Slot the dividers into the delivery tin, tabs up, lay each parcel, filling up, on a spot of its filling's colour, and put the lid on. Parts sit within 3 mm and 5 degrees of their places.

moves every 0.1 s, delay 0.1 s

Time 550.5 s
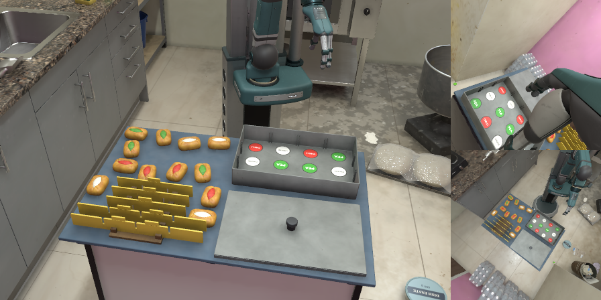C538 R570651557500600500518500402096t515488623i521606624m504606625e546627667

hold
R500498500
R500494500e500494500
R500488500e500487500
R500482500e500481500
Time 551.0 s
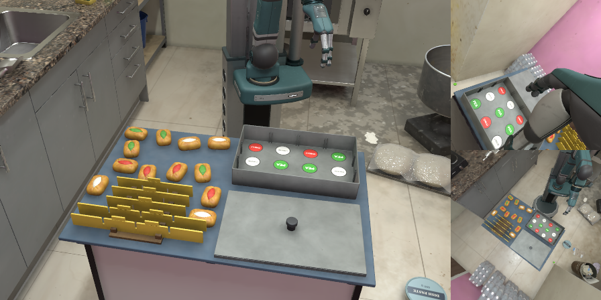C538 R570648557500600500518500402096t515488623i521606624m504606625e546625667

R500477500e500479499
R500473500e500478498
R500474500e500478498
R500477500e500478499
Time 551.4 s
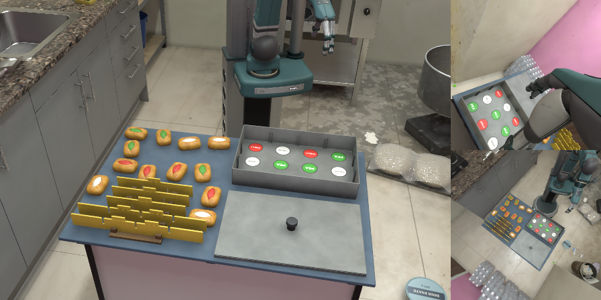C538 R570638557500600500518500402096t515488623i521606624m504606625e546616667

R500478500e500478500
R500478500e500478500
R499478500e500478500
R499479500e500478501
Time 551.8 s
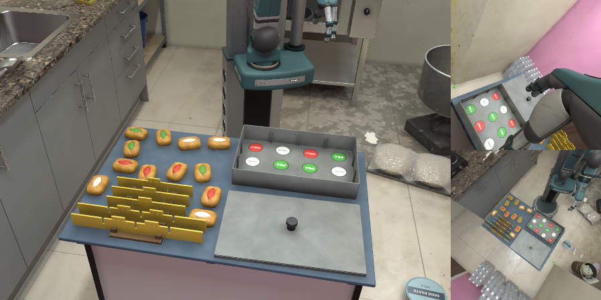C538 R570628557500600500518500402096t515488623i521606624m504606625e546607667

R500480500e500478501
R500477500e500478500
R500478500e500478500
R500478500e500478500
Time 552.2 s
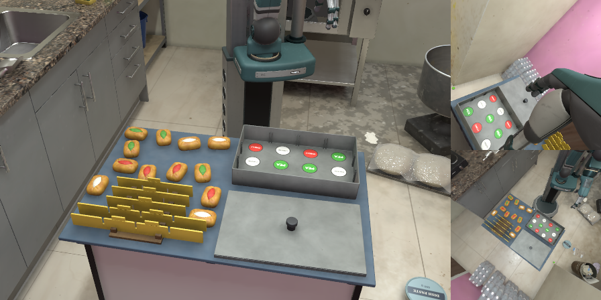C538 R570619557500600500518500402096t515488623i521606624m504606625e546598667

R500479500e500478500
R500479500e500478500
R500479500e500478500
R500480500e500478501
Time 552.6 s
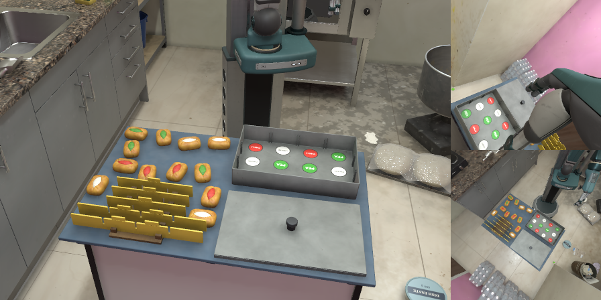C538 R570610557500600500518500402096t515488623i521606624m504606625e546589667

R500485500e500479502
R500492500e500486502
R500497500
hold
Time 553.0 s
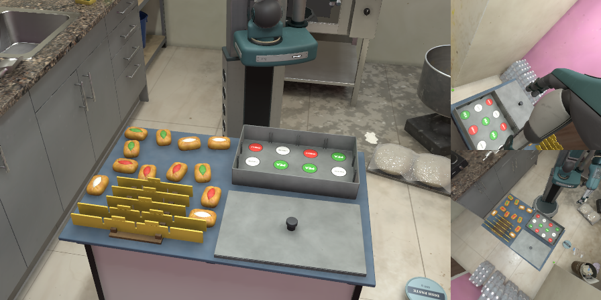C538 R570606557500600500518500402096t515488623i521606624m504606625e546583668

hold
hold
hold
B503500494
B508500484
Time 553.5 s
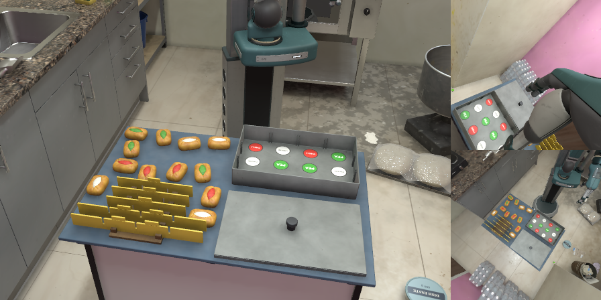C538 R570606557500600500518500402096t515488623i521606624m504606625e546583667

B514500470
R499501498 B520499457
B525499446
R498500499 B529498437
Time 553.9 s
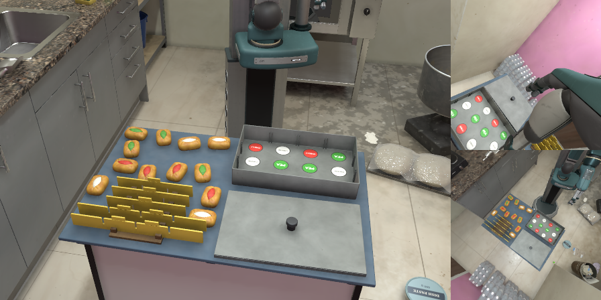C538 R554606547500600500506500400096t515488623i521606624m504606625e543583659

B533498430
B536498425
B538497422
B537497419
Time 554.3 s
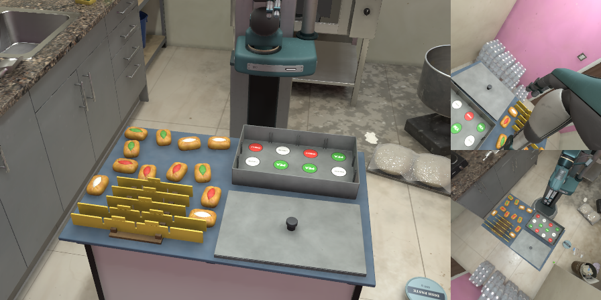C538 R523606533500600500484500401096t515488623i521606624m504606625e536583645

B536497422
B535497428
B533498433
B528498441
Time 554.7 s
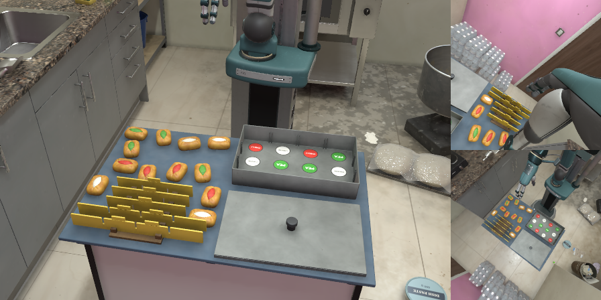C538 R492606526500600500465500406096t515488623i521606624m504606625e529583635

B523499450
B518499462
R501499501 B513499474
B507499486
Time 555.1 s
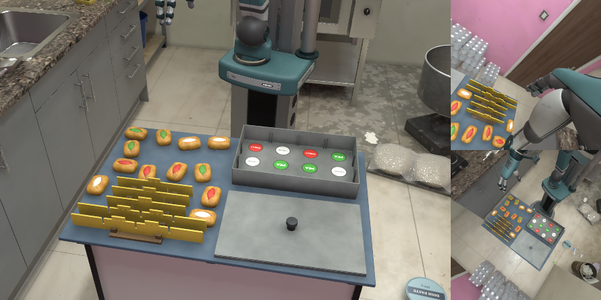C538 R470606525500600500452500412096t515488623i521606624m504606625e520583626

R501499500
hold
hold
hold
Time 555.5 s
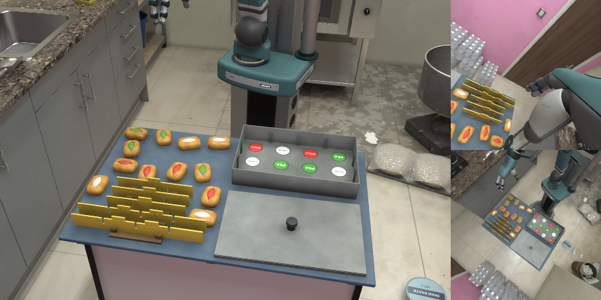C538 R469606525500600500452500412096t515488623i521606624m504606625e520583626

hold
hold
hold
R500500500
hold
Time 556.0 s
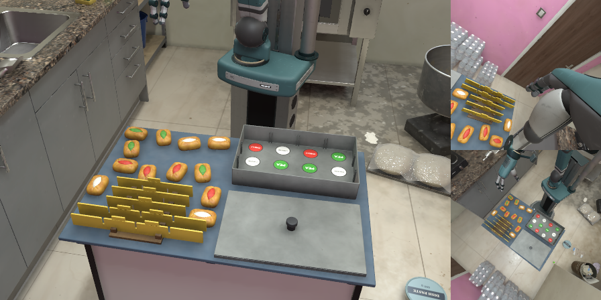C538 R469606525500600500452500412096t515488623i521606624m504606625e520583626

hold
B500500500
hold
Ri501500500m501500500
Ri502500500m502500500
hold
hold
Ri501500500
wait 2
R497511491499500500500t500508501i500489501m500492500
R493524482498500501500t500511501i500485501m500488500
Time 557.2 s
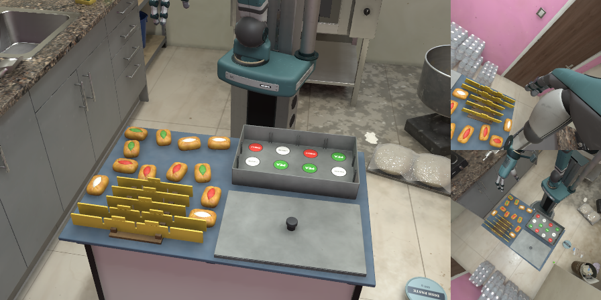C538 R469607524500600499452499412096t515489623i524603625m506605625e520583625

R491534474497499501500t500514501i500486500m500488500
R490539471496499502500t500512500i500489500m500488500
R490543470496499502500t500512500i500488500m500488500
R489545469496499502500t500512500i500487500m500488500
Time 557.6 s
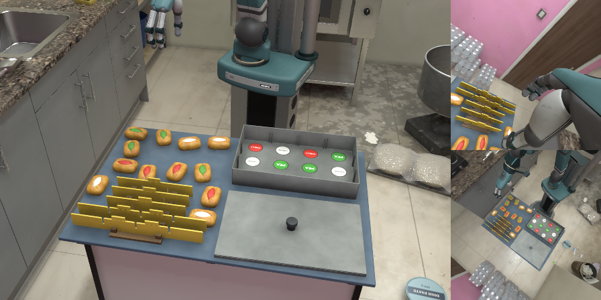C538 R465621514498600496453495412071t515504624i524587625m506591625e518584621

R489546468496498503500t500513500i500488500m501488500
R489546468497497503500t500511500i500488500m501488500
R490545469498497503500t500510500i500488500m500488500
R489546469498497503500t500509500i500488500m500488500
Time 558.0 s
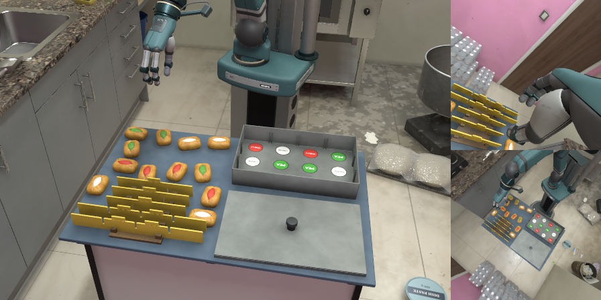C538 R460642499494599492456490411038t515519624i524570626m507574625e512588609

R489546469498496504500t500509500i500494500m500488500
R488546469499496504500t500510500i500495500m500495500
R487545470500496504500t500509500i500497500m500494500
R487546470501495504500t500504500
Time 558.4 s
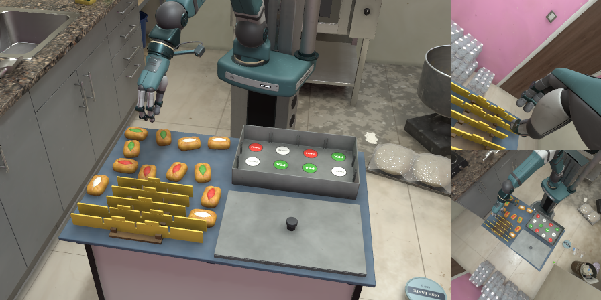C538 R455659488490599491461488409020t515528625i524563626m507564626e507593600

R486546470502495505500t500500499m500499500
R486546471502495505500t500505498i500497499m500496498
R485547472502494505500t500502500i500500499m500499500
R485547473503494505500i500501500m500499500
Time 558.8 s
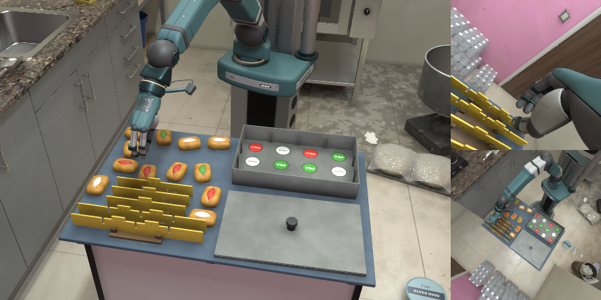C538 R449678476485599493469489406013t515533623i524560625m507561625e501604586

R486545476504494505500t500499501
R487541479504494504500
R490533484503495504500
R492526489502496503500i500499500
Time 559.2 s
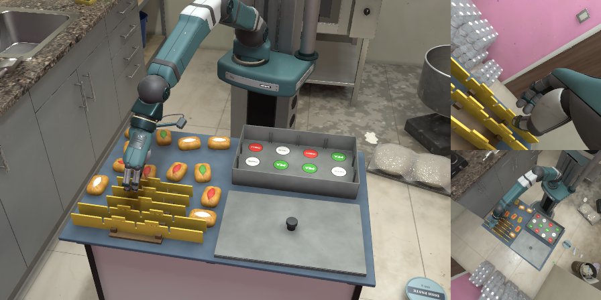C538 R443698466479598498478494403013t515533624i524561625m507561625e494623572

R496514494
R498505498
hold
hold
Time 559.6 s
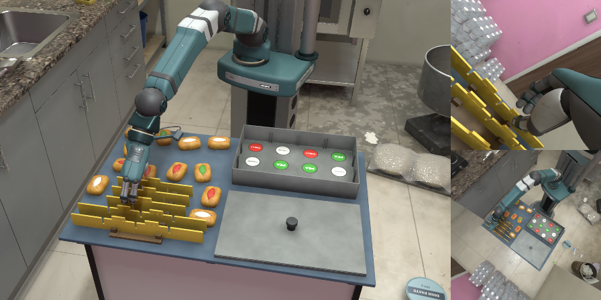C538 R441701464478597499480494402013t515533624i524561625m507561625e493627570

R504507501
R507515503
R510522504500500499500
R510525504
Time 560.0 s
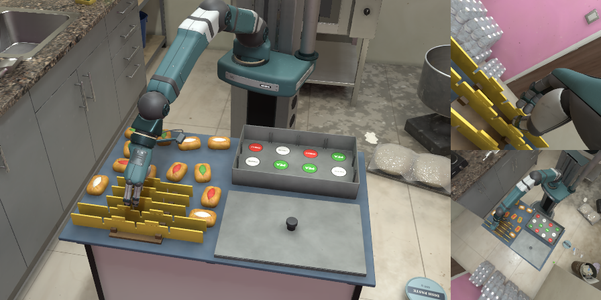C538 R444707465478598498480494402013t515533624i524561625m507561625e493627570

R507526502500500499500
R503524501
R500520500
R500515500
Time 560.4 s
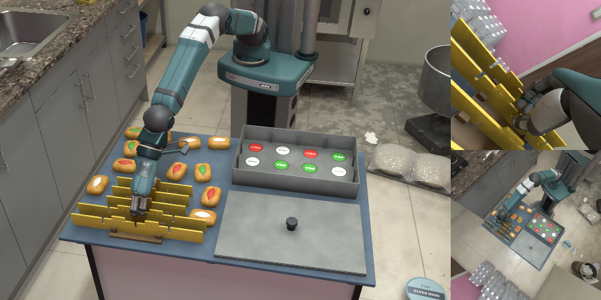C538 R445717466479598498480494402013t515533624i524561625m507561625e493630568

R500508500
hold
hold
hold
Rt500505500i500495500m500495500
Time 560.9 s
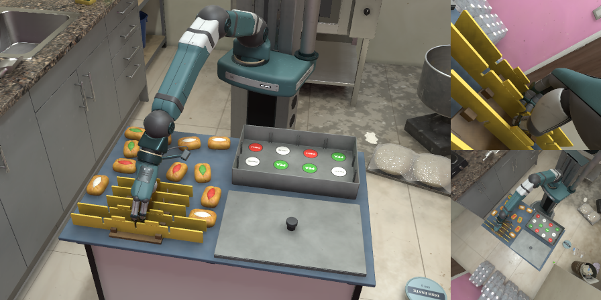C538 R445719466479598498480494402013t515533624i524561625m507561625e493631568

hold
Rt500505500i500495500m500495500
Rt500505500i500494500m500495500
Rt500504500i500494500m500495500
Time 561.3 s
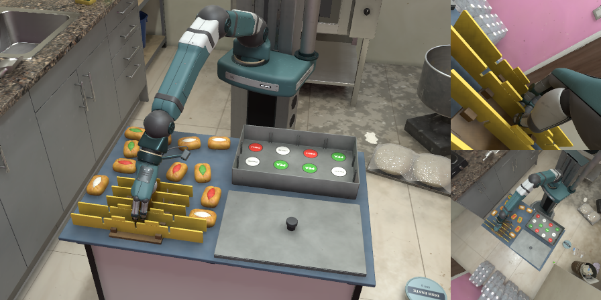C538 R445719466479598498480494402003t515538624i524556626m507556625e493631568

Rt500505500i500499500m500499500
Rt500503498i499497498m499498498
Rt501508497i499496498m499497498
Ri499495498m499496498
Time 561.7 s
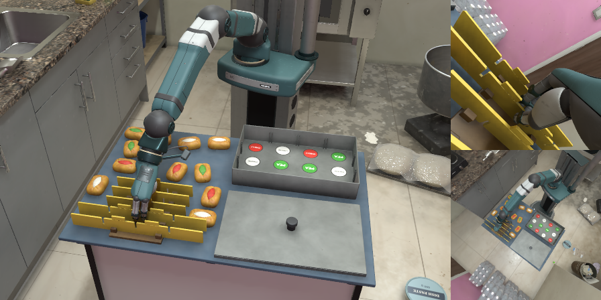C538 R445719466479598498480494402001t515539624i524554626m506555625e493631568

Ri499495498m500495498
hold
Rm500496498
Rt501508497
R500495501
R500487500
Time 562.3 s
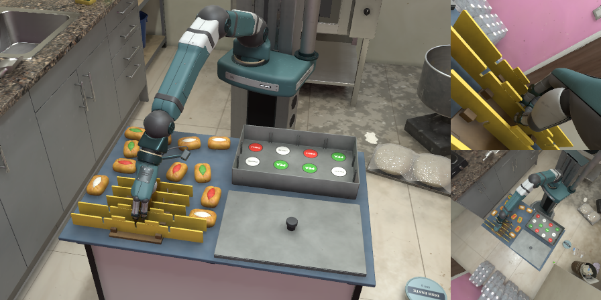C538 R445718466479598498480494402000t515539624i524554625m506554625e493631568

R500477500
R500468500
R507464504500501499500
R519465511499501498500
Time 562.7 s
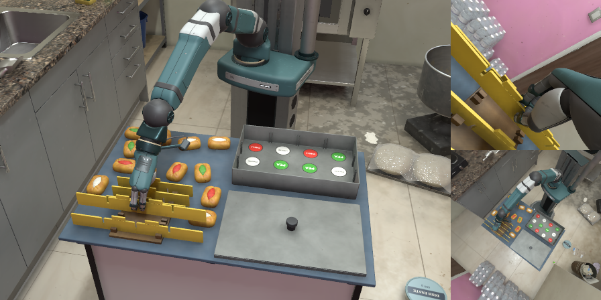C538 R446707466480598498480494402000t515539624i524554625m506554625e495624571

R531471518498502496500
R539480523498502495500
R544487525498502494500
R547490526498502493500
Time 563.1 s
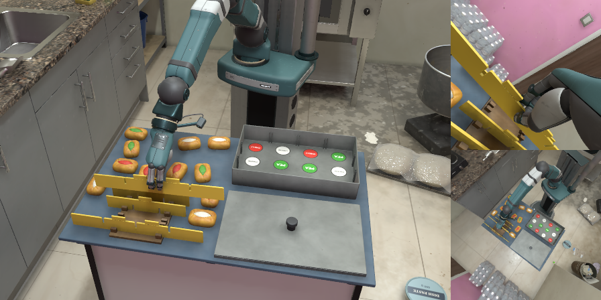C538 R462698474486599495477492403000t515539624i524554625m506554625e502609580

R547490526498502493500
R548490526499501493500
R548490525499501493500
R547491525499501493500
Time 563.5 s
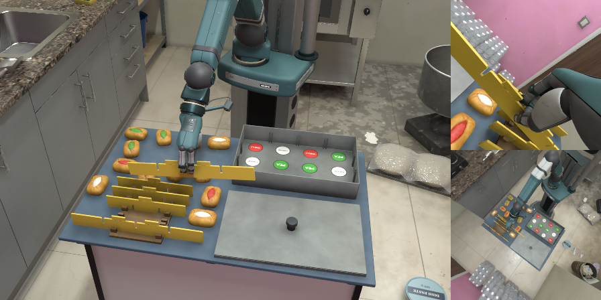C538 R479694484493599492474491404000t515539624i524554625m506554625e509600587

R547491526499500493500
R548491526499500493500
R549490525499500493500
R548490525499499493500
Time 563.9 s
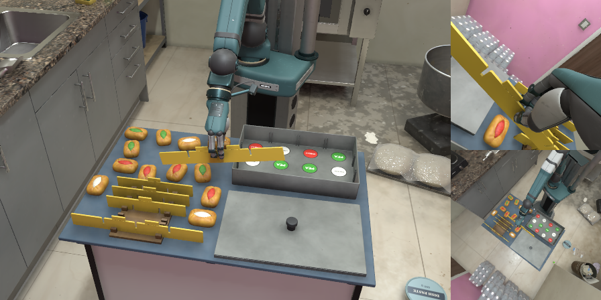C538 R499690494502599490473491404000t515539624i524554625m506554625e517592598

R548491525500499493500
R548491525500499493500
R549491525500498493500
R549491525500497493500
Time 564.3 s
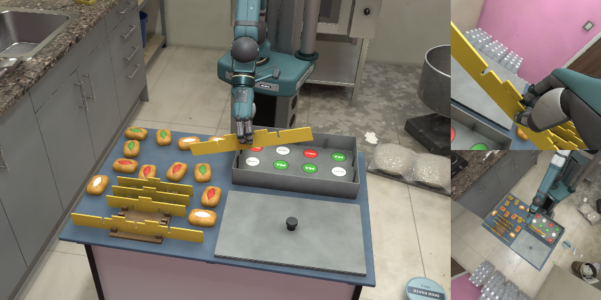C538 R518686505512599488473492404000t515539624i524554625m506554625e523586610

R545491523500497494500
R539492520501498494500
R533494516501498495500
R526495512501498496500
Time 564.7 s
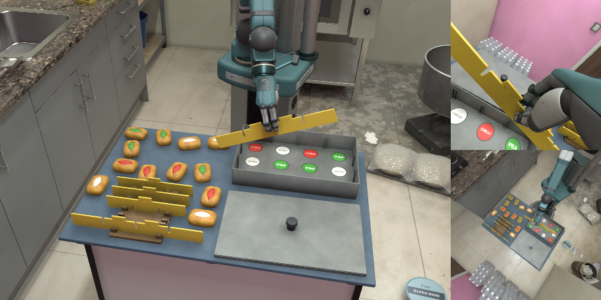C538 R537682515521597489476494403000t515539624i524554625m506554625e527583621

R518497508
hold
hold
hold
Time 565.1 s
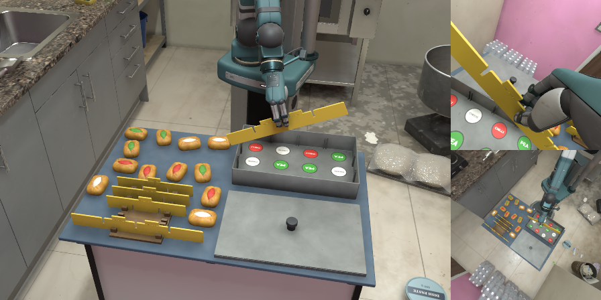C538 R541682517523597490477495403000t515539624i524554625m506554625e527583623

hold
hold
R501508500500499501500
R502516499500498502500
R506519498500498500500
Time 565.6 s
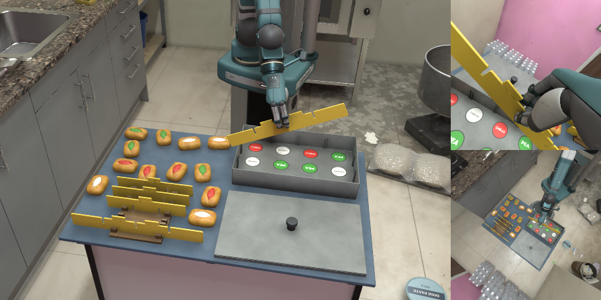C538 R542685516522597490479495402000t515539624i524554625m506554625e527583621

R510518498
R511517498499500498500
R511518498499500498500
R510519498500500498500
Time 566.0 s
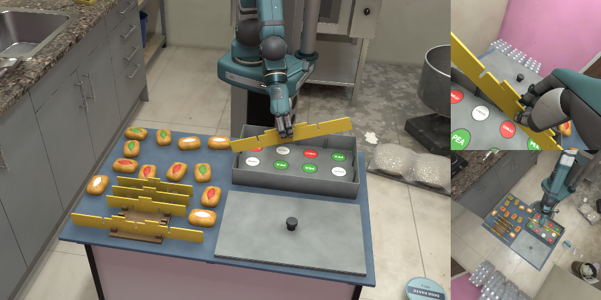C538 R546692515524597490480495402000t515539624i524554625m506554625e529585614

R510519499500500498500
R509519499499500498500
R508520499499500498500
R507521499
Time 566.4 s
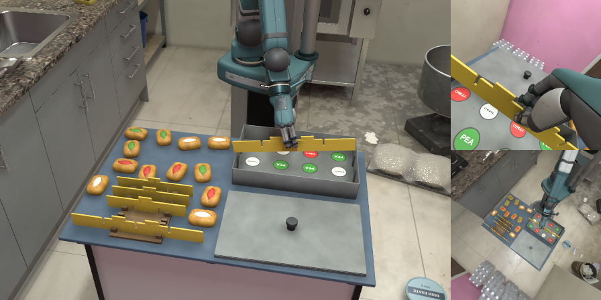C538 R549699515526596489480495402000t515539624i524554625m506554625e530587609

R506521499500500498500
R504521500
R503519500
R502504500500500499500
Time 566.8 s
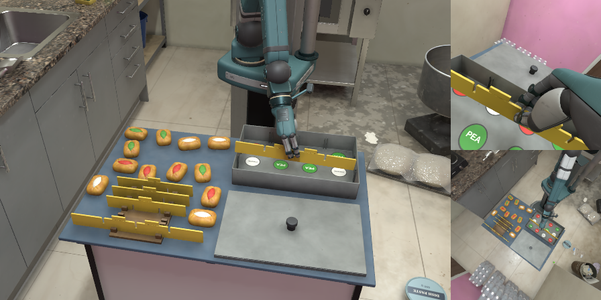C538 R551709514528595490479495402000t515539624i524554625m506554625e532590600

R502488500
R503481501
R504484500
R503491499500500499500
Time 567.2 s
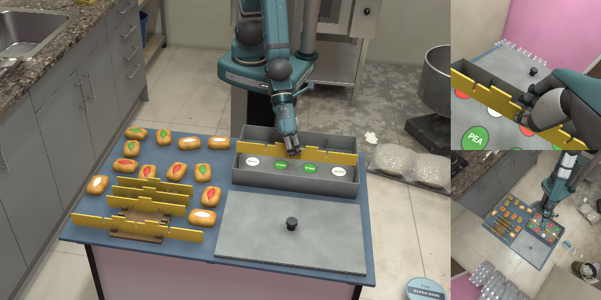C538 R552704514529595489479495402000t515539624i524554625m506554625e531589604

hold
hold
hold
R500502499i498495498m500497499
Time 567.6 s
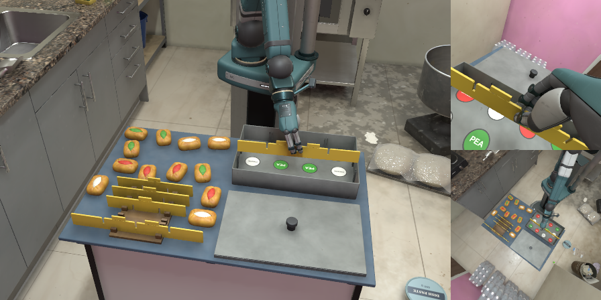C538 R553703514529595489479495402000t515539624i524554625m506554625e531588605

R500504498501499501500
R500505498
R500504499
R500503500
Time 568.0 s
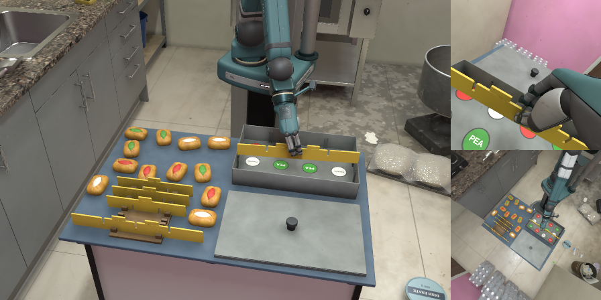C538 R553705514528595491480496402000t515539624i523554625m507554625e531589603

R499504501
R499506501
R500507500
hold
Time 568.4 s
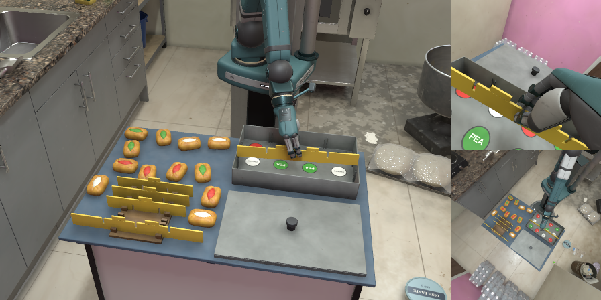C538 R553707514528595490480496402000t515539624i523554625m507554625e532590601

R500501500
hold
hold
R499499499503501500500
R499498498506502499500
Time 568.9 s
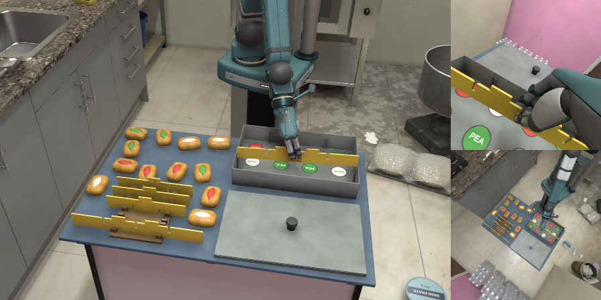C538 R553708514528596492479498402000t515539624i523554625m507554625e532590601

R499498498
hold
hold
hold
R501500500501499501500
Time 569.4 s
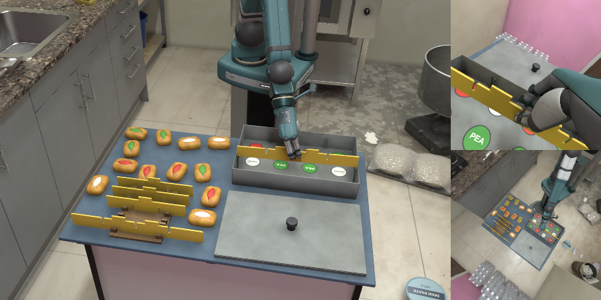C538 R552707513529596495478501402000t515539624i523554625m507554625e532590601

R501504500
R500509500500500500500
R500512500
R500512501
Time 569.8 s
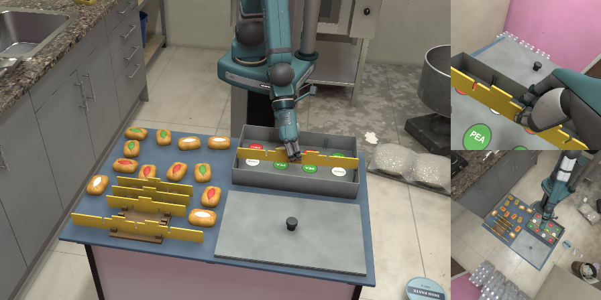C538 R553710513528596496478502402000t515539624i523554625m507554625e532591600

R500508501
hold
hold
hold
R500504500
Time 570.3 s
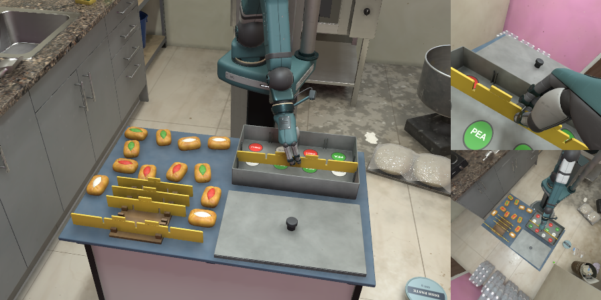C538 R553713513528596496478502402000t515539624i523554625m507554625e532592597

R500509500
R500512500
R500512499i500496499
R500512499
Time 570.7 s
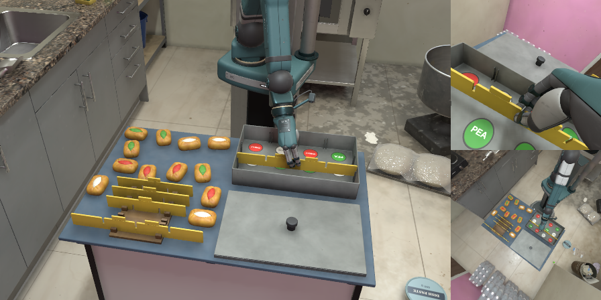C538 R553716514528596496478502402000t515539624i523553625m507554625e533594594

R500511499
R499507499
hold
R500500500
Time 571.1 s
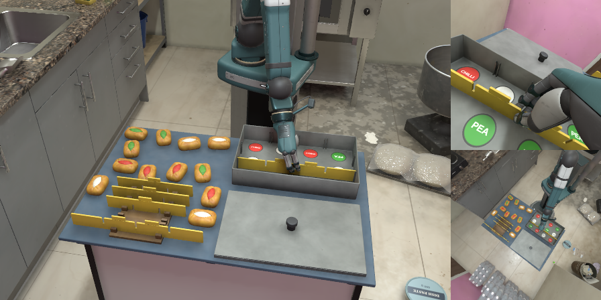C538 R553720513528596496478502402000t515538624i524552625m507553625e533596591

hold
Rt501507498i499498499m500498499
Rt500502500i500499500m500499500
Rt500499500i500501500m500501500
Rt500497500i500503500m500503500
Rt500495500i500505500m500506500
Rt500494500i500507500m500507500
Rt500497500
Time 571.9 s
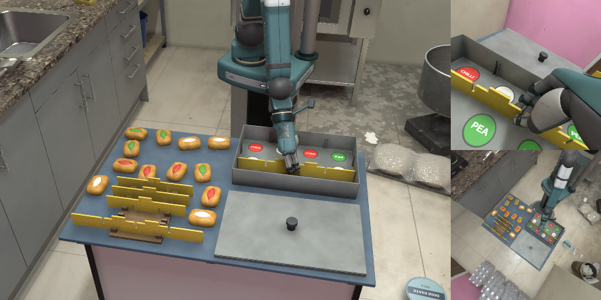C538 R553720513528596496478502402008t515534625i524556625m507557625e533596591

hold
R500498500t500501500
R500490500
R499480500
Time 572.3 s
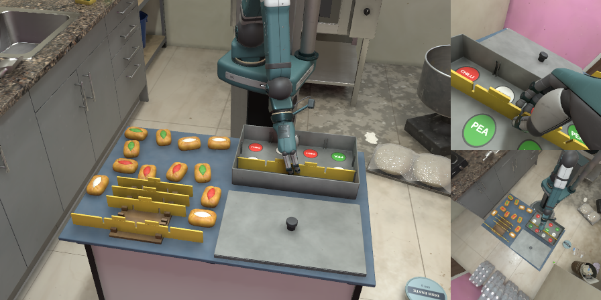C538 R553720513528596496478502402014t515532624i524560625m507561625e533596591

R497470499500499501500
R492465496500499502500
R480469488499500504500
R467478481499501505500
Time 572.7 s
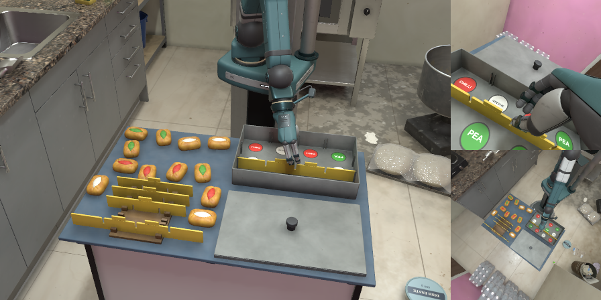C538 R550707512526596495479501402013t515533625i524561625m507561625e531590601

R458488476499502506500
R453495475499503506500
R452499475499503506500
R452500475499502506500
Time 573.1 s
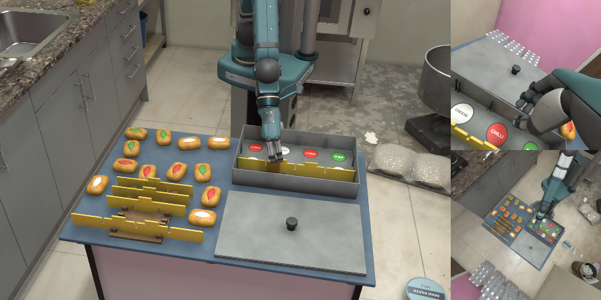C538 R533702502518598493476498403013t515533625i524561625m507561625e526592598

R451500475499502506500
R451500475500502506500
R451500475500501506500
R452500475500501506500
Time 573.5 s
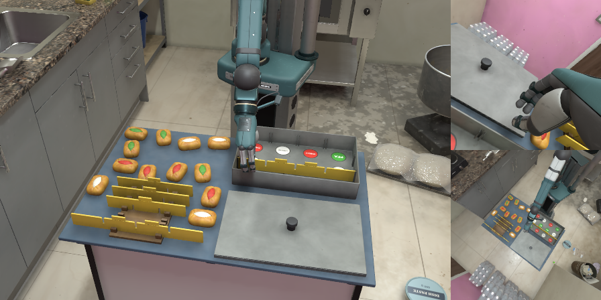C538 R513702492510599493474496404013t515533625i524561625m507561625e520596591

R452500475500501506500
R452500475500500506500
R452500475500500507500
R451499475500499507500
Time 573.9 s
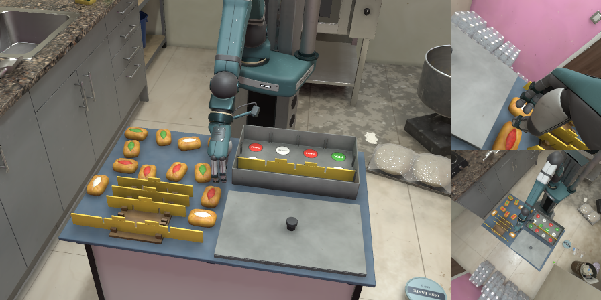C538 R496703483502600494473495404013t515533625i524561625m507561625e514601585

R452499475500499506500
R453500475500499506500
R453500475501499506500
R453500475501499506500
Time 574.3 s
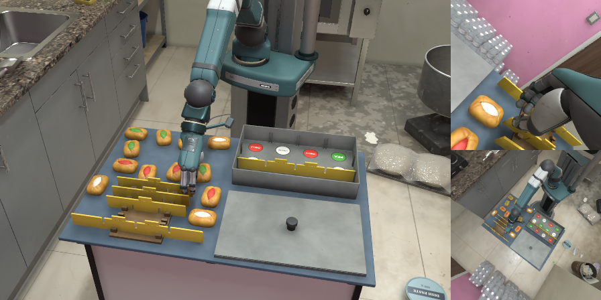C538 R476702472494600495475494403013t515533625i524561625m507561625e507610577

R453500475501499506500
R454500476500498506500
R459500478500498506500
R465501481501498505500
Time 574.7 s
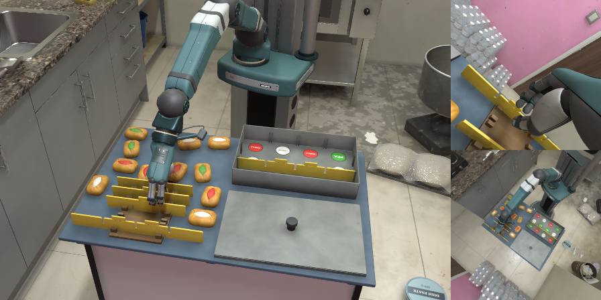C538 R454702461485599497478494403013t515533625i524561625m507561625e497627568

R473502486
R480503490500499503500
R489502495
hold
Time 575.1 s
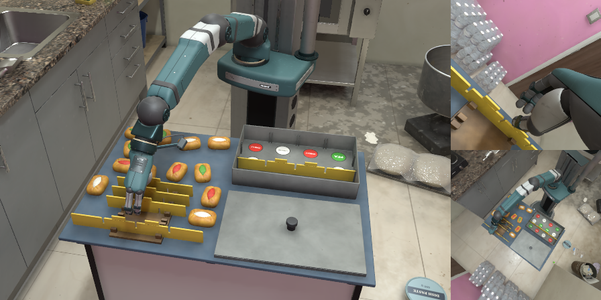C538 R444703455480598498480494402013t515533625i524561625m507561625e492638565

hold
hold
R500510500
R500521500
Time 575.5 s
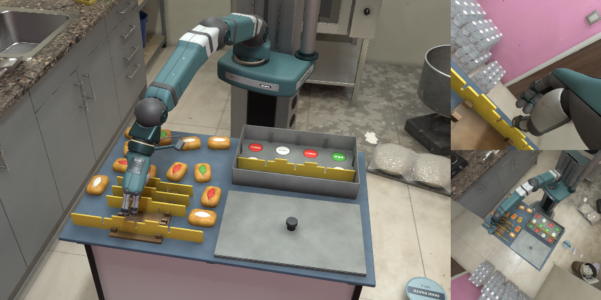C538 R443704455480598498480494402013t515533625i524561625m507561625e492639564

R500529500
R500529501
R500525501
R500519500
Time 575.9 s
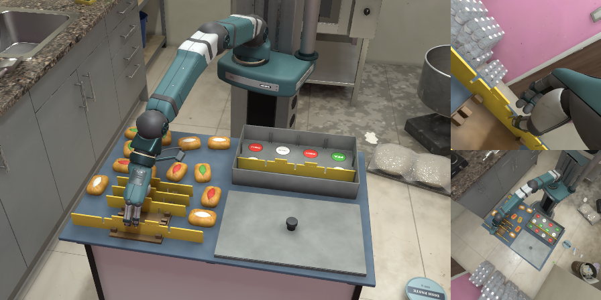C538 R443715456480598498480494402013t515533625i524561625m507561625e492643563

R500510500
hold
R500499500
hold
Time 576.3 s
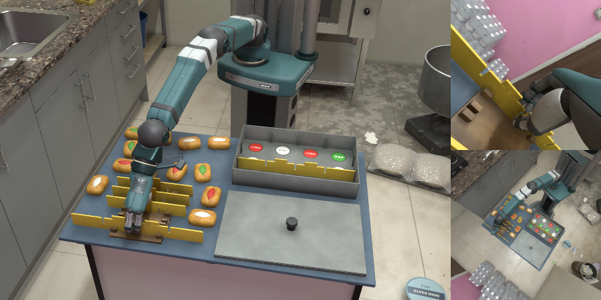C538 R443719456480598498480494402013t515533625i524561625m507561625e492644563

Rt500506500i500495500m500495500
hold
Rt500506500i500495500m500495500
Rt500506500i500495500m500495500
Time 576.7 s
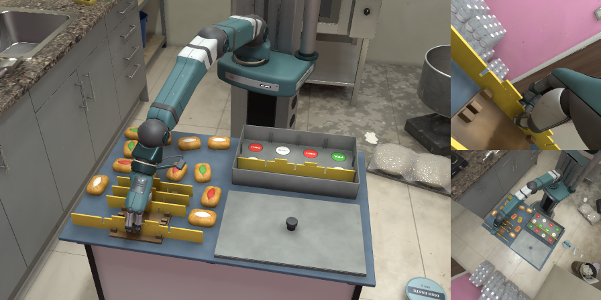C538 R443719456480598498480494402005t515537625i524557625m507557625e492644563

Rt500505500i500495500m500495500
Rt500500499m500497500
Rt501506498i499498499m499499499
Rt501511496i498497498m499498498
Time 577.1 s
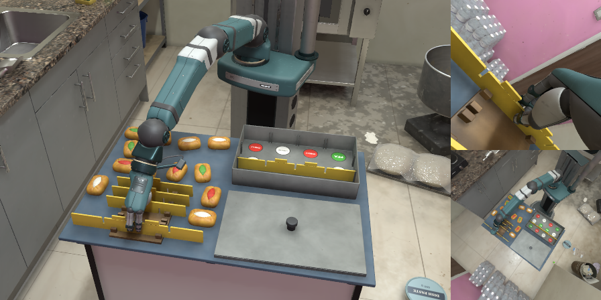C538 R443719455480598498480494402001t515538625i525553626m507554626e492644563

hold
R500499500i499496498m500496498
R500491500
R500481500
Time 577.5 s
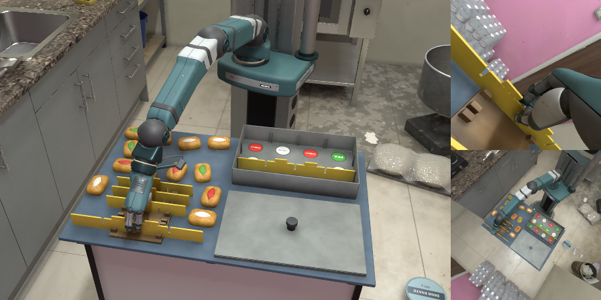C538 R443718455480598498480494402000t515540624i524554625m507555625e492644563

R500470500
R502464502
R513463511499501498500
R527469522499502496500
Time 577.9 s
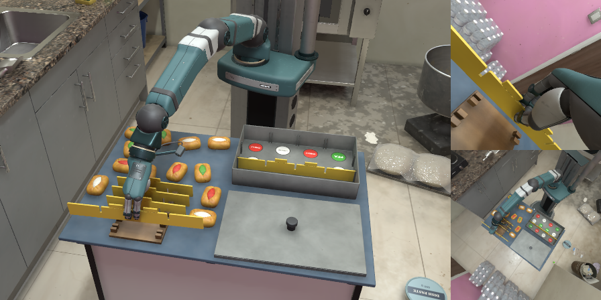C538 R444706456480598498480494402000t515540624i524554625m507555625e492639564

R537477531498503495500
R541485535498503495500
R543490536498503494500
R544491536499502494500
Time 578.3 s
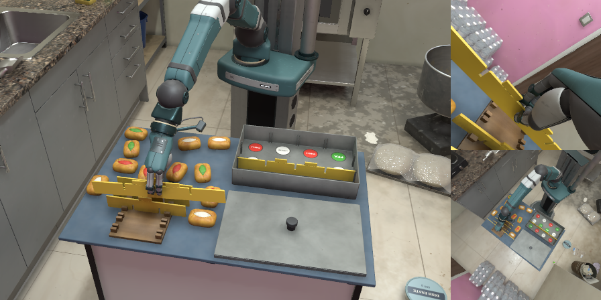C538 R462697470487599494475491404000t515540624i524554625m507555625e502612577

R545491536499502494500
R544491535499502494500
R544491535499502494500
R544491536499502494500
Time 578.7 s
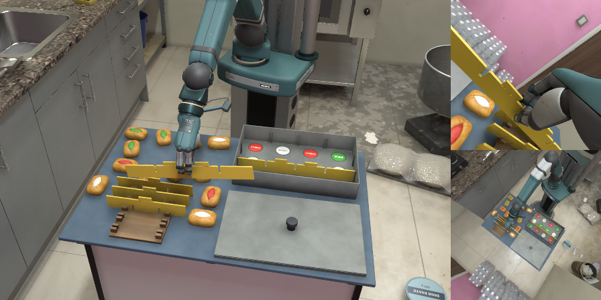C538 R480693485495599491472490405000t515540624i524554625m507555625e511598590

R545491536499501494500
R545491536499501494500
R545491535500500493500
R545492534500500493500
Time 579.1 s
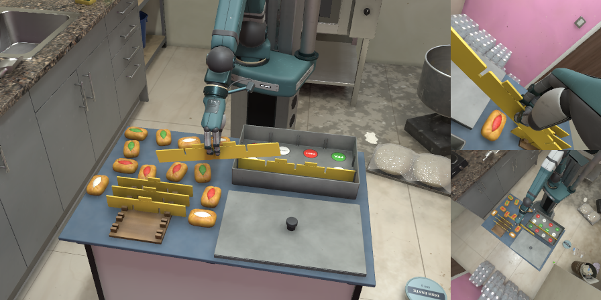C538 R498689500503599489470490405000t515540624i524554625m507555625e518589604

R545491535500499494500
R545491535500499494500
R546491535500498493500
R546491535500498493500
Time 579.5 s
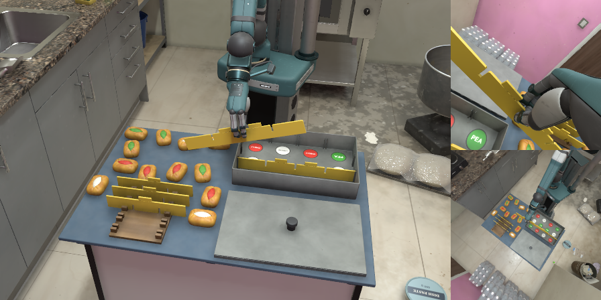C538 R517685514512599488471492405000t515540624i524554625m507555625e524584619

R545491535500497494500
R544491534500496494500
R541492530500496494500
R536493525501496495500
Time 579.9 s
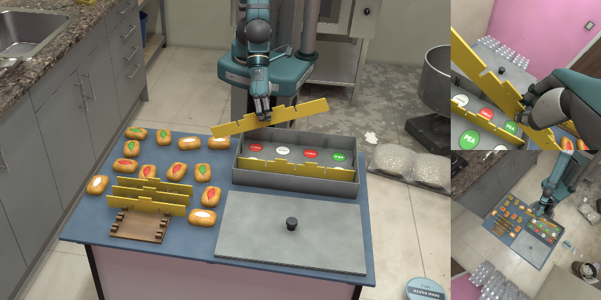C538 R534682528520597487474493404000t515540624i524554625m507555625e526582635

R529495520501497496500
R522496515501497497500
R514498508
hold
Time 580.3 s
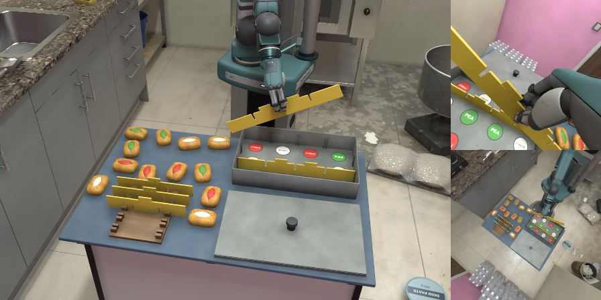C538 R542680535524596489478494403000t515540624i524554625m507555625e526582641

R503500500500500499500
hold
hold
R498502501500502499500
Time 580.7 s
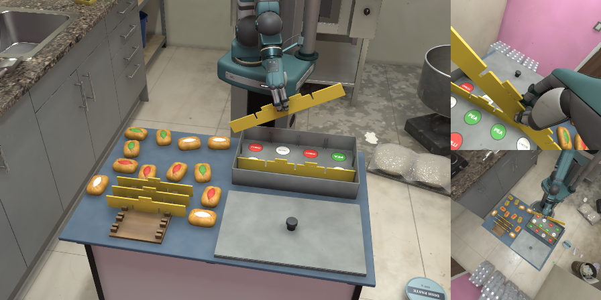C538 R543680535525596489478495403000t515540624i524554625m507555625e526582641

R496505501501503498500
R497506501
R500506501500501499500
R505510500
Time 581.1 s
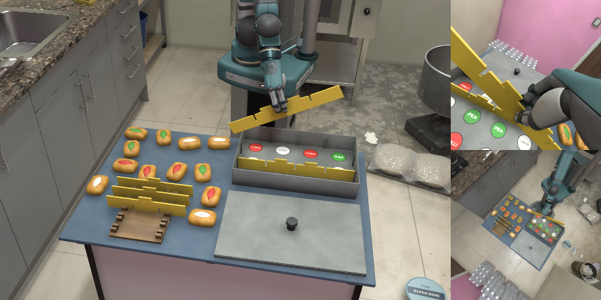C538 R543683535527596489475496403000t515540624i524554625m507555625e526582640

R510514498499500498500
R513516497499500497500
R513517497499500497500
R512518498500500497500
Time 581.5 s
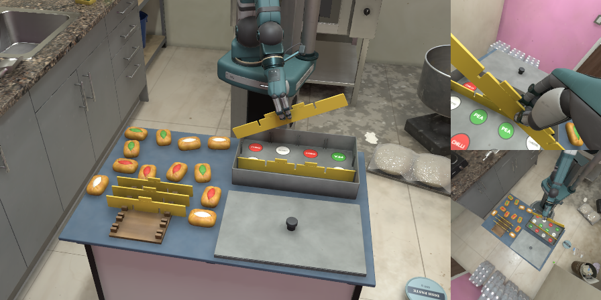C538 R547688534530595488475495403000t515540624i524554625m507555625e526582636

R512519499500500497500
R511519499499500497500
R510520499499500497500
R509520499
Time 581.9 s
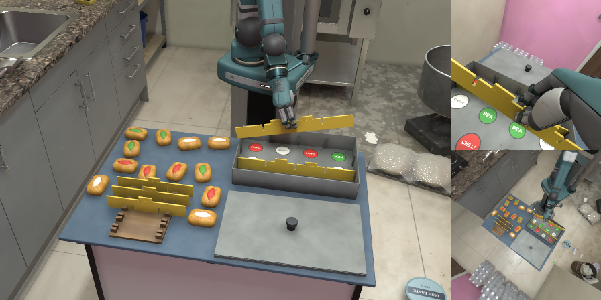C538 R551696533533593487475496403000t515540624i524554625m507555625e528582627

R508521499500500498500
R506521499
R505521499499500498500
R504521500
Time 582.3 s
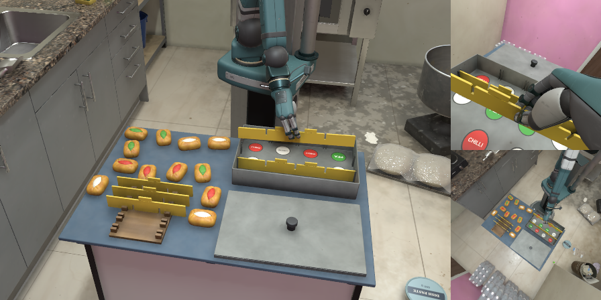C538 R554706533536592487475496403000t515540624i524554625m507555625e531585614

R503519500
R502504500500500499500
R502487500500501499500
R502480501
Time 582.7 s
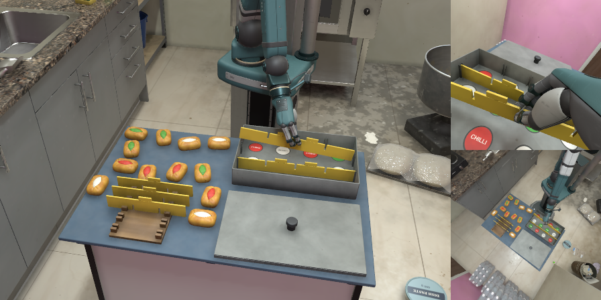C538 R555708533537592486474496403000t515540624i524554625m507555625e531586612

R503483500500500499500
R503491499
R502496499
hold
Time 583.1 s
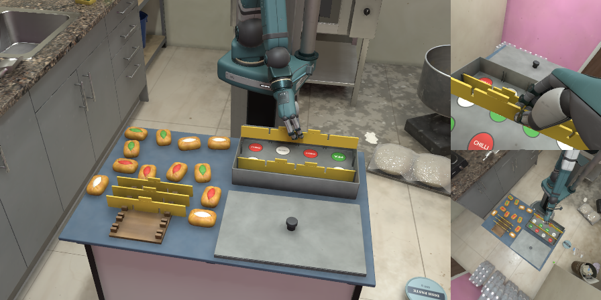C538 R556704533538592486474496403000t515540624i524554625m507555625e531585616

hold
R500503500m499495497
R500505499501500500500
R500506499
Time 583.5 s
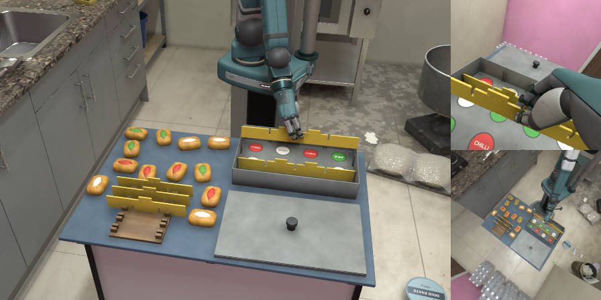C538 R556704532537592487474497403000t515540625i524554625m506555625e531585615

R500507500
R499508500
R499508500
hold
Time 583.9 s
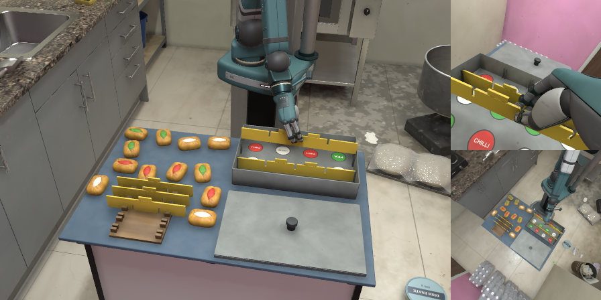C538 R556708532537592487474497403000t515540624i524554625m506555625e531586612

R500502501
hold
hold
R500498501498499501500
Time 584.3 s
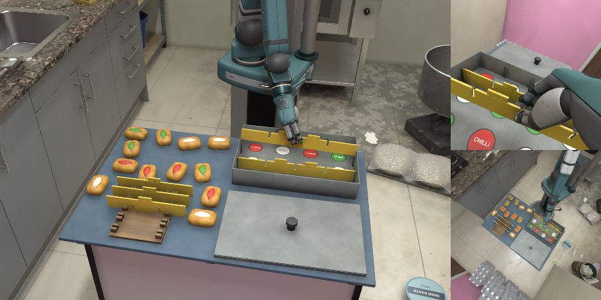C538 R556708532537592487474497403000t515540624i524554625m506555625e532586611

R501496502495498501500
hold
R500499501498499500500
hold
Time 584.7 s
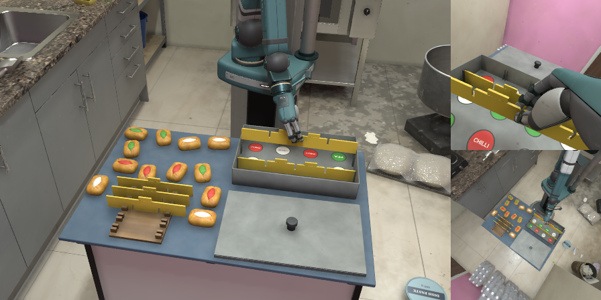C538 R556707533537591484476492403000t515540624i524554625m506555625e531586612

hold
R501501500
R501503499
R501506499
R500508500
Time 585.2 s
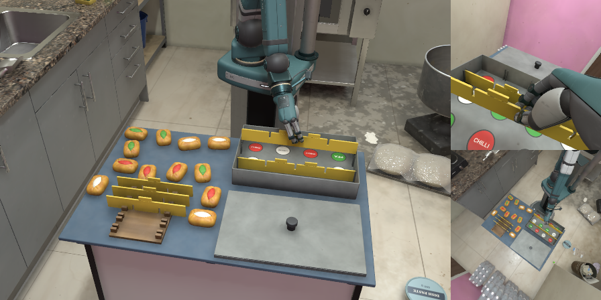C538 R557708533537591484476492403000t515540624i524554625m506555625e532586610

R500509500
R500509500
R500506499
hold
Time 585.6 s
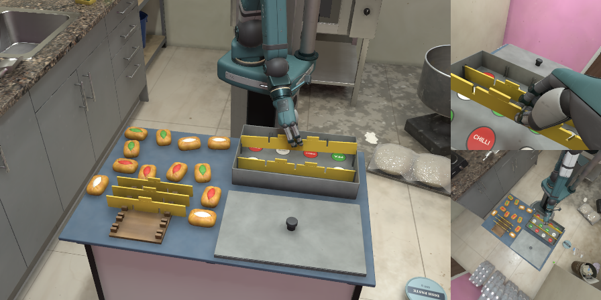C538 R556711533537591483476492403000t514540624i524554625m506555625e533588607

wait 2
R500500500
R499499500
R499501500500500500500
R499502500
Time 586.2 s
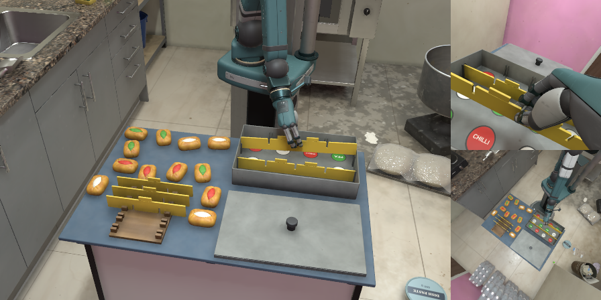C538 R556712533537591483476492403000t514540624i524554625m506555625e533588607

R499503500
R500503500
R500502500
hold
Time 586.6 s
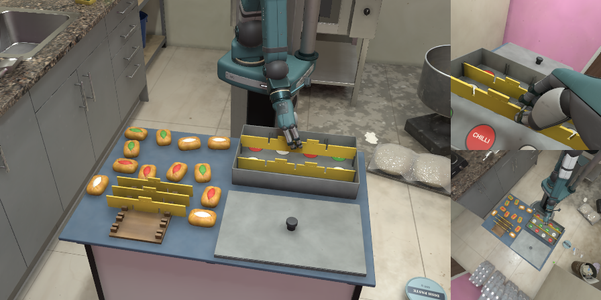C538 R556713533537591483476492403000t514540624i524554625m506555625e533588605

hold
R500504500
R500509500
R500511500
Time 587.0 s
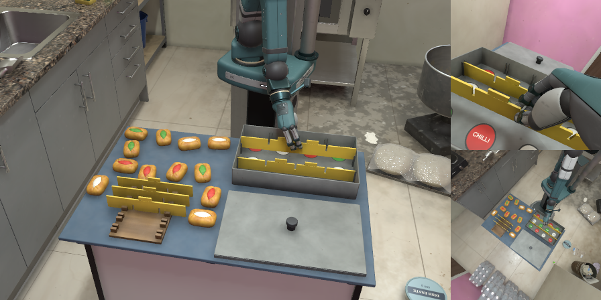C538 R556715533537591483476492403000t514540624i524554625m506555625e533589603

R500510500
R500510500
R500510500
hold
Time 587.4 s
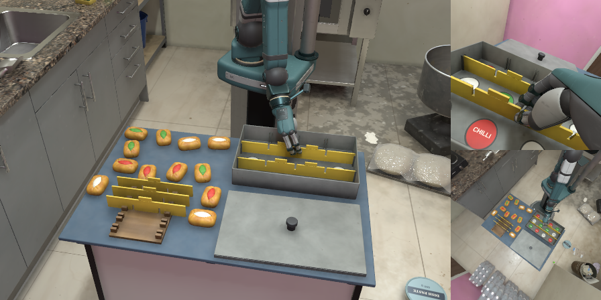C538 R556719532537591483476492403000t515540624i524554625m506555625e534591599

hold
R499500501m500496499
hold
Rt501507498i499496499m500497499
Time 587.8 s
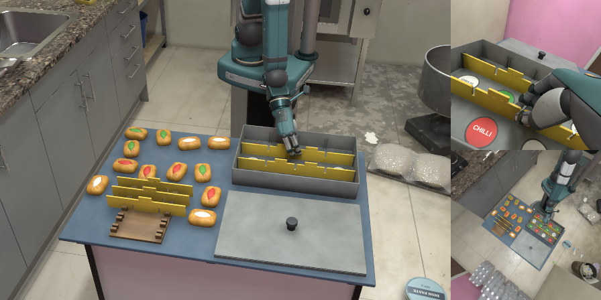C538 R556720533537591483476492403000t515540624i524555625m506555625e535592598

Rt500502499i500499499m500499499
R500500500t500499500i500501500m500501499
Rt500497500i500503500m500503500
Rt500495500i500505500m500505500
Rt500493500i500506500m500506500
Rt500495500i500504500m500503500
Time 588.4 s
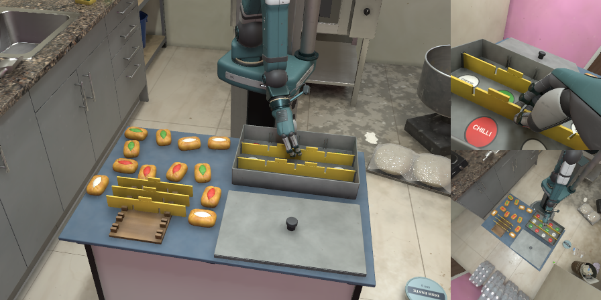C538 R556720532537591483476492403007t515536624i524558625m506559625e535592598

hold
R500498500
R500490500
R500480500
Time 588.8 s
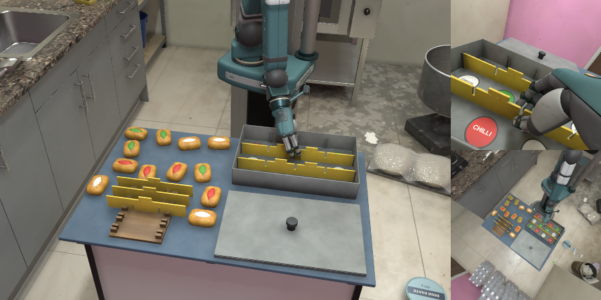C538 R556719532537591483476492403014t515533624i524561625m506561625e534591599

R500471501
R500467500
R500470500
R500476500
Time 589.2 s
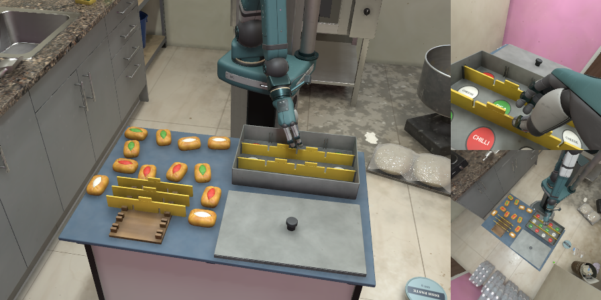C538 R556707532537591483476492403014t515533624i524561625m506561625e531585613

R500487500
R500495500
hold
hold
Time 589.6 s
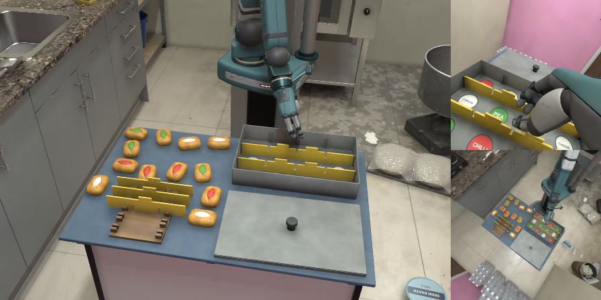C538 R556703533537591483476492403014t515533624i524561625m506561625e530584617

B499500497
B495500488
B488500475
B482501462
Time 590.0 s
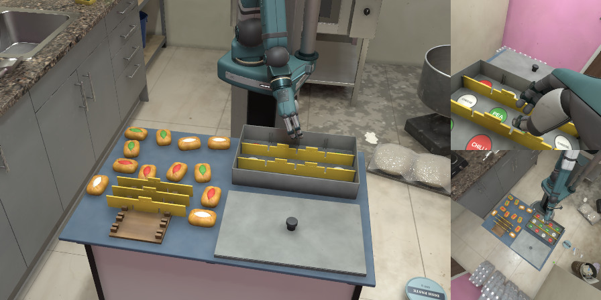C538 R554703533537591483474492404014t515533624i524561625m506561625e530584619

R499499501 B477501450
B473501440
B468502432
B465502425
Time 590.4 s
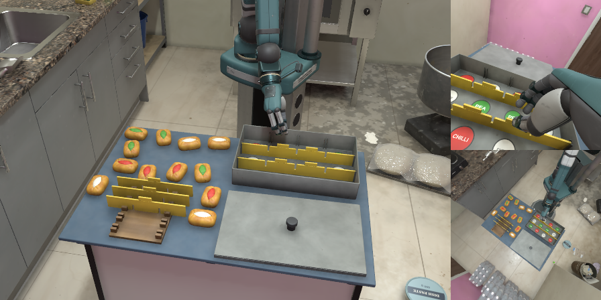C538 R542703540533591477460492409014t515533624i524561625m506561625e531584629

B464503422
R499500500 B464503421
B464503423
R499500500500500500500 B466502429
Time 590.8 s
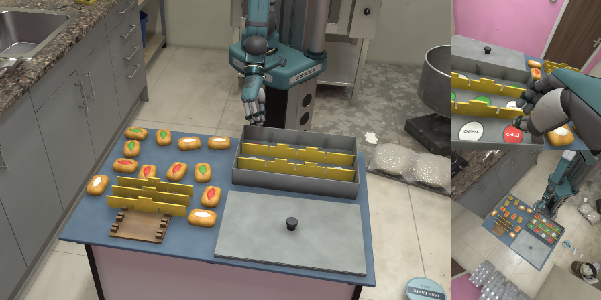C538 R525703553527591470440492420014t515533624i524561625m506561625e535584643

R500500500 B469502434
B473502441
B477501450
R500500500 B483501464
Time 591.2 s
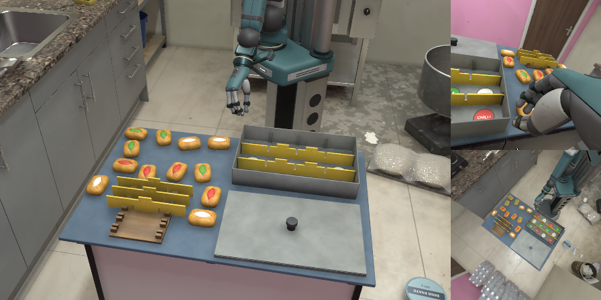C538 R514703567521591466426492433014t515533624i524561625m506561625e540584652

B489501476
R500500499 B495501488
B499500492
B501500486
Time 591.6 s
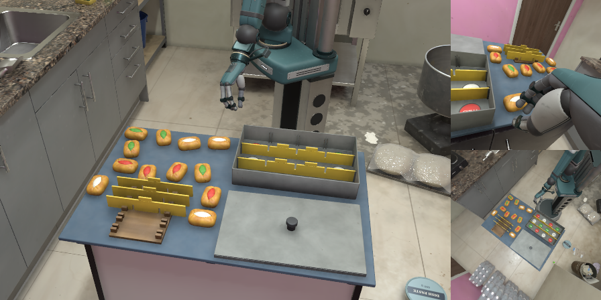C538 R511703572519591464422492437014t515533624i524561625m506561625e542584654

R500500500 B502500474
B503500462
B504500452
R499500501 B505500442
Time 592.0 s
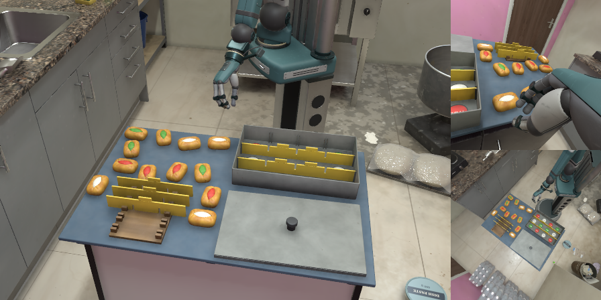C538 R502703576516591463418492444014t515533624i524561625m506561625e538584656

B505500435
B506500428
B506500424
R499500500 B506500419
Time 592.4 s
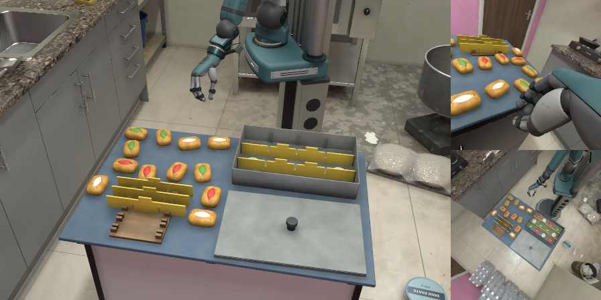C538 R481702589509592461408492461014t515533624i524561625m506561625e532584661

B506500418
B507500417
B507500419
B506500421
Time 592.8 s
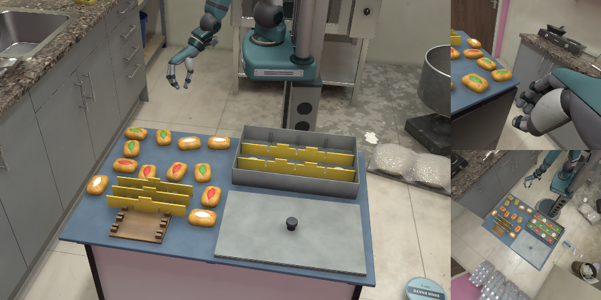C538 R462703608500592460402492481014t515533624i524561625m506561625e527584667

B506500426
B506500433
B505500441
R500500500 B504500450
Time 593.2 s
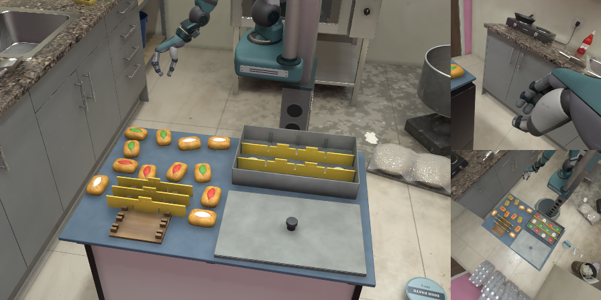C538 R447703631492592461400492502014t515533624i524561625m506561625e523584674

B503500460
R501500500 B502500472
B502500483
R501500499 B502501495
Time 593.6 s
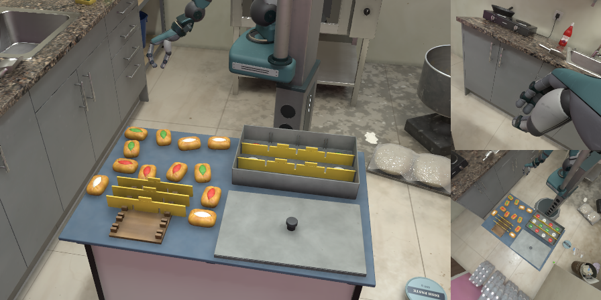C538 R440703646487591462401492515014t515533624i524561625m506561625e522584679

R500500499 B505501506
B510501516
B517501524
B524501532
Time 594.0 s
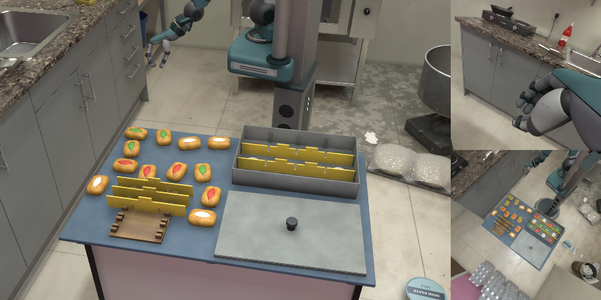C538 R439703643488591461401492512014t515533624i524561625m506561625e518584679

B531501540
R500500499 B537502547
R500500499 B543502555
R500500499500500500500 B547503562
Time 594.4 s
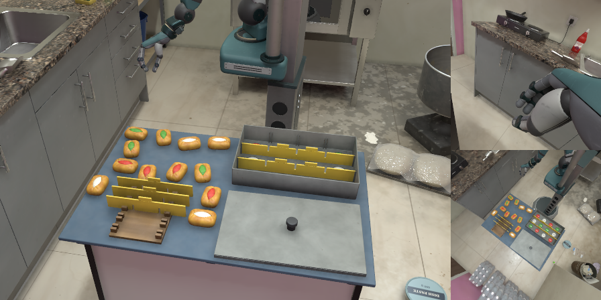C538 R433703635492591460400492501014t515533624i524561625m506561625e509584679

B551503569
B554504574
B557504578
B559505582
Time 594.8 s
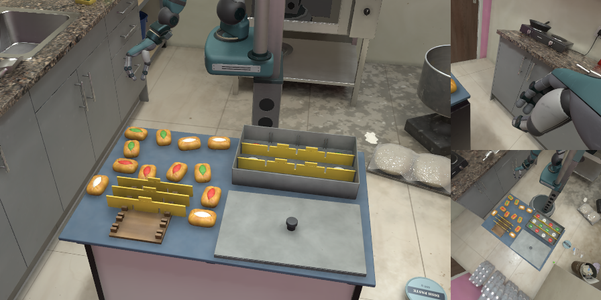C538 R423702615501591459403492478014t515533624i524561625m506561625e484584675

B561505584
B561505584
B561505583
B559505581
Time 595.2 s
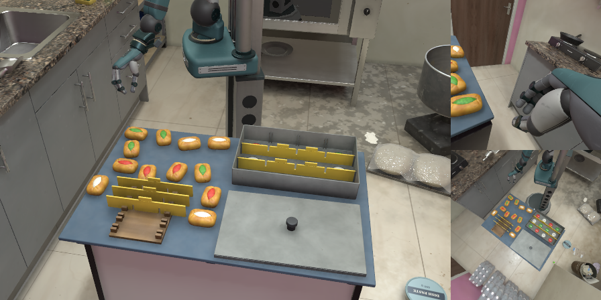C538 R418703592512591461411492455014t515533624i524561625m506561625e463584665

B558505579
B555504574
B551504568
B548503564
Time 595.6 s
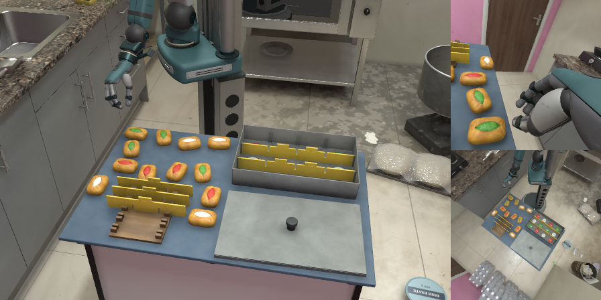C538 R419703570520591465424492436014t515533624i524561625m506561625e446584651

B543503557
R500500500 B537502549
B531502541
B525501531
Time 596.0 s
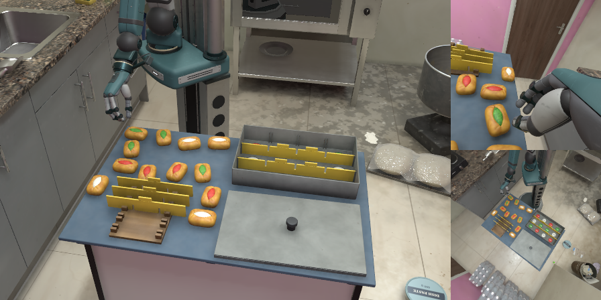C538 R423703554526591469436492424014t515533624i524561625m506561625e437584640

B518501522
R500500501 B512501514
R500500501 B505501507
hold
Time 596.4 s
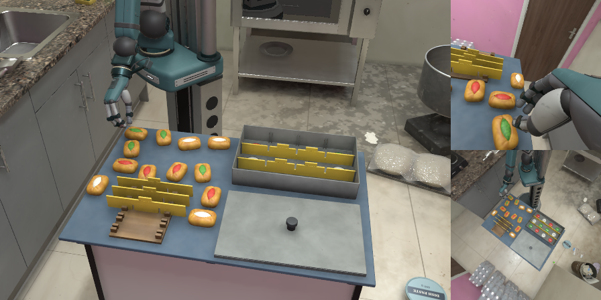C538 R424703548528591470440492420014t515533624i524561625m506561625e434584636

hold
hold
hold
hold
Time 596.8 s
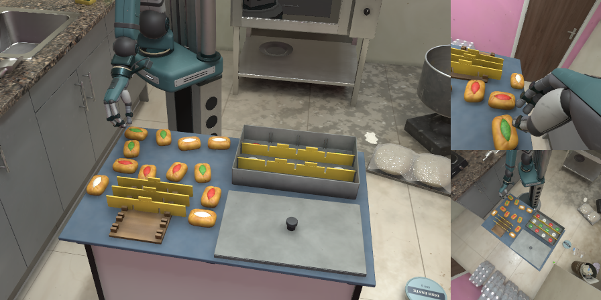C538 R424703548528591470440492420014t515533624i524561625m506561625e433584636

hold
hold
hold
R504494491501497501500
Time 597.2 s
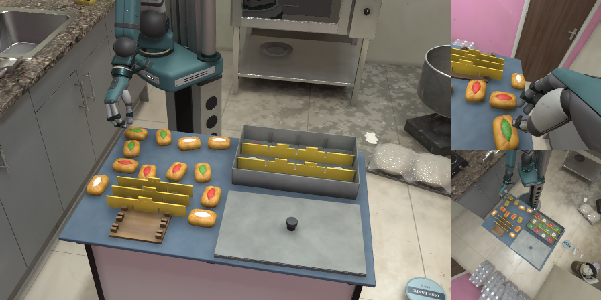C538 R425703548528591470441492420014t515533624i524561625m506561625e433584636

R509490481502494502500
R513492470502492503500
R516497463502491504500
R520499457502489505500
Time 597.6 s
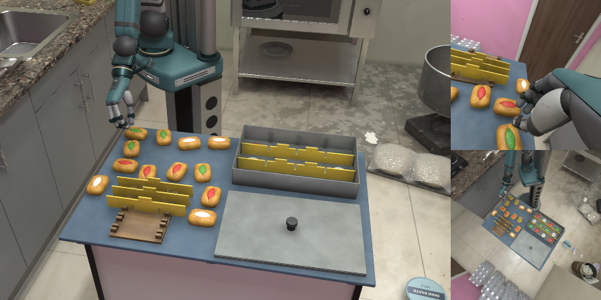C538 R428700539527593475448492415014t515533624i524561625m506561625e434586631

R521499456502489505500
R522499455502490505500
R522499455502490504500
R521499456502490504500
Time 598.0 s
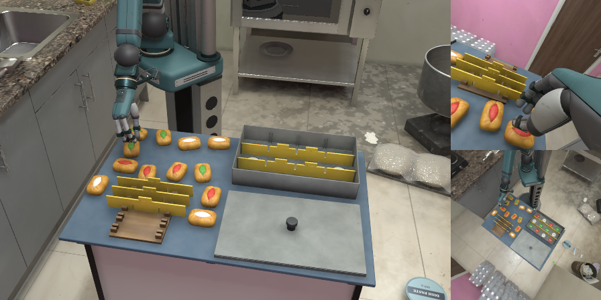C538 R436700523524595482461492408014t515533624i524561625m506561625e435589621

R521499457502491504500
R518500462501492504500
R516500468501493503500
R512499475500495502500
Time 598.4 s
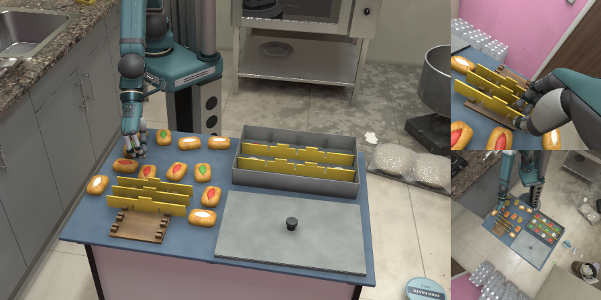C538 R443700505520597488474494404014t515533624i524561625m506561625e437596609

R509499481500496502500
R505500489
hold
hold
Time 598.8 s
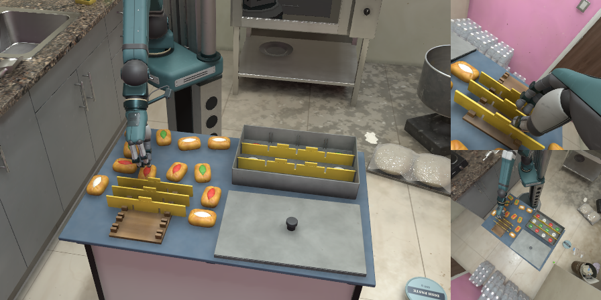C538 R447700497517598491480494402014t515533624i524561625m506561625e439600603

R500499501
hold
hold
R504509497
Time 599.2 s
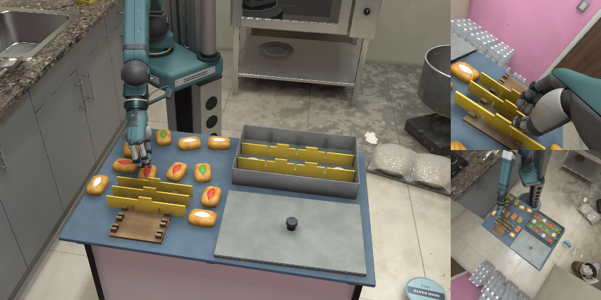C538 R447700497517598490480494402014t515533624i524561625m506561625e439600603

R509520494500499499500
R509529494
R506530496
R503526498
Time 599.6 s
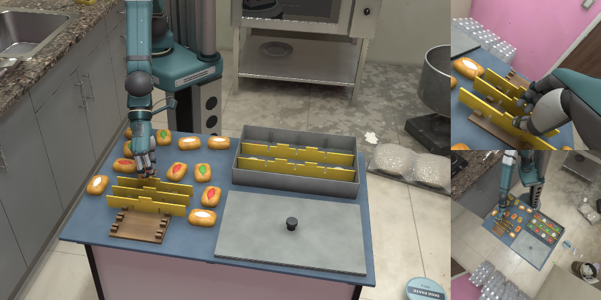C538 R450710495518598491480494402014t515533624i524561625m506561625e440606597

R501520500
R500511500
hold
hold
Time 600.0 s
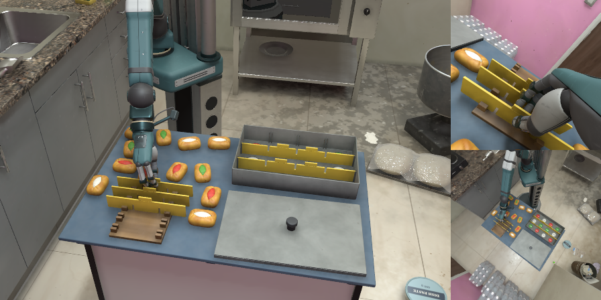C538 R451716495518598490480494402014t515533624i524561625m506561625e440608595

hold
hold
Rt501506500i499495500m500496500
hold
Ri500495500m500495500
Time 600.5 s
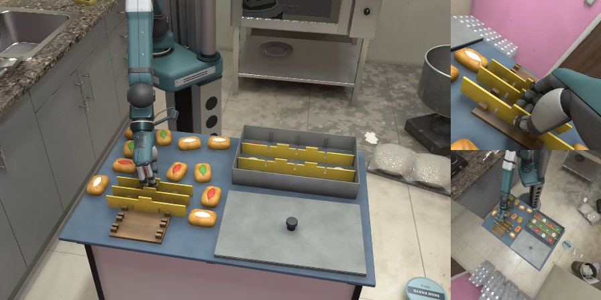C538 R450716495518598490480494402010t515535625i524559626m506559625e440608595

Rt500505500i500495500m500495500
Rt500505500i500495500m500495500
Rt499500500i500494500m500495500
Rt500504498i499498499m500499499
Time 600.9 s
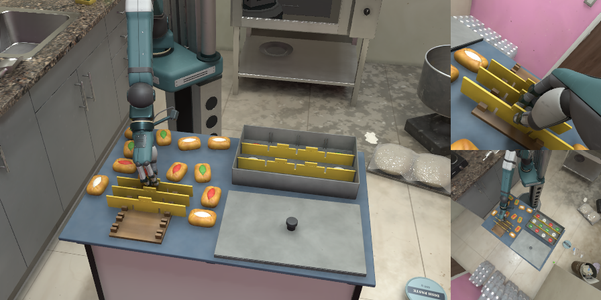C538 R450715495518598490480494402001t515538625i524554626m506554626e440608595

Rt501509497i499497498m500498498
Rt501511496
Rt501511497i499496499m500497499
Rt501509497i499495498
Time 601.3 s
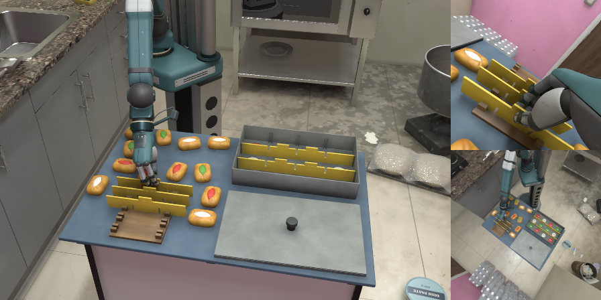C538 R450716495518598490480494402000t515540624i524555626m507555625e440608595

Rm499496498
hold
R500495500
R500487500
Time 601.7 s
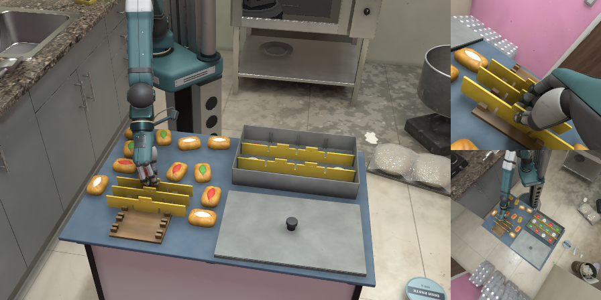C538 R450715495518598490480494402000t515539624i524554625m506554625e440608595

R500476501
R500467501
R507464505499497502500
R519467512499491505500
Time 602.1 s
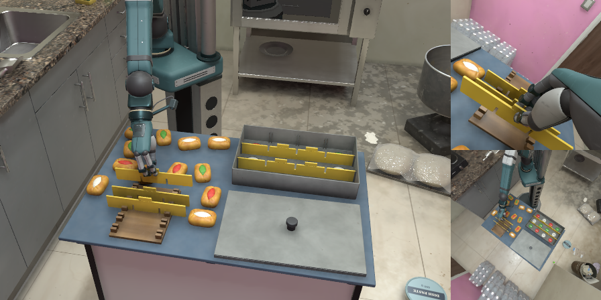C538 R451703495518598490482493402000t515540624i524554625m506554625e440602601

R529475518498486507500
R534483521498484508500
R536490523497483508500
R537493523497483508500
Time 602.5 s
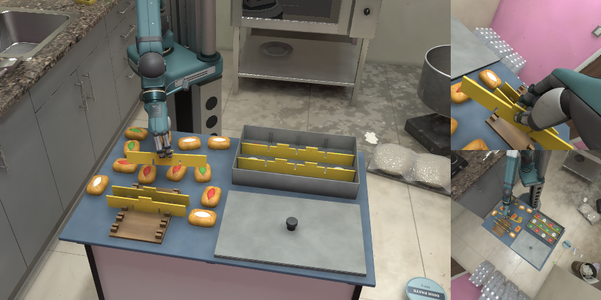C538 R464695503509599489505489401000t515540624i524554625m506554625e444596609

R537494523497483508500
R537493523497483508500
R537493523497483508500
R537494523496483508500
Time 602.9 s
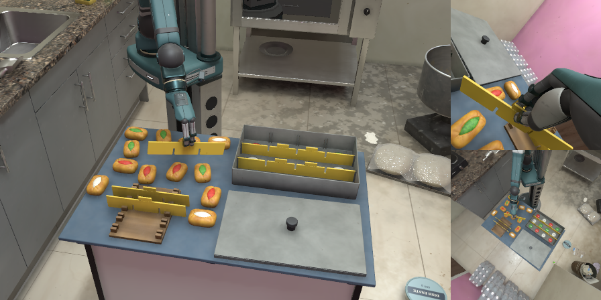C538 R476693511501599486527486405000t515540624i524554625m506554625e447594614

R537494524496483508500
R536494524496483507500
R536494523496483507500
R536495523495483507500
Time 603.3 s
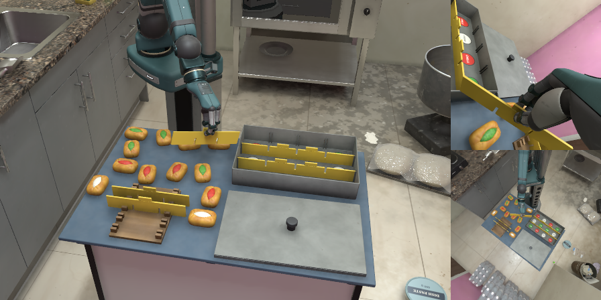C538 R492690521493597478554485417000t515540624i524554625m506554625e451591621

R536495524495483507500
R535494524495483507500
R534494524495483507500
R535494524494483507500
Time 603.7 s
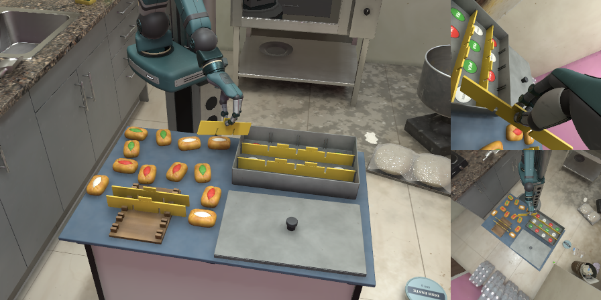C538 R506688530489594468574487434000t515540624i524554625m506554625e454589626

R535494524494483506500
R535495524494484506500
R535495524494483506500
R534495524493483506500
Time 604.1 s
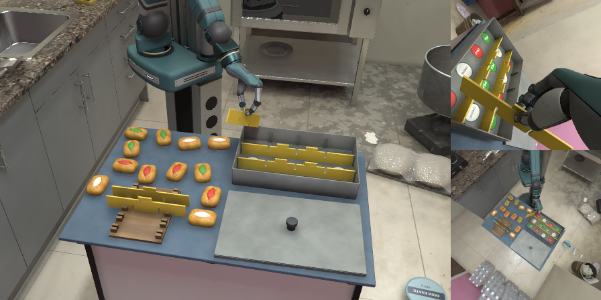C538 R520685539489590457589490455000t515540624i524554625m506554625e457588630

R534494524493484506500
R533495524493484505500
R530495521494486505500
R524496517495489504500
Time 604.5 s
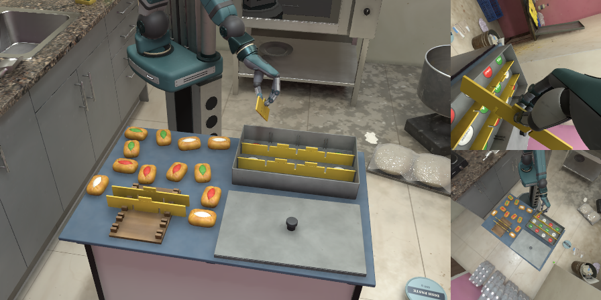C538 R534683548492584446597494477000t515540624i524554625m506554625e459588633

R516498512497492502500
R508499507
R503499503500499500500
hold
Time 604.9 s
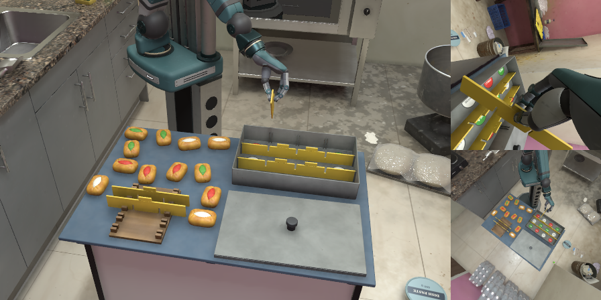C538 R538682551494582443599496484000t515540624i524554625m506554625e460588633

hold
R500500500
R500501499
R499505498499500499500
R499509497499501499500
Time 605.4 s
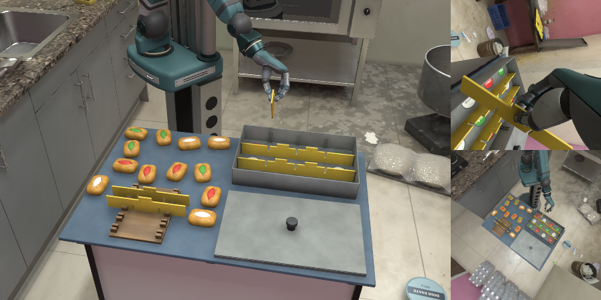C538 R538683550495582443599495484000t515540624i524554625m506554625e461588633

R499509497
R499507497
R498505494498500500500
R498504490497500500500
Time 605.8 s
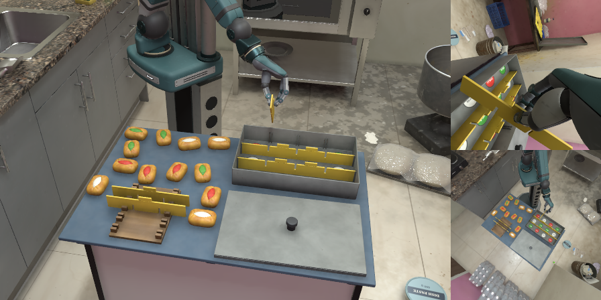C538 R538686549495582443598495483000t515540624i524554625m506554625e462589631

R497504487497500500500
R497506486497500501500
R497506487496500501500
R497507487496500500500
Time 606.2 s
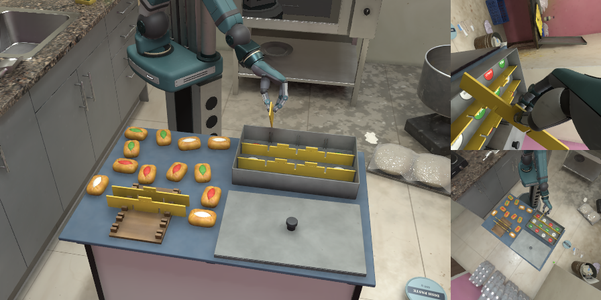C538 R537688543494579438599495484000t515539624i524554625m506555625e464591628

R497508487497500500500
R497509488497500501500
R497510488497500501500
R497510489497500500500
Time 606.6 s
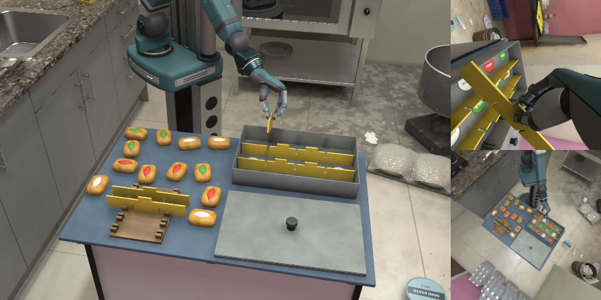C538 R536692538493576435599495484000t515539624i524554625m506555625e466594624

R498511489497500500500
R498512490497500501500
R497512491497500501500
R497513492
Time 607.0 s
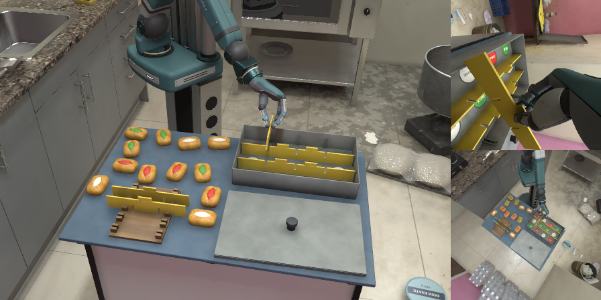C538 R535697533493573432599495484000t515539624i524554625m506555625e468596620

R498513492498500500500
R499514492498500500500
R499514493498500500500
R498514495498500500500
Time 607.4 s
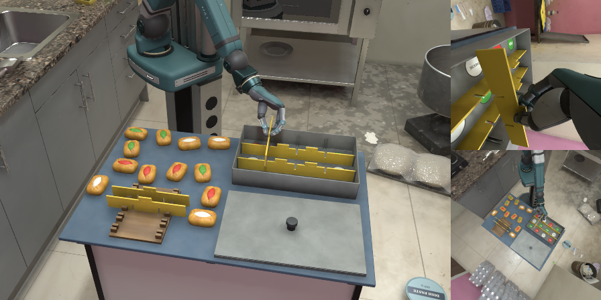C538 R534702530492572431599495484000t515539624i524554625m506555625e471600616

R498515496498500500500
R498513496
R499500497499500501500
R500486499
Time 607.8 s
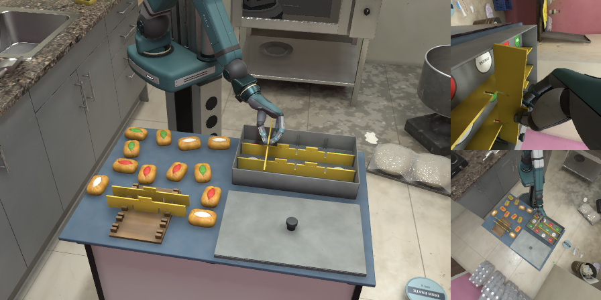C538 R534707528492570430599495484000t515539624i524554625m506555625e472602613

R499481500
R499485500
R500491500
R500497500
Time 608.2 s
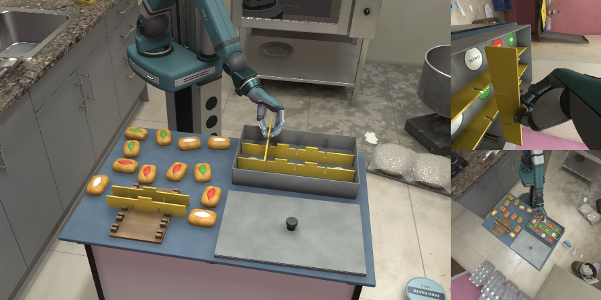C538 R534700528492570429599495484000t515539624i524554625m506554625e470599616

hold
hold
R499502500497500497500
R498504500495501495500
R498505501496500496500
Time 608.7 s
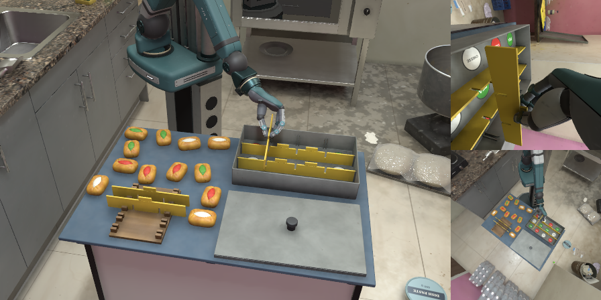C538 R534701528493569428599494484000t515539624i524554625m506554625e470600616

R499505500
R499504500499500500500
R499504499
R500506500
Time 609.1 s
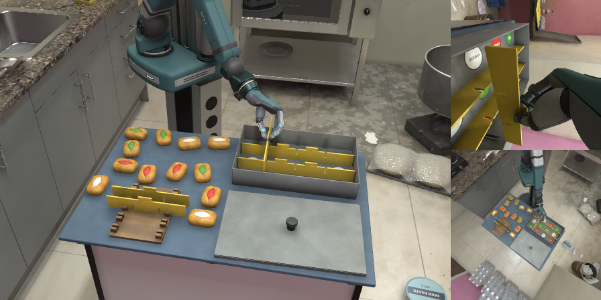C538 R533703528495566425598490484000t515539624i524554625m506554625e471601614

R500507500
hold
R500501500
hold
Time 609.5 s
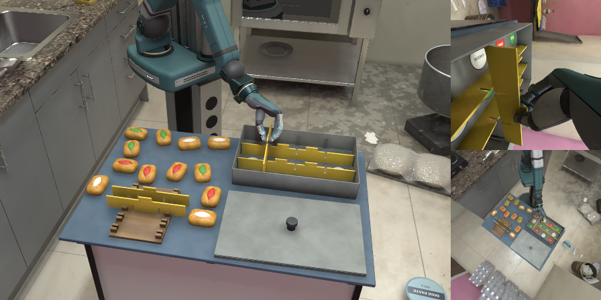C538 R533705528495567426598490484000t516539624i524554625m506554625e472602613

hold
R500501501t500509497m500496498
R500502501501500499500
R500504501
R500506501
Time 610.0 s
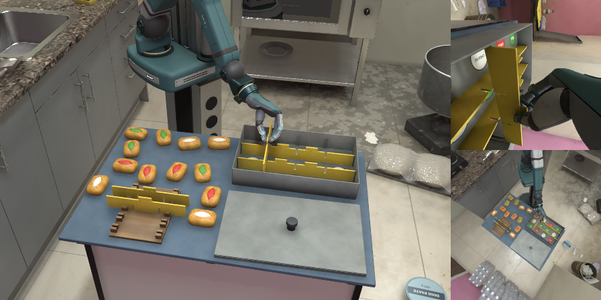C538 R533705528495567426598490484000t515539624i524554625m506554625e472602613

R500507501500500500500
R500507500
hold
hold
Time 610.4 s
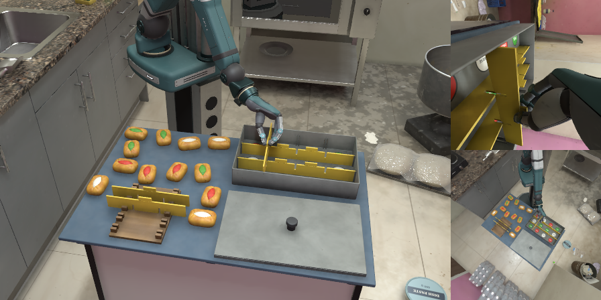C538 R533708529495567426598490484000t515539624i524554625m506554625e473604612

hold
hold
hold
R499505500
R499511500
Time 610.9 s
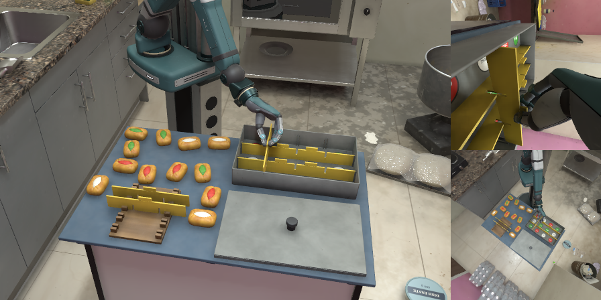C538 R533708528495567426598489484000t515539624i524554625m506554625e473604611

R500513500
R500513500
R500513501
R499512501
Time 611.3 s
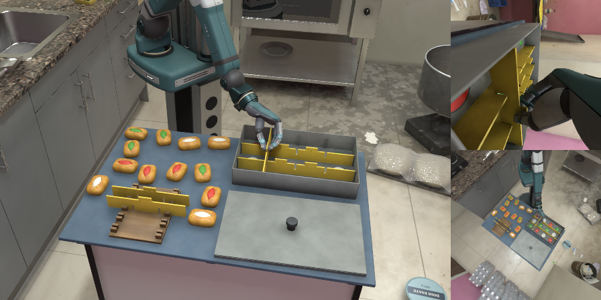C538 R533714528495567426598489484000t515539624i524554625m506554625e475607609

R499508501
R499503500
hold
hold
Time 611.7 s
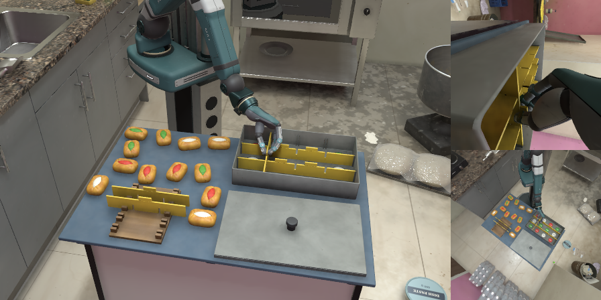C538 R533717528495567426598489484000t515540624i524554625m506555625e476608608

Rt500504499i499498499m500498499
Rt499500500i500499500m500499500
Rt500498500i500502500m500502500
Rt500496500i500504500m500504500
Rt500494500i500507500m500506500
Ri500506500m500505500
Ri500505500m500502500
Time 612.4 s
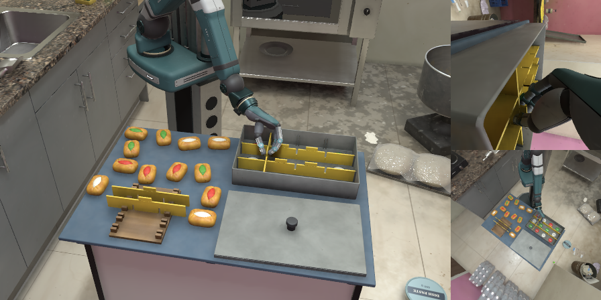C538 R533717528495567426598489484007t515536624i524558625m506559625e476608608

hold
R500495500
R500485500
R498474499501501499500i500499500
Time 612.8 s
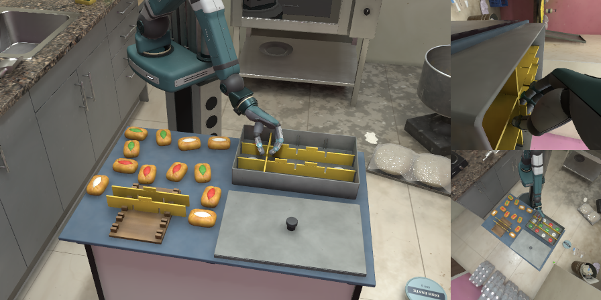C538 R533715528495567426598489484014t515533625i524563625m506561625e475607609

R495466498504503498500
R489466493507507496500i500498500
R481475488509510494500
R474485484510513493500
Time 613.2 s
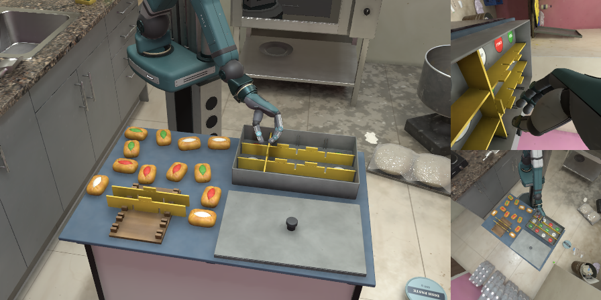C538 R530703527493572431596487476014t515533625i524561625m506561625e469600614

R470491482510514492500
R468495482509515492500
R467498481509515493500
R467499481509514493500
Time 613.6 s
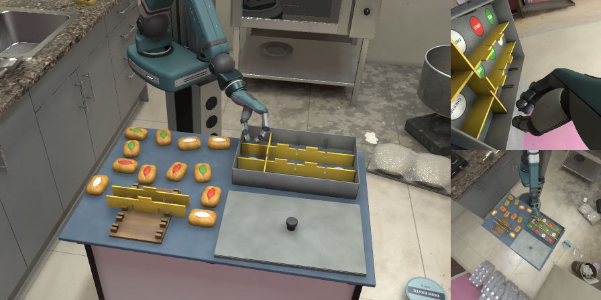C538 R518700521489582444587481455013t515533625i524561625m506561625e463598613

R467499481508515492500
R467499482508515492500
R466499481508515492500
R466499481508515493500
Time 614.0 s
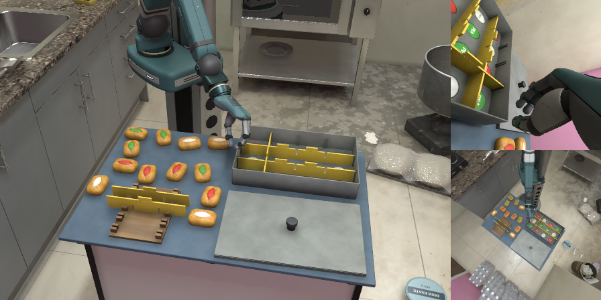C538 R506700515489589455575478438013t515533625i524561625m506561625e459598612

R466499481507515492500
R467499482507515492500
R467499482507515492500
R466500482506515492500
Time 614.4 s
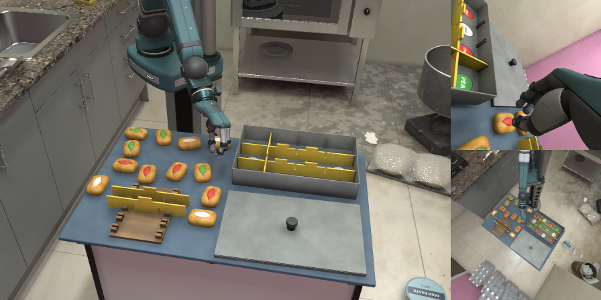C538 R491700507491595469554479419013t515533625i524561625m506561625e454599608

R466499482506515492500
R466499482506515492500
R466499482506516492500
R466500482505516491500
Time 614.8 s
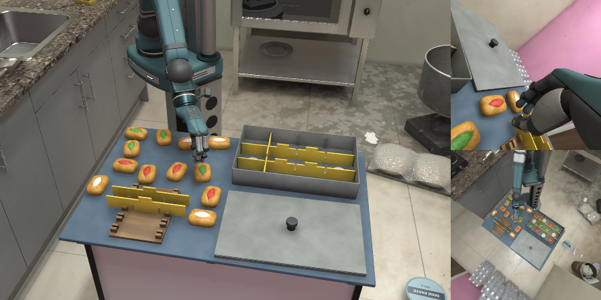C538 R480700501496598478536481409013t515533625i524561625m506561625e450600605

R466500483505516492500
R465500483505515492500
R466499483504515492500
R466499482504516491500
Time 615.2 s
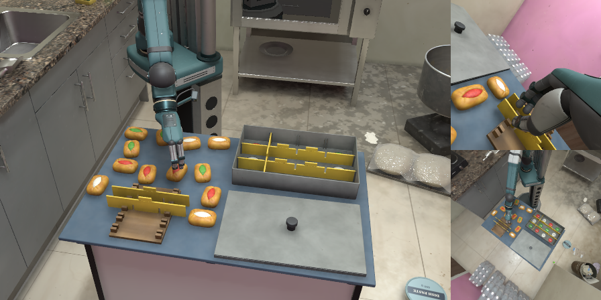C538 R465700493506599486509486401013t515533625i524561625m506561625e445603600

R466500483504516491500
R468500484504514493500
R473500487503512494500
R481500491502508496500
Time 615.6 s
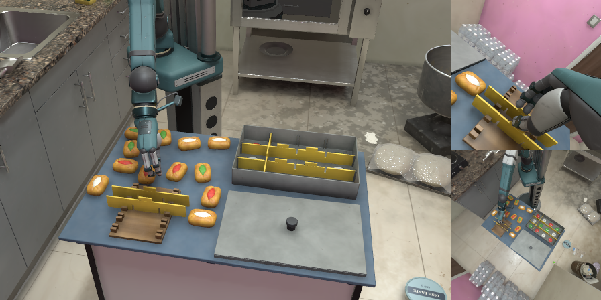C538 R452700486515598490486492401013t515533625i524561625m506561625e440607596

R490500496501504498500
hold
hold
hold
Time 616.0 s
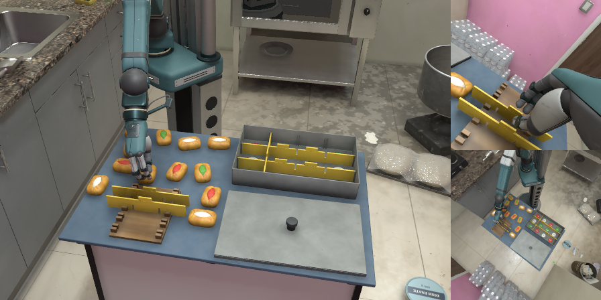C538 R449700485518598491480494402013t515533625i524561625m506561625e439607595

hold
R500510501
R500521501
R500529500
R500531500
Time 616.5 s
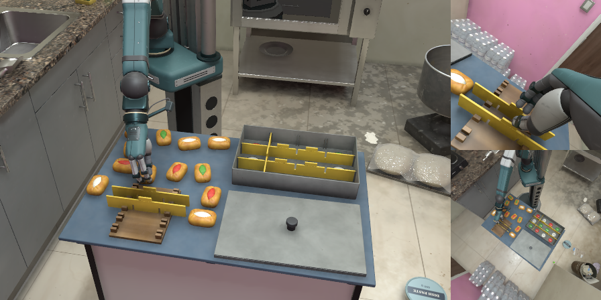C538 R449705485517598491480494402013t515533625i524561625m506561625e439610593

R500526500
R500519501
R500510501
hold
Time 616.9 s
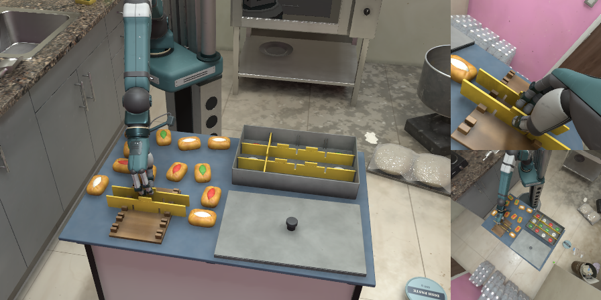C538 R449715485517598491480494402013t515533625i524561625m506561625e439614590

hold
hold
Rt500506500i500495500m500495500
hold
Ri500495500m500495500
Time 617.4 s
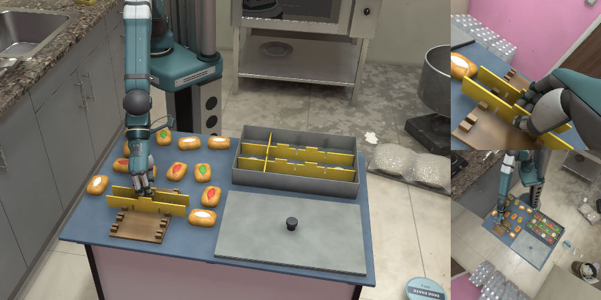C538 R449716485517598491480494402012t515533625i524560626m506560625e439614590

Rt500505500i500494500m500495500
Rt500505500i500494500m500495500
Rt500501500i499497500m500497500
Rt501505498i499498499m500499499
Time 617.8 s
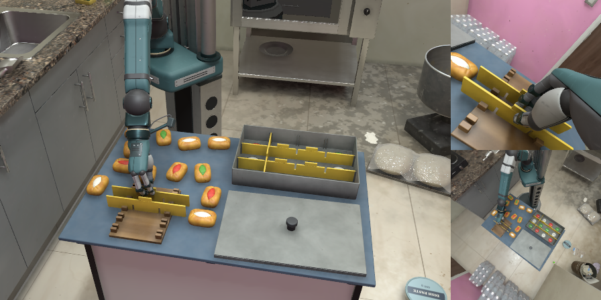C538 R449715485517598490480494402001t515538625i525554626m507554626e439614590

Rt501510496i498497498m499498498
hold
Rt501510497i499495498m500495498
Ri499494498
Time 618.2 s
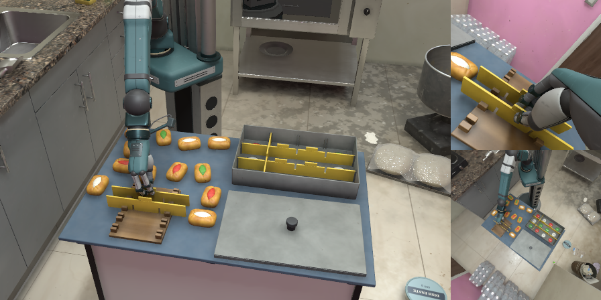C538 R449716485517598491480494402000t515540624i524555626m506555625e439614590

hold
hold
R500491500
R500481500
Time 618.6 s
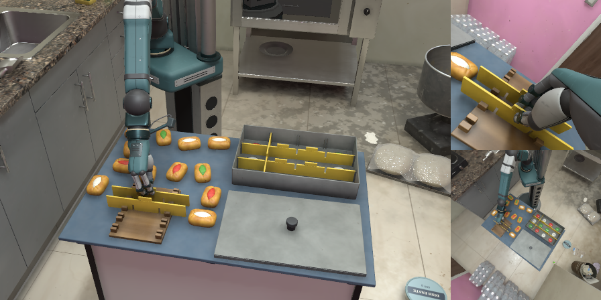C538 R449715485517598491480494402000t515539625i524554626m507554625e439614590

R500469500
R502464502500499501500
R515465508499494503500
R530471515499489505500
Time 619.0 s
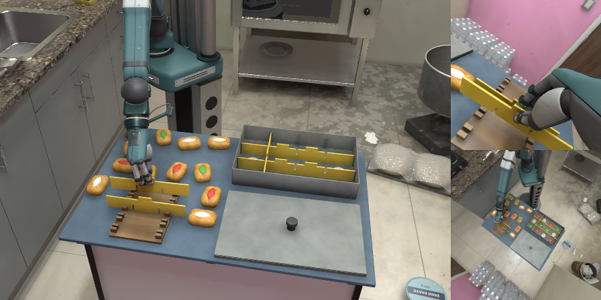C538 R449704485517598490481494402000t515539625i524554626m507554626e439609594

R541480521498485507500
R545488523498483508500
R546493524498482508500
R546494524498483507500
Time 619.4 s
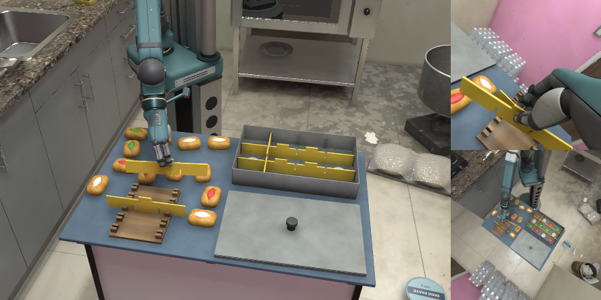C538 R466695494509599490505490401000t515539625i524554626m507554626e446601603

R546494524497483507500
R546494524497482507500
R546494524497482507500
R546494524497482507500
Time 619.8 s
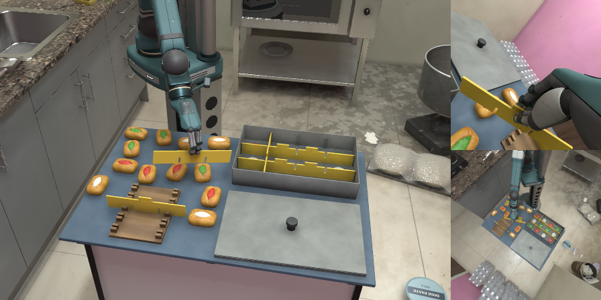C538 R484693503500599487531488406000t515539625i524554626m507554626e451597609

R546494524496482507500
R545495524496483506500
R545495525496483506500
R545494525496482507500
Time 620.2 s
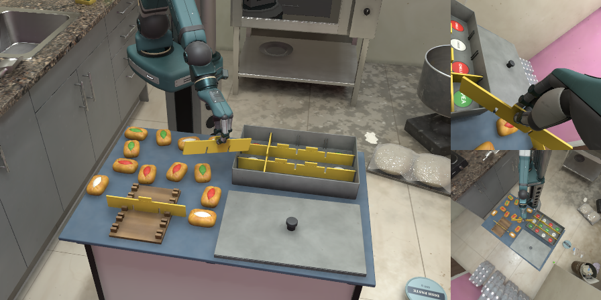C538 R502691512494598481555487417000t515539625i524554626m507554626e457596614

R545494525495482507500
R545495525495483506500
R545495526495483506500
R545494526494483506500
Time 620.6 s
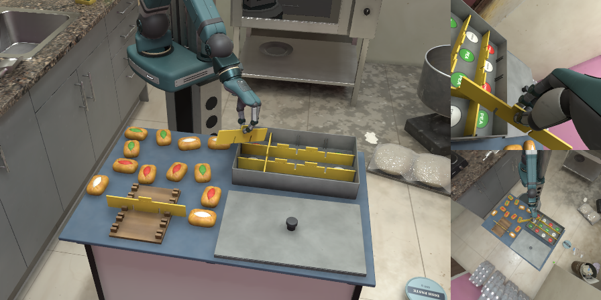C538 R517688521491596473573488433000t515539625i524554626m507554626e460595617

R544494525494483506500
R545495525494483505500
R545495526494483505500
R545495526493483505500
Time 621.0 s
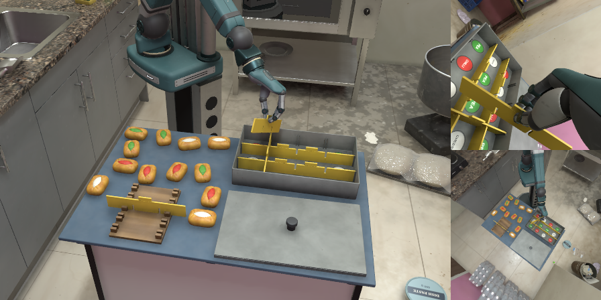C538 R536686530491592462588490454000t515539625i524554626m507554626e466595620

R542495525494484505500i499496499
R537495522494486504500
R530496518495489503500
R522497514496492502500
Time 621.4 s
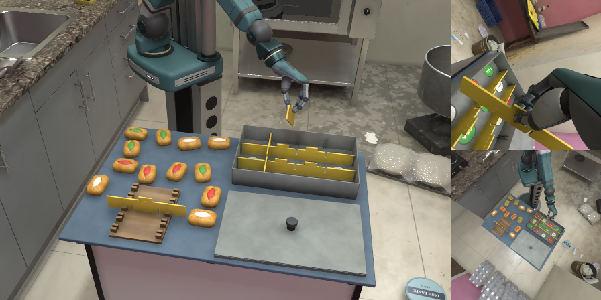C538 R553684539493588452597494476000t515539625i524554626m507554626e472597623

R512499508498495501500
R505499504
hold
hold
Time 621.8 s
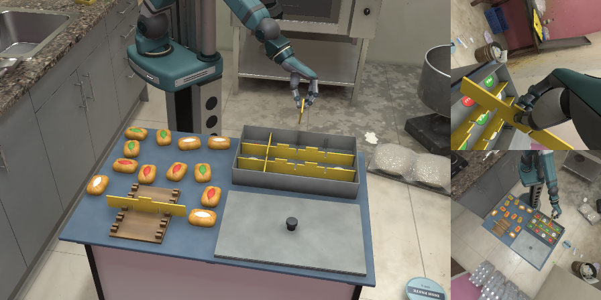C538 R559683542496586449599496484000t515539625i524554626m507554626e474597623

R500504502499500499500
R500507503499500498500
R500508502
R500506500499500500500
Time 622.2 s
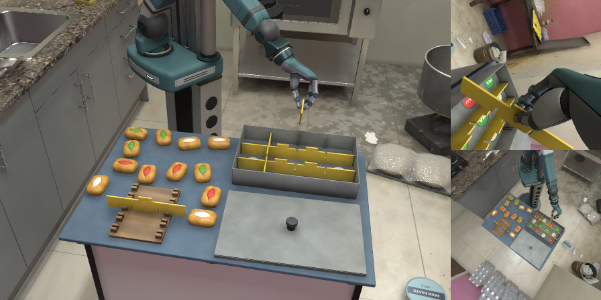C538 R559685543497585448599494484000t515539625i524554626m507554626e474597623

R499505495498500500500
R498505490498500500500
R497506487497500501500
R497507487497500501500
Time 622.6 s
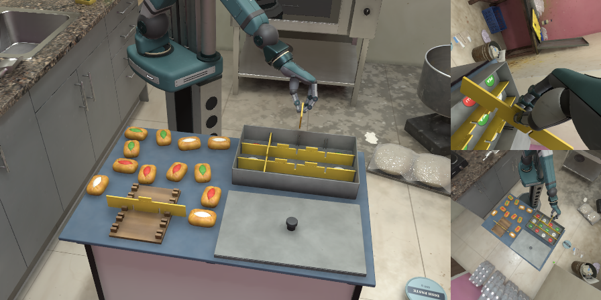C538 R558687540497584446599494484000t515539625i524554626m507554626e475599621

R497507487497500500500
R497508487497500500500m499494497
R497509488
R498509488497500501500
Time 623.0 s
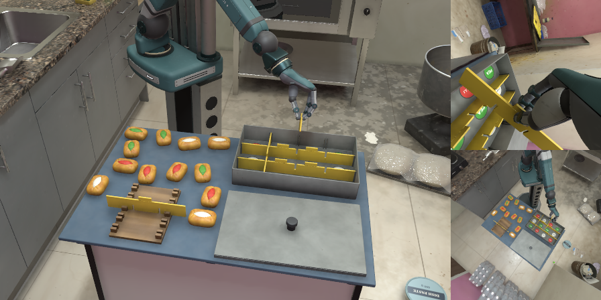C538 R557691535496582443599494485000t515539625i524554626m507554626e476601618

R498510489
R497511490497500500500
R497512490
R497513490498500500500
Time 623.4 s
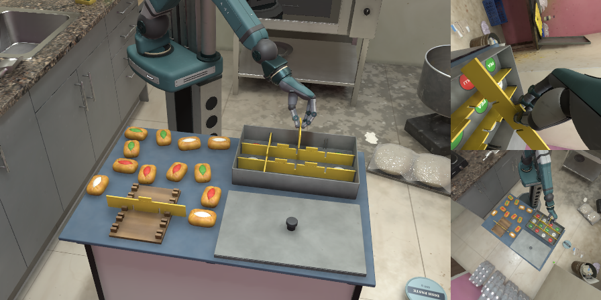C538 R557695530496580440599494485000t515539625i524554626m507554626e478604615

R498512491498500501500
R498513492
R498513493498500500500
R498515494498500500500
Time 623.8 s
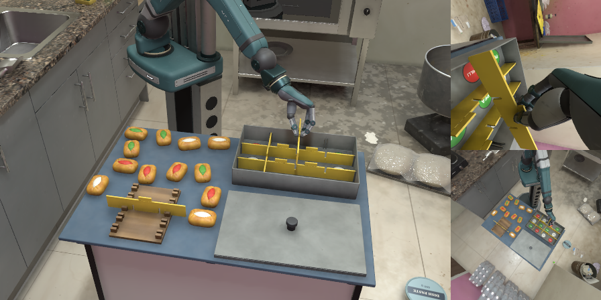C538 R556700527495579439599494485000t515539625i524554626m507554626e480608612

R499515495
R499513495499500500500
R499501497
R499488499
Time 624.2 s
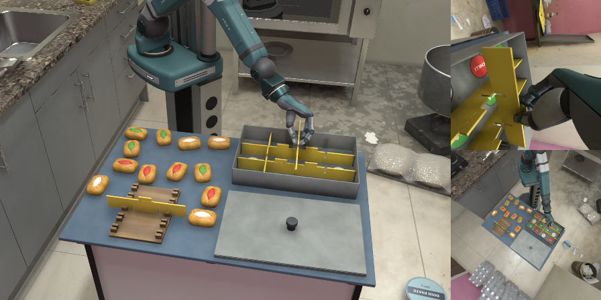C538 R555706524495578437599494485000t515539625i524554626m507554626e481610610

R499484500
R499486499499500500500
R500492498
hold
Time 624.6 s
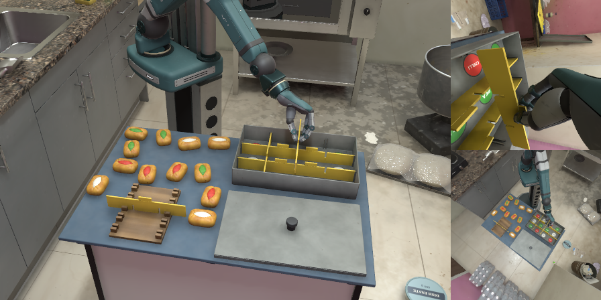C538 R555700524495577437599494485000t515539625i524554626m507554626e479608611

hold
hold
R499503501501500501500
R499507501501499503500
R500508500
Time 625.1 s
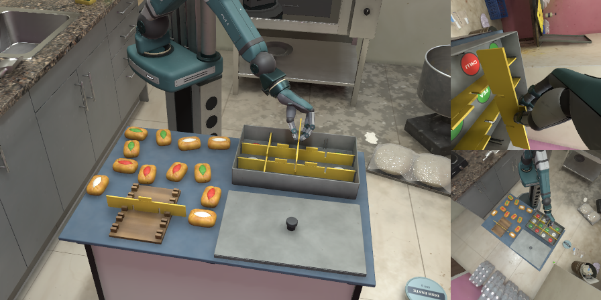C538 R555701524494578437599495485000t515539625i524554626m507554626e480609611

R500508500
R500508500
R500507501
R500505501
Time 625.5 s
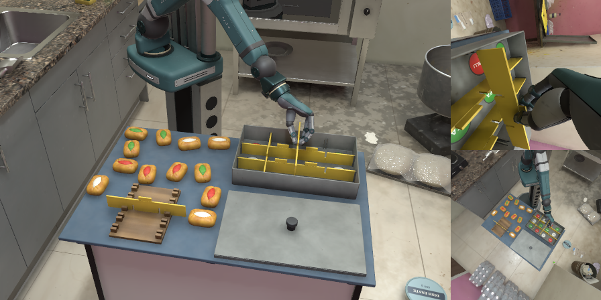C538 R555704524494578437599497486000t515539625i524554626m507554626e481610610

hold
hold
hold
R500500499
hold
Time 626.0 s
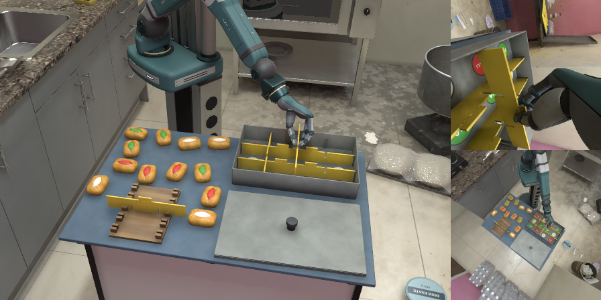C538 R555705524494578437599497486000t515539625i524554626m507554626e481610610

R500503499
R500505500
R499506500
R499505500
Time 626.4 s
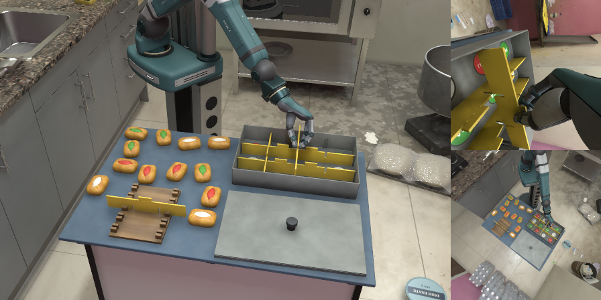C538 R555707524494578437599497486000t515539625i524554626m507554626e481611609

R500503500
hold
hold
hold
R499505500
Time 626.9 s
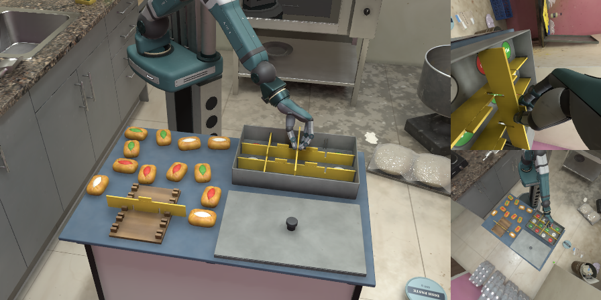C538 R555708524494578437599497486000t515539625i524554626m507554625e482612609

R500511500
R500515500
R500514500
R500514501
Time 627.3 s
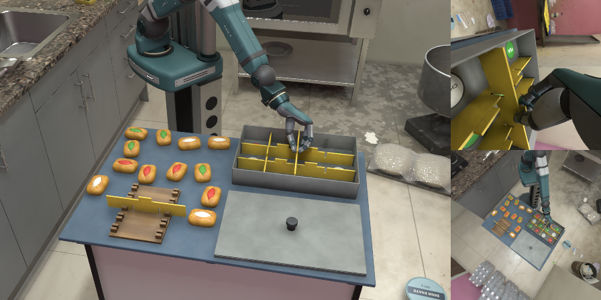C538 R555712524494578437599497486000t515539625i524554626m507554625e483614608

R500513501
R500509500
R500502500t500509497i499495498
hold
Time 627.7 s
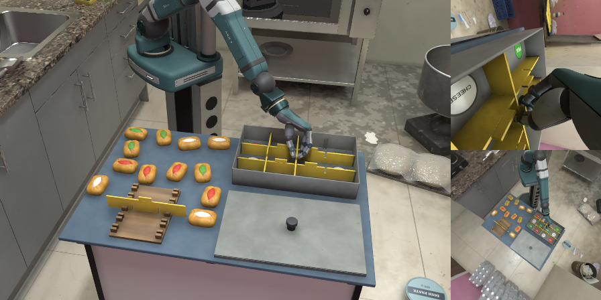C538 R555717524494578437599497486000t515539625i524554626m507554625e484616606

hold
Rt500507498i499496499m499496498
Rt500502500i500499500m500499500
Rt500499500i500501500m500501500
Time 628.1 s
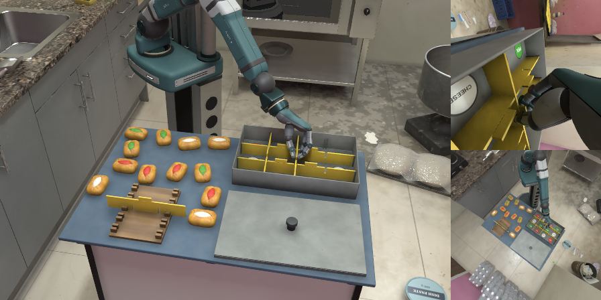C538 R555717524494578437599497486000t515539625i524554626m506554625e484616606

Rt500497500i500504500m500503500
Rt500495500i500505500m500505500
Rt500493499i500507499m500507499
Rt500496499i500505499m500505499
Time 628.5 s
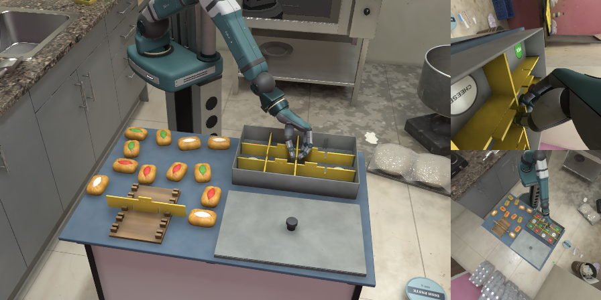C538 R555717524494578437599497486008t515535625i524558626m507558626e484616606

Ri500502500m500502500
R500498500
R500490500i500499500
R499479500
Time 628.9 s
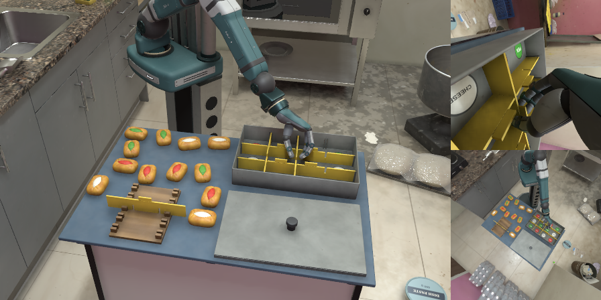C538 R555716524494578437599497486014t515532624i524561626m507561625e484615607

R496468498502503499500
R490464495504506497500
R479470489506510495500
R468480485508513494500
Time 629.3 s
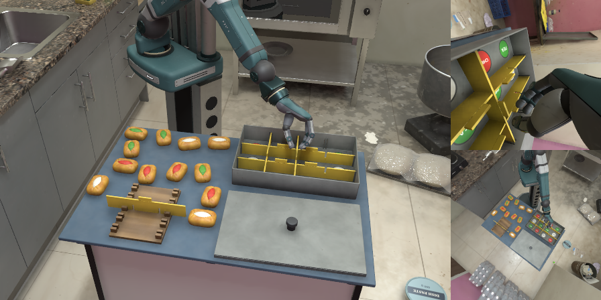C538 R553703523493580440598494481013t515532624i524561625m507561625e478609610

R462489481509515494500
R459495479508516494500
R457499478508516494500
R457499478507516493500
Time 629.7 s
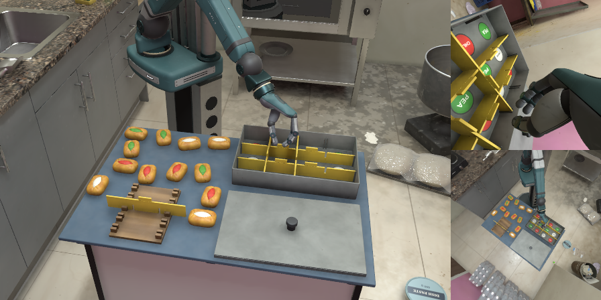C538 R537700516489587453590489459013t515532624i524561625m507561625e471605608

R457499479507517493500
R457499479507517493500
R457499479507516494500
R457499479506516494500
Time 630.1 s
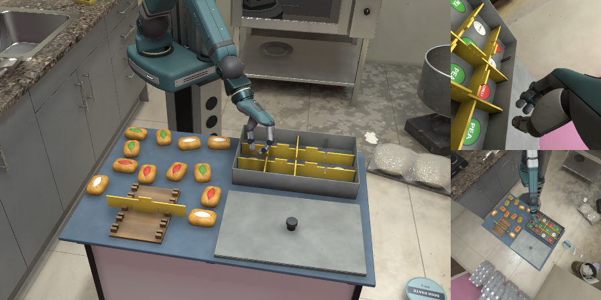C538 R519700508488593465576486437013t515532624i524561625m507561625e465604605

R457499479506516493500
R457499479505517493500
R457500479505517493500
R457500480505517493500
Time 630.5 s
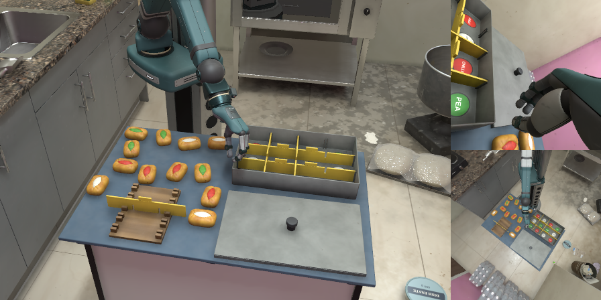C538 R502700500491596475558485420013t515532624i524561625m507561625e458605602

R457500480505517493500
R456499480504517493500
R456499480504517492500
R457500481504516492500
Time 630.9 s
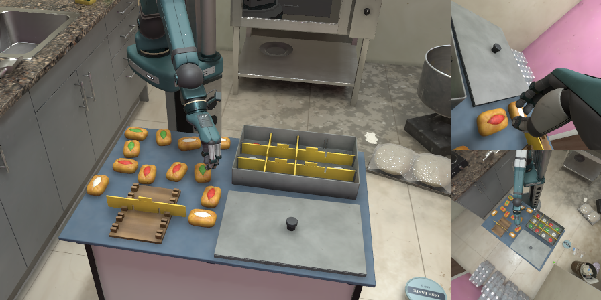C538 R485700492497599484535486407013t515532624i524561625m507561625e452606598

R457500480503516492500
R456500480503516493500
R455499480503517492500
R456499481503517492500
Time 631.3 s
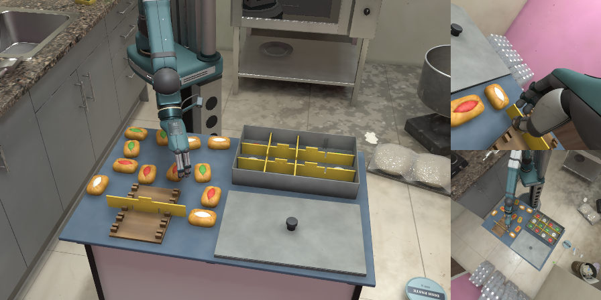C538 R468700484505599489510488401013t515532624i524561625m507561625e446609594

R457500482503516492500
R460500483503515493500
R467500486502512495500
R474500489501509496500
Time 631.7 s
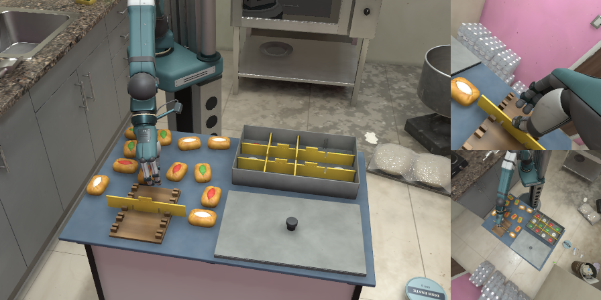C538 R452700477514599491486493401013t515532624i524561625m507561625e440613590

R485500494500505498500
hold
hold
hold
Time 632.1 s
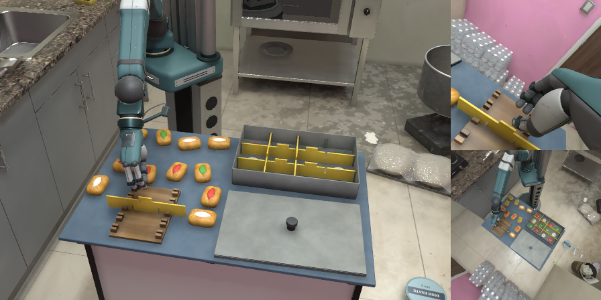C538 R447700475516598491480494402013t515532624i524561625m507561625e439614589

hold
R500510501
R500521501
R500530500
R500531500
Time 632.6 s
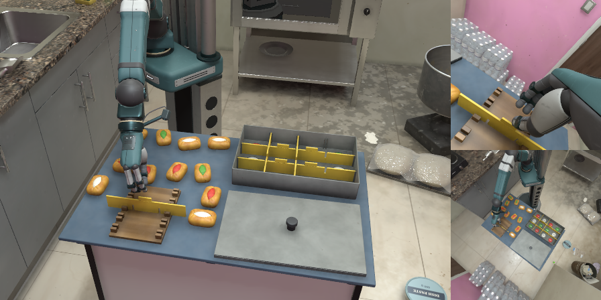C538 R447705475516598491480494402013t515532624i524561625m507561625e439617587

R500526500
R500518500
R500510501
hold
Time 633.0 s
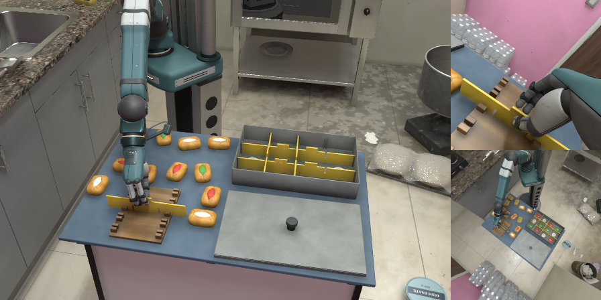C538 R447715475516598491481494402013t515532624i524561625m507561625e439621585

R500500500
hold
Rt500504500i500495500m500495500
hold
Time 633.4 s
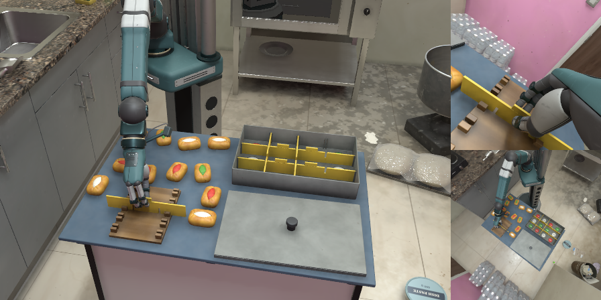C538 R447716475516598491481494402012t515533624i524560625m507560626e439621585

Ri500495500m500494500
Rt500503501i499494500m500494500
Rt500503501i500495500m500494500
Rt500504500i500495499
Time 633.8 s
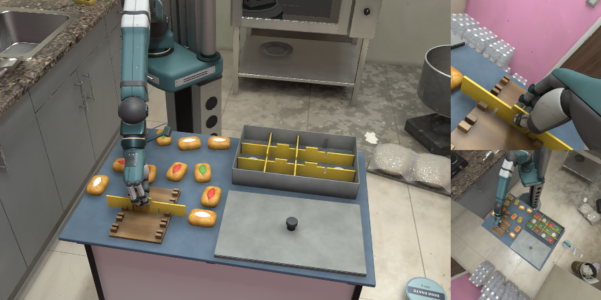C538 R447715475516598490481494402002t515536625i524553626m507553626e439621585

Rt500503499i500499499m500498499
Rt501508497i499498499m499497498
Rt501509496m499497497
Rt501510497i499495499m499495498
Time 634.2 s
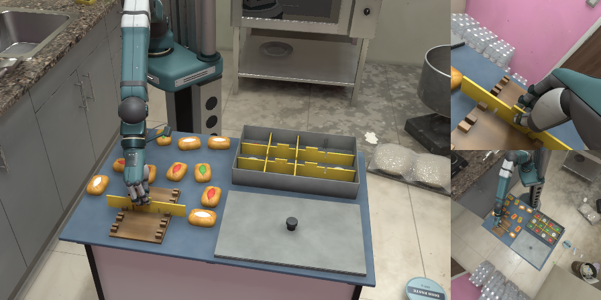C538 R447716475516598491481494402000t515538624i524553626m506553626e439621585

Rt501508497
hold
Ri498495498
R500498500
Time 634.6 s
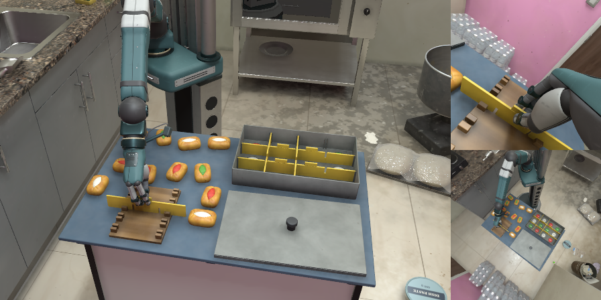C538 R447716475516598490481494402000t515537624i524552626m506552626e439621585

R500491501
R500482501
R500472500
R502466501
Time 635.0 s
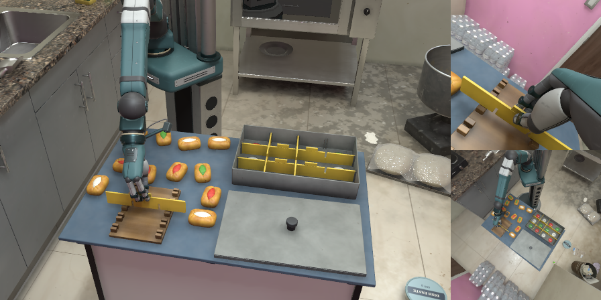C538 R447709475516598490481494402000t515537624i524552626m506552626e439618587

R514465506500496502500
R529470514499491504500
R541479519499487506500
R548488522499485506500
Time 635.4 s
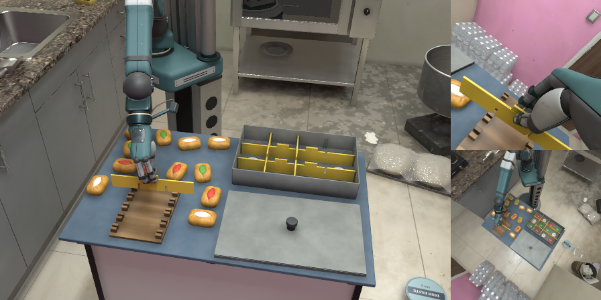C538 R457697480513599491492492401000t515537624i524552626m506552626e442610593

R551494523499483507500
R552495524498483507500
R552494524498483506500
R553495524498483506500
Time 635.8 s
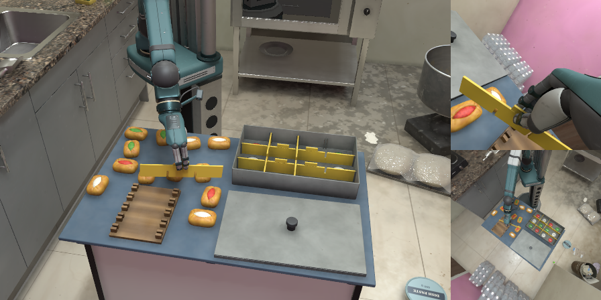C538 R477694489505599490517490402000t515537624i524552626m506552626e450605599

R553495524497483506500
R553495524497483506500
R552494524497483506500
R552495525497483506500
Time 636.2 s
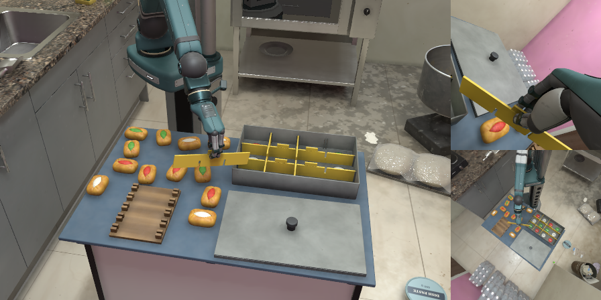C538 R498692498498599486542488410000t515537624i524552626m506552626e457603604

R552495525496483506500
R553495525496483506500
R553495525496483506500
R552495525496483505500
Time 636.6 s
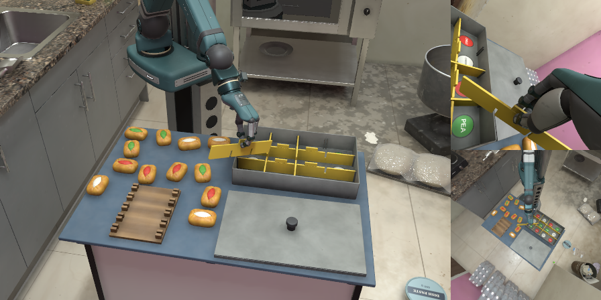C538 R519690508494598480564488424000t515537624i524552626m506552626e464602608

R551495525496483505500
R552495526495483505500
R552495526495483505500
R551495526495483505500t500509498i499497499
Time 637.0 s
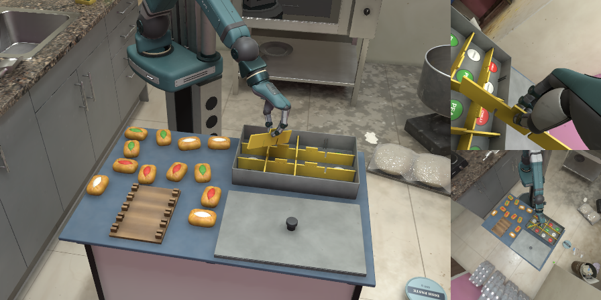C538 R540688517492595471581490443000t515537624i524552626m506552626e471603611

R551495525495484504500
R551495525494484504500
R550495526494484504500
R548495525494485504500
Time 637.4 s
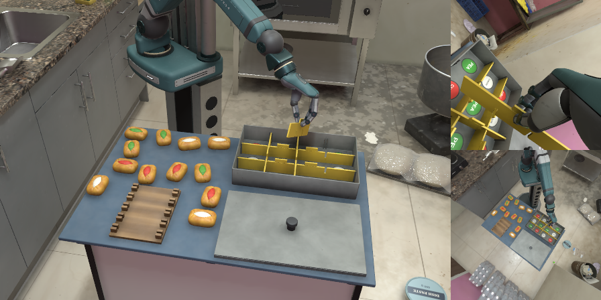C538 R561686527493592462593492464000t515537625i523552626m506552626e479607613

R543496523495487503500
R537497519496489503500
R529498516496491502500
R522497512497493501500
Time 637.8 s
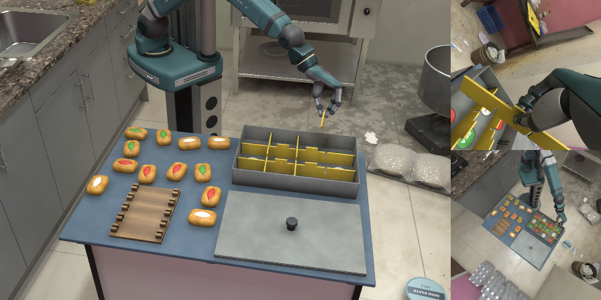C538 R577685534496589455598495481000t515537625i523552626m506552626e486611615

R512498507
R504499503
R501500501
hold
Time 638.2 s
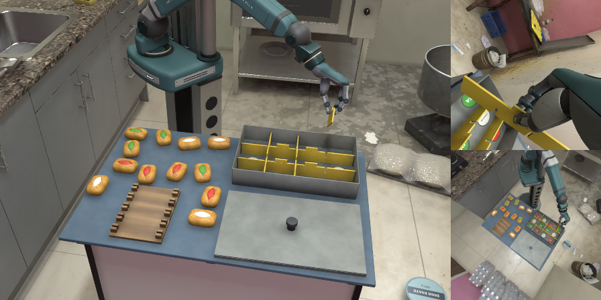C538 R580684535497589454599495484000t515537625i523552626m506552626e487612615

R500500501499499500500
R500503503497498500500
R501507506496497499500
R501507505497497499500
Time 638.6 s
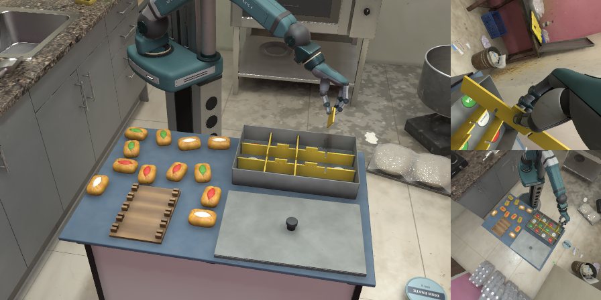C538 R580685536498587451599495486000t515537625i523552626m506552626e487611615

R500506501
R499505494499500500500
R497507489498500501500
R497507487
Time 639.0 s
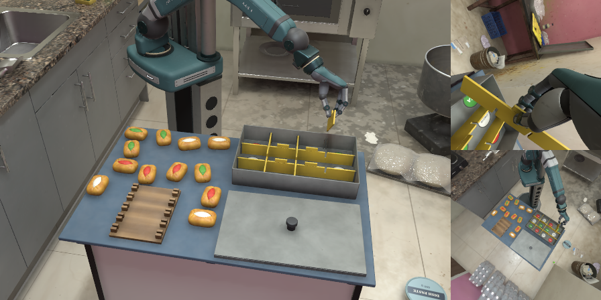C538 R580688535499586449599494488000t515537625i523552626m506552626e488612615

R497508487498500500500
R497509487497500500500
R497509487m500495496
R497510488498500500500
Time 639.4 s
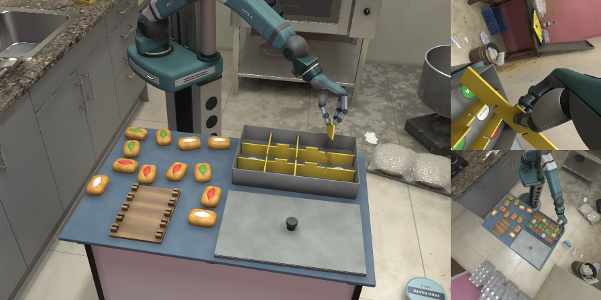C538 R579692529498584446599494488000t515537625i523552626m506552626e489615612

R497511489498500500500
R497512489498500501500
R498513490498500501500
R498513490498500500500
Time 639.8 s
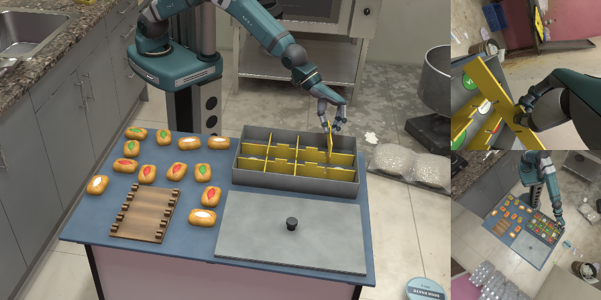C538 R578696525497583444599495488000t515537625i523552626m507552625e489618610

R498513491498500500500
R498514492498500500500
R498515494
R498515495499500500500
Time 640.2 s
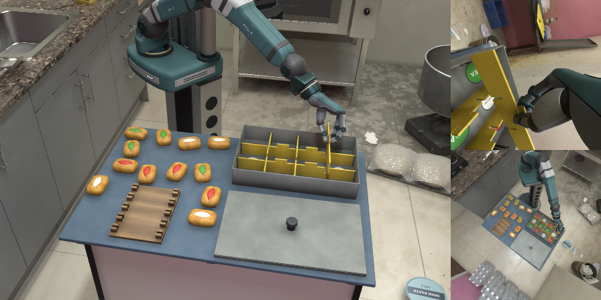C538 R578703521497582442599495488000t515537625i523552626m507552625e491623607

R499512495
R499502497499500500500
R499489499
R499483499
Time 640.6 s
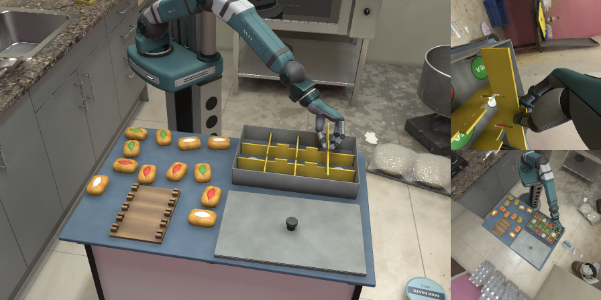C538 R577704520497581441599495488000t515537625i523552626m507552625e491624606

R499486499
R500492499i500496499m499496499
hold
hold
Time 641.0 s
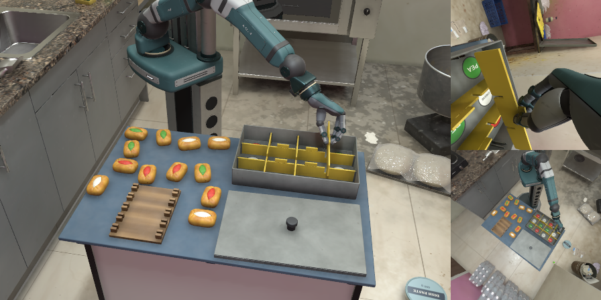C538 R577700520497581441599495488000t515537625i524553626m507552625e490622607

hold
R499502500499501498500
R498505500498501497500
R498505500499501497500
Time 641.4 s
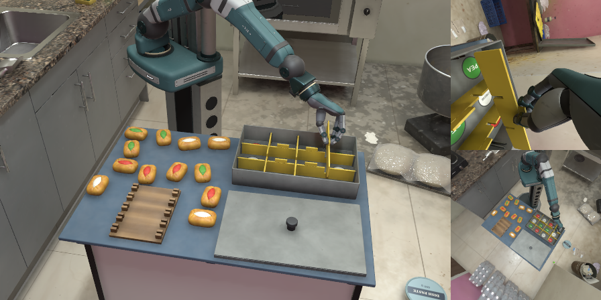C538 R577701520499580440599492487000t515537625i524552626m506552626e490622607

R499505500
R500504500
R500504500
R500505500
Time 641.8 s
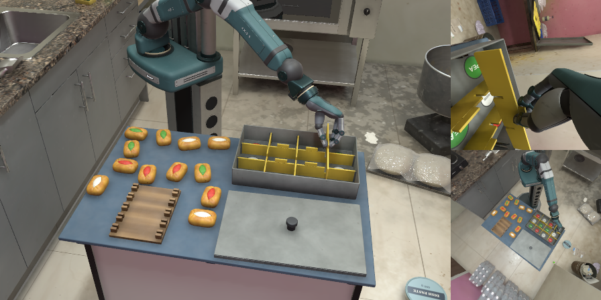C538 R577703520499580440599491487000t515537625i524552626m506552626e490623606

R500506500
R500504500
hold
hold
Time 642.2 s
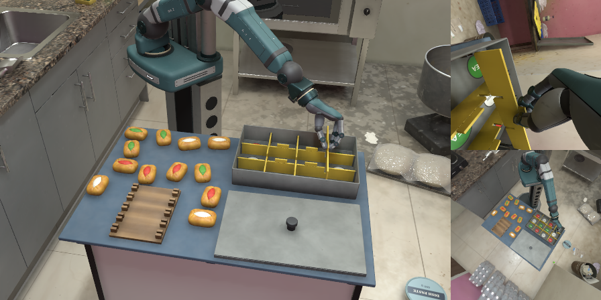C538 R577705519499580440599491487000t515537625i524552626m506552626e491624606

R499501501
R499503501500500499500
R499505500t501509497
R500506500
R500507500
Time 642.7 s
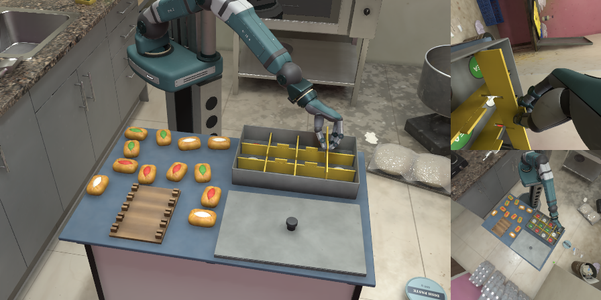C538 R577706520500580440599490486000t515537625i524552626m506552626e491624606

R500507501
hold
R500501500
hold
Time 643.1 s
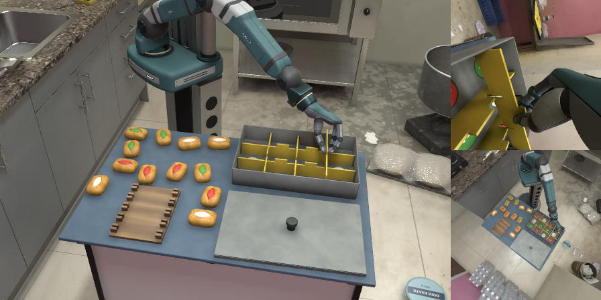C538 R577709520500580440599490487000t515537625i524552626m506552626e491625605

R499500500
R499501500
R500505500
R500510500
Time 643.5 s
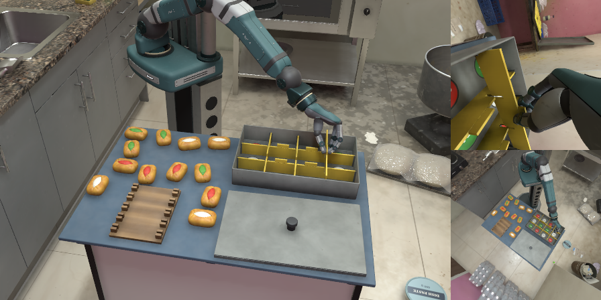C538 R577709520500580440599490487000t515537625i524552626m506552626e491625605

R500513500
R500513500
R500513500
R499512501
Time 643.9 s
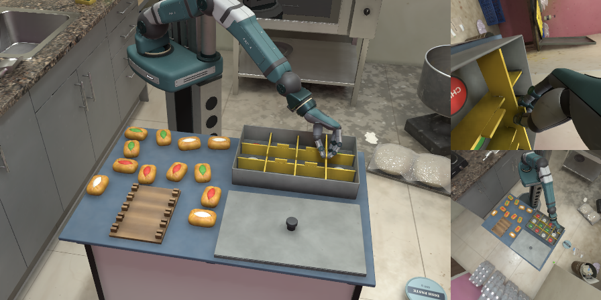C538 R577714519500580440599490487000t515537625i524552626m506552626e493629604

R499508501
Rt502509497i498495498
R499500500
R499500500500500500500
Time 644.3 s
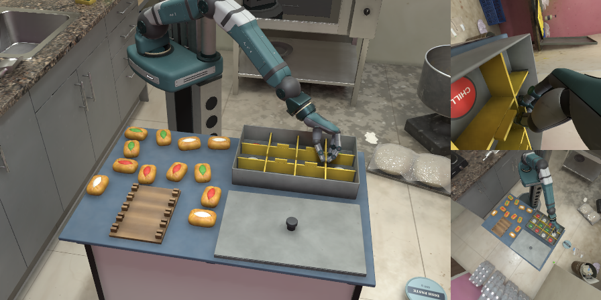C538 R577717520500580440599490487000t515538624i524552626m506552626e493629604

Rt501507498i499496499m500497499
Rt500502500i500499500m500499500
Rt500499500i500501500m500501500
Rt500497500i500506501m500503500
Rt500495499i501507500m500505499
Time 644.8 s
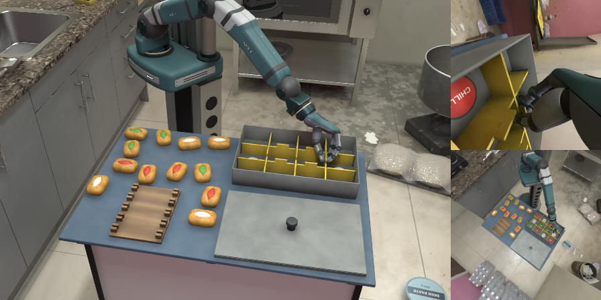C538 R577717520500580440599490487002t515537625i524554626m507554626e493629604

R500500500t500493500i500510500m500509499
Rt500497500i500506499m500507499
Ri499502499m500504500
R500498500m499500500
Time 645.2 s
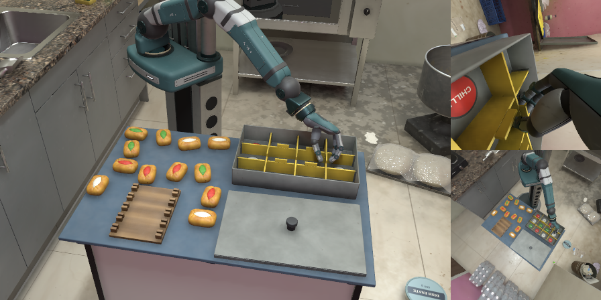C538 R577717520500580440599490487016t515532624i524563626m507562625e493629604

R500491500t500501500m500499500
R500483500i500499500m500499500
R499474500
R497470498500501500500
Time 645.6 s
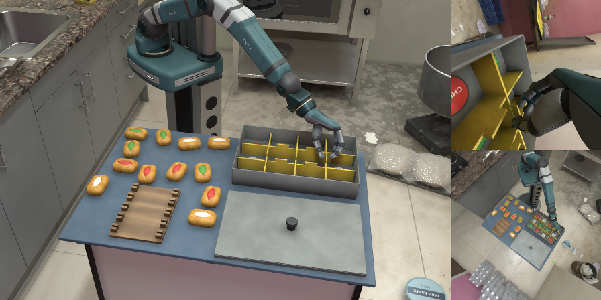C538 R577712520500580440599490487014t515532624i524561626m507561625e492628604

R491474492500502500500
R486483486500503500500
R484492484500503500500
R487497486500503500500
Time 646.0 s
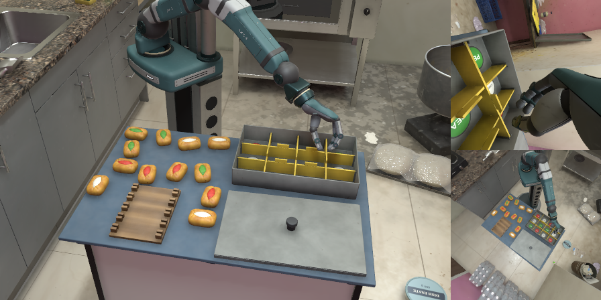C538 R572703515498580440598490483014t515532624i524561626m507561625e488622605

R492499492
hold
hold
R499500500
hold
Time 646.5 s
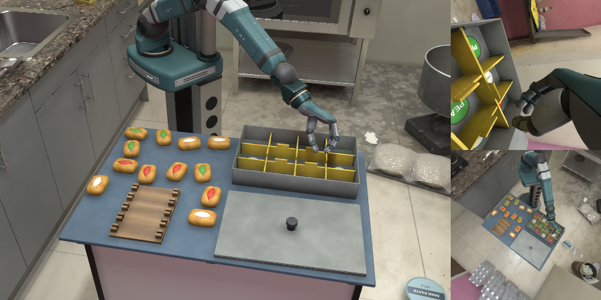C538 R570703513497580440598490482014t515532624i524561626m507561625e488622604

hold
B499500497
B499500489
B498500478
R499499499 B498500466
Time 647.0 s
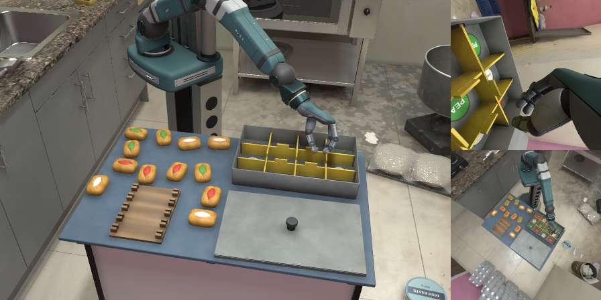C538 R567703511496580440597490480014t515532624i524561626m507561625e486622603

B497500455
R499500500 B497500445
B496500437
R499500500 B496500430
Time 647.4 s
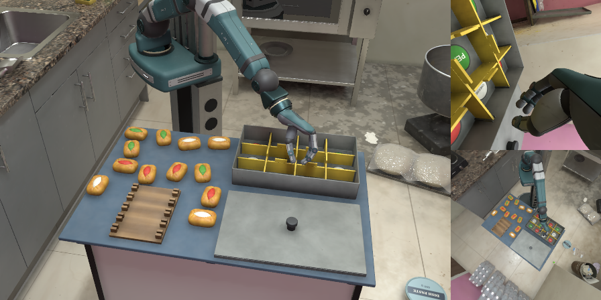C538 R545703496487580441594490466014t515532624i524561626m507561625e477622599

B495500425
B496500421
B496500420
R499499500 B496501419
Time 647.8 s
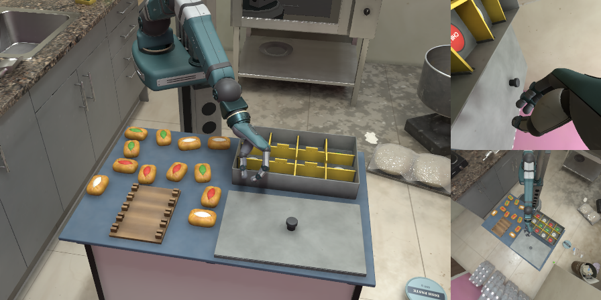C538 R507703480474580446584490446014t515532624i524561626m507561625e463622595

B496501422
B496501427
B497501433
R500500500 B497501439
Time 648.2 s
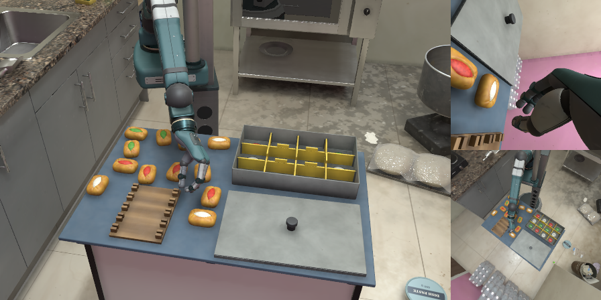C538 R466703473463580453570490429014t515532624i524561626m507561625e449622595

B498501448
R501500500 B498501458
B499501470
B500501481
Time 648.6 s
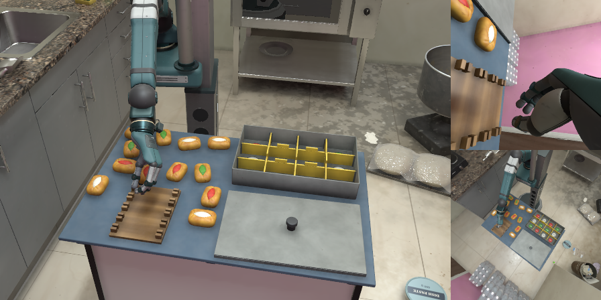C538 R440703474457580458559490420014t515532624i524561626m507561625e441622596

R501500501 B499501492
B491501494
B478501491
B463501490
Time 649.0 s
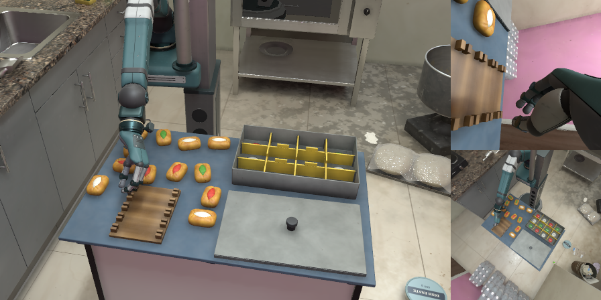C538 R434703474455580460555490417014t515532624i524561626m507561625e442622597

B452500491
B443500488
B438500484
B437500481
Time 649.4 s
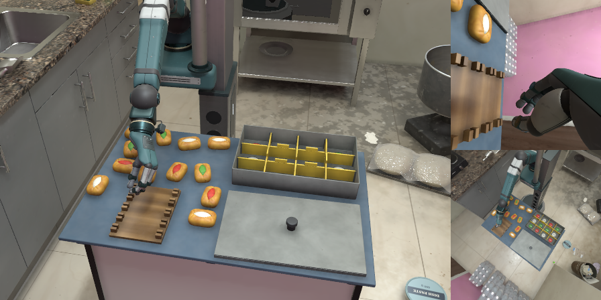C538 R443703473453580462552490415014t515532624i524561626m507561625e455622595

B440500481
B447500483
B457499487
B469499491
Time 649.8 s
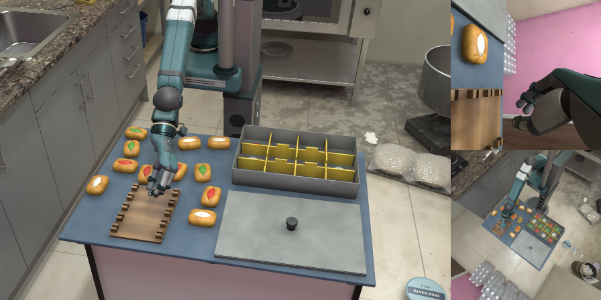C538 R456703470451580466546490412014t515532624i524561626m507561625e479622591

B484499495
R499499500 B494499502
B493499513
B485498527
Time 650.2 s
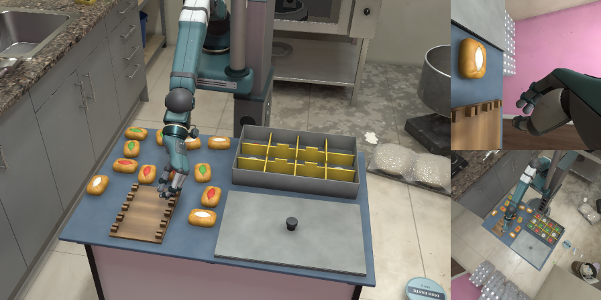C538 R462703469451580466545490411014t515532624i524561626m507561625e485622589

R505500499 B477498543
R504500500 B470497555
B465497564
R501499500 B462496570
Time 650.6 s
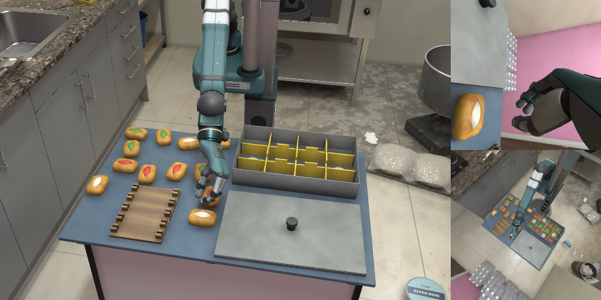C538 R499703462456580459557490419014t515532624i524561626m507561625e507622584

B461496574
R501500501 B461496573
B462497568
B465497561
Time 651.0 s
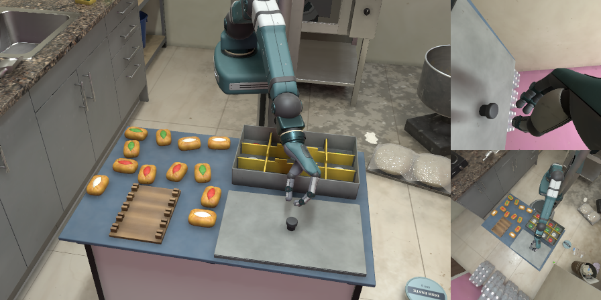C538 R558703463466580451574490433014t515532624i524561626m507561625e539622583

B471497553
R499499500 B478498541
B485498526
R498500500 B493499512
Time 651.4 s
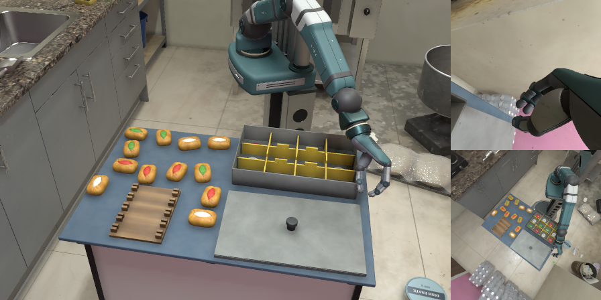C538 R597703470473580446582490444014t515532624i524561626m507561625e558622586

R498500500
hold
hold
hold
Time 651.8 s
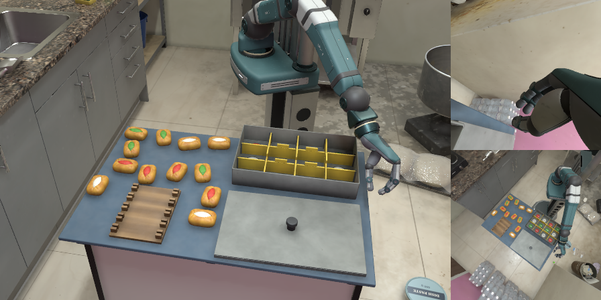C538 R598703470474580446583490445014t515532624i524561626m507561625e559622586

R500500500i500501500 B500500500
Rt500492502i500510502m499494495
Rt499477503i498526503m498483480
Rt500464501i494537500m499483463
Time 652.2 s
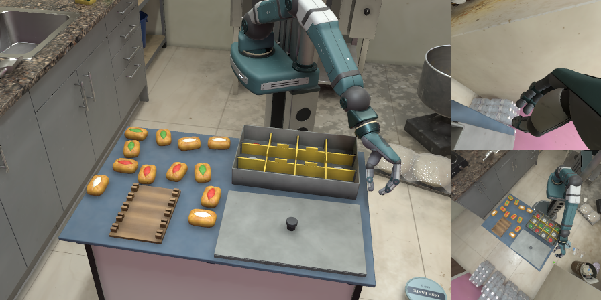C538 R598703470474580446583490445015t515531625i524563626m506560624e559622586

Rt500465497i494533496m500489459
Rt501475495i496521495m500498473
Ri496509497m501501485
Ri497506498m501501493
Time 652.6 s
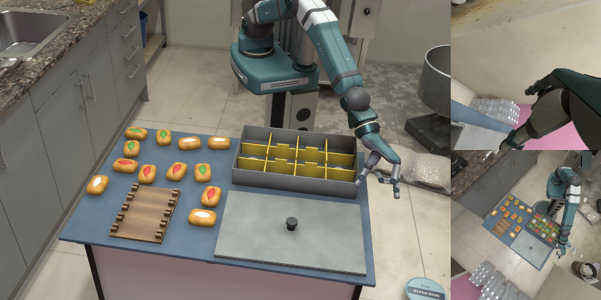C538 R599703470474580446583490445066t515492624i518601626m505543580e559622586

hold
hold
Rt500499500
hold
R491499499501502499500t500512502i500489502
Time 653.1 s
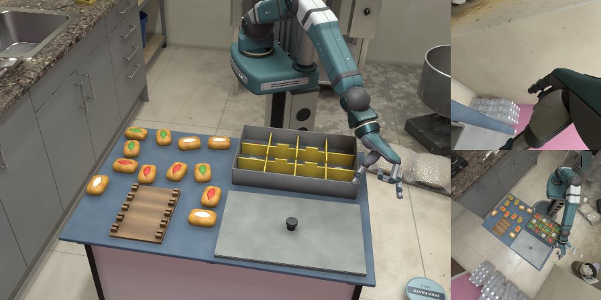C538 R599703470474580446583490445072t515487623i515605624m506544574e559622586

R477499497502505498500t500511502
R462499495502508497500i500493501
R452500494503511496500t500506500i500496500
R446500495504512495500t500502500i500499500
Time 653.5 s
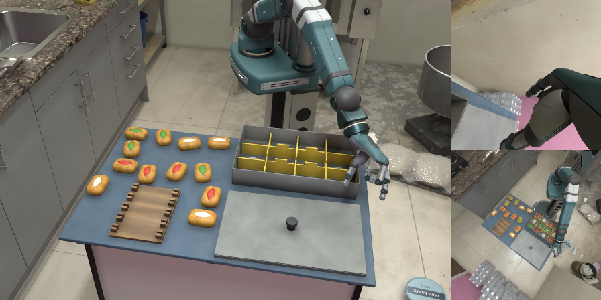C538 R588703469472582450577489438057t515498625i515595626m506544574e555621586

R443499496504513495500t500505501i500495501m500500498
R442498498503513495500t500502500i500499500m499500500
R442499500503514495500t500506500i500496500m500500498
R441499502503514495500t500504500m500500497
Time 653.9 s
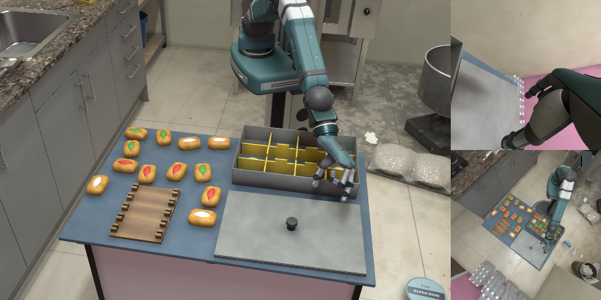C538 R565703469470587460563487424050t515503625i515592626m506544573e547618586

R441500504504514495500t500498499i500501499m500500501
R442500505503514495500t500496500
R442499507503514494500
R442499509503514494500
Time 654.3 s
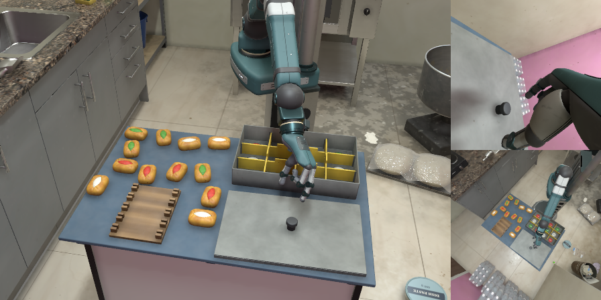C538 R538703471471591472543486411052t516501625i515592625m506544574e535614588

R442499511502514494500
R442499513502514494500
R442499516502515494500
R443499518502515494500
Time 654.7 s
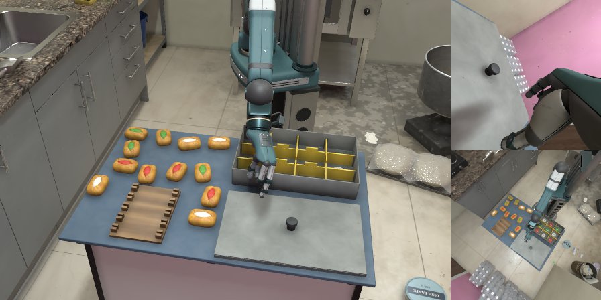C538 R518703476473594479525486404052t515501625i515592625m506544574e529612590

R444499519502515494500
R444500521502515494500
R444499523502515494500
R446500525501515494500
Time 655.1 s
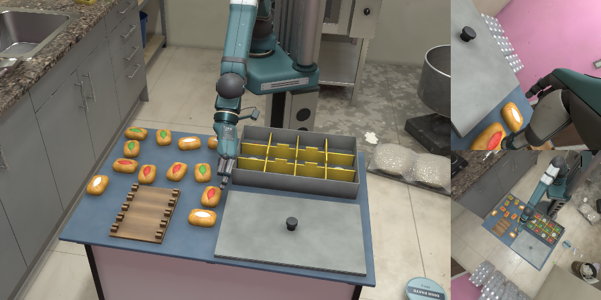C538 R492703486479597488499487401052t515501625i515592625m506544574e518608594

R447500527501515494500
R448500529501516494500
R449499530501516494500
R450500533500516494500
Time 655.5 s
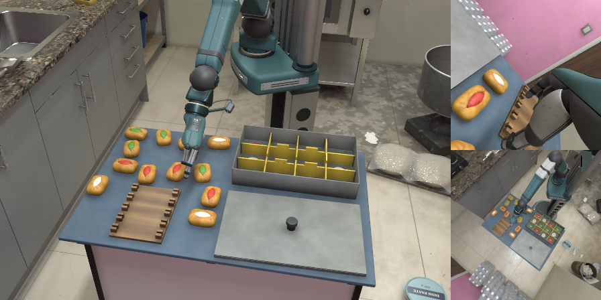C538 R472703498486599493476489404052t515501625i515592625m506544574e511606600

R451499535500516494500
R452500537500516494500
R453499538500517494500
R455500540500517494500
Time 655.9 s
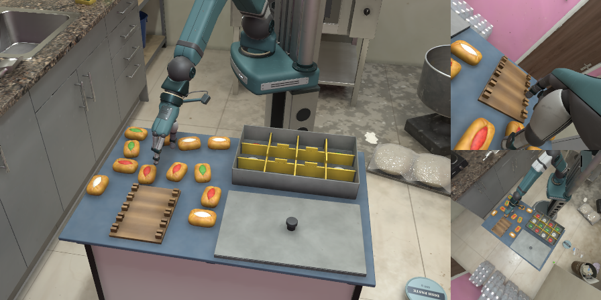C538 R453702513493600494452492412052t515501625i515592625m506544574e504603606

R456500542499517494500
R458500543499517494500
R460499545499517494500
R464501544499516494500
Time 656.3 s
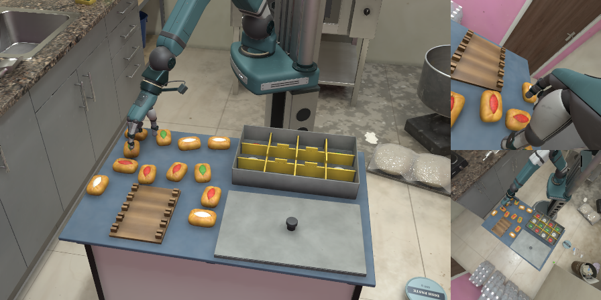C538 R437703531501600493432496427052t515501625i515592625m506544574e499600613

R469503541499515495500
R476508532499512496500
R486515519499508497500
R493515509500504498500
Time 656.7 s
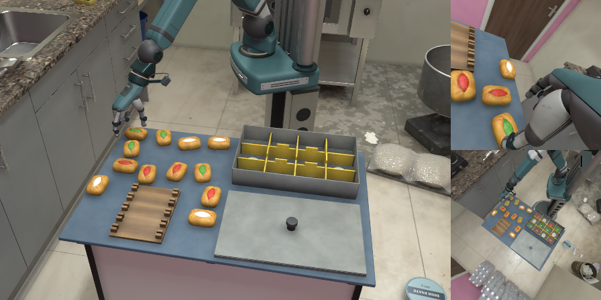C538 R428705543506599491420499440052t515501625i515592625m506544574e496600617

R497508504
hold
hold
hold
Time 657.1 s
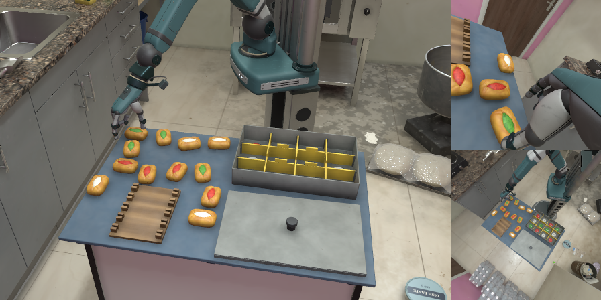C538 R427708544507599491419500441052t515501625i515592625m506544574e494601617

R497511500t500503499i500493500
R496522501500501500500
R497530501t500504500
R499531500t500506500i500497500
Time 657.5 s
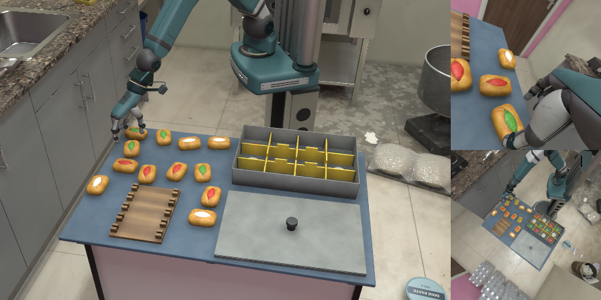C538 R426716544507599491418500442046t515504624i515586625m506544574e491604614

R500527500i500495500m500500499
R500521500500499501500i500499500m501500500
R501511500502495502500t500503500i500497500m500500499
R502504500505491504500t500501500i500502500m500500501
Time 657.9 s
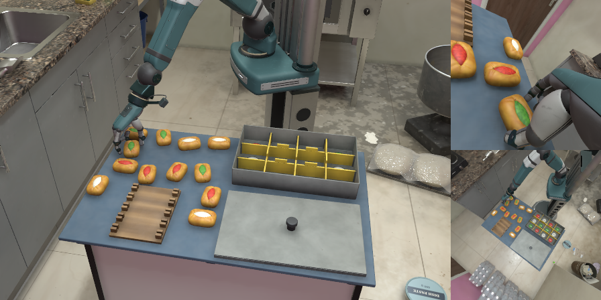C538 R426724544506600493420500440040t516509624i515583625m506544574e488609611

R501500500506489505500
R501500499505491505500
R500500500500499500500
R500499501495509496500
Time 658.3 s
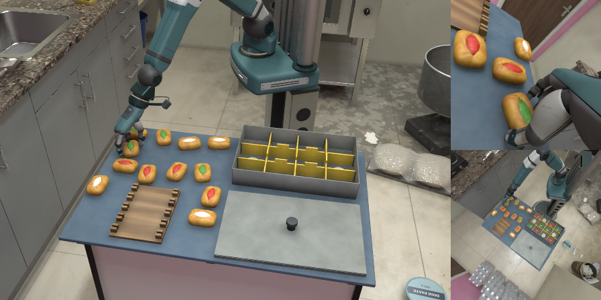C538 R426725544501600499428500431040t516510624i515584625m506544575e488609611

R499499502492514494500
R499500502491515493500
R499500502491515494500
R499500503491514494500
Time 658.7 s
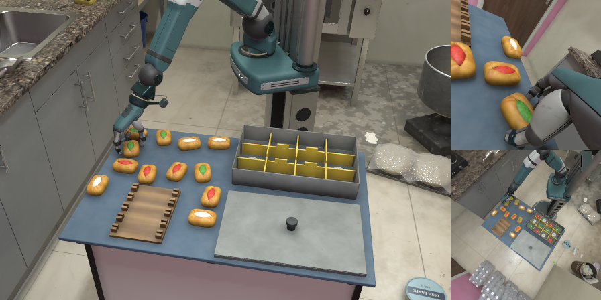C538 R426724544508599487415500447040t515510624i515584625m506544575e488609611

R499500503490514495500
R499500503489514495500
R500500503489514495500
R500500503488513496500
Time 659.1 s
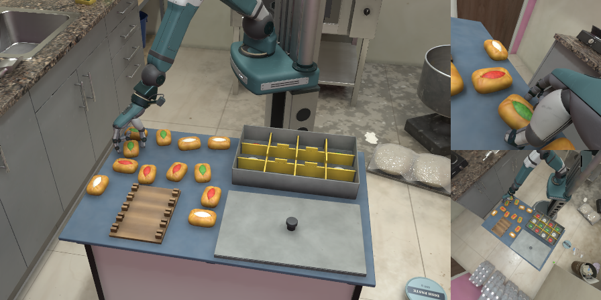C538 R426724545511594468405500467040t515510624i515584625m506544575e488608612

R500501503488513497500
R500501503488512497500
R500501502492507498500
hold
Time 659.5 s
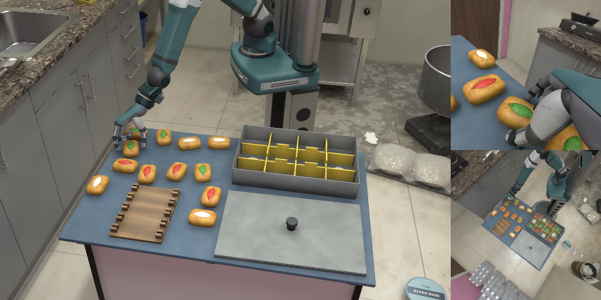C538 R426724545508588453402500483040t515510624i515584625m506544575e488608613

R500500500
hold
R500500500500500500500t500505500i500494500
R499500500498502499500
R499500500497503499500
R499500501497502499500t500504500i500495500
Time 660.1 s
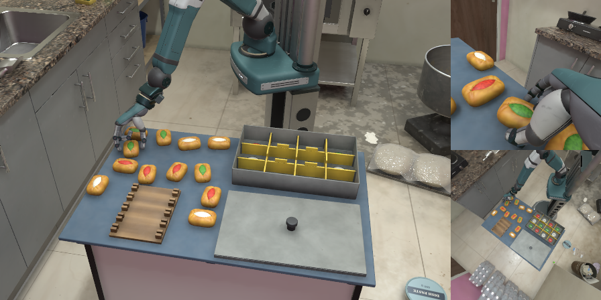C538 R426724545508587451401500485033t516513624i515580625m506544575e487608613

R500500500i500495500
Rt500503500
R500500500500500500500t500499500i500500501
Rt500504500i500496500m500500499
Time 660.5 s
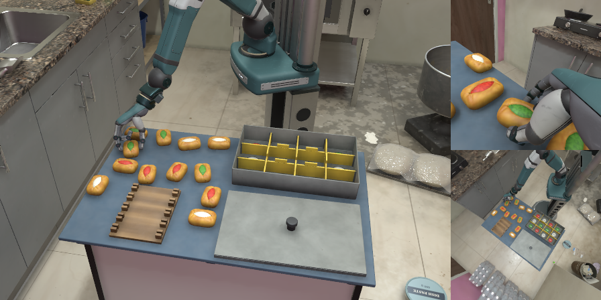C538 R426724545507586449401500486029t515516624i515576626m506544574e487608613

Rt500508499i500492499m500500497
Rt500510499i501490498
Rm500500497
R500499500t500511498i501489498m500500497
R500490500m500500497
R501479500m500500497
R504468498500499500500m500500497
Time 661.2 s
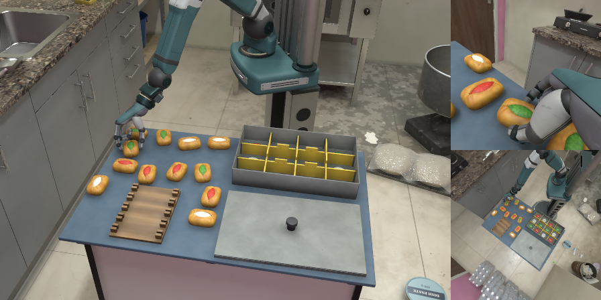C538 R426722545507586449401500486027t515518624i515574625m506544569e489606614

R509463494500498500500
R520465485500495500500t501510499m500500497
R532471477501492500500
R540481472501490500500m500500497
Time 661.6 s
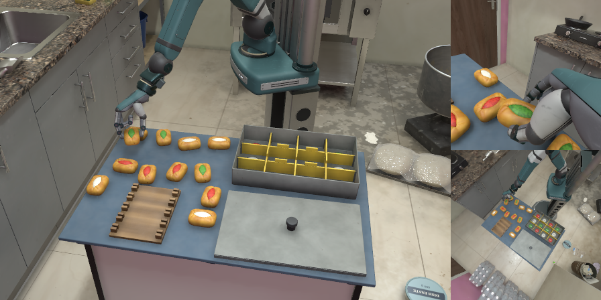C538 R432708541510586450402500481027t515518624i515574625m506544566e498599618

R545490471500490500500
R548497472500490500500
R550499474500489500500m500501499
R551499476500489500500
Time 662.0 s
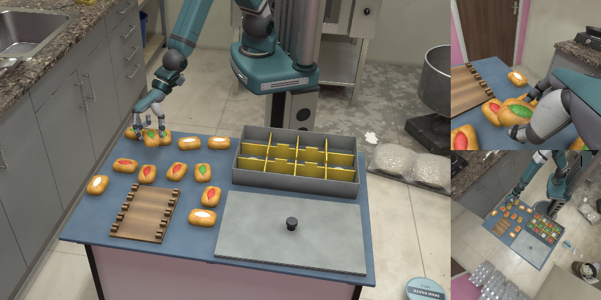C538 R448704531516586452405500469027t515518624i515574625m506544564e503597616

R552499477500490500500
R553500479500489499500
R554500481500489500500
R555499483500489500500
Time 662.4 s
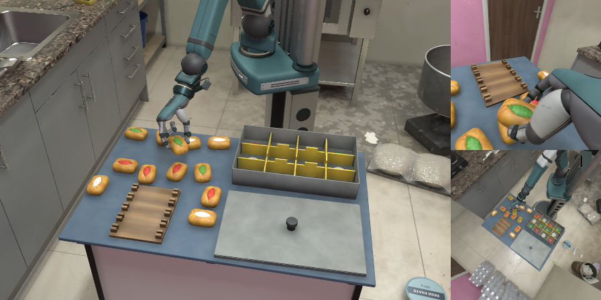C538 R471704521524586456412500453027t515518624i515574625m506545563e512596613

R556499485500489500500
R556500488500489500500
R556500490500489500500
R556500492500489499500
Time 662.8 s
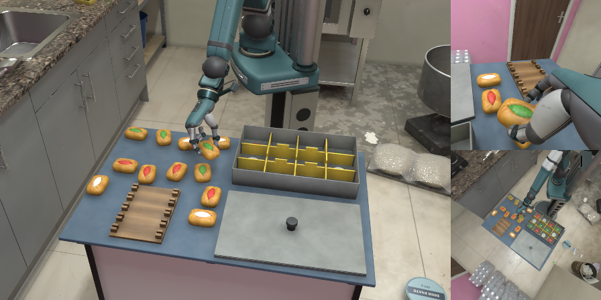C538 R491704516529587459419500441027t515518624i515574625m506545563e517595612

R557500494500489499500
R557499497500489500500
R557499499500489500500
R557499502500489500500
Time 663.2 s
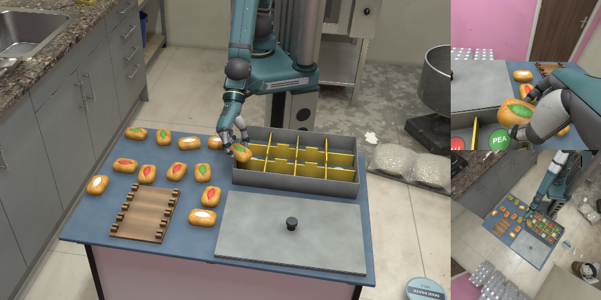C538 R516704513536587465431500428027t515518624i515574625m506545563e526594612

R558500504500489500500
R557500506500488500500
R556499508500488500500
R556499511500489500500
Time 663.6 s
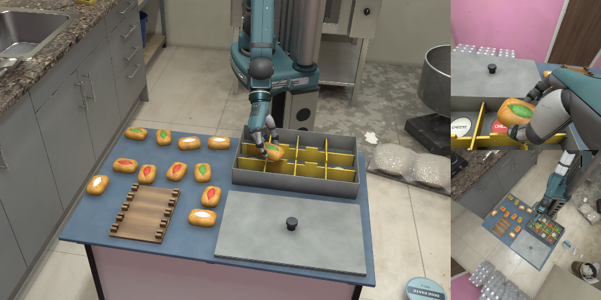C538 R539704515541587472444499417027t515518624i515574625m506545563e533593613

R556499513500489499500
R555500515500489500500
R554500517501488500500
R554500520501488500500
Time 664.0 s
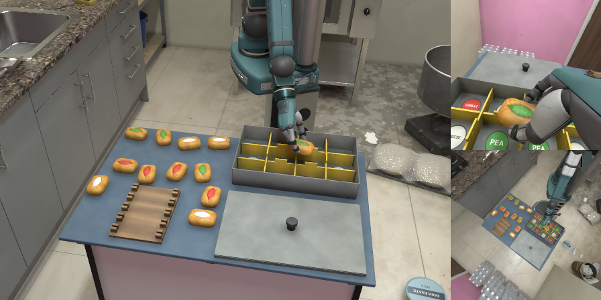C538 R561704521545587479458499409027t515518624i515574625m506545563e540592615

R552499522500488500500
R550499524500489499500
R546501524500490499500
R534509519500492500500
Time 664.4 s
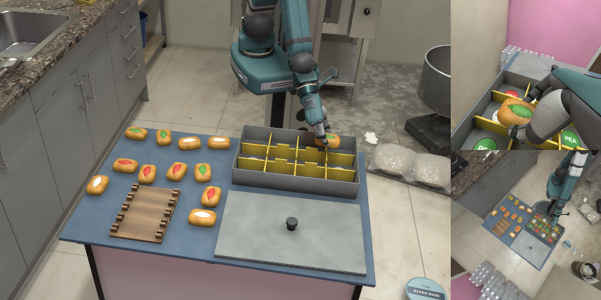C538 R582704530547587487474500404027t515518624i515574625m506545563e545591618

R522516512500495500500
R512518506
R505516503500499500500
R501509502
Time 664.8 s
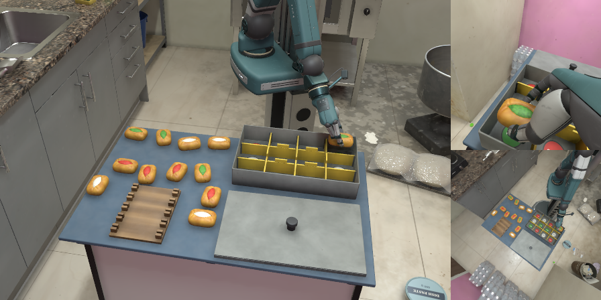C538 R590710534548587490480500402027t515518624i515574625m506545563e549594614

R500503501
hold
hold
R501499500
R502499500501500499500
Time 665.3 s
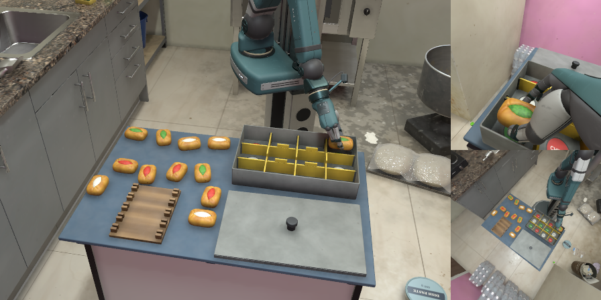C538 R590712534548587490480500402027t515518624i515574625m506545563e549594613

hold
R501500500500500500500
hold
hold
Rt501508499i501492499
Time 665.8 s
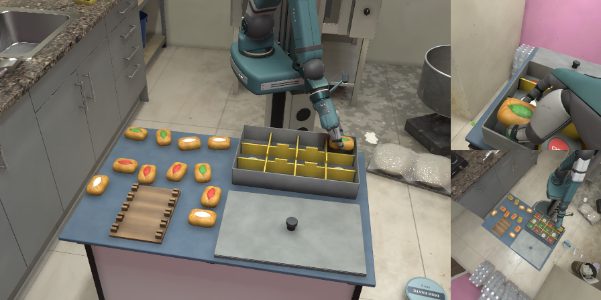C538 R591712534548587491480500402027t515518624i515574625m506545563e550594613

Rt500503500i500497500
Rt500499500i500501500
Rt500497500i500503500
hold
Rm500500502
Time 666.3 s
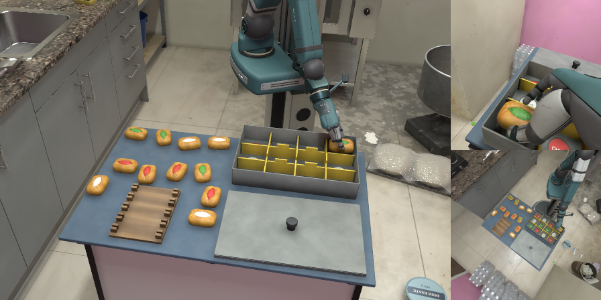C538 R591712534548587491480500402031t515515624i515577625m506545563e550594613

R500499500i500502500m500499505
R500496500m500500506
R500492500m500500506
R500487501m500499505
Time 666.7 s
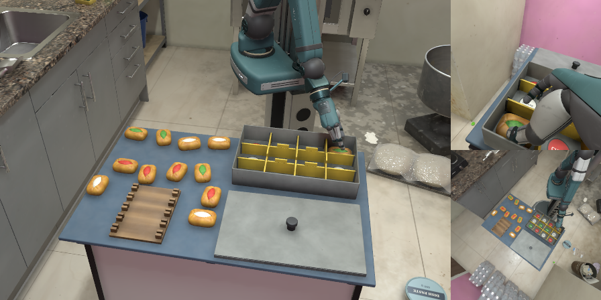C538 R591710534548587491480500402032t515515624i515578625m506544569e549593614

R500483501m500499504
R500481500m500499503
R500482500m500500502
R500488500
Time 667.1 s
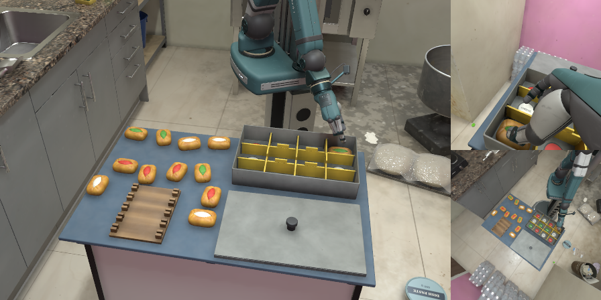C538 R591704534548587490480500402031t515515624i515578625m506543573e548591618

hold
Rm500500501
hold
R498500499t500494500i500506500
R486500495500502501500t500485500i500515500
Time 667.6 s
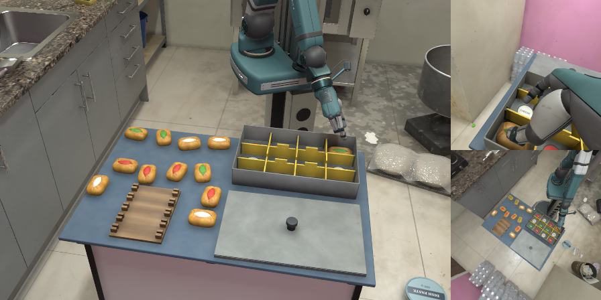C538 R591702534548587491480500402032t515514624i515579625m506543574e547590620

R472500490500504502500t500486500
R459499486500506504500
R452499485500507504500
R447500485500507505500
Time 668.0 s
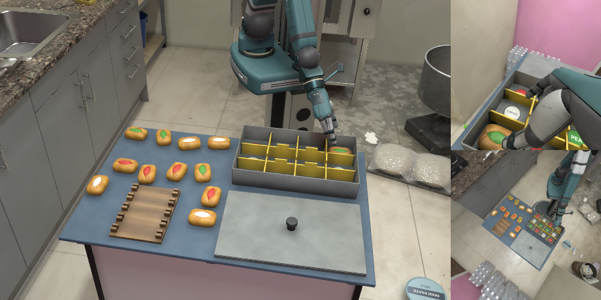C538 R578702530544589488474499403053t515500624i515593625m506543574e542590620

R445500487500507505500
R443499489501508505500
R442499492501508505500
R441500495501507505500
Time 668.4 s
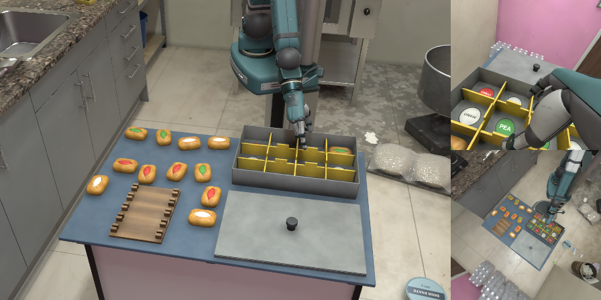C538 R559702525538591484465498406054t515500624i515593625m506543574e538589619

R441500497501507505500
R441500500502508505500
R441499503502508505500
R441499505502507505500
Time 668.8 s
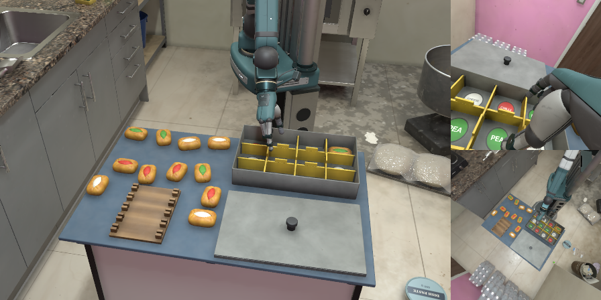C538 R532702524529594483454498411054t515500624i515593625m506543574e530589620

R441500508502507505500
R442500510502507505500
R442500513502508504500
R443500516503508504500
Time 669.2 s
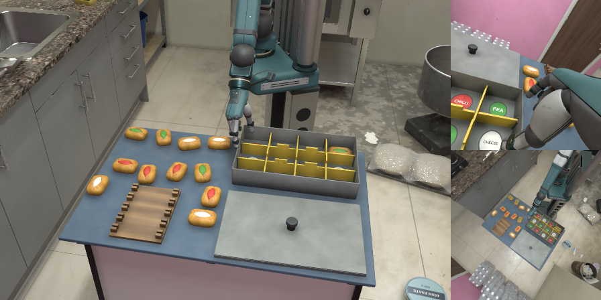C538 R509702527521596483446497416054t515500624i515593625m506543574e524589622

R443500518503507504500
R444499520503507504500
R445499523503507504500
R446500526504507504500
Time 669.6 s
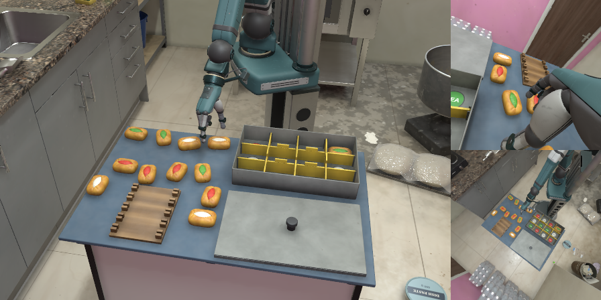C538 R487701535515598485437498422054t515500624i515593625m506543574e519588624

R448500528504507504500
R449500531504507503500
R451501533504507503500
R453506534504507503500
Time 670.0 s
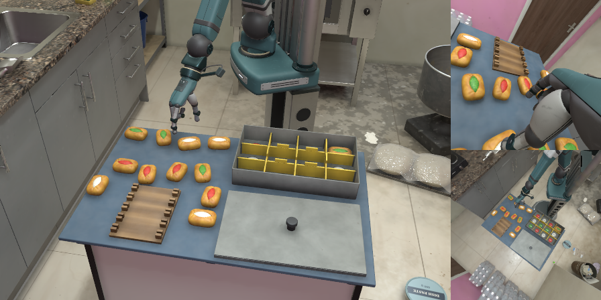C538 R466702547509599489430499429054t515500624i515593625m506543574e514588628

R457512534504506503500
R469523526504503503500
R482532516
R492532508502500501500
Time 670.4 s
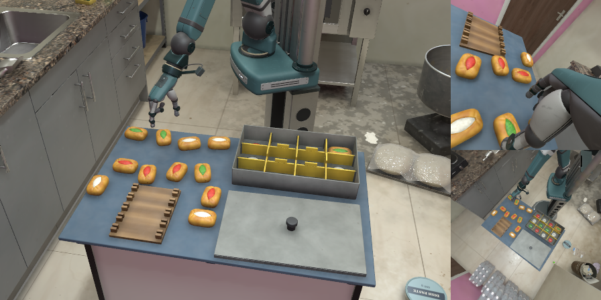C538 R453707558506600493425500434054t515500624i515593625m506543574e509590627

R497525503501499501500
R499514502
R499505501
hold
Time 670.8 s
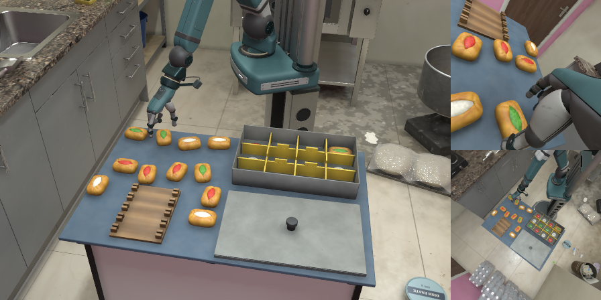C538 R451717559504600495426500433054t515500624i515593625m506543574e503594622

hold
hold
hold
R500508500t500506500i500494500
R501516501
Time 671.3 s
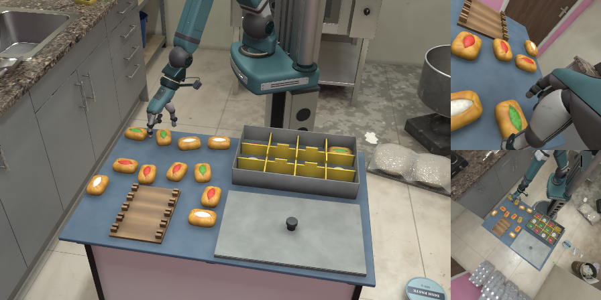C538 R451718559504600495426500433053t515500624i515592625m506543574e502595622

R500518501501500500500t500506500
R500514500501499500500t500506500i500495500
R501508500503495503500m500500499
R502503500505490505500t500503500m500501500
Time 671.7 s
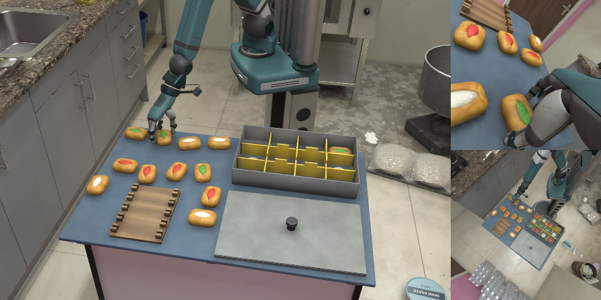C538 R451724560503600497428500431041t515508624i515585625m506543574e499597618

R502500499506488506500t500504500i500496500m500500499
R502500499505487507500t500501500i501500500m500500501
R502500499505487507500i500501500
R502500499504489506500i500501500
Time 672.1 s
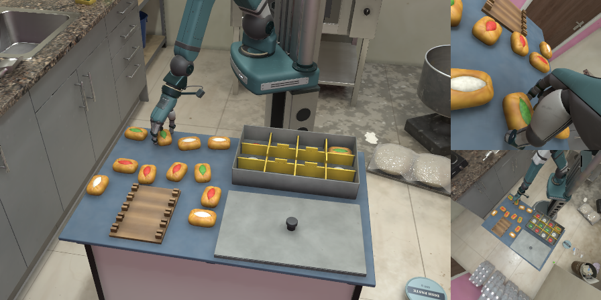C538 R451725560495600504440500420039t515510624i515584625m506543574e500597618

R500500500501498501500
R499500501497508495500
R498499501494514492500
R498499501493515492500
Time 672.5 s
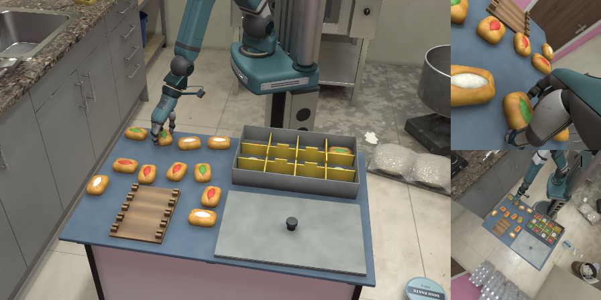C538 R451725560496600504439500421040t515510624i515585625m506543575e500597618

R499499501493514493500
R499500502493514493500
R499500502493514493500
R498500502492514494500
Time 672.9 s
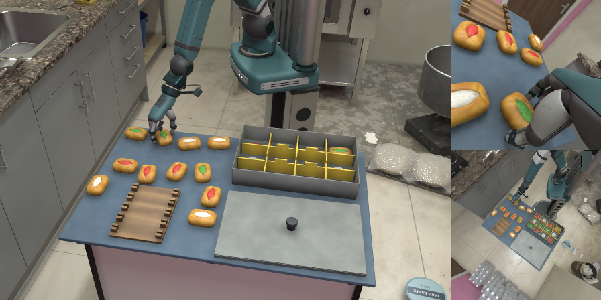C538 R451724560507599492422501438039t515510624i515585625m506543575e499597619

R498500502491514494500
R499500503491514495500
R500500503491513495500
R500500502491512495500
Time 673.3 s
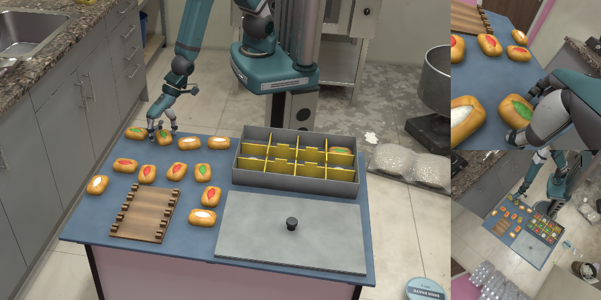C538 R451724560512597477411500455039t515510624i515585625m506543575e499597619

R500500501494508497500
R499500501
hold
hold
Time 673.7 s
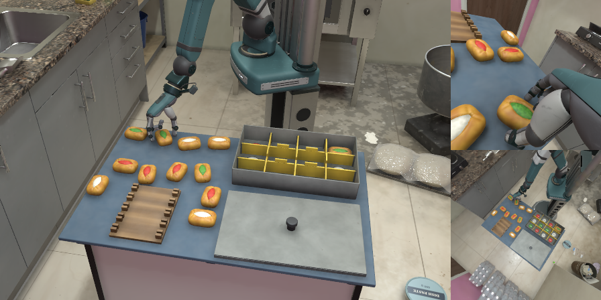C538 R451724560512595471408500461039t515510624i515585625m506543575e498597619

R500500500497503499500t500505500i500495500
R499501501495507498500
R499501501496506498500i500495500
R500500500498502499500t500504500i500495500
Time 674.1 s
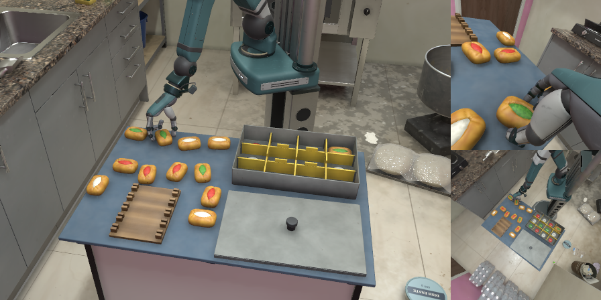C538 R450724560512593466406500467033t515514624i515580625m506543575e498598619

R500500500i500495500
Rt500503500i500495500
Rt500499500i500499500
R500500500501499500500t500503500i500497500m500500499
R500500499505494502500t500505500i500496500m500500497
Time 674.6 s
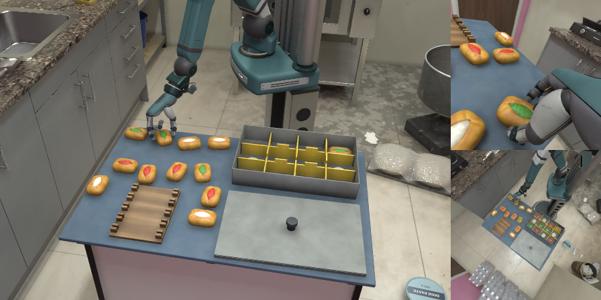C538 R450724560512593465406500467030t515515624i515577625m506543575e498598619

R500499498509489504500t500506499i500495499
R501499498511486505500t500506499i501494499m500500497
R501499498510486505500i501494499m500500497
R501499498506491503500m500500497
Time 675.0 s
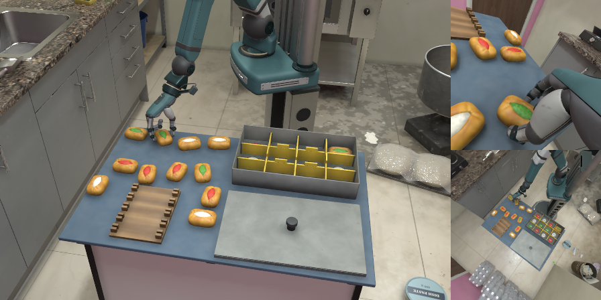C538 R450724560512597477411500455028t515516624i515576625m506544572e499597619

Rm500500497
hold
R500500500500500500500m500500497
R500498500t500507499i500493499
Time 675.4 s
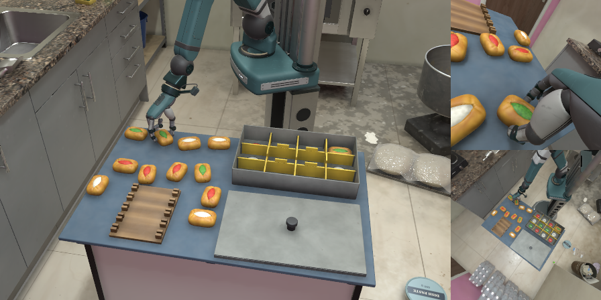C538 R451724560511598483415500448028t515517624i515575625m506544568e499597619

R500489500t500510499i501489499m500500497
R501479500t500511499m500501498
R504468500500499500500m500501498
R510462497499498500500t501511499i501489498m500501498
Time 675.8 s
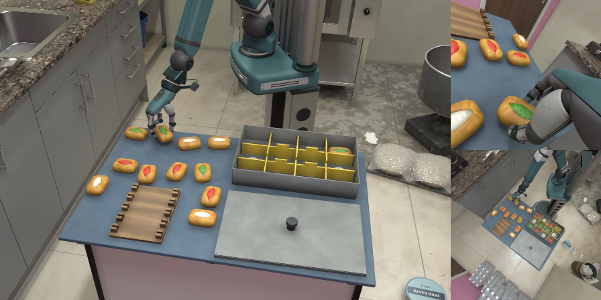C538 R451716560511598483415500448027t515517624i515574626m506544565e503593623

R524463492499496500500
R538471488499493499500
R548483484499491499500
R552493482498489499500
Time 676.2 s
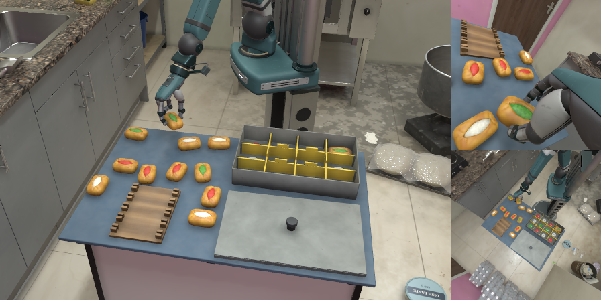C538 R465704555512598483420499440027t515517624i515574625m506545563e515587630

R555499481498488499500
R556500480498488499500
R556500480499488499500
R557500481499488498500
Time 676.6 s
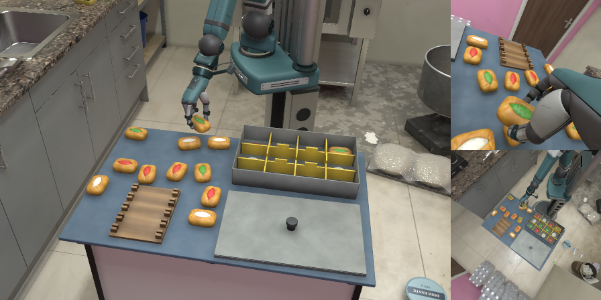C538 R484704549515597483429498429027t515517624i515574625m506545563e519586631

R557500481499488498500
R557500480498487499500
R558501480498487499500
R558501480499488498500
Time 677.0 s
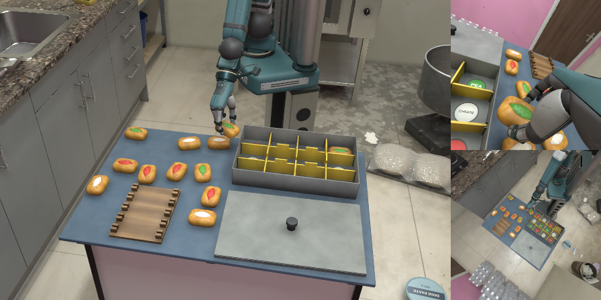C538 R508704540520597484445498416027t515517624i515574625m506545563e526586628

R558500481499488498500
R558500481498488498500
R558500481498488498500
R558500481499489498500
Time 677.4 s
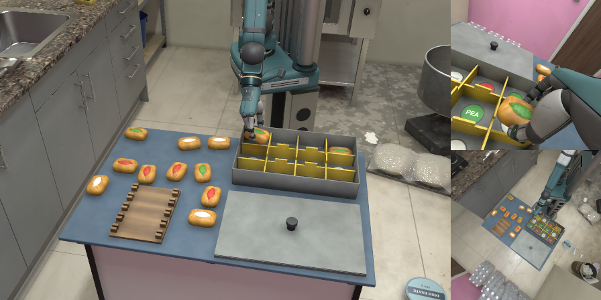C538 R531704532524596487460497408027t515517624i515574625m506545563e531588624

R557501482499489498500
R557501482499490498500
R556500483499490498500
R553501484499491498500
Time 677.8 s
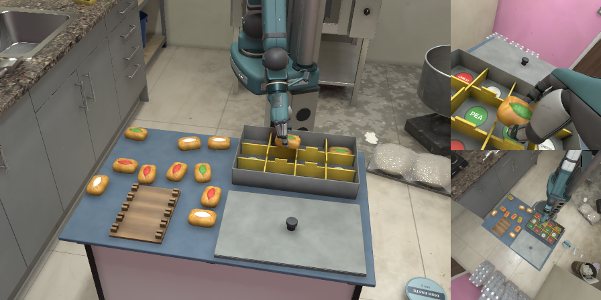C538 R553704524528596490474497403027t515517624i515574625m506545563e537590618

R541508488499493498500
R528514492
R515517496499498499500
R507516499
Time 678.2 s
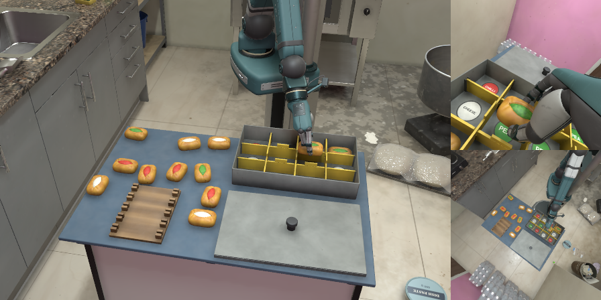C538 R565708521530595491481497402027t515517624i515574625m506545563e541594611

R502510500
hold
hold
hold
Rt501506499i501495499
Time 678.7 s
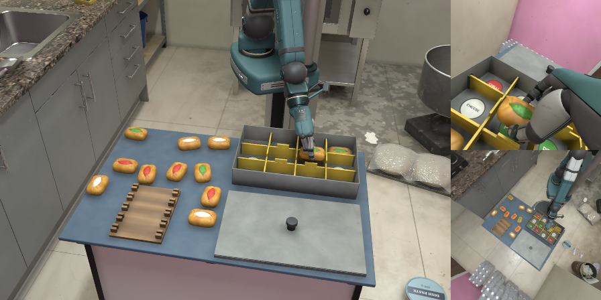C538 R566711520530595491481496402028t515517624i515575625m506545563e542595609

Rt500501500i500499500
Rt500498500i500502500
Rt500496500i500503500
hold
Rt500499500i500503500m500499503
Rm500499507
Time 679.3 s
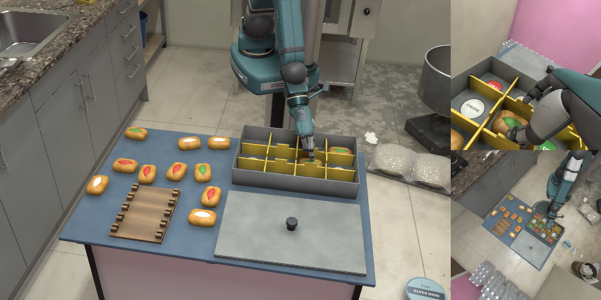C538 R566711520530595491481496402033t515514624i515578625m506545564e542595609

Rm500498507
R500498500m500500506
R500495500m500500505
R500489500
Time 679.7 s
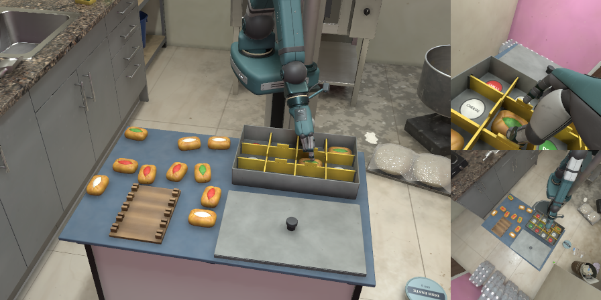C538 R566710520530595491481496402032t515514624i515579625m506543571e541595609

R500484501
R500481501
R500481500
R500485499
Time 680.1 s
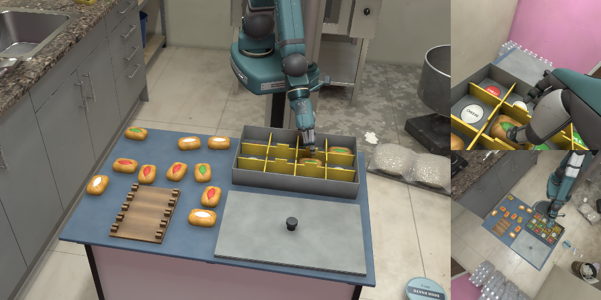C538 R566703521530595491481496402032t515514624i515579625m506543574e540592615

R500492500
hold
hold
hold
R485500499501503500500t500488500i500512500
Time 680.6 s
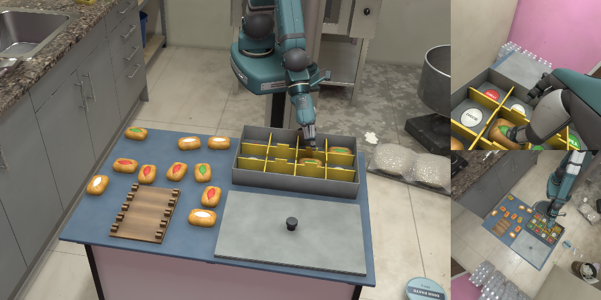C538 R566701521530595491481496402032t515514624i515579625m506543574e540591616

R470500498501506500500t500484500i500517500
R457500497500508500500
R450500497500510501500
R446500497501511501500
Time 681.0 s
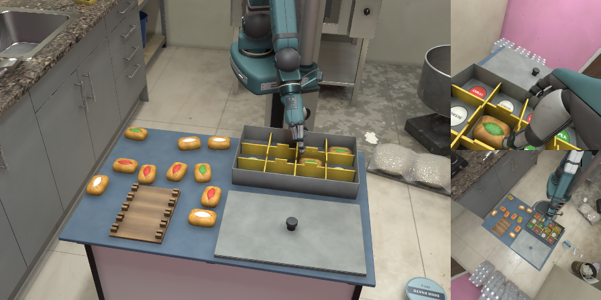C538 R555701520529595489474497404053t515501625i515594626m506543574e537591616

R444500497501511501500
R443500496500511501500
R442500497500511501500
R442500497501511501500
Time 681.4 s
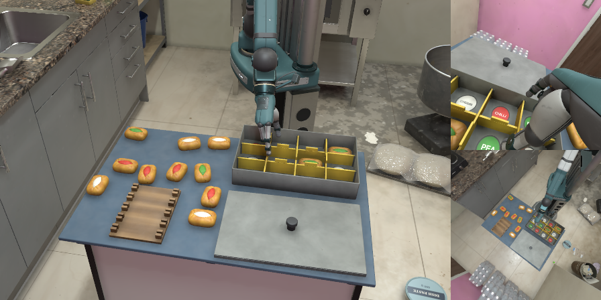C538 R533701518527595486459498409056t515498624i515596625m506543574e531591616

R442500497501511501500
R442500497501510501500
R442500497501510501500
R442500497501510501500
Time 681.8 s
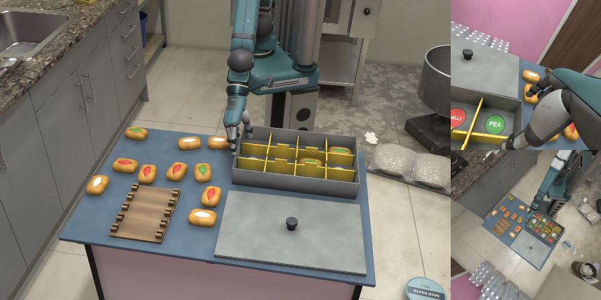C538 R510701517523596483446498416056t515498624i515596625m506543574e524592615

R442500497500510501500
R442499497500509501500
R442500498501509501500
R443500497501509501500
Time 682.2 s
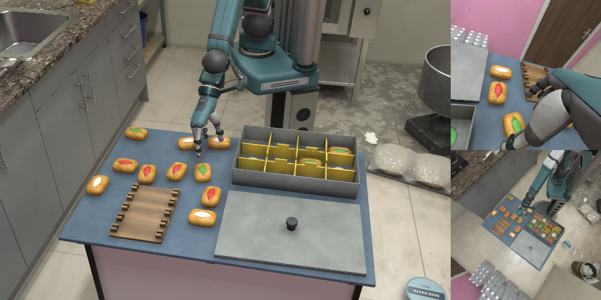C538 R484701515520596481433499426056t515498624i515596625m506543574e515596611

R443500497501509501500
R443500498501508501500
R443501498500508501500
R445507498500507501500
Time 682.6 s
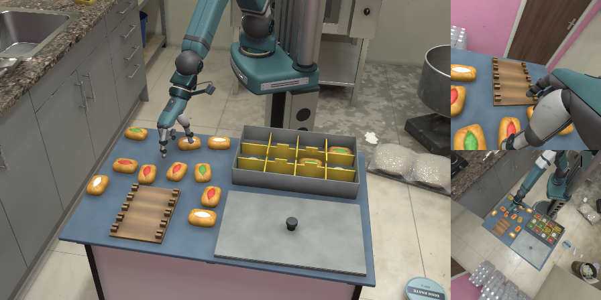C538 R461701514517597480425500434056t515498624i515596625m506543574e506601608

R449514498501506501500
R464524499500504500500
R481532500500502500500
R492531501
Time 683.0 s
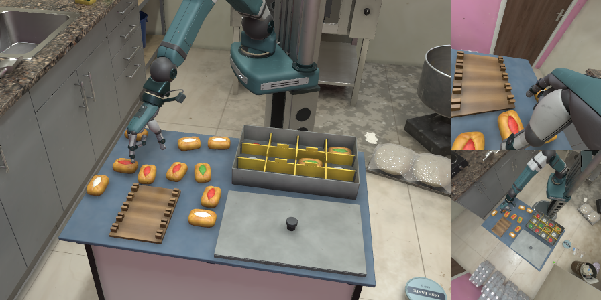C538 R444709513516597480420501440056t515498624i515596625m506543574e497609603

R497525501
R499514501
hold
hold
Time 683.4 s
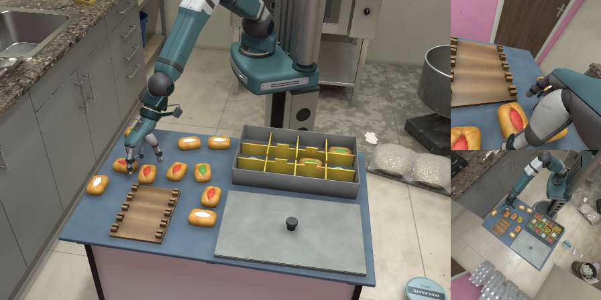C538 R442717513515597480420500440056t515498624i515596625m506543574e495613601

R500500500500500500500
R500501500t500506500i500494500
R501508501t500501500i500499500
R501515501t500504501i500496501m500500498
R500518500499500500500t500504500i500496500m500500501
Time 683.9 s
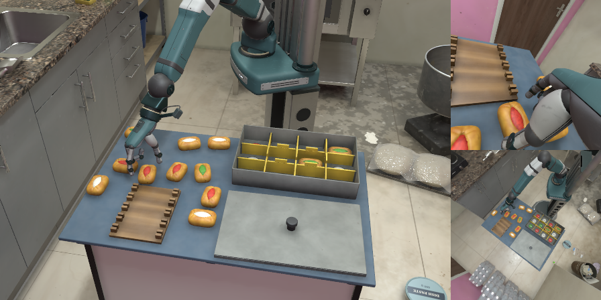C538 R442718513515597480420500440051t515501625i515592625m506543574e495613600

R500515500t500504500i500496500m500500501
R500509501t500499500i500502500m500500501
R500502501501499500500t500502500i500498500m500500498
R501500500503494503500m500501500
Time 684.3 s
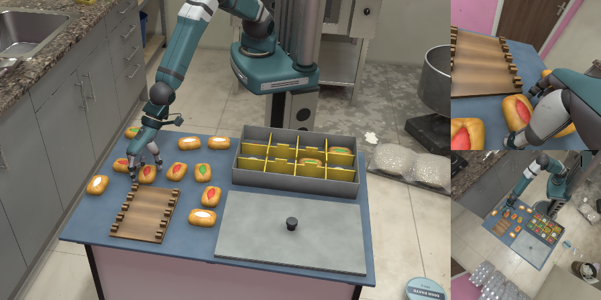C538 R442725513515597480420500441049t515503625i515591626m506543574e494616598

R501499499506489506500t500502499i500498499
R501499498508487507500t500502499i500498499m500500501
R501499498508486507500t500503500i500497500
R502500499507486508500
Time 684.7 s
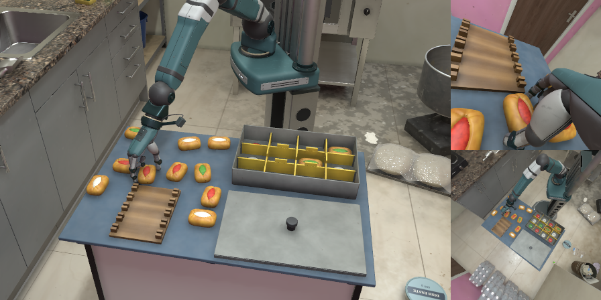C538 R443724513510599489428500431045t515506624i515588625m506544574e494617598

R502500499506486508500t500505500i500495500m500500497
R502500499506485508500t500504500
R501500499505487507500m500500497
R500499499501497502500t500504500i500496500m500500497
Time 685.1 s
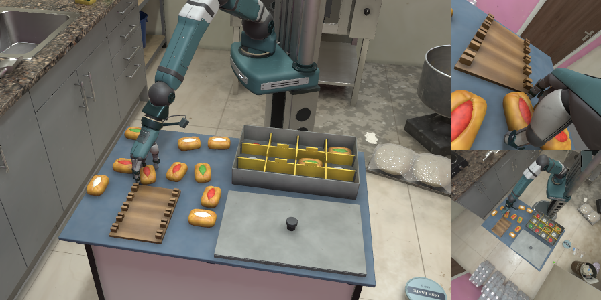C538 R443725513500600500444500417041t515509624i515584625m506544572e494617597

R500499500497508495500m500500497
R499499501494514492500
R499500502493515492500
R498500502493515492500i500498500m500500501
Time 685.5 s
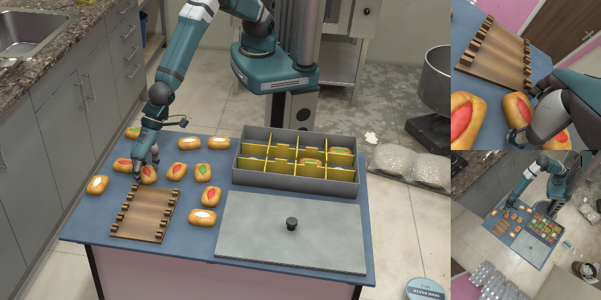C538 R443724513505600496437499422036t515511624i515581625m506544569e494617597

R498500502493514492500t500499500i500501500m500500502
R499500502492514493500t500497500i500504500m500500506
R499500503492514493500i500504500
R499500503493511494500
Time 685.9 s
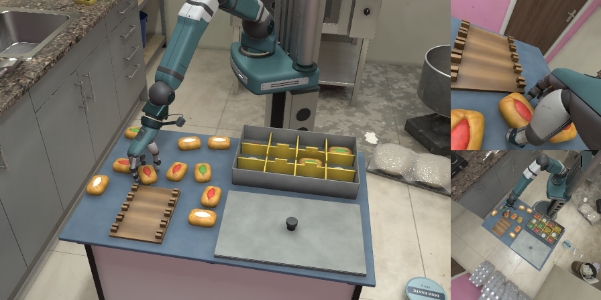C538 R443724513512598485424499435037t515511624i515582625m506544571e494616598

R499500501496506497500m500500501
hold
hold
R500500501497503498500
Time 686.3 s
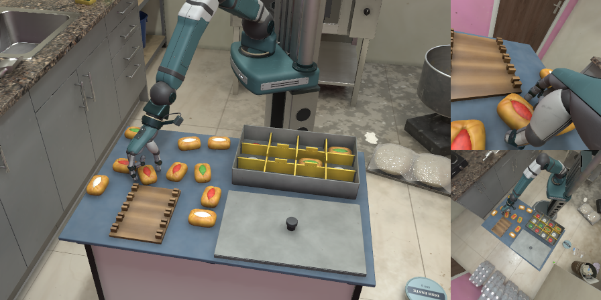C538 R443724513516596477418500443040t515509624i515584625m506544574e494616599

R500500501494507497500
R500500501493509496500
R500500501493508496500
R499500501493508496500
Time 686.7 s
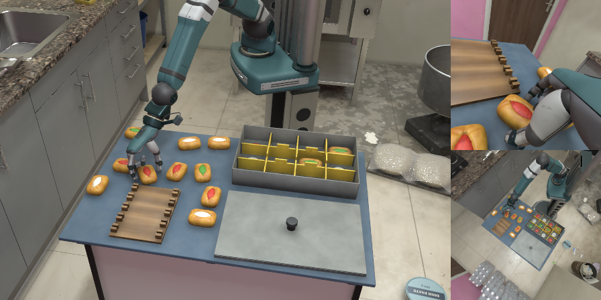C538 R443724513517593468413499452040t515509624i515584625m506544574e494615599

R499501501492508496500
R500501501492508496500
R500501502493507496500
R500500501496505497500
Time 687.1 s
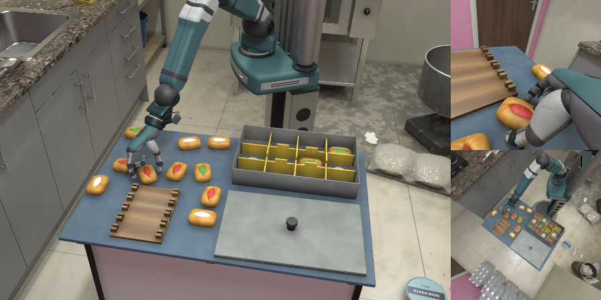C538 R443724513518588456407500462040t515509624i515584625m506544574e494615599

hold
hold
Rt500505500i500495500
R500500501499500501500
Ri500495500
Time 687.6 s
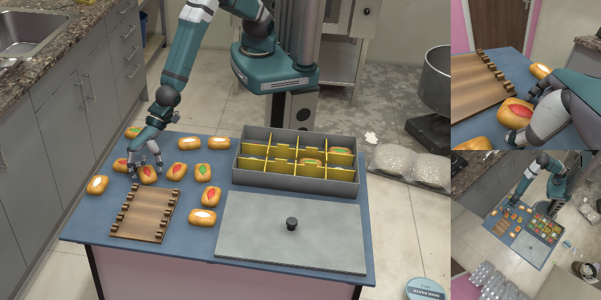C538 R442724513518586453406500465037t515511624i515582625m506544574e494615599

Rt500504500i500495500
Ri500495500
R500500500501499500500t500503500i500495500
R500499499504496502500t500499500i500499500
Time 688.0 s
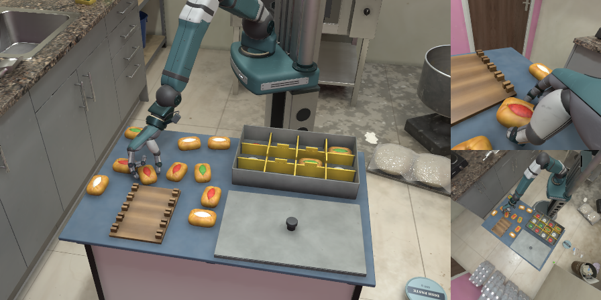C538 R442724513517586452406499465031t515515624i515577625m506544574e493615599

R500499498508493503500t500503500i500497500m500500499
R500499498509491504500t500505499i500495499m500500497
R500499498509490505500t500506499
R500499498509490505500t500506499i500495499m500500497
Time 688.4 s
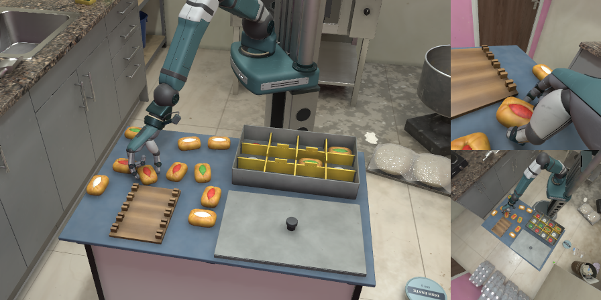C538 R442724513518592464411499455029t515515624i515575625m506544573e494616599

R501499498508491504500i501495500m500500497
R501499499505494503500m500500497
Rm500500497
hold
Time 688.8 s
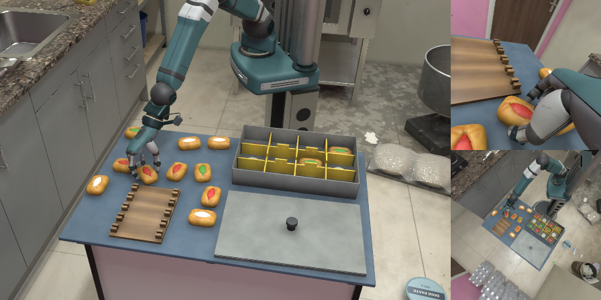C538 R443724513516595474416500446028t515516624i515575625m506544569e494616598

hold
R500490500t501508499i501491498m500501498
R501478500t501510499i501489498m500500497
R504467500t501511499i501489498m500500497
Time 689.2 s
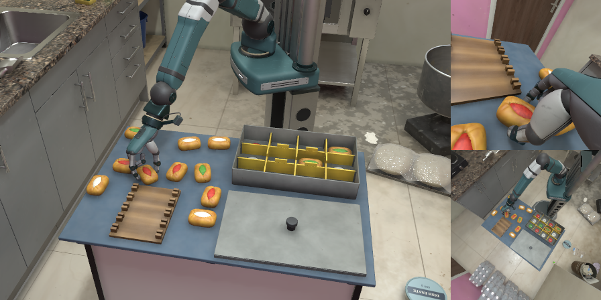C538 R442722513516595474416499446028t515516624i515574625m506544567e495614600

R511463499499499500500m500500497
R525464498499497500500m500501498
R538470497499495500500
R548482496499493500500
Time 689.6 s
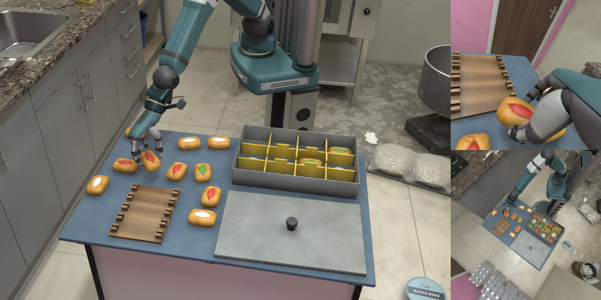C538 R447709512517595473417499444027t515517624i515574625m506544564e500607604

R553492495498492500500
R556498494498492500500
R557499494498491500500
R557500494499491500500
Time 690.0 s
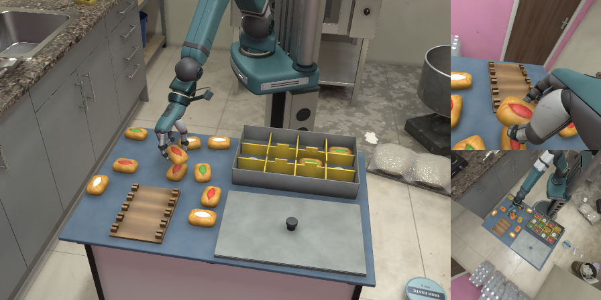C538 R471704510519594473425496434027t515517624i515574625m506545563e511600607

R557500494499491499500
R557500494499491499500
R557500494498491499500
R558500494498490499500
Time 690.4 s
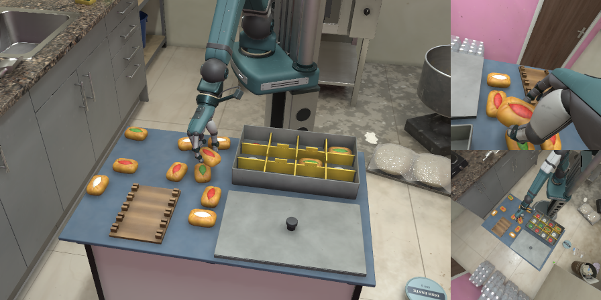C538 R494704508523594474434495425027t515517624i515574625m506545563e519597607

R558500494498490499500
R557499494498490499500
R557499495498490499500
R557500495499490499500
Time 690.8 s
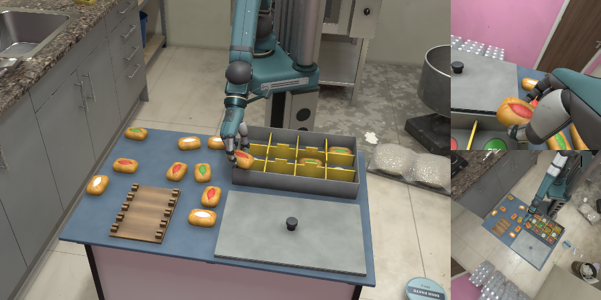C538 R514704505527593474444494418027t515517624i515574625m506545563e525597607

R557500495499490499500
R557500494498490499500
R557499495498490499500
R557499495499491499500
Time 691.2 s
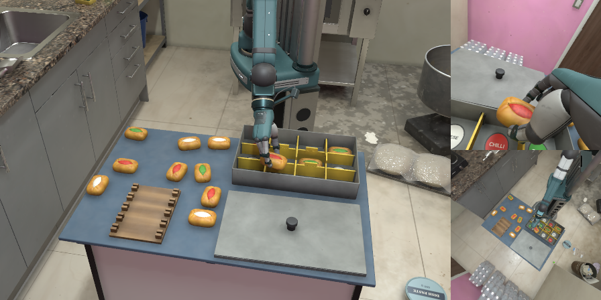C538 R537704503531592477456492411027t515517624i515574625m506545563e532597605

R557500495499491498500
R557500495498491498500
R557500496498491499500
R555500496499491499500
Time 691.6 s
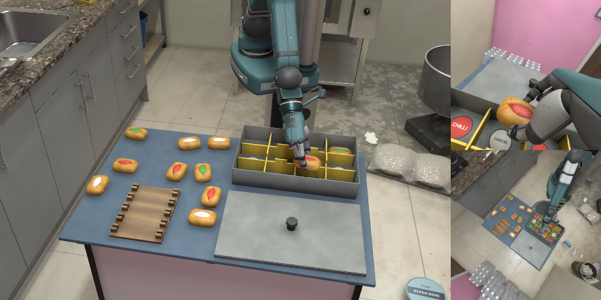C538 R563704500536591480470491405027t515517624i515574625m506545563e542600602

R551502496499492499500
R538508497499494499500
R524516499499497499500
R512518500
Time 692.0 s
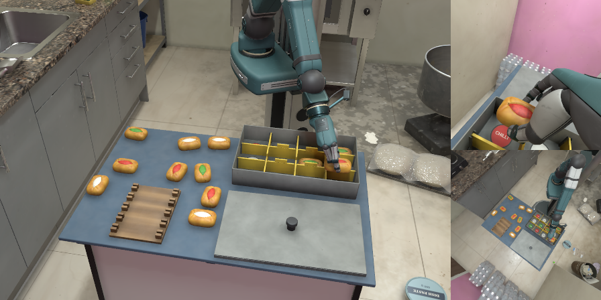C538 R581706499539591483480490403027t515517624i515574625m506545563e548604599

R505516500
R501509500
R500502501499500500500
hold
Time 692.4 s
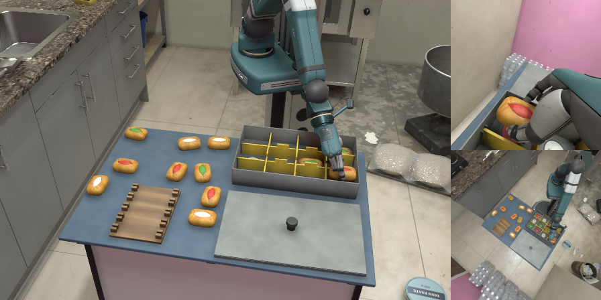C538 R583712498539590483480490403027t515517624i515574625m506545563e549607596

hold
R500500500t500508499i500492499
Rt500503500i500497500
Rt500499500i500501500
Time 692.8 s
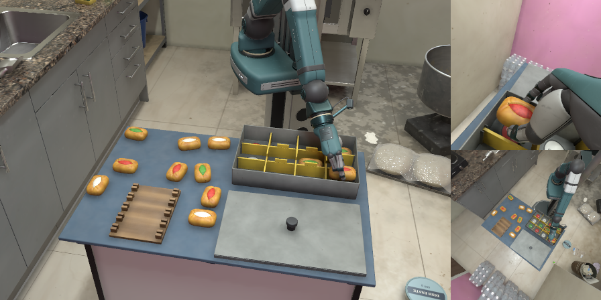C538 R583712498540590482480489403028t515517624i515574625m506545563e549606596

Rt500497500i500503500
hold
Rt500499500i500502500m500500502
Ri500502500m500499505
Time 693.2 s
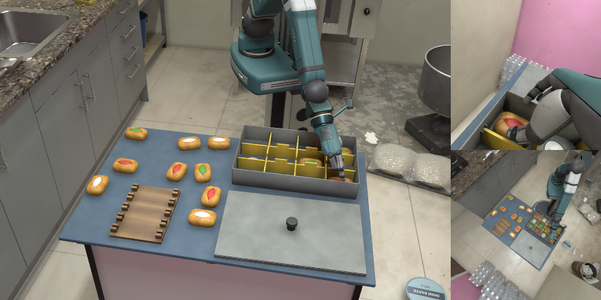C538 R583712498540590482480489403032t515515624i515577625m506545563e549606596

R500496500m500500506
R500492500m500500506
R500486500m500500506
R500482501m500499505
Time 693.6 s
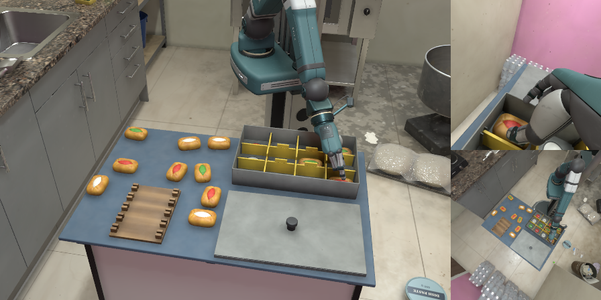C538 R583709498540590482480489403032t515514624i515578625m506544571e548605598

R500481501
R500482500
R500489500
R500495500
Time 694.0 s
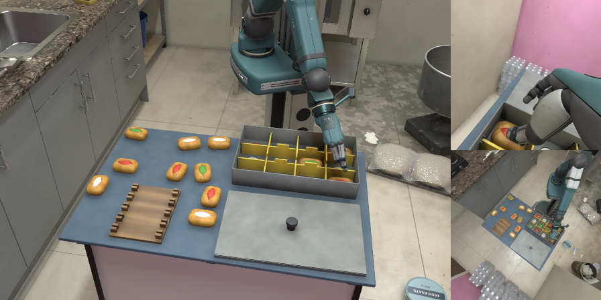C538 R583702498540590482480489403032t515514624i515578625m506544574e547602601

hold
hold
R485500501501503500500t500495500i500506500
R469500501501505500500t500484500i500516500
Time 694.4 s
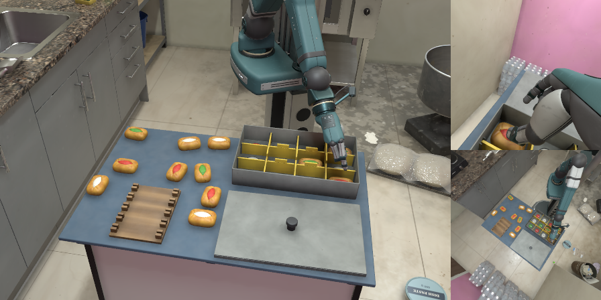C538 R581702499539590482479490403033t515514624i515579625m506544574e547602602

R455500501501507501500t500485500
R449500501501508501500
R445500500501509501500
R443500500501510501500
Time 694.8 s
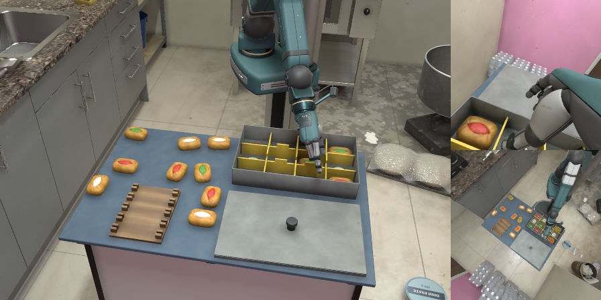C538 R561702499536591479468491406055t515499624i515594625m506544574e540599603

R442500500501510501500
R442499501501510501500
R442500501502510501500
R441500501502510501500
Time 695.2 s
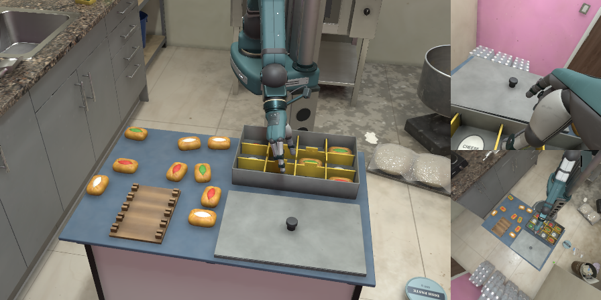C538 R538702499532591475455492411055t515499624i515594625m506544574e532598604

R441500501502510501500
R441500501501510501500
R441500501501510501500
R441500501501509501500
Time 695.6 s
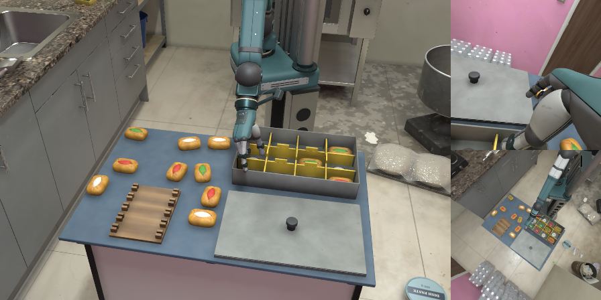C538 R517702500529592473444493417055t515499624i515594625m506544574e526598605

R441499501502509501500
R441499501502509501500
R441500501501509500500
R441501502501509500500
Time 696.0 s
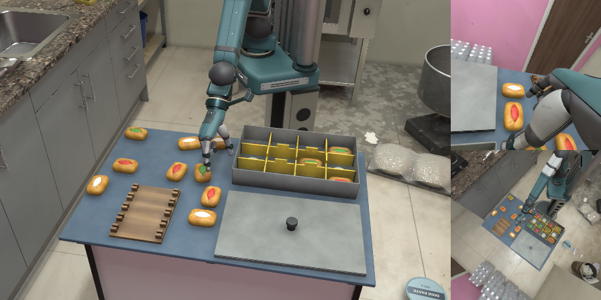C538 R491702500524593472432495426055t515499624i515594625m506544574e516601604

R442500502501509500500
R442500502501509500500
R441499501501508501500
R441500502502508501500
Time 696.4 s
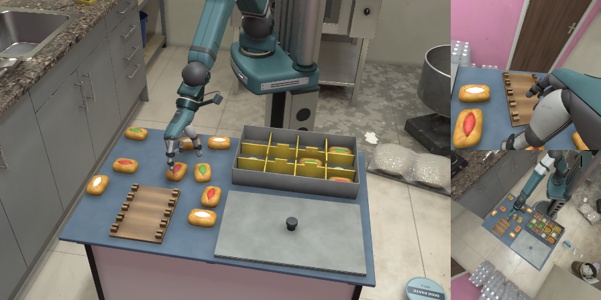C538 R470702500521593471424496435055t515499624i515594625m506544574e510603602

R441500502501508500500
R441499502501508500500
R442499502501507500500
R442500502501507500500
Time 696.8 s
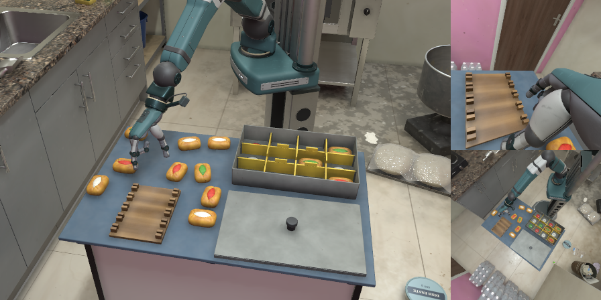C538 R443702501517594471417498444055t515499624i515594625m506544574e498612600

R442501502501507500500
R442501502501506500500
R443505501501506500500
R447511501501505500500
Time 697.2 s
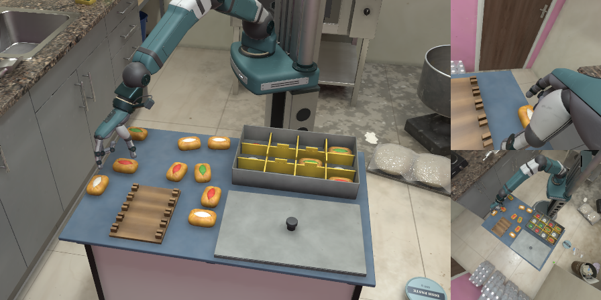C538 R420703501515595472412500452055t515499624i515594625m506544574e487623597

R461522502501504500500
R477531502
R490531501
R497525500
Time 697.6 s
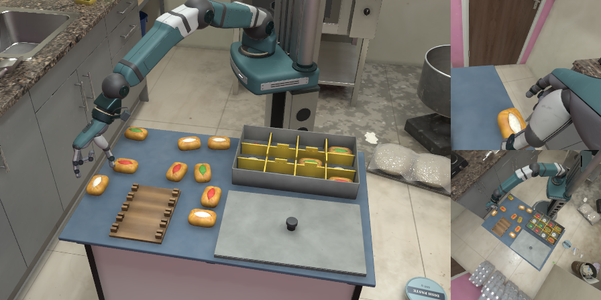C538 R408714501514595473410501456055t515499624i515594625m506544574e481636595

R499514501
R500505501
hold
hold
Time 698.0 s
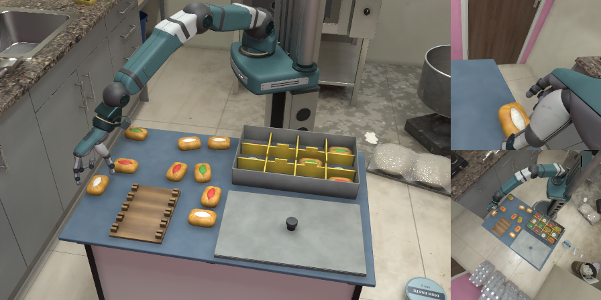C538 R408717502514595472410500456055t515499624i515594625m506544574e480638594

R499508500500500500500t500506500i500495500
R499516500t500510500
R499518500t500505500i500495500
R500514500500499501500t500505500i500495500
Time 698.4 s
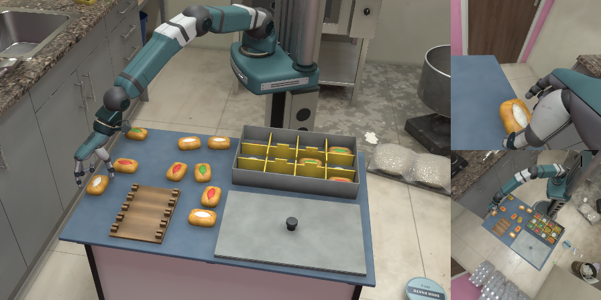C538 R408722501514595473410500456046t515506624i515589625m506544574e479641594

R501508500504495502500t500501500i500497500
R501502500507491504500t500504500i500496500m500500498
R501499499508488505500t500501500m500500501
R501499498508487506500t500504500i500495500m500500498
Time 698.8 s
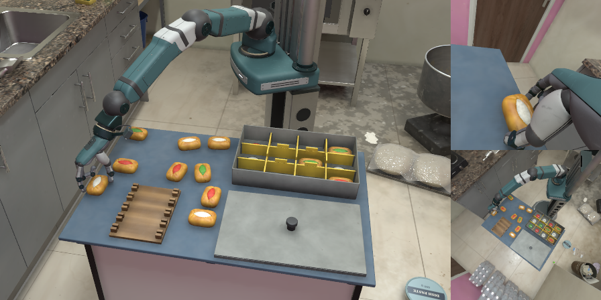C538 R408724502512598482416500446042t515508624i515585625m506544573e479644593

R501499498508487506500m500500497
R501499498507487506500t500504500
R502500498507487506500t500504500i500496500m500500497
R502500499507487506500i500497500
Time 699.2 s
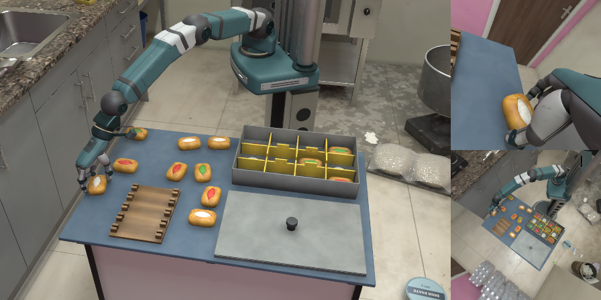C538 R408724501505600494428500431039t515510624i515583625m506544570e479647591

R501500499506487507500t500502500
R501500499505489506500i501499500m500500501
R501500500501498501500t500501500
R499500501496509495500m500500502
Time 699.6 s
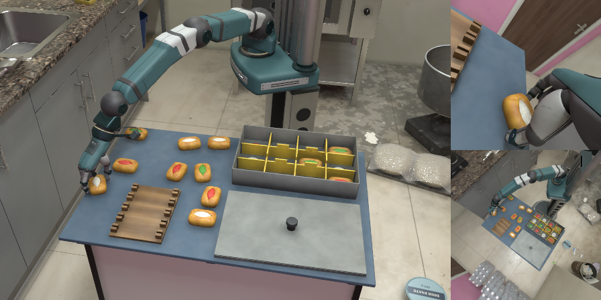C538 R408724501498600501438500422038t515510624i515582625m506544570e479648591

R498499501493514493500
R499499502492515492500t501499500i500501500m500500502
R499500502492515493500t500498500i499503500m500500503
R499500502492514493500t500498500
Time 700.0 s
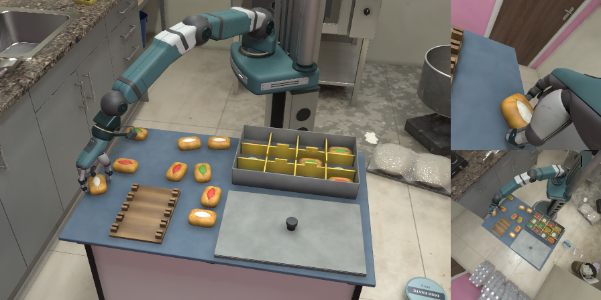C538 R408724501508599489422500437038t515510624i515583625m506543572e479646592

R499500502491514493500
R499500503491514494500
R499499503490514494500
R499500503489514495500
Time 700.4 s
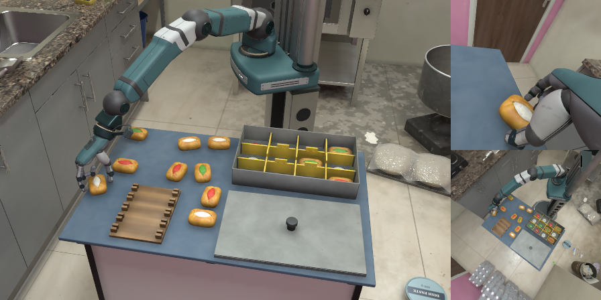C538 R408724502514596474411500454040t515509624i515585625m506544574e479642593

R500500503489513495500
R500501503489512496500
R500500502493507497500
hold
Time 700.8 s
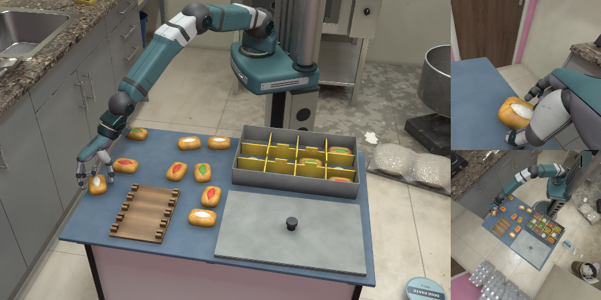C538 R408724502514590458405500469040t515509624i515585625m506544574e480638595

hold
R499501501498502500500t500505500i500495500
R498502502497503499500
Rt500505500i500495500
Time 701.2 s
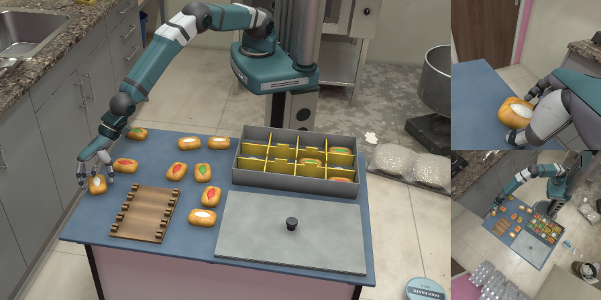C538 R408724502513589456404500471037t515511624i515583625m506544574e480638595

Rt500504500i500495500
Rt500503500i500495500
Rt500498500i500495500
Rt500499500i500499500
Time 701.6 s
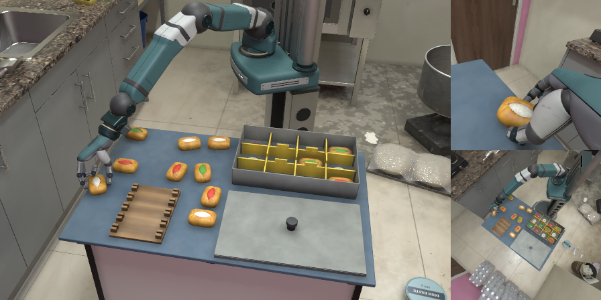C538 R408725502513589456404500472031t515515624i515577625m506544574e479638595

Rt501504500i501496500m500500499
Rt500509499i501492499m500500497
Rt501511499i502490499
R499498500m500500497
R499489500t500512498i501489498m500500497
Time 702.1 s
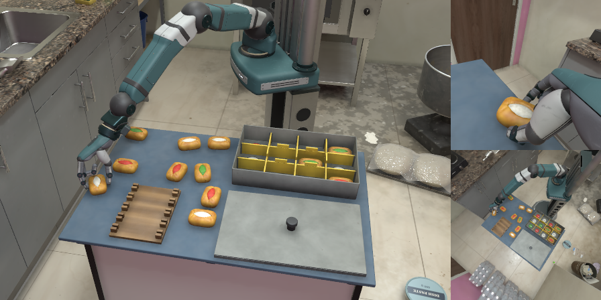C538 R408724502513589456404500472029t515516624i516575625m506544571e479638595

R501478500m500500497
R505466501m500500497
R511461501500499500500t501511499i501489498m500500497
R525463502500497501500
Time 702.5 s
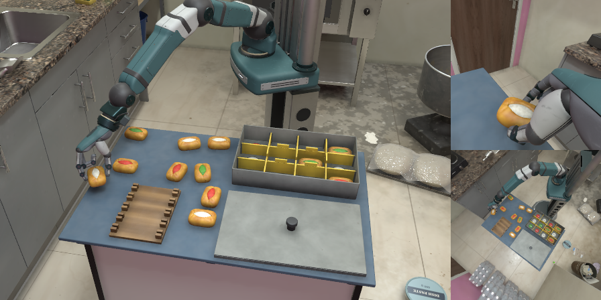C538 R410712503513588455404500471028t515516624i515575625m506544567e482629597

R540471503500495501500m500500497
R551482504500494500500
R555492504501494500500
R557498504501493500500m500501498
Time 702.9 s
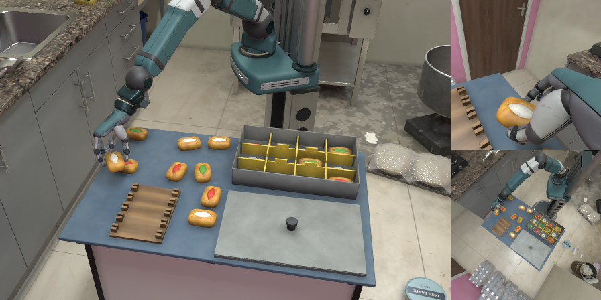C538 R428704504516589456407499464028t515516624i515575625m506544565e492615601

R558500504501492500500
R559500504500492500500
R559500504500492500500
R558500504501492500500
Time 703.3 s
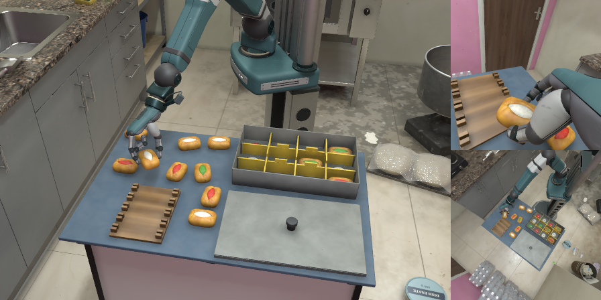C538 R449704506519589458411498455029t515516624i515575625m506545563e500608603

R558500503501491500500
R558500503501491500500
R558500504500491500500
R558500504500490500500
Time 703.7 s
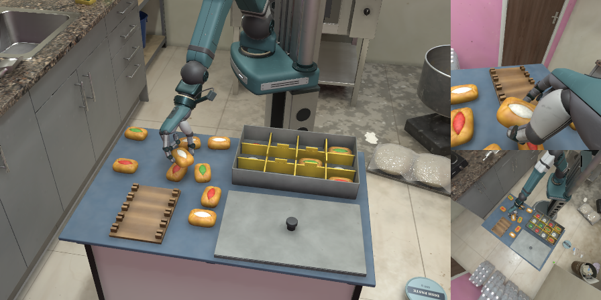C538 R475704508525589462418498443029t515516624i515575625m506545563e511600607

R559500503500490500500
R559500503500490500500
R559500504501490500500
R559499504501489500500t502511498
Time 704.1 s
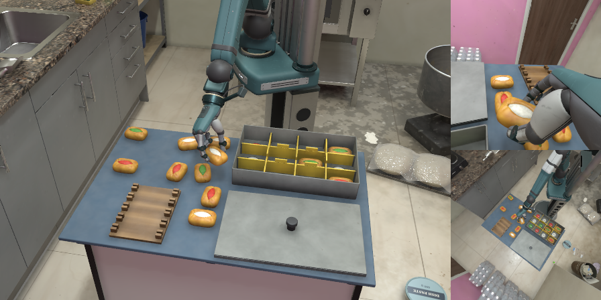C538 R496704510529589465426497433029t515516624i515575625m506545563e518597608

R559500504500489500500
R559500503500489500500
R559500504500489500500
R559499504500488500500
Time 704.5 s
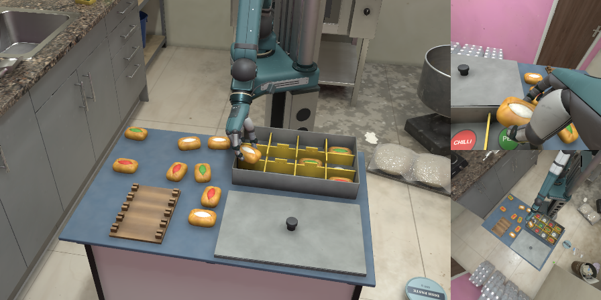C538 R523704512534589471439497421029t516516624i515575625m506545563e527594610

R559499504500488500500
R559499504500488500500
R559500504500488500500
R559500504500488500500
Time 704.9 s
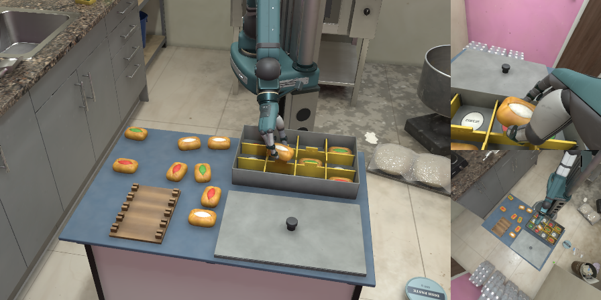C538 R546704513538590477454497411029t516516624i515575625m506545563e535594611

R559500504500488500500
R559499505500488500500
R559500505500489499500
R557501505500489499500
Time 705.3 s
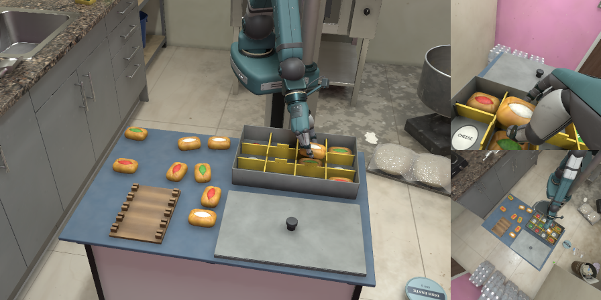C538 R570704515541590484469497405029t516516624i515575625m506545563e542595610

R553504504500490500500
R539513504500492500500
R523521502
R510522502
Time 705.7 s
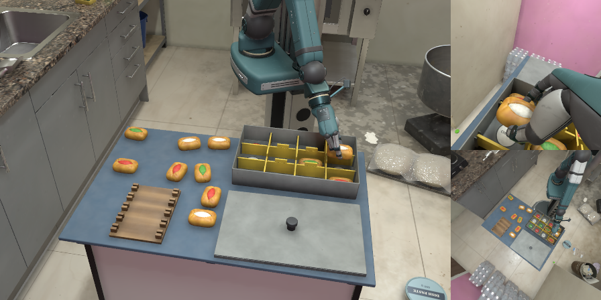C538 R585708516542590488480497402029t516516624i515575625m506545563e547597608

R503518501
R501510501499500500500
hold
hold
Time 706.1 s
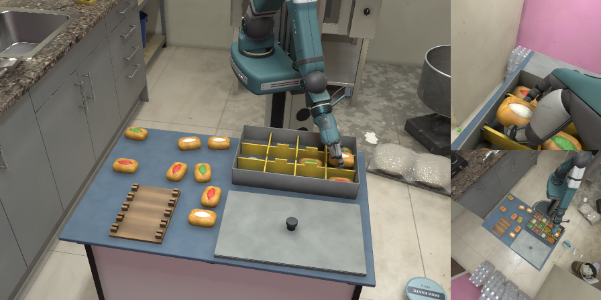C538 R587714516543590488480497402029t516516624i515575625m506545563e550601604

R500499500500500500500
Rt500508499i500492499
Rt500503500i500497500
Rt500499500i500501500
Rt500498500i500502500
Rt500498500
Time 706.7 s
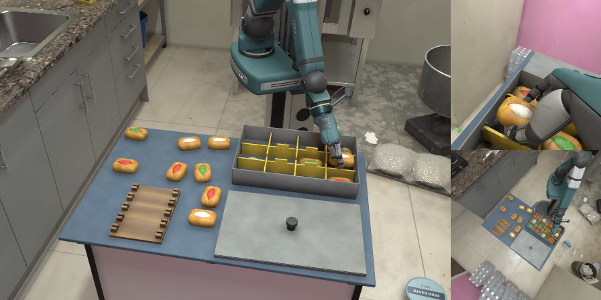C538 R587714516543590488480497402031t516515624i515576626m506545563e550601604

Rt500499500i500502500m500500502
Rt500501500m500499506
R500496500
R500492500i500501500m500500506
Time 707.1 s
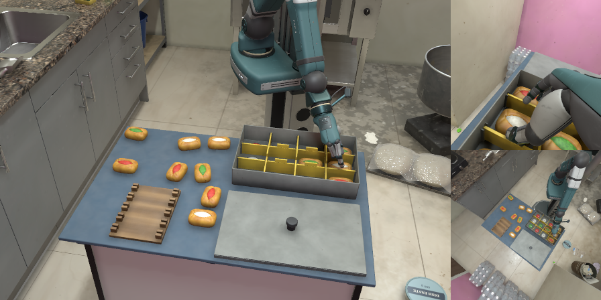C538 R587714516543590488480497402032t516514624i515578625m506544567e550600604

R499486501t499500500m500500506
R499483501
R500481500
R500482500
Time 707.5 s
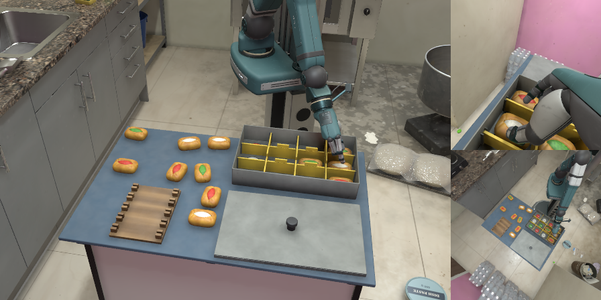C538 R587708516543590488480496402031t515515624i515578625m506544573e548597608

R500488500m500500501
hold
hold
hold
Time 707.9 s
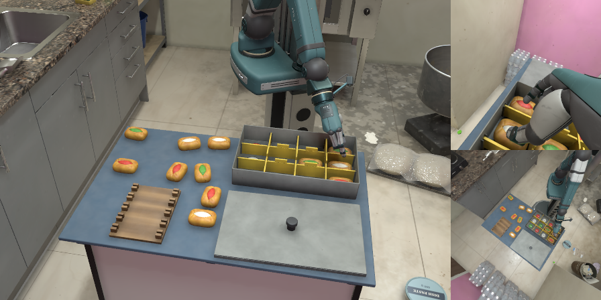C538 R587704516543590488480497402031t515515624i515578625m506544574e548596610

R488500494500501502500t500492500i500508500
R474500487500502504500
R462499481500502506500
R457499479500502507500
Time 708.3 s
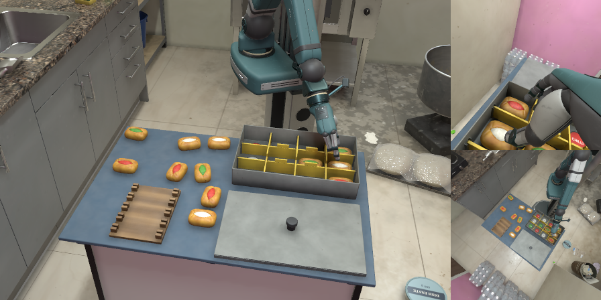C538 R577704512538592488479496402042t515508624i515586625m506544574e545597608

R454500477500503507500
R451500476501503507500
R450499476501503507500
R450499476501502507500
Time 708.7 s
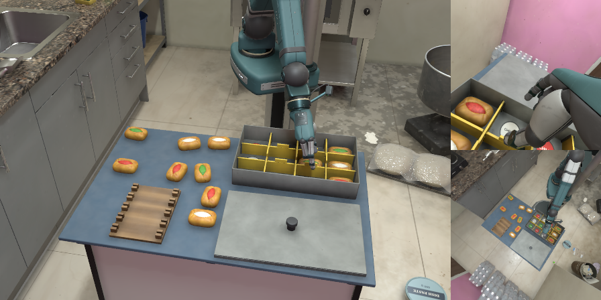C538 R558704502528595488475495403043t515507624i515586625m506544574e539599604

R450499476501502507500
R450500475501502507500
R449500475501501507500
R449500476502501507500
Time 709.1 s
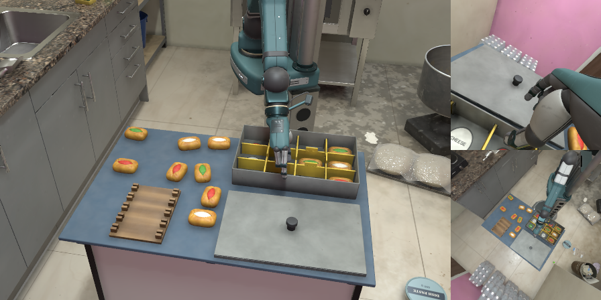C538 R540704493520597489474494404043t515507624i515586625m506544574e534602599

R450499476502501507500
R450499476502500506500
R450499476502500506500
R450500476502500506500
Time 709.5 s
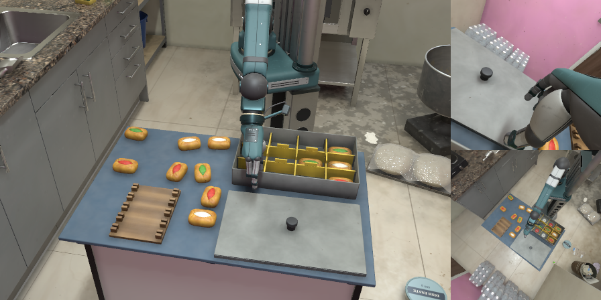C538 R520704484511599493474496404043t515507624i515586625m506544574e527608593

R451500476502499506500
R451500476502499506500
R451503476503498506500
R454508478503498506500
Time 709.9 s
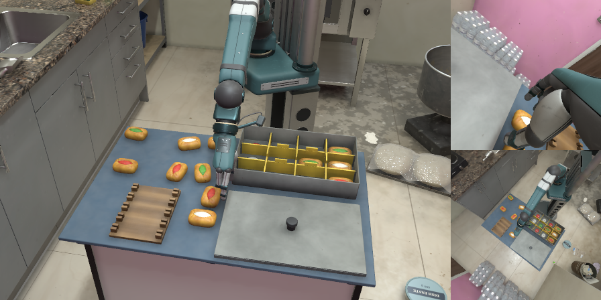C538 R497704472501600498476498403043t515507624i515586625m506544574e517622584

R464517483502497505500
R477525489501497504500
R489526495501497503500
R496523499
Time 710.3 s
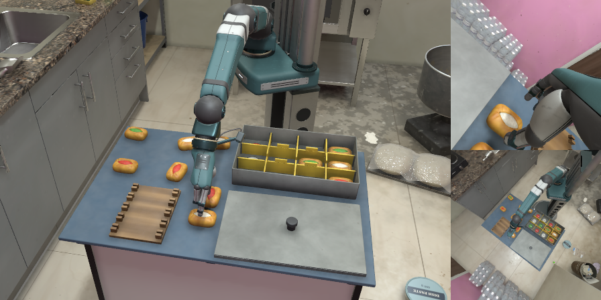C538 R486713467496600501480500402043t515507624i515586625m506544574e512636578

R499513500500499501500
hold
hold
hold
R499508500t500507500i500495500
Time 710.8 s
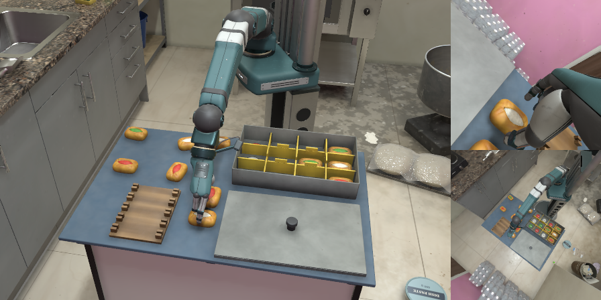C538 R485717467495600501481500402043t515507624i515586625m506544574e512638577

R499516500499501500500
R499519501i500495500
R500514501t500504500i500495500
R500508501t500503500i500495500
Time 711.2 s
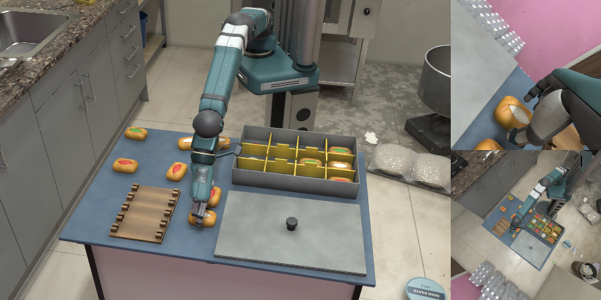C538 R485722467495600501480500402035t515513624i515582625m506544574e512640576

Rt500503500i500495500
Rt500503500i500495500
Rt500499500i500495500
Rt501502500i501497500
R500500500500501499500t501505499i501495499m500500497
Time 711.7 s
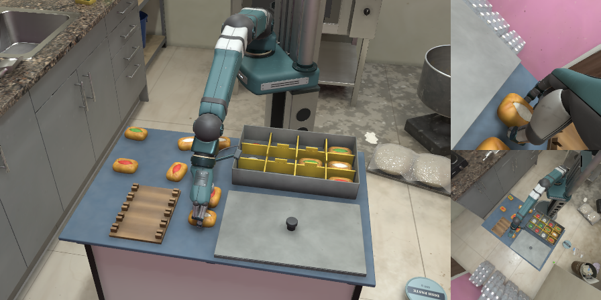C538 R485724467495600500480499402030t515514624i515576626m506544574e512641576

R500500500499506496500i501496499
R499500500498511492500t500507499i500495499m500500497
R498500501497514490500t500506500m500500497
R497500501497515490500m500500497
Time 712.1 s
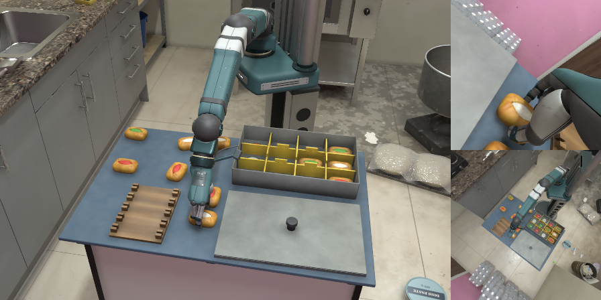C538 R485724467502600499470500405029t515516624i515575625m506544571e511641576

R497500502496515490500m500500497
R498500502496514491500
R499500501497509494500m500500498
hold
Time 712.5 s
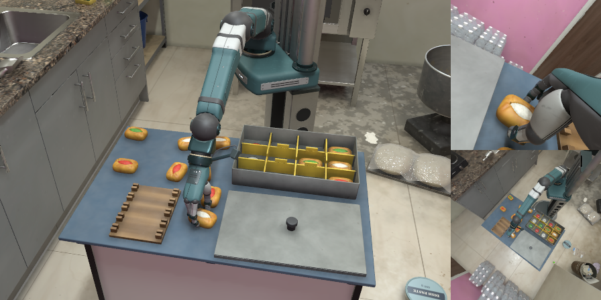C538 R485724468516598491450500413029t514516624i515575625m506544568e511639577

hold
R500489500t502507499i501493499
R500478501t502511499i501490499m500501498
R502466504500499501500i501489499
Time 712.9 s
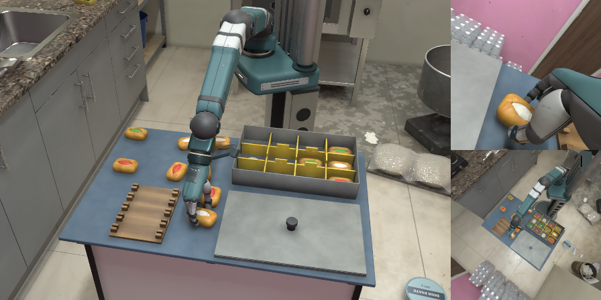C538 R485721467516598491450500413028t515516624i515575625m506544567e511638577

R506461510500498502500m500500497
R514463522500496502500t500511498i501489498m500500498
R521471534501495502500
R526482543501494502500m500501499
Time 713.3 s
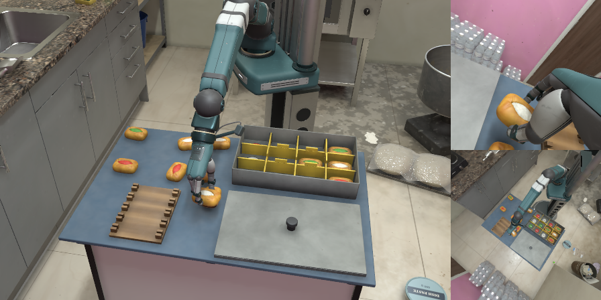C538 R490706476514599491454498411028t515517624i515575625m506544564e514620586

R529492547501494503500
R530498549501494502500
R530499549501494502500
R531500549501493502500
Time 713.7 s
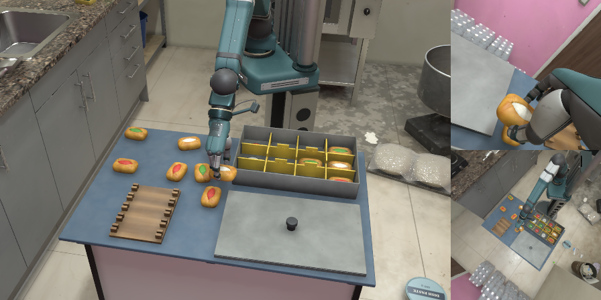C538 R501704495511599492462497408028t515517624i515575625m506545563e520604599

R531500549502493502500
R531500548502493502500
R531500547501492502500
R530502547501492503500
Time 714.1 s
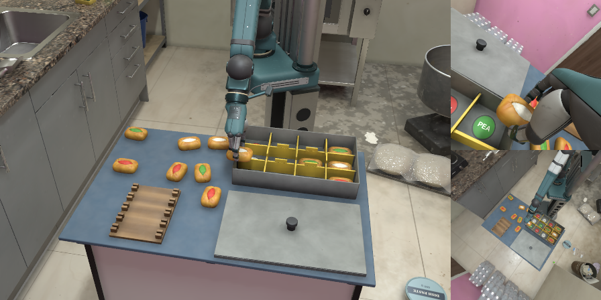C538 R514704516508600494472496404028t515517624i515575625m506545563e526593612

R527505543501493502500
R520514530501495501500
R512523516501496501500
R506524506
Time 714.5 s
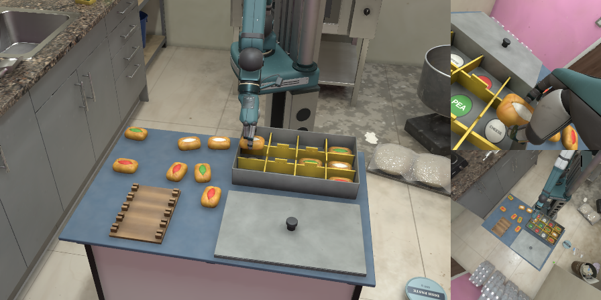C538 R522707528506600494479496402028t515517624i515575625m506545563e528590618

R503518502
R501509501
hold
R500500500
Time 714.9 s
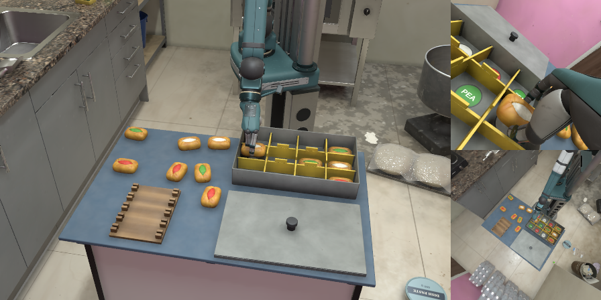C538 R522714529505600495480496402028t515517624i515575625m506545563e528592613

hold
Rt500508499i501492499
R500500500t500503500i500497500
Rt500499500i500501500
Rt500497500i500503500
hold
Rt500499500i500503500m500499502
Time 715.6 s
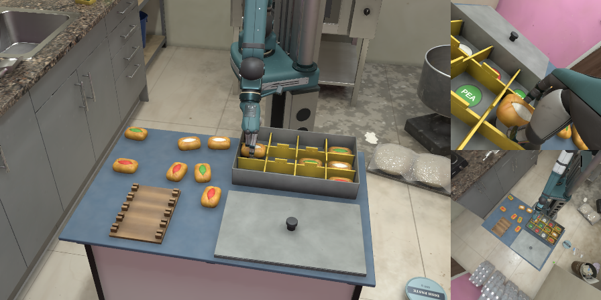C538 R523714529505600495480496402031t515515624i515577625m506545563e528592613

Rm500499505
R500496500t500501500i500501500m500498507
R500492500m500499507
R500486501m500500506
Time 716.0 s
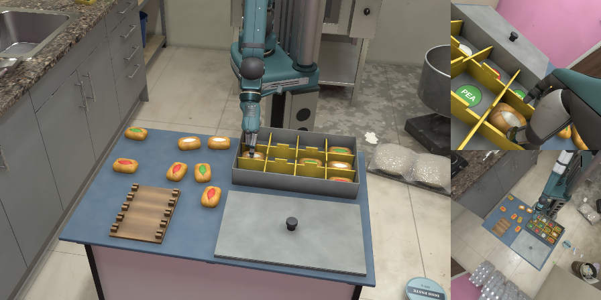C538 R523713529505600495480496402032t515514624i515579625m506543569e528592615

R500483501
R500481500
R500482500m500500501
R500488500m500500501
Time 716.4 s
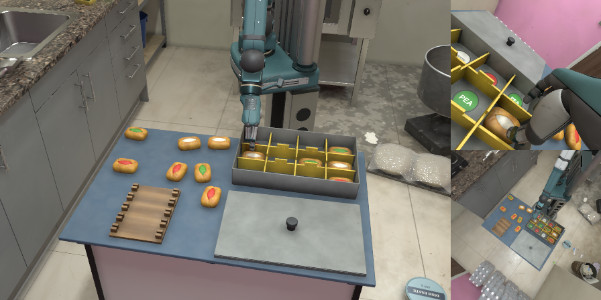C538 R523706529505600495480496402032t515515624i515579625m506544573e529589620

hold
hold
hold
R486500495499506498500t500488500i500512500
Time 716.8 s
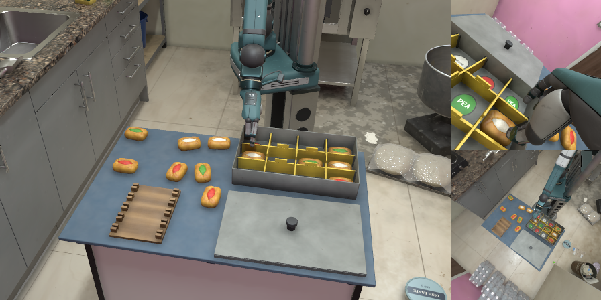C538 R523704529505600495480496402032t515515624i515579625m506544574e529589621

R471500489499511496500t500482500i500518500
R461500485499515494500
R457500484498517494500
R454500484498517494500
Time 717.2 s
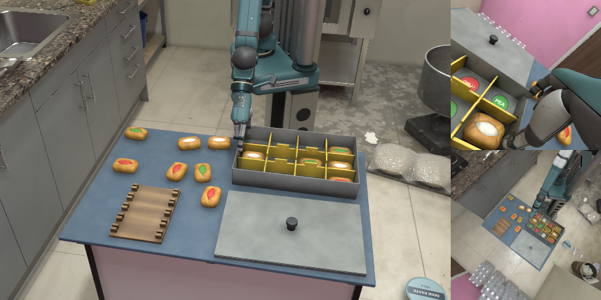C538 R511704524511599493464497407056t515499624i515596626m506544574e524591617

R452501484498517494500
R451504483497517493500
R453509484496517494500
R463518489497514494500
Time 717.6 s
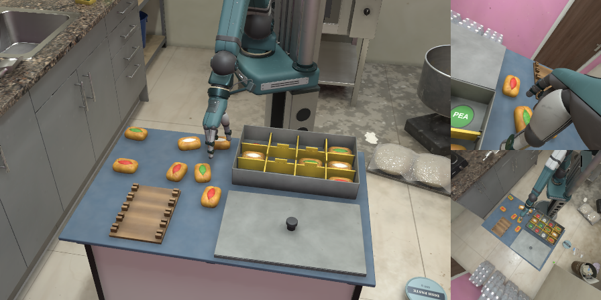C538 R495705518517598487445498417058t515497624i515596625m506544574e519594612

R475526493498510495500
R487527497498507497500
R495523500
R498513501499501500500
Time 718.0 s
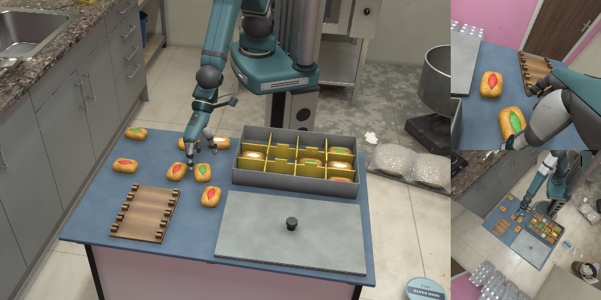C538 R484715514522596480431501427059t515497624i515597625m506544574e512602603

R499505501499501500500
hold
hold
R499508501t500507500i500495500
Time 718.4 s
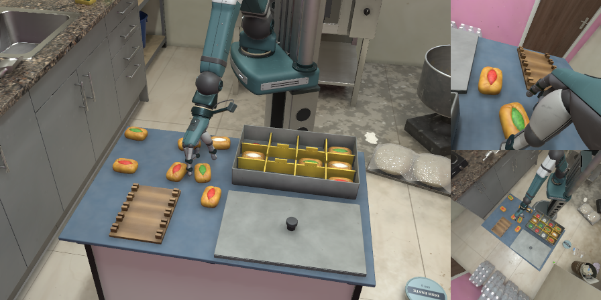C538 R484717514522595479431500428059t515497624i515597625m506544574e512603603

R499516501t500512500i500489500
R499518500i500489500
R500514500t500504500i500497500m500500499
R500509501t500503500i500497500m500499500
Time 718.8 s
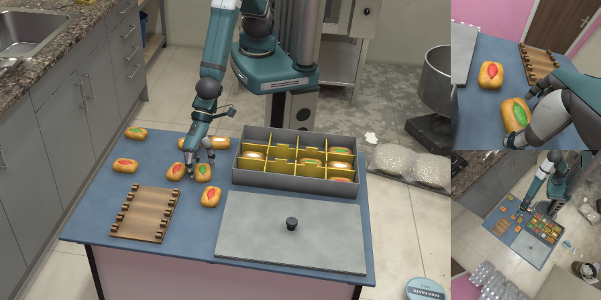C538 R483722514522595479431500428044t515506624i515587626m506544574e511605600

R500503501501499501500t500503500i500497500m500500499
R501500500503494504500t500504500m500500498
R502499499505489507500t500504500i500497500m500500497
R502499498507486509500t500504500i500496500m500500497
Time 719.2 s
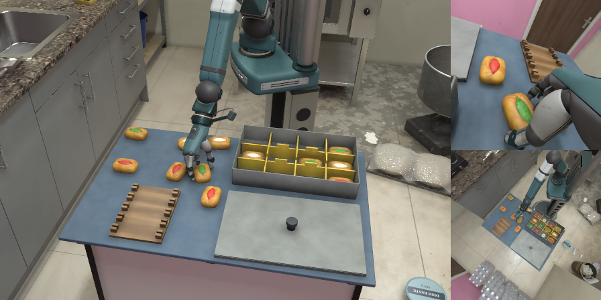C538 R484725514520596482433500426040t515509624i515585626m506544573e510606599

R501499498507485509500m500500497
R501499499506485509500
R502500499505485509500
R502500499504485509500
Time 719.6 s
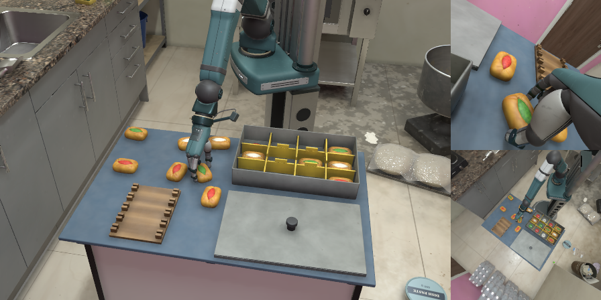C538 R484724514510599494450500413038t515511624i515583626m506544569e511607598

R502500499504485510500t500501500i500499500m500500501
R503500499503485510500m500500502
R503500500503485510500
R502500500502485510500m500500502
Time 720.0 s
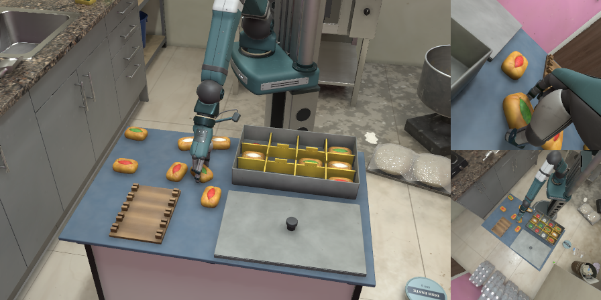C538 R484725514494600501473500404037t515511624i515582626m506544570e512607598

R502500500502485510500
R502500500501486510500i501500500
R502500501501488509500m500500501
R501500500500497502500
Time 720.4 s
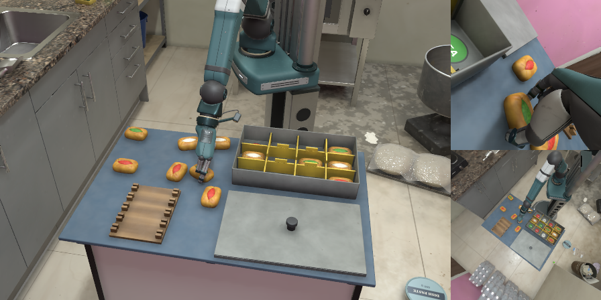C538 R484724514479598501493500400037t515511624i515583626m506544572e513606598

R500500500500507495500
R498499500499512491500t500499500i500501500
R498499500499514490500t500498500i499502500m500500502
R498499500498515490500
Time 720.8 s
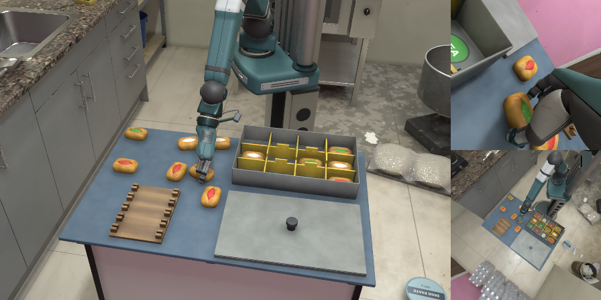C538 R484724514484599502487500401037t515511624i515583626m506544573e513607598

R498499500497515490500i500501500
R498499501497514490500
R498499501497514491500
R498500501496514491500
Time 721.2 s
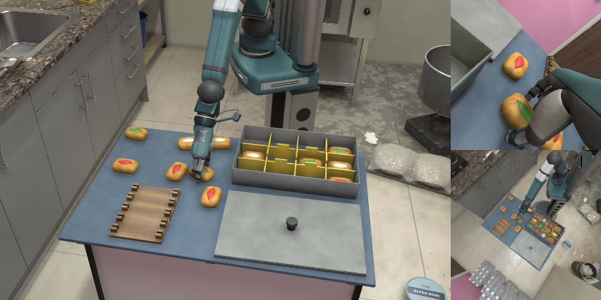C538 R484724514499600500466500406039t515510624i515584626m506544574e512607598

R498500501496514491500
R498500502495514491500
R498500502495513492500
R499500502497508495500
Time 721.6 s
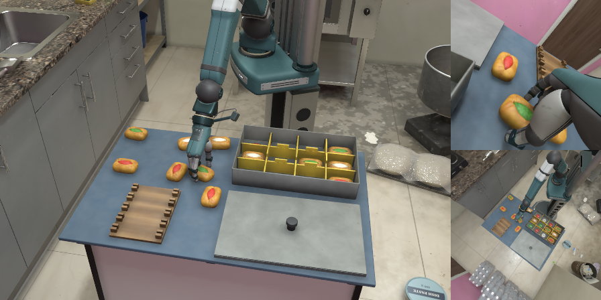C538 R484724514513599492445500416039t515510624i515584626m506544574e511606599

hold
hold
R498500499t500505500i500496500
R496500499
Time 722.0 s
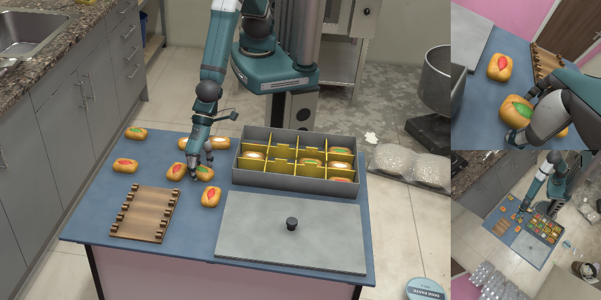C538 R484724514515598489442500419039t515510624i515584626m506544574e511606599

R497500499i500496500
Rt500504500i500495500
Ri500495500
Rt500503500i500495500
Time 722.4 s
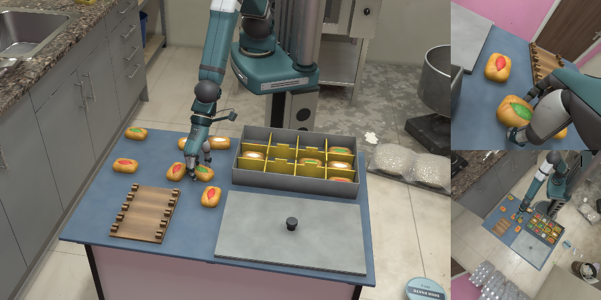C538 R483724514515598489442500419033t515514624i515580626m506544574e511606599

Rt500499500i500495500
Rt500503500i500496500
Rt501507499i501493499m500500497
Rt501512498i501491498
R500498500m500500497
R500489500t501512498i501489498m500500497
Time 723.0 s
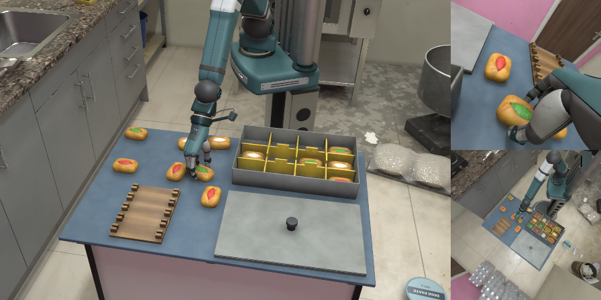C538 R483724514515598490442500419028t515517624i515575625m506544572e511606599

R501479500m500500497
R504468501499499501500m500500497
R511462503500498501500m500500497
R525463505500496500500
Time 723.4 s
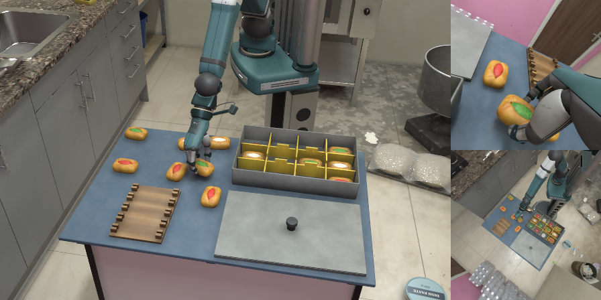C538 R484714514514598489443499418027t515518624i515575625m506544568e514600605

R539470508500493500500t500510499m500500497
R549482509499491500500
R553493509499490500500m500500497
R556498509500489500500
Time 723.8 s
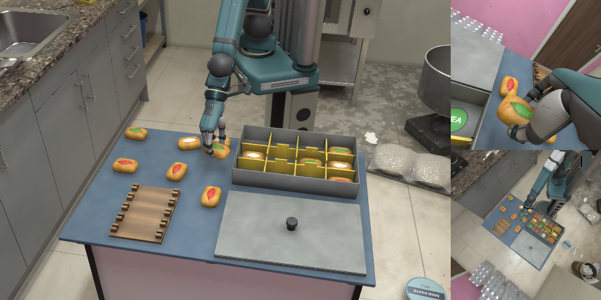C538 R497704517515598489450498414027t515518624i516575625m506544566e520594612

R557500510500489500500
R558499510499489500500m500501499
R557500510499489500500
R556500509500489500500
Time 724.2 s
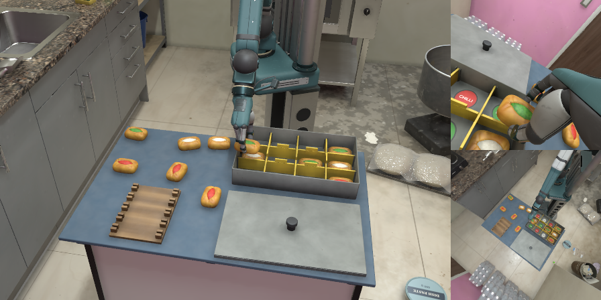C538 R523704522516598491466497406027t515518624i516574625m506544563e529591617

R553502509500489499500
R541507507500492499500
R529513505499494499500
R515516502
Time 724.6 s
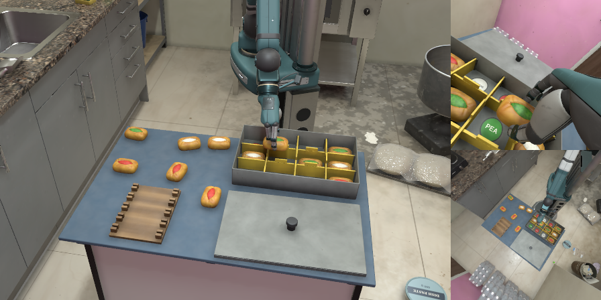C538 R541706525517598493478497402027t515518624i516574625m506545563e534591616

R507515501500499500500
R502510501
R501503500
R500500500500500500500
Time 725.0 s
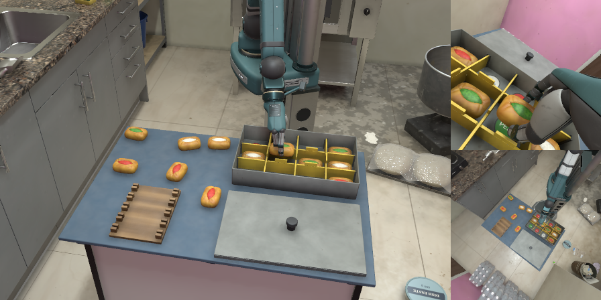C538 R544711525518598493480496402027t515518624i516574625m506545563e534592613

hold
R500500500t501508499i500492499
Rt500503500i500497500
Rt500499500i500501500
Rt500497500i501503500
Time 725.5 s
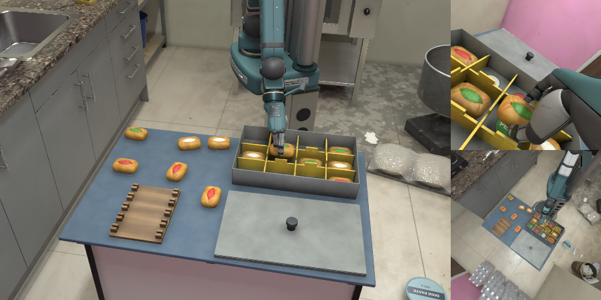C538 R544711525518598493480496402028t515517624i515575625m506545563e535593613

hold
Ri500502500m500500502
R500499501m500499506
R500496501m500498507
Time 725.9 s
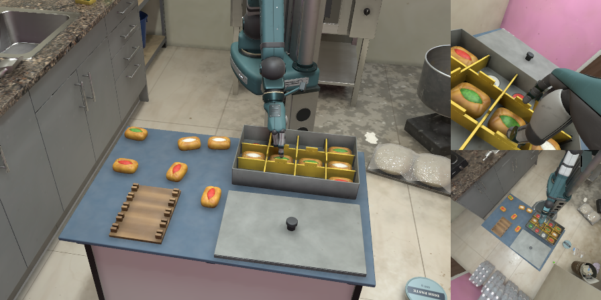C538 R544711525518598493480496402032t515515624i516578625m506545564e535592613

R500492500m500499507
R500487500i500501500m500500505
R500483500m500501504
R500481500
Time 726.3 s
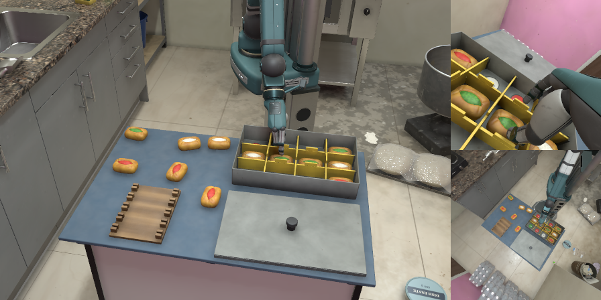C538 R544708525518598493480496402031t515515624i515578625m506543572e534591615

R500481500
R500488500
hold
hold
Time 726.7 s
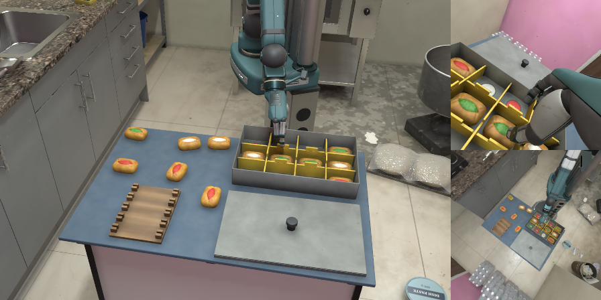C538 R544701525518598493480496402032t515515624i515579625m506544574e534589620

hold
R486500499499505498500t501488500i500512500
R471500497498511496500t501482500i500518500
R460500496498515495500
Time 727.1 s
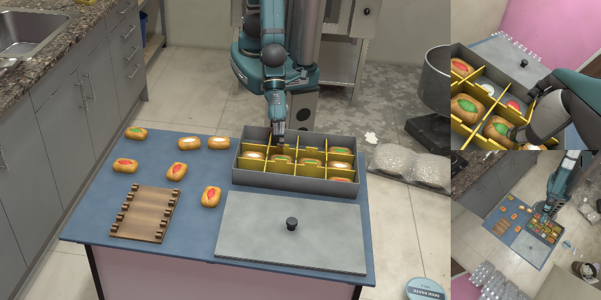C538 R542701525518598492478496403035t515513624i515581626m506544574e534589620

R455500496498516495500t500491500
R453500496497517495500
R451501496497517495500
R450501496496517495500
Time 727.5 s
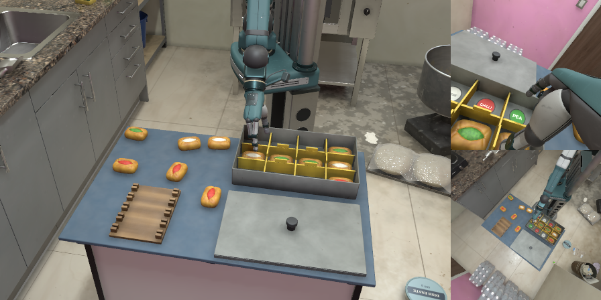C538 R525701523523596484456496410058t515497624i515596625m506544574e529589619

R449500496496517495500
R449500496496517495500
R448500496495517495500
R448501496495517495500
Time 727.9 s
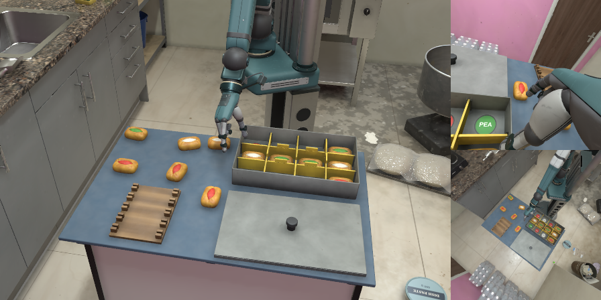C538 R503701520526592471433496426059t515497625i515596625m506544574e522591617

R447501496495517495500
R446501496495517495500
R446503497494516495500
R448509497494516495500
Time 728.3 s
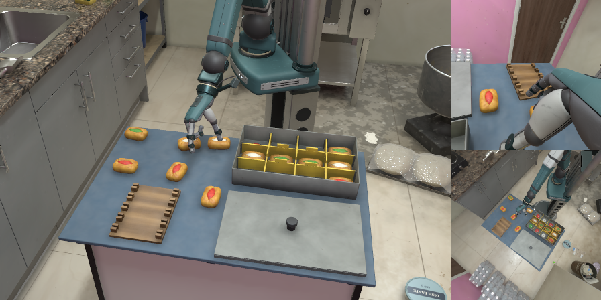C538 R484701518525588460419497442059t515497625i515596625m506544574e516594614

R452516497494515495500
R467526498495511496500
R483532500496507497500
R493531502497504498500
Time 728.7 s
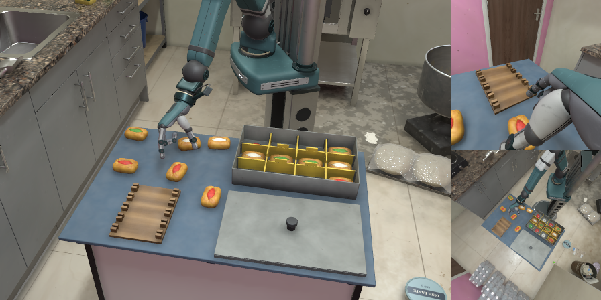C538 R466709516523582448408500460059t515497625i515596625m506544574e506602607

R497524502498502499500
R499514501
hold
hold
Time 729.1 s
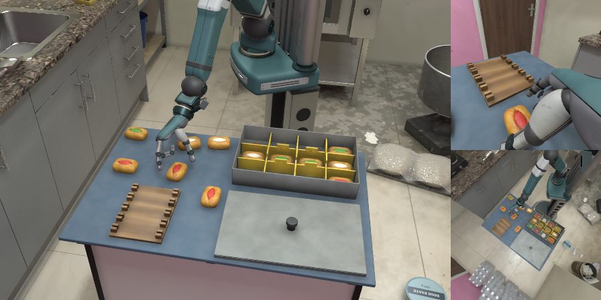C538 R464718516522581445407500462059t515497625i515596625m506544574e504606603

hold
R499508501499501500500t500511500i500488500
R498516501
R499518500t500511500
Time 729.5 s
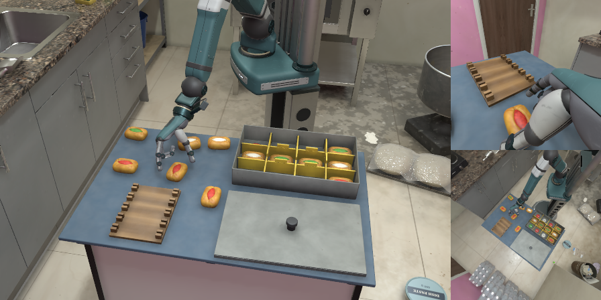C538 R464720516522580444407500463051t515501625i515591626m506544574e503608601

R500514500t500502500i500498500
R500508501t500503500i500497500m500500498
R500503501501499501500t500503500i500496500m500500497
R500500499505496503500
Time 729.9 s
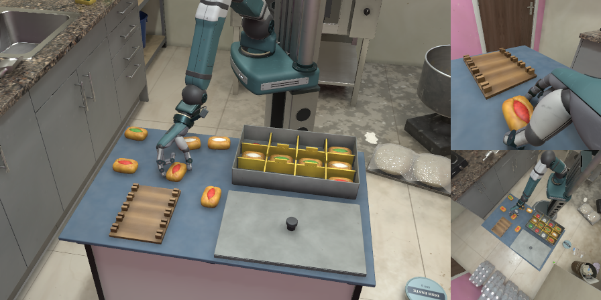C538 R464725516522580444407500463042t516507625i515584625m506544573e501610599

R501499498509492504500t500503500m500500497
R501498498512490506500t500504500i500497500m500500497
R500498498512489506500i500497500
R500498498511488507500t500502500
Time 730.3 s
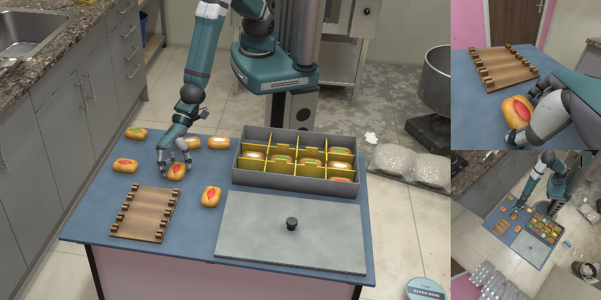C538 R464725516522588458412499452038t516510625i515582625m506544569e502609600

R501499498510488507500i500498500m500500501
R501499497510487507500
R501499498509487507500i500499500m500500502
R501499498508487507500m500500502
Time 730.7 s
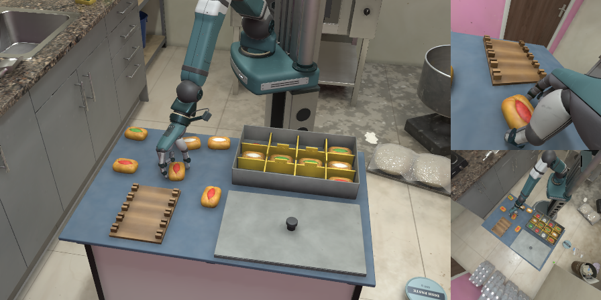C538 R464724516519595476422499437038t516510625i515582625m506544570e503609600

R501499498508487508500
R501499498507486508500m500500502
R501500498507486508500
R502500499506486508500t499500500
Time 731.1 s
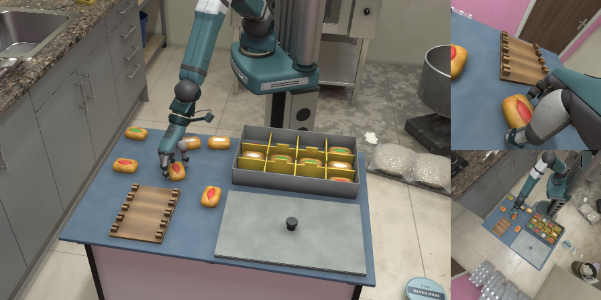C538 R464724516511599490436499423037t516511625i515582625m506544572e503609599

R502500499506486508500
R502499499505486508500
R502500499505486509500m500500501
R502500499504486509500
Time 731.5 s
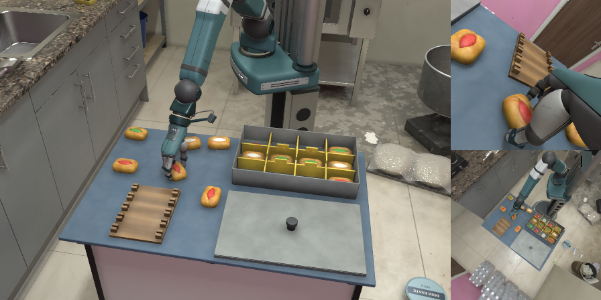C538 R465724516500600499453499412037t515510625i515581625m506544572e504610598

R502500499503488508500
R501499500501497502500
R499499501498508495500
R498499501496514491500t500499500i500502500
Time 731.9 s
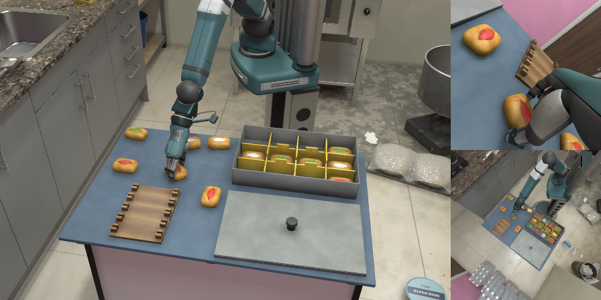C538 R465724516494600502462499407037t515510625i515581625m506544573e504610598

R498500501495515491500i500503500m500500501
R498500501495514491500
R498500501495514491500
R498499501494514492500
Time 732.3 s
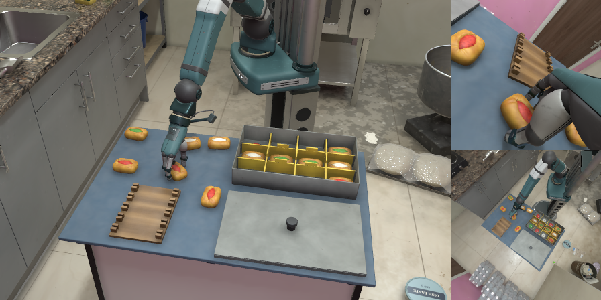C538 R465724516505600496446499416039t515510625i515584625m506544574e503610599

R499500502493514492500
R499500503493514492500
R499500502492514492500
R499500502492513493500
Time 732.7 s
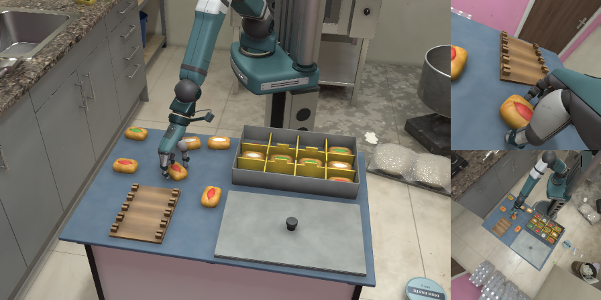C538 R464724516516597483428500431039t515510625i515584625m506544574e503609600

R499501503492512493500
R499500502495508496500
hold
hold
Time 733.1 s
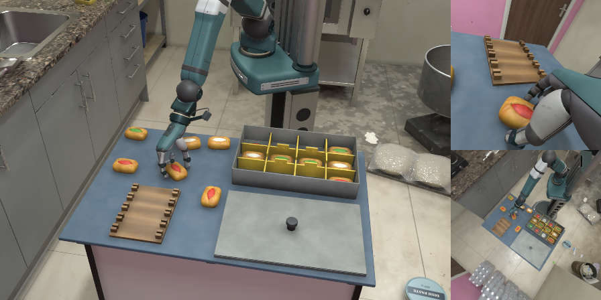C538 R464724516520594471419500442039t515510625i515584625m506544574e503609600

R500500500500500500500
Rt500504500i500495500
R499501501501499501500
R497501501503497502500i500495500
Rt500503500i500495500
Rt500503500i500495500
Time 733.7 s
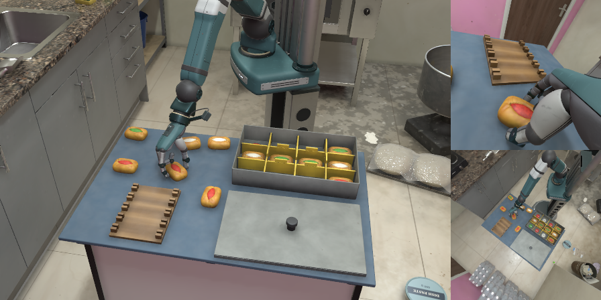C538 R464724516520594473420500440034t515513625i515579625m506544574e502609600

Rt500504500i500495500
Rt500499500i500499500
Rt500503499i500496499
Rt501507499i501492499m500500497
Rt501511498i501490498
Rt501510499m500500497
Rt501511499i501489499m500500497
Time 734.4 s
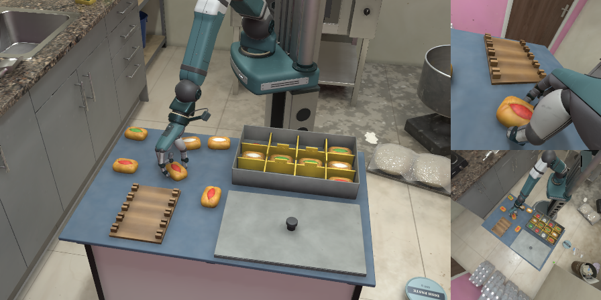C538 R463724516520595474420500440028t515516624i515574625m506544571e502609600

Rm500500497
R500498500t501511499m500500497
R500490500i501490498m500500497
R501479500
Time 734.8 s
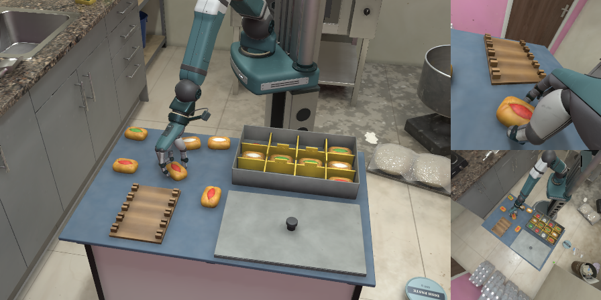C538 R463723516520595474420500440028t515516624i515574626m506544568e503608601

R505468502m500500497
R510462503500499500500
R523463505500497500500i501490498m500500497
R537470508500495500500
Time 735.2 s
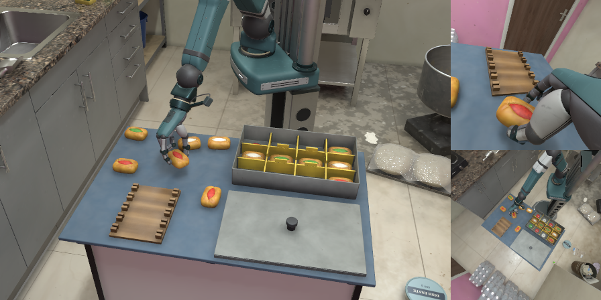C538 R468709518520594474422500438028t515516624i515573625m506544565e508600608

R548481510500493500500
R553492511500492499500m500501499
R555498511500491499500
R556500511500491499500
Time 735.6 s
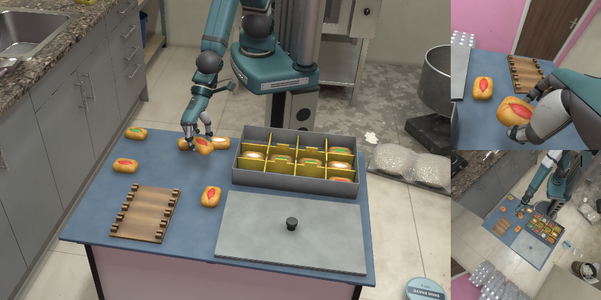C538 R489704522523594476429499430028t515516624i515573625m506545563e517593615

R557500511500490499500
R556500511500490499500
R556500510500489500500
R557500511500489499500
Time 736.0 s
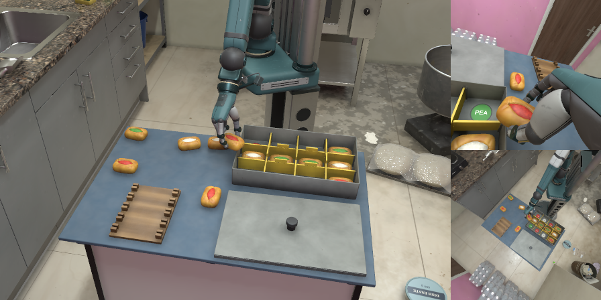C538 R511704527526594479440499420028t515516624i515573625m506545563e525590620

R558500511500488499500
R558499511500488499500
R558500511500488499500
R557500511500488499500
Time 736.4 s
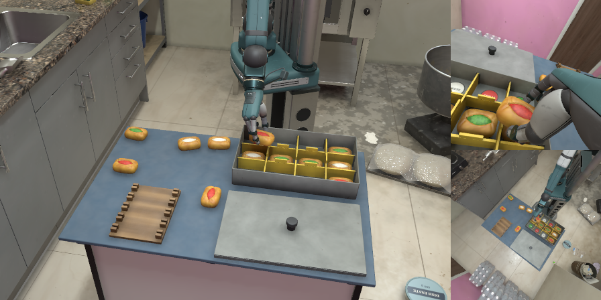C538 R534704532530594484454500411028t515516624i515573625m506545563e531588623

R557500511500487499500
R558500511500487499500
R556499511500487499500
R553501511500488499500
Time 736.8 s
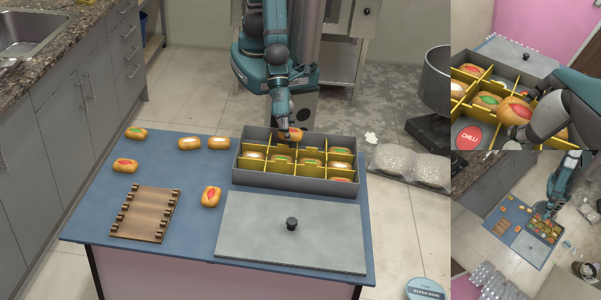C538 R553704535533594489468500405028t515516624i515573625m506545563e535587624

R542507509500491499500
R529514506500494499500
R516517503
R506515501
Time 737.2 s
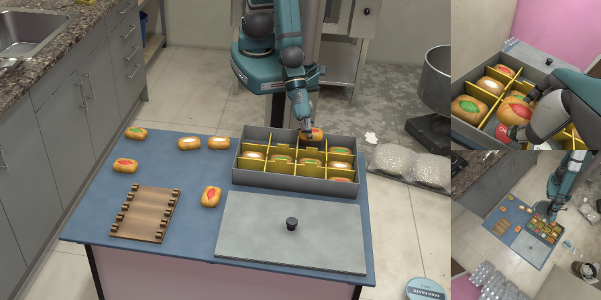C538 R568709538534594493480500402028t515516624i515573625m506545563e541589621

R502509501
hold
hold
hold
R500500499
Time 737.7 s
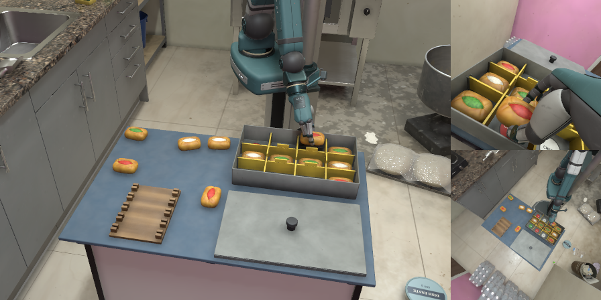C538 R569711539535594493480500402028t515516624i515573625m506545563e541590619

R501500498
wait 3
R500500500t500505499i501495499
Rt500501500i500499500
Rt500498500i500502500
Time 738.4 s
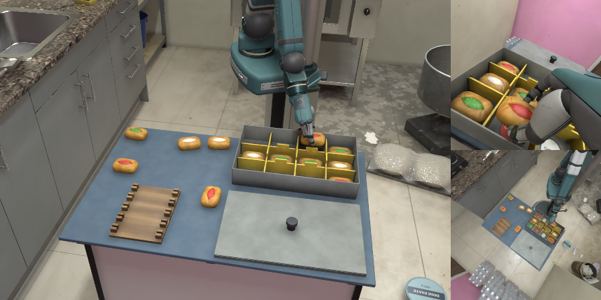C538 R569711538535593493480500402029t515516624i516574625m506545563e542590619

Rt500497500i500503500
hold
Rt500499500i500503500m500499503
R500498500t500501500m500499506
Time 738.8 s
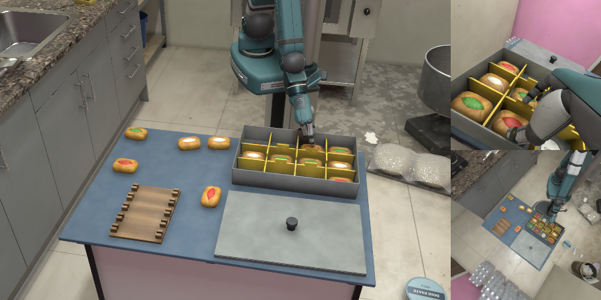C538 R569711538535593493480500402033t515513624i516577625m506545563e542590619

R500494500
R500489501m500500506
R500484501t500501500m500500506
R500482500
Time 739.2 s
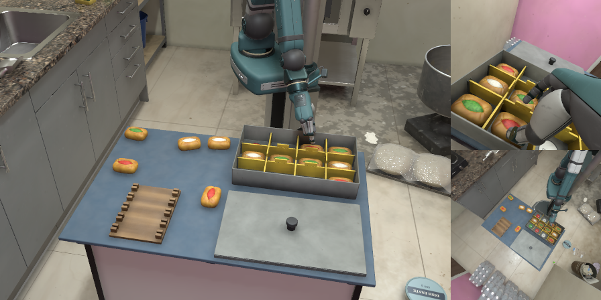C538 R569707538535593493480500402032t515514624i515578625m506544571e541588622

R500481500m500500503
R500485500
R500492500
R500498500
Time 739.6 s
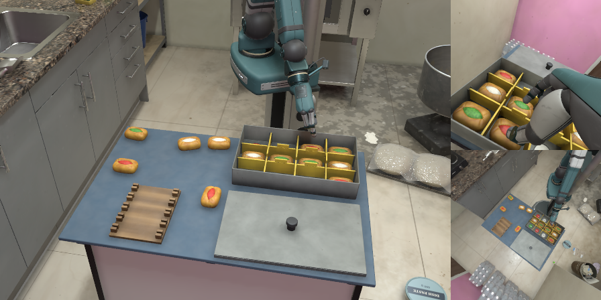C538 R569701538535593492480500402031t515515624i515578625m506544574e540587627

hold
hold
R486500499500501502500t500493500i500508500
R471500497499502504500
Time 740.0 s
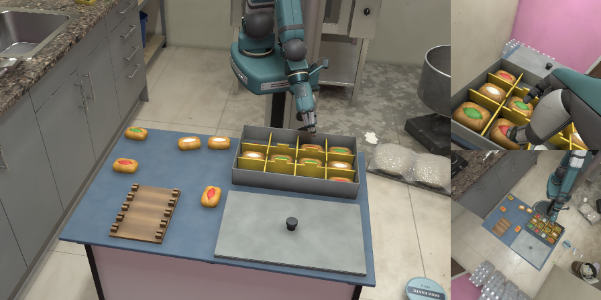C538 R568701538534594493480500402032t515515624i515578625m506544574e540587627

R459499495499503506500t500493500
R452499495499503507500
R448500494499504508500
R446500494499504508500
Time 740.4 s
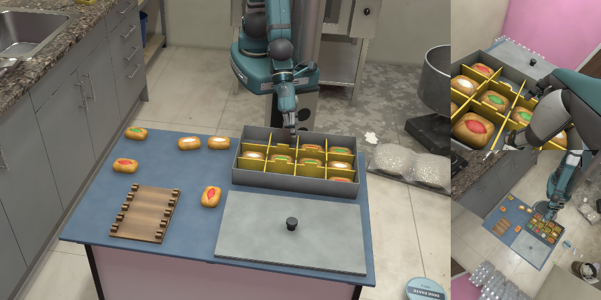C538 R548701536525596490475496403043t515507624i515586625m506544574e535586628

R445500493500504508500
R444500494500504508500
R443500494501503508500
R443500494501503508500
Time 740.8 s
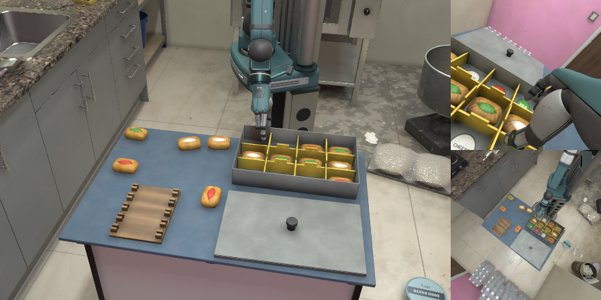C538 R526701533513598489471494405043t515507624i515586625m506544574e530586627

R444500494501503508500
R444500494501503508500
R444500493502502508500
R443500494502502508500
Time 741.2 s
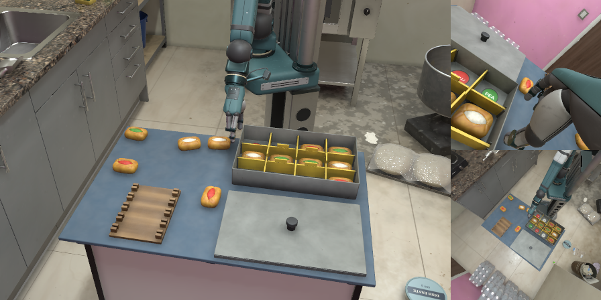C538 R504701531502600491468492406043t515507624i515586625m506544574e525588623

R443500494502502508500
R444500495502501508500
R444500494503501508500
R445500494503500508500
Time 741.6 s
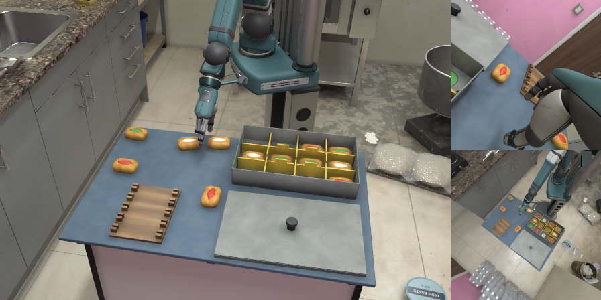C538 R481701528492600495467492406043t515507624i515586625m506544574e517591619

R445500494503500508500
R445500495503500507500
R445500495503500507500
R444500494503499507500
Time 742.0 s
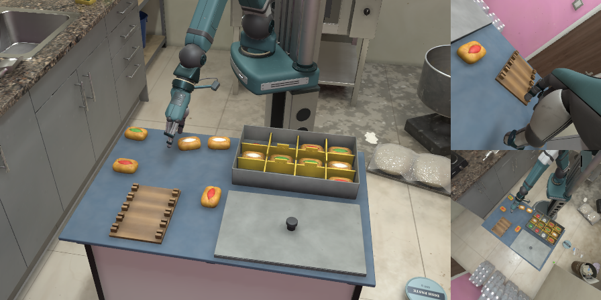C538 R458701526482598500468494406043t515507624i515586625m506544574e509596614

R445500494504498507500
R446502494504498507500
R448507494504497507500
R452513495504497507500
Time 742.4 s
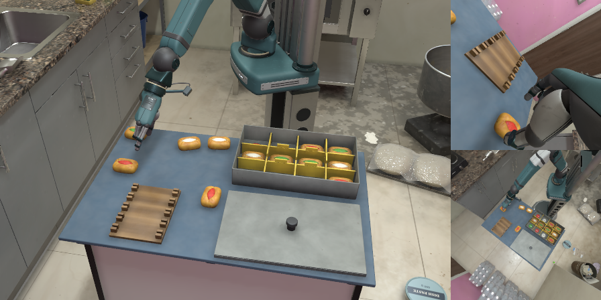C538 R438702523474596505470497405043t515507624i515586625m506544574e502601610

R466524497503496506500
R482531499502496505500
R493530500502497503500
R498523500501497502500
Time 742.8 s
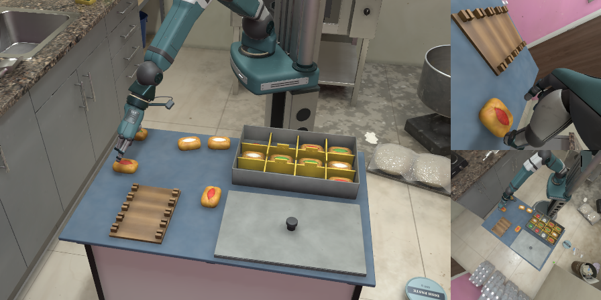C538 R426713522466594508476500403043t515507624i515586625m506544574e492612603

R500514500
hold
hold
R501499501500500500500
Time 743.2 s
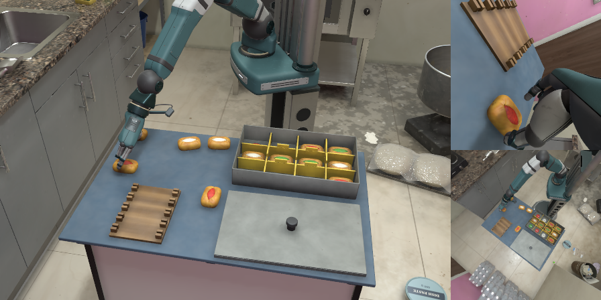C538 R426717522465593508477500403043t515507624i515586625m506544574e491614602

R500501501t500506500i500495500
R500508500
R499515500500501499500t500506500i500495500
R499517500t500504500i500495500
R500515501t500503500i500495500
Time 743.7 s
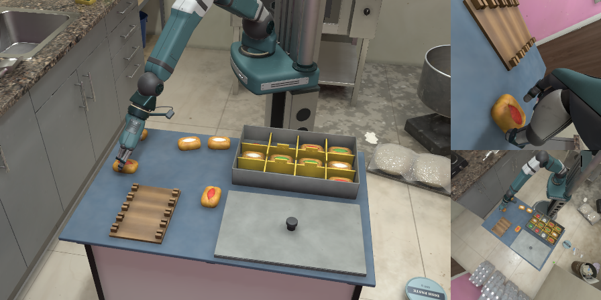C538 R426721523466594509477500403035t515513624i515581625m506544574e490616601

R500508501t500503500i500495500
Rt500503500i499495500
R500500500t500504500i499499500
Rt500502500i500498500
Rt501504499i501495499m500500497
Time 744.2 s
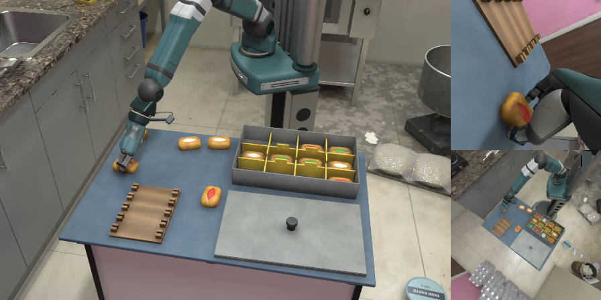C538 R426724523466594509477500403030t515516625i515576626m506544574e490617600

R500500500499501499500
R499500500498506496500t501506499i501494499m500500497
R498499500497510491500t500506500m500500497
R497499500497513489500m500500497
R497499500496514489500m500500497
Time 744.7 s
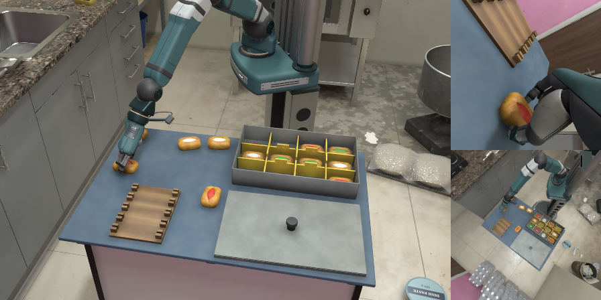C538 R426724523472596509469500405028t515516624i515575625m506544570e489618600

R498499501495514490500m500500497
R498500501495514491500
R498500501495514491500
R498500501494515491500
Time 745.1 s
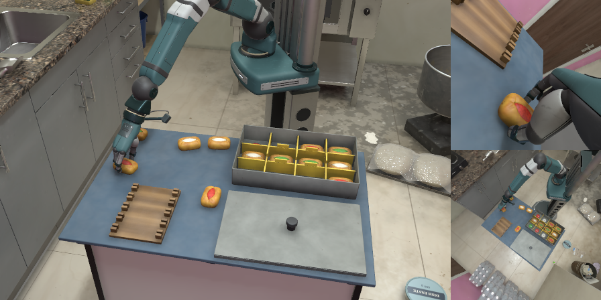C538 R425724523490599506448500414028t514517624i515575625m506544566e488619601

R498500502494515491500
R498500502494515492500
R498500502493514492500
R499500502492515493500
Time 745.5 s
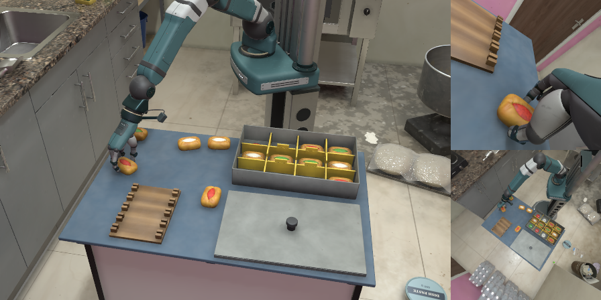C538 R425724523501600499433500426028t514517624i515575625m506544566e487619601

R499500502492515493500
R499501502492513494500
R499500501495508496500
R499500501
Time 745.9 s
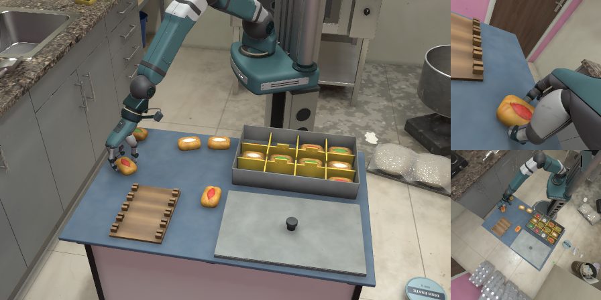C538 R425724523510598485418500443028t514517624i516575625m506544566e487618602

Rt502505500
R499500501500500500500
hold
R500500500
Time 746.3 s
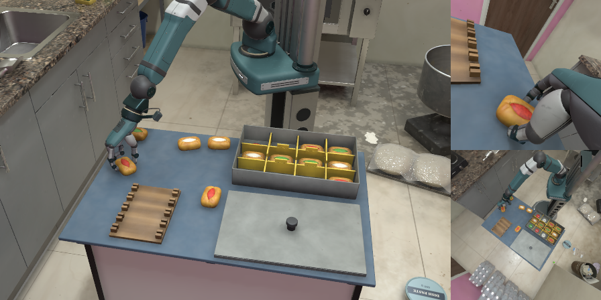C538 R425724523511598485417500444028t515517625i516575625m506544566e487618602

R500495500t501508499i501492499
R500486500t501510498i501490499m500501498
R502474500t501511498i501489498
R506465501500499500500m500501497
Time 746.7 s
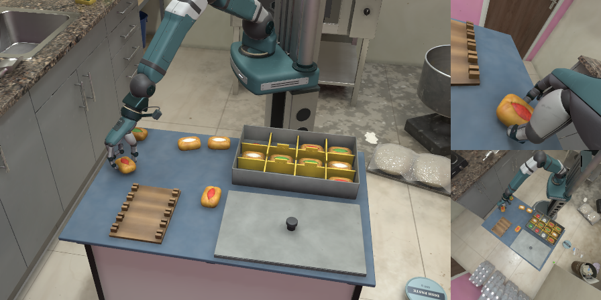C538 R425720523511598485417500444027t516518624i516574625m506544565e488615604

R516463504501497501500t500511498i500489498
R529466507501494501500
R542475510502493501500
R549486511502492501500
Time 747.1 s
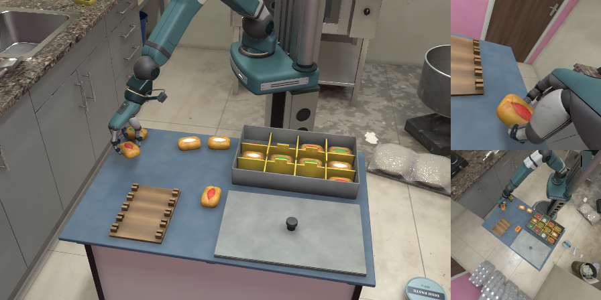C538 R433706525510599486421499439027t515518624i515574625m506545563e497604610

R552495512502491501500
R553499512502491501500
R555500512501491501500
R555500512501490501500
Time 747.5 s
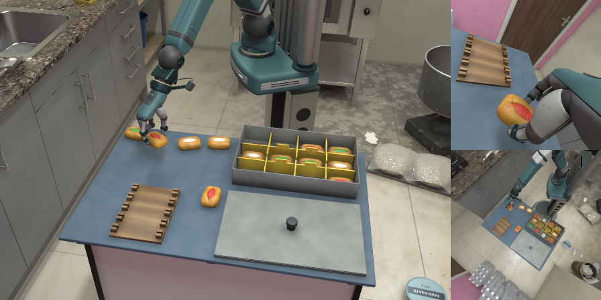C538 R454704531510599489429499430027t515518624i514574625m506545563e507595616

R555500511502490501500
R555500511502489500500
R555500511502489501500
R555500512501488501500
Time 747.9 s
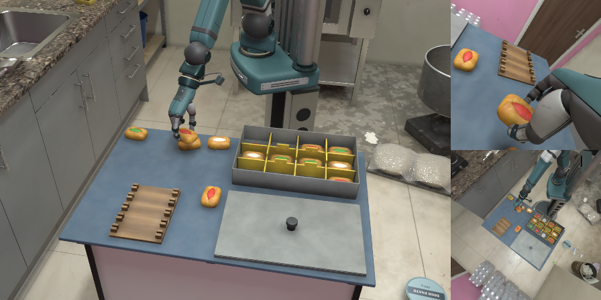C538 R476704536509599492440499420027t515518624i514574625m506545563e516590622

R556500512501488501500
R556500511501487501500
R556500511501487501500
R556500511501486501500
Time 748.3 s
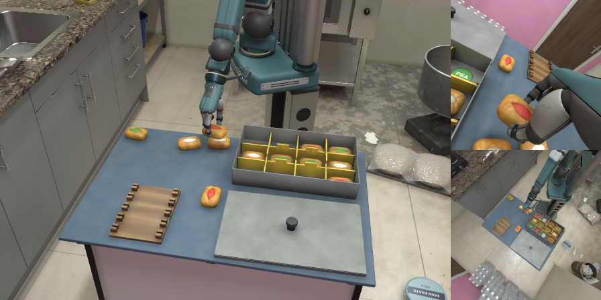C538 R498704541508600495456499410027t515518624i514574625m506545563e524586628

R555500512502486501500
R553500511501486501500
R546504509501488500500t499510498i502489498
R533512506501491500500
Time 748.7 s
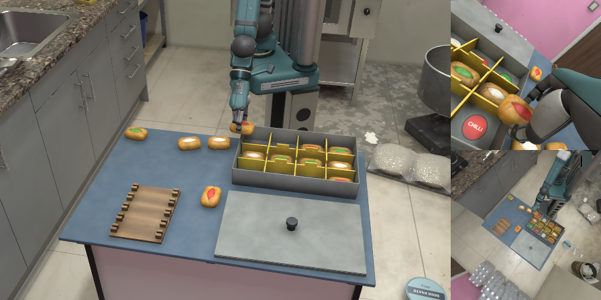C538 R519704546507600498474499403027t515518624i514574625m506545563e530585632

R520517503500495500500
R510517500500498500500
R504512500
R502506500
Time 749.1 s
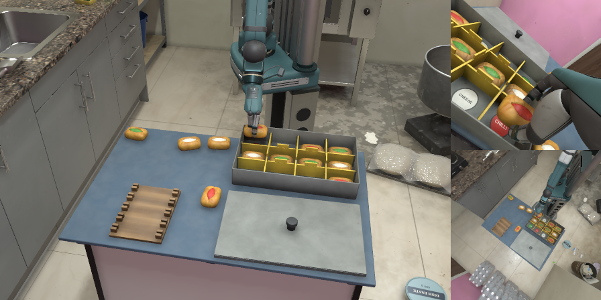C538 R526710547506600499480500402027t514518624i515574625m506545563e530586627

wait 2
R500499500500500500500
R500500500t501505499i501495499
Rt500500501i500499500
Rt500498500i500502500
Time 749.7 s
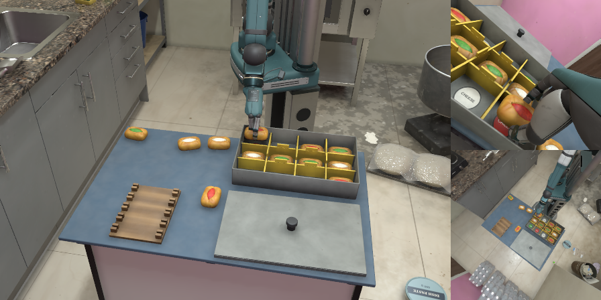C538 R526711547507600499480500402027t514517624i516574625m506545563e530587626

Rt500497500i500503500
hold
Rt501499500i500503500m500499504
R500498500m500499505
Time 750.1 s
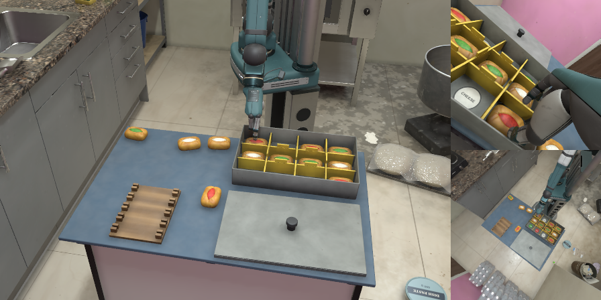C538 R526711547507600499480500402031t514515624i515577625m506545563e530587626

R500494500m500499505
R500489500m500500504
R500484501m500500504
R500482501m500500505
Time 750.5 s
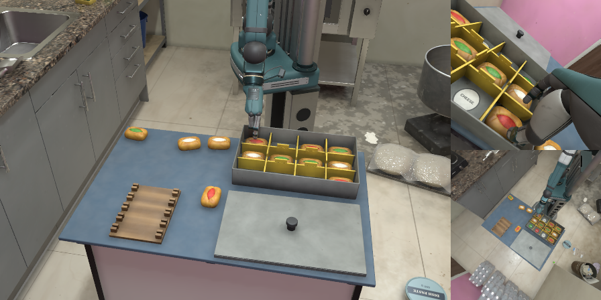C538 R526708547507600499480500402032t514515624i515578625m506544569e530585630

R500481500
R500485499
R500492500m500500501
hold
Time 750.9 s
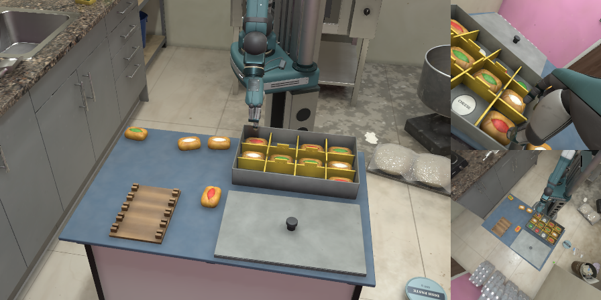C538 R526701547507600499480500402032t514515624i515578625m506544573e531584636

Rm500500501
hold
R493500501500500502500t501493500i500508500
R480500502500499505500
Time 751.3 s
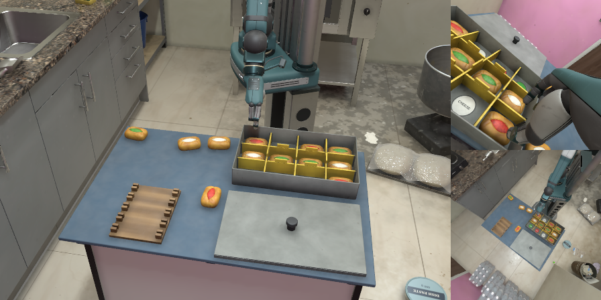C538 R525701547506600499480500402033t515514624i515579625m506544574e531584636

R467500504500498508500
R457500506501498510500t500497500
R453504507501497511500
R452510507502496512500
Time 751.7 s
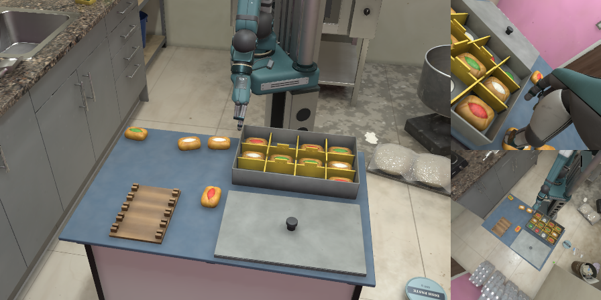C538 R509702549493600500484499401043t515507624i515586625m506544574e528584636

R460519506502495511500
R475528503502494509500
R488532502501494507500
R495528501501495504500
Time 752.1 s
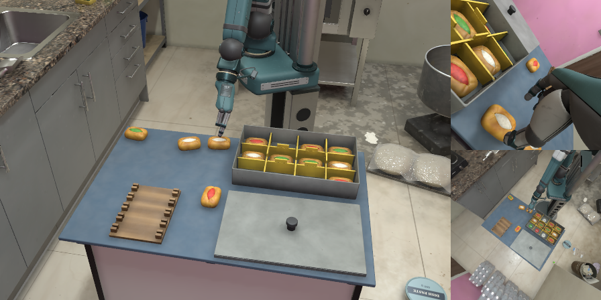C538 R498712551480598501492500400043t515507624i515586625m506544574e523587626

R498518501500497502500
R499508501500499501500
hold
hold
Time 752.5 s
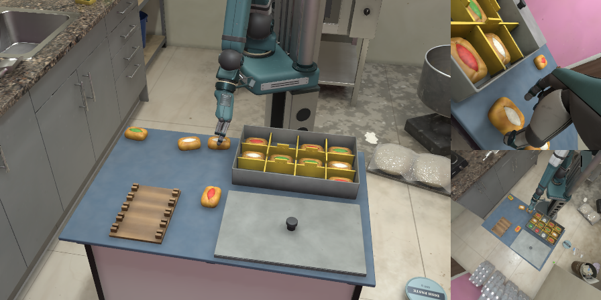C538 R497717551478598501494500400043t515507624i515586625m506544574e522589622

hold
R500508500t500506500i500494500
R500515500
R499518500i500494500
R499514500t500504500i500495500
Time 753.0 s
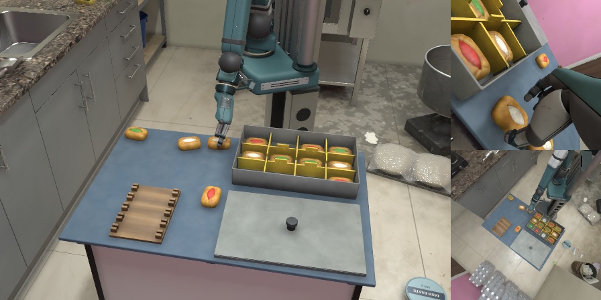C538 R497721551478598501494500400036t515512624i515581625m506544574e520591618

R500508501t500503500i500495500
Rt500503500i500495500
Rt500504500i500496500
Rt500504500i500499500
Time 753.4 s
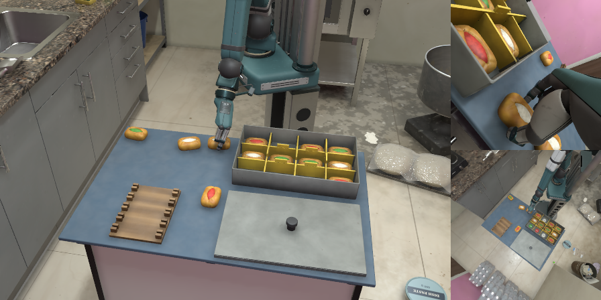C538 R497724551478598501494500400031t515515624i515576625m506544574e519592616

Rt500502500i500498500
R500500500499501500500t500504500i500495500m500500497
R499500500499506496500
R498500500499511492500t501506499i501494499m500500497
R497500500499514490500m500500497
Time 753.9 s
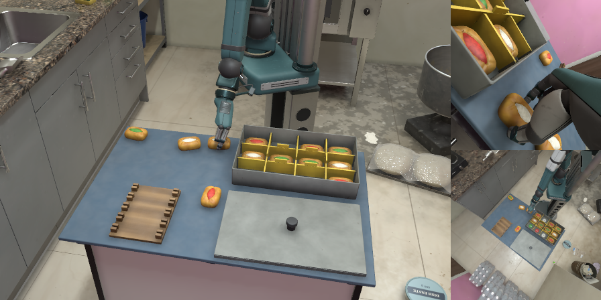C538 R497724551482598502489499401029t514516624i515575626m506544572e519592616

R497500500498515489500t501507499i500494499m500500497
R498500501497516489500m500500497
R498500501497516490500m500500497
R498500501496515490500
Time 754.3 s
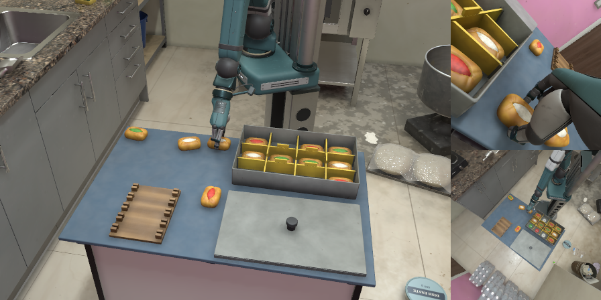C538 R497724551498600500467500406028t514516624i515575625m506544568e518592616

R497500501496515491500
R497501502495515491500
R498501502495515491500
R498501502494515491500
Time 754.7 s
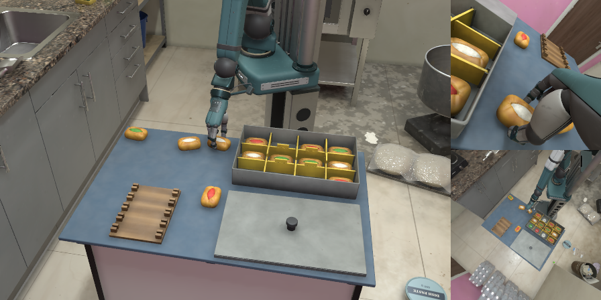C538 R497724551509599494449499414028t514516624i515575625m507544567e517592616

R498501502493515491500
R498501503493514491500
R499501503493513492500
R499501501495508495500
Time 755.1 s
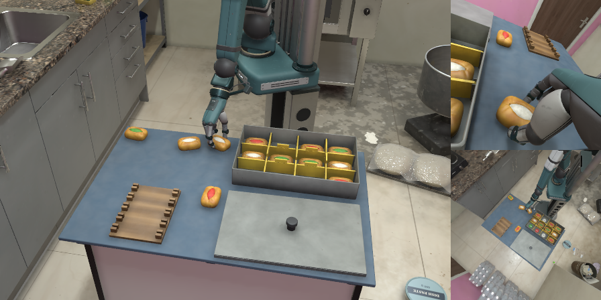C538 R496724552520596480430500428028t514516624i515575625m507544567e516593616

R499501501498503498500
hold
hold
R500490500t501507499i501492499
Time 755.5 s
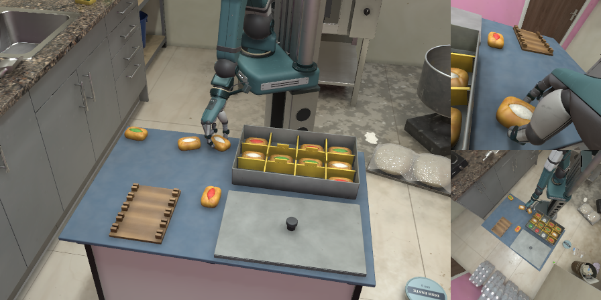C538 R496724552522594476427500432028t514516624i515575625m507544567e516593615

R501478500t502511499i502489498m500501498
R505466499501498501500
R511461498501495502500i501489498m500500497
R526464495502490502500m500500498
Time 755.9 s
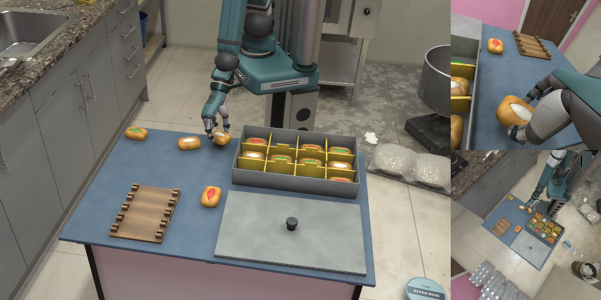C538 R498714552522595477428500430028t515517624i516574625m507545565e522587627

R541471492502485503500
R551483490502482503500
R556493489502481503500
R558498489502481502500
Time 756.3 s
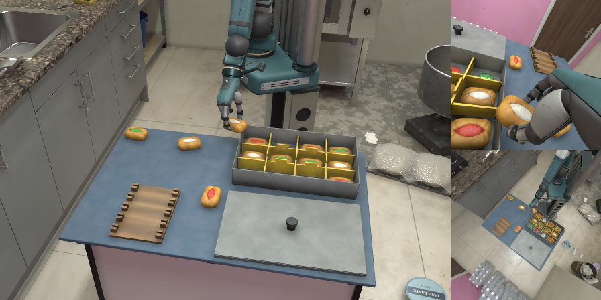C538 R511704549522596483442499419028t515517624i515574625m507545563e527584634

R560499489502481502500
R560500490501481502500
R556502491501482502500t500511498m500500499
R545508493501486502500
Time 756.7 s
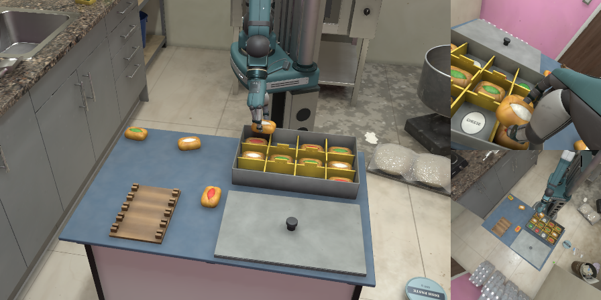C538 R536704545521597493469500405028t515517624i515574625m507545563e533585632

R532513495500490501500
R519517497500495500500
R509516499
R503510500
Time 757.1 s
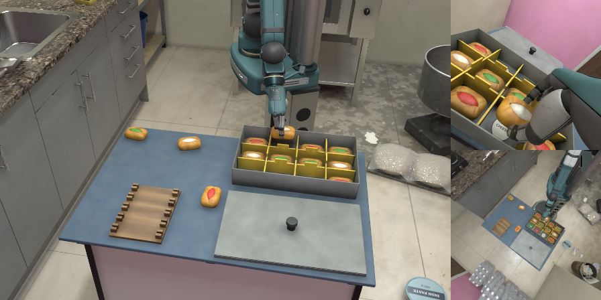C538 R547709543520598496480500402028t515517624i515574625m507545562e535587624

hold
hold
hold
Rt499508499i501492499
Rt500503500i501497500
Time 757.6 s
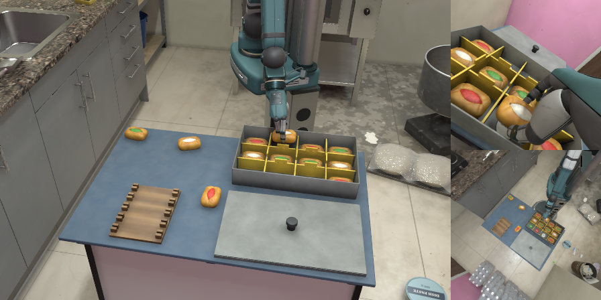C538 R547711543520598496480500402028t515517624i515574625m507545562e535588624

Rt500499500i500501500
Rt501497500i500503500
hold
Rt500499500i500503500m500500502
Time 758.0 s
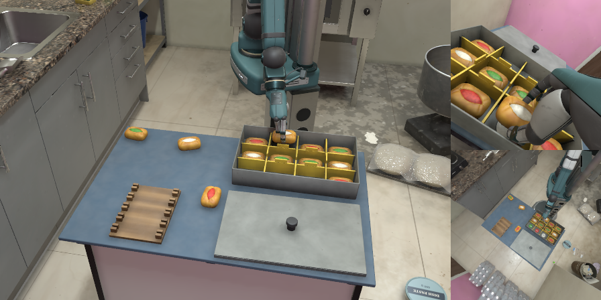C538 R547711543520598496480500402030t515515624i515576625m507545562e535588624

Rm500499506
R500496500m500498507
R500492500m500499507
R500486501m500500506
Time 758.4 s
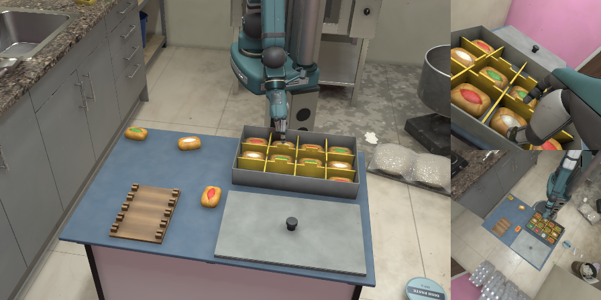C538 R547710543520598496480500402031t515514624i515578625m507543568e535587625

R500483501t500501500
R500481500m500500503
R500482500
R500488500
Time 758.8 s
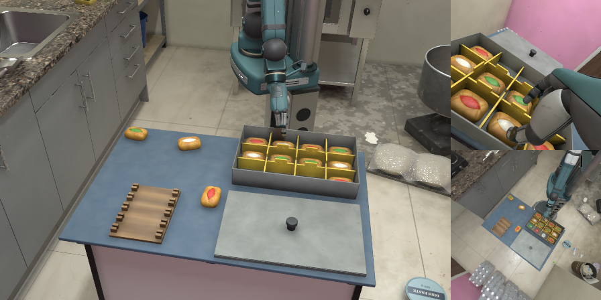C538 R547703543520598496480500402031t515515624i515578625m507543574e535585632

hold
hold
hold
R486500503500501502500t500492500i500508500
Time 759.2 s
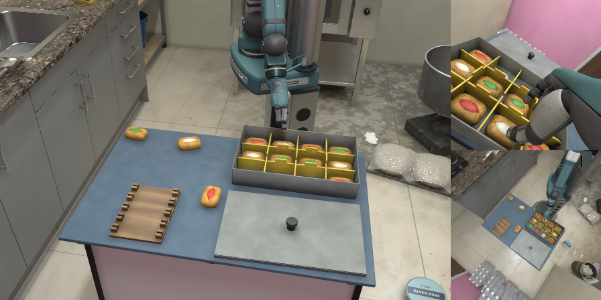C538 R547701543520598496480500402031t515515624i515578625m507543574e535585633

R471500505499502504500
R459500507499503506500
R452500509499503507500
R448500510500504508500
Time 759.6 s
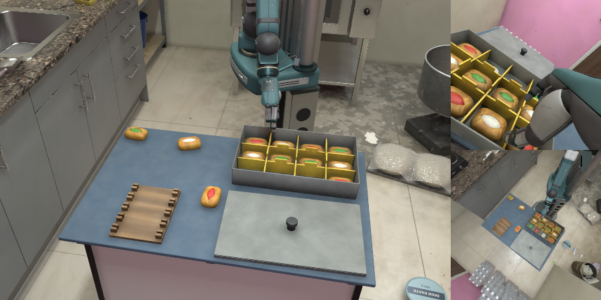C538 R535701545514599494477498403042t515508624i515586625m507543574e532584635

R446500510500504508500
R444500510500505508500
R444500510500505508500
R444500510501504508500
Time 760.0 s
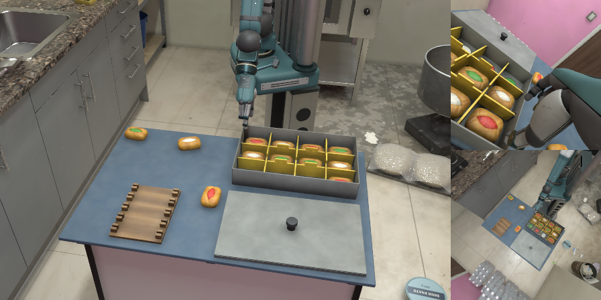C538 R514701549503600493472495404043t515507624i515586625m507543574e529584637

R443500510502504509500
R443500510502504508500
R443500511502504508500
R443500511503504508500
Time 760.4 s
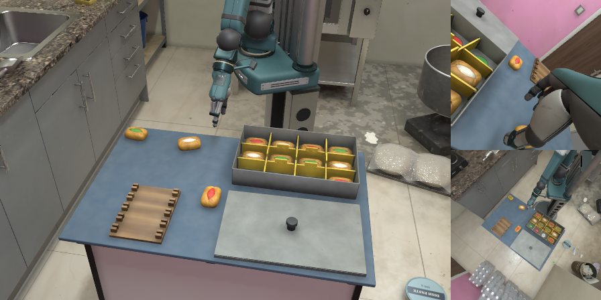C538 R494701552493600496467494406043t515507624i515586625m507543574e526584637

R444500510503503508500
R443500511503503508500
R443500511503502508500
R444500511504502508500
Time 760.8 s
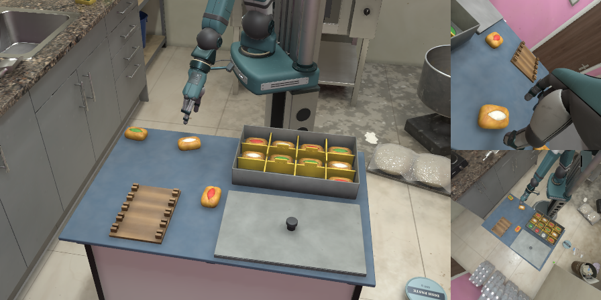C538 R472701556483599500463494407043t515507624i515586625m507543574e520585634

R444500511504502508500
R444501511505501508500
R444502510505500508500
R446507510505500508500
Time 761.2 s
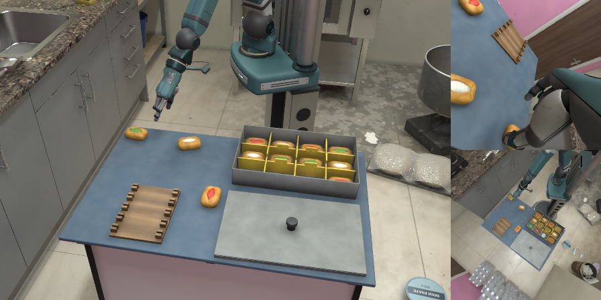C538 R447701561471596508462496408043t515507624i515586625m507543574e510589630

R451515510505499507500
R466525507505498506500
R481532504504497505500
R493531503502497504500
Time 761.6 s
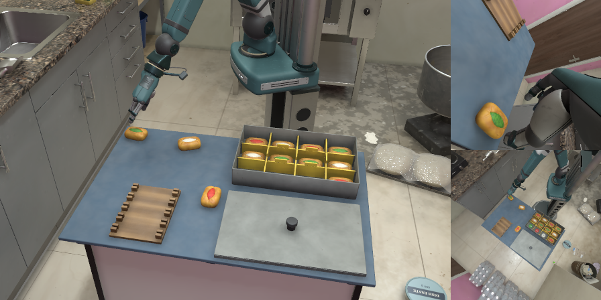C538 R430707564464592513464499407043t515507624i515586625m507543574e502593626

R498524502501497503500
R500513501
R500505500
R500501500500500500500
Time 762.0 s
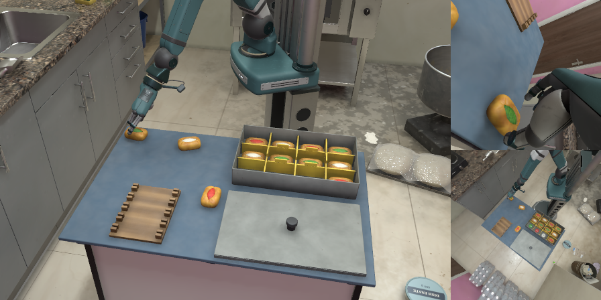C538 R428717565460591514467500406043t515507624i515586625m507543574e496598621

hold
R500501501t500506500i500495500
R499508501
R498516501i500495500
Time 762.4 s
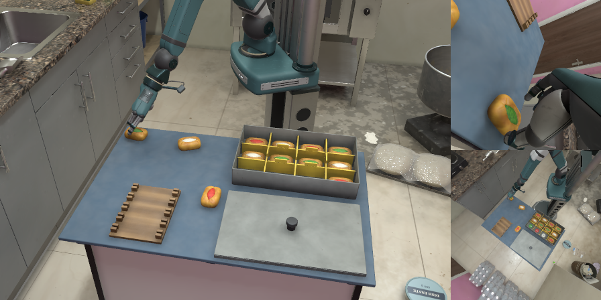C538 R428718565460591514467500406037t515511624i515582625m507543574e495598621

R499518501t500504500i500495500
R500514500500500499500t500503500i500495500
R500508501t500503500i500495500
R500503500500500500500t500504500i500495500
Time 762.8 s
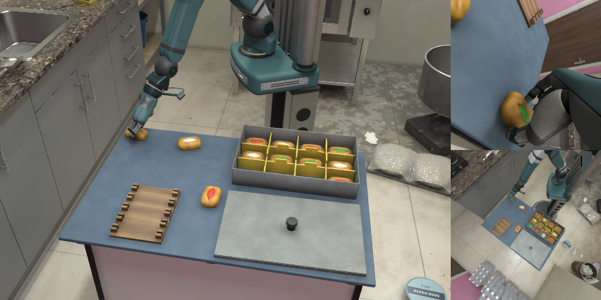C538 R428724565461591514467500406031t515514624i515578625m507543574e492601619

Rt500504500i500499500
Rt500501500i500498500
Rt501504500i501495500m500500498
R499500500500501499500m500500497
R499500500498505495500t501506499i501494499m500500497
R498499500496510492500i500494499m500500497
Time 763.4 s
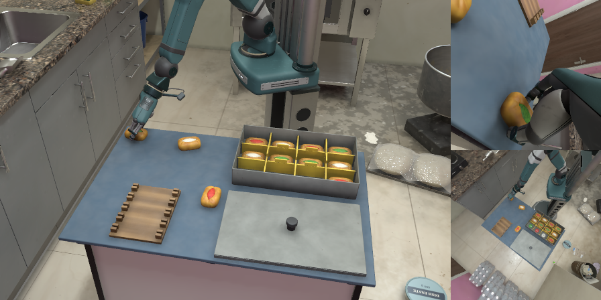C538 R428724565461591514466500406029t515515624i515575626m507543572e492602618

R497499501495513490500t500507499m500500497
R497499501495513490500m500500497
R498499501495514490500t500506500m500500497
R498499500495514491500
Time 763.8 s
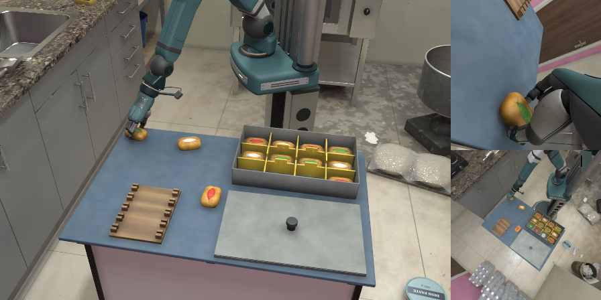C538 R428724565477596513449500414028t515516624i515575625m507543568e491602619

R498500501494514491500
R498500501494514492500
R498500501493514493500
R498500502493514493500
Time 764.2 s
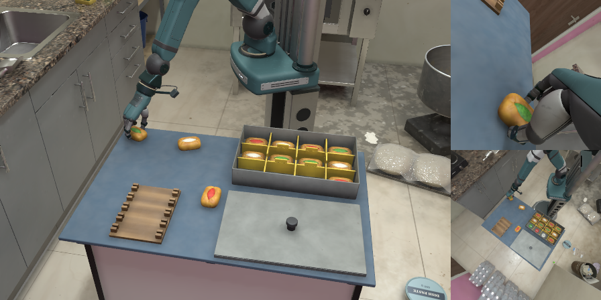C538 R428724565490599509435500424028t514516624i515575625m507543567e490602619

R498500502493514493500
R498500502493514493500
R499500502492514494500
R499500502492514495500
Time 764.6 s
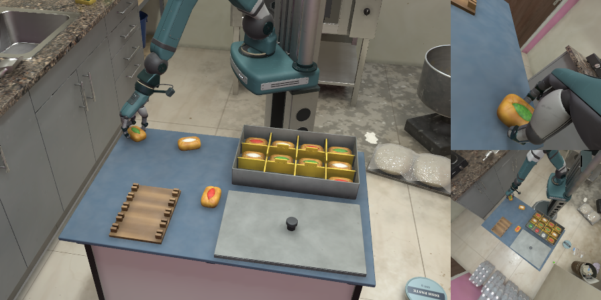C538 R427724565502600498419501441028t514516624i515575625m507543567e490602620

R499500502491514495500
R499501502491514495500
R500501502494509497500
hold
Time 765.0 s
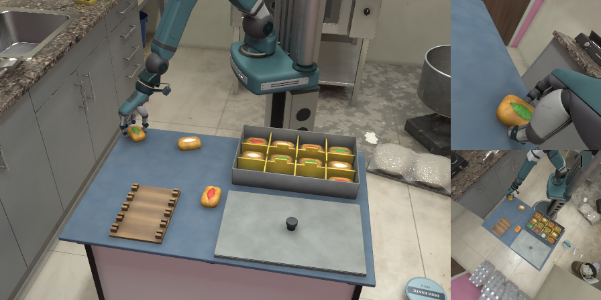C538 R427724565507598484409500458028t514516624i515575625m507543567e489602621

hold
hold
R500490500t502509499i501491499m500501499
R500479500t502511498i501489498m500501498
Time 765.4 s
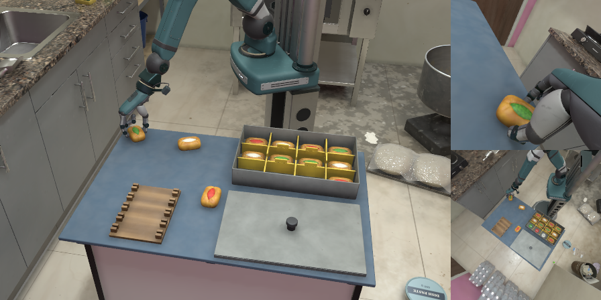C538 R427723566508598484409500459027t515517624i515574625m507543567e490601621

R503468498500498501500t502512498i502488498
R509462495501496501500m500501498
R521463488501493501500m500501498
R533470481501490502500
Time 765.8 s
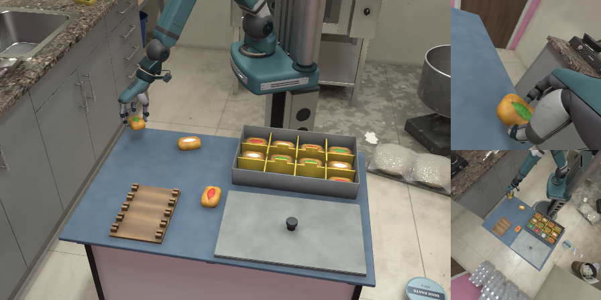C538 R431709563507599485411499454027t516518624i515574625m507545564e499594626

R542482475500488502500
R546492472500487502500
R549498471500486501500
R550500470500486501500
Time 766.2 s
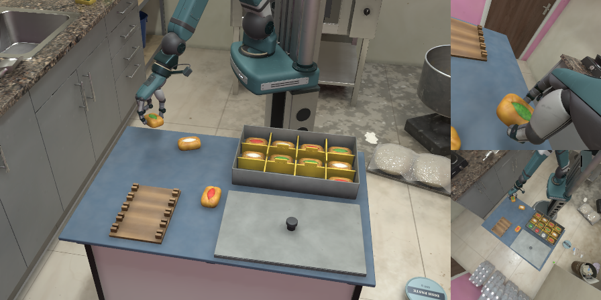C538 R449704553506599487421497439027t516518624i515574625m507545563e508591626

R550500470500485502500
R550500470500485502500
R551500470500485502500
R551500470500486501500
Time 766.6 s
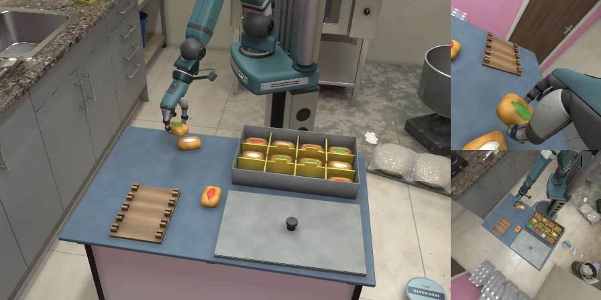C538 R469704541506599489436495423027t516518624i515574625m507545563e514590623

R551500471499486501500
R551500470499485502500
R551500470499485502500
R551500471499486501500
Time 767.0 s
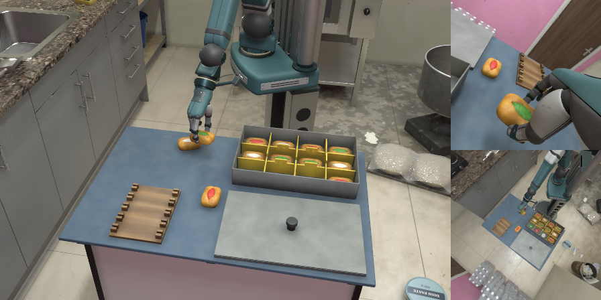C538 R488704529505599490453493412027t516518624i515574625m507545563e519591619

R552499471499486501500
R552500471499486502500
R550500471499487502500
R546502474499488501500
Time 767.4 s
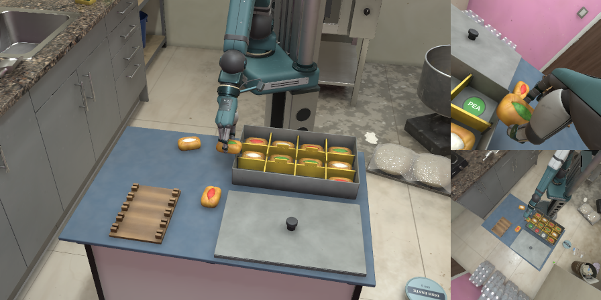C538 R506704519504599490469491405027t516518624i515574625m507545563e523592615

R535509481499491501500
R523516488499494501500
R512518494
R505516498
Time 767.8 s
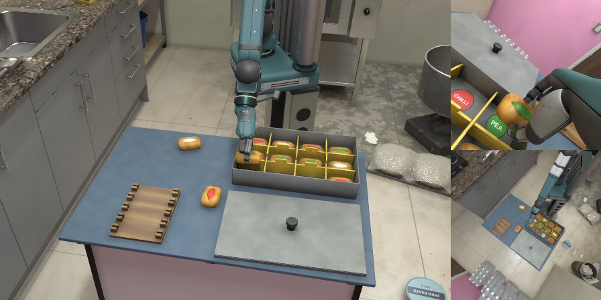C538 R518709511503599490481490402027t516518624i515574625m507545563e527597607

R502510501
hold
hold
R500499500
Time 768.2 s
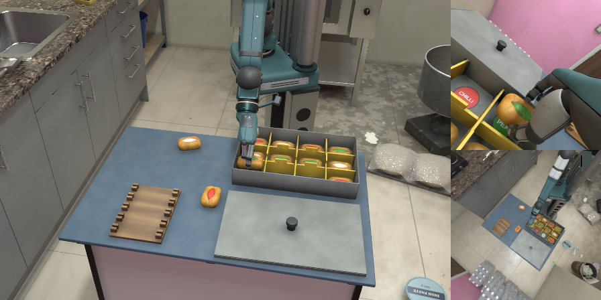C538 R519712512503599489481490402027t516518624i515574625m507545563e527598605

Rt500508499i501491499
Rt500503500i500497500
Rt500499500i500501500
Rt500497500i500503500
hold
Ri500503500m500500501
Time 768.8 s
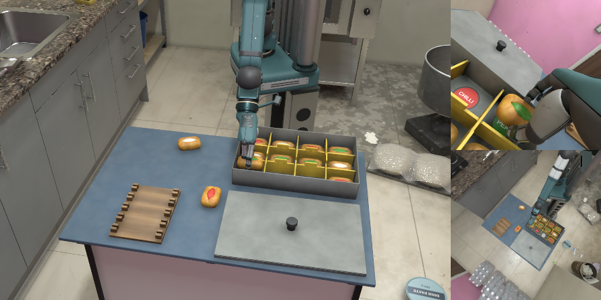C538 R519712511503599489481490402030t516516624i515576626m507545563e527598605

Rm500499505
Rm500498507
Rm500499507
R500496500m500500505
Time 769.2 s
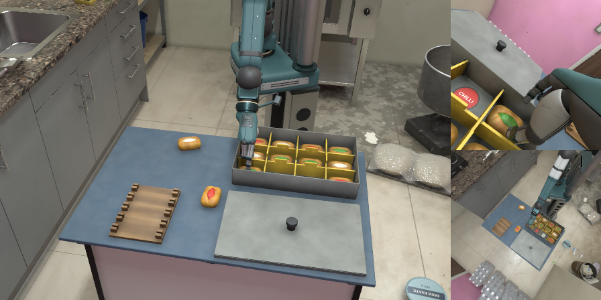C538 R519712512503599489481490402031t516514624i515578626m507543569e527598605

R500492500
R500486500
R500483500m500500502
R500481500
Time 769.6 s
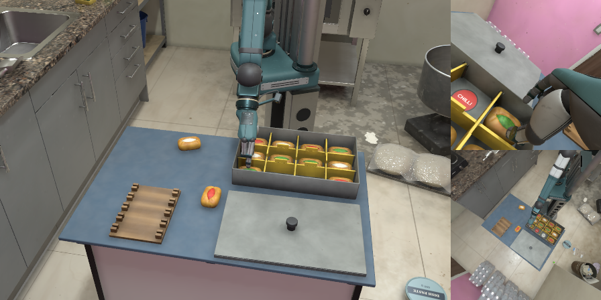C538 R519708511503599489481490402032t516514624i515578626m507544572e527596608

R500482500
R500488501
hold
R500500500
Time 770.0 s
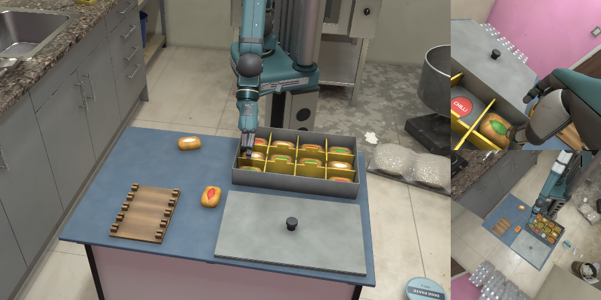C538 R519702512503599489481490402032t516514624i515578626m507544574e527594611

hold
R498500501t500495500i500506500
R490500509500498504500t500493500i500508500
R480500518499496508500
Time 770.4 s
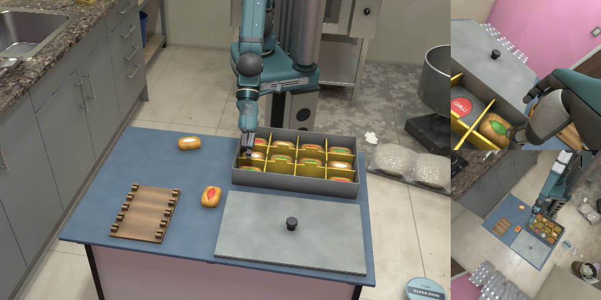C538 R518702512503599489481490402035t516513624i515581626m507544574e527593612

R472500526499494511500
R468500530500494513500
R464500532501493514500
R462500533501494515500
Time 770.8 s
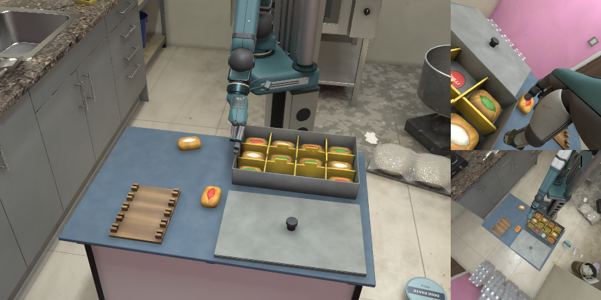C538 R506702523487599488491487401042t515508624i515586626m507544574e525590619

R461500533502494516500
R461501534502494516500
R461502534503495516500
R461503533503495516500
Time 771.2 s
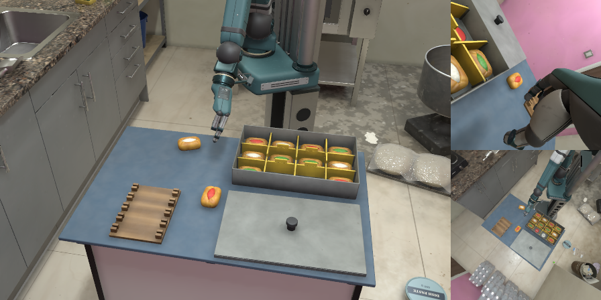C538 R490702537467594488503488401042t515508624i515586626m507544574e522587626

R462508532504495516500
R467515529504495515500
R477524520504495513500
R487530511503494510500
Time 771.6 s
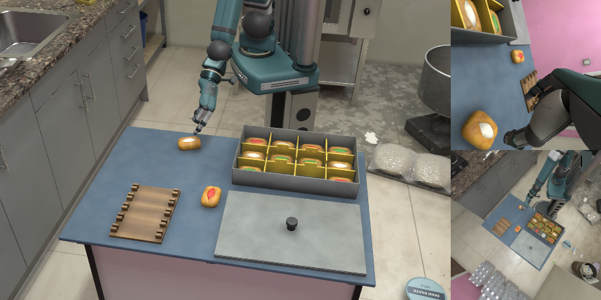C538 R476706549448585490512495401042t515508624i515586626m507544574e518588625

R494529505502495507500
R498523502501497504500
R499513501501498502500
hold
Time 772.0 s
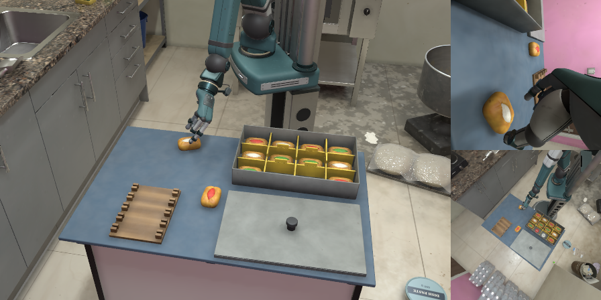C538 R474717551441580489518500402042t515508624i515586626m507544574e514593617

hold
hold
hold
R500508500t500506500i500496500
R500516500499500501500
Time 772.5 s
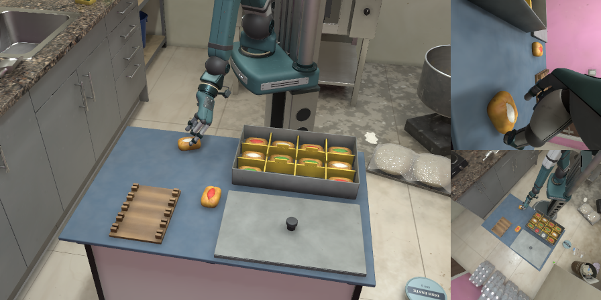C538 R474717551441580489519500402042t515508624i515586626m507544574e513593616

R499518500t500506500i500496500
R500514501500500500500t500504500i500495500
R500508501t500503500i500495500
Rt500503500i500495500
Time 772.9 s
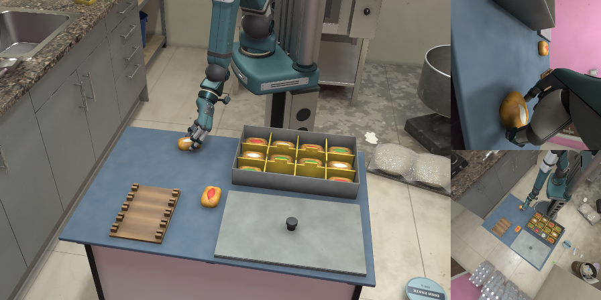C538 R474724551441580488519500402033t515514624i515580626m507544574e510597611

Rt500498500i500495500
Rt500498500i500495500
Rt500499500i500499500
R500500500500501499500t500505500i500497500m500500499
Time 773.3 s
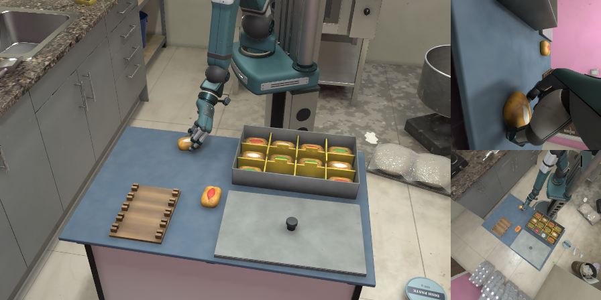C538 R473724551441580489519500402032t515513624i515575626m507544574e510597611

R499499499501505494500t500507499i500496499m500500497
R498498498502509489500t500507499i500495499
R498498498502512486500t501507499i501494499m500500497
R498499499501513486500m500500497
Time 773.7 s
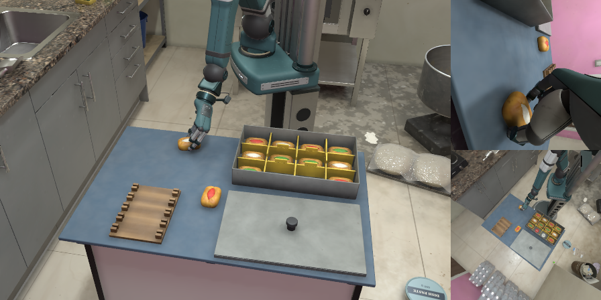C538 R473724551449586494510500401029t515516624i515575625m507544571e510596612

R498499499500514486500m500500497
R497498499500514487500i500494499m500500497
R497498500499514487500
R497499500498515488500
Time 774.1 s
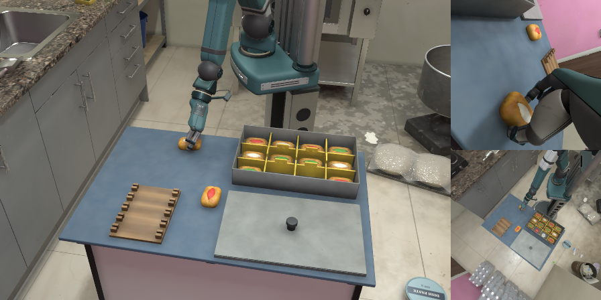C538 R473724550466594503490500400029t515516624i515575625m507544568e510596614

R497499500498515488500
R497499500497515489500
R498500500497515489500
R498500501496515490500
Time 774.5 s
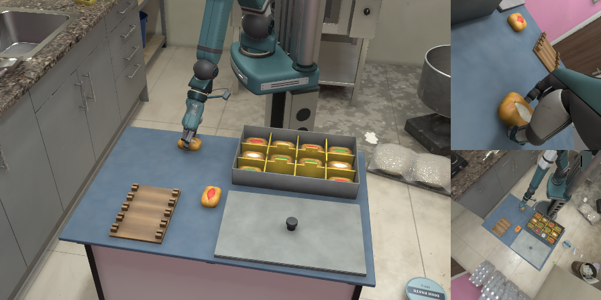C538 R473724551486599505466500406029t515516624i515575625m507544567e509595615

R497500501496515490500
R497500501495516490500
R498500501495516490500
R498500502494515491500
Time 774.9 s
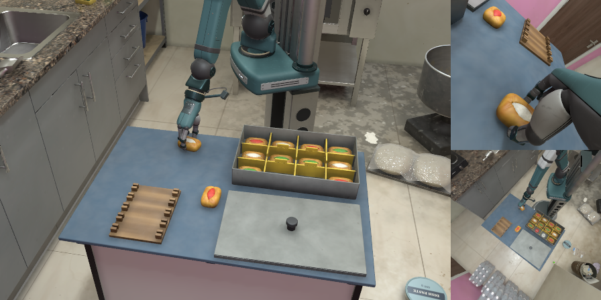C538 R472724551501600499445500416028t515516624i515575625m507544567e508596615

R498500502493515492500
R498500502493516492500
R498501503493516491500
R498501503492515492500
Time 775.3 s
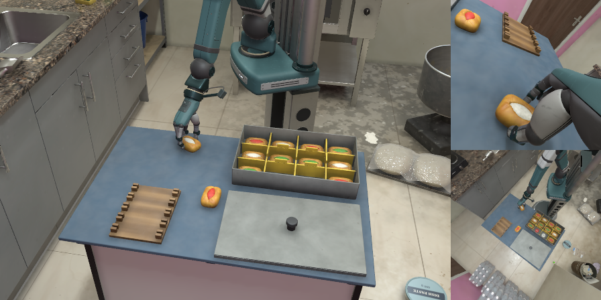C538 R472724551512599488428500431028t515516624i515575625m507544567e507596616

R499501503491515493500
R499501503490515493500
R499501503490514493500
R499501502490513494500
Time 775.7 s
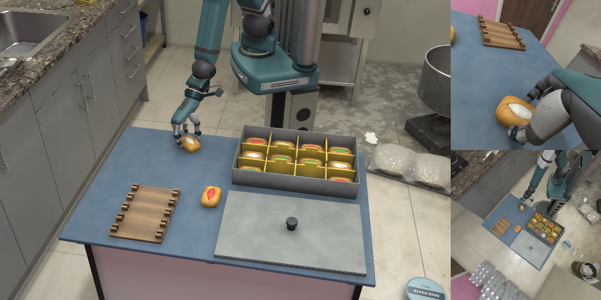C538 R472724551517594471415500448028t515516624i515575625m507544567e507596615

R500501502493508496500
hold
hold
Rt500505500m500500499
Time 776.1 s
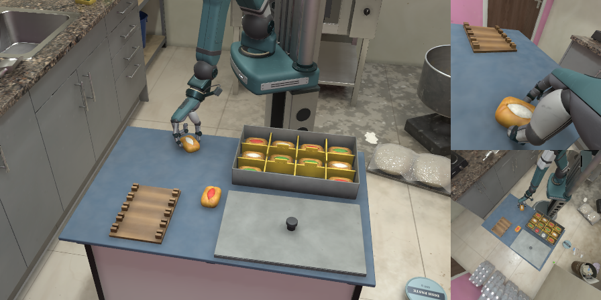C538 R472724551518591464411499454028t515516624i515575625m507544567e506596615

R500499500t500506500i501493499
R500491500t500510499i502490498m500501498
R500480500i501489499m500501498
R503469499500499500500t500511499m500501497
R508464496501497500500
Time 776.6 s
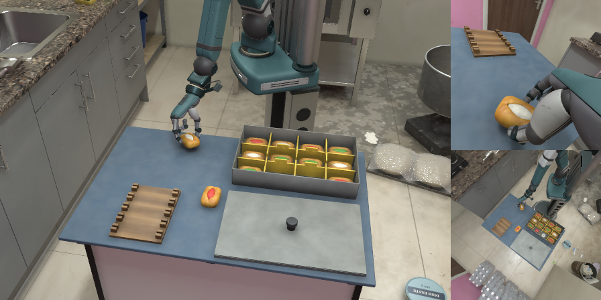C538 R472717551518591464411499454028t514516624i515574625m507545565e510592620

R519465489501493501500
R530469483501489502500i501489498
R540480478501487502500
R546490475501486501500
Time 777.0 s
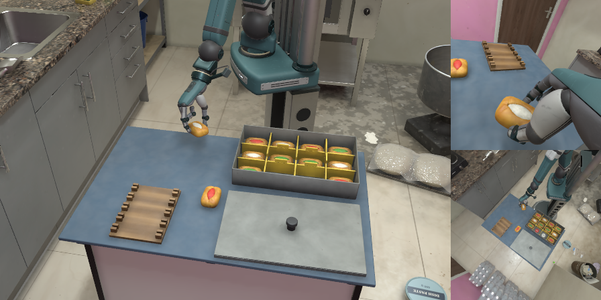C538 R483705545521593468419498442028t514517624i515574626m507545563e519587628

R548497473500485501500
R549499472500485502500
R550499473500485502500
R551500473500486501500
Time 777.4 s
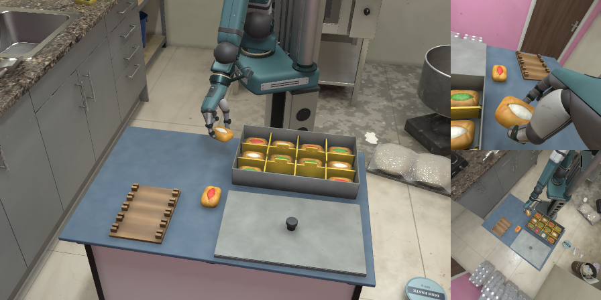C538 R502704535524593474433497426028t514517625i515574626m507545563e523588624

R551500473500486501500
R551500473500486501500
R550500474500486502500
R550500474499487502500
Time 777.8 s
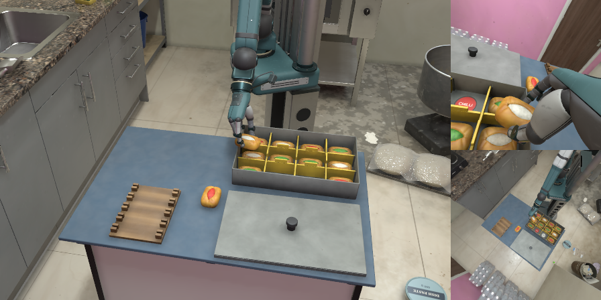C538 R520704525526594479447496416028t514517625i515574626m507545563e527589620

R551500474499487501500
R551500474499488501500
R551500474500488501500
R550500474500488502500
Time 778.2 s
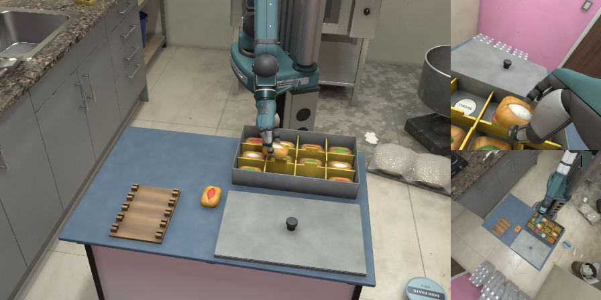C538 R542704513527595484465495407028t514517625i515574626m507545563e534594611

R548500475499489502500
R544501478499491501500
R534507483499493501500
R523514489499495501500
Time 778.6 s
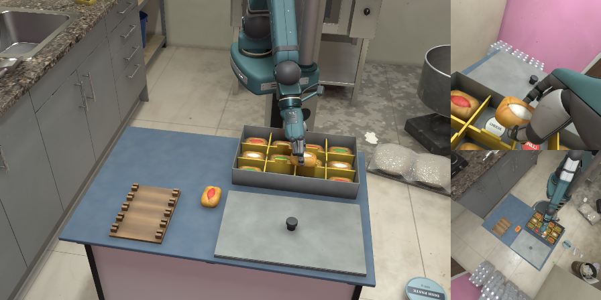C538 R559705504527596488478494403028t514517625i515574626m507545563e539598604

R512516495
R505514499
R501508501
hold
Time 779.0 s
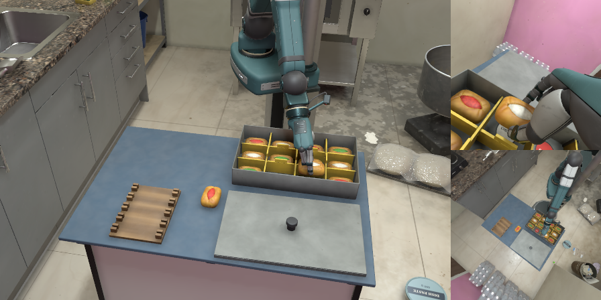C538 R562710502527596488481493402028t514517625i515574626m507545563e541602600

R500500500t502511498m500500499
hold
Rt501508499i501492499
Rt500503500i501497500m500500501
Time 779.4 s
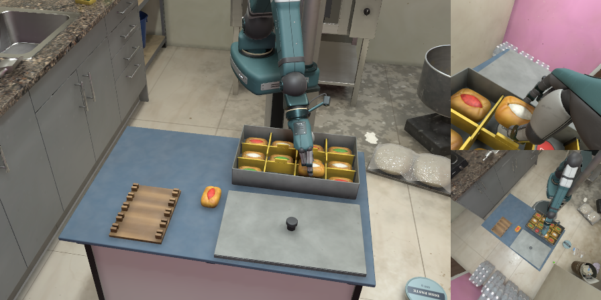C538 R562711502527596488480493402028t515517624i515574626m507545562e541602600

Rt499499500i500501500m500500501
Rt499497500i500503500
Rt500496500i500504500
Rt500498500i500504500m500499502
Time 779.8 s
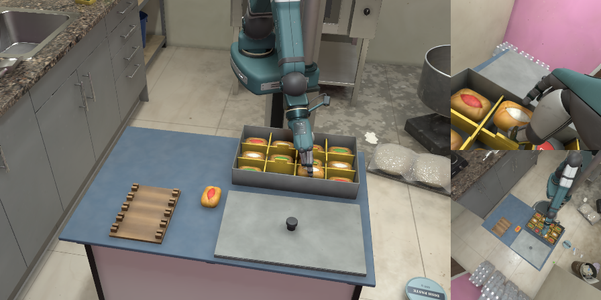C538 R562711502527596488480493402031t514515624i515576626m507545563e541602600

Rt501500500m500499505
Rm500498507
Rt501502500m500499507
R500496500m500500505
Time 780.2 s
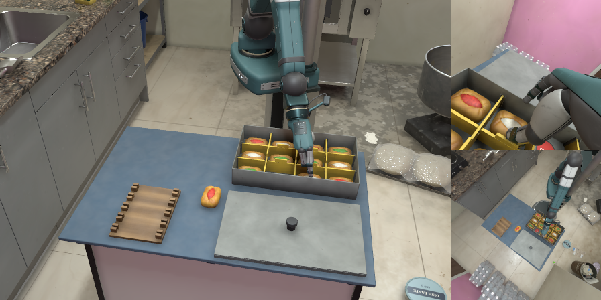C538 R562711502527596488480493402032t515514624i515579626m507543569e541602600

R500492500t500501500
R500486501m500500502
R500483501
R500481500
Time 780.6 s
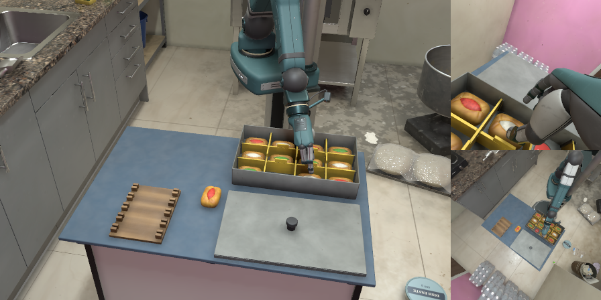C538 R562705502527595487480493402032t515515624i515579626m507543573e540599603

R500482500
R500488500m500500501
hold
hold
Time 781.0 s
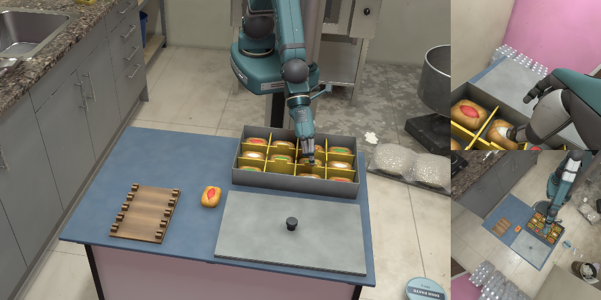C538 R561701502527596488480493402031t515515624i515579626m507543574e540598605

hold
R486500498500504498500t500489500i500511500
R471500495499509496500t500480500i500520500
R459500492499513495500
R453500492499514494500
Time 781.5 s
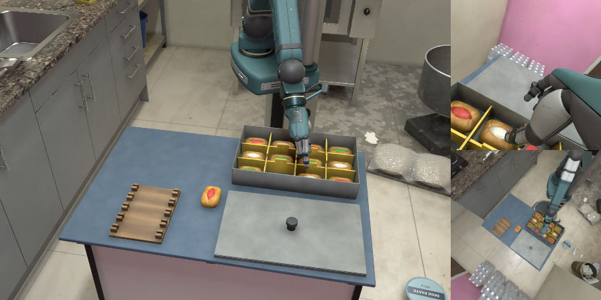C538 R554701501529594484472493404052t515502625i515594626m507543574e537598605

R449500491498515494500
R447501491498516494500
R445501490498516494500
R445501491497516494500
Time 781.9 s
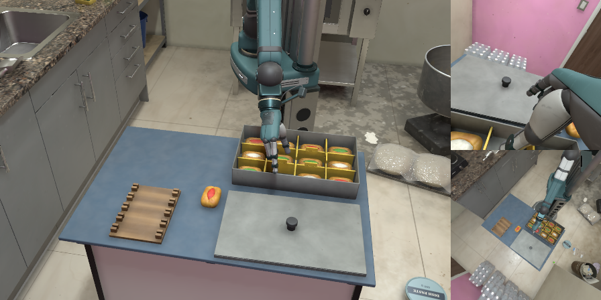C538 R534701497533591476451494413062t515495624i515599626m507543574e530599603

R445500491497515494500
R446500491497515495500
R445501491497515494500
R446503491496515494500
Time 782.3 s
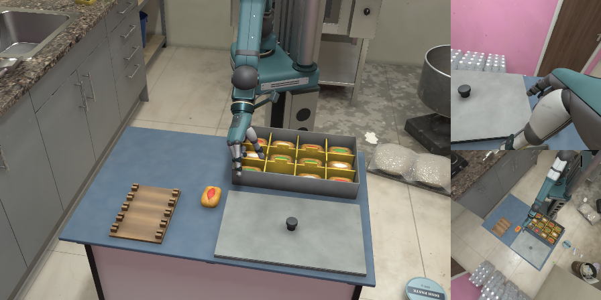C538 R512701493534587464433496426062t515495624i515599626m507543574e522602601

R448510492496514494500
R454517493496513495500
R468527496497509496500
R483533499497506497500
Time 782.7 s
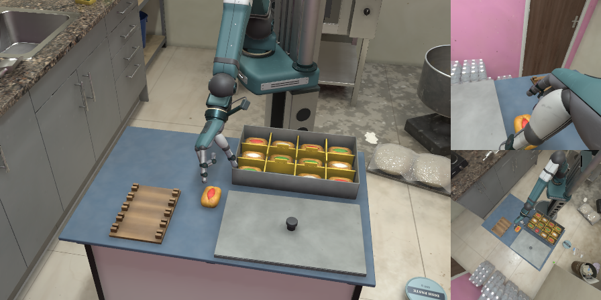C538 R493706489533582454419499441062t515495624i515599626m507543574e515608596

R494530500498503498500
R498524501499502498500
R499513501
hold
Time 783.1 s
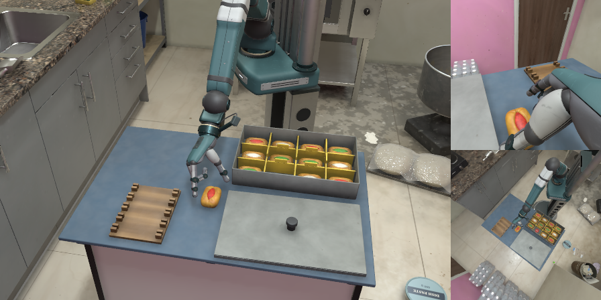C538 R490716488534580450417501444062t515495624i515599626m507543574e513613592

hold
hold
R499508501499500501500t500512500i500490500
R499516502
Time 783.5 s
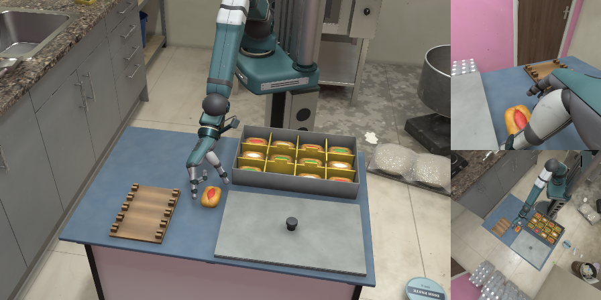C538 R490719489533580450417500444059t515497625i515597626m507543574e513614591

R499518502t500511500i500491499
R500515501t500499500i500501500
R500508500t500503500i500498500m500500498
Rt500504500i500497500m500500497
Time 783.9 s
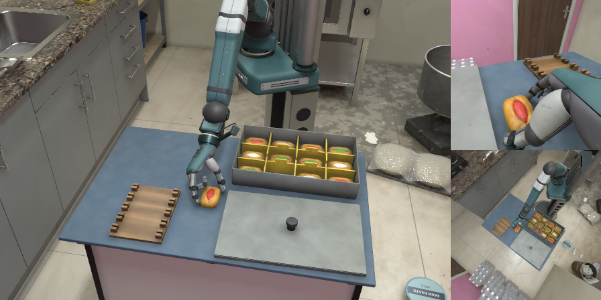C538 R490725489533580450417499444047t515504625i515590626m507543574e512618588

Rt500506500m500500497
R500500501501499500500m500500497
R501499500505496503500t500503500i500497500m500500497
R501498499508492507500t500503500
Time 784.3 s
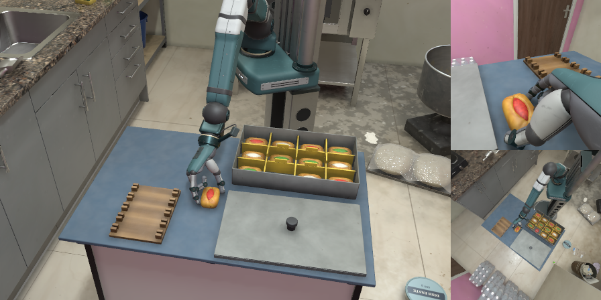C538 R490725489533582453418500443041t515509625i515587626m507543570e512617588

R501498498510489509500m500501498
R501498497511488509500t500503500i500497500
R501499497510488509500
R501499498509488509500t500503500
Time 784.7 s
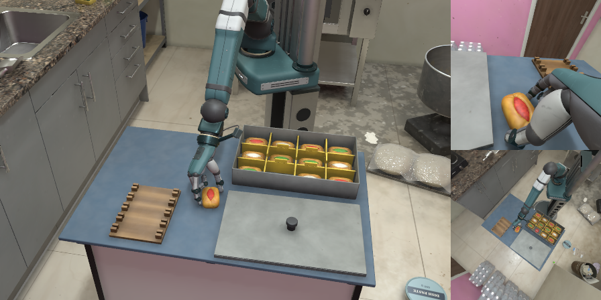C538 R490725489528591470429499430040t515510625i515585626m507544568e512618588

R502499498508487509500i501497500
R502499498508487509500t500503500
R501499498507487509500i501497500
R501499499506486509500t501503500i500497500
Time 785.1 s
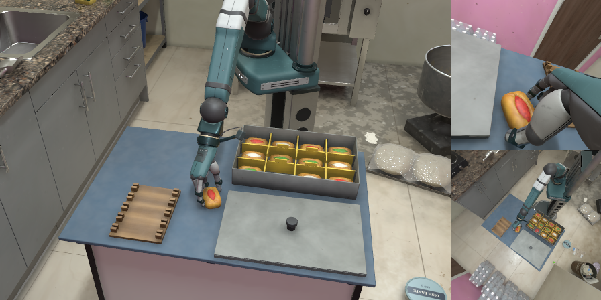C538 R490725489520597486443500418038t515511625i516584625m507544568e513619587

R502499499505486510500
R502499499505486510500t501502500i500498500m500500501
R502500499504486510500t500501500i500499500
R502500499504486510500m500499502
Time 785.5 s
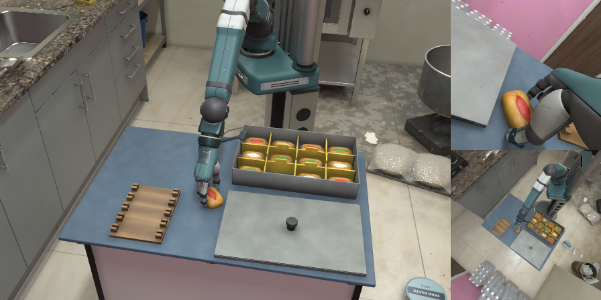C538 R490725489508600496462499408038t516511625i515584625m507544569e513619586

R502499499503486510500m500499502
R502500499503486510500m500500502
R503500500502485510500i499500500m500500502
R503500500502485510500t500500499
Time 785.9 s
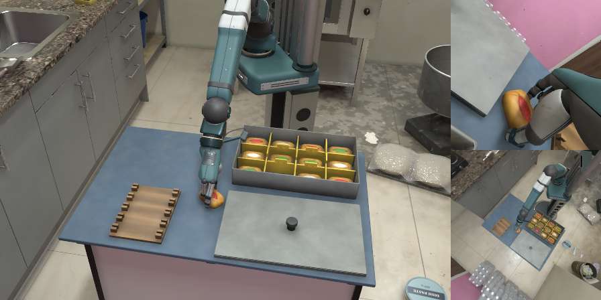C538 R491725488493600500482499402038t515511625i515584625m507544571e514620586

R503499500501486510500m500500502
R502500500501486510500i501500500
R502500501500486511500t500501500i501499500
R502500501500488510500t500499501
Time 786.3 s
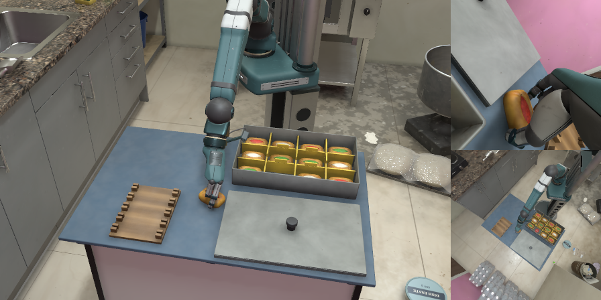C538 R491724488478598499503499400038t515511624i515585625m507543573e515619586

R500500500500497502500t500501501
R499500500500508494500t500499500
R498500500500513490500
R498499500500514489500t500498500i500501500m500500501
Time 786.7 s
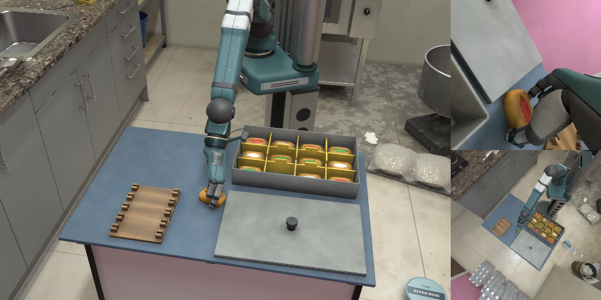C538 R491725488480598499500499400038t516511625i515584625m507544573e515619586

R498499500499514490500
R498499500499514490500
R498499500498514490500
R498499501497514490500
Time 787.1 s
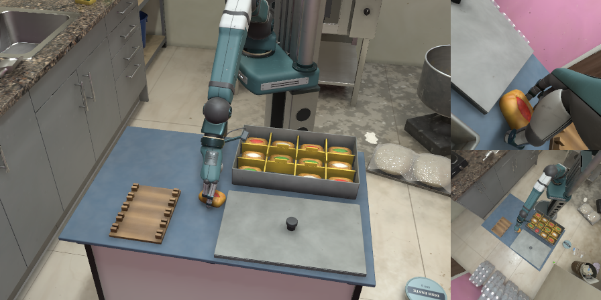C538 R491724488497600500477499403040t515509625i515585625m507544574e514620586

R498499501497514490500
R498499501497514491500
R498500501496514491500
R498500502496513491500
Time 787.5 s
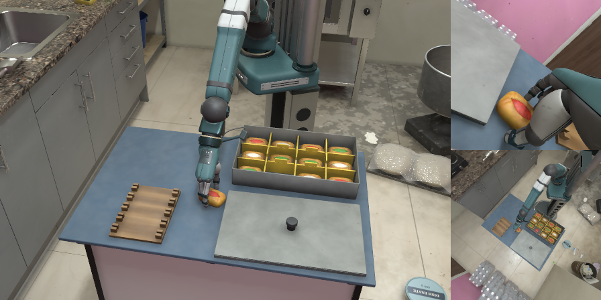C538 R491724488510599494458499409040t515509625i515585625m507544574e513619587

R498500501498508494500
R499500501499503498500
hold
hold
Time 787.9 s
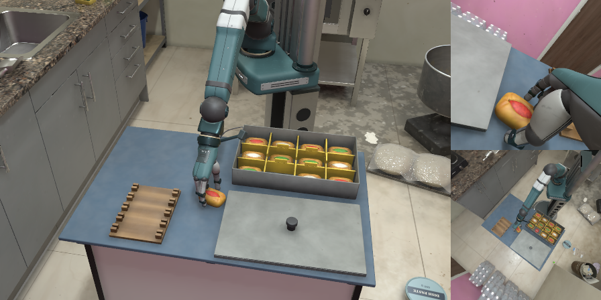C538 R490724489515598491451499413040t515509625i515585625m507544574e513619587

R501500498500501499500t500504500i500495500
R502500496499503497500
Ri500495500
Rt500504500i500495500
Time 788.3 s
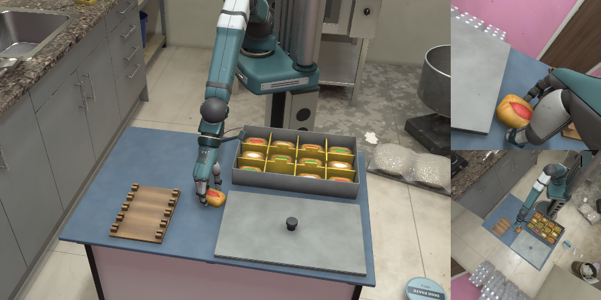C538 R491724487517598490449500414035t515512625i515580625m507544574e513619587

R500500500500500500500i500495500
Rt500503500i500495500
Rt500499500i500495500
Rt500501500i500498500
Rt500505499i500495499m500500499
Rt501510499i501492499m500500497
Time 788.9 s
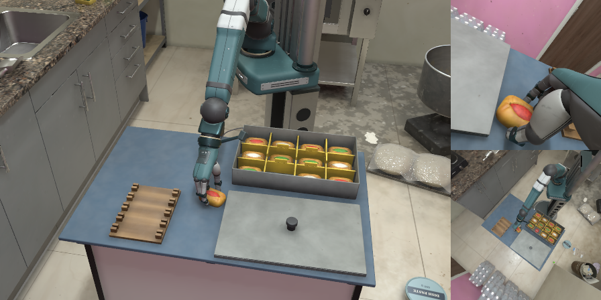C538 R491724487517598490449500414029t515515624i515574625m507544573e513619586

Rt500511498i501491498
Rt500512498i501489498m500500497
R500498500m500500497
R500489501m500500497
R501477501t501511499m500500497
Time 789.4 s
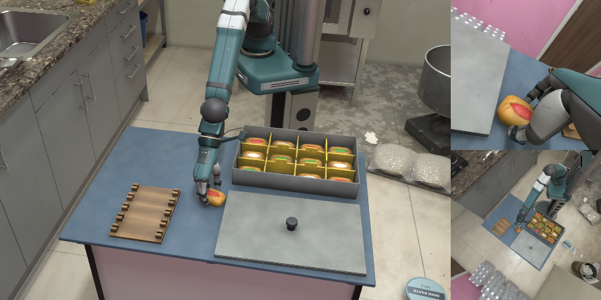C538 R491723487517598490449500414027t515516624i515573625m507544569e513618587

R505466502500499500500
R512461505499498501500m500500497
R525464511499495501500
R539471516499493502500
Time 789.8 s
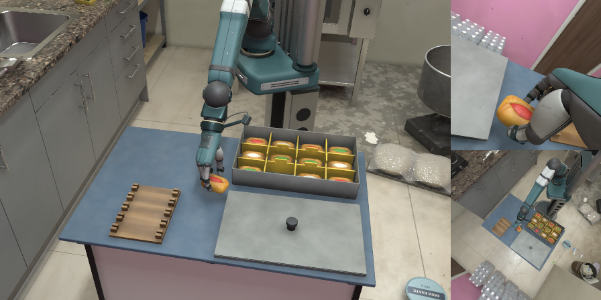C538 R496708490516598489452498413027t515517624i515573625m507544566e517609594

R548483519499491502500m500501498
R553493521499490501500
R554499522499490501500
R554499522499490501500
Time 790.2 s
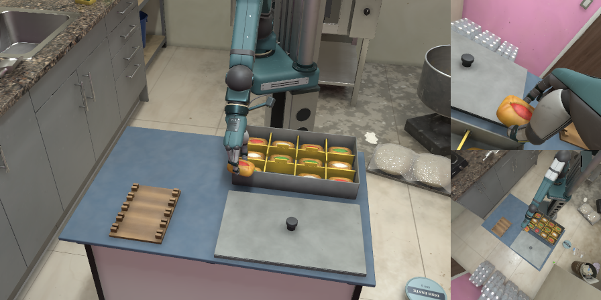C538 R517704498515598489464495407028t515517624i515573625m507545564e525601601

R554499521499489501500
R550501519499490501500
R541506515499492501500
R529512511499494500500
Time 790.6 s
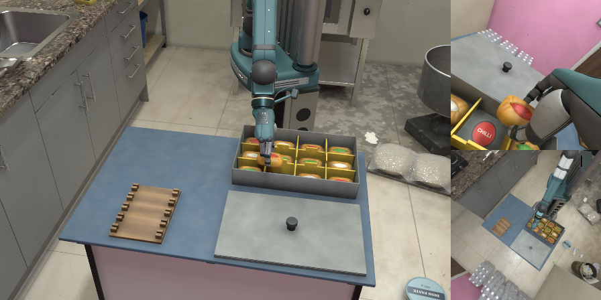C538 R536705506515598489478493403028t515517624i515573625m507545564e532597606

R516515506
R507516502
R502510500
R501504500
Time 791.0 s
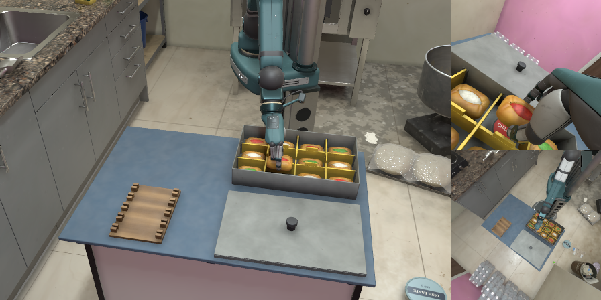C538 R540710507516598489480493402028t515517624i515573625m507545564e533598604

hold
hold
R501499499
R501500498
hold
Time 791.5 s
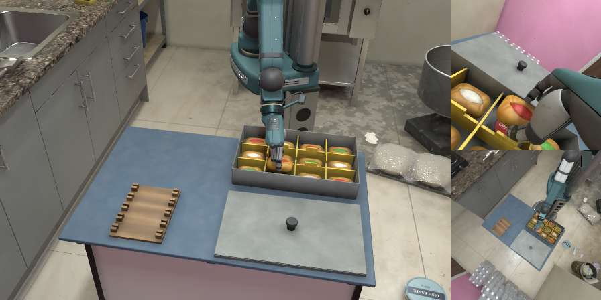C538 R540711507516598489480493402028t515517624i515573625m507545564e534599603

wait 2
Rt500505499i501495499
Rt500501500i500499500
Rt500498500i500502500
Rt500497500i500503500
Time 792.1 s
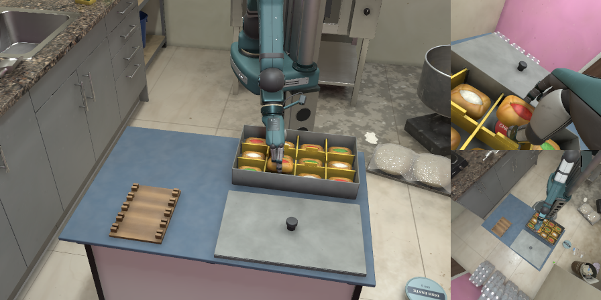C538 R540711507516598489480493402030t515515624i515575625m507545564e534599603

hold
Rt500499500i500503500m500499503
R500498500t500501500m500500506
R500494500m500499507
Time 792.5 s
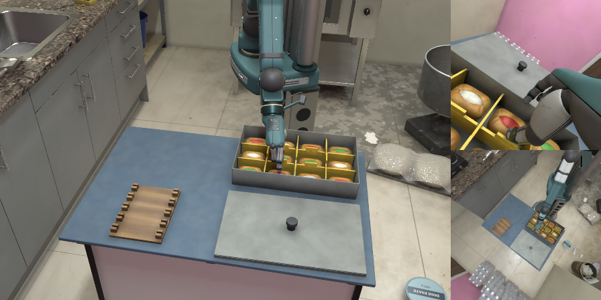C538 R540711507516598489480493402032t515514624i515578625m507544566e534599603

R500489501m500500506
R500484501m500500505
R500481500
R500480500
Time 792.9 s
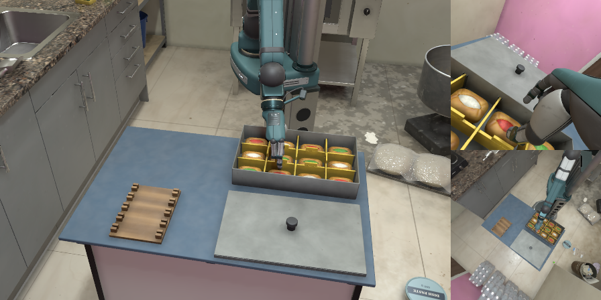C538 R540705507516598489480492402032t515515624i515578625m507544573e534596607

R500485500
hold
hold
hold
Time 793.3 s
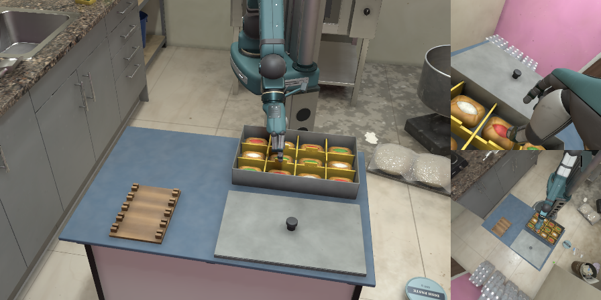C538 R540701507516598489480492402032t515515624i515578625m507544574e534595609

hold
R511499505497496501500t500494500i500506500
R523499509492493502500t500482500i500518500
R531499511489491502500t501478500i501524500
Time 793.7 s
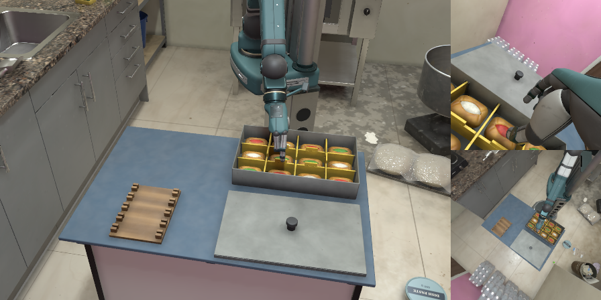C538 R545701508515598485485487402040t515509624i515585625m507544574e535594610

R534500512488490502500i501518499
R535501512488490502500t500487498i500511498
R536501513487490502500i500505499
R536501513487490501500
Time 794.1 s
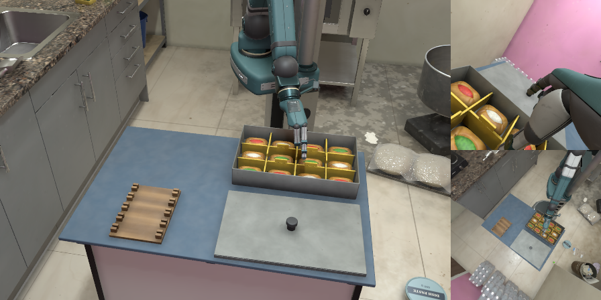C538 R557701512515595472498472404068t515490624i515604624m507544574e538593612

R536501513487490501500
R535501513488490501500
R534501512489491501500
R529501510490492500500
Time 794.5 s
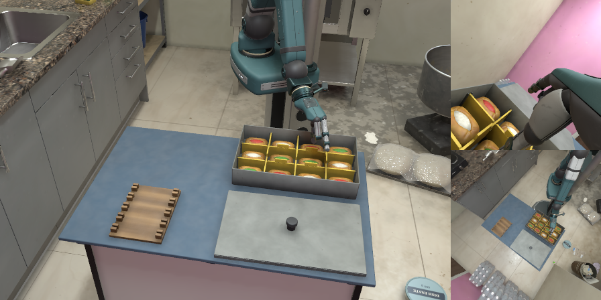C538 R571701516517589457512455411072t515488623i515606624m507544574e543594612

R523501508492494500500
R513501505
R505500502498499499500
R502499501
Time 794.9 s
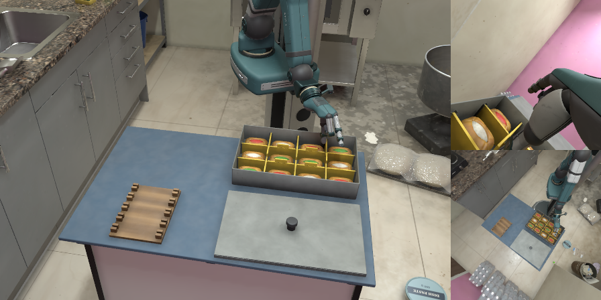C538 R579701518520584450518447417072t515488623i515606624m507544574e546595610

hold
hold
R500502500
R500510500
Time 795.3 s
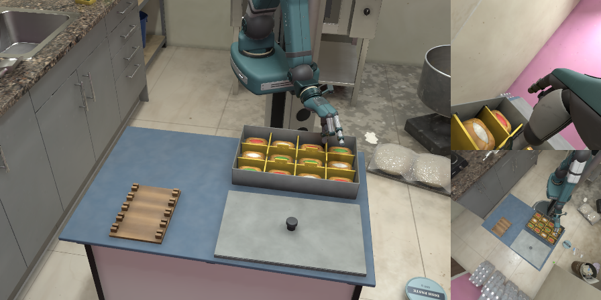C538 R579701519521584450518447417072t515488623i515606624m507544574e547596610

R500518500
R500522500
R500521500
R500515500
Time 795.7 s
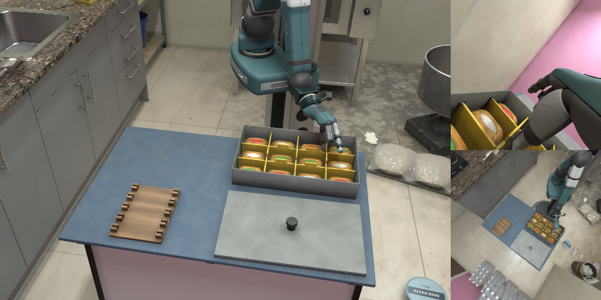C538 R579709518521584450518447417073t515487623i515606624m507544574e548600604

R500509500
Rt500501500
hold
hold
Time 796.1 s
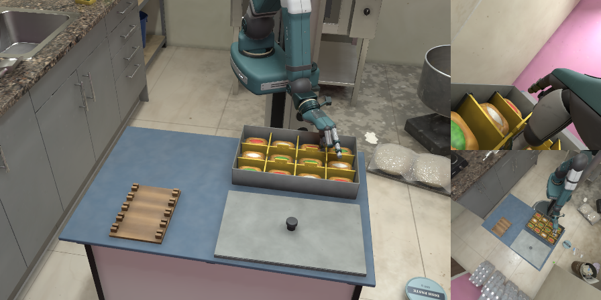C538 R579711518521584450518447417073t515487622i515606624m507544574e549602602

R499502501
R499504502500500501500
R500505501
R500503501
hold
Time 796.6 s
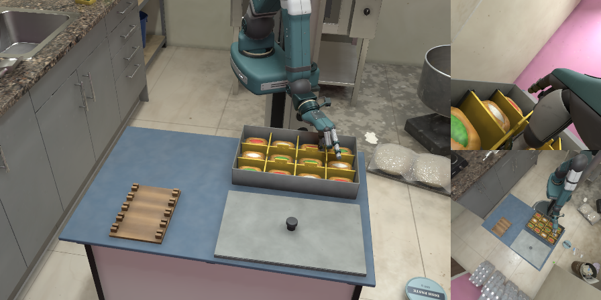C538 R579713519520584450518447417072t515488623i515606624m507544574e549603601

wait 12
R500500501
hold
hold
hold
hold
hold
hold
hold
hold
hold
hold
hold
R499500501
hold
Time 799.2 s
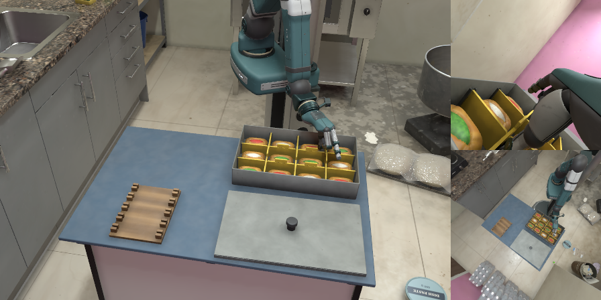C538 R579713519520584450518447417072t515488623i515606624m507544574e549603601

hold
hold
hold
Rt500499500
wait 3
R500500501
R500500502
Rt500499499
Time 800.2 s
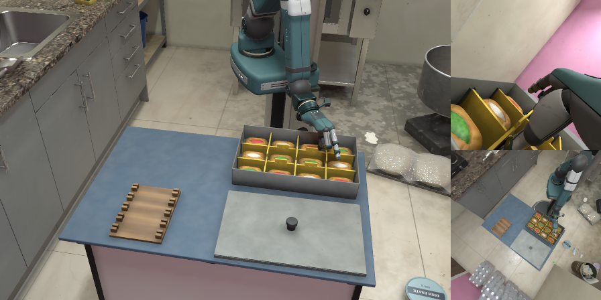C538 R578713519520584450518447417072t515488623i515606624m507544574e549603601

hold
hold
Rt500499499
Rt500500499
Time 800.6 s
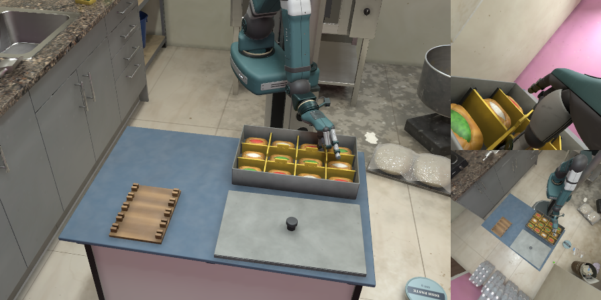C538 R578713520520584450518447417072t515488622i515606624m507544574e549603601

Rt500501500
Rt500501501
Rt500500501
Rt500499501
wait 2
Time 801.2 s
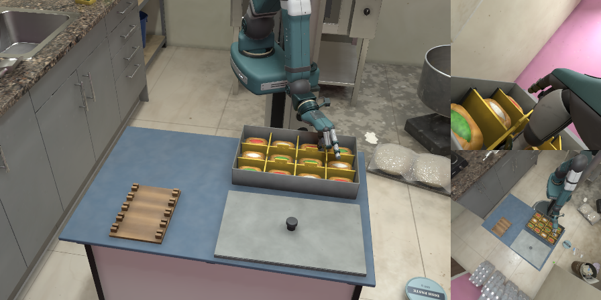C538 R578713520520584450518447417072t515488623i515606624m507544574e549603601

hold
R500498498
R501495497
R502489497
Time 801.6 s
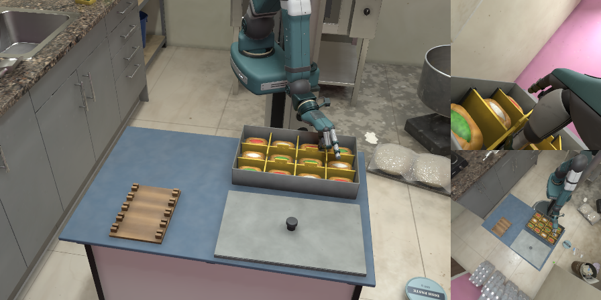C538 R578713519520584450518447417072t515488623i515606624m507544574e549603601

R501483498
R501480499
R500479500
R500478500
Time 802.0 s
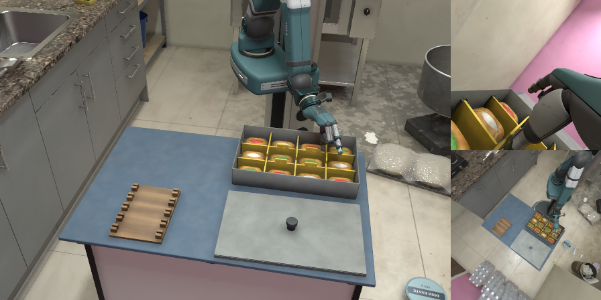C538 R579706518520584450518447417073t515487623i515606624m507544574e548598607

R500478500
R500485500
hold
hold
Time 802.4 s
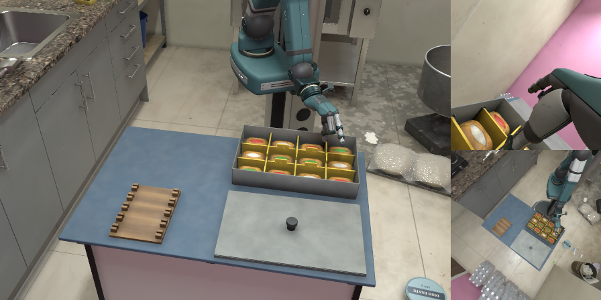C538 R579699518520584450518447417073t515487623i515606624m507544574e546595611

hold
R500500501500500499500
Ri501500500m499499505
R500500500500500500500i504500500m499501521
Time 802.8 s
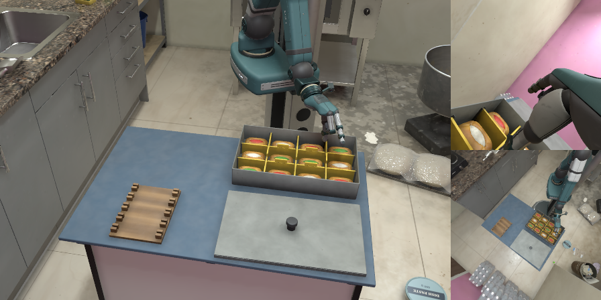C538 R579699518520584450518447417073t515487623i515606624m507544574e546595611

Ri507500500m498522542
Ri507500500m500555545
Rm501554530
Rm502543510
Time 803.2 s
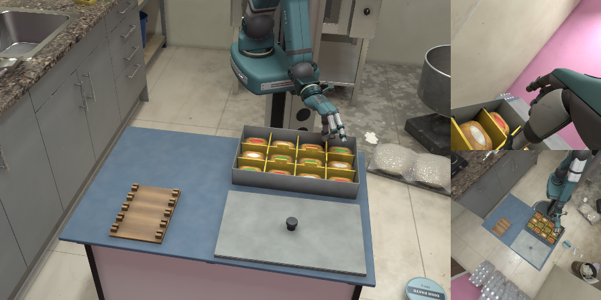C538 R579699518520584450518447417088t515487623i522605624m505575622e546595611

Rm501520500
hold
R499499499t500505501i500492502m500493500
R494499489502502501500t500512501i500483501m500487500
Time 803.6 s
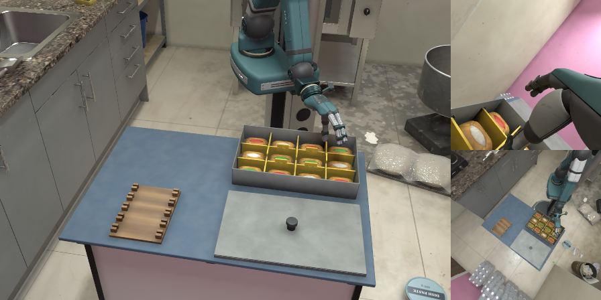C538 R579699518520584450518447417096t515488623i523605624m506605625e546595611

R488499477505503503500t500514501i500484501
R483500467507504504500t500513500i500488500m500488500
R479499462508504505500t500512500i500488500m500488500
R476499458509505505500t500513500i500487500m500488500
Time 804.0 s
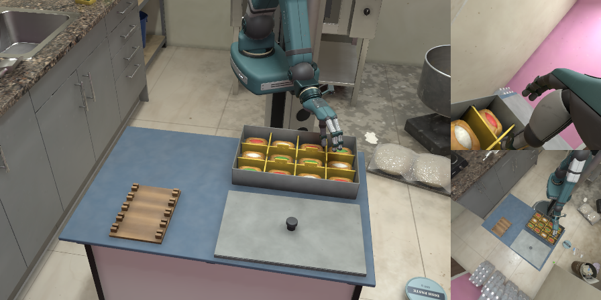C538 R575699510516588455517453413073t516502624i523588625m506592625e545596609

R474499455509505505500t500513500i500488500m500488500
R474498454509504505500t500512500i500495500m500488500
R474498454509504505500t500509500i500495500m500495500
R474499454510504504500t500502500m500495500
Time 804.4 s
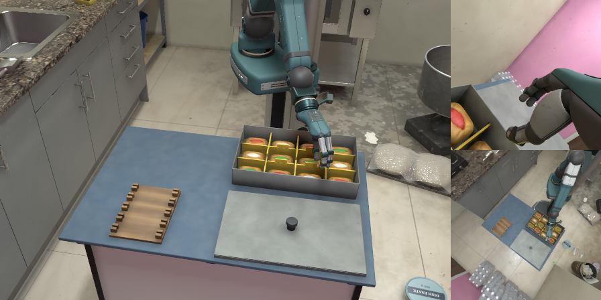C538 R565699492507594467514466407045t515516624i523575625m506576625e542601601

R473499454510503504500t500502500
R474499454509503504500
R474500454509503503500t500507499i500497499m500496499
R475505455509502503500t500502500i500499500m500499500
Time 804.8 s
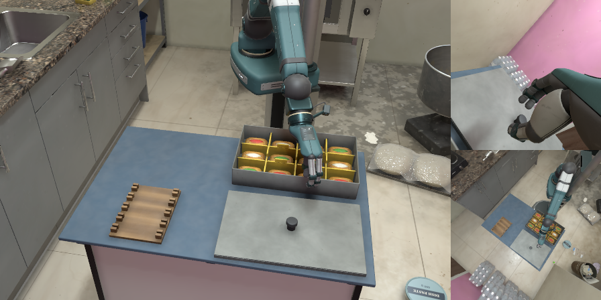C538 R552699472500599483511483402036t515520624i523572625m506572625e538616586

R476511458510501503500t500508499i500496500m500496499
R483520470508500503500t500498501i500501501m500502501
R490526483505500502500t500498500
R496525493503500501500
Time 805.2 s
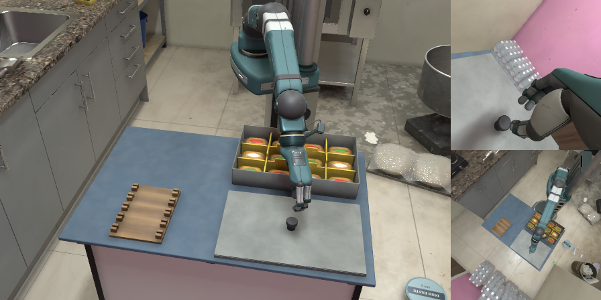C538 R544705457496600497510497401030t515525624i523570625m506570625e536639574

R498521498502500501500
R499512499
R500504500
hold
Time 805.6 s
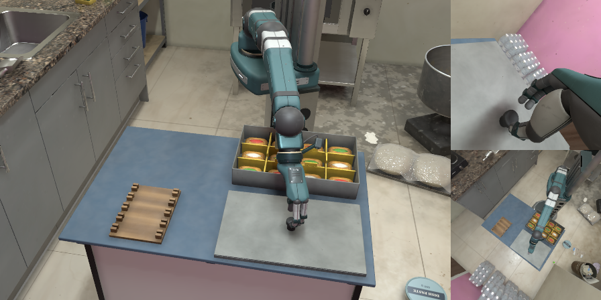C538 R543713456495600500510501401034t515522624i523571626m506572626e536645572

R500499500500500500500
hold
hold
R500506501
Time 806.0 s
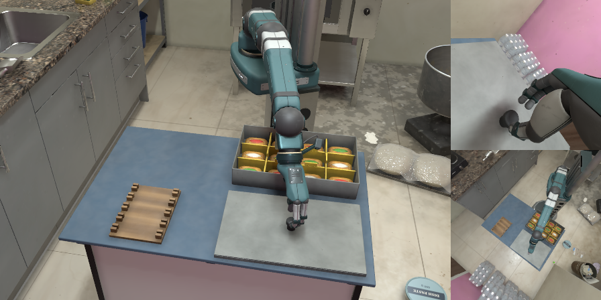C538 R543712456495600500510500401034t515522624i523571626m506572626e536645572

R500513501499500500500
R500518500
R500518500
R500515501
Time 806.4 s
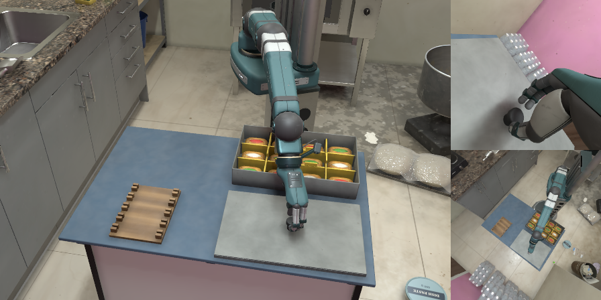C538 R543718456495600499510500401035t515522624i523571626m506572626e536647572

R500511501
R500506500
hold
hold
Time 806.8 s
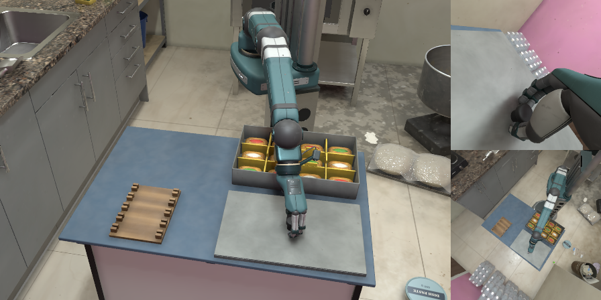C538 R543722456495600499510500401035t515522624i523571626m506572626e536648571

Rt500505501i500494500m500494500
hold
Rt500505500i500494499m500494499
Rt500501500i500493500m500494500
R500500500m500494500
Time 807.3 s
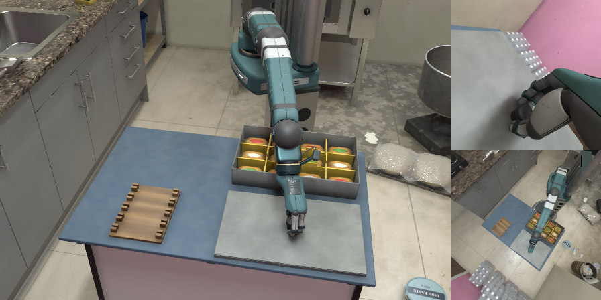C538 R543722457495600499510500401025t515525625i523565625m506566625e536648571

Ri500495500
Ri500494500m500494500
Ri500494500m500494500
Ri500494500m500494500
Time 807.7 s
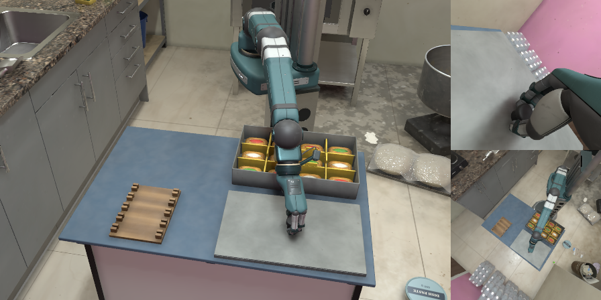C538 R543722457495600499510500401020t515525625i524559626m506560626e536648571

Rt500505499i500498499m500499499
Rt500511498i499496498m500498498
Rt501518496i499494497m500495497
Rt501520495i498492497m500493497
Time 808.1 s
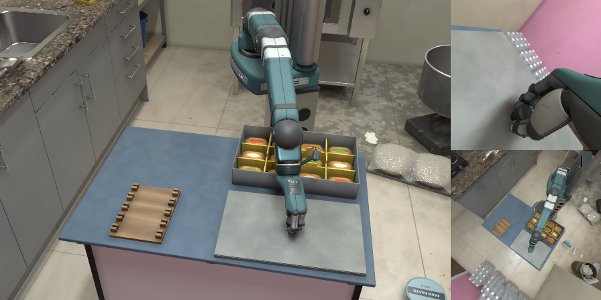C538 R543722457495600499510500401017t515526625i524557626m506557625e536648571

Rt501518495
Rt501518495i498490497m499492496
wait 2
R500492500
R500482500
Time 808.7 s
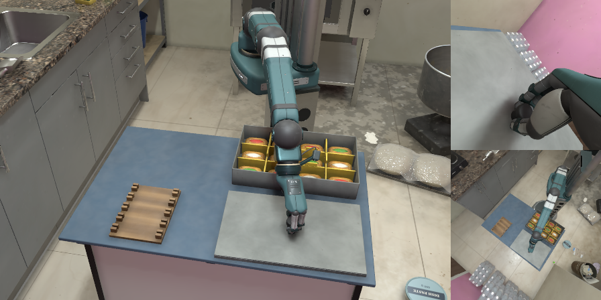C538 R543722456495600499510499401015t515527625i524557626m506557625e536648571

R500471500
R500461502
R501455506
R502452512
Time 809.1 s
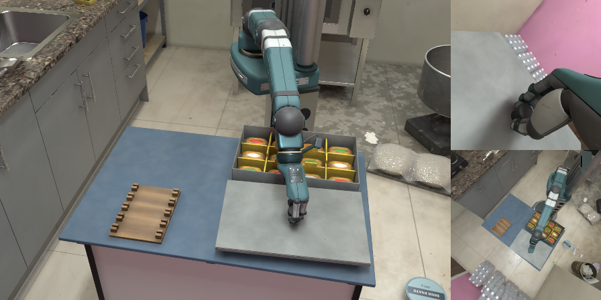C538 R543707457495600499510499401014t515528624i525557626m506557625e536640574

R503462526500501499500
R505473541500502498500
R507485551500502498500
R507492554500501498500
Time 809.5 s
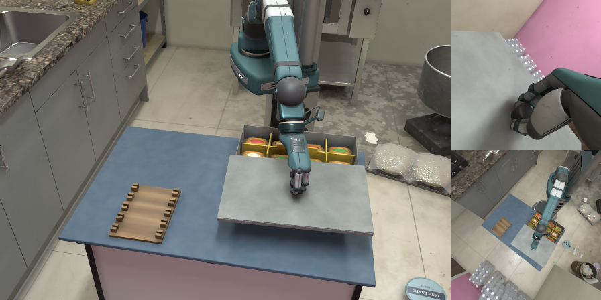C538 R545696469497600498509498400014t515528624i525557626m506557625e536623581

R507498554
R507499554501500498500
R507499554t503517496i497489496
R508498553501500498500
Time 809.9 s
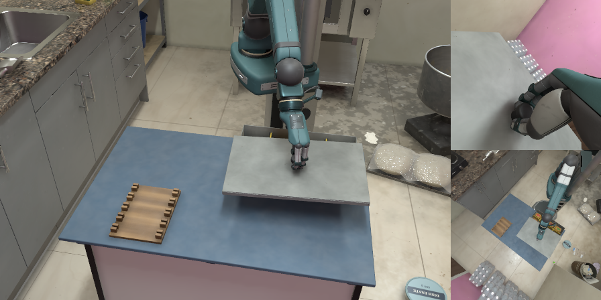C538 R549695494500600497508497400014t515528624i525557626m506557625e537601601

R508499551500500498500
R507499549500500498500
R506499542
R505500534501500499500
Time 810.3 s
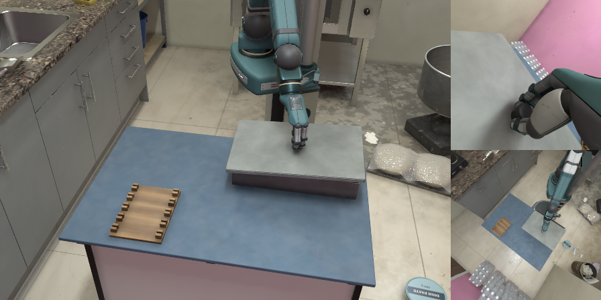C538 R551695512502600496508496400014t516528625i524557626m506557625e537593612

R504502523501500499500
R503504515
R501503507
hold
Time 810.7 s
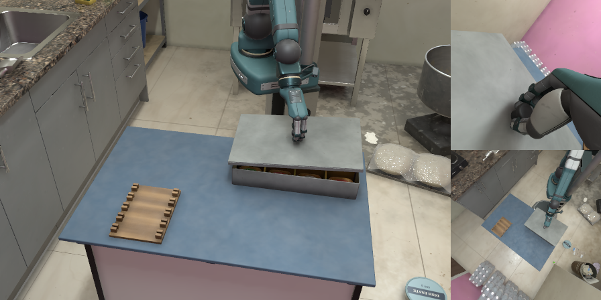C538 R553697522503600497508497400014t516528625i524557626m506557625e537589619

hold
hold
R500502500502500500500
R500506499504500501500
R500508498504499501500
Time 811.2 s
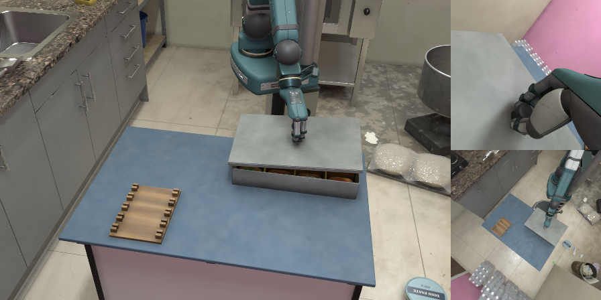C538 R553698521503600500508500400014t516528625i524557626m506557625e537590618

R500508498503499501500
R500508499t501517495i497488495m500493497
R500507500501500500500
R502504500
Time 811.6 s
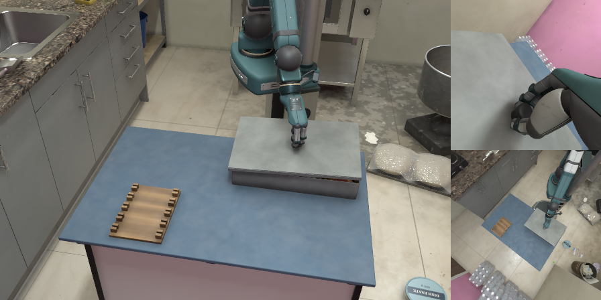C538 R553702521502600503509503400014t516528625i524557626m506557625e538592615

R504501500
R504501500
R503502500
R502503501
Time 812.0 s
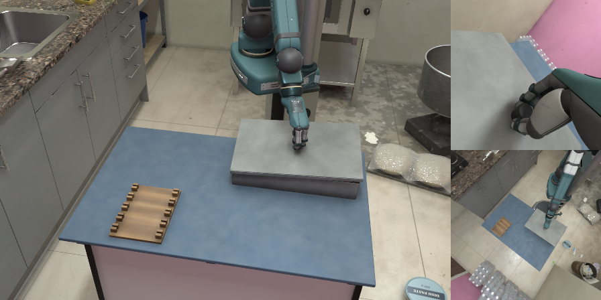C538 R554704521502600503509503400014t515528625i524558626m506557625e538592613

R502504501500500499500
R502504501
R502504501
hold
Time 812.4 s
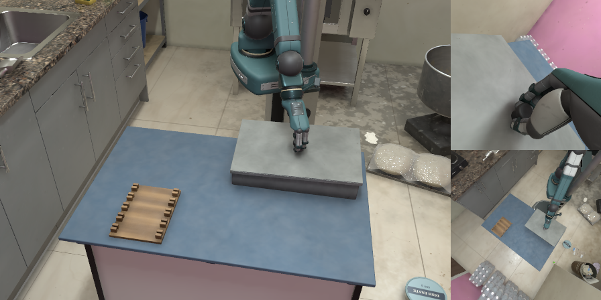C538 R555706521503600503509503400014t515528625i524558626m506557625e539593612

hold
R501498504
R502498506
R502498505
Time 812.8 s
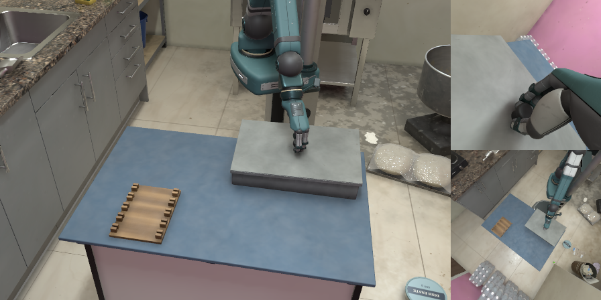C538 R555706522503600503509503400014t516528625i524558626m506557625e539593613

R501499502499500499500
R501501502498500499500
R501501502497500499500
R500502502496500499500
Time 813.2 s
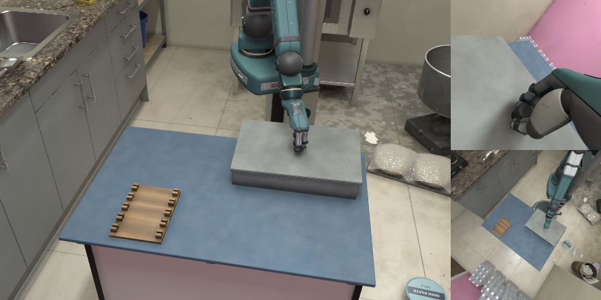C538 R555707522504600500508500400014t516528625i524558626m506557625e539593613

R500503502496501499500
R501503502496501498500
R501503502496500499500
R500501500
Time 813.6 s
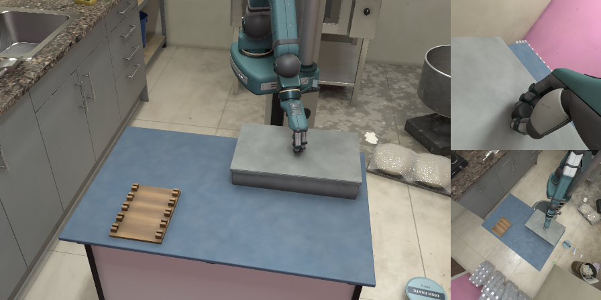C538 R555708523505600494508494400014t516528625i524558626m506557625e539593613

R499500499
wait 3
R501500501t500508498i499494498m500497499
Rt499500500i500499500m500499500
Rt500498500i500502500m500502500
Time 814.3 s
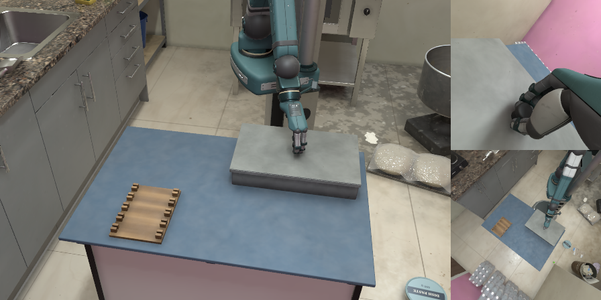C538 R555709522505600494508494401015t516528624i524559626m506558626e538593613

Rt500496500i500504500m500504500
Rt500490500i500513499m500513499
Rt500486500i501518499m500515499
R500500500t500486499i499513499m500514499
Rt499489499i499505499m500507500
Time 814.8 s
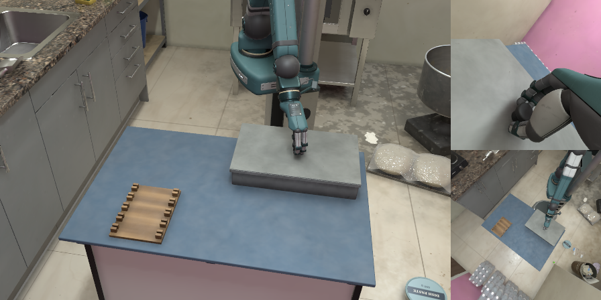C538 R555709522505600494508493401040t516517625i525573626m506571625e539593613

Ri499499500m500502501
Rt499499500
Rt500504500
Rt500506501
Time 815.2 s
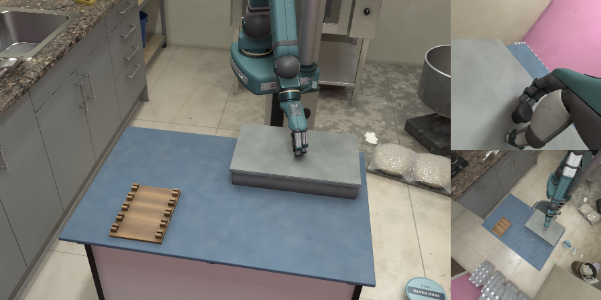C538 R555709522505600494508493401050t515510624i523574625m506575626e539593613

Rt500506501
Rt500505501
Rt500504500
hold
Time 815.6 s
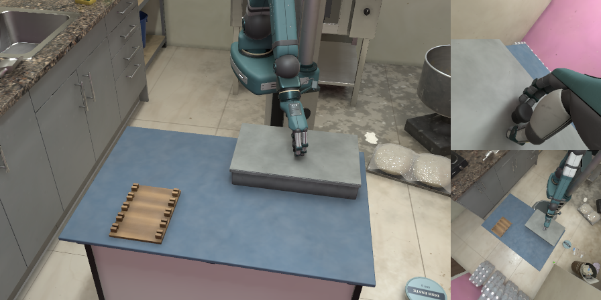C538 R555709523505600494508494401044t515516625i523574625m506575626e539593613

R500495500t500503500
R500485500
R499474503
R498466509t500501500
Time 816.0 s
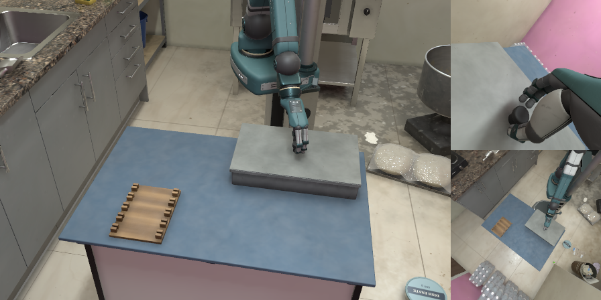C538 R555703523505600494508493401041t515518625i523574625m506575626e538591617

R497463516500500500500
R496464523
R496468524
R496474521
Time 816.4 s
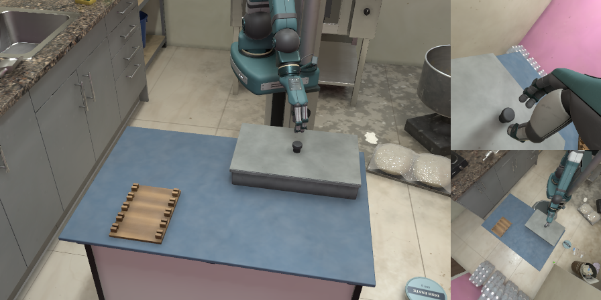C538 R553688531505600493508493401041t515519625i523574625m506575626e536585633

R497483515
hold
R500498501
hold
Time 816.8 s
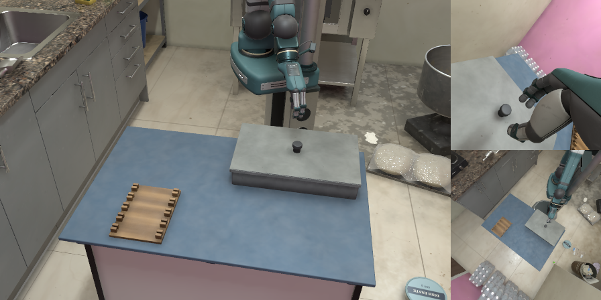C538 R553684535505600493508493401041t515519625i523574625m506575626e535583639

R500500500
hold
hold
hold
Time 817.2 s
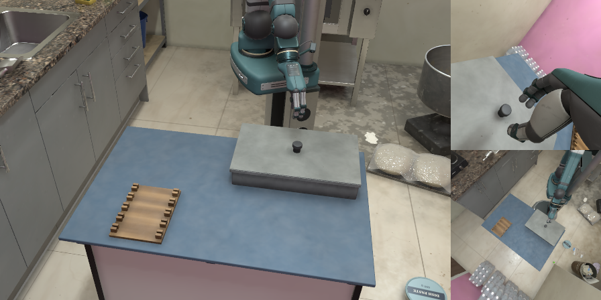C538 R553684535505600494508493401041t515519625i523574625m506575626e535583639

hold
hold
hold
hold
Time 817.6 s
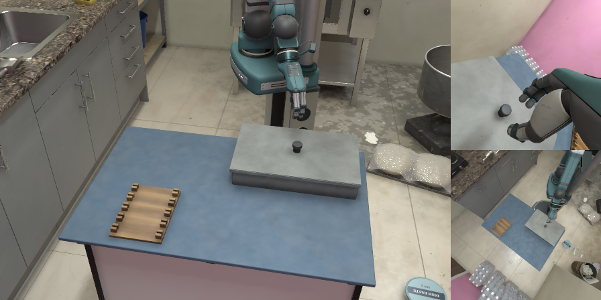C538 R553684535505600494508493401041t515519625i523574625m506575626e535583639

hold
hold
hold
hold
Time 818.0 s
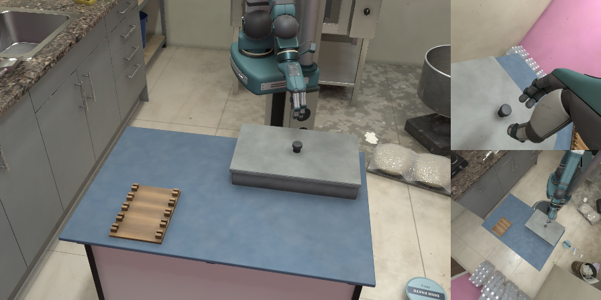C538 R553684535505600494508493401041t515519625i523574625m506575626e535583639

done
